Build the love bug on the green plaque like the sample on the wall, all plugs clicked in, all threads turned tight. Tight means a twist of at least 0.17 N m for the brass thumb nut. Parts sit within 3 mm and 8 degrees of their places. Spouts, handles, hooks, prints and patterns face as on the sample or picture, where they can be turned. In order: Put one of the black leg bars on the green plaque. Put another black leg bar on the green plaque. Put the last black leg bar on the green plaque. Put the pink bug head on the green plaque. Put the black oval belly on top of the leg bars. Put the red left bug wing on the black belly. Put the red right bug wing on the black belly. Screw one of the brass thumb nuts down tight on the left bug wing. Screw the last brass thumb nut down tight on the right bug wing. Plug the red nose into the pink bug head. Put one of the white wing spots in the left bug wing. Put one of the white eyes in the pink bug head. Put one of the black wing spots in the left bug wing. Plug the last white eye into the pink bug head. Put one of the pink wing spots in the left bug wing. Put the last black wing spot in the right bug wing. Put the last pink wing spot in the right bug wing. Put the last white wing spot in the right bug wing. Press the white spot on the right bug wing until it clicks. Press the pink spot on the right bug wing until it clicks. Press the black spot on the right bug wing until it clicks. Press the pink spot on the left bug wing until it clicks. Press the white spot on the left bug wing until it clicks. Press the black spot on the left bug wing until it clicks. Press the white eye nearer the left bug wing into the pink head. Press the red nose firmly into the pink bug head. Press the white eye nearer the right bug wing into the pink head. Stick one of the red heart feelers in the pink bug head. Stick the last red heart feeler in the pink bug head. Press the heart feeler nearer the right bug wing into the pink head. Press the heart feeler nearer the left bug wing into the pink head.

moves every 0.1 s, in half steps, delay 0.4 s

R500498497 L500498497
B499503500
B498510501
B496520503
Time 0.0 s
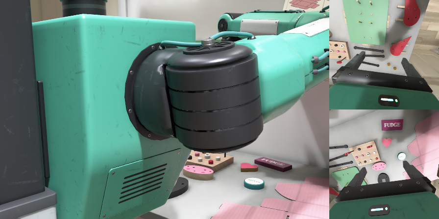C509 R550537508500600500570500429110e589492424 L454536563500600499430500572110e369498530

B494530504
B492540506
B491548506
B490555507
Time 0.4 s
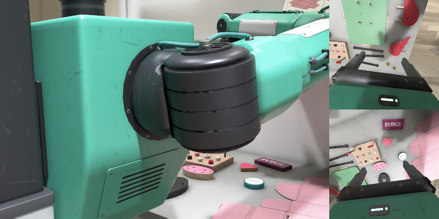C509 R547537510499600500570501429110e586492427 L451536565499600500430500571110e365498532

B488561508
B487564509
B487566509
B487567509
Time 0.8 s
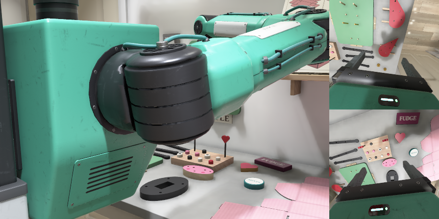C509 R531537521500600500571500430110e574492436 L434536575499600499429500570110e352498538

L502496496 B487567510
B487564509
B488559508
B489553507
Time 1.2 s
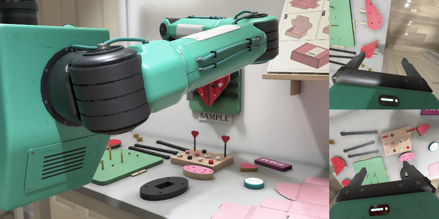C509 R502537540500600500573500432110e545492458 L403536591500600499427500568110e320498554

B491547507
B493538505
B495529504
B496519503
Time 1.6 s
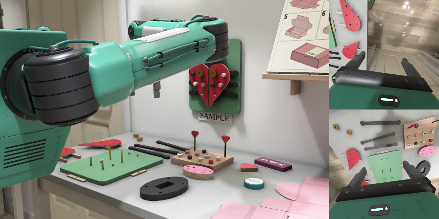C509 R477537556500600500575500434110e522492475 L377536604500600499425500566110e295498564

hold
hold
hold
hold
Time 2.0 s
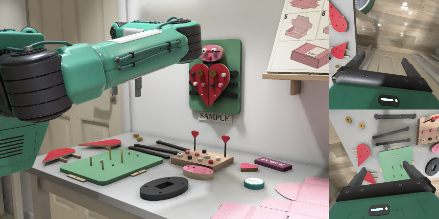C509 R465537563500600500576500435110e512492482 L364536610500600499424500566110e284498569

hold
hold
hold
hold
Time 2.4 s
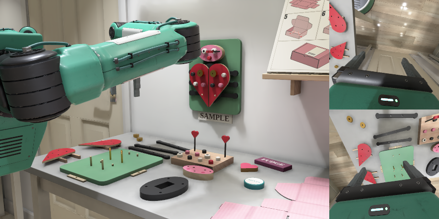C509 R464537563499600500576501435110e510492483 L364536610499600499424500566110e282498570

R509512495500490500460 L502496496500500500485
R516528494500476500460 L502500496
R527550492500454500460 L508508488
R537564491500436500460 L517516474e505508506
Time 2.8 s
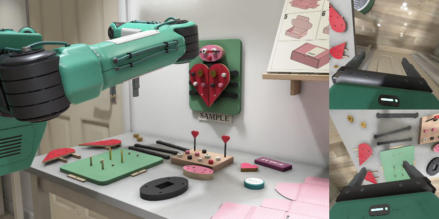C509 R464537563500600500576500435110e510492483 L363536611500600499424500565110e282498570

R546572489500426500460 L536528453
R546574489500422500479e522544483 L550540435500498500500
R546574489500420500500e521542482 L559544424
R546576489500420500500e518544484 L560542420502496499500
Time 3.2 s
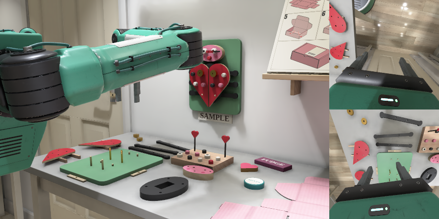C509 R469547562500600500592500460049e513499481 L365538608500600499424500565095e282499570

R543576489500422500500e517544483 L562542419e538484525
R539578490500422500500e514544485 L562542419e544482528
R530578492500426500500e509542489 L562546419499498498500e555480532
R524572494500432500500e503536495 L562546422
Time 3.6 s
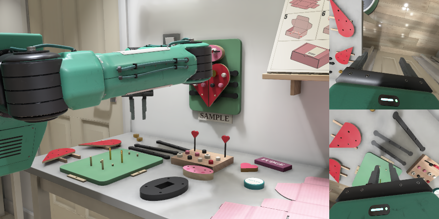C509 R477561561500600500600500509028e517505478 L375546596499600499424500565095e284498572

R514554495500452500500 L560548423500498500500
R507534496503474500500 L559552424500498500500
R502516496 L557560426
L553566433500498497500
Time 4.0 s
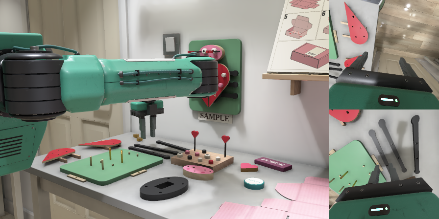C509 R484577559500600499581501559028e520514474 L387555580500600500422500563095e293494577

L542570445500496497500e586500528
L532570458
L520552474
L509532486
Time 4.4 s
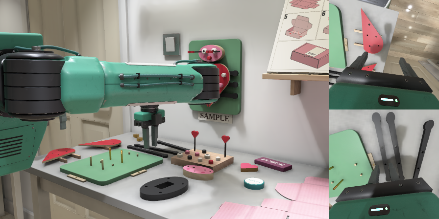C509 R486584559500600500569500572028e521519473 L400569563499600500421499562095e314489587

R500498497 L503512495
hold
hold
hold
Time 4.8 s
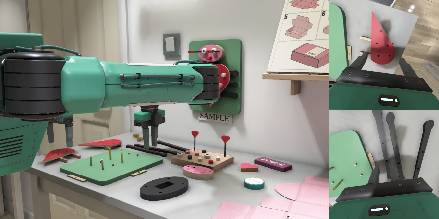C509 R486584559500600500569500572028e521519473 L405580557500600500420500561095e324491590

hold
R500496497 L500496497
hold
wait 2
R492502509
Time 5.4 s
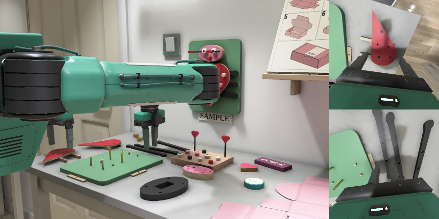C509 R486584559500600500569500572028e521519473 L405581557500600500420500561095e325492590

R486508523500498500500
R481510530
R483512529499498498500
R488518516
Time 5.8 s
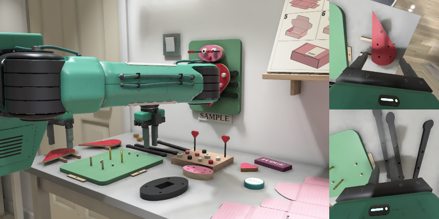C509 R486584559500600500569500572028e521518473 L405581557500600500420500561095e325492590

R495524504
R500518497
hold
hold
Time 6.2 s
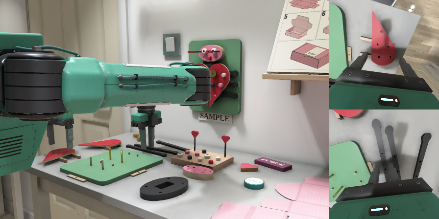C509 R482587565500600499568500573028e515521480 L405581557500600500420500561095e325492590

hold
R500498497501500502472
hold
R500498497500500500500
hold
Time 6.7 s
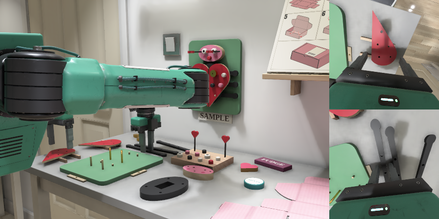C509 R482590565500600499568500573028e515522480 L405581557500600500421500561095e325492590

hold
hold
R500492497
R500486497
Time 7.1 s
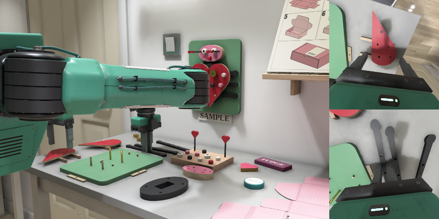C509 R482590565500600500568500573013e515522480 L405581557500600500420500561095e325492590

R500480497
R499474496
R494462487
R486454472500498500500e512472489
R475448450
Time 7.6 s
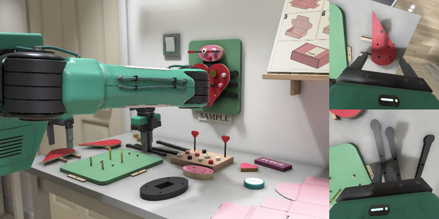C509 R482589565500600500568500573013e515522480 L405581557500600500420500561095e325492590

R465448433500498500500
R457456421500496500500
R456466416498496501500
R455476412498496501500e526488466
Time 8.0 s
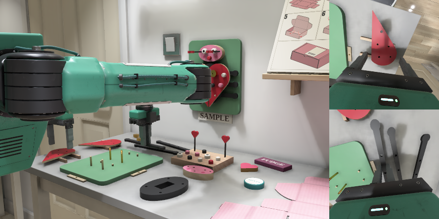C509 R481582563500600500568500573013e517518478 L405581557500600500420500561095e325492590

R455484412e520490469
R454494415500498500500e519498473
R458504422498498501500e516506478
R471510446498498501500e509506486
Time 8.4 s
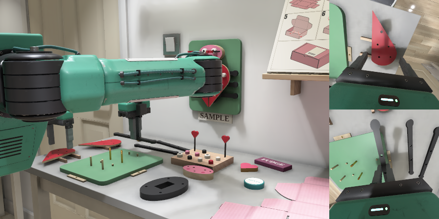C509 R471572546500600500566500575013e524513469 L405581557500600500420500561095e325492590

R484512466 L500498497
R492508485
hold
hold
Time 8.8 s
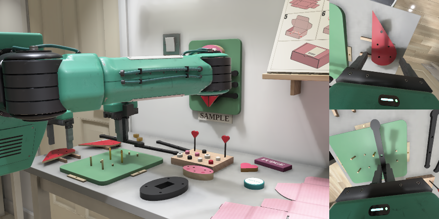C509 R463571531500600500565500576013e527512465 L405581557500600500420500561095e325491590

R500498497
hold
R499504496
R499510496501498502500
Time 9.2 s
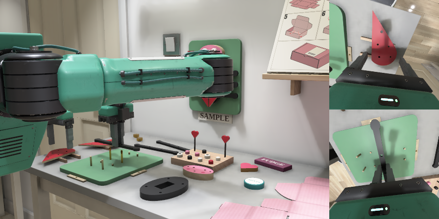C509 R461573527500600499565501576013e527513464 L405581557500600500420500561095e325492590

R499512496
R500508497
R500508497
R499508498
hold
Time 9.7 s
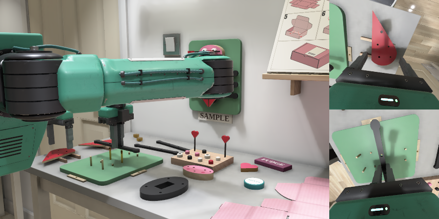C509 R461575527499600500564501577013e528514463 L405581557500600500421500561095e325491590

hold
hold
R500514497
R500532497
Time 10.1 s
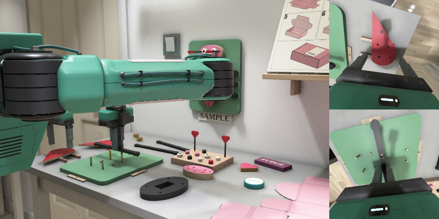C509 R461577527499600500564501577013e528515463 L405581557500600500420500561095e325491590

R500540497
R502536499
R500526497
R500516497
R499506498
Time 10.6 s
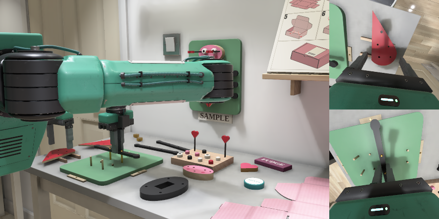C509 R461581527499600500564501577013e527518463 L405581557500600500420500561095e325492590

hold
R500500497
hold
R500500497500500500515
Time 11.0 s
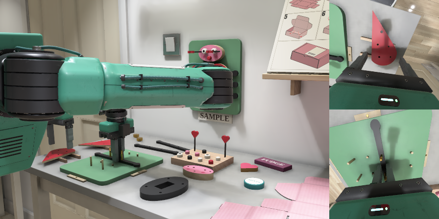C509 R461586527499600500564501577013e527521463 L405581557500600500420500561095e325491590

hold
hold
hold
hold
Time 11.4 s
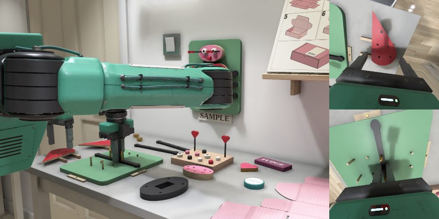C509 R461586527500600500564501577025e527521464 L405581557500600500420500561095e325492590

hold
R500496497
R500484497
R501472502
R510462523
R522460550e489474521
R541466571500498500500e489476521
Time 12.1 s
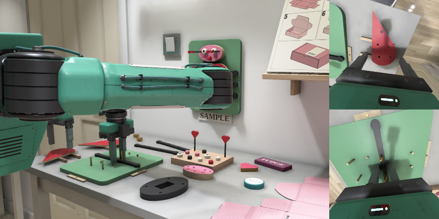C509 R461585527499600499564501577028e527520463 L405581557500600500420500561095e325492590

R554476580
R565486584502498499500
R568492584
R571500584502498499500
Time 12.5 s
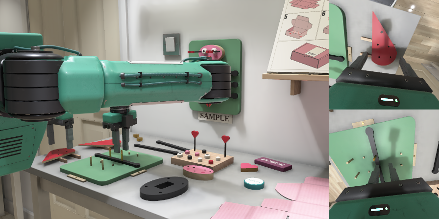C509 R464579534499600500564501577028e526517465 L405581557500600500420500561095e325491590

R568508581e472504538
R565518576503498500500e469508541
R558524569503498500500
R539528548
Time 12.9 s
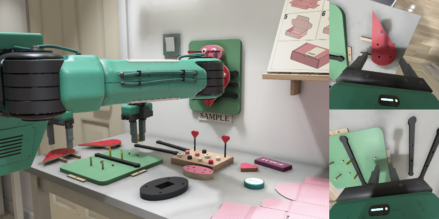C509 R479576554500600500563500578028e522515472 L405581557500600500420500561095e325491590

R521524527502498499500
R508512512
hold
hold
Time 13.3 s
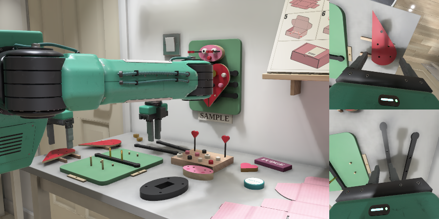C509 R491580567499600500562501579028e517517478 L405581557500600500421500561095e326491590

hold
R499512496
R498524494
R498532494
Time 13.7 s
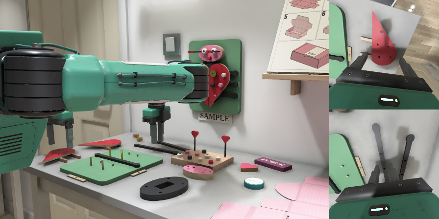C509 R492583570500600500561500579028e515519480 L405581557500600500421500561095e326491590

R499530496
R499520496
hold
hold
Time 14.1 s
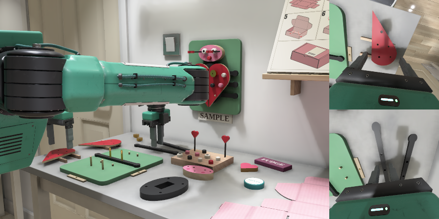C509 R492586570500600500561500579028e515520480 L405581557500600500420500561095e326491590

hold
hold
R502498499500500500472
hold
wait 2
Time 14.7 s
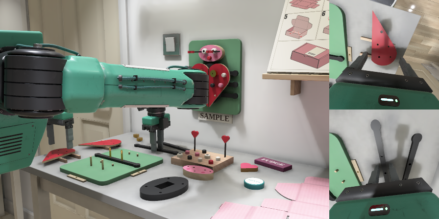C509 R492590569500600500561500579028e515523480 L405581557500600500420500561095e325491590

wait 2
R500492497
R500486497
R500480497
R498474494
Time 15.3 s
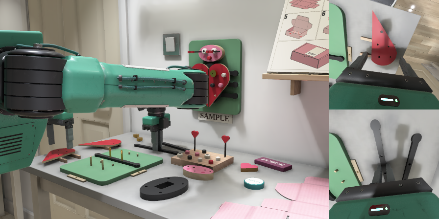C509 R492590570500600500561500579013e515523480 L405581557500600500420500561095e325491590

R487466477
R473458454500502500500e523478477
R458454431e532476464
R446454414e534478460
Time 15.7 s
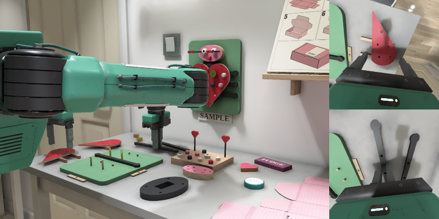C509 R492587569500600500561500579013e515521480 L405581557500600500420500561095e326491590

R438460408498502501500e531482459
R434466406e526486463
R432472408498502501500e522490467
R430484405498502501500e516496476
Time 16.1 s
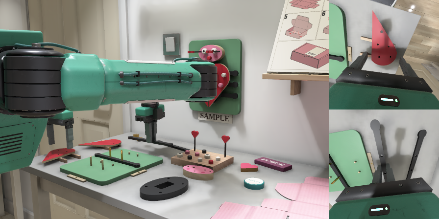C509 R485579559501600501562499579013e520517475 L405581557500600500421500561095e326491590

R428494403e513496481
R429510408498502501500
R436526418
R446542433498502501500
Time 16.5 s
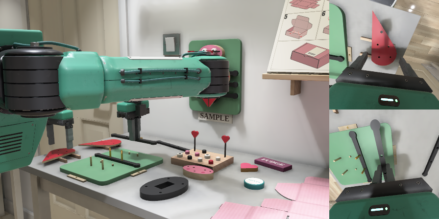C509 R469572538500600501563499578013e526513465 L405581557500600500420500561095e326490591

R466546455
R483534478
R495518494
hold
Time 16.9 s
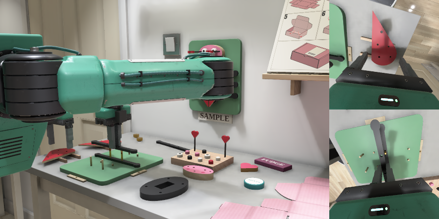C509 R456577522500600500564500577013e528516463 L405581557500600500420500561095e325492590

hold
hold
R500504497
R500508497502502499500
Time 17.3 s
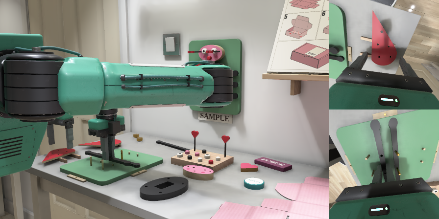C509 R454582519499600500564501577013e527519463 L405581557500600500420500561095e325492590

R500510497
R500508497
R500510497
R500510497
R500508497
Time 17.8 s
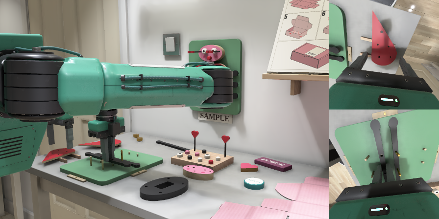C509 R454583519500600500565500576013e527520463 L405581557500600500420500561095e325492590

R500508497
hold
hold
R499500498500500500515
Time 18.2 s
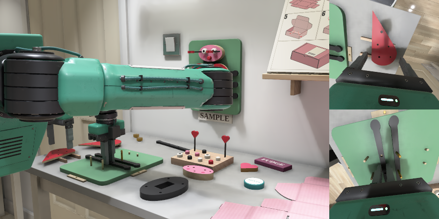C509 R454586519500600500565500576013e527521463 L405581557500600500420500561095e325492590

hold
hold
hold
R500498497
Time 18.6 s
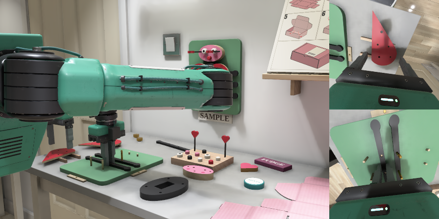C509 R454586519500600500565500576013e527522463 L405581557500600500420500561095e325492590

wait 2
R500492497
R500486497
R500478497
R501474502
R507470520
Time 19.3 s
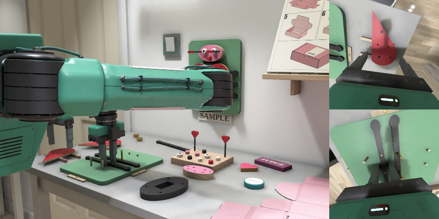C509 R454586519500600500565500576028e527522463 L405581557500600500420500561095e325492590

R516472542
R536476562499500498500
R553480573497502497500
R566482578496506495500e486480523
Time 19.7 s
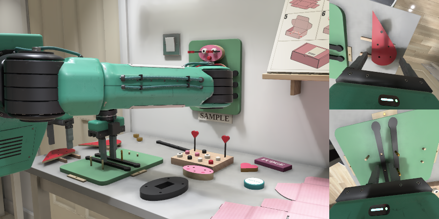C509 R455581521500600500565500576028e527519464 L405581557500600500420500561095e325492590

R570486577495508494500
R573490574495508491500
R575492573495508491500
R575496573495508491500
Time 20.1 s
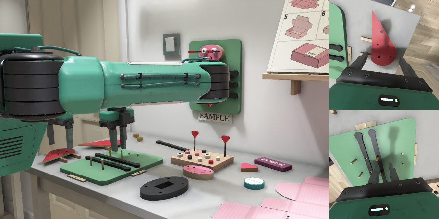C509 R463578533501600498566500575028e526517467 L405581557500600500420500561095e325492590

R575498573492508491500e466492543
R575502570492508491500e460492548
R575506570495508491500e456496552
R575512570495508491500
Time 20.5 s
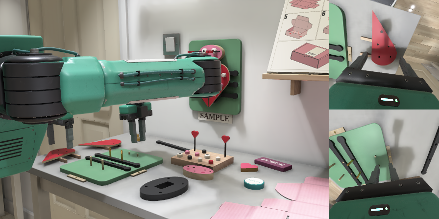C509 R478576549506600494570500571028e522514472 L405581557500600500420500561095e325492590

R575514570495508491500
R565524562493506492500
R553530552493506492500
R535526533
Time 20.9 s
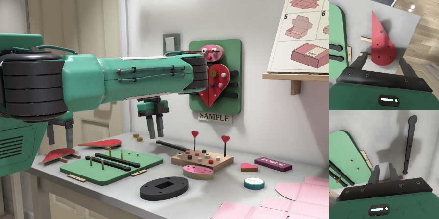C509 R496577567511598487575500567028e512513484 L405581557500600500420500561095e325492590

R516518515499502496500
R507510502
hold
hold
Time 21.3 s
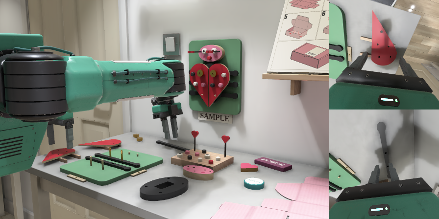C509 R507582578514597481577501563028e500516494 L405581557500600500420500561095e325492590

hold
R497512497
R496526495
R496530495
R499522496
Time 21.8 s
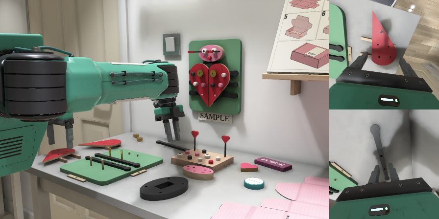C509 R508584579516597481578500563028e496518497 L405581557500600500421500561095e325492590

R499510496
hold
hold
R500498497
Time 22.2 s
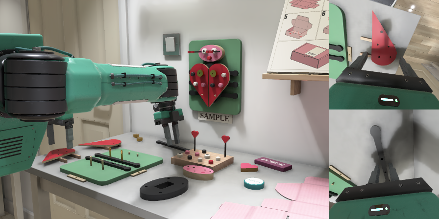C509 R508589579516597481577500563028e495522497 L405581557500600500420500561095e325492590

hold
hold
hold
hold
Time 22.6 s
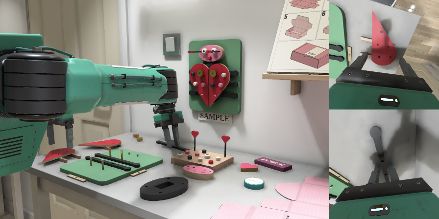C509 R508590579516597481577500563028e495522497 L405581557500600500420500561095e325492590

hold
R498496494
hold
R500498494
hold
R500498497
R500498497500500500472
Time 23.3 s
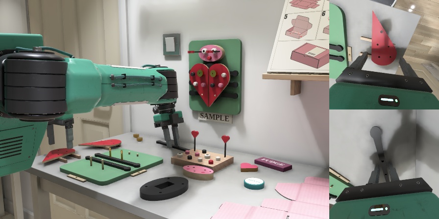C509 R507590579516597481577500563028e496522497 L405581557500600500420500561095e325492590

hold
hold
hold
hold
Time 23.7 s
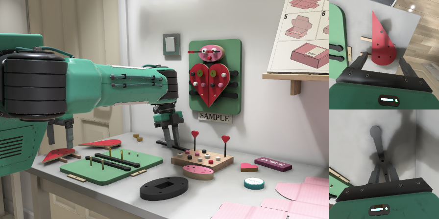C509 R508590579516597481577500563014e495522497 L405581557500600500420500561095e325492590

hold
R499490496
R499482496
R500470497
R498464494
R487454482502498499500e522470489
R471450467e539464474
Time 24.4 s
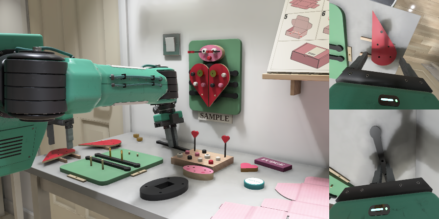C509 R507590578516597481577500563013e496522497 L405581557500600500420500561095e325492590

R455448449500496500500e551466464
R442454434498494501500e551474458
R434462425498494501500e547474459
R430468423498494501500
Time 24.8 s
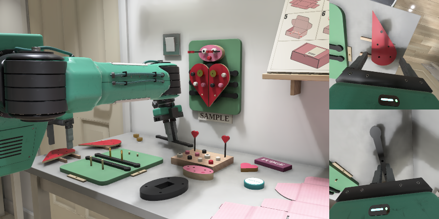C509 R506583577516597481577499564013e499517495 L405581557500600500421500561095e325492590

R428476422498494501500
R427478420498494501500
R427484417498494501500
R427488420498494501500e518492479
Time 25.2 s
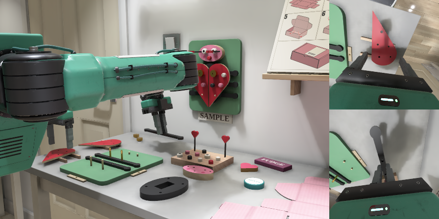C509 R494573564517597482574499567013e512509484 L405581557500600500420500561095e325492590

R427492420498494501500
R427494420498494501500
R426500419498494501500
R424504420498494501500
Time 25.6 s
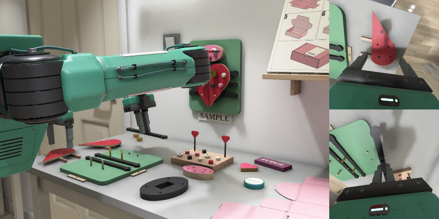C509 R480569550518597483572499570013e516508479 L405581557500600500420500561095e325492590

R424510420498494501500e500508503
R428514422501494502500e495504507
R435522429
R446528441498496501500
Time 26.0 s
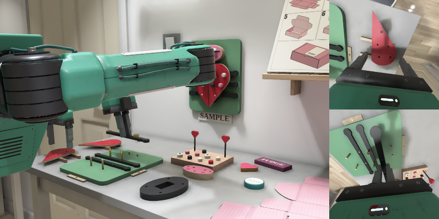C509 R463568532519597484568499573013e519508476 L405581557500600500420500561095e325492590

R463524461
R482514479
R495506491
hold
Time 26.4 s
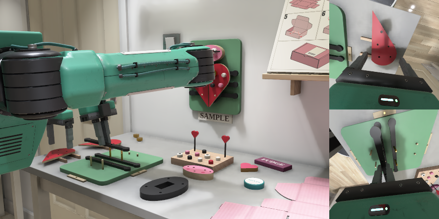C509 R451571518519597485566499575013e518509477 L405581557500600500421500561095e326491590

R500500497
hold
hold
R500498497
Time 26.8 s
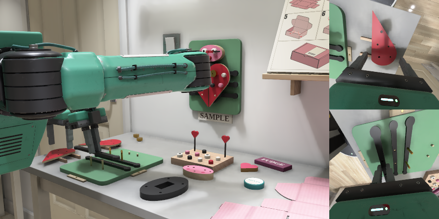C509 R445575513518597484565500576013e516512479 L405581557500600500420500561095e326491590

R500502497
R502506499
R502510499501500502500
R502510499
R500510497
R500508497
R500506497
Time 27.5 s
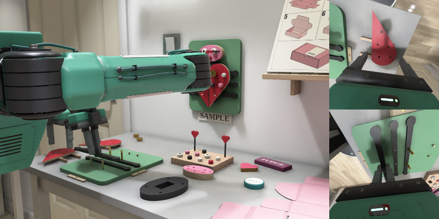C509 R445576513518597484565500576013e516513479 L405581557500600500420500561095e325491590

hold
hold
hold
R500510497
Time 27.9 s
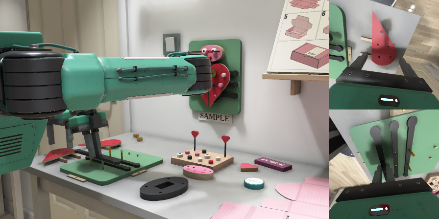C509 R446578513518597484565501576013e517514479 L405581557500600500420500561095e325491590

R500522497
R500528497
R500526497
R499520498
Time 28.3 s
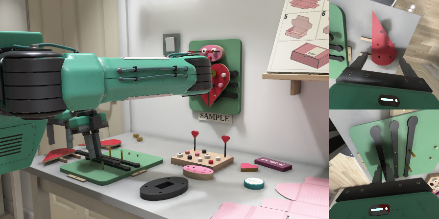C509 R446579513518597484565500576013e517514479 L405581557500600500420500561095e325491590

R499514498
hold
hold
hold
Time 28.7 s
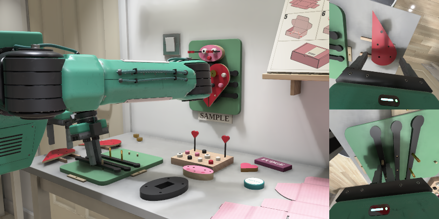C509 R446585513518597484565501576013e516518479 L405581557500600500420500561095e325491590

R500498497500500500519
hold
hold
hold
hold
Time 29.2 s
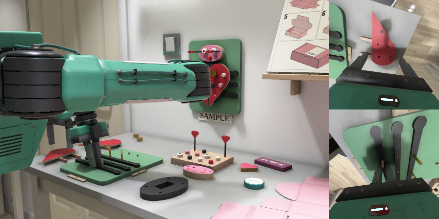C509 R445586513518597484565501576013e516518479 L405581557500600500420500561095e325491590

hold
R500496497
R500490497
R500480497
R500472497
R500474497
hold
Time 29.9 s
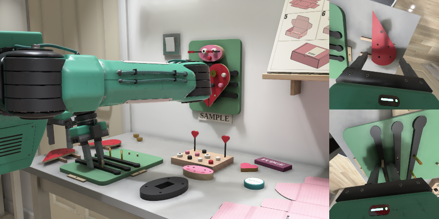C509 R445585513518597484565501576032e516518479 L405581557500600500420500561095e325491590

hold
hold
hold
hold
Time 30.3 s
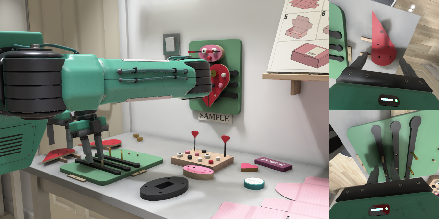C509 R445581513518597484565501576032e516516479 L405581557500600500420500561095e325491590

R502500499
hold
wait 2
R508492488502504499540
R523484477503510500540
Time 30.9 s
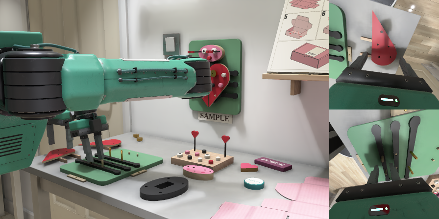C509 R446581513518597484565501576032e516516479 L405581557500600500420500561095e325491590

R550480469504526505540
R576482468505546506540
R594486471507556505537e568492395
R601490475508560503500
R603494481508560503500
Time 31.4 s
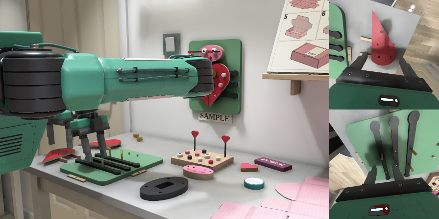C509 R449579511517597484568500573066e521515473 L405581557500600500421500561095e326491590

R603496484510562502500
R603500487510560502500
R604500488510560502500
R606500490510560499500e520496405
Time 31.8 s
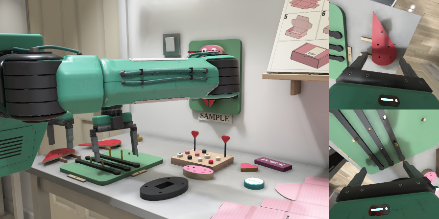C509 R465577506508598484589500545110e532514456 L405581557500600500420500561095e325492590

R606502490510560496500
R604504491510560496500
R604506491509560498500
R600508492507556496500
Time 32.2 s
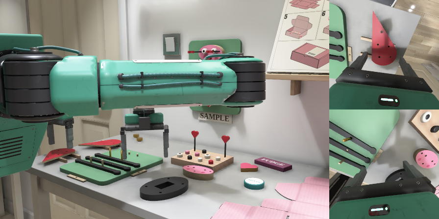C509 R487577503500599489600500502110e539515433 L405581557500600500420500561095e325492590

R587508493506550495500
R560508495506534495500
R534506497503518497500
R511504498502506499500
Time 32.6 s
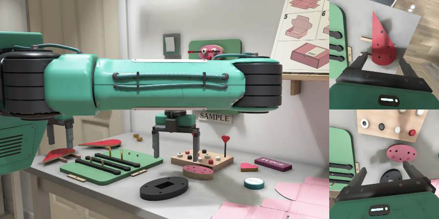C509 R512578501498600497589500455110e541515414 L405581557500600500420500561095e325491590

hold
R499498498
hold
hold
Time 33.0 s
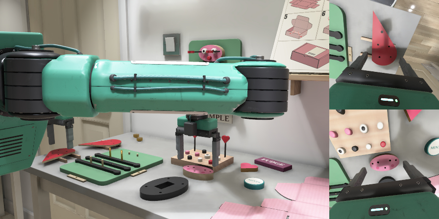C509 R523580500500600500578500437110e541516410 L405581557500600500420500561095e325491590

hold
R497498500
R496498501
hold
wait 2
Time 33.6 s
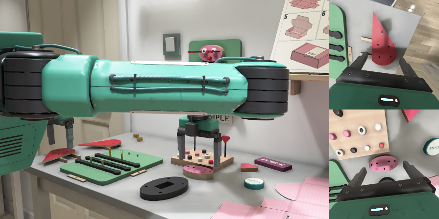C509 R523580500500600500577500437110e541516410 L405581557500600500420500561095e325491590

R499510498e499498508
R497522500
R497526500
R497526497
R499522498
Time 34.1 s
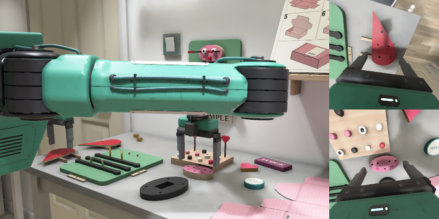C509 R523580500500600500577500437110e541516410 L405581557500600500421500561095e325491590

R499522498
hold
R499504498
hold
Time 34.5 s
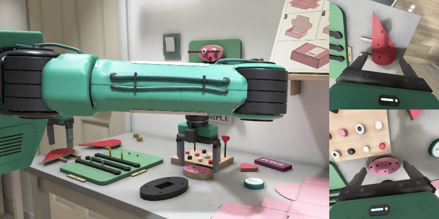C509 R523585500500600500577500437110e541517410 L405581557500600500421500561095e326491590

hold
R499498498500500500460
R499498498500500500460
R499498498500500500460
R499498498500500500490
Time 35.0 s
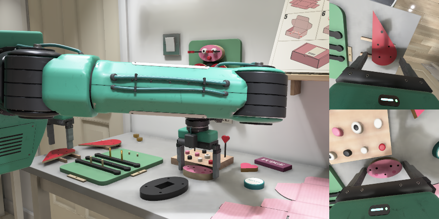C509 R523588500500600500577500437110e541519411 L405581557500600500421500561095e326491590

R499498498500500500490
R499498498500500500490
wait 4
R499492498
R499486498
R499478498
R496474501
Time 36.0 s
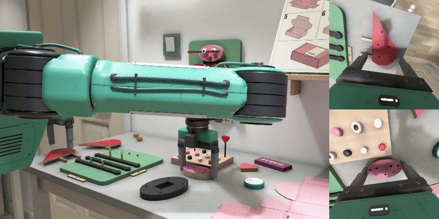C509 R523588500500600500577500437099e541519411 L405581557500600500420500561095e326491590

R481464514
R460458530
R436458548e498484568
R418464561500502500500e494488588
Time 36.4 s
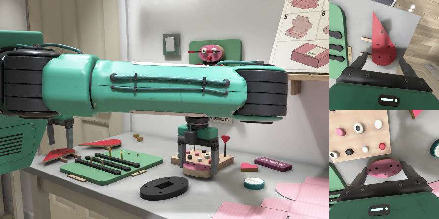C509 R523586500500600500577500437099e541518410 L405581557500600500420500561095e326491590

R409474569e489490600
R408482571
R408488571
R408492571501500502500
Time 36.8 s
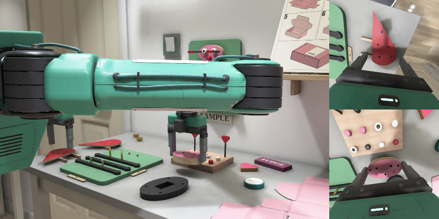C509 R511577510500600500577499436099e541515423 L405581557500600500420500561095e326491590

R406498569e464502604
R406504569e460502599
R412514567
R421522559
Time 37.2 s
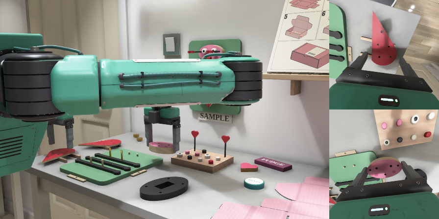C509 R495575523500600499577499436099e538514439 L405581557500600500420500561095e325492590

R445520540501502502500
R469516522
R490510506
hold
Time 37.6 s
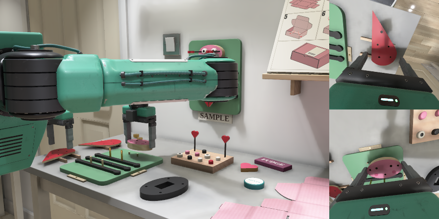C509 R474577539500600499577500436099e527516464 L405581557500600500420500561095e325491590

hold
hold
hold
hold
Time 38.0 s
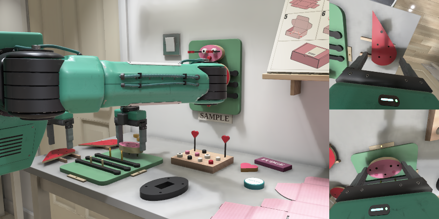C509 R470580543499600500576500435099e525518468 L405581557500600500420500561095e325491590

hold
R502498496
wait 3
R500504497500498497500
R500508497
R500510497502498499500
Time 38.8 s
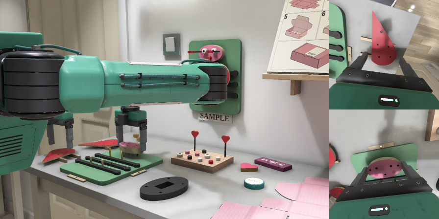C509 R470580542499600500576500435099e525518468 L405581557500600500420500561095e325491590

R502510499
R502510499
R500508497
R500508497
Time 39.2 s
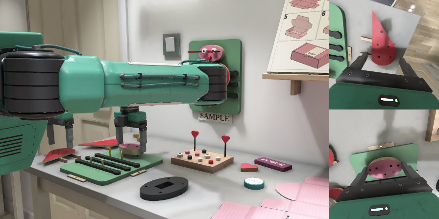C509 R470582542500600500577500436099e525519468 L405581557500600500420500561095e325491590

R500512497
R500514497
R500514497
R500512497
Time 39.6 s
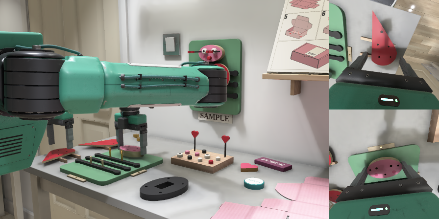C509 R470584542501600500577500436099e525520468 L405581557500600500420500561095e325491590

hold
hold
R500510497
R500512497
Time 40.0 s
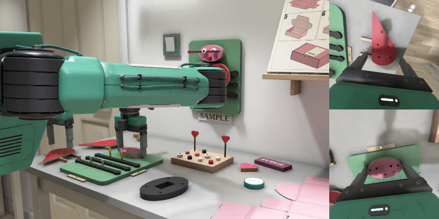C509 R470585542501600501577500436099e524521468 L405581557500600500421500561095e325491590

hold
hold
R500508497
R500506497
hold
R500504497
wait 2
R500506497500500500511
hold
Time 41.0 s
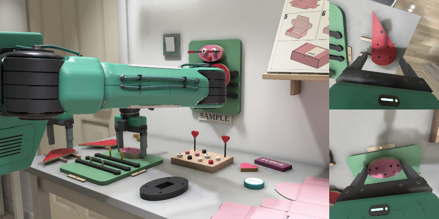C509 R470585542501600500577500436099e524521468 L405581557500600500420500561095e325491590

hold
hold
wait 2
R500494497e498490504
R500488497e498486504
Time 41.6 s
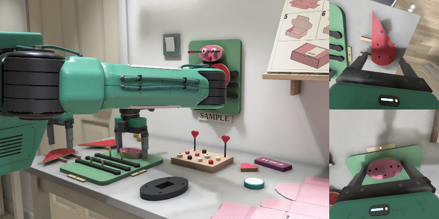C509 R470586542501600500577500436110e524521468 L405581557500600500420500561095e325491590

R499480498e500492500
R499472498e502490499
R505468485
R515464463500502500500
R527464437500504500500
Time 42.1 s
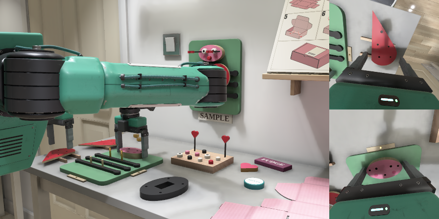C509 R470585542501600500577500436110e524520468 L405581557500600500420500561095e325491590

R537470414500506500500
R542478402500506500500
R543486398500506500500e542488402
R543492398498506501500
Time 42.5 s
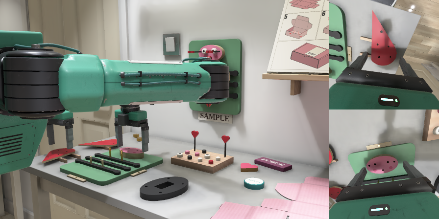C509 R472578538501600500577500436110e528516462 L405581557500600500421500561095e325491590

R542494396498506501500
R542498396497508500500
R544502395499508498500
R545508397498506501500
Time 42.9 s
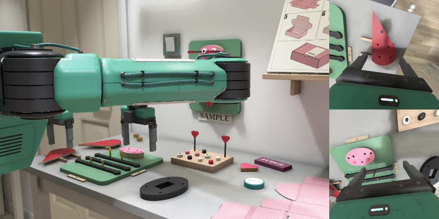C509 R479574521501600501574500433110e535514447 L405581557500600500420500561095e325491590

R543512398498506501500e505498376
R540518403497506500500
R536522410499506498500
R527526431
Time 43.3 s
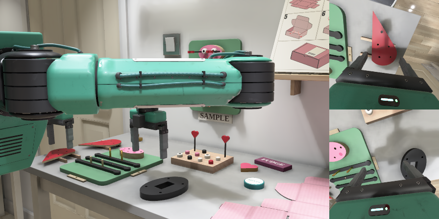C509 R488574499501600500571500429110e540514423 L405581557500600500420500561095e325491590

R517522459500502500500
R507514481
hold
hold
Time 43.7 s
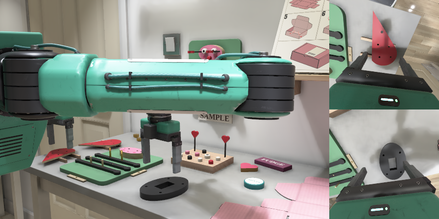C509 R496578479500600500568500426110e540515398 L405581557500600500420500561095e325491590

hold
hold
hold
hold
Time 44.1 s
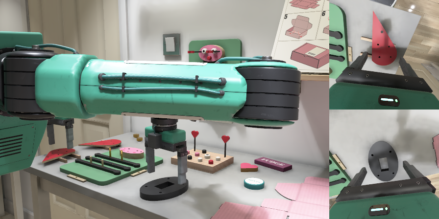C509 R499581474500600500567500426110e538516391 L405581557500600500420500561095e325491590

R498500501
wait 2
R499498498
R499500498
R495508497
R493518495500498500500
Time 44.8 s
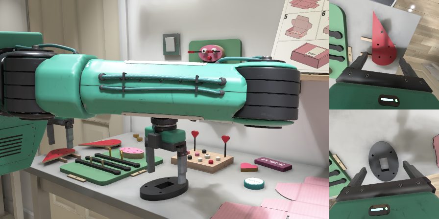C509 R499581474500600500567500426110e538516391 L405581557500600500421500561095e325491590

R493524495
R497524497
R499524498
R499520498
R499512498
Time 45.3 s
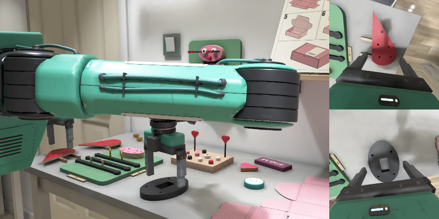C509 R498584473500600500568500426110e538517391 L405581557500600500420500561095e325491590

R499504498
hold
hold
R499498498500500500460
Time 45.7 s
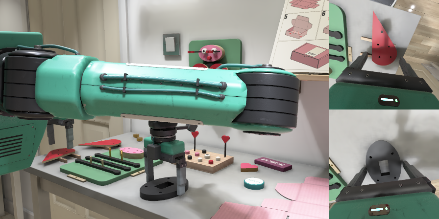C509 R498589473500600500568500426110e538519392 L405581557500600500420500561095e325491590

R499498498500500500460
R499498498500500500460
R498498501500500500490
R498498501500500500490
R499498498500500500490
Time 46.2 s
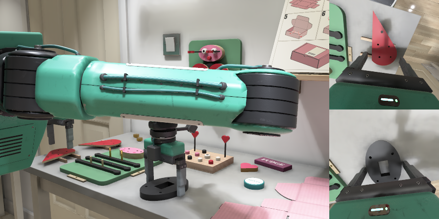C509 R498589473500600500568500426098e538519392 L405581557500600500420500561095e325491590

hold
hold
hold
hold
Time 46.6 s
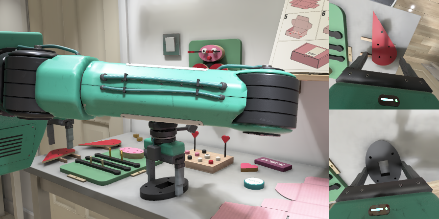C509 R498589474500600500568500426097e538519392 L405581557500600500420500561095e325491590

hold
R499492498
R499486498
R497480500
R497474503
R488462511
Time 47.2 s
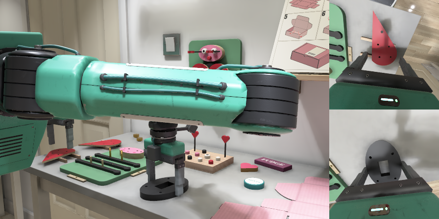C509 R498589473500600500568500426097e538519392 L405581557500600500420500561095e325491590

R476452521500498500500e509478535
R461448540500496500500
R445450556500494500500
R433456567500494500500
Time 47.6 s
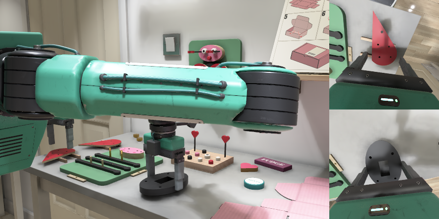C509 R497583474500600500567500426097e539517392 L405581557500600500420500561095e325491590

R429464571500494500500
R426472570500494500500e495488624
R426478570502494499500e485486622
R426482570503494500500e477490619
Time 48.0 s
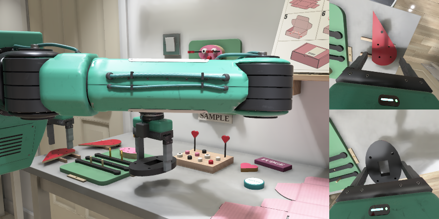C509 R487574485500600500570500429097e541514410 L405581557500600500420500561095e326491590

R427488572501494502500e471496613
R427494572501494502500
R427500572500494500500
R433508567
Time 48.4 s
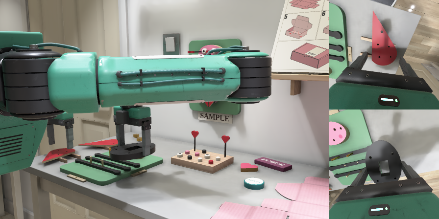C509 R472569500500600500573499432097e538511436 L405581557500600500420500561095e326491590

R443514556501496502500
R461516537
R479514518
R494508505
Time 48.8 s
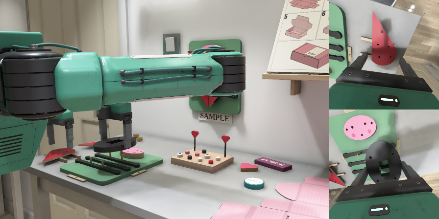C509 R459569514500600499575499434097e532511454 L405581557500600500420500561095e326491590

R499502498
hold
hold
hold
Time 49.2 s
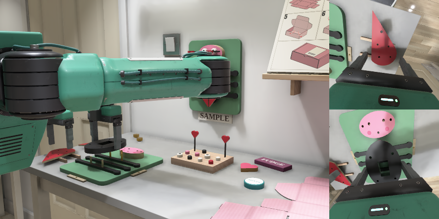C509 R452572521500600500576500435097e526514466 L405581557500600500420500561095e325491590

hold
R502498496
hold
R502498496
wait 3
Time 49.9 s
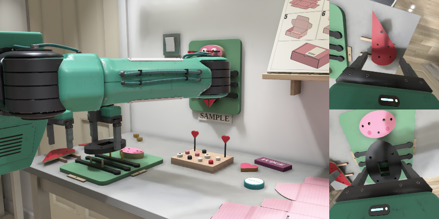C509 R452573521499600500576500435097e526514466 L405581557500600500420500561095e325491590

R499504498502500499500
R497508497
R499510496
R500510497
R500508497
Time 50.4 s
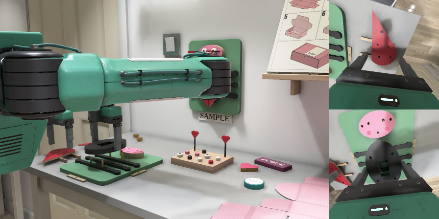C509 R452573521500600500576500435097e526514465 L405581557500600500420500561095e325491590

R500506497
R500504497
hold
hold
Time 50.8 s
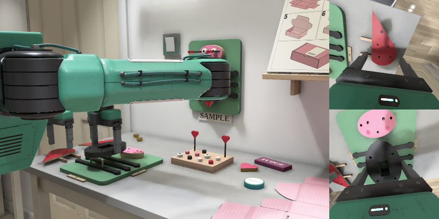C509 R452575521500600500576500435097e526516466 L405581557500600500420500561095e325491590

hold
R500504497
R500514497499500498500
R500518497
R499518498e497508503
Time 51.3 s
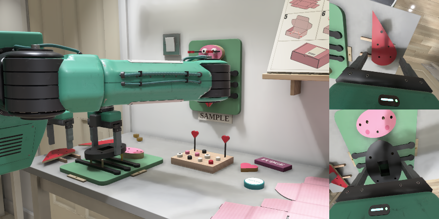C509 R452576521500600500576500435097e526516466 L405581557500600500420500561095e325491590

R499520498e500508500
R500520497e500506500
R500516497e502508499
R500508497
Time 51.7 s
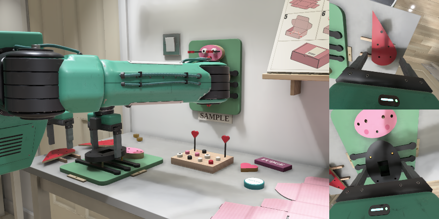C509 R452579521501600500576499435097e526518466 L405581557500600500420500561095e325491590

R500504497
hold
hold
R500500497500500500510 L500510497501494502500
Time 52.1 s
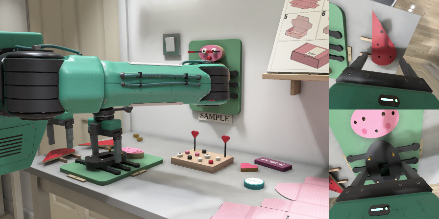C509 R452583521501600500576499435097e526519466 L405581557500600500420500561095e325491590

R500500497500500500509 L499520496501488502500
L499526496500490500500e508526506
L499526498e498536507
L499518498e501528504
Le500512503
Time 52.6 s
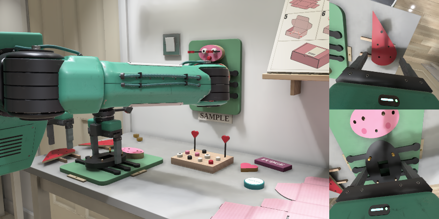C509 R452584521501600500576500435103e526519466 L405582557500600500420500560095e326492590

hold
hold
hold
hold
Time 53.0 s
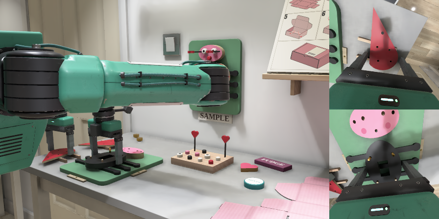C509 R452584521501600500576499435106e526519466 L405587557500600500417500556095e326497592

L500498497500500500460
L500498497500500500460
L500498497500500500460
L499498498501500502490
L499498498501500502490
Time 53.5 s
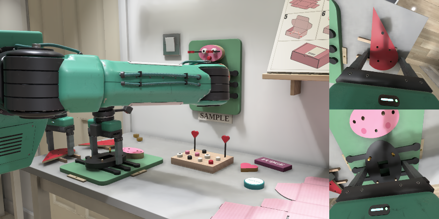C509 R452584521501600500576499435106e526519466 L405587556500600500417500556095e326497592

L500498497500500500490
hold
hold
hold
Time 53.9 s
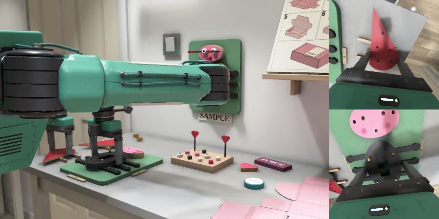C509 R452584521501600500576499435106e526519466 L405587556500600500417500556081e326497592

hold
R500494497
R500488497 L500496497
R500482497 L500492497
R502476499500496500500 L500486497
R513460497500486500500 L499480498
R532446494500472500500 L502474496
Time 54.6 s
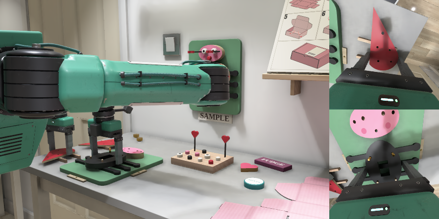C509 R452583521501600500576499435106e526519466 L405587556500600500417500556081e326497592

R560440490500454500500 L516464488
R587446487500440500500 L535454480500504500500
R606458487498434501500 L559452467500506500500
R613472486498432501500 L576456457500506500500e600464502
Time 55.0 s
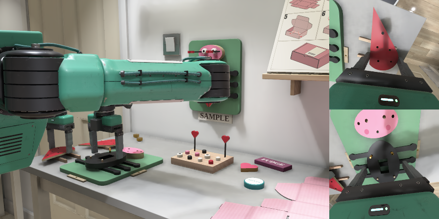C509 R454577521501600500581499441106e527514464 L404584557500600500417500556081e325496591

R614482485500430500500 L590464450500506500500
R614488485500432500500 L593472448500506500500
R613490486500432500500e520496426 L593482445500508500500
R613492486500432500500e514498437 L593490448500508500500
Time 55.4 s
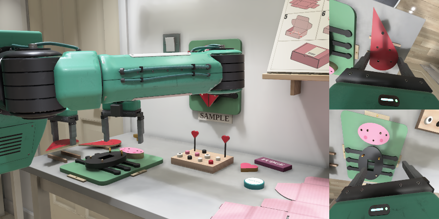C509 R472567518500600500598500479106e535510447 L413576552500600500419500558081e338490592

R613492486500432497500e511498443 L588500452499506498500
R610494486500432497500e507498451 L581508456499506498500
R604488488500434500500 L554512468
R593486488500442500500 L531512481
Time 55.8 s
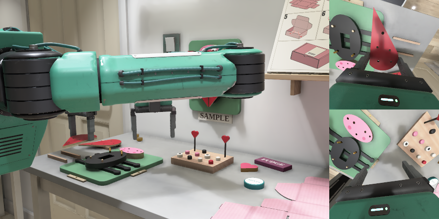C509 R496565516499600500596501528106e539509432 L433571541499600501422499562081e363485590

R564486491502464499500 L510508494
R536490495500484497500
R514494498
R503496500
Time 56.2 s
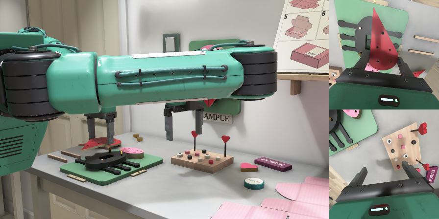C509 R517564513499600500576500565106e540509424 L447572534499600500424499565081e377487586

hold
hold
hold
hold
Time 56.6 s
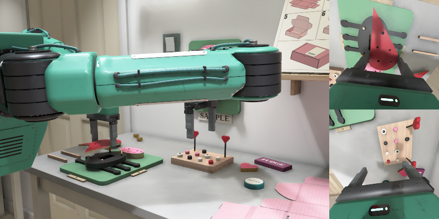C509 R527562512500600500564500577106e541509420 L448573533499600500424500565081e378488586

R494498502 L496500501
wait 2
R497498500
hold
R497498500500500500460
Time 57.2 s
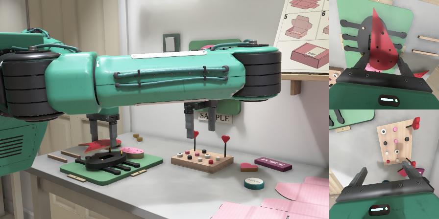C509 R526562512500600501564500577106e541509421 L448574533499600500424499565081e378488586

R497498500500500500460 L496502498
R497498500500500500460 L496506498500502497500
R497496500500500500460 L497510500
R497496500500500500472 L497510500e501500502
L497508500e504498499
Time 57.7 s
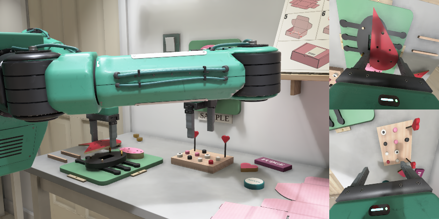C509 R526562512500600500564500577074e541509421 L448574533499600500424499565081e378488586

L499508498e507506499
R497500497
hold
hold
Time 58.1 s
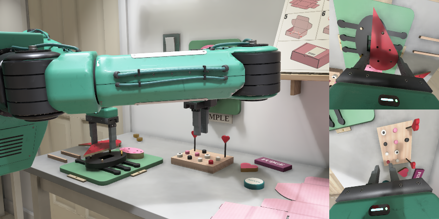C509 R526562513500600500564500577028e541509421 L448576533500600500424500565081e378489587

hold
L497508500
L497516500
L497518500
L499512498
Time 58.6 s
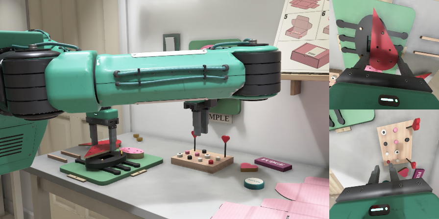C509 R526562512500600500564500577028e541508421 L448577533500600500424500565081e379489587

hold
L497502500
L497500500
hold
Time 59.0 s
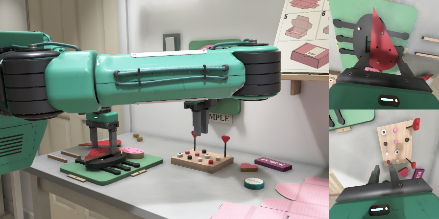C509 R526562512500600500564500577028e541508421 L448580533500600500424500565082e379491587

hold
L497500500500498500513
hold
L499498498500500500500
hold
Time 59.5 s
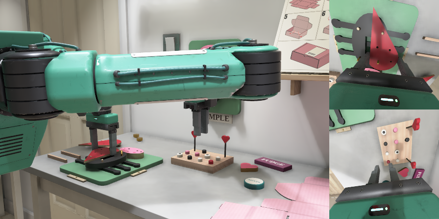C509 R526562512500600500564500577028e541508421 L448581533501600500424500565082e379492587

hold
L497498500
hold
L497492500
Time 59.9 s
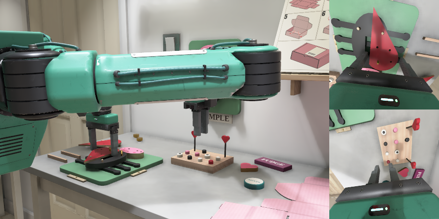C509 R526562512500600500564500577028e541508421 L448581533501600500424500565095e379492587

L497484500
L497476500
L497470503
L496468525500504500500
L494472553500510500500
L493480583500516500500e448496514
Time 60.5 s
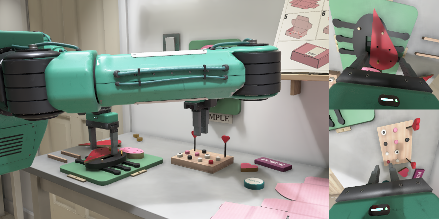C509 R526562512500600500564500577028e541508421 L448579533501600500424500565095e379490587

L491488601500518500500
L490496610500518500500
L489504608500520500500
L490510610501520502500
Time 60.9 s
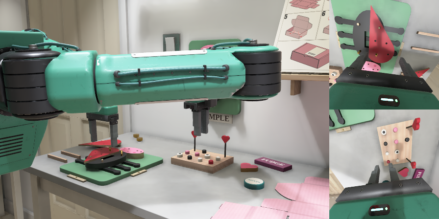C509 R526562512500600501564500577028e541508421 L447574538501600500426500567095e374489588

L490514607503520500500e470520508
L491524601502518499500e478518506
L491528590502516499500e484524506
L495526563500512500500e498524504
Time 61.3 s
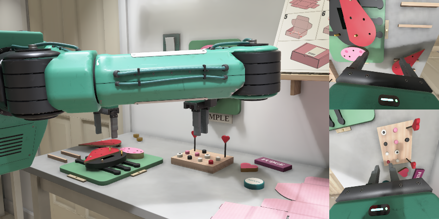C509 R526562512500600500564500577028e541508421 L446573563501600499438501578095e360492592

L496522535
L498512513
L498502501503500500500
hold
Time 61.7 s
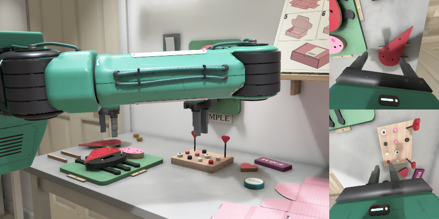C509 R526562512500600500564500577028e541508420 L444578583501600500448501585095e355496593

hold
hold
hold
hold
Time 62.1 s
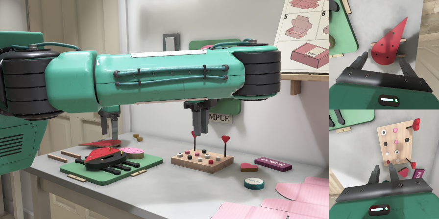C509 R526562512500600500564500577028e541508421 L444581586500600500449500586095e356497593

L500498497
hold
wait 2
L496510498
L495522497
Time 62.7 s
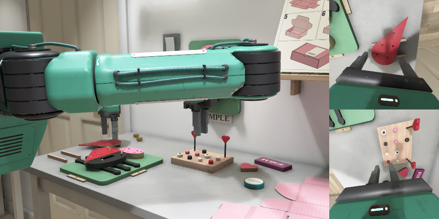C509 R526562512500600500564500577028e541508421 L445581586500600500449500586095e356497593

L495530497
L496526498
L499514498
L499504498
hold
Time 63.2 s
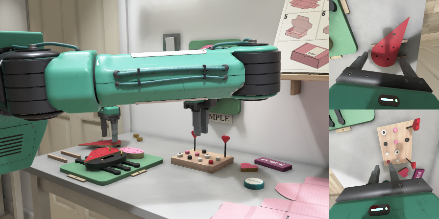C509 R526562512500600500564500577028e541508421 L444585586500600500449500586095e356499593

hold
L499498498499500498460
L499498498499500498460
L499498498500500500460
L499498498500500500490
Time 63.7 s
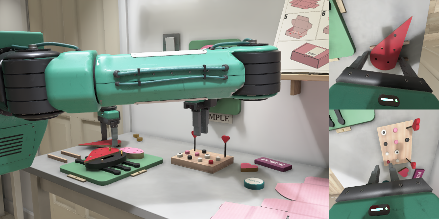C509 R526562512500600500564500577028e541508421 L444587586500600500449500586095e356500594

L499498498500500500490
L499498498500500500490
hold
hold
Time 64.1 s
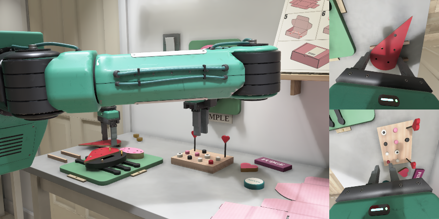C509 R526562512500600500564500577028e541508421 L444587586500600500449500586082e356500594

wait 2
L497492500
L497486500
L499480498
L499474496
L504464483500496500500
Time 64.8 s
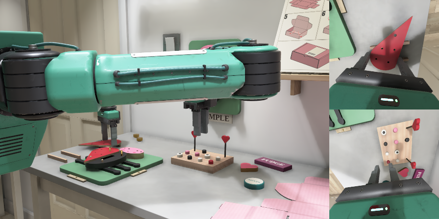C509 R526562512500600500564500577028e541508421 L444586586500600500449500586082e356500594

L509454465500494500500e516472494
L520452437500490500500
L525454417500488500500
L527462404500486500500
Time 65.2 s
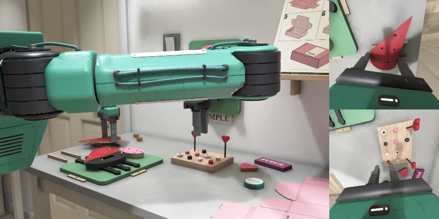C509 R526562512500600500564500577028e541508421 L444581585500600500448501585082e355498593

L529468400500486500500e556476485
L529478397498486501500e566478482
L531482399498486501500e568482480
L531488399500486500500e572486476
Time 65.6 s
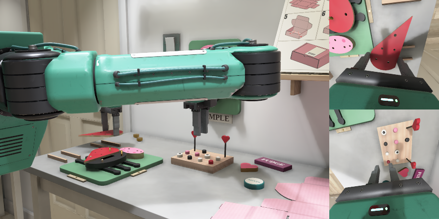C509 R526562512500600500564500577028e541509421 L448573572501600500442500582082e359493592

L531492396500486500500e571488475
L531498396499486498500e577496470
L529504397499486498500e576498468
L527512407500486500500e576504465
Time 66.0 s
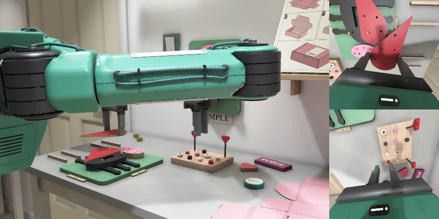C509 R526562512500600500564500577028e541508421 L455569551500600500434500575082e372488588

L524518418498488501500e567508467
L515520444
L506516471499498498500
L499508490
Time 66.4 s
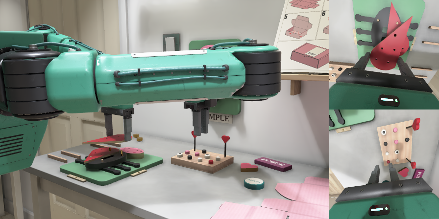C509 R526562512500600500564500577028e541508421 L461569529500600500427500568082e387485582

hold
hold
hold
L499502498502500499500
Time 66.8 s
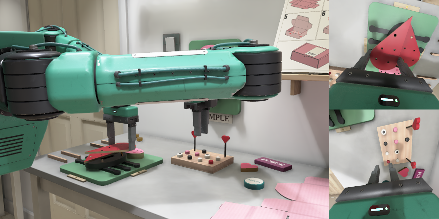C509 R526562512500600500564500577028e541508421 L464573519499600500424500565082e398487577

L498508501
L497510500502500499500
L497510500
L497508500
L498508501
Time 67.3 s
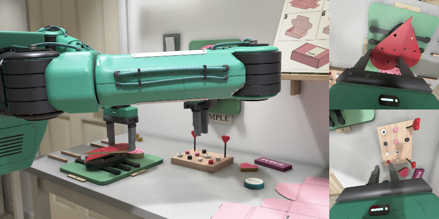C509 R526562512500600500564500577028e541508421 L464574519500600500424500565082e398487576

hold
hold
hold
hold
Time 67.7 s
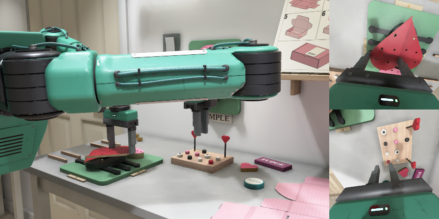C509 R526562512500600500564500577028e541508421 L464576519500600501424500565082e399488576

hold
L497504500
L497510500
L497512500
L497510500
hold
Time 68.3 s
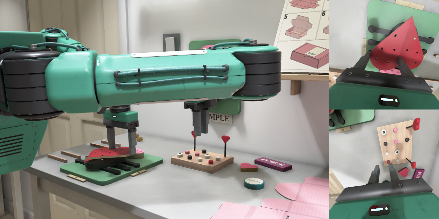C509 R526562512500600500564500577028e541508421 L465577519500600501424500565082e399489576

hold
hold
L497498500500500500510
L497498500500500500508
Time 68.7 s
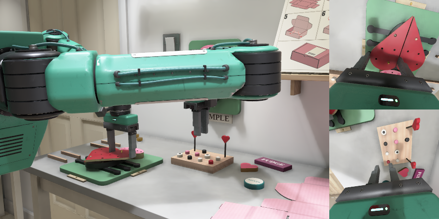C509 R526562512500600500564500577028e541508421 L464579519500600501424500565082e399490577

hold
hold
hold
hold
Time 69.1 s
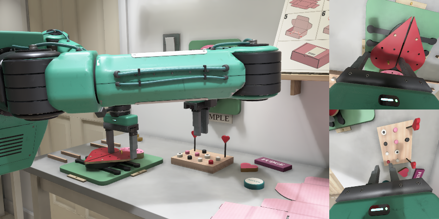C509 R526562512500600500564500577028e541508421 L464579519500600501424500565091e399490577

hold
L499492498
L499484498
L497476500
L496472501
L497480500
hold
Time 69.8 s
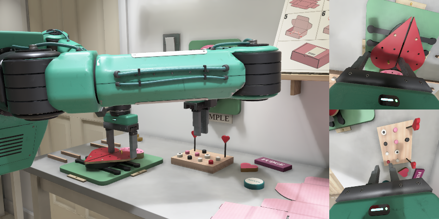C509 R526562512500600500564500577028e541508421 L465578519500600501424500565090e399490576

hold
hold
hold
hold
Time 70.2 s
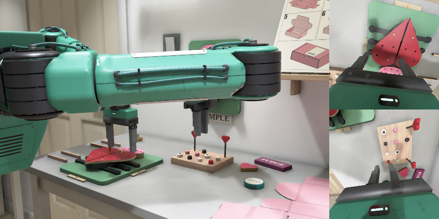C509 R526562512500600500564500577028e541508421 L465574519500600501424500565090e398488577

L496498501
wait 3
L498490510500500500460
L498480525500500500460e484488506
L502472554500500500460
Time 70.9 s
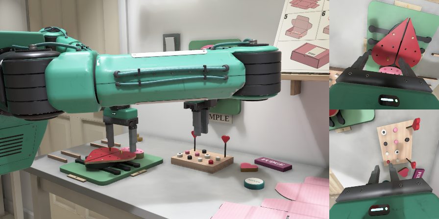C509 R526562512500600500564500577028e541508421 L464574520500600501424500565090e398488577

L505472581500500500473
L506478598
L506486604
L507492605e462510520
L509496607e469510516
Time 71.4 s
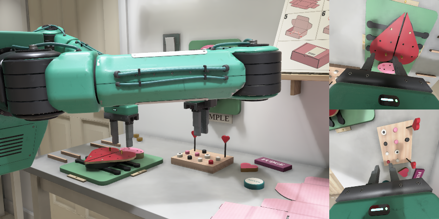C509 R526562512500600500564500577028e541508421 L465571525500600501424500565050e395486578

L507500605e474516515
L506504607e479518513
L506508607
L507510605
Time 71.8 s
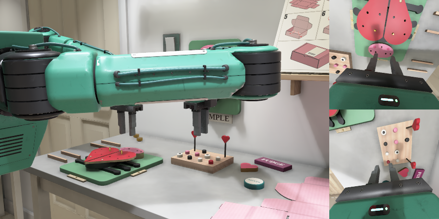C509 R526562512500600500564500577028e541508421 L467568549500600500424500565037e384488584

L508514603
L508518603
L508522603e511530501
L508528600e519528497
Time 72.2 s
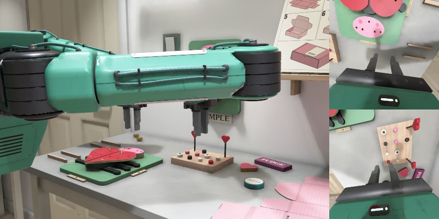C509 R526562512500600500564500577028e541508420 L469570571500600500424500565037e380492587

L506534588
L505536573
L503530546
L501518523
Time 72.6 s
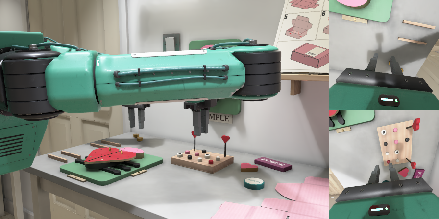C509 R526562512500600500564500577028e541509420 L472574593500600500424500565037e381498587

L498506507
hold
hold
L499500498
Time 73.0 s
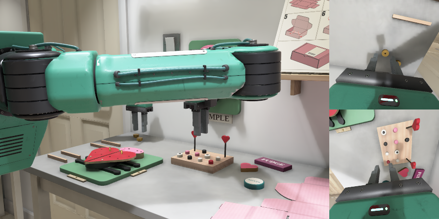C509 R526562512500600500564500577028e541508420 L473581606500600500424500565037e384504587

hold
hold
L495510494499500498500
L492522491
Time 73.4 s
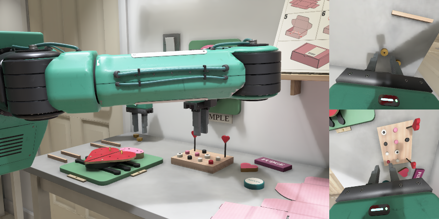C509 R526562512500600500564500577028e541508420 L473582607500600501424500565037e384504587

L492528494
L496526498
L497526500
L499524498
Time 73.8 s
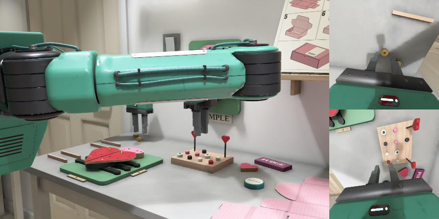C509 R526562512500600500564500577028e541508420 L473583606500600500424500565037e383505587

L499514498
hold
hold
L497498500498500501462
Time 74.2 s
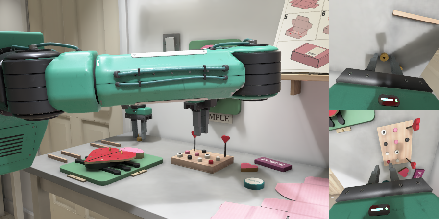C509 R526562512500600500564500577028e541508420 L472589606500600500424500565037e384509587

hold
hold
hold
hold
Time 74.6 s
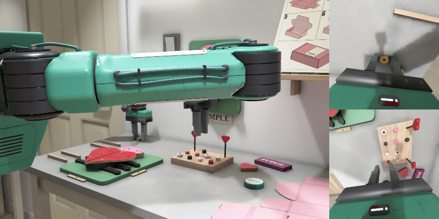C509 R526562512500600500564500577028e541508420 L472591606500600500424500565037e384509587

hold
L499492498e507494496
L499486498
L499478498
L496474495500498500500
L493460483500488500500
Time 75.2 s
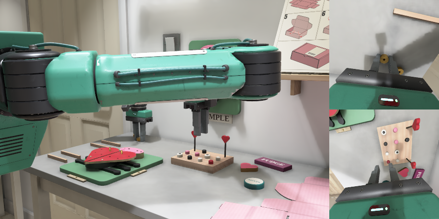C509 R526562512500600500564500577028e541508420 L472591606500600499424500565024e384509587

L488448462500476500500
L482440434500464500500
L476444412500454500500e473450503
L472452399500450500500e476448500
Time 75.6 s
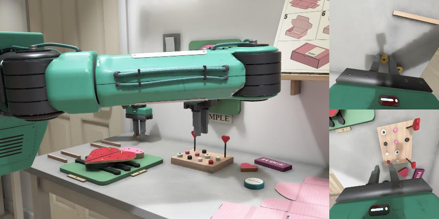C509 R526562512500600500564500577028e541509420 L472587605500600499424500565024e384506587

L472462392499448498500e480456499
L470472390497448500500e489464496
L469478389498448501500
L470484388498448501500
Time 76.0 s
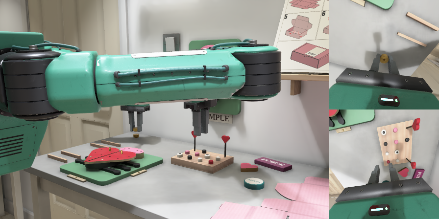C509 R526562512500600500564500577028e541509420 L469576594500600500410500545024e378498588

L469490386500448500500
L469496386500448500500e519474486
L470500388497450500500e525472483
L471510395497452500500e532480482
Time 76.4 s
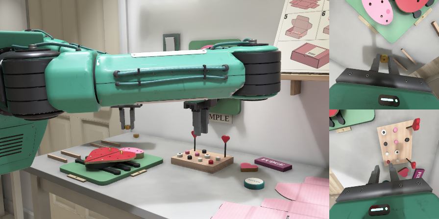C509 R526562512500600500564500577028e541508420 L463570571500600500400500509024e375488588

L476518406500456500500e534486484
L483522435500472500500
L490518464
L494508487497496500500
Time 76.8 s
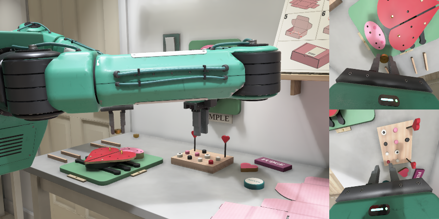C509 R526562512500600500564500577028e541508421 L457569548500600500404500472024e377482585

L495502497
hold
hold
L497506500
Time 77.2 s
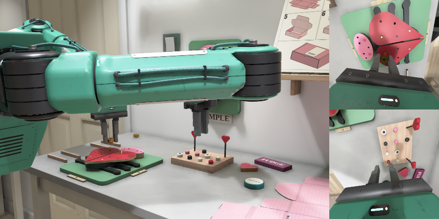C509 R526562512500600500564500577028e541509421 L453573533500600500412500453024e383481582

L497512500
L497514500501500502500
L499510498
L499508498
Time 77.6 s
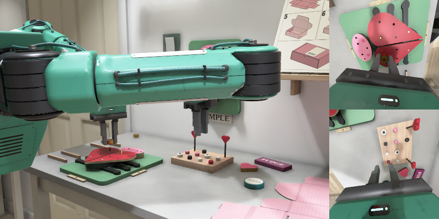C509 R526562512500600500564500577028e541509421 L453574533500600500412500452024e383481582

L497508500
L497510500
L499512498
hold
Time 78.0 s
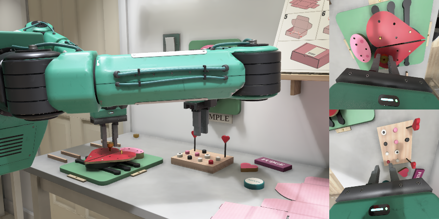C509 R526562512500600500564500577028e541509421 L453576533499600500412499452024e384482582

hold
L499500498499528498500
L499500498499560498500e498510504
L499502498500588500500
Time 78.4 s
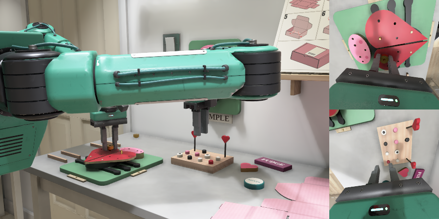C509 R526562512500600500564500577028e541509421 L453578533499600500412499452024e385484582

L499502498500606500500
L497502500499614498500e495518507
L496502498499616498500
L496502498500616500500
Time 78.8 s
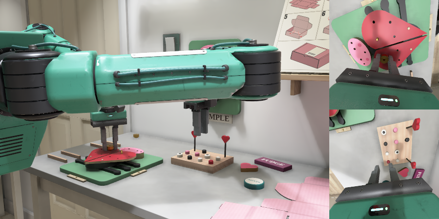C509 R526562512500600500564500577028e541508421 L453578533499600500403499477023e385485583

L496502498500618500500e497518505
L496502498500618500500
L494502500500618500500e498516504
L494502500500616500500
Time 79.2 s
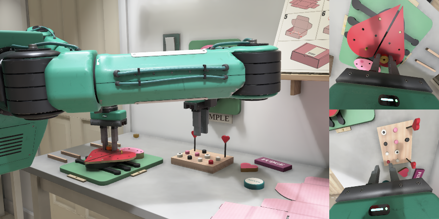C509 R526562512500600500564500577028e541508421 L453579533500600500416500555023e383488584

L494502500500616500500e498514504
L496502501500618500500
L496502501500616500500e500516503
L494502502500616500500
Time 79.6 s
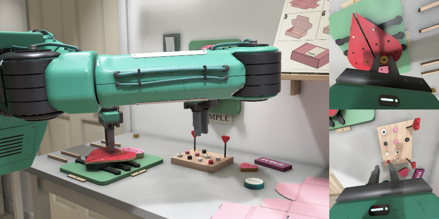C509 R526562512500600500564500577028e541508421 L453579533500600499475500597023e383490585

L494502502500618500500e497510503
L495502504500616500500
L497502503500616500500
L497502500500616500500e500508503
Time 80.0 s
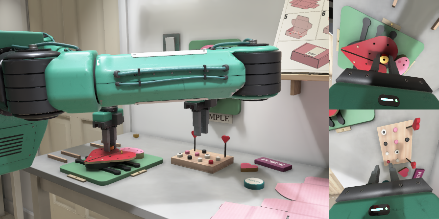C509 R526562512500600500564500577028e541508421 L453579533500600499554501584023e382492586

L497502500500616500500
L497502500500616500500
L496502501500618500500e501512502
L496502501500616500500
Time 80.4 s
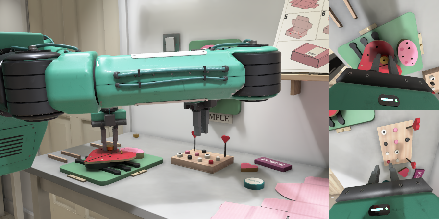C509 R526562512500600500564500577028e541509421 L453579533499600499600501506022e382495586

L496502501500616500500
L496502501500616500500e503510500
L496502501500614500500
L496502501500598500500
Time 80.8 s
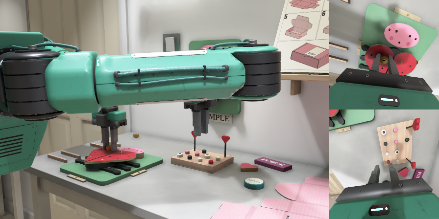C509 R526562512500600500564500577028e541509421 L453579533499600499578500438022e382496587

L496502501500576500500e500504500
L497502503500544500500
hold
hold
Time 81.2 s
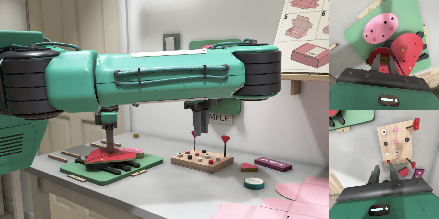C509 R526562512500600501564500577028e541508421 L453579533499600500499500400022e382498587

L497502503500500500500
L497502503500496500510
L497500503500472500509
L497498500500444500500
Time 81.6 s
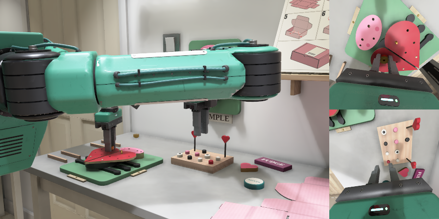C509 R526562512500600500564500577028e541509421 L453579533499600500472500404022e382497587

L496494498500416500500e502496499
L496494498500396500500
L497494500502386499500e503492497
L499496498500384500500
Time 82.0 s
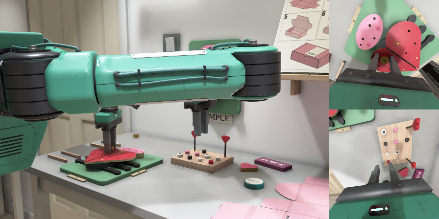C509 R526562512500600500564500577028e541509421 L453579534499600500485500401031e382498587

L499494498500386500500e503492497
L497496500500384500500
L497496500500384500500e500488497
L496498498500384500500
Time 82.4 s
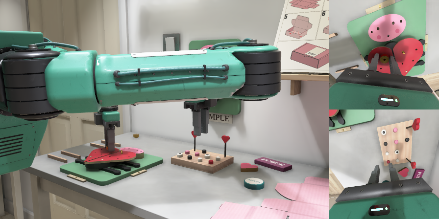C509 R526562512500600500564500577028e541508421 L453578533499600500546500411031e382496587

L497498500501386502500
L499498498500386500500e503492497
L499498498500384500500
L497498500500384500500e505492496
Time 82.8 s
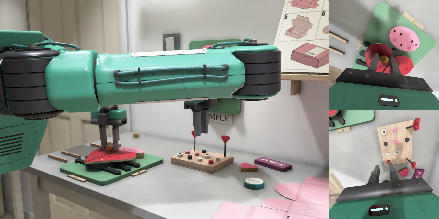C509 R526562512500600500564500577028e541508421 L453578533499600499599501484031e382494586

L497500500500384500500
L497498500500386500500e506492495
L499498498500384500500
L499498498500384500500e502484496
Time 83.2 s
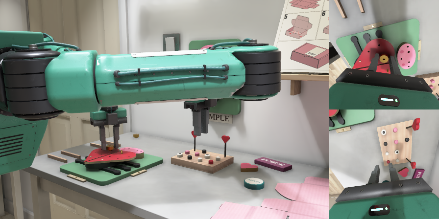C509 R526562512500600500564500577028e541508421 L453578533499600499578501562031e382492586

L497498500500386500500
L497498500500384500500
L497498500500386500500e505490496
L497498500500386500500
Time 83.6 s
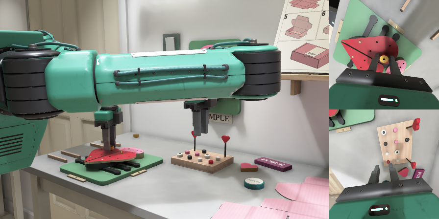C509 R526562512500600500564500577028e541508421 L453578533500600499507501600031e383489585

L497498500500384500500e505484493
L499500498500384500500
L499498498500386500500e505484493
L497498500500388500500
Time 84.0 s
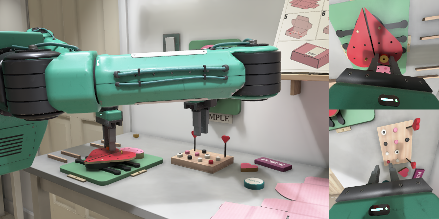C509 R526562512500600500564500577028e541508421 L453578533500600500432500573031e383486584

L497498500500404500500
L497498500500424500500e506492495
L497498500500456500500
hold
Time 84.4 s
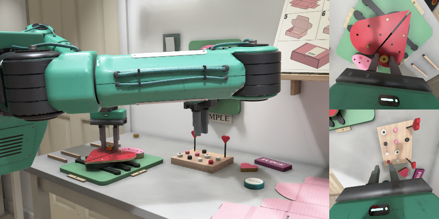C509 R526562512500600500564500577028e541509421 L453578533499600500400499509031e384484583

L497500500
hold
L497500500502504499469
L499498498502528499500
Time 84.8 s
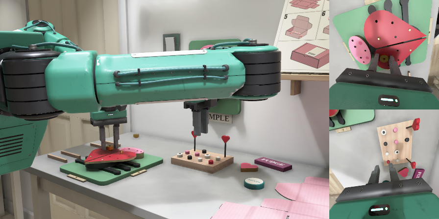C509 R526562512500600500564500577028e541508421 L453578533499600500411499455031e385481582

L499498498500556500500
L499498498497586500500e495516507
L499498498499606498500
L499498498500614500500
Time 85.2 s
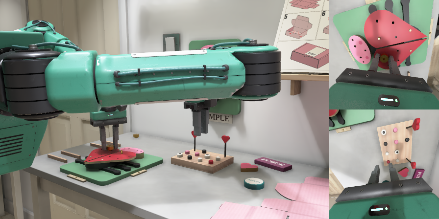C509 R526562512500600500564500577028e541508421 L453578533499600500409500458023e385482582

L496498498500616500500e498520507
L496498498500616500500
L496498498500616500500e497514505
R497498500 L496498498498614501500
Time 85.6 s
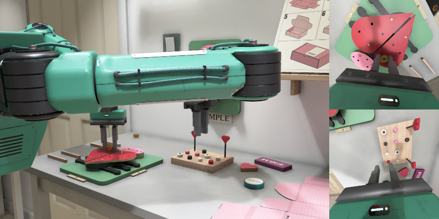C509 R526562512500600500564500577028e541509421 L453578533499600500405500530022e384485583

L496498498498616501500e497514505
L496498498500616500500
L497498500500616500500
L497498500498616501500e497514505
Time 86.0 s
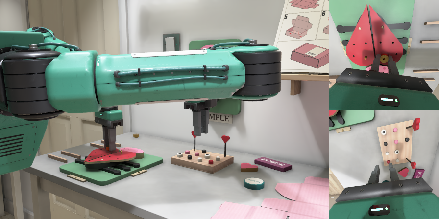C509 R526562512500600500564500577028e541509421 L453578533500600500458500591022e383488584

L496498501498616501500
L496498501498616501500e500514503
L496498501498616501500
L496498501500616500500e501512502
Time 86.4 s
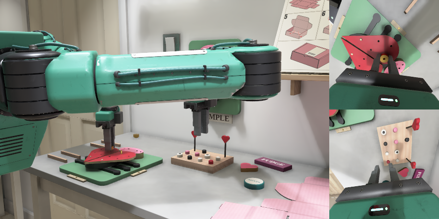C509 R526562512500600500564500577028e541508421 L453578533499600500539501592022e383491585

L497498503500616500500
L497498503500616500500e503510500
L497498503500616500500
L498498501500616500500e498504501
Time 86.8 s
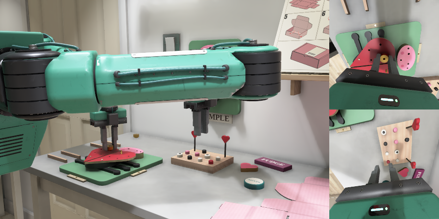C509 R526562512500600500564500577028e541508421 L453578533499600499590501543022e382493586

L498498501500616500500
L500498503500616500500
L500498503500616500500e501510502
L498498501500616500500
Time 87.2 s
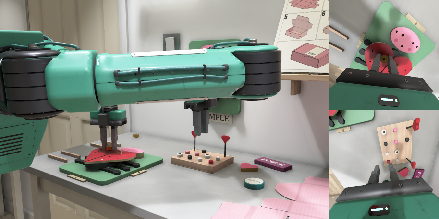C509 R526562512500600500564500577028e541508421 L452578533499600500588501453022e382495586

L500498500500614500500e503504500
L500498500500598500500
L500498500500576500500
L499498498500544500500
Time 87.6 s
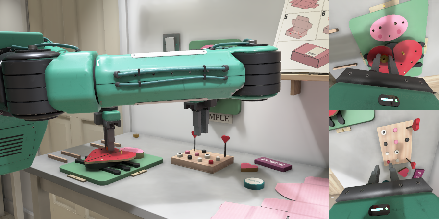C509 R526562512500600500564500577028e541509421 L452578533499600500534501406022e382496587

hold
L499498498
hold
L499498498497494500510
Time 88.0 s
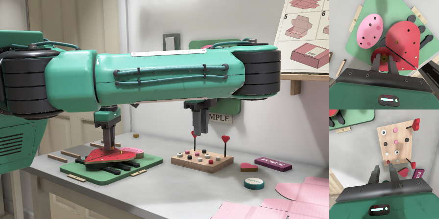C509 R526562512500600500564500577028e541508421 L453578534499600501471500404022e382497587

L499498498497472500509e503498497
L497500500500444500500
L497498500503416500500
L497498500500396500500e503496497
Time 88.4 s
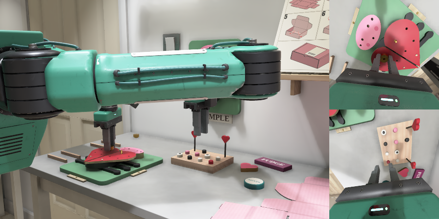C509 R526562512500600500564500577028e541508421 L453578533499600500470500405032e382498587

L499498498500386500500
L499498498500384500500
L497498497500384500500e503494497
L497498500500384500500
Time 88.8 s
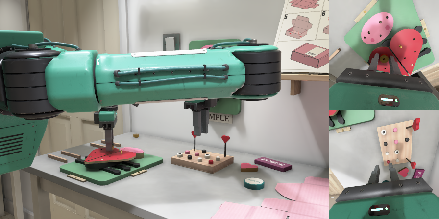C509 R526562512500600500564500577028e541508421 L453578533499600500524500403031e382496587

L497498500502384499500e505492496
L497500500501384502500
L497498500500384500500e505494496
L497498500500384500500
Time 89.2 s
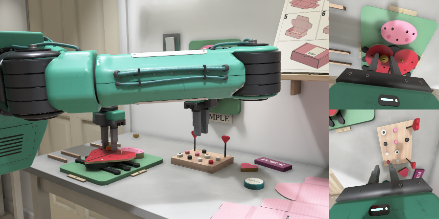C509 R526562512500600500564500577028e541508421 L453578533499600499588501452031e382495586

L497498500500384500500e500488497
L499498498500384500500
L499498498500384500500
L497498500500384500500e505494496
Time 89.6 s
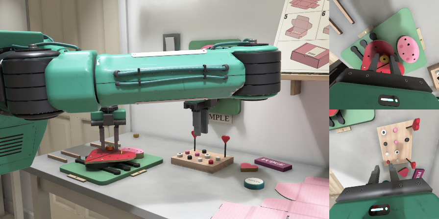C509 R526562512500600500564500577028e541508421 L453578533499600499594501533031e382493586

L497500500500384500500
L499498498500384500500e506488495
L497498500500384500500
L497498500501384502500e505488496
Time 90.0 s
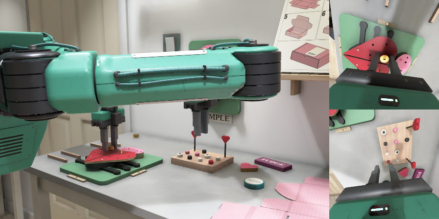C509 R526562512500600500564500577028e541508421 L453578533499600499539501592031e382491586

L497500500500384500500
L499498498500384500500e503484495
L497498500500384500500
L499498498500384500500
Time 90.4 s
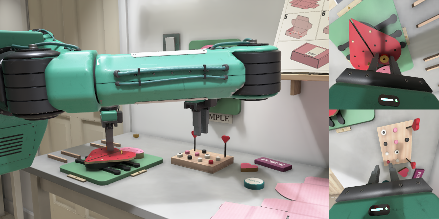C509 R526562512500600500564500577028e541508421 L453578533499600499458500591031e383489585

L499498498500384500500e508490493
L497498500500388500500
L497498500502402499500
L497498500502424499500e505488493
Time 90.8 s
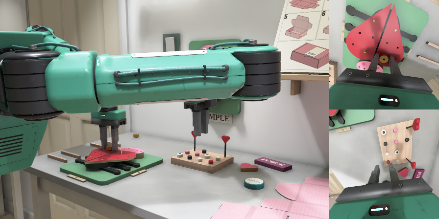C509 R526562512500600500564500577028e541509421 L453578533499600499408500540031e384486584

L497498500500456500500
hold
hold
hold
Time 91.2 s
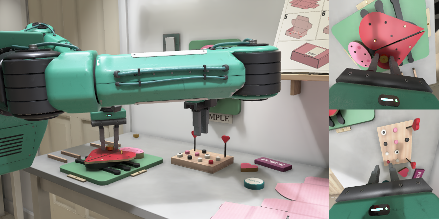C509 R526562512500600500564500577028e541508421 L453578533500600500406500467031e384484583

L497498500500528500469
L499498498500558500500
L499500498500588500500e500514506
L499500498500606500500
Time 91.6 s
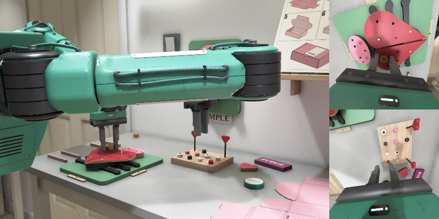C509 R526562512500600500564500577028e541509421 L453578533499600500411499455031e385482582

L499500498500614500500
L499500498500616500500e498520507
L499500498500616500500
L499500498500616500500e498514504
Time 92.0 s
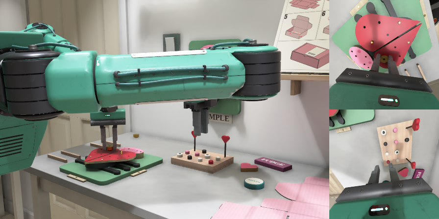C509 R526562512500600500564500577028e541508421 L453578533499600500400499500022e384484583

L499500498500616500500
L499500498500616500500e498514504
L499500498500616500500
L499500498500616500500e498512504
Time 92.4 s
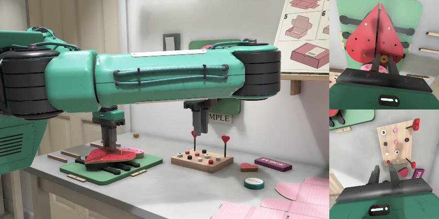C509 R526562512500600500564500577028e541508421 L453578533500600500440500580022e383488584

L499500498500616500500
L497500497500616500500
L497500497498616501500e498512504
L497500497498616501500
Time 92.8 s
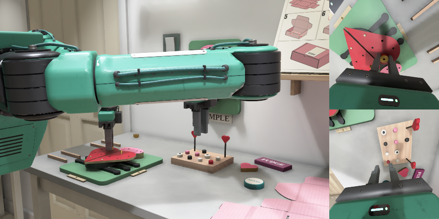C509 R526562512500600500564500577028e541509421 L453578533500600500519500598022e383490585

L497500497500616500500
L497500497500616500500e500512503
L496500498500616500500
L496500498500618500500e501510502
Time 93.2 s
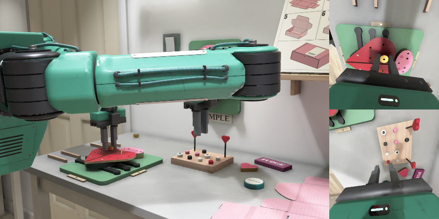C509 R526562512500600500564500577028e541509421 L453578533499600500585501552022e382492586

L496500498500618500500
L497500500500616500500e503512500
L497500500500616500500
L497500500500616500500e504510499
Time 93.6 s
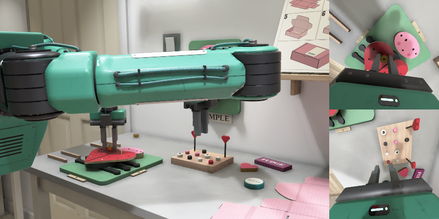C509 R526562512500600500564500577028e541508421 L453578533499600500596500471022e382494586

L497500500501616502500
L497500500501614502500e503506500
L497500500500598500500
L497500500500576500500
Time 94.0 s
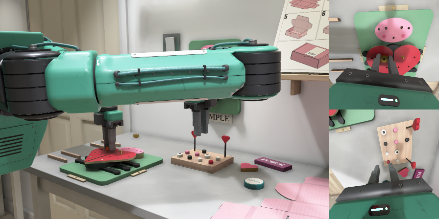C509 R526562512500600500564500577028e541508421 L453578533500600500553500415022e382496587

L497500500500544500500
hold
hold
hold
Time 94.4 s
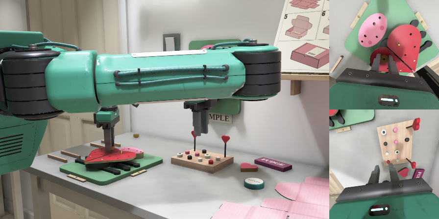C509 R526562512500600500564500577028e541508421 L453578533499600500475500403022e382497587

L497500500500472500510e502496499
L497500500500440500509
L499498498500412500500
L499496498500396500500e502492499
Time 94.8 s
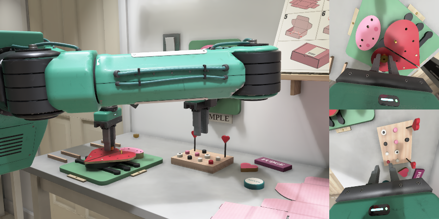C509 R526562512500600500564500577028e541508421 L453578533499600500468500405022e381498587

L497498500500386500500
L497498500502384499500
L497498500500384500500e503494497
L499498498500384500500
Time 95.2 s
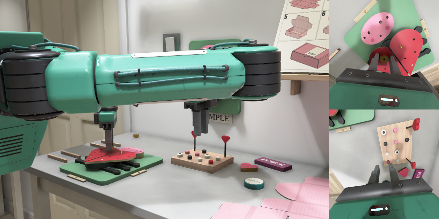C509 R526562512500600500564500577028e541509421 L453578533499600500524500403031e382496587

L499498498500384500500
L499500498500384500500e502492499
L497498500500384500500
L497498500500384500500
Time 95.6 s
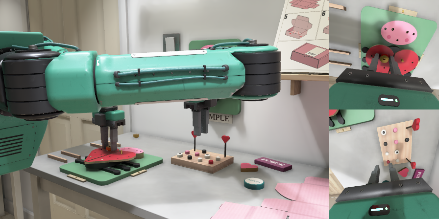C509 R526562512500600500564500577028e541508421 L453578533499600500588501453031e382495586

L497498500500384500500e503494497
L497498500500384500500
L499498498500384500500
L499500498500384500500e505492496
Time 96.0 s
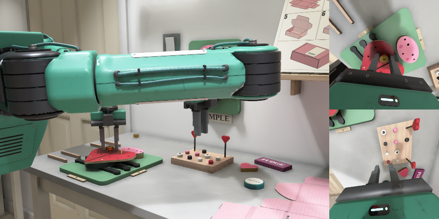C509 R526562512500600500564500577028e541508421 L453578533499600499597501523031e382493586

L497498500500384500500
L497498500500384500500e503486495
L497498500500384500500
L497498500500384500500
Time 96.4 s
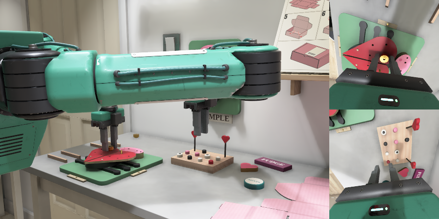C509 R526562512500600500564500577028e541508421 L453578533499600499548501588031e382492586

L499498498500384500500e505490496
L499498498500384500500
L499498498500384500500
L497500500500384500500e506490495
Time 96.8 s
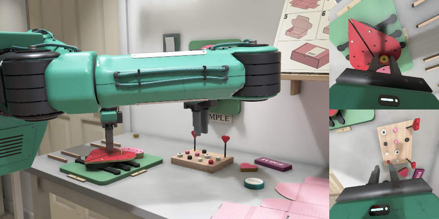C509 R526562512500600500564500577028e541509421 L453578533499600500467500595031e383489585

L497500500500384500500
L497498500500388500500e505484493
L497498500500404500500
L497498500502424499500
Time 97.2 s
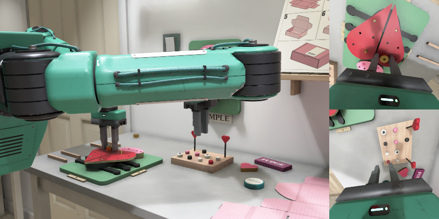C509 R526562512500600500564500577028e541509421 L453578533499600500404499529031e384486584

L499498498502456499500
hold
L497498500500498500500
hold
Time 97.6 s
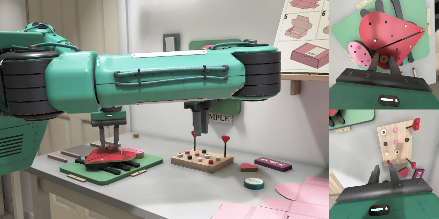C509 R526562512500600500564500577028e541509421 L453578533499600500408499461031e385483582

L497498500500504500469
L497498500500528500500
L499498498500556500500e500508503
L499500498500586500500
L499500498500606500500e498516507
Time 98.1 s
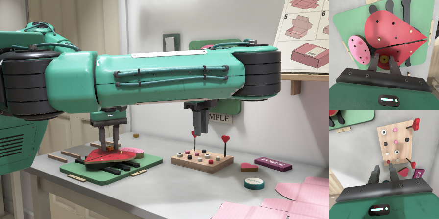C509 R526562512500600500564500577028e541509421 L453578533499600500411499455031e385483582

L499500498498614501500
L499500498498616501500e495514507
L497500497498616501500
L497500497500616500500
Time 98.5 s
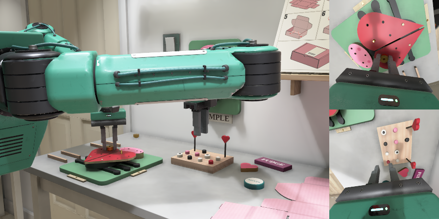C509 R526562512500600500564500577028e541509421 L453578533499600500401499489022e384484583

L497500497500616500500e501518504
L497500497500616500500
L497500497500616500500e500512503
L496500498500616500500
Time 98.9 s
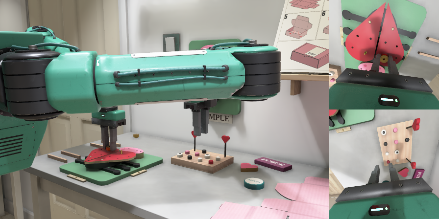C509 R526562512500600500564500577028e541509421 L453578533499600500432499573022e383488584

L496500498501616502500
L496500498501616502500e503514503
L496500498500616500500
L496500498498616501500e501510502
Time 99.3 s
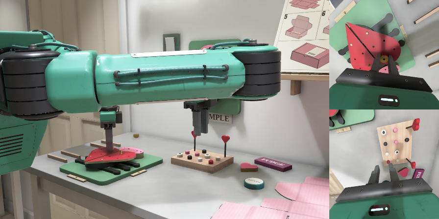C509 R526562512500600500564500577028e541509421 L453578533499600500508500600022e383490585

L496500498498616501500
L496500498500618500500e498506501
L496500498501616502500
L496500498501616502500
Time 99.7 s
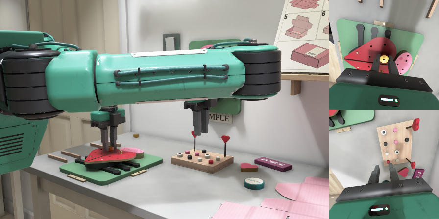C509 R526562512500600501564500577028e541508421 L453578533499600500579500561022e383493586

L497500500498616501500e501514502
L497500500498616501500
L497500500501616502500e503510500
L497500500500616500500
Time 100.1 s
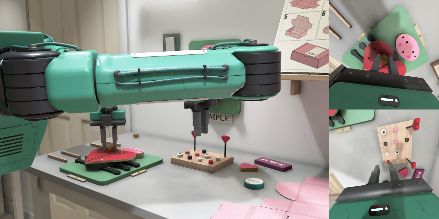C509 R526562512500600500564500577028e541508421 L453578533500600501598500482022e382494586

L497500500500614500500e498504501
L497500500500612500500
L497500500500598500500
L497500500500576500500
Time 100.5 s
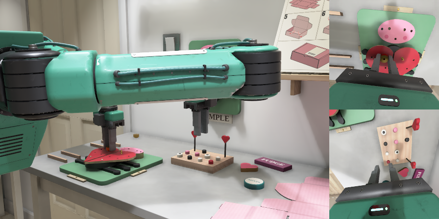C509 R526562512500600500564500577028e541508421 L453578533500600500561500421022e382496587

L497500500500544500500
hold
L497500500500504500500
hold
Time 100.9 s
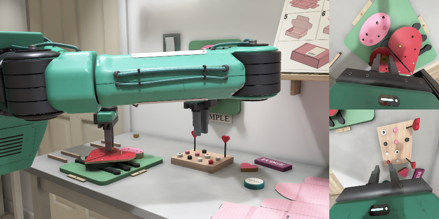C509 R526562512500600500564500577028e541509421 L453578533500600500482500402022e381497587

hold
L497500500500472500510e502492499
L497500500500440500509
L497498500500412500500
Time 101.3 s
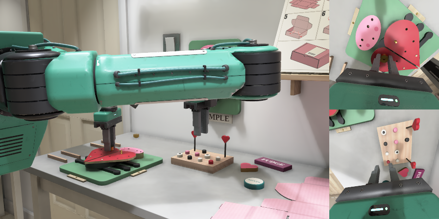C509 R526562512500600500564500577028e541508421 L453578533500600500469500405022e381498587

L497498500500396500500e502498499
L497498500500386500500
L499498498502384499500e507494496
L499498498502384499500
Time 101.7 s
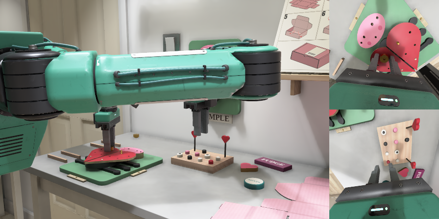C509 R526562512500600500564500577028e541508421 L453579533500600500488500401031e382496587

L499498498500384500500e503490497
L497500500500384500500
L497498500500384500500
L497496500500384500500e502494499
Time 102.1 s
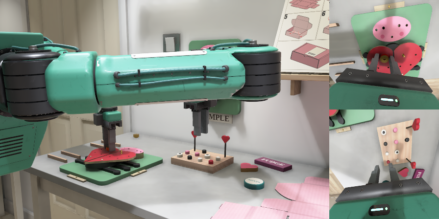C509 R526562512500600500564500577028e541508421 L452578533500600500561501421031e382496587

L497498500500384500500
L499498498502384499500e503490497
L499500498502384499500
L497498500500384500500e503492497
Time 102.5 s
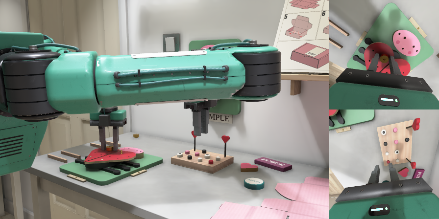C509 R526562512500600500564500577028e541509421 L452579533499600500600501503031e382494586

L497498500500384500500
L497498500500384500500e503492497
L499498498502384499500
L499498498500384497500e500488497
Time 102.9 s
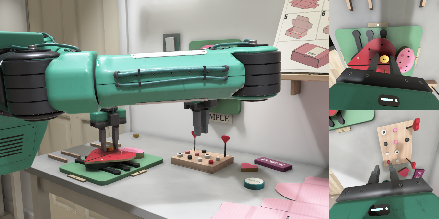C509 R526562512500600500564500577028e541509421 L453578533499600501573500568031e383492586

L497498500499384498500
L497498500500384500500
L497498500500384500500e505490496
L499500498502384499500
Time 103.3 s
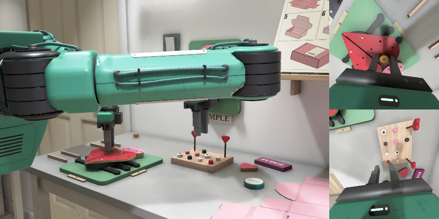C509 R526562512500600500564500577028e541508421 L453578533499600501488499599031e383489585

L499498498502384499500e502484496
L497500500500384500500
L497498500499386498500e502488496
L497498500499402498500
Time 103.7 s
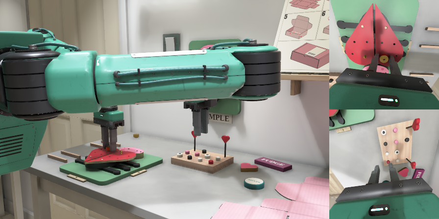C509 R526562512500600500564500577028e541508421 L453578533499600500419499558031e384487584

L497498500502424499500
L499500498500456500500
L499498498
hold
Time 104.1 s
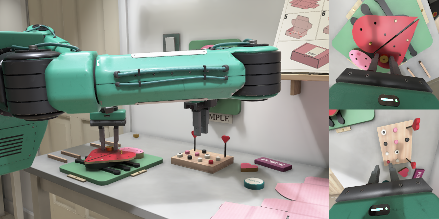C509 R526562512500600500564500577028e541508421 L453578533499600500402499480031e384484583

hold
L497498500502526499469
L497498500502556499500e498506501
L497500500500582500500
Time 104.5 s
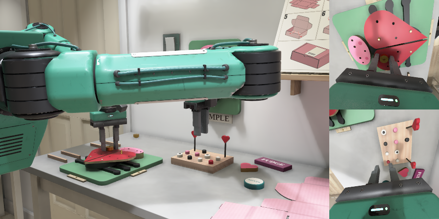C509 R526562512500600500564500577028e541508421 L453578533499600500411499455031e384484583

L497500500500600500500e498514504
L497500500500608500500
L497500500500610500500
L497500500498610501500e500518506
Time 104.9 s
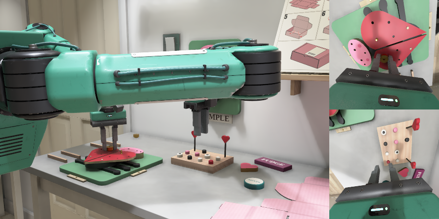C509 R526562512500600500564500577028e541508421 L453578533500600500404500472023e384484583

L497500500498608501500
L497500500500608500500e500512503
L497500500500610500500
L497500500500610500500
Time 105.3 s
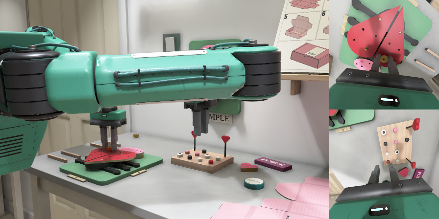C509 R526562512500600500564500577028e541509421 L453578533500600500411500545022e383487584

L497500500500610500500e498512504
L497500500500610500500
L496500498498610501500
L496500498498610501500e501512502
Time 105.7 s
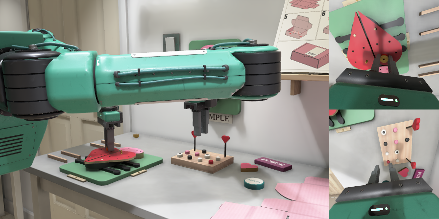C509 R526562512500600500564500577028e541509421 L453578533499600500478500597022e383490585

L496500498498610501500
L496500498500610500500
L496500498500610500500e501510502
L496500498500610500500
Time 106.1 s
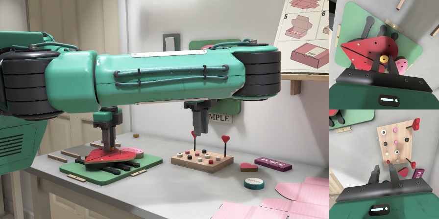C509 R526562512500600500564500577028e541508421 L453578533499600500545500589022e382492586

L496500498500610500500
L496500498500610500500e503512500
L496500498501612502500
L496500498501614502500e503506500
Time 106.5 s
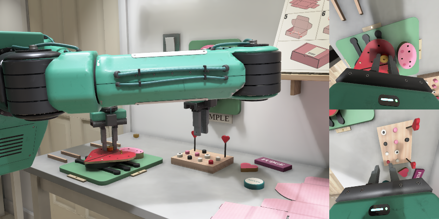C509 R526562512500600500564500577028e541508421 L453578533499600500598501522022e382494586

L496500498498614501500
L497500500498612501500e497506503
L498500501500608500500
L497500500500594500500
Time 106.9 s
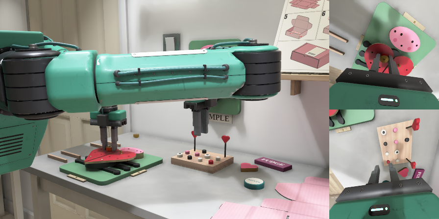C509 R526562512500600500564500577028e541508421 L453578533499600501585501447025e382495587

L497500500500574500500
L497500500500542500500
L497500500500516500500
hold
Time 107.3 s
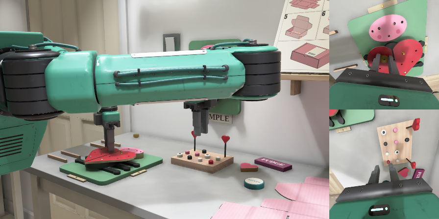C509 R526562512500600500564500577028e541509421 L453578533499600500532500405024e382496587

hold
L497500500500528500500e502498499
L497500500500550500500
L497500500500540500500
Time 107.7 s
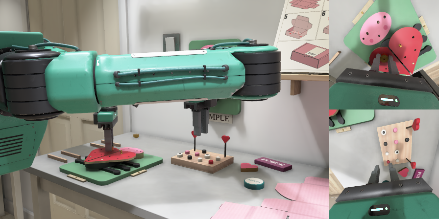C509 R526562512500600500564500577028e541509421 L452578533499600500498500400023e381498587

hold
L499500498500508500500
hold
hold
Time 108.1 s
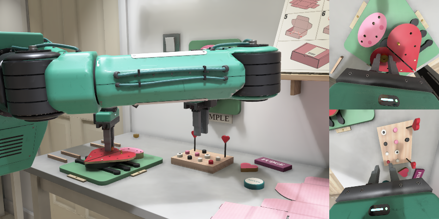C509 R526562512500600500564500577028e541509421 L452578533499600500478500402023e381497587

L499500498500530500500
L499500498500554500500
L497500500500544500500e498498501
hold
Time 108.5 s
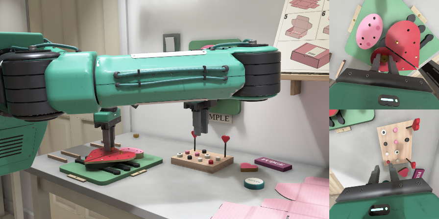C509 R526562512500600500564500577028e541509421 L452578533499600500475500403023e381497587

hold
hold
L497500500500502500514
hold
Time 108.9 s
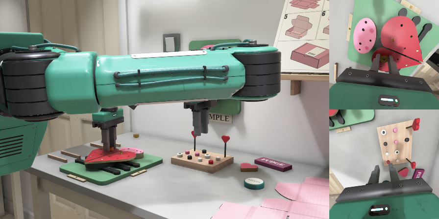C509 R526562512500600500564500577028e541509421 L453578533499600500452499412024e381498587

hold
L499498498
hold
hold
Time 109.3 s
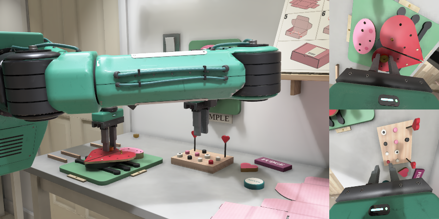C509 R526562512500600500564500577028e541509421 L452579533499600500450499413038e381497587

L497496500502498499500
L497484500502490499500
L498472501500480500500
L500466516500466500500
L502470533500452500500
L506476546500434500500
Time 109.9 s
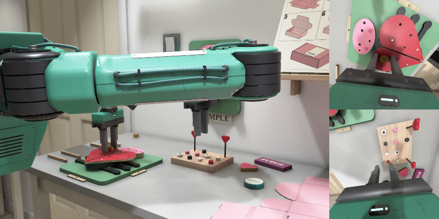C509 R526562512500600500564500577028e541509421 L452579533499600500451500413038e382497587

L507480553499422498500e480490504
L506484556499416498500e481488503
L506486558500414500500e480490504
L508490557500416500500e483496505
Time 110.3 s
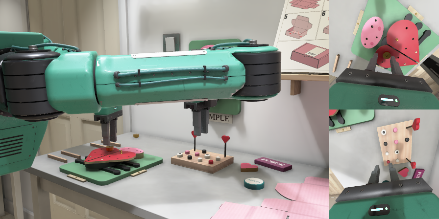C509 R526562512500600500564500577028e541509421 L453572538499600500477500403038e378494588

L509492559500416500500e487496503
L508494557500416500500e489494502
L508496557502414499500
L508498557502416499500
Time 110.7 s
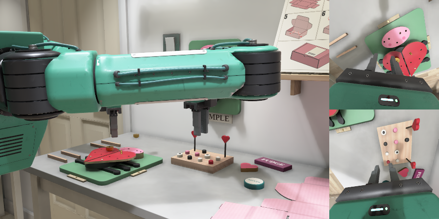C509 R526562512500600500564500577028e541509421 L455569550499600499537500407038e373492589

L506498558500416500500e496500501
L506500558500414500500e500498500
L508498557500414500500e502496499
L508502557500416500500e504502499
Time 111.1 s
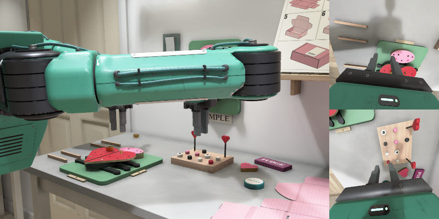C509 R526562512500600500564500577028e541508421 L457569562500600500584500445038e371491589

L509502559500416500500e507504499
L508502557500416500500e510504499
L508504557500416500500e511504498
L508506557500416500500e511506498
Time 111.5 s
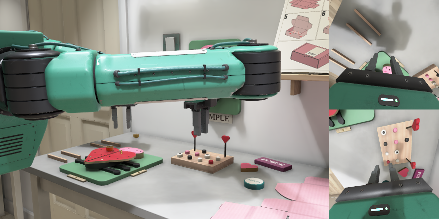C509 R526562512500600500564500577028e541509421 L459569574500600499600500504038e370490589

L508506557500414500500e516506497
L508506557503414500500
L506506556503416500500
L506508556500416500500e521512497
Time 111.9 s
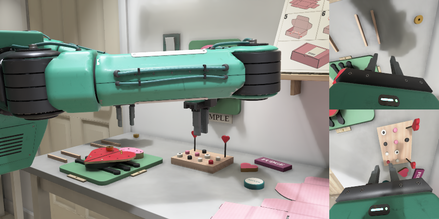C509 R526562512500600500564500577028e541509421 L462570586500600499580501561038e372490589

L506510556499416498500e523510496
L509512556500416500500e529514493
L508514554500414500500e532518494
L508516554500414500500e532522494
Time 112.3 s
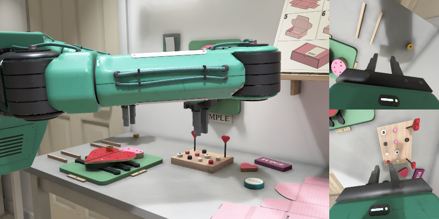C509 R526562512500600500564500577028e541509421 L464571597500600500537500593038e374491589

L507520553502416499500e532524494
L505524549502422499500e533524492
L504524541500434500500
L502522530500460500500
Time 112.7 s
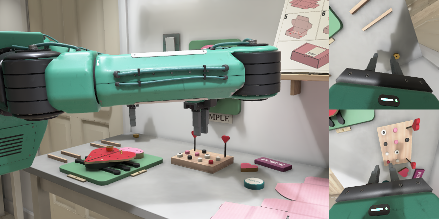C509 R526562512500600500564500577028e541508421 L466574609500600499477501597038e378493588

L500518518500484500500
L499508508
hold
hold
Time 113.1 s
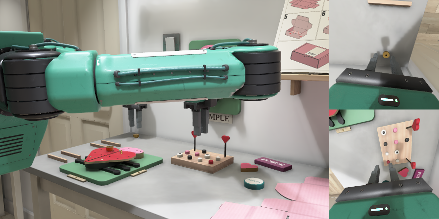C509 R526562512500600500564500577028e541508421 L467579619500600499429500570038e384497586

hold
hold
L496512498502500499500
L495524497
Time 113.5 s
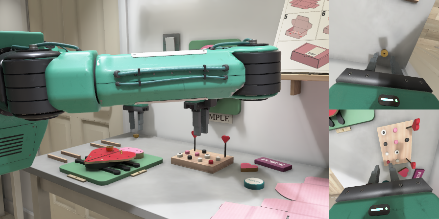C509 R526562512500600500564500577028e541508421 L468582622500600499424500565038e385500586

L495530494
L497526497
L499524498
L499522498
L497514497
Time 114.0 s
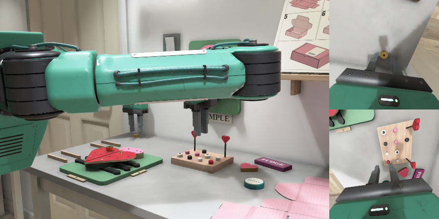C509 R526562512500600500564500577028e541508421 L467585622500600500424500565038e385501586

hold
hold
L497500500500500500462
hold
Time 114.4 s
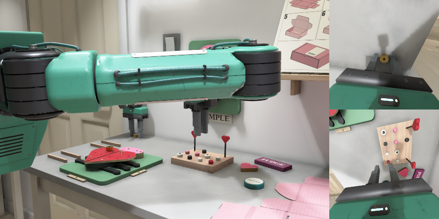C509 R526562512500600500564500577028e541508421 L467591622500600500424500565038e386505586

hold
hold
hold
hold
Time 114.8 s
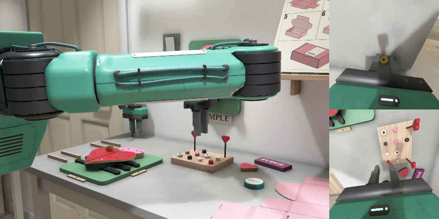C509 R526562512500600500564500577028e541508421 L467591622500600500424500565022e386505586

L500494497
L500488497
L499480498
L496472495500498500500e503486497
L497458481500492500500e497470497
L498446462500484500500e490458498
L496442432500472500500e483448499
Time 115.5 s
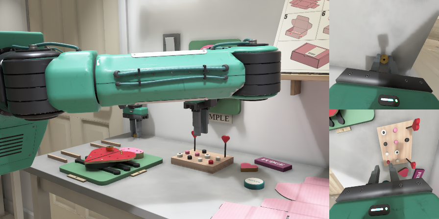C509 R526562512500600500564500577028e541508421 L467590622500600500424500565022e386505586

L495442409500464500500e479444497
L494450396500460500500e485442492
L494460391498460501500e494446487
L495468385498460501500
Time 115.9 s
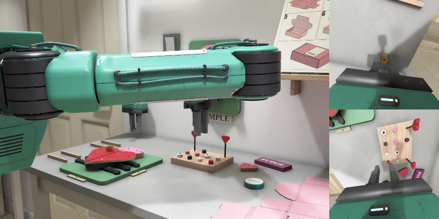C509 R526562512500600500564500577028e541508421 L467582618500600500420500560022e383498586

L496474384498460501500
L496478384500460500500
L495482382499458498500e519456476
L493486383499458498500e524458473
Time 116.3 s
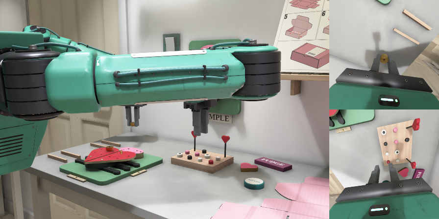C509 R526562512500600500564500577028e541509421 L466572598500600501407500537022e379485585

L493490383498460501500e532462469
L495496385498460501500e538466467
L496500384497460500500e542468463
L495506382499458498500
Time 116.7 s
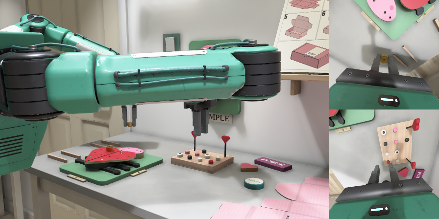C509 R526562512500600500564500577028e541508421 L465568571500600501400500504022e381472579

L493512383500460500500
L494520396500464500500
L494526412497470500500
L497524442497480500500e537498470
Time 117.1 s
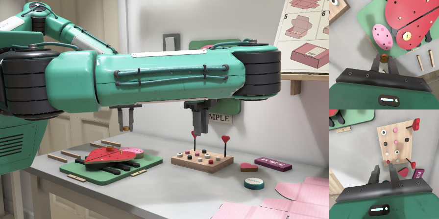C509 R526562512500600500564500577028e541508421 L464567547499600500403499475022e390464571

L496516471e522502483
L496508490e509504495
Le504506502
hold
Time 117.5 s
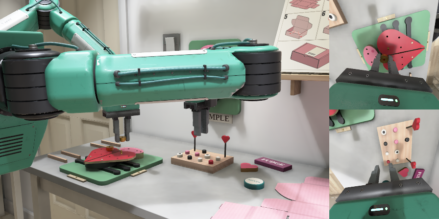C509 R526562512500600500564500577028e541508421 L464571528499600500411499455022e398462564

hold
L498504501502500499500
L497508503
L497512503
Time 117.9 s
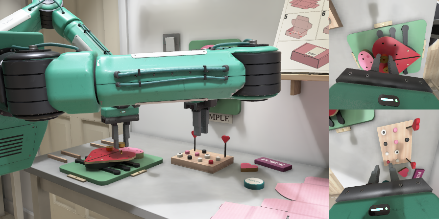C509 R526562512500600500564500577028e541509421 L463574524499600500413499451022e400461562

L497510503
L498510501
L497510500
L497510500
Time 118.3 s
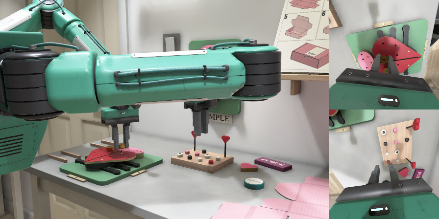C509 R526562512500600500564500577028e541508421 L463575524499600500413499451022e401462561

L499512498
L499506498
hold
hold
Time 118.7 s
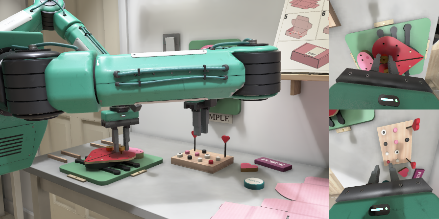C509 R526562512500600500564500577028e541508421 L463577525499600500413499451022e402463562

L499500498499528498500
L499500498499560498500
L499500498499588498500e491532529
L497500497499606498500
L496500498499614498500e490540531
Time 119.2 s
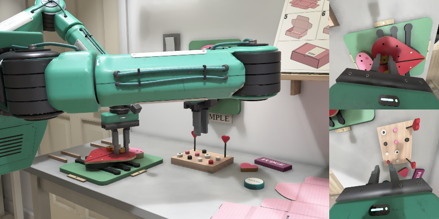C509 R526562512500600500564500577028e541508421 L463579525499600500412499453022e402464562

L496500498499616498500
L496500498499618498500e490538525
L496500498499618498500
L494500500500618500500e493536522
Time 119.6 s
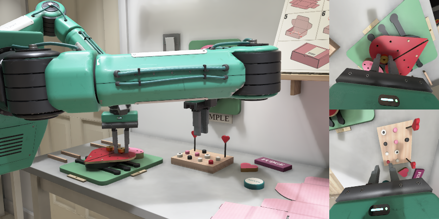C509 R526562512500600501564500577028e541508421 L463579525500600500401500516022e400470568

L494500500500618500500
L494500500498618501500e495534518
L494500500498618501500e493526514
L494500502500616500500
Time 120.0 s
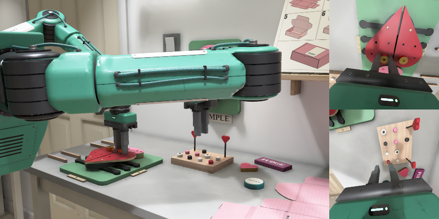C509 R526562512500600500564500577028e541509421 L464579525500600500436500577022e399475571

L494500502500618500500e493528514
L494500502500618500500
L494500502500616500500e496526511
L495502504500616500500
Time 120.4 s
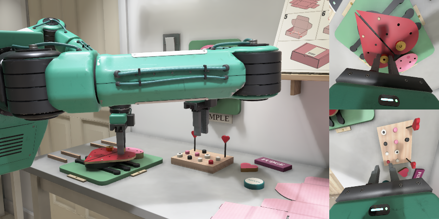C509 R526562512500600500564500577028e541509421 L463579524500600499525501597022e397482575

L495502504500616500500e497520508
L495502504500618500500
L497502505500618500500e500520506
L497502505500616500500
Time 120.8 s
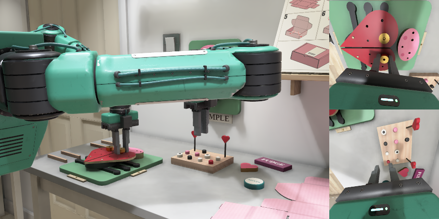C509 R526562512500600501564500577028e541508421 L463579524499600499588501547022e396487578

L497502505500616500500e497516505
L498502504500618500500
L498502504502618499500e498516504
L498502504502616499500
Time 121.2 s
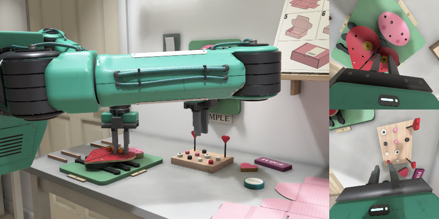C509 R526562512500600501564500577028e541508421 L463579524499600499594501466022e396490579

L500502503500614500500e498512504
L500502503500598500500
L500502503502578499500
L500502503499546498500
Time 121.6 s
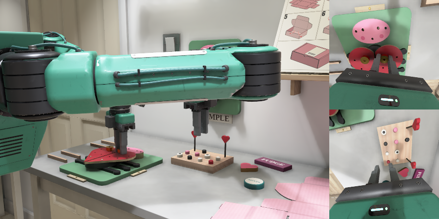C509 R526562512500600500564500577028e541509421 L463579524499600500538500408022e395493580

hold
hold
hold
L500500503502472499510
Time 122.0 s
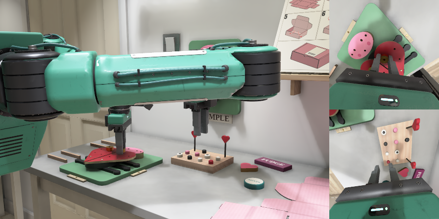C509 R526562512500600500564500577028e541509421 L463579524499600500476500403022e395495580

L500498503502442499509e505494496
L498498501500414500500
L496494498500396500500e500484497
L496494498500388500500
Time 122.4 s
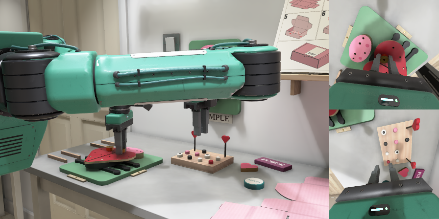C509 R526562512500600500564500577028e541509421 L463579524499600500474499403022e395495580

L497492500502386499500e503486495
L497496500500386500500e502486496
L497496500500386500500
L499496498500384500500e503486495
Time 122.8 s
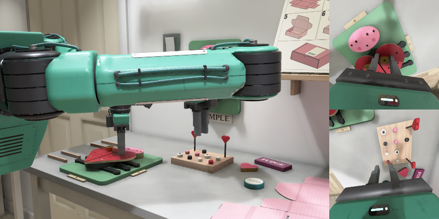C509 R526562512500600500564500577028e541508421 L463579525499600500537500407031e395492579

L499496498500386500500
L497498500500386500500e503486495
L497500500500386500500
L497498500500386500500e503482492
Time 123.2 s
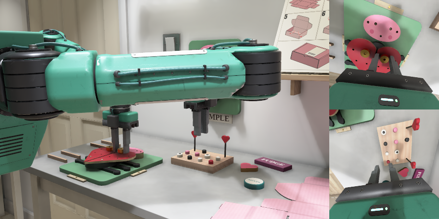C509 R526562512500600500564500577028e541508421 L463578525499600499593501464031e396489579

L497498500500386500500
L497498500500384500500e505480490
L497498500500386500500
L499498498500386500500e508478488
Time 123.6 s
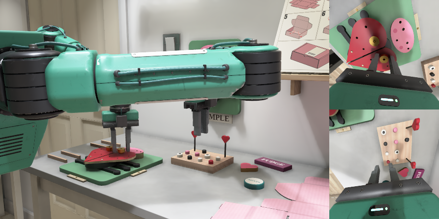C509 R526562512500600500564500577028e541508421 L463578525499600499590501544031e396485577

L497500500500386500500
L499498498500386500500e508476485
L497498500498386501500
L497496500500386500500e508474482
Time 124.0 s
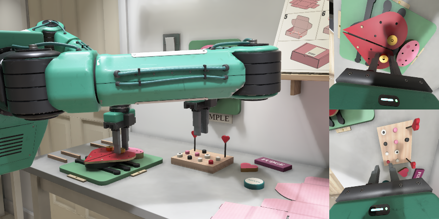C509 R526562512500600500564500577028e541508421 L463578525500600499539501592031e396482576

L497498500500384500500
L499498498500386500500e510470478
L497500500500386500500
L497498500500386500500e512468474
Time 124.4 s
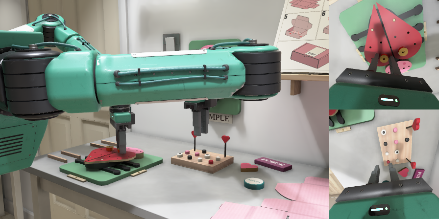C509 R526562512500600500564500577028e541508421 L463578525500600499450501587031e398475572

L497498500500388500500
L497498500500404500500
L497498500500426500500e510480478
L497498500500458500500
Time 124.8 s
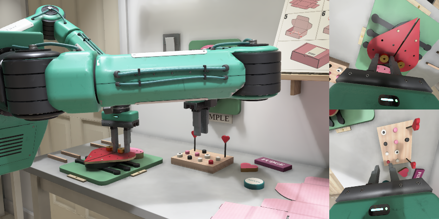C509 R526562512500600500564500577028e541508421 L463578525500600500403500522031e400468567

L497498500502484499500
hold
hold
L499498498500528500469
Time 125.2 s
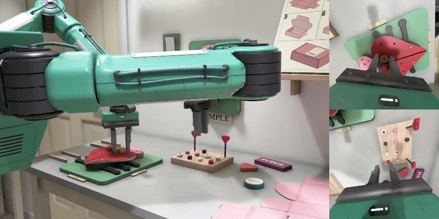C509 R526562512500600500564500577028e541508421 L463578525499600500407499465031e402464563

L499498498500558500500
L497500500500588500500e491534529
L497500500500606500500
L497500500498614501500e491538529
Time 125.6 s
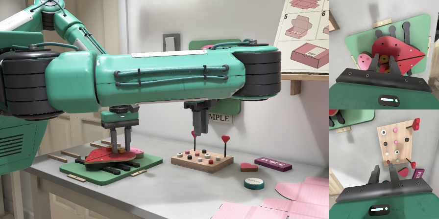C509 R526562512500600500564500577028e541508421 L463578525500600501409500459031e402463562

L497500500500614500500
L497500500500616500500
L496500498500616500500e494536521
L496500498500616500500
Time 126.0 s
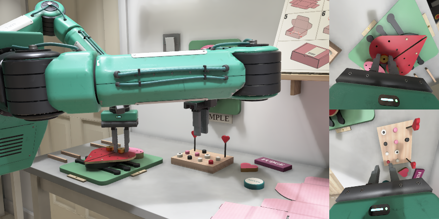C509 R526562512500600500564500577028e541508421 L463578525500600500403500523023e400470568

L496500498500616500500e498530515
L496500498500616500500
L496500498500616500500e498526513
L496500498501616502500
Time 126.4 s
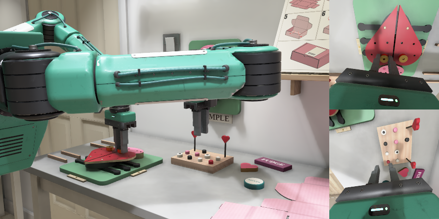C509 R526562512500600500564500577028e541509421 L463578525500600500452500588023e398477573

L496500498501616502500
L494500500500616500500e495522510
L494500500500616500500
L494500500500616500500
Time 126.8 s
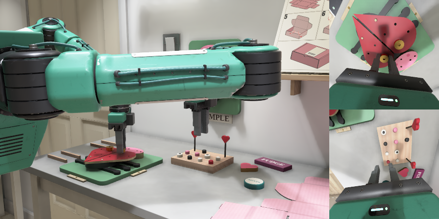C509 R526562512500600500564500577028e541508421 L463578525500600500532500595023e397482575

L494500500500616500500e498520507
L494500500501616502500
L494500500501616502500
L493500501500616500500e497522508
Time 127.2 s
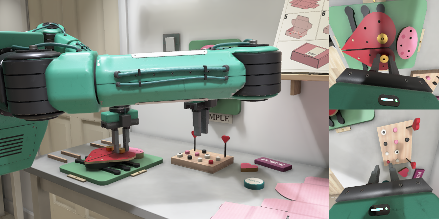C509 R526562512500600500564500577028e541509421 L463578525500600500587500549023e396485577

L493500501500616500500
L493500501501616502500e498512504
L494500502501616502500
L494500502501616502500e500514503
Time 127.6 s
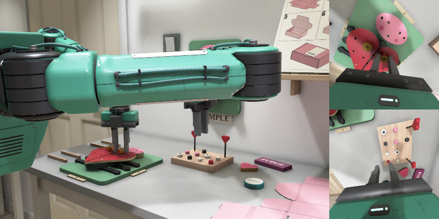C509 R526562512500600500564500577028e541508421 L463578525500600500591500459023e395490579

L494500502501612502500
L494500502501598502500e501510502
L494500502501576502500
L494500502501544502500
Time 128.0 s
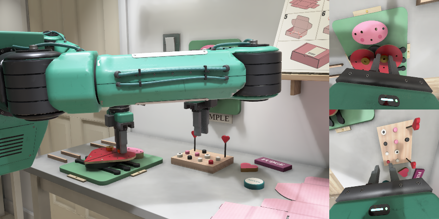C509 R526562512500600500564500577028e541509421 L463578525500600500541500409023e395492580

hold
hold
hold
L494500502501472502510
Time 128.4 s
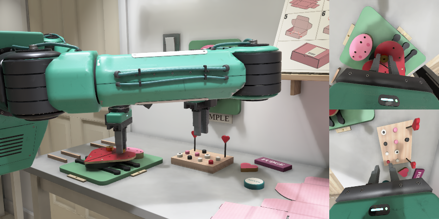C509 R526562512500600501564500577028e541508421 L463578524500600500469500405023e394494581

L494500502501440502508e503492497
L497498500500412500500
L499498498500394500500e506490495
L499498498500386500500
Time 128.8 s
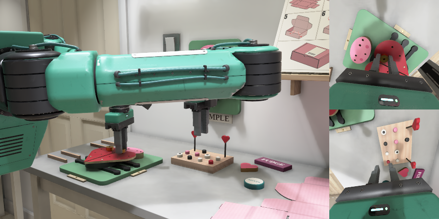C509 R526562512500600500564500577028e541508421 L463578524500600500465500406023e394495581

L497498500502384499500e505486493
L497498500502384499500
L497498500500384500500e505486493
L497498497500384500500
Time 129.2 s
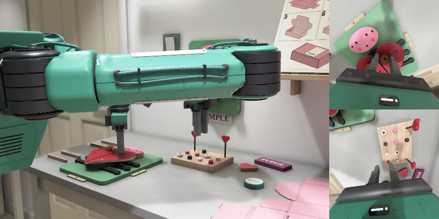C509 R526562512500600500564500577028e541508421 L463578525499600500521500402031e395493580

L499498498500384500500e505484493
L497498500500384500500
L497498500500384500500e503486495
L497498500500384500500
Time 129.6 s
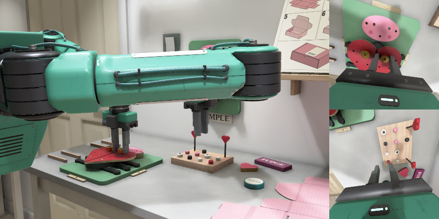C509 R526562512500600500564500577028e541508421 L463578525499600500591501459031e396489579

L497498500500384500500e503480492
L497500500500384500500
L497498500500384500500e505480490
L499498498500384500500
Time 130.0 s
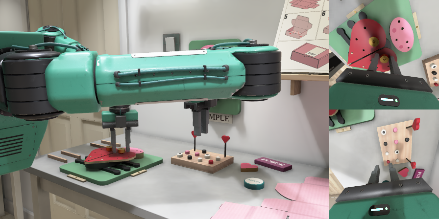C509 R526562512500600500564500577028e541508421 L463578525499600500595501530031e396486577

L497498500502386499500e506480489
L497498500502384499500e505478488
L497498500499384498500e505476485
L499498498499384498500
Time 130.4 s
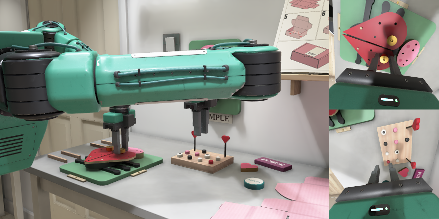C509 R526562512500600500564500577028e541508421 L463578525499600500541501591031e397482576

L497498500500386500500e508476485
L497498500500384500500
L497498500500384500500e510472478
L499498498500384500500
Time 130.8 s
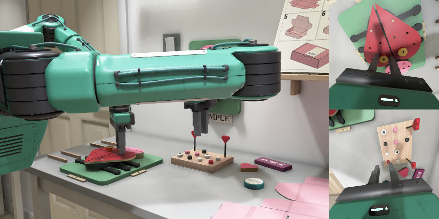C509 R526562512500600500564500577028e541509421 L463578525499600500461500592031e398477573

L499498498500388500500e512470474
L497498500500404497500
L497498500502424499500
L497498500500456500500
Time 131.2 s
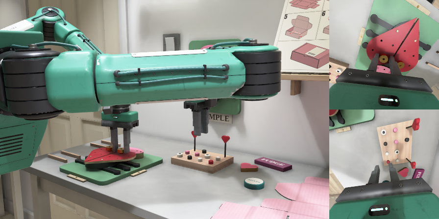C509 R526562512500600500564500577028e541509421 L463578525499600500403499523031e400469567

L497498500500484500500
hold
hold
L499498498500528500469
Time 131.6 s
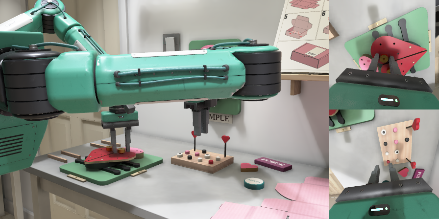C509 R526562512500600500564500577028e541508421 L463578525500600500406500465031e401465564

L499498498500558500500e496522517
L497500500500588500500
L497500500500606500500e493536528
L497500500500614500500
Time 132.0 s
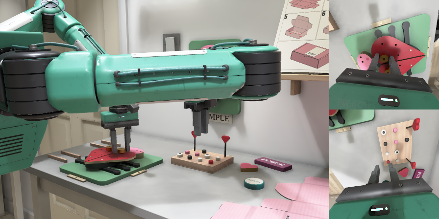C509 R526562512500600500564500577028e541508421 L463578525500600500409500460031e401465564

L497500500498614501500e494536524
L496500498498614501500
L496500498500616500500e495532518
L496500498500616500500
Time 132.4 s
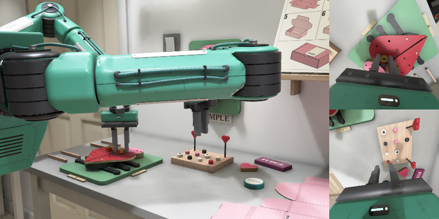C509 R526562512500600500564500577028e541508421 L463578525500600500401500514024e400469568

L496500498500616500500e498532515
L496500498500616500500
L496500498501616502500e499526511
L494500500501616502500
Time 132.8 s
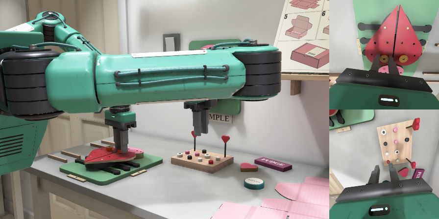C509 R526562512500600500564500577028e541508421 L463578525500600500443500582024e398476572

L494500500501618502500e498524510
L494500500500616500500e497520508
L494500500500616500500
L494500500501616502500e498520507
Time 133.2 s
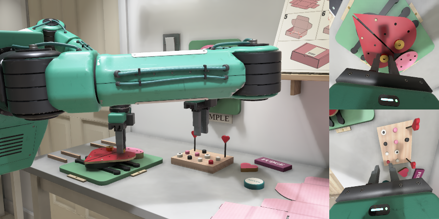C509 R526562512500600500564500577028e541508421 L463578524499600500532500595024e397483576

L494500500501616502500
L494500500501616502500e498518507
L494500500500616500500
L494500500500616500500e497514505
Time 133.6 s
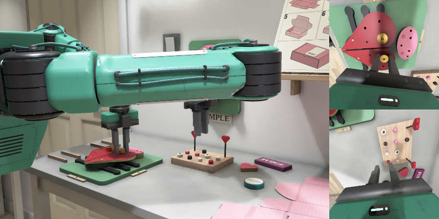C509 R526562512500600500564500577028e541509421 L463578524500600500592500539024e396487578

L493500501501616502500
L494500502501616502500e498514504
L494500502501616502500
L494500502501616502500e498512504
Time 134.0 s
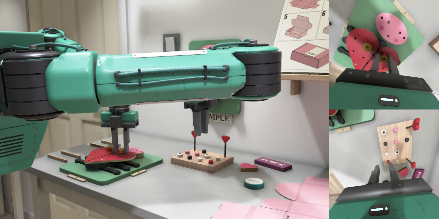C509 R526562512500600501564500577028e541509421 L463578524500600500591500459024e395490579

L494500502501614502500
L494500502501598502500
L494500502501576502500e501508502
L494500502501544502500
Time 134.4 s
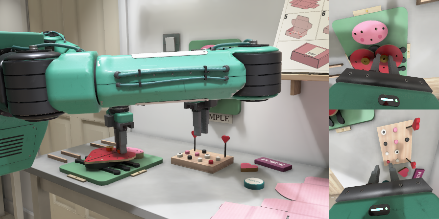C509 R526562512500600500564500577028e541509421 L463578524500600500541500409024e395492580

hold
hold
hold
L494500502501472502510
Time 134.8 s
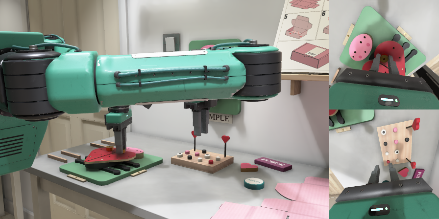C509 R526562512500600501564500577028e541508421 L463578524500600500468500405023e394494581

L496500501501440502507
L497498500500412500500e508492493
L499498498502394499500
L499498498502386499500e503484495
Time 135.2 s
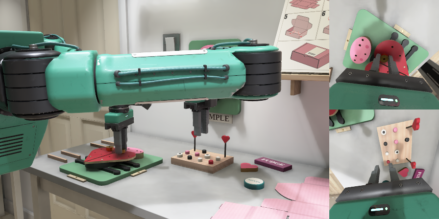C509 R526562512500600500564500577028e541508421 L463578524500600500465500406023e394494581

L497498500500384500500
L497498500500384500500e503486495
L497498500500384500500
L497498497500384500500e506490495
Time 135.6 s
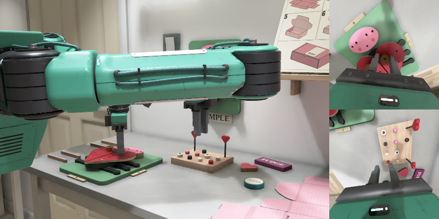C509 R526562512500600500564500577028e541508421 L463578525500600500521500402030e395493580

L499498498500384500500e503484495
L497498500502384499500
L497498500502384499500
L497498500499384498500e503486495
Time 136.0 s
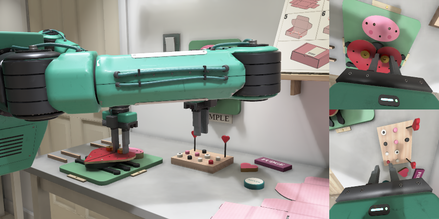C509 R526562512500600500564500577028e541508421 L463578525499600500591501459030e396489579

L497498500499384498500
L497498500500384500500e505480490
L497500500500386500500
L499498498500384500500e505482490
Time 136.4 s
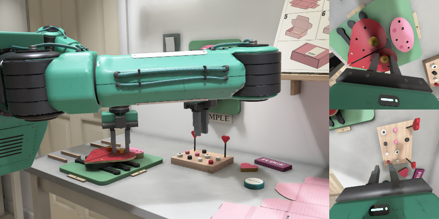C509 R526562512500600500564500577028e541508421 L463578525499600501592500540030e396486577

L497498500500384500500
L497498500500384500500e506480489
L497498500499384498500
L497498500502384499500e507476486
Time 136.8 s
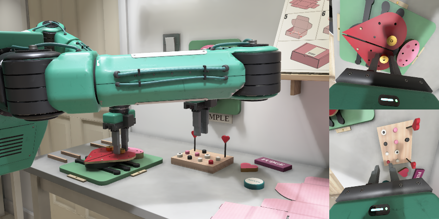C509 R526562512500600500564500577028e541509421 L463578525499600500542500591030e397483576

L499498498502384499500e508474482
L499498498500384500500e510474481
L497498500499386498500
L497498500499384498500e508472479
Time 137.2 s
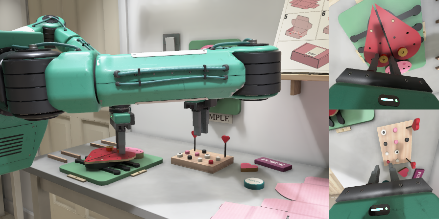C509 R526562512500600500564500577028e541508421 L463578525499600500452500588030e398477573

L497500500500388500500
L499498498500402500500
L497498500500424500500e508482482
L497498500502456499500
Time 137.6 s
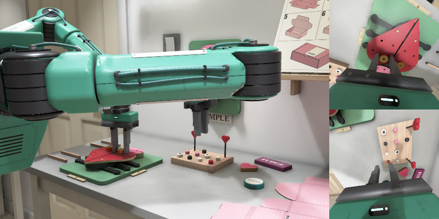C509 R526562512500600500564500577028e541508421 L463578525499600500403500523030e400470568

hold
hold
hold
L497498500500528500469
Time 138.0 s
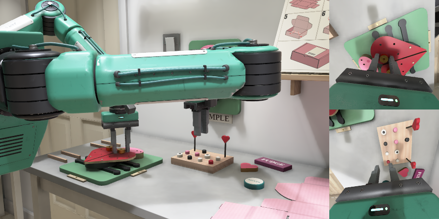C509 R526562512500600500564500577028e541508421 L463578525499600500407499464030e401466565

L497498500500560500500
L496498498498588501500e493532525
L496498498498604501500
L496498498500614500500e491536526
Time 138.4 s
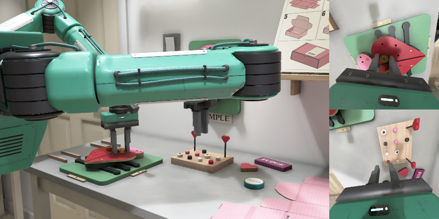C509 R526562512500600500564500577028e541508421 L463578525500600501409500459029e401466564

L494498500500616500500
L494498500500616500500e493530519
L494498500498614501500
L494500500501616502500
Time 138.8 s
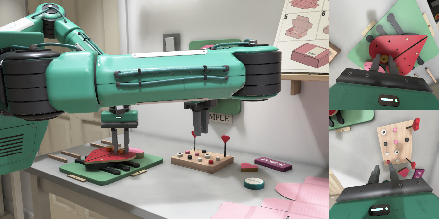C509 R526562512500600500564500577028e541508421 L463578525499600500401499513024e400470568

L494500500501616502500e498532515
L494500500501616502500
L494500500500616503500e498524510
L494500502501616502500
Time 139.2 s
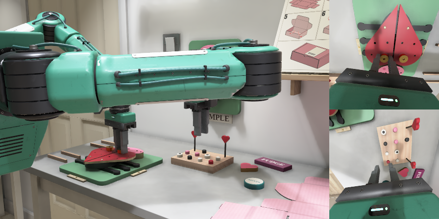C509 R527562512500600500564500577028e541508421 L463578524500600500451500587024e398478573

L494500502501616502500e498524510
L494500502501616502500
L494500502501616502500e500518506
L494500502501616502500
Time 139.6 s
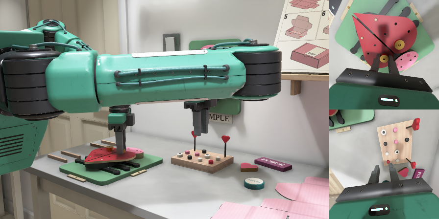C509 R526562512500600500564500577028e541508421 L463578524500600500522500598024e397482575

L494500502501616502500e500518506
L494500502501616502500
L494500502501616502500e498512504
L494500502501616502500
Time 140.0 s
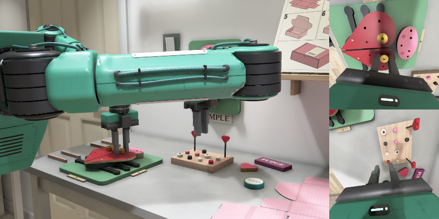C509 R526562512500600500564500577028e541508421 L463578524500600500587500549024e396486577

L494500502501616502500
L494500502501616502500e501518504
L497500503501616502500
L497500503501616502500e500510503
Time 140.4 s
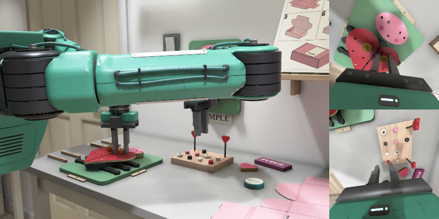C509 R526562512500600500564500577028e541509421 L463578524500600500591500459024e395490579

L497500503503612500500
L497500503503596500500e500510503
L497500503500576500500
L496500501500544500500
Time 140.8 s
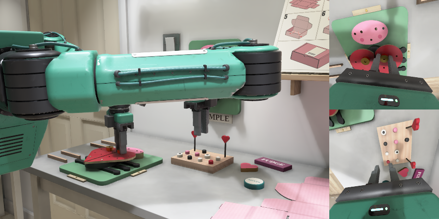C509 R526562512500600501564500577028e541508421 L463578524500600500540500408024e395493580

hold
hold
L496500501500500500500
hold
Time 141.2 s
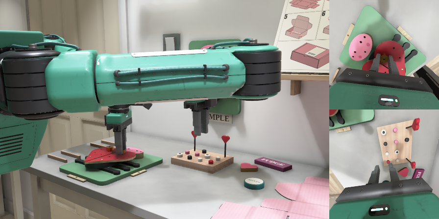C509 R526562512500600501564500577028e541508421 L463578524500600500468500405024e394495581

hold
L496500501500472500510e502490496
L496500501500440500507
L497498500500410500500
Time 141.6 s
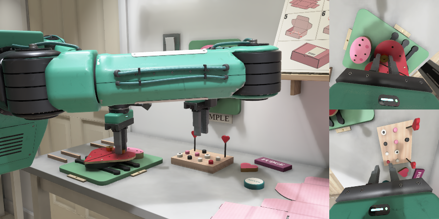C509 R526562512500600500564500577028e541508421 L463578524500600500465500406024e394495581

L497496500500394500500
L497498500500386500500e506490495
L497498500502384499500
L500496500502384499500e505482493
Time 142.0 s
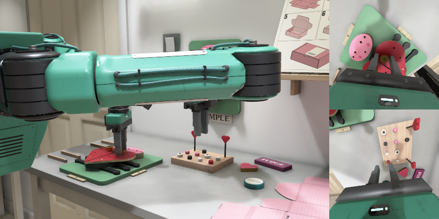C509 R526562512500600500564500577028e541509421 L463579525500600500491500400031e395494580

L497498500500384500500
L497498500500384500500
L497498500500384500500e505490496
L499498498499384498500
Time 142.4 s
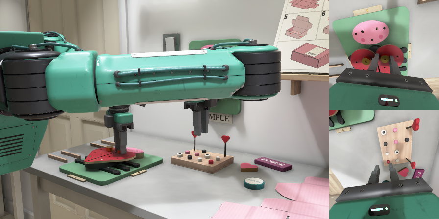C509 R526562512500600500564500577028e541508421 L463578525500600501559501419031e395492580

L499498498500384497500e505484493
L497500500500384500500
L497498500500384500500e505482490
L497498500500384500500
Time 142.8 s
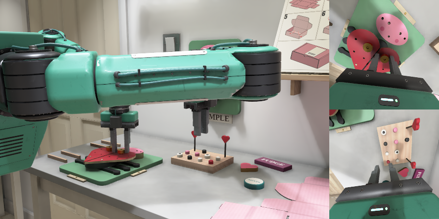C509 R526562512500600500564500577028e541508421 L463578525499600501599501489031e396489578

L497498500500384500500e505480490
L497498500500384500500
L497498500500384500500e506480489
L497500500500384500500
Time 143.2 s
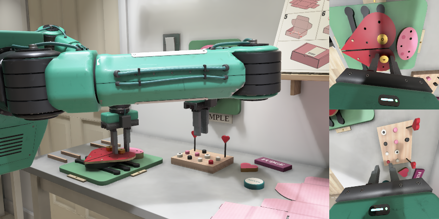C509 R526562512500600500564500577028e541509421 L463578525499600500568500573031e397484576

L499498498500386497500e505478488
L496498498500386497500
L497498500500384500500e508478485
L497498500500384500500
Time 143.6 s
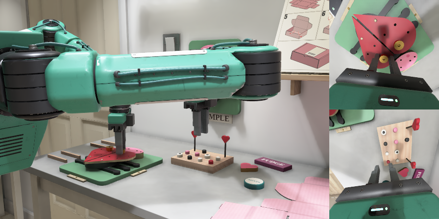C509 R526562512500600500564500577028e541508421 L463578525499600500491500600031e398480574

L499498498499384498500e508470479
L497498500499384498500
L497498500500388500500
L497498500500404500500
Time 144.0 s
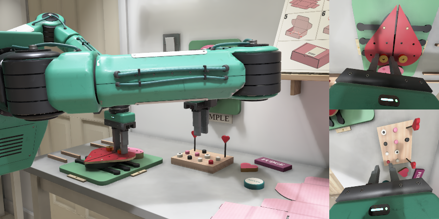C509 R526562512500600500564500577028e541508421 L463578525499600500421499561031e399474571

L497498500502424499500e510478481
L499498498500456500500
L499498498500484500500
hold
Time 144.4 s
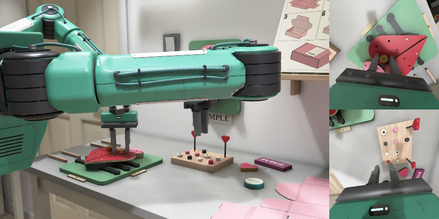C509 R526562512500600500564500577028e541508421 L463578525499600500400499493031e400470568

hold
L497498500500526500469
L497498500500556500500
L497498500500582500500e492526521
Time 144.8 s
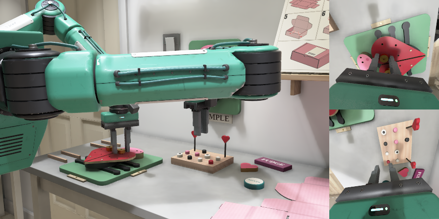C509 R526562512500600500564500577028e541508421 L463578525499600500409499458031e401467565

L497498500500598500500
L496498498500608500500e491532524
L494498500500610500500
L494498500498610501500e493530519
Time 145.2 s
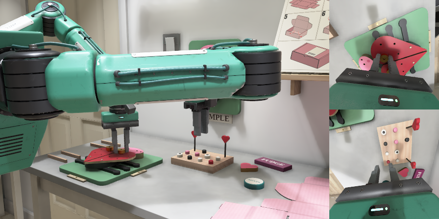C509 R526562512500600500564500577028e541508421 L463578525499600500401499483024e400470567

L494498500498610501500
L494500500500610500500e496532517
L494500500500610500500
L493500501500610500500e495524512
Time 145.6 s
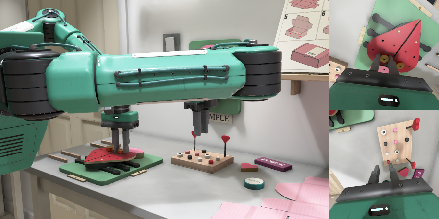C509 R527562512500600500564500577028e541508421 L463578525500600500412500548024e399474571

L493500501500610503500
L493500501500608503500
L493500501501608502500e498522510
L494500502500610500500
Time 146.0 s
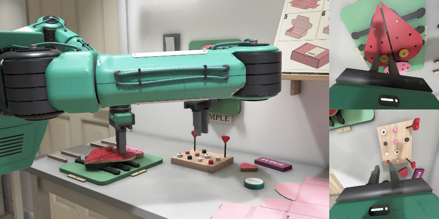C509 R526562512500600501564500577028e541508421 L463578524500600500482500598024e397481575

L494500502501610502500e498518507
L493500504501610502500
L493500504501610502500e500518506
L493500504501610502500e500516506
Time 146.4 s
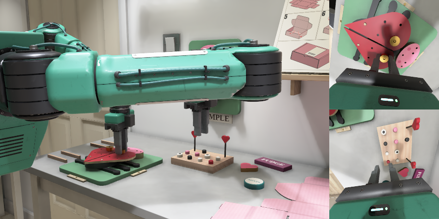C509 R526562512500600501564500577028e541508421 L463578524499600500556500583024e396485577

L494500505501610502500e498512504
L495500504501608502500e498514504
L496500501501610502500
L493500498501610502500e501518504
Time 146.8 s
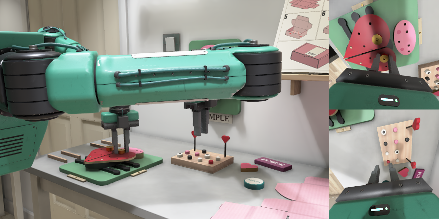C509 R526562512500600501564500577028e541508421 L463578524499600500598501518024e396489578

L493500498501610502500
L492500499500612503500e498512504
L492500499500610503500
L494500502501594502500
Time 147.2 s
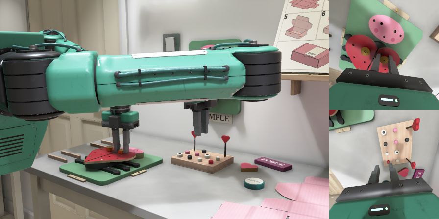C509 R526562512500600500564500577028e541508421 L464578525500600501583501444022e395492579

L494500502500574500500e497504503
L495500504500542500500
hold
L495500504501506502500
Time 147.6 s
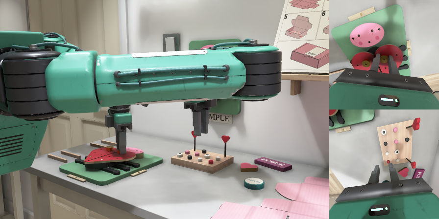C509 R526562512500600500564500577028e541508421 L463578524500600500520501402024e395494580

hold
hold
L497500503501530502500
L497500503501552502500
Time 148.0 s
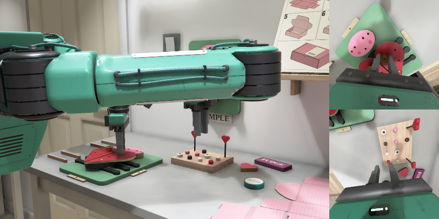C509 R526562512500600500564500577028e541508421 L463578524500600500496500400022e395494580

L497500503502542499500
hold
hold
hold
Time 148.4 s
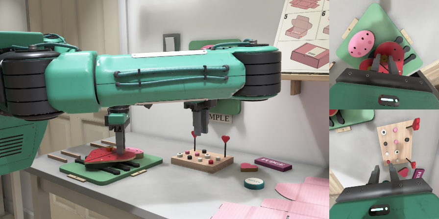C509 R526562512500600501564500577028e541508421 L463578524499600500488500401023e395494580

R507512499 L497500503501502502510
R518530500 L497500503501502502508
R530552500 L497500503500500500500
R535562501 L497496500
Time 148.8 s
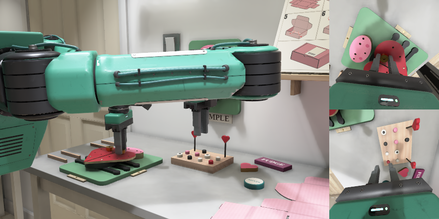C509 R526562512500600500564500577028e541508421 L463578524500600500470500405024e394495581

R527554500 L497484500
R513538499 L494470500
R502518499 L481456509500492500500
L463448519500482500500e457464514
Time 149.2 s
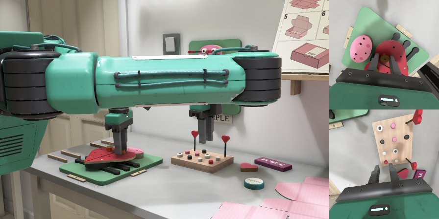C509 R531570512500600500564500577028e541511420 L463579525500600500470500405032e394495581

L444448536500474500500
L426458546500468500500
R498498501 L414472554500466500500
L410482555500466500500e396488527
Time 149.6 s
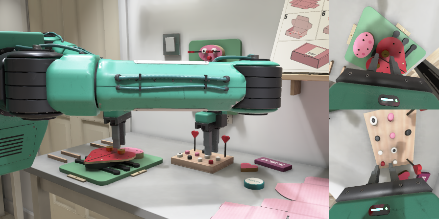C509 R534577512500600500564500577028e541515420 L460571527500600500475500403032e389490582

L412490554500466500500e395492523
L413494555500466500500e393498517
L411498557500466500500e389506513
L410498558500466503500e388510508
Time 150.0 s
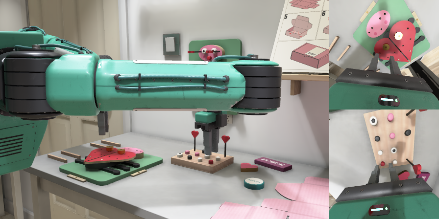C509 R534577512500600500564500577028e541515420 L444564537500600500498500400032e369486588

L410496555500466503500e385512503
L412496554501466502500e388514494
L417494551500468500500e395514486
L428492545500472500500
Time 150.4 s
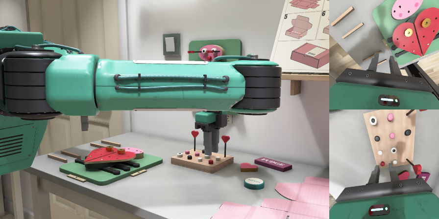C509 R534577512500600500564500577028e541515420 L428564548500600500520500402032e352486591

L450492531500484500500
L471494518501494502500
L487498506
hold
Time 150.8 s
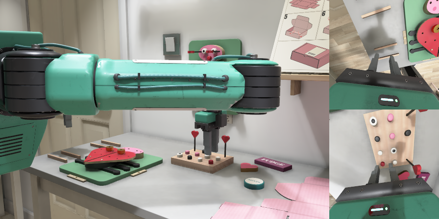C509 R534577512500600500564500577028e541515420 L411563559500600500543500410032e327488590

hold
hold
hold
hold
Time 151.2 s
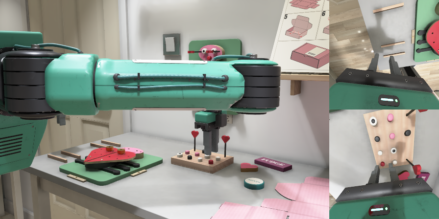C509 R534577513500600500564500577028e541515420 L405562563500600500547500412032e317491588

R500498497 L502498499
hold
R500498497
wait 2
R495510494
R492524491
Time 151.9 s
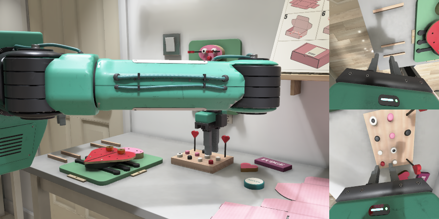C509 R534577512500600500564500577028e541515420 L405562563499600500547500412032e318490588

R495532491e500508500
R498530494
R499516498
hold
hold
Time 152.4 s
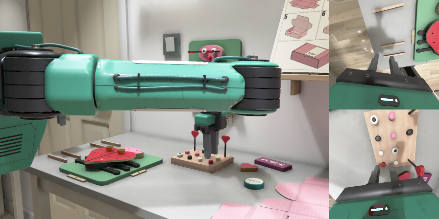C509 R534580511500600500564500577028e541517419 L405562563499600500547500412032e318491588

hold
R499500498500500500472
hold
hold
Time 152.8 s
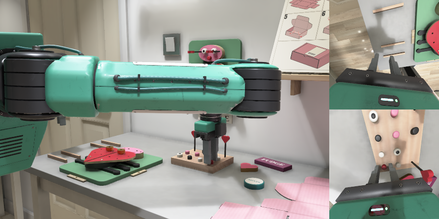C509 R534583511500600500564500577028e541517419 L405562563499600500547500412032e318491588

R499498498
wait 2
R499492498
R499484498
R499476498
R494470500
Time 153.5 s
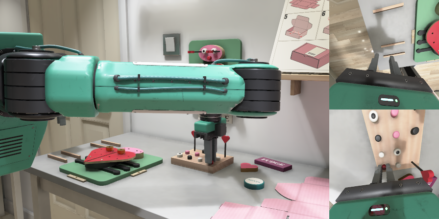C509 R534584511500600500564500577013e541517419 L405562563499600500547500412032e318491588

R480466507
R456462517
R430466527499500498500 L499498498
R410470534e494486556
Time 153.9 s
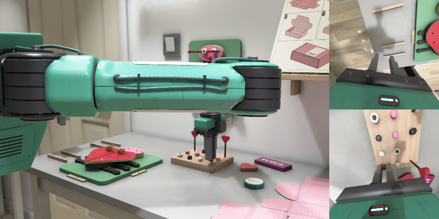C509 R533580511500600500564500577013e541516419 L405562563499600500547500412032e318491588

R403478538e490488567
R401484539e489492566
R400492538
R398494539
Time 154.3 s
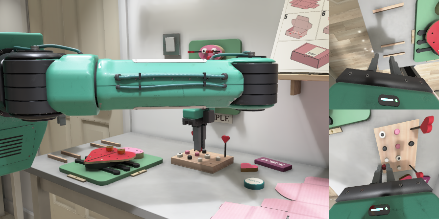C509 R520573517501600500564500577013e540513426 L405562563499600500547500412032e318491588

R401498539
R400502540
R400506538e466502583
R401510536
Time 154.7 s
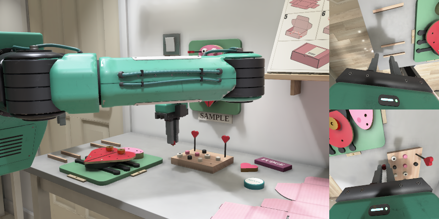C509 R503571524501600500564500577013e538512437 L405562563499600500547500412032e318491588

R410516534
R420524530
R446524521
R471518509
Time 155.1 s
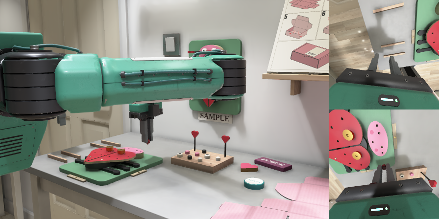C509 R479572534501600499564500577013e531513457 L405562563499600500547500412032e318491588

hold
hold
R500498497
hold
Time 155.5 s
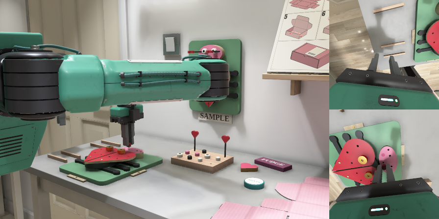C509 R468577539500600499564500577013e526516466 L405562563500600500547500412032e318491588

hold
R500502497
R500506497501500502500
R499510498
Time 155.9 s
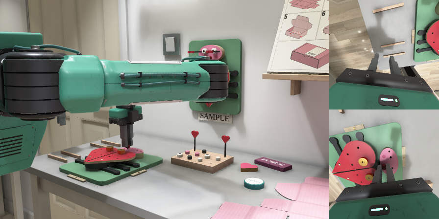C509 R467577539500600500564500577013e525517467 L405562563499600500547500412032e318491588

R499512498
R500514497
R500516497
R500516497
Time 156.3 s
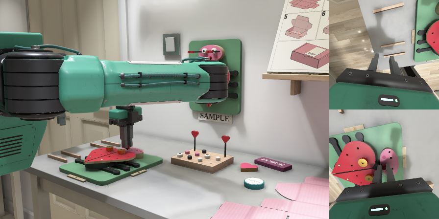C509 R467579539499600500564500577013e525518467 L405562563499600500547500412032e318491588

hold
R499508498498500501500
R499502498
hold
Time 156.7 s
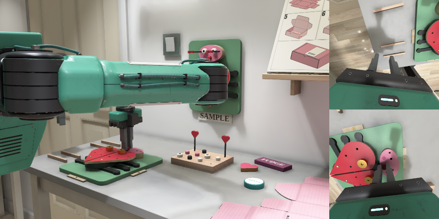C509 R467580539500600500564500577013e525519467 L405562563500600500547500412032e318491588

hold
R500502497501500502510
R500502497501500502506
hold
hold
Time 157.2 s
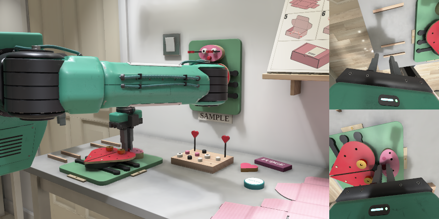C509 R467581539500600499564501577013e525519467 L405562563499600500547500412032e318491588

hold
hold
R500494500
R500486500
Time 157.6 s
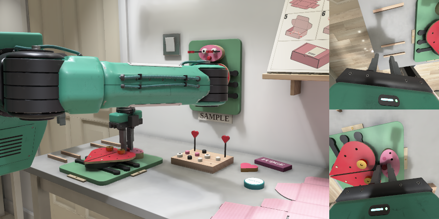C509 R467581539499600500564501577019e525519467 L405562563500600500547500412032e318491588

R500476497e498480504
R499466496e498474504
R500468497e500484500
R500482497
hold
R500500497
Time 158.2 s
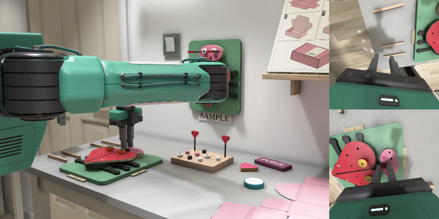C509 R467577539499600500564501577019e525516467 L405562563499600500547500412032e318491588

hold
R507492496500500500508 Le502506499
R519484491
R542478481
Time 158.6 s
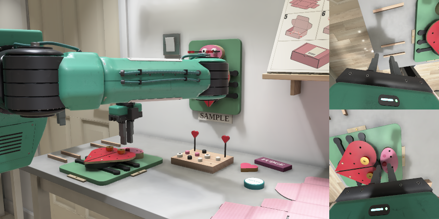C509 R467575539499600500564501577019e525515467 L405562563499600500547500412032e318490588

R570476473
R589486465
R599492464
R602498461e532494427
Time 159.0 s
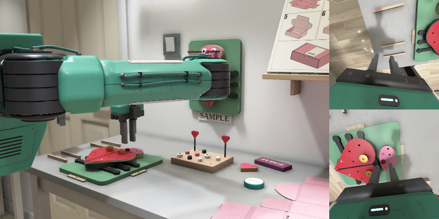C509 R469573538499600500564501577027e526515466 L405562563500600500547500412032e318491588

R600502462500500497500
R600506462
R600512462
R600518462
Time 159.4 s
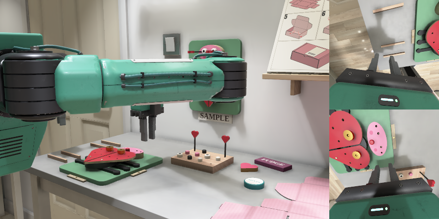C509 R488570531499600500564501577027e533514453 L405562563500600500547500412032e318491588

R596524464
R584530469e509508455
R564534476
R539532484
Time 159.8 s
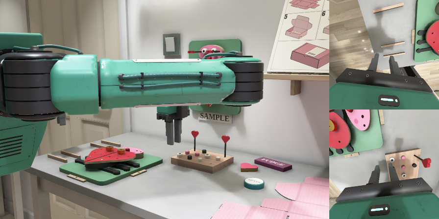C509 R511573523500600500564500577027e539515434 L405562563499600500547500412032e318491588

R517530493
R503522497
R497514500
R497506500
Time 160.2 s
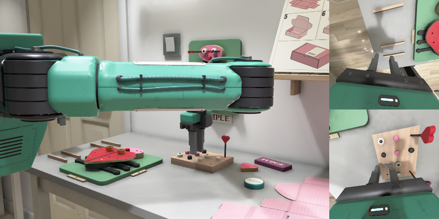C509 R525580518500600500564500577027e540517426 L405562563499600500547500412032e318491588

R499502498
hold
hold
hold
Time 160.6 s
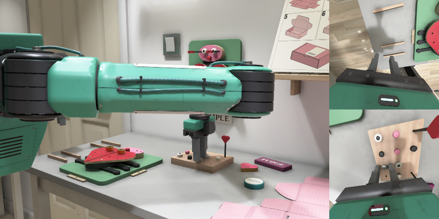C509 R526584518500600500564500577027e540519426 L405562563499600500547500412032e318491588

R499498498500502500473
hold
R499498498500500500500
hold
hold
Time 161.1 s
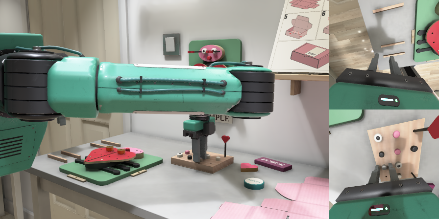C509 R526584517500600500564500577025e540519426 L405562563499600500547500412032e318491588

hold
R499492498
R499486498
R499478498
R496472498
R477464501
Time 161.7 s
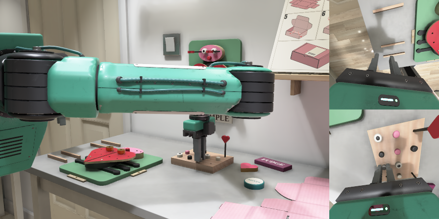C509 R526584517500600500565500576013e540519426 L405562563499600500547500412032e318491588

R453458504
R426458509e497480527
R406460511
R393470512
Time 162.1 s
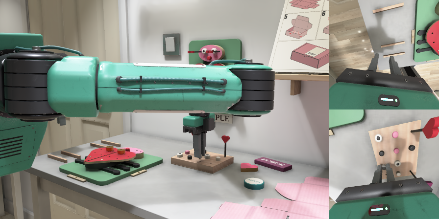C509 R526580518500600500565500576013e540517426 L405562563499600500547500412032e318491588

R390476514
R389484513
R389488513e482494564
R387492514e476494572
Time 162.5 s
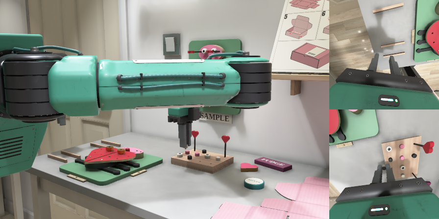C509 R512572519500600500565500576013e539514431 L405562563499600500547500412032e318491588

R387496514e471498576
R387502511e467502577
R389504513
R389508513
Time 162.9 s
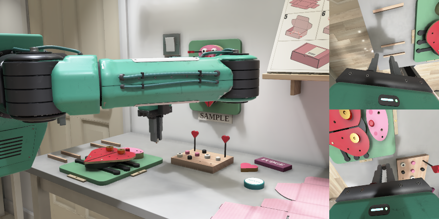C509 R486568523500600500565500576013e535512447 L405562563499600500547500412032e318490588

R391512513
R400520511
R414526509
R443524505
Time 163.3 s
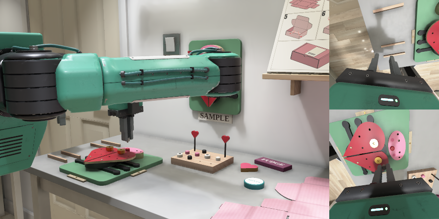C509 R463569527500600499565500576013e527513464 L405562563499600500547500412032e318490588

R472518501
R490508498
hold
R500498497
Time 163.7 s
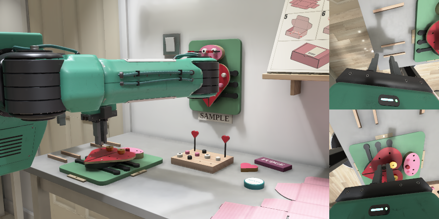C509 R443573529500600499565501576013e518516477 L405562563499600500547500412032e318490588

hold
hold
hold
hold
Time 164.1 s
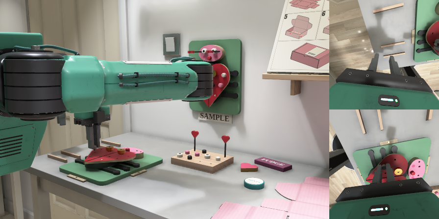C509 R441575529500600500565501576013e517517478 L405562563499600500547500412032e318490588

R503498497
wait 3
R499502496503500500500
R499506496
R500510494
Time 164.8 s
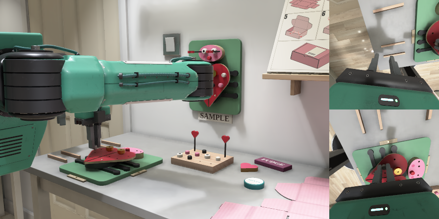C509 R442575529500600499565501576013e518517477 L405562563499600500547500412032e318490588

R500512497
R500514497
R500516497e498502501
R500516497e500504500
hold
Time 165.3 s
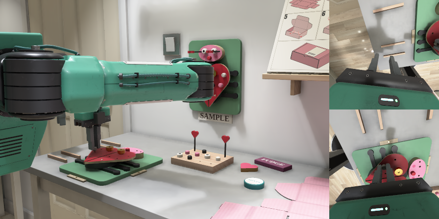C509 R442577529500600501565500576013e518518477 L405562563499600500547500412032e318490588

R502510496
R502508496
hold
hold
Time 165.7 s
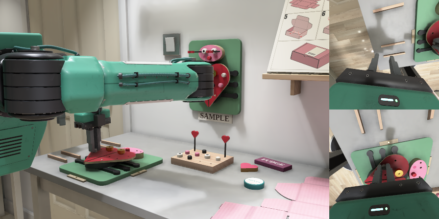C509 R441578529500600501565499576013e518518477 L405562563500600500547500412032e318490588

R502506496500500500514
hold
R500504497
hold
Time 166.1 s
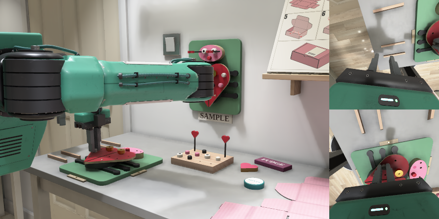C509 R441578529499600501565500576013e518518477 L405562563500600500547500412032e318490588

hold
hold
R500494497
R500488497
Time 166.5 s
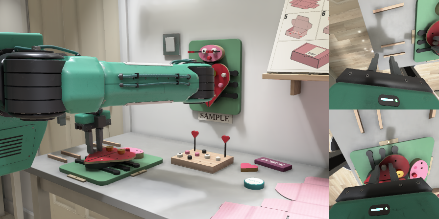C509 R442579529499600501565500576027e518518477 L405562563499600500547500412032e318490588

R500480497
R500474497
R513468497
R534464497
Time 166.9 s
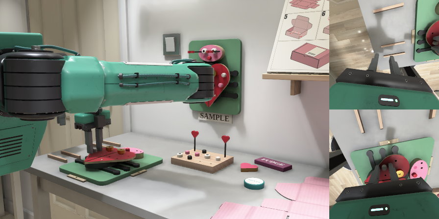C509 R442578529499600501565500576027e518518477 L405562563500600500547500412032e318490588

R565466496
R591472495
R607478494
R611486493499500498500
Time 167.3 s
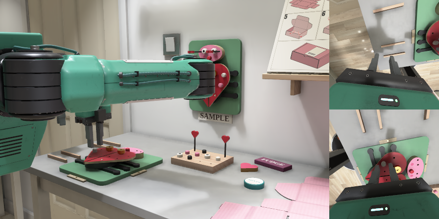C509 R444572529500600501565500576027e520515475 L405562563500600500547500412032e318490588

R612492494e537492430
R612496494e533496434
R612500494e530500434
R611504493e525502438
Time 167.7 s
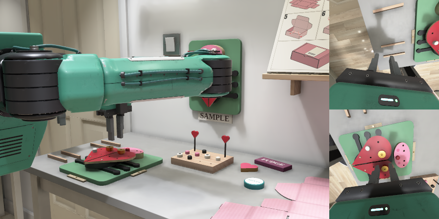C509 R465568528500600501565500576027e529513461 L405562563499600500547500412032e318490588

R609508494
R609510494
R609514494
R609516494
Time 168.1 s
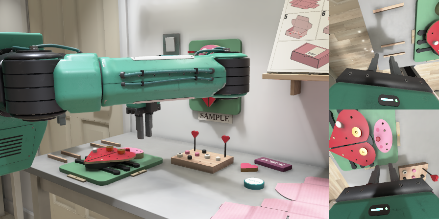C509 R486568527500600500565500576027e534512450 L405562563500600500547500412032e318490588

R607522494
R604530494e506508476
R591536495
R570538497
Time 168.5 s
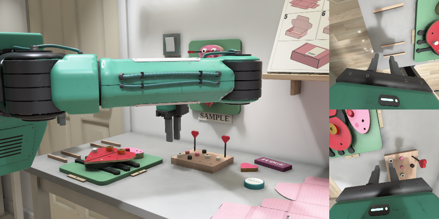C509 R511571526500600500565500576027e538514437 L405562563499600500547500412032e318490588

R543536497
R517530498
R503522497
R499514498
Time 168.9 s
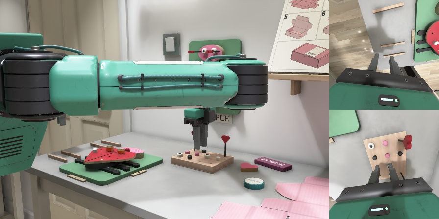C509 R530578525500600500565500576027e539516433 L405562563499600500547500412032e318491588

R499506498
R497502500
hold
hold
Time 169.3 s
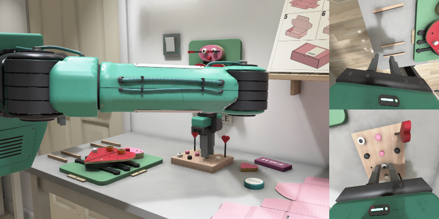C509 R533583525500600500565500576027e539519433 L405562563499600500547500412032e318491588

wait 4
R497498500
hold
R499498498
hold
R500498497500500500473
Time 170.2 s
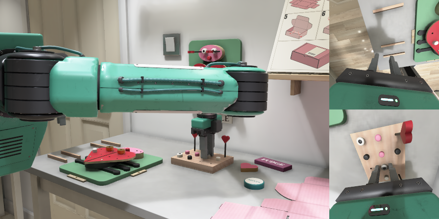C509 R533584525500600501565499576027e539519433 L405562563499600500547500412032e318491588

hold
hold
hold
hold
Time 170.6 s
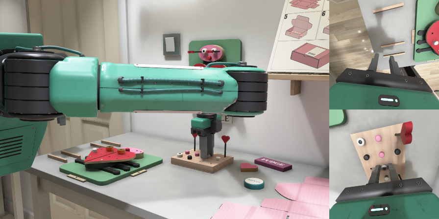C509 R533584525500600501565499576025e539519433 L405562563499600500547500412032e318491588

hold
R499492498
R499486498
R499476498
R496472498
R480466504
R457466511
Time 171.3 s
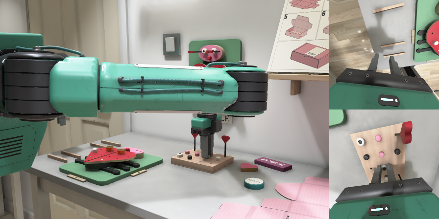C509 R533584525500600500565499576017e539519433 L405562563499600500547500412032e318491588

R431466521e492484536
R413472526e488484547
R403478529e485492553
R400486529e484496554
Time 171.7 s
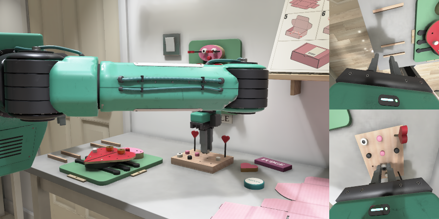C509 R531578526500600501565499576017e539517433 L405562563499600500547500412032e318491588

R400490529
R402494528
R400496529
R400502529
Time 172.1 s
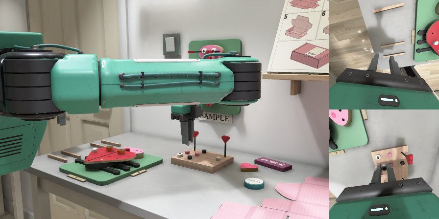C509 R515573531501600500565499576017e537514441 L405562563499600500547500412032e318490588

R400506529e466504567
R403510529e462506568
R411518525e460512564
R423524522e466518552
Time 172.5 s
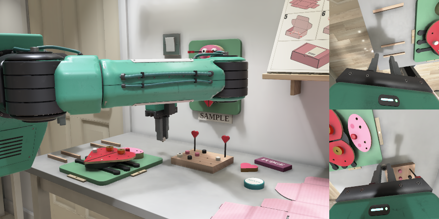C509 R494572538500600500565500576017e533514454 L405562563499600500547500412032e318491588

R448522514e475514535
R473514505
R490506501
hold
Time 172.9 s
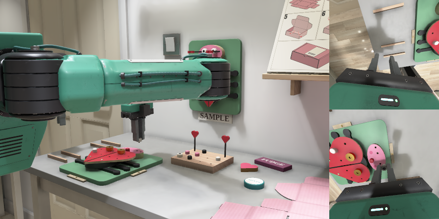C509 R472575545500600500565500576017e523516470 L405562563499600500547500412032e318490588

hold
hold
hold
hold
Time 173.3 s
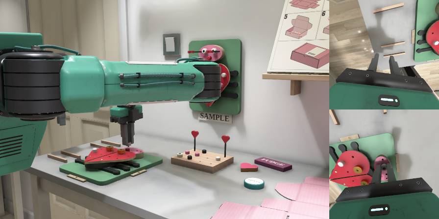C509 R467578547500600500565500576017e522517472 L405562563499600500547500412032e318490588

R503498497
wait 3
R500502497498500501500
R500506497
R500510497
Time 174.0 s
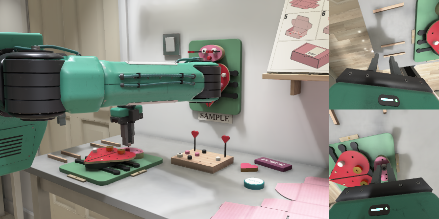C509 R467578547500600500565500576017e522517472 L405562563499600500547500412032e318490588

R500512497
R500514497
R500518497
R500518497
hold
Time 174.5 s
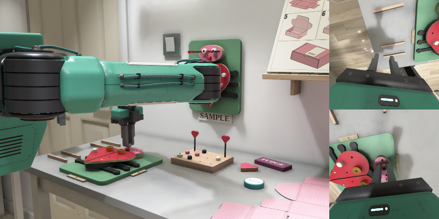C509 R467579547499600500565501576017e522519472 L405562563499600500547500412032e318490588

R500512497
R500508497
hold
hold
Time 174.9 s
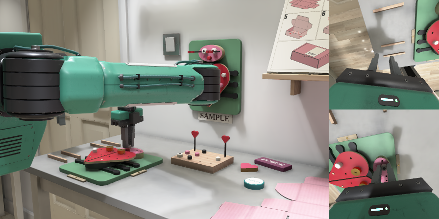C509 R467580547500600500565501576017e521519472 L405562563500600500547500412032e318490588

R500508497501500502510
hold
hold
hold
hold
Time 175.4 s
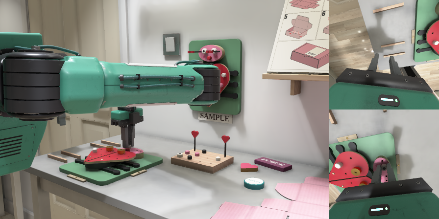C509 R467580547499600500565501576017e522519472 L405562563500600500547500412032e318490588

hold
hold
R500492497
R500484497
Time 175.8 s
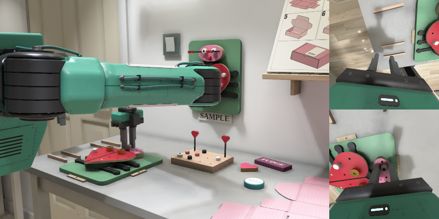C509 R467582547499600500565501576027e522520472 L405562563500600500547500412032e318490588

R500476497
R505472496
R523470487
R547470477
R573476465500500500500e534484448
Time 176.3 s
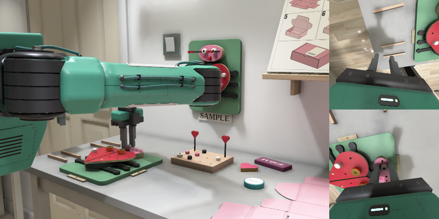C509 R467580547499600500565501576027e522519472 L405562563500600500547500412032e318490588

R591484458e541486432
R598492454
R598498454
R596506455
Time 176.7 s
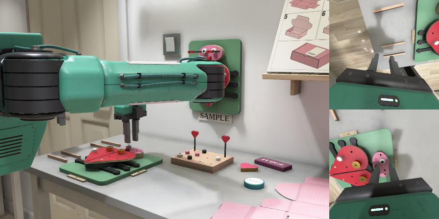C509 R474574544499600500565501576027e527516465 L405562563500600500547500412032e318491588

R598510457
R596516455e523502435
R592520456
R576526465
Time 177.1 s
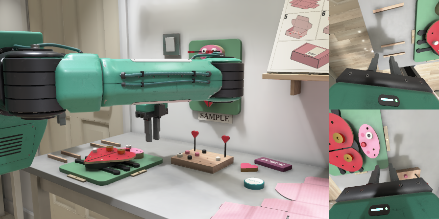C509 R491573536499600500564501576027e533515453 L405562563499600500547500412032e318490588

R555530475
R528530486
R509526495500500497500
R500518497
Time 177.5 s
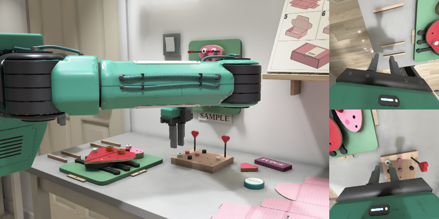C509 R511576527499600500564501577027e538516438 L405562563499600500547500412032e318491588

R499510498
R499504498
hold
hold
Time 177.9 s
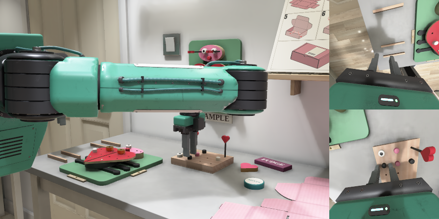C509 R519583524500600500564500577027e539519434 L405562563499600500547500412032e318491588

hold
hold
hold
R499498498
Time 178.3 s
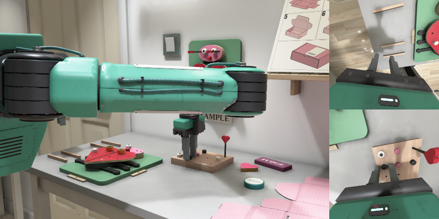C509 R519584524500600500564500576027e539520434 L405562563499600500547500412032e318491588

hold
hold
R499498498500500500473
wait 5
R499492498
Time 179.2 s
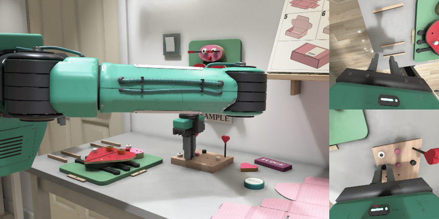C509 R518584524500600500564500576013e539520434 L405562563499600500547500412032e318491588

R499486498
R499478498
R494474500
R474472504
R447472512e494486529
R419474520e488486547
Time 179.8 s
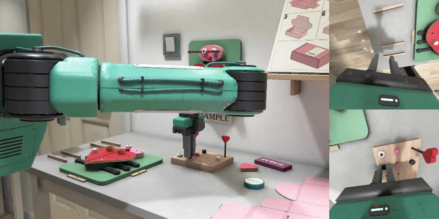C509 R518582524500600500564500576013e539519434 L405562563499600500547500412032e318491588

R404474524e484492557
R394478522e480492563
R392480523
R391486521
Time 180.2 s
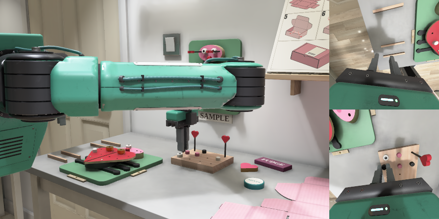C509 R511577526500600500565500576013e538517436 L405562563499600500547500412032e318491588

R391482521
R392488520
R394492519
R390496517e457496572
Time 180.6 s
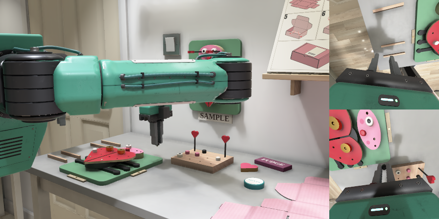C509 R490573531500600500564500576013e535515449 L405562563499600500547500412032e318491588

R391500516
R399508512
R412518506
R442520501
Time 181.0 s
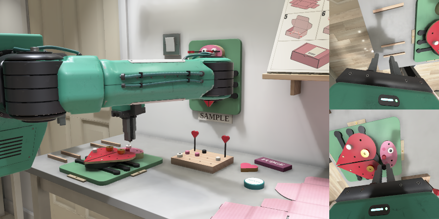C509 R464571536500600500565500576013e525514467 L405562563499600500547500412032e318491588

R471516494
R492508494
R497502497
hold
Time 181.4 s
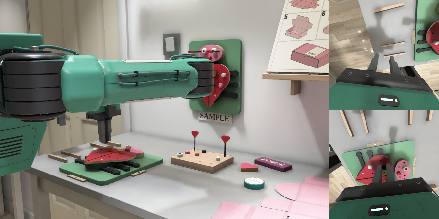C509 R446574539500600500564500577013e516516479 L405562563499600500547500412032e318491588

hold
R502502496
R502506496
R502510496
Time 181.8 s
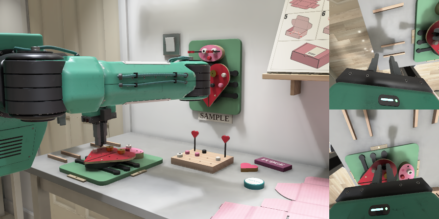C509 R445575538500600500565501576013e516517479 L405562563499600500547500412032e318491588

R500512497
R500514497
R500516497
R500516497
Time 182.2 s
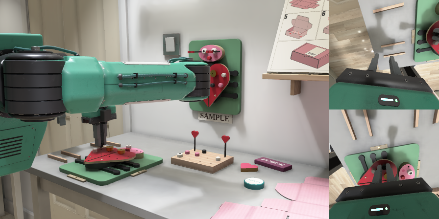C509 R445577538500600500564501576013e516518479 L405562563499600500547500412032e318491588

hold
R500510497
R500508497501500502500
hold
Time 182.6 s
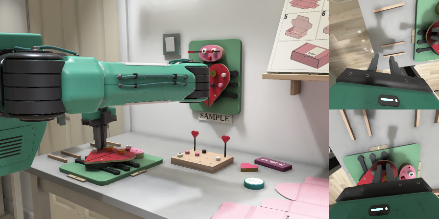C509 R445578538500600500564500576013e516518479 L405562563500600500547500412032e318491588

hold
R500508497500500500514
hold
hold
hold
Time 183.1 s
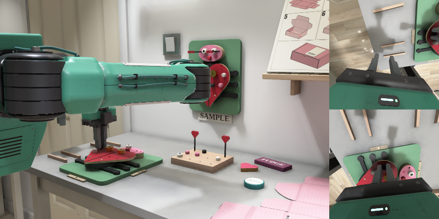C509 R445578538499600501564500576013e516519479 L405562563499600500547500412032e318491588

hold
hold
R500496497
R500492497
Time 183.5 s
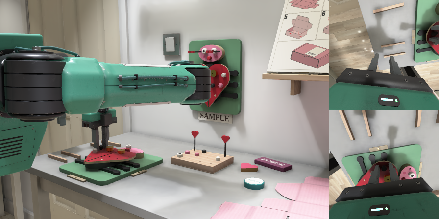C509 R445579538499600500564500577027e516519479 L405562563499600500547500412032e318491588

R500486497
R500478497
R503470497
R523466496
R550468493
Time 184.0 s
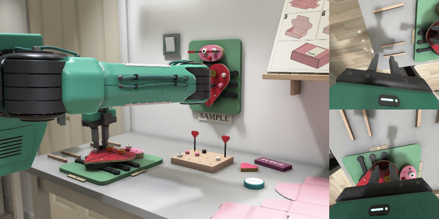C509 R445578538499600500564500576027e516519479 L405562563500600500547500412032e318491588

R579476489e537480454
R596484485
R604490485
R607496486
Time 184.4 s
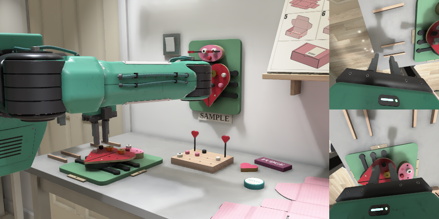C509 R447573538499600500564500577027e517516478 L405562563500600500547500412032e318491588

R607504486499500498500
R604508485
R604512485e528502441
R606514487e525500443
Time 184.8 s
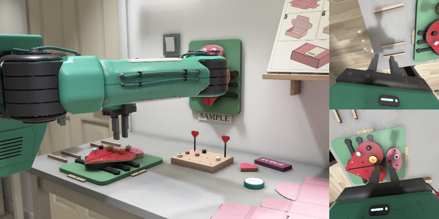C509 R468570536499600501564500577027e528514462 L405562563500600500547500412032e318491588

R603522487
R597528486
R579532489
R556536491
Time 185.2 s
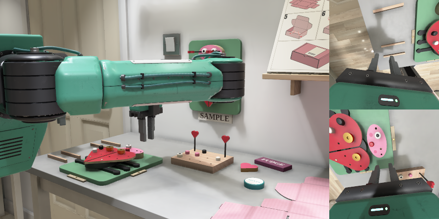C509 R490572533499600500564500576027e534514450 L405562563500600500547500412032e318491588

R529532496
R510526499
R499518498
R497512497
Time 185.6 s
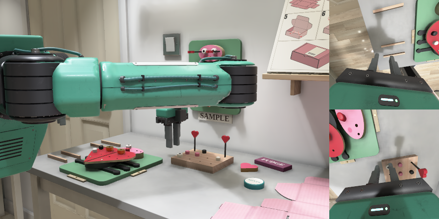C509 R508578531499600500564500576027e537518442 L405562563499600500547500412032e317491588

hold
R499500498
hold
hold
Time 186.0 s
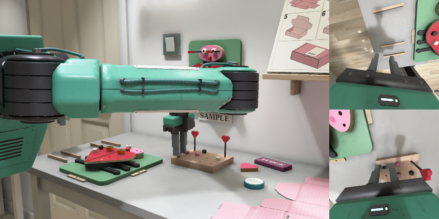C509 R511583530500600500564500576027e537520442 L405562563499600500547500412032e317491588

R499498498502500499473
hold
R500498497500500500500
hold
hold
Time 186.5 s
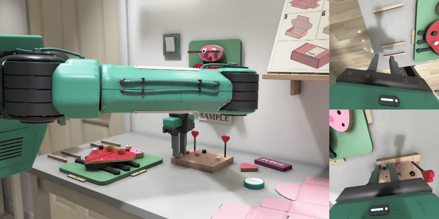C509 R511584530500600500564500576027e537520442 L405562563499600500547500412032e317491588

hold
R499492498
R499486498
R499478498
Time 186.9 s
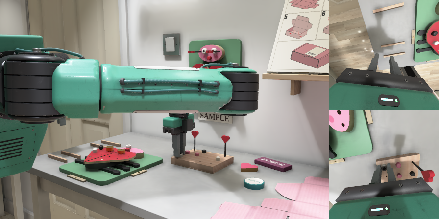C509 R511584530500600500564500577017e537520442 L405562563499600500547500412032e317491588

R496474498
R480470504
R458470510
R432474517
R415480521
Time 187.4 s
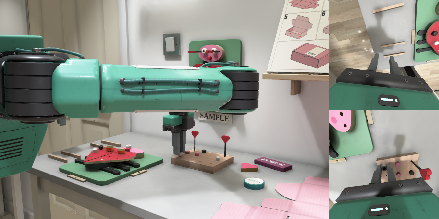C509 R511582530500600500564500577017e537519442 L405562563499600500547500412032e317491588

R405490525e476492561
R404496524
R409504521
R419508520
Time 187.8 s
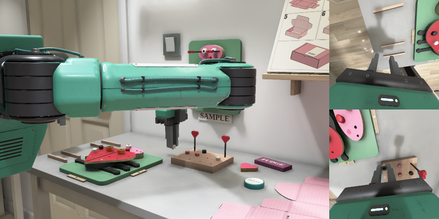C509 R500576533500600500564500577017e534517449 L405562563499600500547500412032e317491588

R442514513
R464514508
R486508502
R496502498
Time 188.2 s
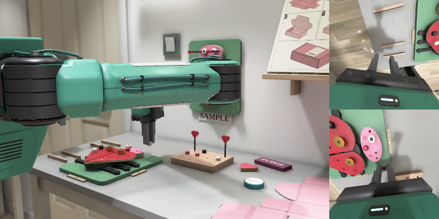C509 R484575538500600500564500577017e530516458 L405562563499600500547500412032e317492588

hold
hold
R500502497
R500504497
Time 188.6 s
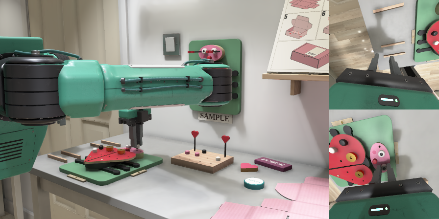C509 R475578541500600500564500576017e527519464 L405562563499600500547500412032e317492588

R500508497
R502510499
R500516497
R500518497
R500516497
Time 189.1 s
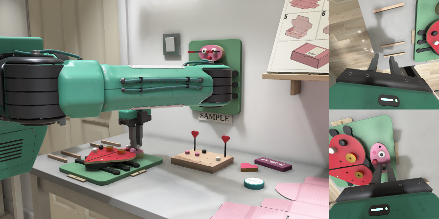C509 R475579541500600500564500577017e527519464 L405562563499600500547500412032e317492588

hold
R500506497
R500504497
hold
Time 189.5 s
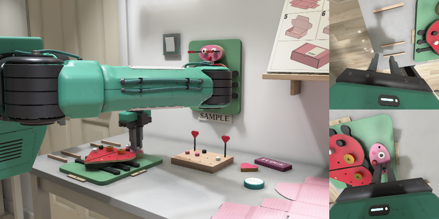C509 R475581541500600500564500576017e527520464 L405562563500600500547500412032e317492588

hold
R500504497500500500510
hold
hold
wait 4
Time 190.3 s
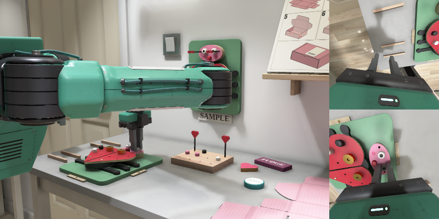C509 R475581541500600500564500576017e527520464 L405562563499600500547500412032e317492588

hold
hold
hold
R499494498
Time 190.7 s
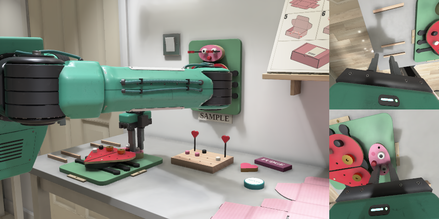C509 R475582541500600500564500576027e527521464 L405562563499600500547500412032e317492588

R499488498
R500482497
R500474497
R513470497
R534472497
R564478494e519482467
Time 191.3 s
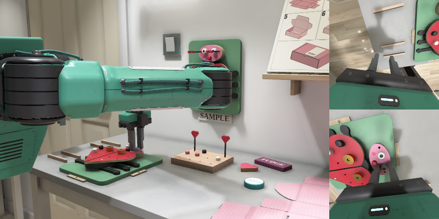C509 R475580541500600500564500576027e527520464 L405562563499600500547500412032e317492588

R587486493
R598494494
R601502494
R601508494
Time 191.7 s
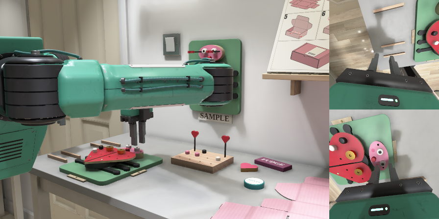C509 R479575540500600500564500577027e529517461 L405562563500600500547500412032e317492588

R600514492
R587522493
R567526494e505510485
R543528497e502510493
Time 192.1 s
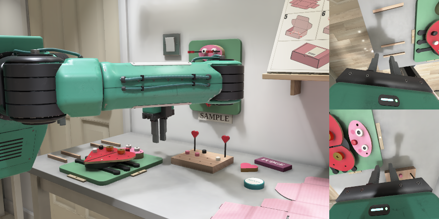C509 R497574540500600500564500576027e532516454 L405562563499600500547500412032e317491588

R520526498e500510497
R503522497
R499512498
R499508498
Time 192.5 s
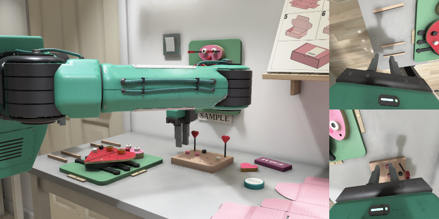C509 R515579538500600500564500576027e535518448 L405562563499600500547500412032e317491588

hold
hold
hold
R499498498500500500473
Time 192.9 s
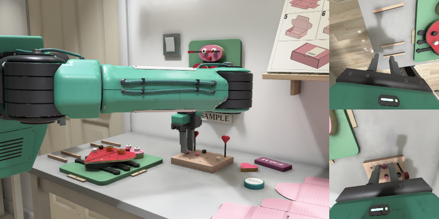C509 R518584538500600500564500576027e535520447 L405562563499600500547500412032e317491588

hold
hold
hold
hold
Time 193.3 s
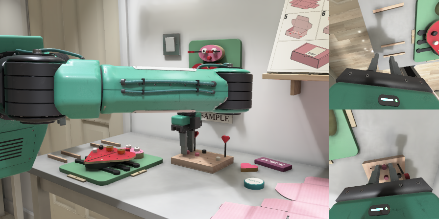C509 R518584538500600500564500576023e535520448 L405562563499600500547500412032e317491588

hold
R500492497
R499486496
R499478498
R496472498
R479464494
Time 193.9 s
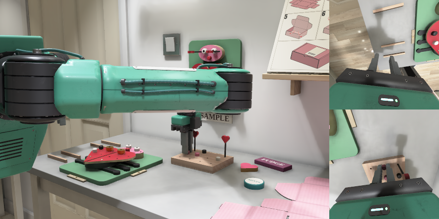C509 R518584538500600500564500576013e535520448 L405562563499600500547500412032e317491588

R458460489
R432460483
R409464479e496480511
R398474475
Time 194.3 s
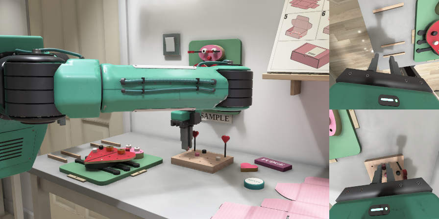C509 R516578538500600500564500576013e535518447 L405562563499600500547500412032e317491588

R395480475
R395486475
R395490475
R394496476
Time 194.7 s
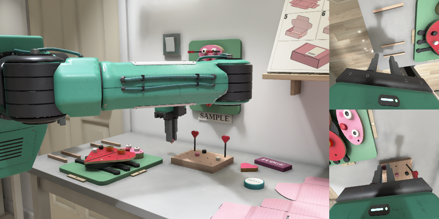C509 R502572535501600501564499576013e535515448 L405562563499600500547500412032e317491588

R394500476e480496544
R395504475e476496548
R398508475e473504551
R405516477
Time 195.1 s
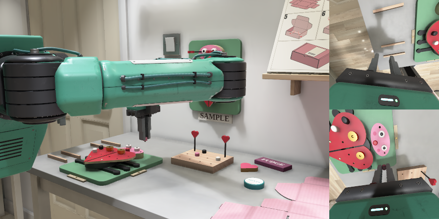C509 R480569530500600500565500576013e533514453 L405562563499600500547500412032e317491588

R416522480
R441522485
R469516490
R489508494
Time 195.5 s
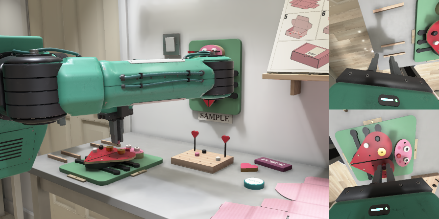C509 R456571525500600500564500576013e526515466 L405562563499600500547500412032e317492588

hold
hold
hold
hold
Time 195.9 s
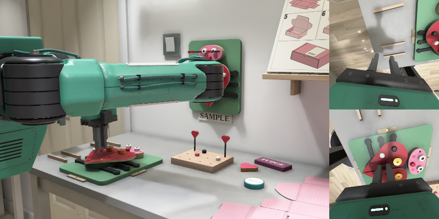C509 R447575524500600500564500576013e523517471 L405562563499600500547500412032e317492588

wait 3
R502502496
R502506496
R502510496
R500512497
R500514497
R499518498
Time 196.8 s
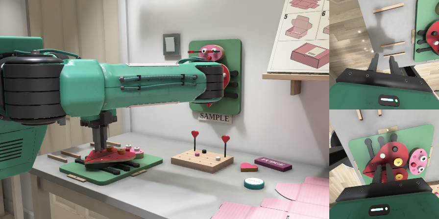C509 R448576523500600500564500576013e523517471 L405562563500600500547500412032e317492588

R500518497501500502500
hold
R502508496
R502506496
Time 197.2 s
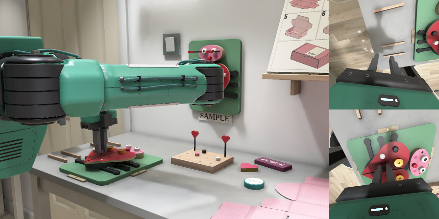C509 R447578523500600500564500576013e523519470 L405562563500600500547500412032e317492588

hold
hold
R502506496499500498514
hold
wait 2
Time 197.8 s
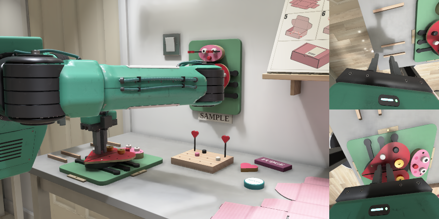C509 R447578523499600501564500576013e523519470 L405562563500600500547500412032e318492588

hold
hold
R500494497
R500488497
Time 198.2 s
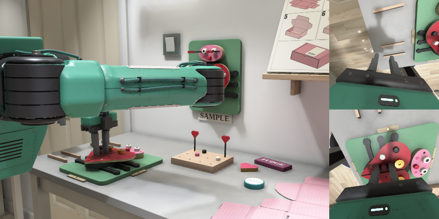C509 R448579523500600500564500576027e523520470 L405562563499600500547500412032e317492588

R500482497
R499474498
R516472500
R545476506
R577484509
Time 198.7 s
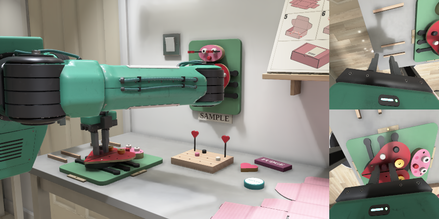C509 R448578523500600500564500576027e523519470 L405562563499600500547500412032e317492588

R601490509
R613496507e537492433
R617500509
R616502510
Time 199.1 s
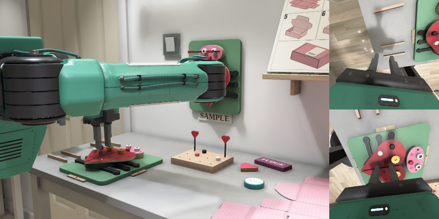C509 R453573524500600500564500576027e527516465 L405562563500600500547500412032e317492588

R616506510
R617508512
R617508512
R615510513e509500474
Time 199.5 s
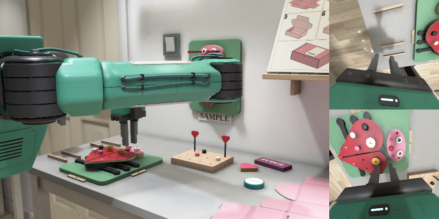C509 R474572526499600500564500576027e532515454 L405562563500600500547500412032e317491588

R612512516
R612514521
R609516527
R594516534
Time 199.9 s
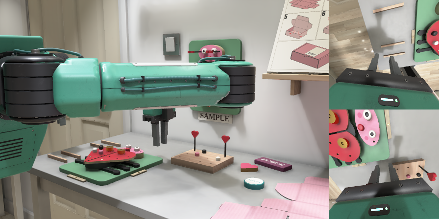C509 R498574529499600500564500577027e536516444 L405562563499600500547500412032e317491588

R568518541
R540520534
R516522518e491508524
R503518503e497504508
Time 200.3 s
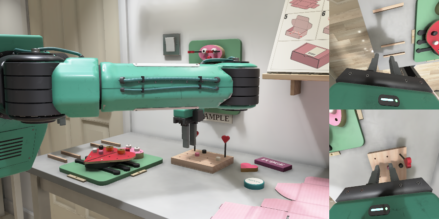C509 R525578534499600500564500576027e536518443 L405562563499600500547500412032e317491588

R497512500
R497508500
hold
R499500498
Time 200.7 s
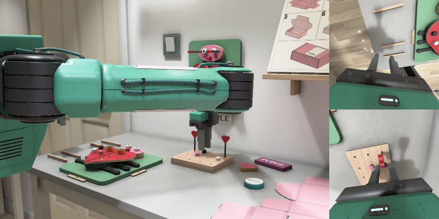C509 R532582540500600500564500576027e535520447 L405562563499600500547500412032e317491588

hold
hold
hold
hold
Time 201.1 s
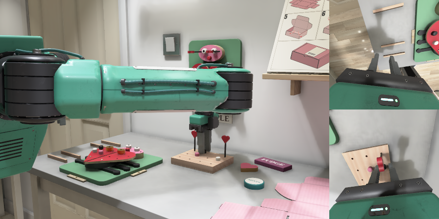C509 R532584540500600500564500576027e535520447 L405562563499600500547500412032e317491588

R499496498
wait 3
R499500498500500500473
hold
hold
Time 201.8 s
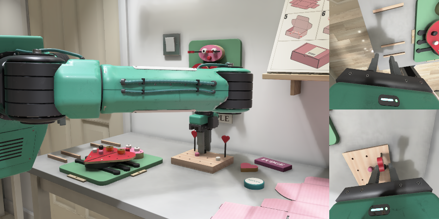C509 R532584540500600500564500576027e535520447 L405562563499600500547500412032e317491588

hold
hold
hold
R499492498
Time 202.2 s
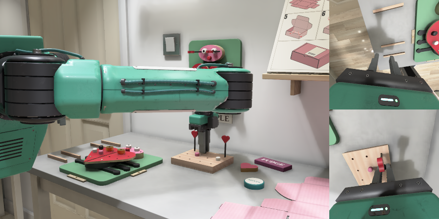C509 R532584540500600500564500576013e535520447 L405562563499600500547500412032e317491588

R497484497
R499476498
R498472494
R483472480
R464474465
R439476455
R419476454e509484474
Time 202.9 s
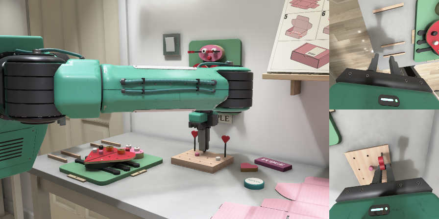C509 R532582540500600500564500576013e535519447 L405562563499600500547500412032e317491588

R406480457
R402484461
R400486465
R400488468
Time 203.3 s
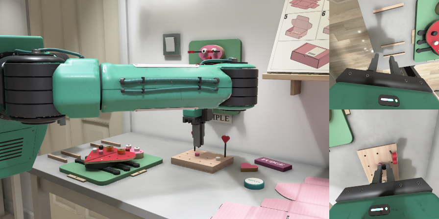C509 R525576534500600501564499576013e537517442 L405562563499600500547500412032e317491588

R399490469
R399492469
R397494471e489494533
R397498474
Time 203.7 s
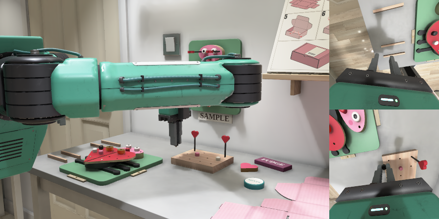C509 R502573526500600501564499576013e537515440 L405562563499600500547500412032e317491588

R398500478
R399506479
R406510484
R419514489
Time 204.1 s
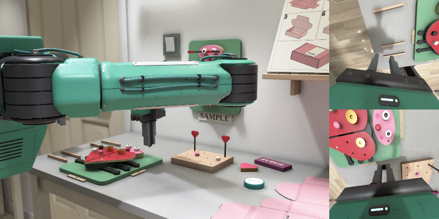C509 R481571520500600501565499576013e535514447 L405562563499600500547500412032e318491588

R445514495
R469510498
R487506498
hold
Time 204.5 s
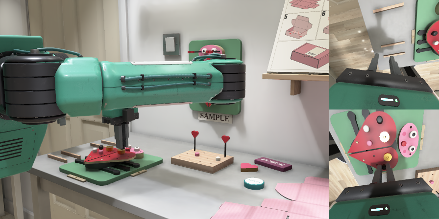C509 R463573517500600500564500576013e532516455 L405562563499600500547500412032e318491588

hold
hold
R502500499
R502504499
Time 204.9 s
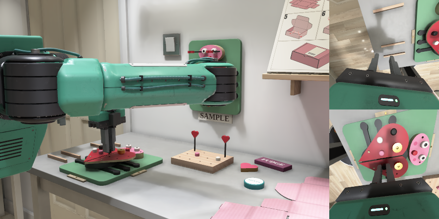C509 R455575517500600500564500576013e529518461 L405562563499600500547500412032e318491588

R502508499
R500512497
R500516497
R500516497
R500516497
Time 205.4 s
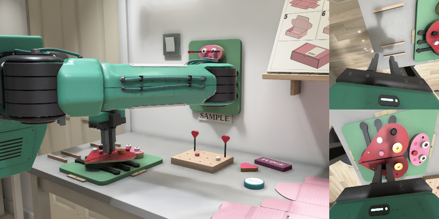C509 R455576517500600500564500576013e529518461 L405562563500600500547500412032e317491588

hold
R500510497
R500506497
hold
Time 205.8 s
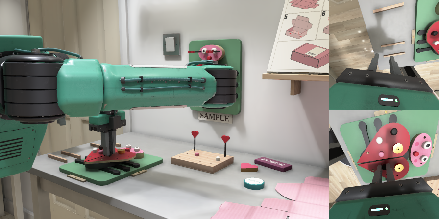C509 R455578517500600500564500576013e529519461 L405562563500600500547500412032e317491588

hold
R500506497500500500514
hold
hold
hold
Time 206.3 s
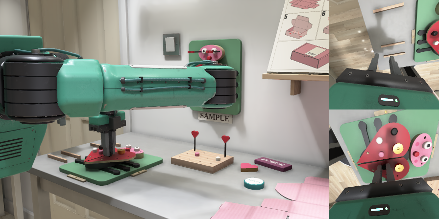C509 R455578517500600500564500576013e529519461 L405562563499600500547500412032e318491588

hold
R500498497
R500496497
R500490497
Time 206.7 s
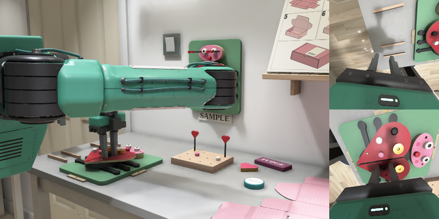C509 R455579517500600500564500576027e529520461 L405562563499600500547500412032e318491588

R500480497
R500474497
R514468501e503474495
R538466507e513472478
R570468513
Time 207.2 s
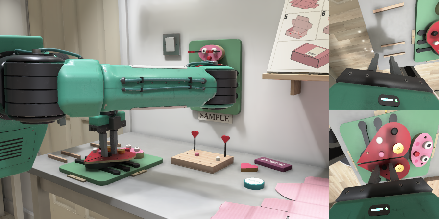C509 R455577517500600500564500576027e529519461 L405562563499600500547500412032e317491588

R595476517
R608488520
R610494523
R612500524
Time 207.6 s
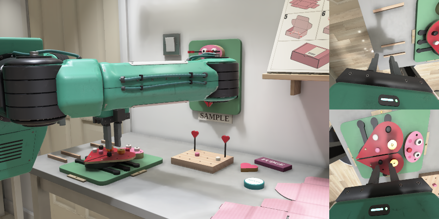C509 R463570519500600500564500576027e531514456 L405562563500600500547500412032e317492588

R612504524
R610510523e509500471
R609514521
R609520521
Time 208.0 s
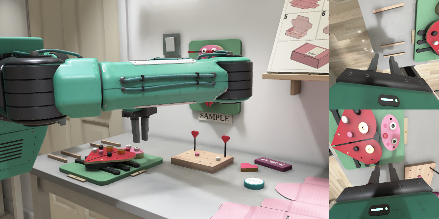C509 R486569523499600500564500577027e536514446 L405562563499600500547500412032e317492588

R608528522
R595532520500500497500
R573538516
R545538509
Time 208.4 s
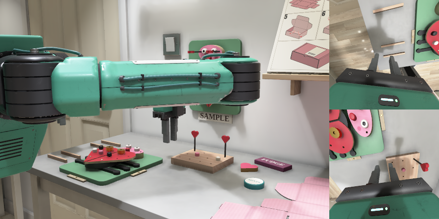C509 R506572528499600500564500577027e537514441 L405562563500600500547500412032e317491588

R518530503
R503522497
R499514498e498504504
R499508498e498500507
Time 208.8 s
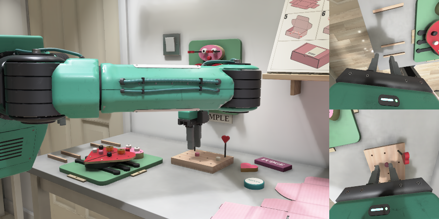C509 R524579532500600500564500577027e537518440 L405562563499600500547500412032e317491588

Re498500507
hold
hold
R499498498500500500473
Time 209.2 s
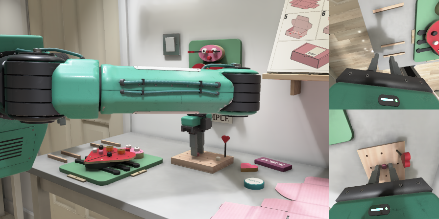C509 R525584532500600500564500577027e537520440 L405562563499600500547500412032e317491588

hold
hold
hold
hold
hold
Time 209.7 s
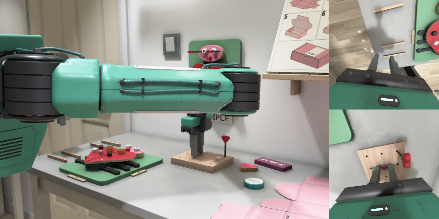C509 R525584532501600500564500577013e537520440 L405562563499600500547500412032e318491588

R499492498
R499486498
R500478497
R496470495
R476462491
R451458484
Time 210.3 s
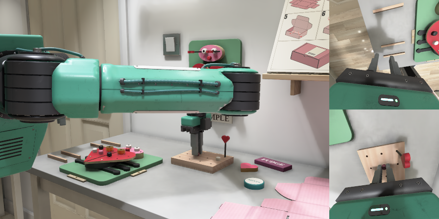C509 R525583532501600500564500577013e537520440 L405562563499600500547500412032e318491588

R425460473e502484496
R406466466e502484496
R393474463e500490503
R390484463e496494514
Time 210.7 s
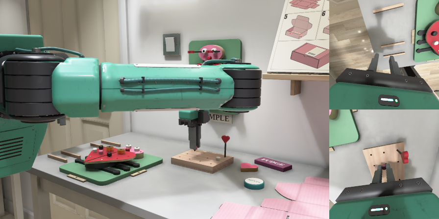C509 R522577531501600500564500577013e537518440 L405562563499600500547500412032e318491588

R389490465e496496517
R389494465e494496527
R389500462
R390506463
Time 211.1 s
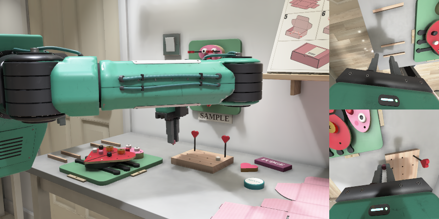C509 R500570524501600500564499576013e538514439 L405562563499600500547500412032e317491588

R396514464
R406520468
R434522476
R464520486
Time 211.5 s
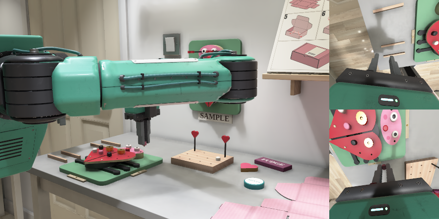C509 R477570516501600500564500576013e536514446 L405562563499600500547500412032e318491588

R486512493501500502500
hold
hold
hold
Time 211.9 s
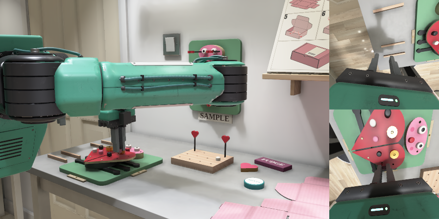C509 R462575512500600500564500576013e533517453 L405562563499600500547500412032e318491588

R502500499
R502504499498500501500
R500510497
R500512497
R500514497
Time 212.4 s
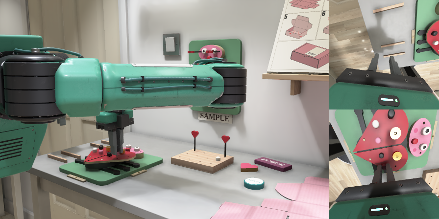C509 R462575512500600500564500577013e533518453 L405562563499600500547500412032e318491588

R500518497
hold
hold
R500510497
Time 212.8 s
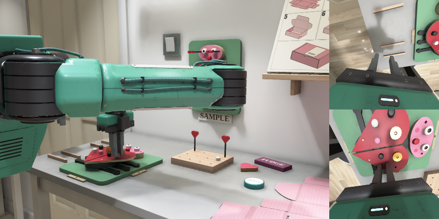C509 R462577512499600499564501577013e533519453 L405562563499600500547500412032e318491588

R500506497
hold
hold
R500506497500500500514
hold
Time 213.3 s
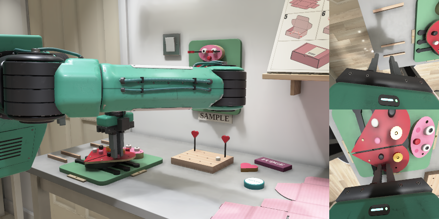C509 R462578512499600500564501577013e533520452 L405562563499600500547500412032e318491588

hold
hold
hold
hold
R500496500
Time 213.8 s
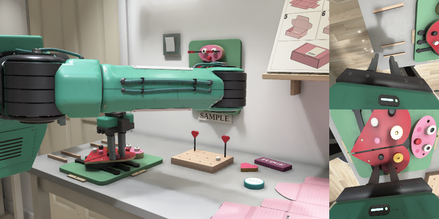C509 R462579512499600499564501577027e533520452 L405562563499600500547500412032e318491588

R500490500
R500480497
R499474496e503482497
R511468498e506480489
R535466501e513478475
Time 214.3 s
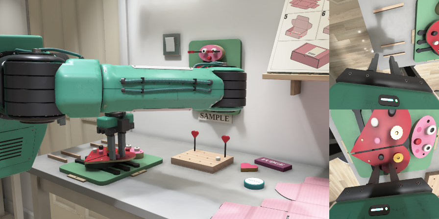C509 R462578512499600499564501577027e533520453 L405562563499600500547500412032e318491588

R565470504e517484456
R589474507e522486443
R604480510
R607492507
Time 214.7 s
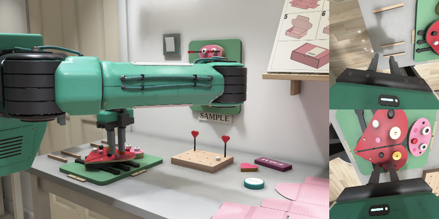C509 R464573512499600499564501577027e534515450 L405562563499600500547500412032e318491588

R609496508
R609500508
R610504510
R609508508
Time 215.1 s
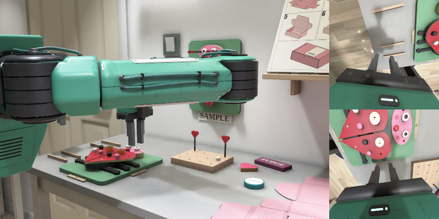C509 R482569514499600499564501577027e538513438 L405562563499600500547500412032e317491588

R606512508e504504475
R606516508e502502485
R604520510e502506487
R604528510e500510494
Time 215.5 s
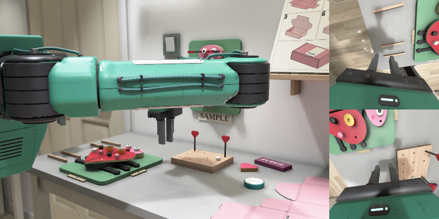C509 R505569516499600499564501577027e540515429 L405562563499600500547500412032e317491588

R590534509
R569536506
R540536503
R517528501
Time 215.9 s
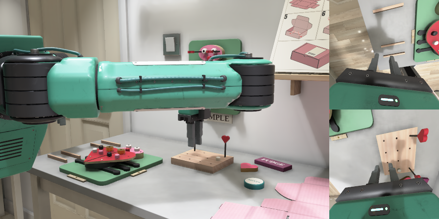C509 R525573518499600500564501577027e540515426 L405562563499600500547500412032e317492588

R501522502
R497516500
R499508498
hold
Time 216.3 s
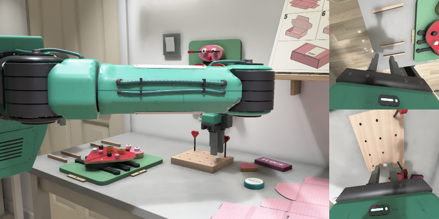C509 R540580519499600499564501577027e540518427 L405562563499600500547500412032e317491588

hold
hold
R499498498500500500473
hold
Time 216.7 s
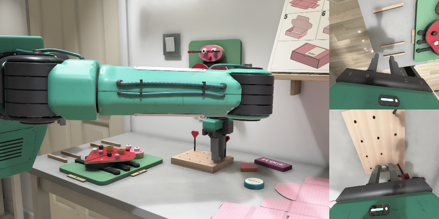C509 R541584519500600500564501577027e540520427 L405562563499600500547500412032e317491588

hold
hold
hold
hold
R499492498
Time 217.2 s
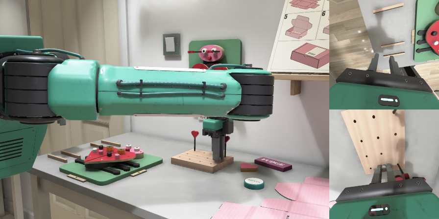C509 R541584519500600500564501577013e540520427 L405562563499600500547500412032e317491588

R499484498
R499476498
R496470498
R479464497
R456462496
R428462494
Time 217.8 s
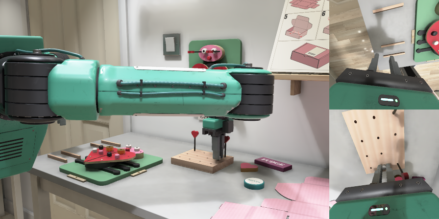C509 R541582519500600500564501577013e540519427 L405562563499600500547500412032e317491588

R408464496e499480508
R397472495500500500500
R394480495
R394488495
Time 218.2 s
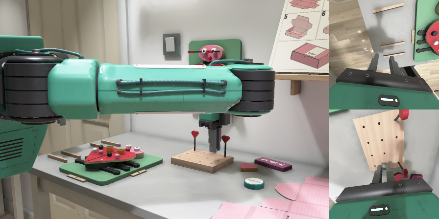C509 R535575519500600500564500577013e540517426 L405562563499600500547500412032e317491588

R394492495
R394496495
R393498493
R394504495e487500552
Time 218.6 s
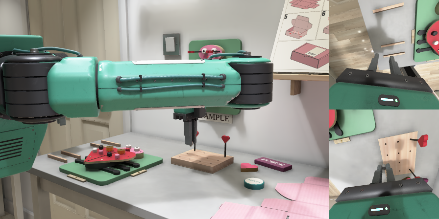C509 R514570518500600500564500576013e540514430 L405562563499600500547500412032e317491588

R394510495502500499500e484500557
R403516495
R415522495
R442520495
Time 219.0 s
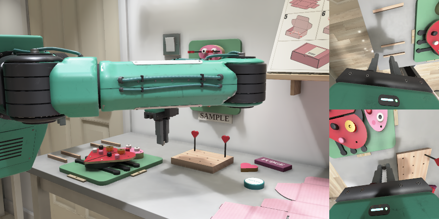C509 R491570517500600500564500576013e538514439 L405562563499600500547500412032e318491588

R469516495
R490508498
hold
hold
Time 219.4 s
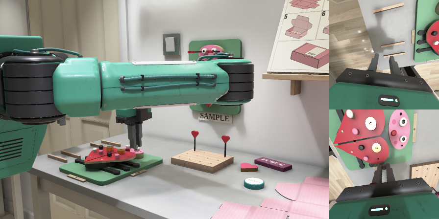C509 R472574517501600500564499577013e534516449 L405562563499600500547500412032e318491588

hold
R500502497501500502500
R500506497500500503500
R500510497
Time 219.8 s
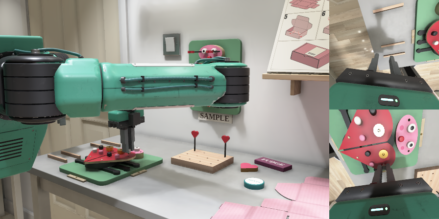C509 R470575517500600500564500576013e534517450 L405562563499600500547500412032e318491588

R500512497
R500514497
R500516497
R500516497
hold
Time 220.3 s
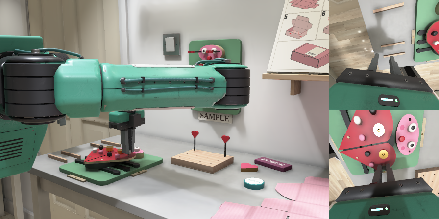C509 R470577517499600500564501576013e534518450 L405562563499600500547500412032e317491588

R500510497
R500508497
hold
hold
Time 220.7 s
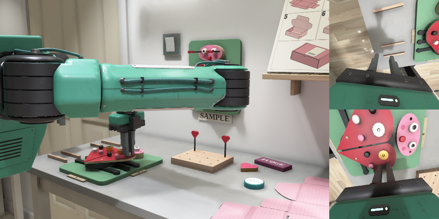C509 R470578517499600500564500576013e534519450 L405562563500600500547500412032e318491588

R500508497500500500514
hold
hold
hold
hold
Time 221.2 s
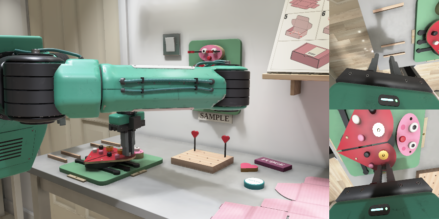C509 R470578517499600500564500576014e534519450 L405562563499600500547500412032e318491588

hold
R499488498
R500470500
R497464500
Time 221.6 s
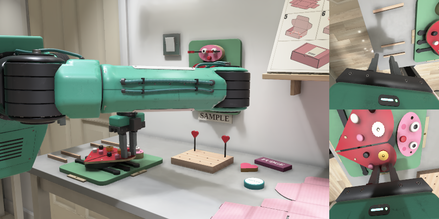C509 R470579517499600500564501576027e534520450 L405562563499600500547500412032e317491588

hold
hold
hold
hold
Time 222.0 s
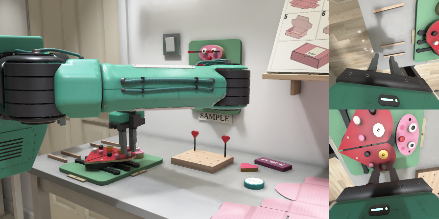C509 R470575517499600500564500576027e534518450 L405562563499600500547500412032e317491588

R500498497
R500498497502500499473
hold
R500498497500500500500
hold
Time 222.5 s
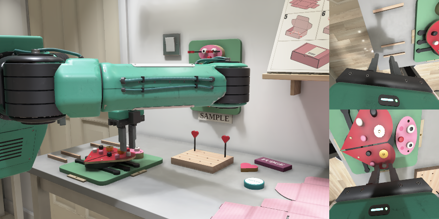C509 R470574517499600500564500576027e534517450 L405562563499600500547500412032e317491588

R500500500
R500512500
R499524498
R500528497
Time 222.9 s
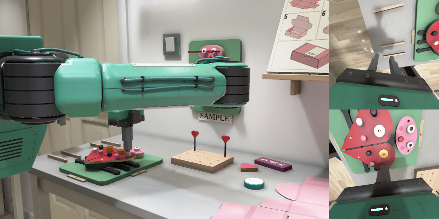C509 R470574517499600500564500576000e534517450 L405562563499600500547500412032e317491588

R500530497
R500532497
Re498510501
hold
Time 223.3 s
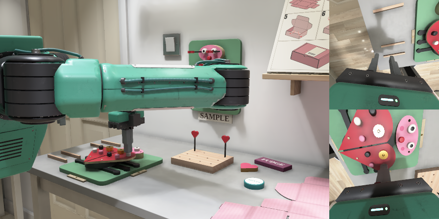C509 R470576517500600501564500576000e534519450 L405562563500600500547500412032e318491588

hold
R500508497
R499492496
R495480494
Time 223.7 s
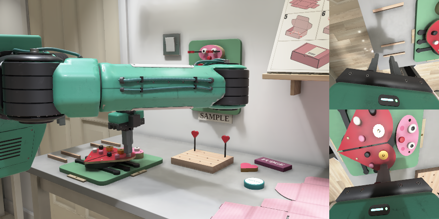C509 R470577517500600501564499576000e534518450 L405562562500600500547500412032e318491588

R489474491
R477482483
R466494477
R465502478
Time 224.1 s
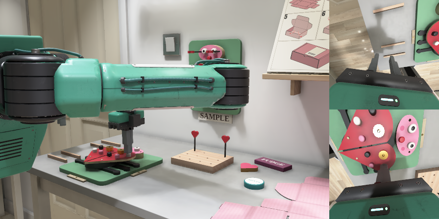C509 R470575517499600500564500576000e534518450 L406562563499600500547500412032e318491588

R470506481
R484516488
R495524494
R500528497
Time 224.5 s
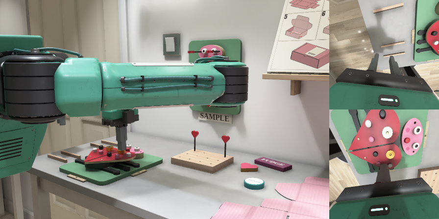C509 R464573513500600500564500577000e533517452 L405562563500600500547500412032e317491588

R500528497
R500528497e498508501
R502526499e498506501
Re500512500
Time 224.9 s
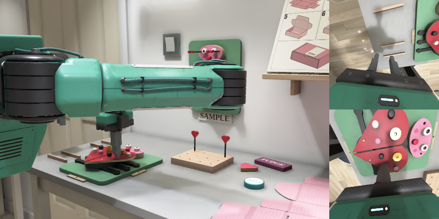C509 R462576512500600501564500576000e533519453 L405562563500600500547500412032e318491588

hold
hold
R500508497
R500490497
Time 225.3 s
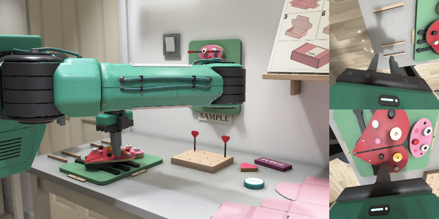C509 R462577512500600501564500576000e533518453 L405562562500600500547500412032e318491588

R497480500
R490474504
R478482511
R471492518
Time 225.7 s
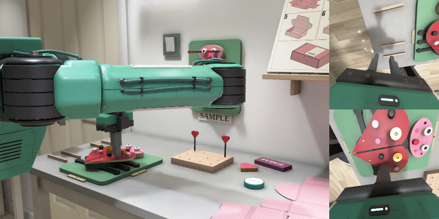C509 R462576512499600500564500576000e533518453 L405562563499600500547500412032e317492588

R472502519
R476506515
R487516509
R496524501
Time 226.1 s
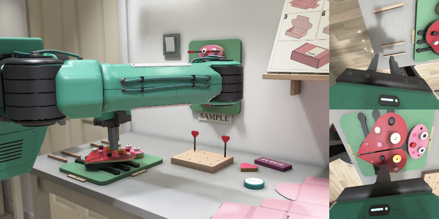C509 R459573514499600500564500577000e532516455 L405562563499600500547500412032e317492588

R500530497
R500530497
R500530497
R500528497
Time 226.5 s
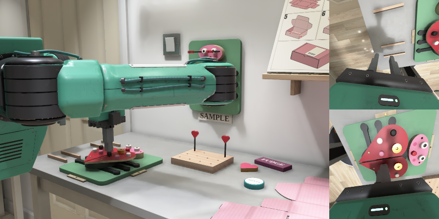C509 R455575517500600500564500576000e529518461 L405562563500600500547500412032e317492588

hold
hold
R500508497
R500492497
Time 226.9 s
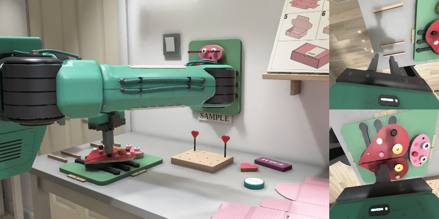C509 R455577517500600501564499576000e529519461 L405562562500600500547500412032e318492588

R497480500
R490474504
R478482514e486482526
R467494523e476488540
R467502526e475500538
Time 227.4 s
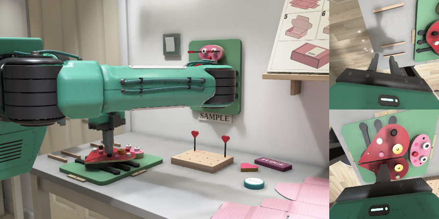C509 R455576517499600500564501576000e529518462 L405562563499600500547500412032e317492588

R473506521
R485514510
R496524501
R500528497
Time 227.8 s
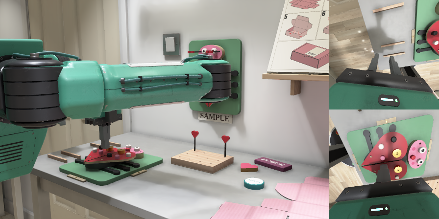C509 R450573521500600500564500576000e525516468 L405562563499600500547500412032e317492588

R500528497
R500530497
hold
hold
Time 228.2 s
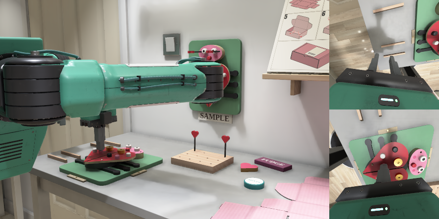C509 R447576524499600500564500576000e523518470 L405562563499600500547500412032e317492588

hold
R500508497
R500492497
R497480500
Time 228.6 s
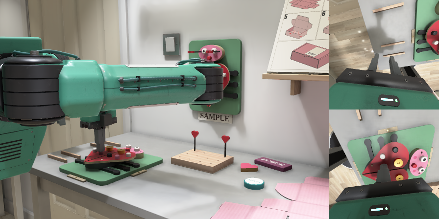C509 R447577524500600501564500576000e523518470 L405562563500600500547500412032e318492588

R491474502
R481482512
R473494521
R473502524
R479506518
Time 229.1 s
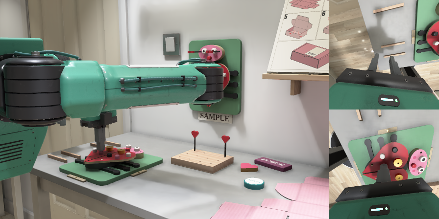C509 R447574524499600500564500576000e522517471 L405562563499600500547500412032e317492588

R488514508
R496524501
R500530497
R502528499
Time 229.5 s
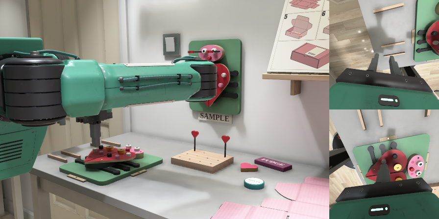C509 R443573528500600500564500576000e519517476 L405562563500600500547500412032e317492588

R502530499
hold
hold
R502508496
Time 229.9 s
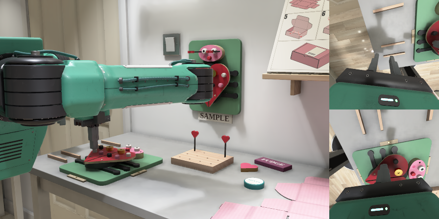C509 R441576530499600500564500576000e518519478 L405562563500600500547500412032e317492588

R503490497
R503480500
R504474507
R509482519e497482505
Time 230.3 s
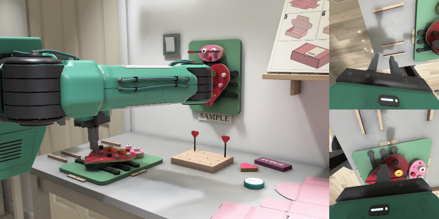C509 R441577530500600500564500576000e517519478 L405562563500600500547500412032e318492588

R513492533e494488505
R516500536
R512506529
R506520513
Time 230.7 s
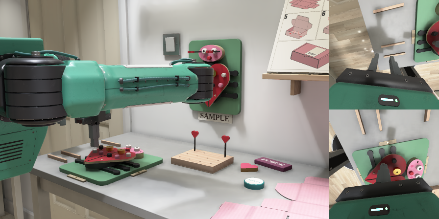C509 R442574531499600500564500576000e518518478 L405562563499600500547500412032e317492588

R503522503
R502528499
R500530497
R500530497
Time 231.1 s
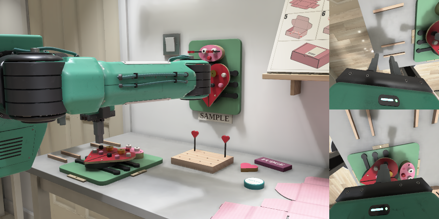C509 R444574538499600500564500576000e516517479 L405562563499600500547500412032e318491588

hold
hold
hold
R500508497
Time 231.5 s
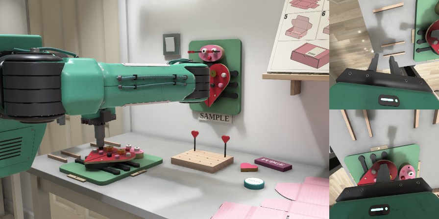C509 R445577538500600501564500576000e516518479 L405562562500600500547500412032e318491588

R502492499
R504482499
R510478499
R524484503
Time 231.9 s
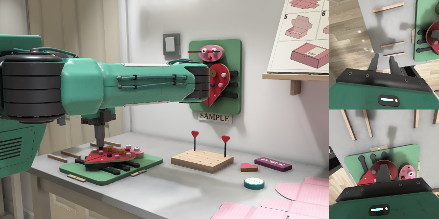C509 R445577538500600500564500576000e516518479 L405562563500600500547500412032e318491588

R540494513
R557498519
R565500523
R565498523
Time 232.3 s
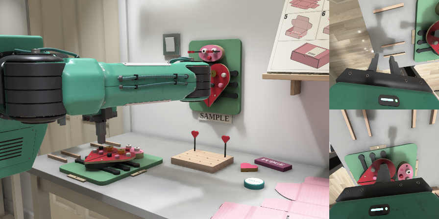C509 R447574539500600500564500577000e517517478 L405562563500600500547500412032e318491588

R561500521
R547508517
R533520511e505506493
R517528504
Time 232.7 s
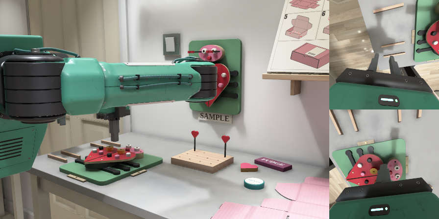C509 R460574544499600500564500576000e520517474 L405562563499600500547500412032e318491588

R506528500
R499528498
R497530497
R499532496
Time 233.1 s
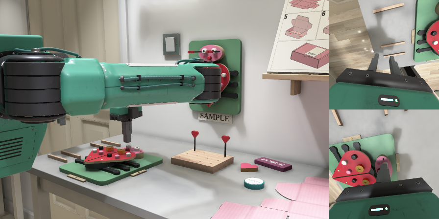C509 R467577547499600500564500576000e522518472 L405562563500600500547500412032e318491588

hold
hold
hold
R499508496
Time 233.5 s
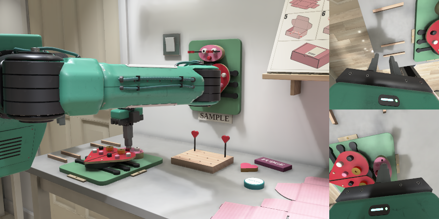C509 R467579547500600501565499576000e522520472 L405562562500600500547500412032e318491588

R499492496
R499480493
R498474486
R497482473
R498492464
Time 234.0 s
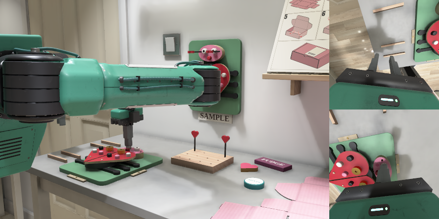C509 R467579547500600500564500576000e522520472 L405562563499600500547500412032e318491588

R501500465
R500506470
R500516482e505502493
R498526491
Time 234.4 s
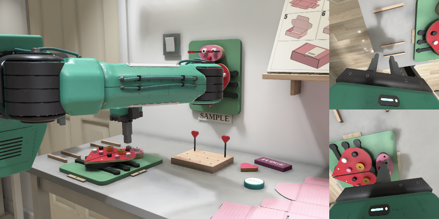C509 R467576543500600501564500576000e524518469 L405562563500600500547500412032e317491588

R497528497
R500526497
R500528497
hold
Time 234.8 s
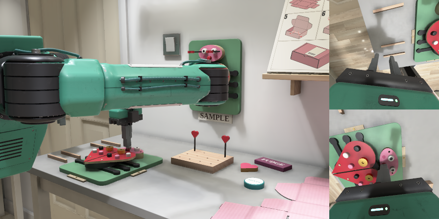C509 R467578539500600500565500576000e525519467 L405562563499600500547500412032e317491588

hold
hold
R500510497
R500492497
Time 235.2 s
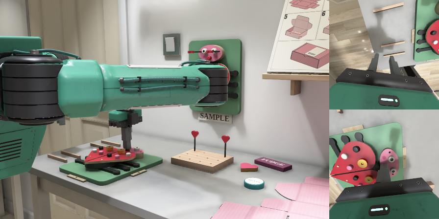C509 R467579539500600501565499576000e525519467 L405562562500600500547500412032e317492588

R504482499
R510476499
R521482500
R532492503
R534500505
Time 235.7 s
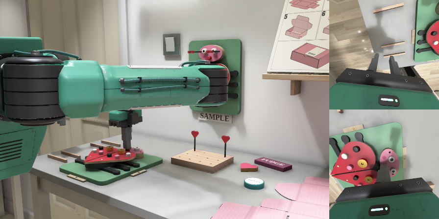C509 R467579539500600500564500576000e525519467 L405562563499600500547500412032e317492588

R528506505
R514516501
R506524498
R500528497
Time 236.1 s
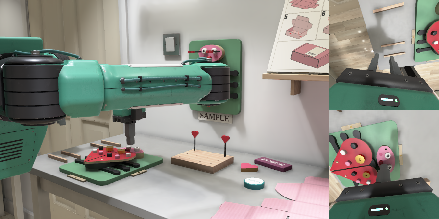C509 R472576540500600500564500576000e527518465 L405562563500600500547500412032e317492588

R500526497
R500528497
hold
hold
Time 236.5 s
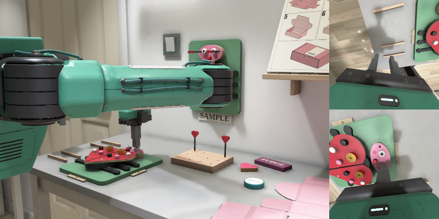C509 R475579540500600500564500576000e527520464 L405562563500600500547500412032e317492588

hold
R500518497
R500504497
R500484497e502484499
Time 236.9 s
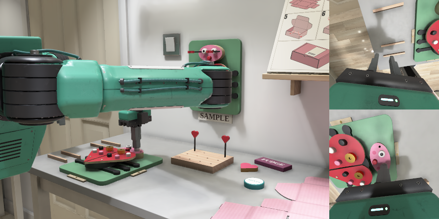C509 R475579540500600501564499576000e527520464 L405562562500600500547500412032e318492588

R500466497
R499466496
hold
R499496498
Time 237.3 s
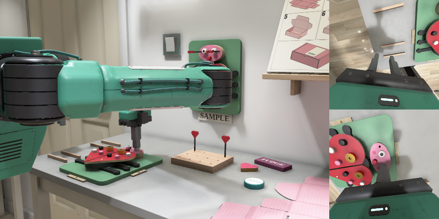C509 R475579540499600500564500576000e527519464 L405562563499600500547500412032e318492588

hold
R502496499500500500527
R509486498
R523472499
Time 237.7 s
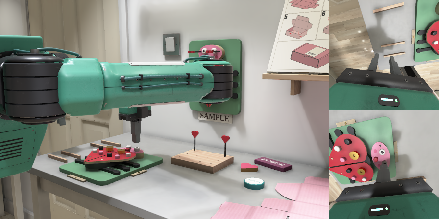C509 R475574540500600500564500576000e527516464 L405562563500600500547500412032e317491588

R548462503
R573458508
R590464509
R596472509
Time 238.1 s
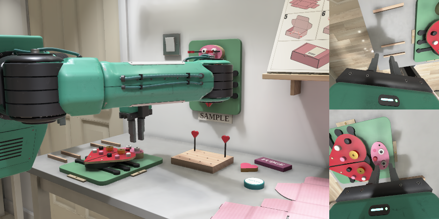C509 R477572541500600500564500577027e528515463 L405562563500600500547500412032e317491588

R600480511
R600486511e508490482
R600494511
R598500512
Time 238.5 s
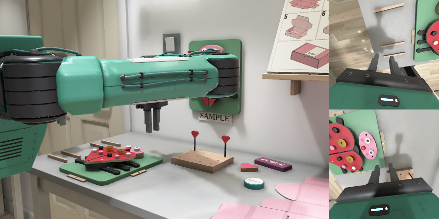C509 R494565543499600500564500576027e531512458 L405562563499600500547500412032e317491588

R584512508500500500500
R569522506
R538528504
R513530499
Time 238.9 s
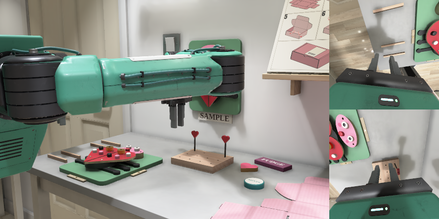C509 R512563545499600500564500576027e532511455 L405562563499600500547500412032e317491588

R499526498
R497518497
R499508498
hold
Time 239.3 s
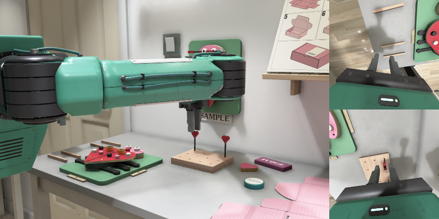C509 R524569547499600500564500577027e532514454 L405562563499600500547500412032e317491588

hold
hold
R499498498500500500473
hold
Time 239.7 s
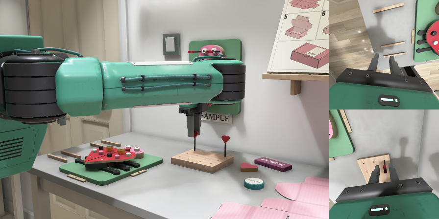C509 R524572547500600500564500576027e532516454 L405562563499600500547500412032e317491588

hold
hold
hold
hold
R500488497
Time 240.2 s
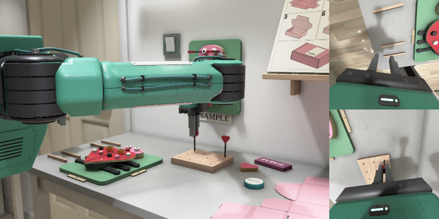C509 R524572547500600500564500576007e532516454 L405562563499600500547500412032e317491588

R500480497
R500468497e500484503
R495460497e498478501
R476452497e495476507 Le506496500
R452454500e494480511
R425456502e490482516
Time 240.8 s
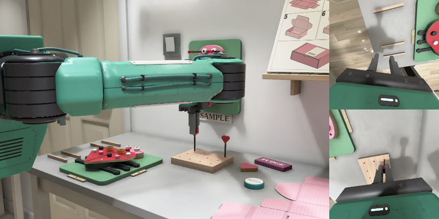C509 R524569547500600500564500576007e532515454 L405562563499600500547500412032e317491588

R406460502e487482522
R398472502e484486530
R395480502
R394486503
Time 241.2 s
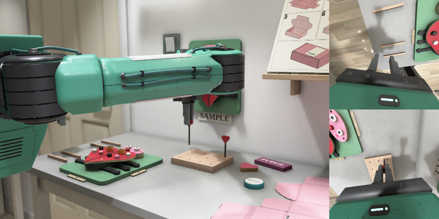C509 R518560547500600500564500576007e532510455 L405562563499600500547500412032e318491588

R392492502500500500500
R392496502
R395502502e470498545
R402510501e467502547
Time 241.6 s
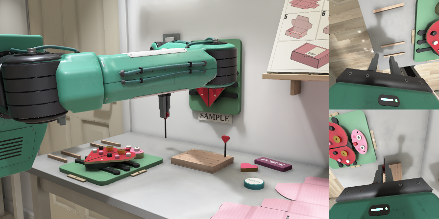C509 R494554548500600500565500576007e528506462 L405562563499600500547500412032e318490588

R413516502e469508543
R439518500e478512530
R466516498e488508516
R487510498
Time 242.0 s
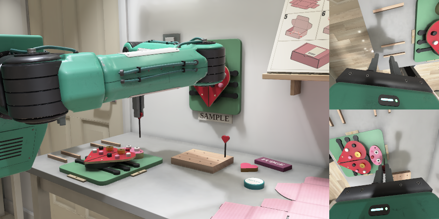C509 R472555549500600500565500576007e522506472 L405562563499600500547500412032e318491588

R497502497
hold
hold
hold
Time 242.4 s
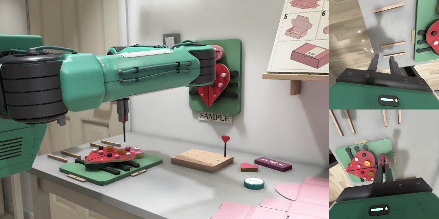C509 R463558550500600500564500576007e519507476 L405562563499600500547500412032e318491588

hold
R503498497
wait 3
R500508494
R500518494
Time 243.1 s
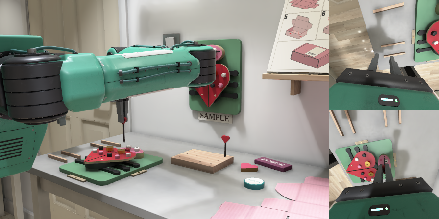C509 R463558550500600500564500576007e519507476 L405562563500600500547500412032e318491588

R502518496
R502512499
R500508497
R500508497
R500506497
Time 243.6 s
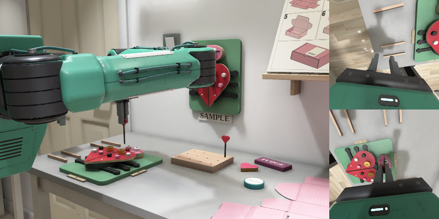C509 R463561549500600500564500576007e519509475 L405562563499600500547500412032e318491588

R500506497
R500504497
hold
hold
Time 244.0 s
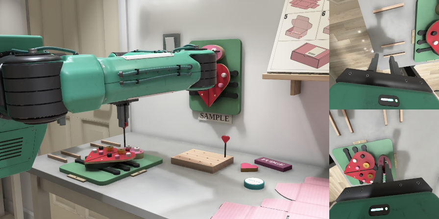C509 R464563549500600500564500576007e519510475 L405562563500600500547500412032e318491588

R500506497
R500514497
R500520497
R500526497
R500534497
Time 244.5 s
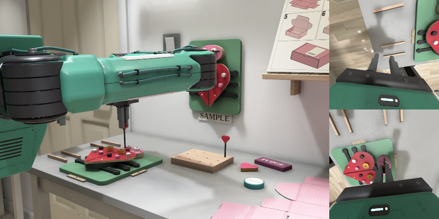C509 R464564549500600500564500576007e519510475 L405562563500600500547500412032e318491588

R500538497
R502534496
R502528496
hold
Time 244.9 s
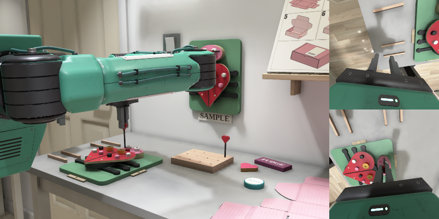C509 R463564549500600501565499576008e519511475 L405562562500600500547500412032e318491588

hold
R502504496
R502484496
R502466496
R500454494
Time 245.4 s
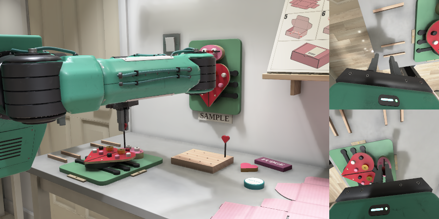C509 R463566549500600501564500576008e519512476 L405562563500600500547500412032e318491588

R499468496
hold
hold
hold
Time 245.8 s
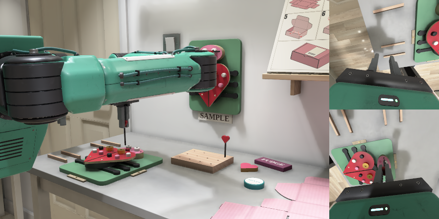C509 R464561549500600500565500576008e519509475 L405562563499600500547500412032e318491588

R500514497e500502500
R500528497
R500526497
R499516498501500502500
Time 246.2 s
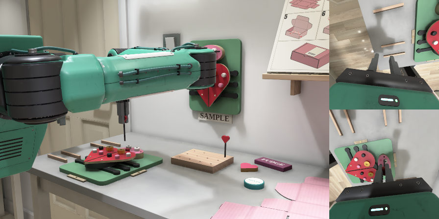C509 R464560549500600500564500576008e519509475 L405562563499600500547500412032e318491588

R499510498
R500508497
R500506497
R500506497
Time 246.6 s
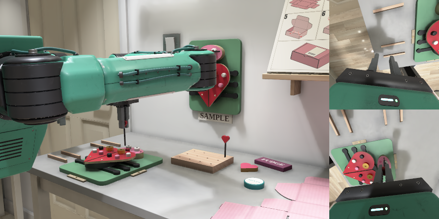C509 R464564549500600500564500576008e519510475 L405562563499600500547500412032e318491588

R500504497
hold
hold
R500508497
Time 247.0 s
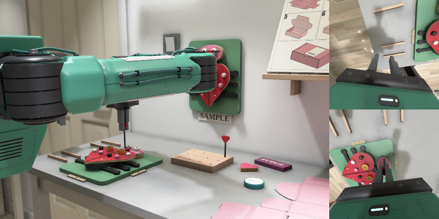C509 R464566549499600500564500576008e520511475 L405562563500600500547500412032e318491588

R500514497
R500522497
R500528497
R502534499
R503540497
R503532497
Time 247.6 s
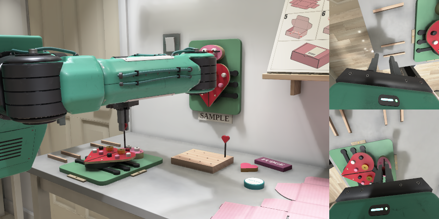C509 R463566549499600501564500576008e520512475 L405562563500600500547500412032e318491588

hold
hold
hold
R503502497
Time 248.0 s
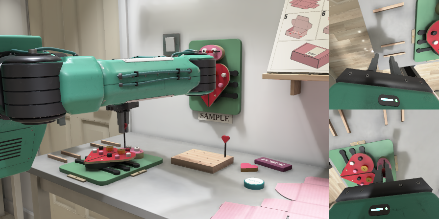C509 R463569549499600500564500577008e519514475 L405562563500600500547500412032e318491588

R503486497
R503470497
R499460496
R498472494
hold
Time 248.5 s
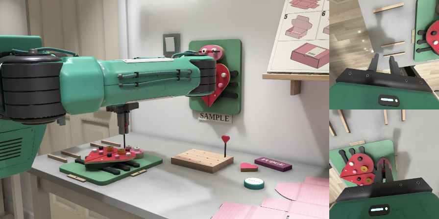C509 R464569550499600500564500576007e520513475 L405562563499600500547500412032e318491588

hold
R500500500
R499502498
R499514498
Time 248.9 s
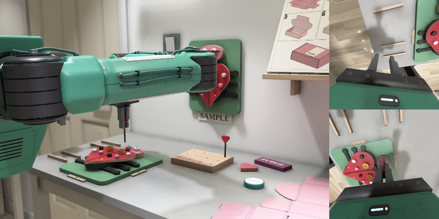C509 R464563549499600500564500576007e520511475 L405562563500600500547500412032e318491588

R500528500
R500526500
R502516499e498504504
R500508497
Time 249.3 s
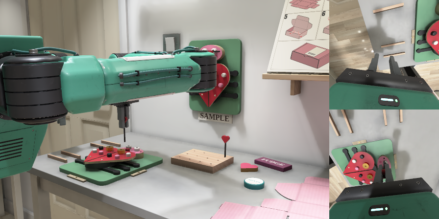C509 R463564550499600500564500576007e519511475 L405562563499600500547500412032e318491588

R500506497500500500500
R500508497
R500508497
R500510497
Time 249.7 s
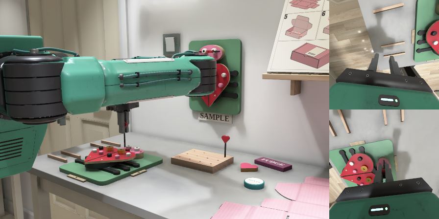C509 R464569550499600500564500576007e519513476 L405562563499600500547500412032e318490588

hold
hold
R500516497
R500522497
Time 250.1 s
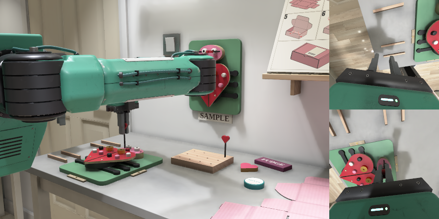C509 R463569550499600500564500576007e519513476 L405562563500600500547500412032e318490588

R500528497
R502536499
R503542497
R502534496
R502528493
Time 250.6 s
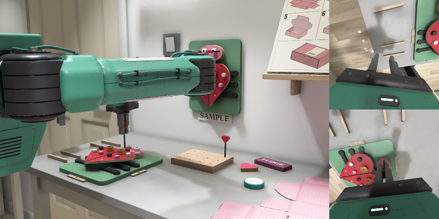C509 R463569550500600501564500576008e519513476 L405562562500600500547500412032e318490588

hold
hold
R502512493
R502496493
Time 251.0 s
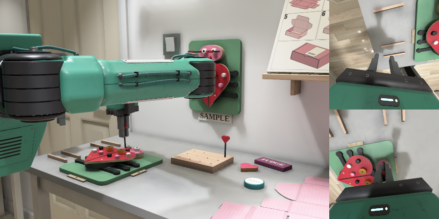C509 R463572550499600501564499576008e519515476 L405562563500600500547500412032e318490588

R503482495
R502470496
R499474496
hold
hold
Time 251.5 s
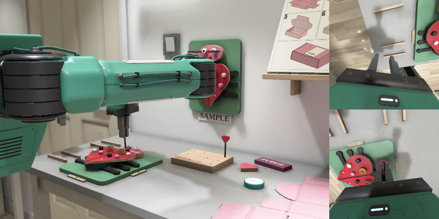C509 R464571550499600500564501576007e519515476 L405562563499600500547500412032e318490588

hold
hold
R497514500503500503500
R496528501505500506500
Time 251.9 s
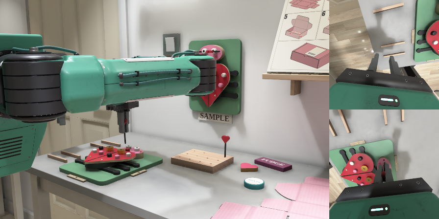C509 R463568550499600500564500576007e519513476 L405562563500600500547500412032e318490588

R497528500
R499514498
R497510497
R499514498e500504500
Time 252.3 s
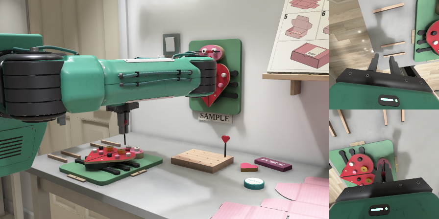C509 R463571550497600502564501576007e520516475 L405562563500600500547500412032e318490588

R499518498e500504500
R500522497
hold
hold
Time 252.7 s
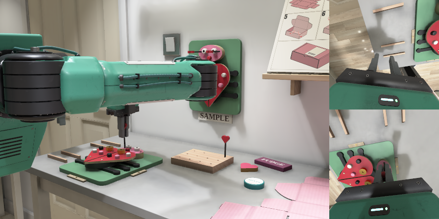C509 R463572550497600503565500576007e520516475 L405562563500600500547500412032e318490588

R500512497
R499504496
R499502496
R498502494
R499502493
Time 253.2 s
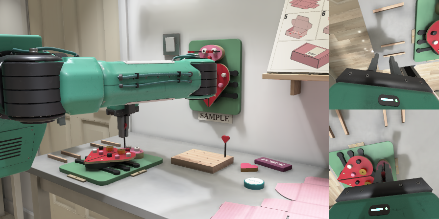C509 R463572550497600503564500576007e520516475 L405562563500600500547500412032e318491588

R500502494
R502502496
R503500500
hold
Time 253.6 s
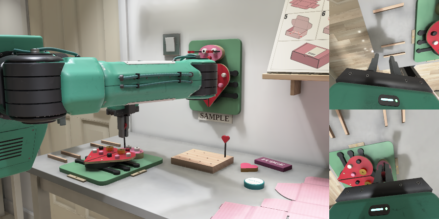C509 R463572550497600503564500576007e520516475 L405562563500600500547500412032e318491588

hold
R500500500
hold
R499500498
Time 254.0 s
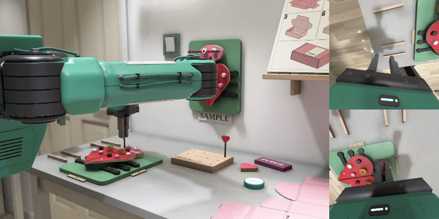C509 R463572550496600502564501576007e520516475 L405562563500600500547500412032e318491588

R497498497
R499498496
R500500497
R502506496
R500512497
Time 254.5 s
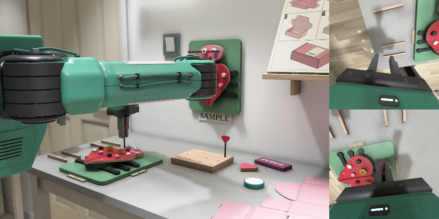C509 R463572550497600502564501576007e520516475 L405562563499600500547500412032e318491588

R500512497
R500510497
hold
hold
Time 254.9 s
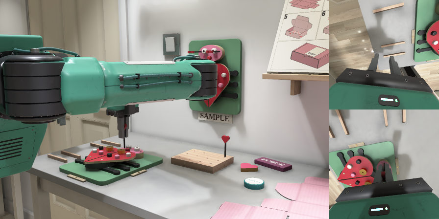C509 R463573550497600502564500576007e520516475 L405562563500600500547500412032e318491588

hold
R500510497
R500518497
R502520499
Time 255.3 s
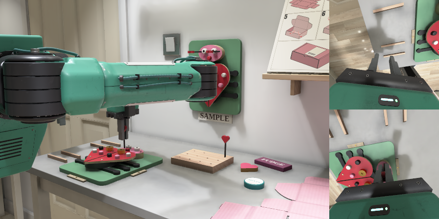C509 R463574550497600502564500576007e520517475 L405562563500600500547500412032e318491588

R502520499
R500520497
R500520497
R500522497
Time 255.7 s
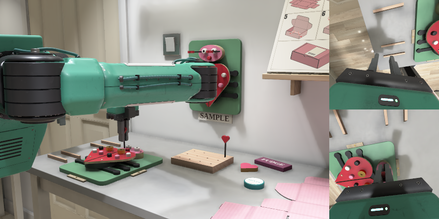C509 R463576550497600502564500576007e520518475 L405562563500600500547500412032e318491588

hold
hold
R502522499500500500519
hold
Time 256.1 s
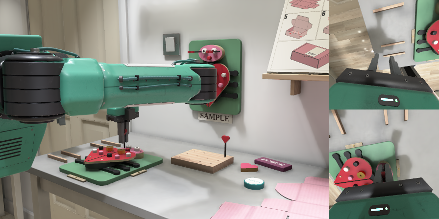C509 R463577550497600503564500576007e520519475 L405562562500600500547500412032e318491588

hold
hold
hold
hold
R500492497
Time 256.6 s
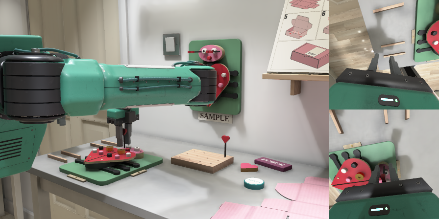C509 R463580551497600502564500576026e520520475 L405562563499600500547500412032e318491588

R500482497
R500468497
R500456497
R500444497e500468503
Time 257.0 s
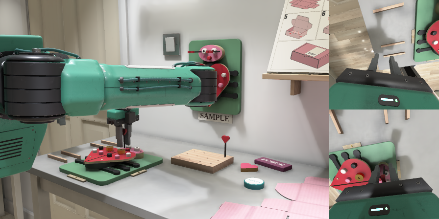C509 R463580550497600503564500576026e520520475 L405562563500600500547500412032e318491588

R500432497e500464503
R519434491e509466489 Le504502502
R551450479e523478469
R584470469e539490444
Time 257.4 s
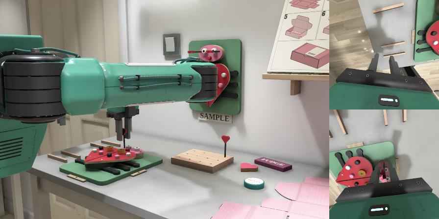C509 R463571550497600503564500576026e520515475 L405562563499600500547500412032e318491588

R602478464e541494437
R607488462499500498500e540496433
R609492463e535498434
R609496463499500498500e533502434
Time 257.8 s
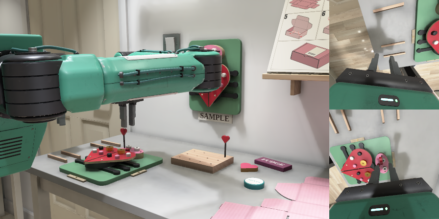C509 R472561547497600503564500576026e525510468 L405562563500600500547500412032e318490588

R610498462499500498500e528504438
R611500463e524502442
R610504465499500498500e519502449
R610506467499500498500
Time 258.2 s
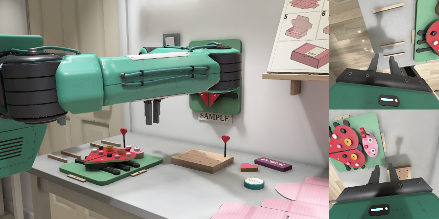C509 R495559540498600502564500577026e532509454 L405562563500600500547500412032e317491588

R608506469
R610510470499500498500
R609516473497500497500
R599522482e504508486
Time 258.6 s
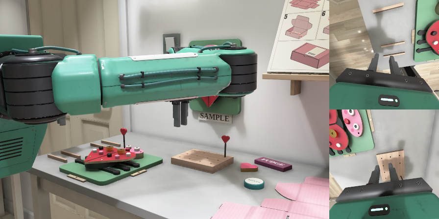C509 R518560533498600501564500577026e537510441 L405562563499600500547500412032e317491588

R586526491500500497500e500506497 Le504502502
R558530497
R526534499
R504526499
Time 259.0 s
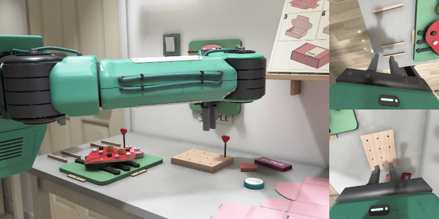C509 R540563527499600500564501577026e539512435 L405562563499600500547500412032e318491588

R497520500
R499512498
hold
hold
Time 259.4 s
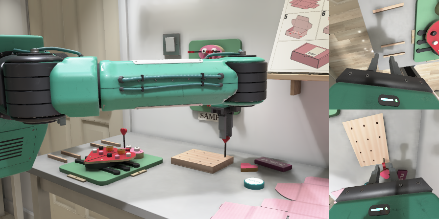C509 R548570527500600500564500577026e539514435 L405562563499600500547500412032e317491588

hold
hold
hold
R497498500
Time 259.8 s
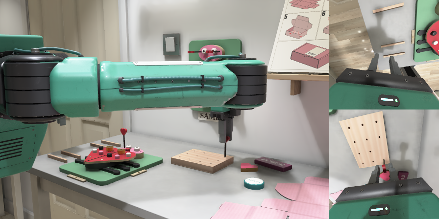C509 R548572527500600500564500577026e539515435 L405562563499600500547500412032e317491588

hold
R497498500
hold
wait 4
R497498497500500500474
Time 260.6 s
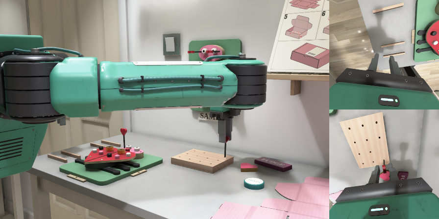C509 R548572527500600500564500577026e539515435 L405562563499600500547500412032e317491588

hold
R499498498
hold
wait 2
R499488498
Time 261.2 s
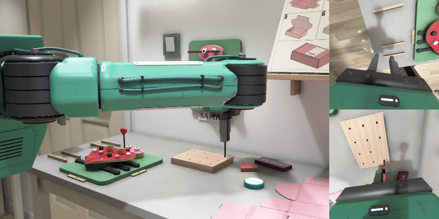C509 R547572527500600500564500577007e539515435 L405562563499600500547500412032e317491588

R499478498
R499468498
R493462498
R469456498
R439456498
R411462501e496478511
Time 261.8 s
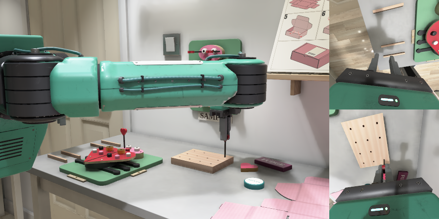C509 R547570527500600500564500577007e539514435 L405562563499600500547500412032e317491588

R395470507
R386478513
R383482515
R386490515
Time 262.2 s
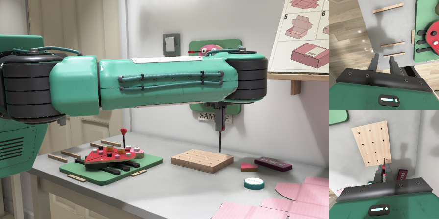C509 R541562527500600500564500577007e539511435 L405562563499600500547500412032e317491588

R384494517
R384496517e481496557
R386500515e478494560
R391504516500502500500e476498558
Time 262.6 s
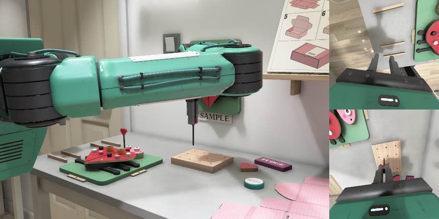C509 R516557531500600500564500577007e537508442 L405562563499600500547500412032e317492588

R400512513e474504558
R427510511
R457508506
R483502502
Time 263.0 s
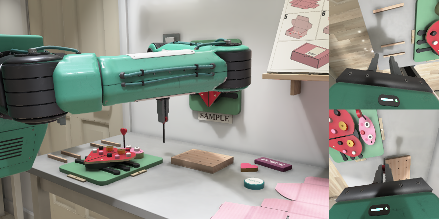C509 R495556534500600500564500577007e534507450 L405562563500600500547500412032e318491588

hold
R500498497
hold
hold
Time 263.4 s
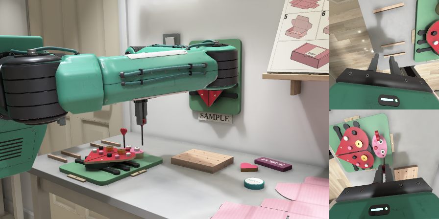C509 R479558537500600499565500576007e529508460 L405562563500600500547500412032e317491588

hold
hold
R502498496
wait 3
R500510497501498502500
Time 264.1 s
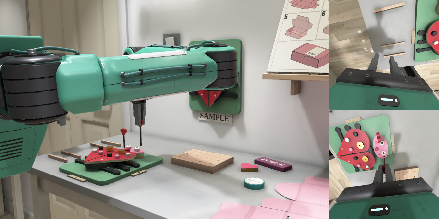C509 R479559537500600500565500576007e529508460 L405562563499600500547500412032e317491588

R502520496
R502520496
R500510497
R499508498
R499508498
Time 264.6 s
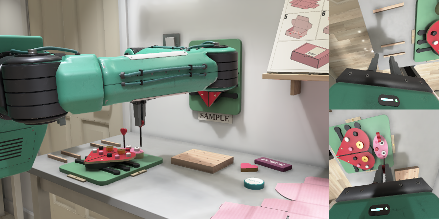C509 R479561537499600500564500577007e530510459 L405562563500600500547500412032e317491588

R500508497
R500506497
hold
R500502497
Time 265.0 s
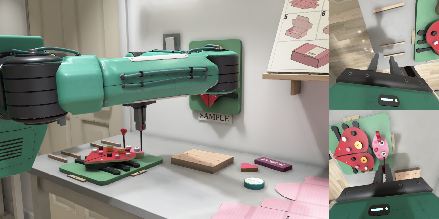C509 R479563537499600500564500577007e530511459 L405562563500600500547500412032e317491588

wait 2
R500508497
R500514497
R500522497
R500528497
R500534497
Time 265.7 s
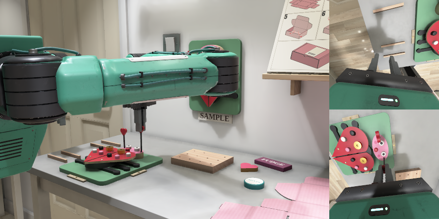C509 R479564537499600500564500577007e530511459 L405562563500600500547500412032e317491588

R502540496
R503534497
hold
hold
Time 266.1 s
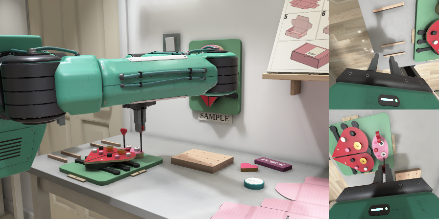C509 R479565537500600501564500577008e530512459 L405562563500600500547500412032e318491588

hold
R502502496
R502484496
R502466496e498474501
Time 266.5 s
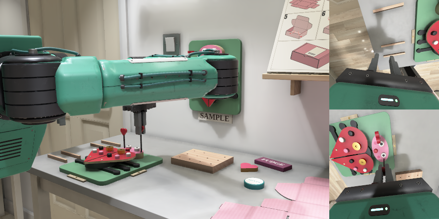C509 R479566537499600500564500577007e530513459 L405562563500600500547500412032e318491588

R499454496e498472501
R499466496
hold
hold
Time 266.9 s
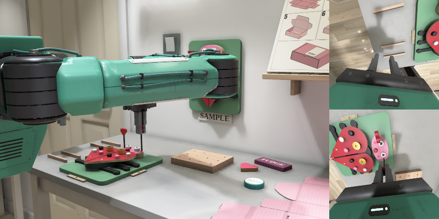C509 R479565537499600500564501577007e530513459 L406562563499600500547500412032e318492588

hold
R499514498
R499528498
R499528498
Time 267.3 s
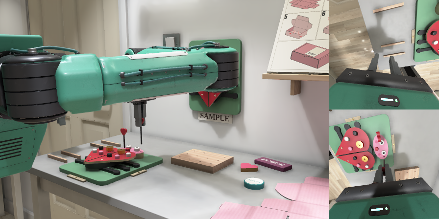C509 R479560537499600500564500577007e530509459 L405562563499600500547500412032e317491588

R499516498
R499508498
R500508497
R500508497
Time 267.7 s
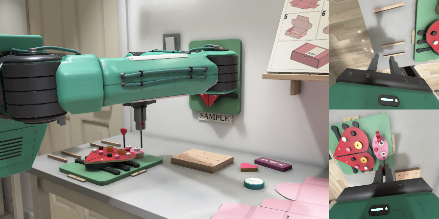C509 R479564537499600500564500577007e530511459 L405562563499600500547500412032e317491588

R500508497
hold
hold
R500508497
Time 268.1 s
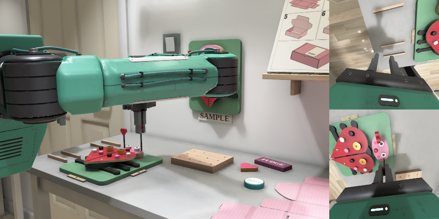C509 R479566537499600500564500577007e530512459 L405562563499600500547500412032e317491588

R500514497
R500520497
R500528497
R500534497
R500540497
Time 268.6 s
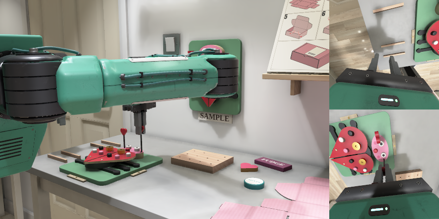C509 R479566537500600500564500577007e530513459 L405562563500600500547500412032e318491588

hold
hold
R503522497
hold
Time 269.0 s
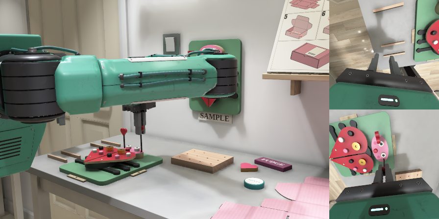C509 R479567537500600501564499577007e530513460 L405562562500600500547500412032e318491588

R503516497
R503502497
R503488497
R503472497
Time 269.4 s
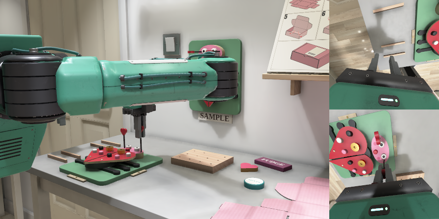C509 R478569537499600500564501577008e530515460 L405562563500600500547500412032e318491588

R499462496e500476500
R499472496
hold
hold
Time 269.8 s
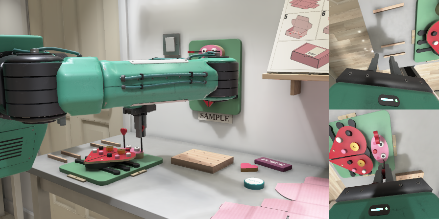C509 R479567537499600500564500577007e530513459 L406562563499600500547500412032e318491588

hold
R499516498503498503500
R497530500505498506500
R499528498
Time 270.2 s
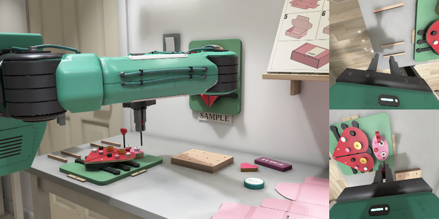C509 R479564537499600500564500577007e530511459 L405562563500600500547500412032e318491588

R499514498503500503500
R500508497
R500508497
R500508497
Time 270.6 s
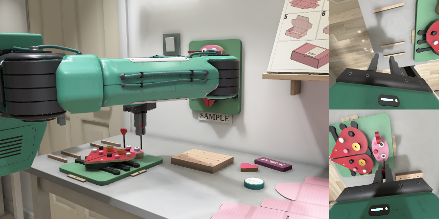C509 R479568537497600502564500577007e530513458 L405562563500600500547500412032e318491588

R500512497
hold
hold
R500508497
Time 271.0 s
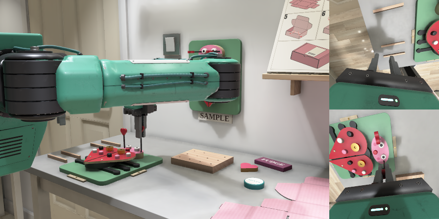C509 R479569537496600503564500577007e531515458 L405562563500600500547500412032e318491588

R500504497
R499504498
hold
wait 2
R499504496
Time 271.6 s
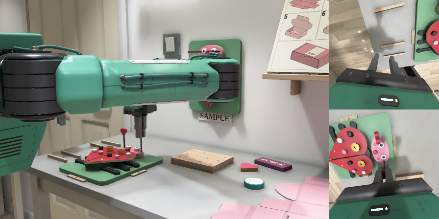C509 R479569537496600503564500577007e530515458 L405562563499600500547500412032e318491588

hold
R502504496
hold
R503504497
R502504499
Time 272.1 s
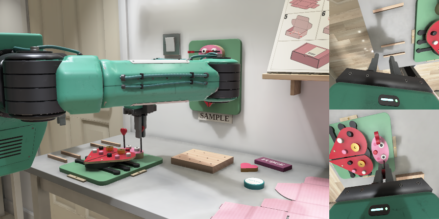C509 R479569537496600503564500577007e531515458 L405562563499600500547500412032e318491588

hold
R500504500
hold
R500504497
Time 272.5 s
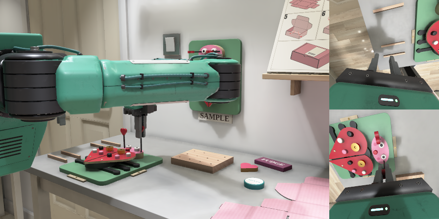C509 R479569537496600503564501577007e531515458 L405562563500600500547500412032e318491588

R500506497
hold
R500510497
R500512497
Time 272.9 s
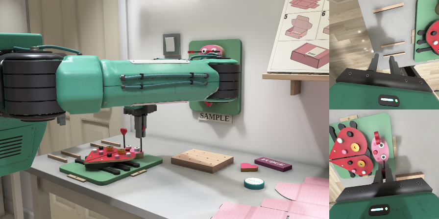C509 R479569537496600502564501577007e530515458 L405562563500600500547500412032e318491588

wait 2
R500500497
R500488497
R500474497
R500468497
R499476496
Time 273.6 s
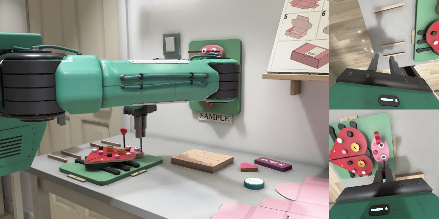C509 R479569537496600503564500577007e531515458 L405562563500600500547500412032e318491588

hold
hold
hold
R499514498
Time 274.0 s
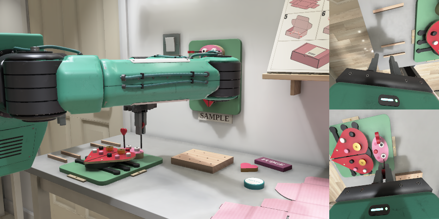C509 R479566537496600503564500577007e531514458 L405562563499600500547500412032e318491588

R499526498500502500500
R500524497e498506504
R500512497
R500506497
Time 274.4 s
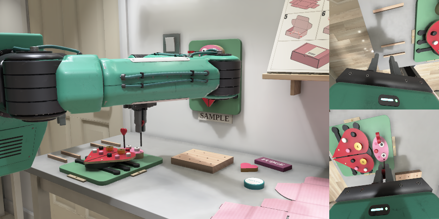C509 R479565537496600503564500577007e531514458 L405562563499600500547500412032e318491588

R499506498
R500508497
R500512497
hold
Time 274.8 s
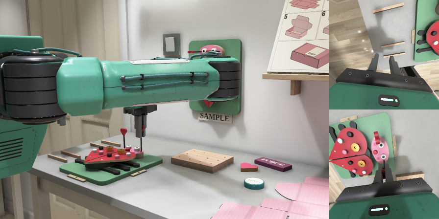C509 R479569537496600502564501577007e531514458 L405562563499600500547500412032e317492588

hold
R500508497
R500504497
R499502498
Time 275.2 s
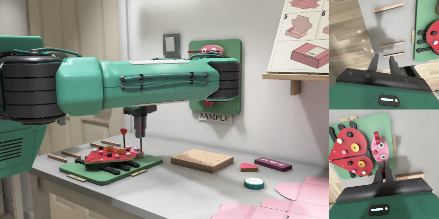C509 R479569537496600503564500577007e531515458 L405562563500600500547500412032e317491588

hold
R497504497
hold
R499504496
hold
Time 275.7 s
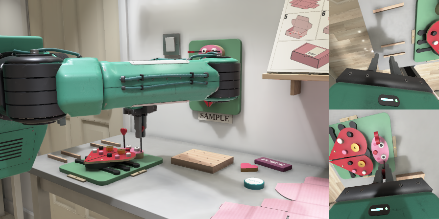C509 R479569537496600502564501577007e530515458 L405562563499600500547500412032e318491588

R502504496
hold
R503504497
R502504499
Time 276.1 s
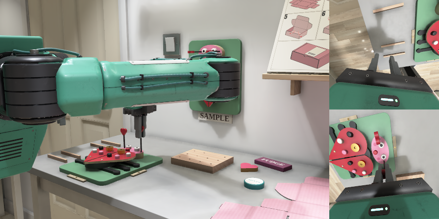C509 R478569537496600503564500577007e530515458 L405562563500600500547500412032e317491588

hold
R500504500
R499504498
hold
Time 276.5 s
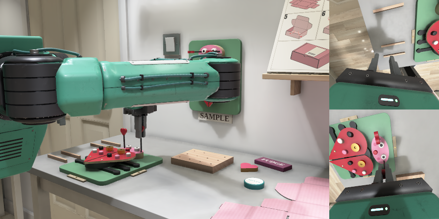C509 R479569537496600503564501577007e531515458 L405562563500600500547500412032e317491588

R500504497
R500506497
R500510497
R500512497
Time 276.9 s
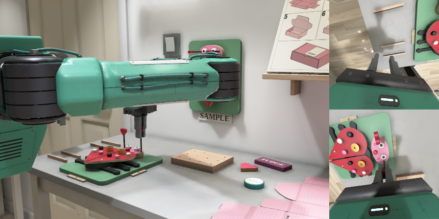C509 R479569537496600502564501577007e530515458 L405562563499600500547500412032e317491588

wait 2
R500500497
R500488497
R500474497
R499468496
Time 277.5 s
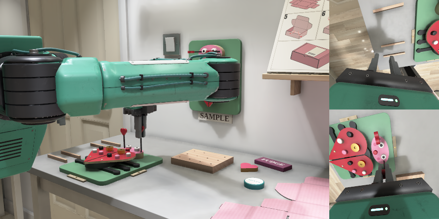C509 R479569537496600503564500577007e531515458 L405562563500600500547500412032e318491588

R499478496
hold
hold
hold
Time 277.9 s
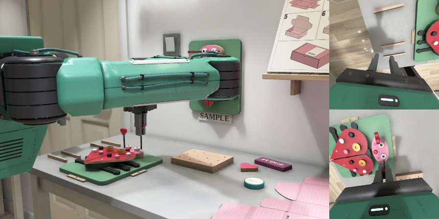C509 R479566537496600503564501577007e531514458 L405562563499600500547500412032e317492588

R499512498
R499524498
R500524497
R500514497502498499500
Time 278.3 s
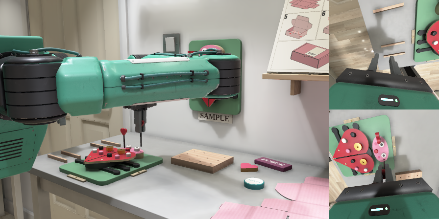C509 R479565537496600502564501577007e531513458 L405562563499600500547500412032e317491588

R500508497
R500508497
R500508497
R500512497
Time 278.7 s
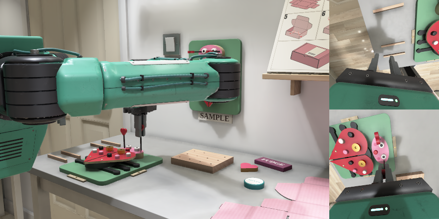C509 R479569537496600503564501577007e530515458 L405562563499600500547500412032e317491588

hold
hold
R500508497
R500504497
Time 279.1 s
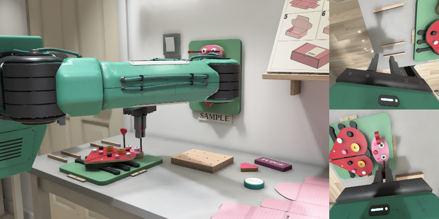C509 R478569537497600503564499577007e531515458 L405562563500600500547500412032e317491588

R500504500
hold
R499504498
hold
R497504497
R499504496
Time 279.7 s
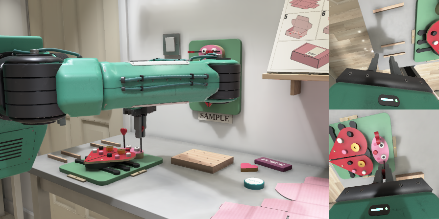C509 R478569537497600503564500577007e530515458 L405562563499600500547500412032e318492588

hold
R502504496
hold
R503504497
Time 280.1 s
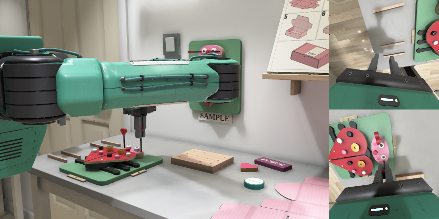C509 R478569537497600503564500577007e530515458 L405562563499600500547500412032e317491588

R502504499
hold
hold
R500504497
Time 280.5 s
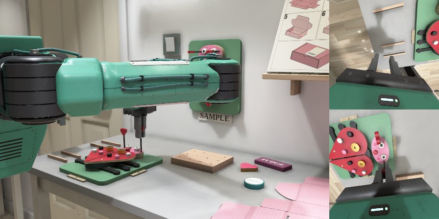C509 R478569537497600503564500577007e531516458 L405562563500600500547500412032e317491588

hold
R500506497
R500510497
R500512497
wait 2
R500500497
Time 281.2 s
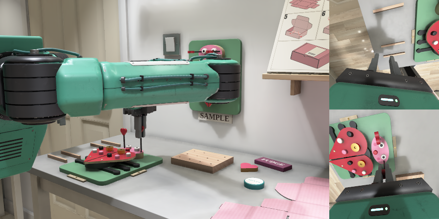C509 R478569537497600503564500577007e531516458 L405562563500600500547500412032e317491588

R500488497e500486503
R500474497e500480500
R499468496
R499480496
hold
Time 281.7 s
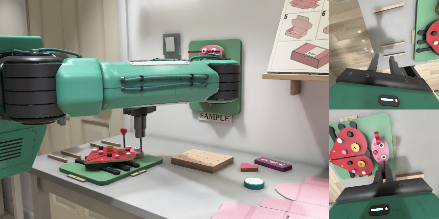C509 R478569537497600503564500577007e531516458 L405562563499600500547500412032e318492588

hold
hold
R499512498500502500500
R499524498
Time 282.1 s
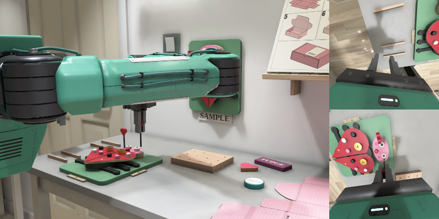C509 R478565537497600503564500577007e531512458 L405562563500600500547500412032e317491588

R500522497
R500514497
R500508497
R500506497
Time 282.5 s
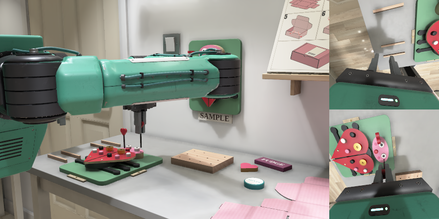C509 R478567537497600503564500577007e530514458 L405562563499600500547500412032e317491588

R500508497
R500512497
R500512497498500501500
hold
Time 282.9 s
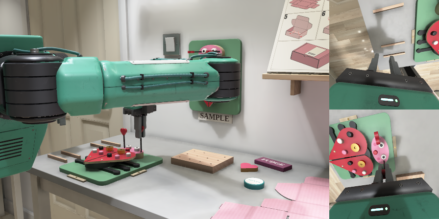C509 R478569537497600503564500577007e531515458 L405562563500600500547500412032e317491588

hold
hold
R500518497
R500524497
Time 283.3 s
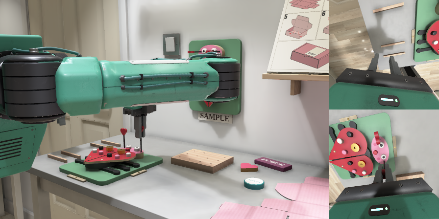C509 R478569537497600503564500577007e530515458 L405562563500600500547500412032e318491588

R500532497
R500538497
R500540497
R499534496
hold
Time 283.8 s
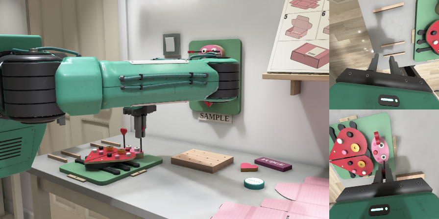C509 R478570537497600503564500577008e530515458 L405562562500600500547500412032e318491588

hold
hold
hold
R500512494
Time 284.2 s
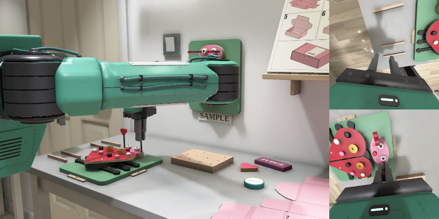C509 R478573538497600503564499577008e530517458 L405562563500600500547500412032e318491588

R500498494
R502484496
R500472494
R499476496
R499490496
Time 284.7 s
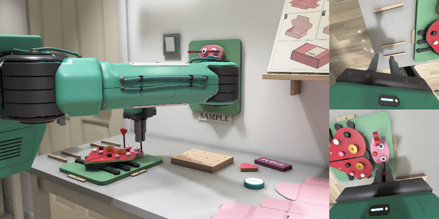C509 R478573537496600503564500577007e530517458 L405562563500600500547500412032e318491588

hold
hold
L500498497500476500500
L500498497500448500500
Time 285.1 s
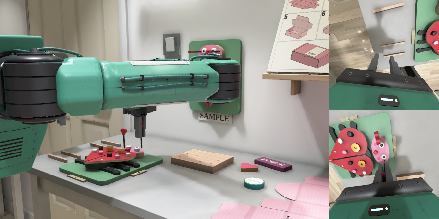C509 R478569537496600502564501577007e530515458 L405562563500600500547500412032e317491588

L500498497500424500500e506494500
L500500497500412500500
L500498497500416500500
L499498498500434500500
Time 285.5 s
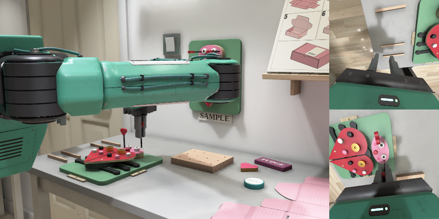C509 R478569537496600502564501577007e530515458 L405562563499600500557500418032e317491588

L499498498500462500500e504494499
hold
hold
hold
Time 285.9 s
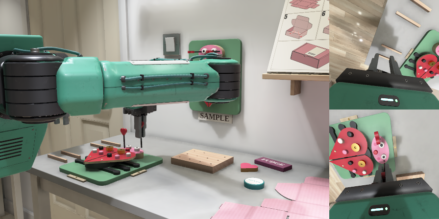C509 R478569537496600502564501577007e530515458 L405562563499600500594500467032e317491588

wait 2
R499508498503500503500
R496518498504500505500
R497520497
R500512497
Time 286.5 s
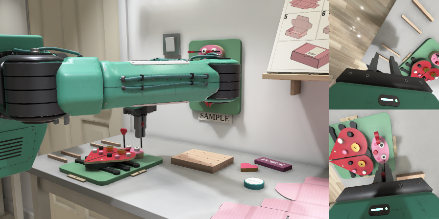C509 R478569537496600502564501577007e530515458 L405562563499600499596501472032e318490588

R502508499
R499508498
R499510498
R499512498
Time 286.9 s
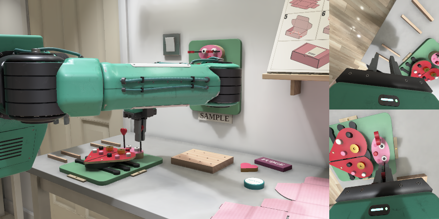C509 R478573537494600504564501577007e531518457 L405562563499600499596501472032e318490588

R499514498
hold
hold
R500508497e500500500
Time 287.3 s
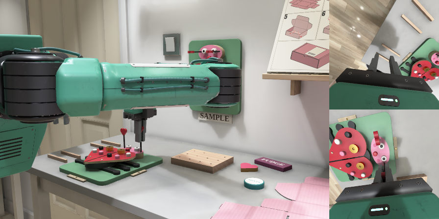C509 R478573537495600504564500577007e531518457 L405562563499600500596500472032e318490588

R500502497e500498500
R497500497e500500500
Re500504500
R496502498
R497504497
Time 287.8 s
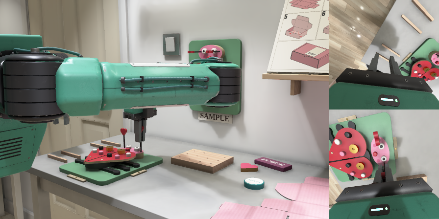C509 R478573537494600504564501577007e531517457 L405562563499600499596500472032e318490588

R500504497
R500506497
R500506497
R500506497
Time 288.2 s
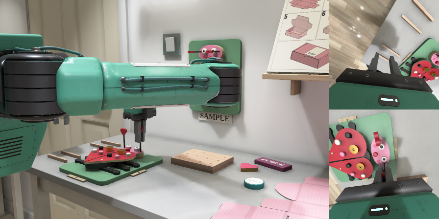C509 R478573537494600504564501577007e531518457 L405562563499600499596501472032e318489588

hold
hold
hold
R499510496
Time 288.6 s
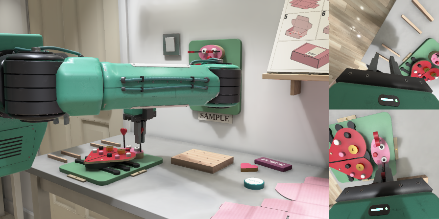C509 R478574537494600504564500577007e531518457 L405562563499600499596500472032e318489588

R499516496
R500520497
R500520497
R500520497
R500520497
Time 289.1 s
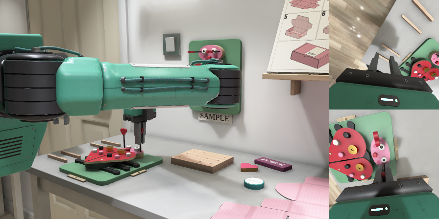C509 R478576537494600504564500577007e531519457 L405562563499600499596500472032e318489588

hold
hold
L502500499
hold
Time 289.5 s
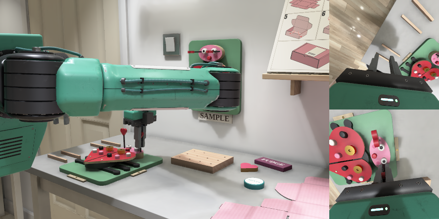C509 R478578537494600504564500577007e531520457 L405562563499600500596500472032e318489588

R500514497500500500519
R500512497
R499510496
R499494498
R499486496
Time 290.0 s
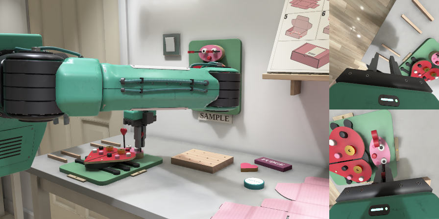C509 R478578537494600504564500577007e531520457 L405562563499600500596500472032e318489588

R500472497499500498500
R502456496497500497500e496468511
R503446497496500495500
R502444496498500494500
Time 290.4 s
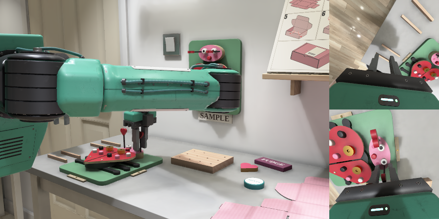C509 R478579537494600504564500577026e531521457 L405562563499600499596500472032e318489588

R502442496498500494500
R500448497498500494500
R502466499497500497500
hold
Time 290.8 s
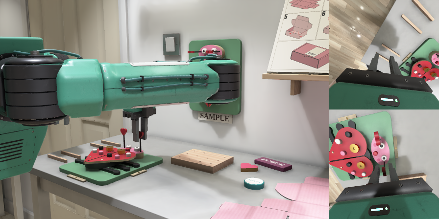C509 R478570537497600502564500577026e530516458 L405562563499600499596500472032e317490587

hold
hold
R500498497500500500474
hold
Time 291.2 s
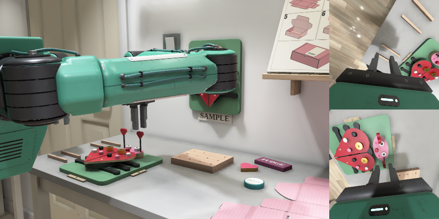C509 R478562537500600500564500577026e529510460 L405562563499600499596500472032e317490587

hold
hold
R500502497
R500512497
R500524497
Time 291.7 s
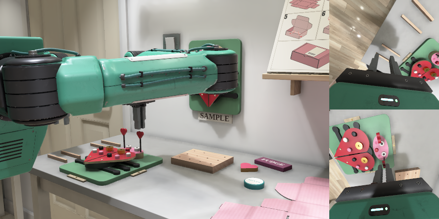C509 R478562537500600500564500577000e529510460 L405562563499600499596500472032e317490587

R500530497
R500528497
R500530497
R502524499
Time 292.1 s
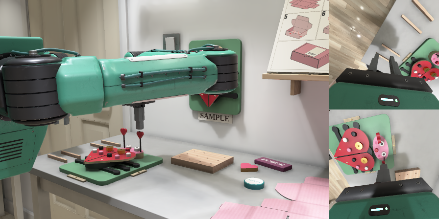C509 R478563537500600500564500577000e529511460 L405562563499600499596500472032e317490587

R503490497
R502458496e497470503
R499452496e497468503
R498470494e498484501
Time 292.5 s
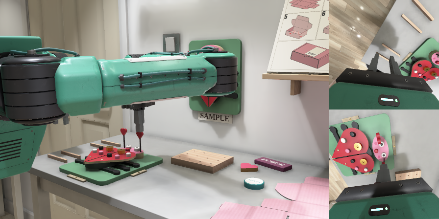C509 R478565537500600501564499577000e529512460 L405562562499600500596500472032e318490588

Re500500500
hold
hold
hold
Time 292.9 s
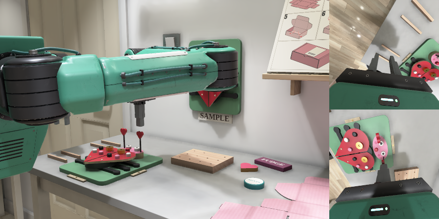C509 R479559537500600500564500577000e529508460 L406562563499600499596501472032e318490588

R487498506
R475498517
R457500533
R445502543
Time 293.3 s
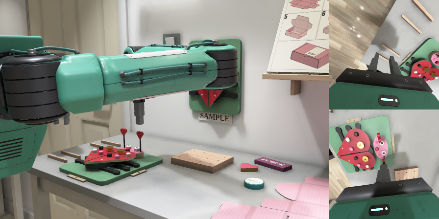C509 R478558537500600500564500577000e529507460 L405562563499600499596500472032e318490588

R442508546
R451512538
R469514522
R487514509
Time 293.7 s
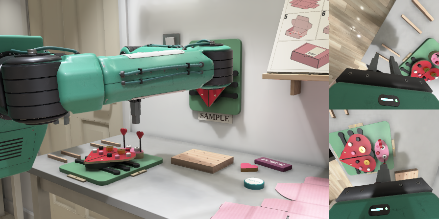C509 R474558541500600500564500577000e526507465 L405562563499600500596501472032e318490588

R497520500
R500528497
R500530497
R500528497
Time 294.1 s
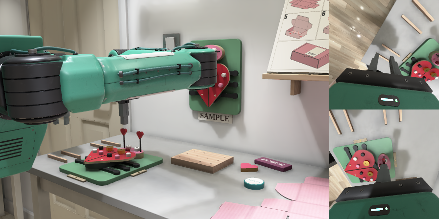C509 R464561549500600500564500577000e519509475 L405562563499600499596500472032e318490588

R502530499
R503524497
R503490497e498488501
R503456497
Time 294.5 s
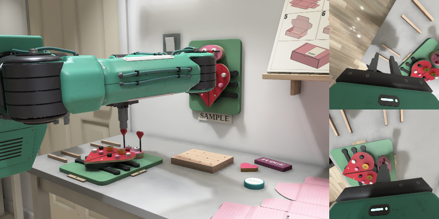C509 R463564550500600501564500577000e519512476 L405562562499600500596500472032e318490588

R500452497
R498472494
hold
hold
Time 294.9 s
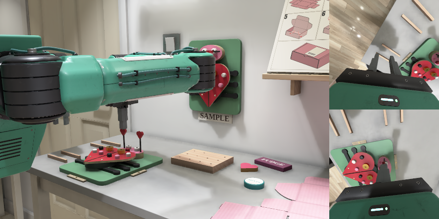C509 R463564550500600500564500577000e519511476 L405562563499600499596500472032e318490588

R493496483500500500540
R481492461
R466484434
R454480415e514488480
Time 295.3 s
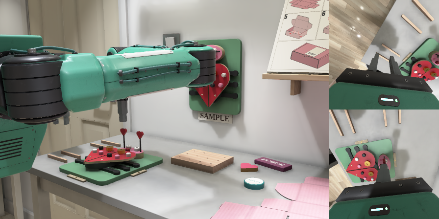C509 R463558550500600500564500577000e519507476 L405562563499600500596500472032e318490588

R448476405e513484481
R445476402e511484482
R447476400500500500500e508484485
R448480402e504482489
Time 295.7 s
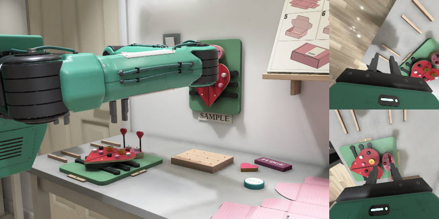C509 R460557543500600500564500577040e521507473 L405562563499600499596500472032e318490588

R448486405
R450494410
R463504434
R478510460
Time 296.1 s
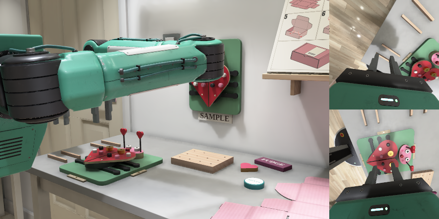C509 R447552521500600501564499577040e523502469 L405562563499600499596500472032e318490588

R491510481
hold
hold
hold
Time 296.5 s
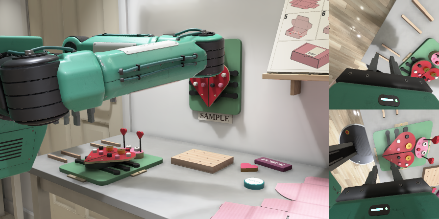C509 R438551505500600501564499577040e523501469 L405562563499600499596500472032e318490588

hold
hold
hold
hold
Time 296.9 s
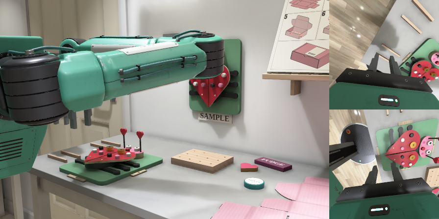C509 R438552504500600500564500577040e523501469 L405562563499600499596500472032e318490588

hold
hold
hold
hold
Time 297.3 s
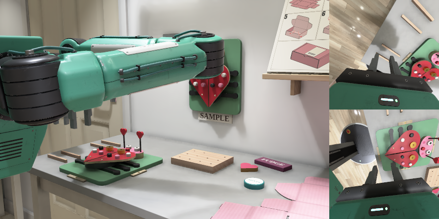C509 R438552504500600500564500577040e523501469 L405562563499600499596500472032e318490588

hold
hold
hold
hold
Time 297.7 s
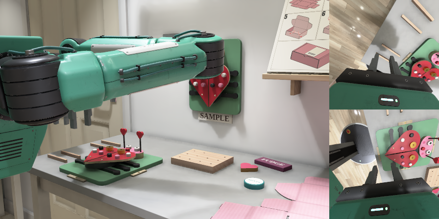C509 R438552504500600500564500577040e523501469 L405562563499600499596500472032e318490588

done
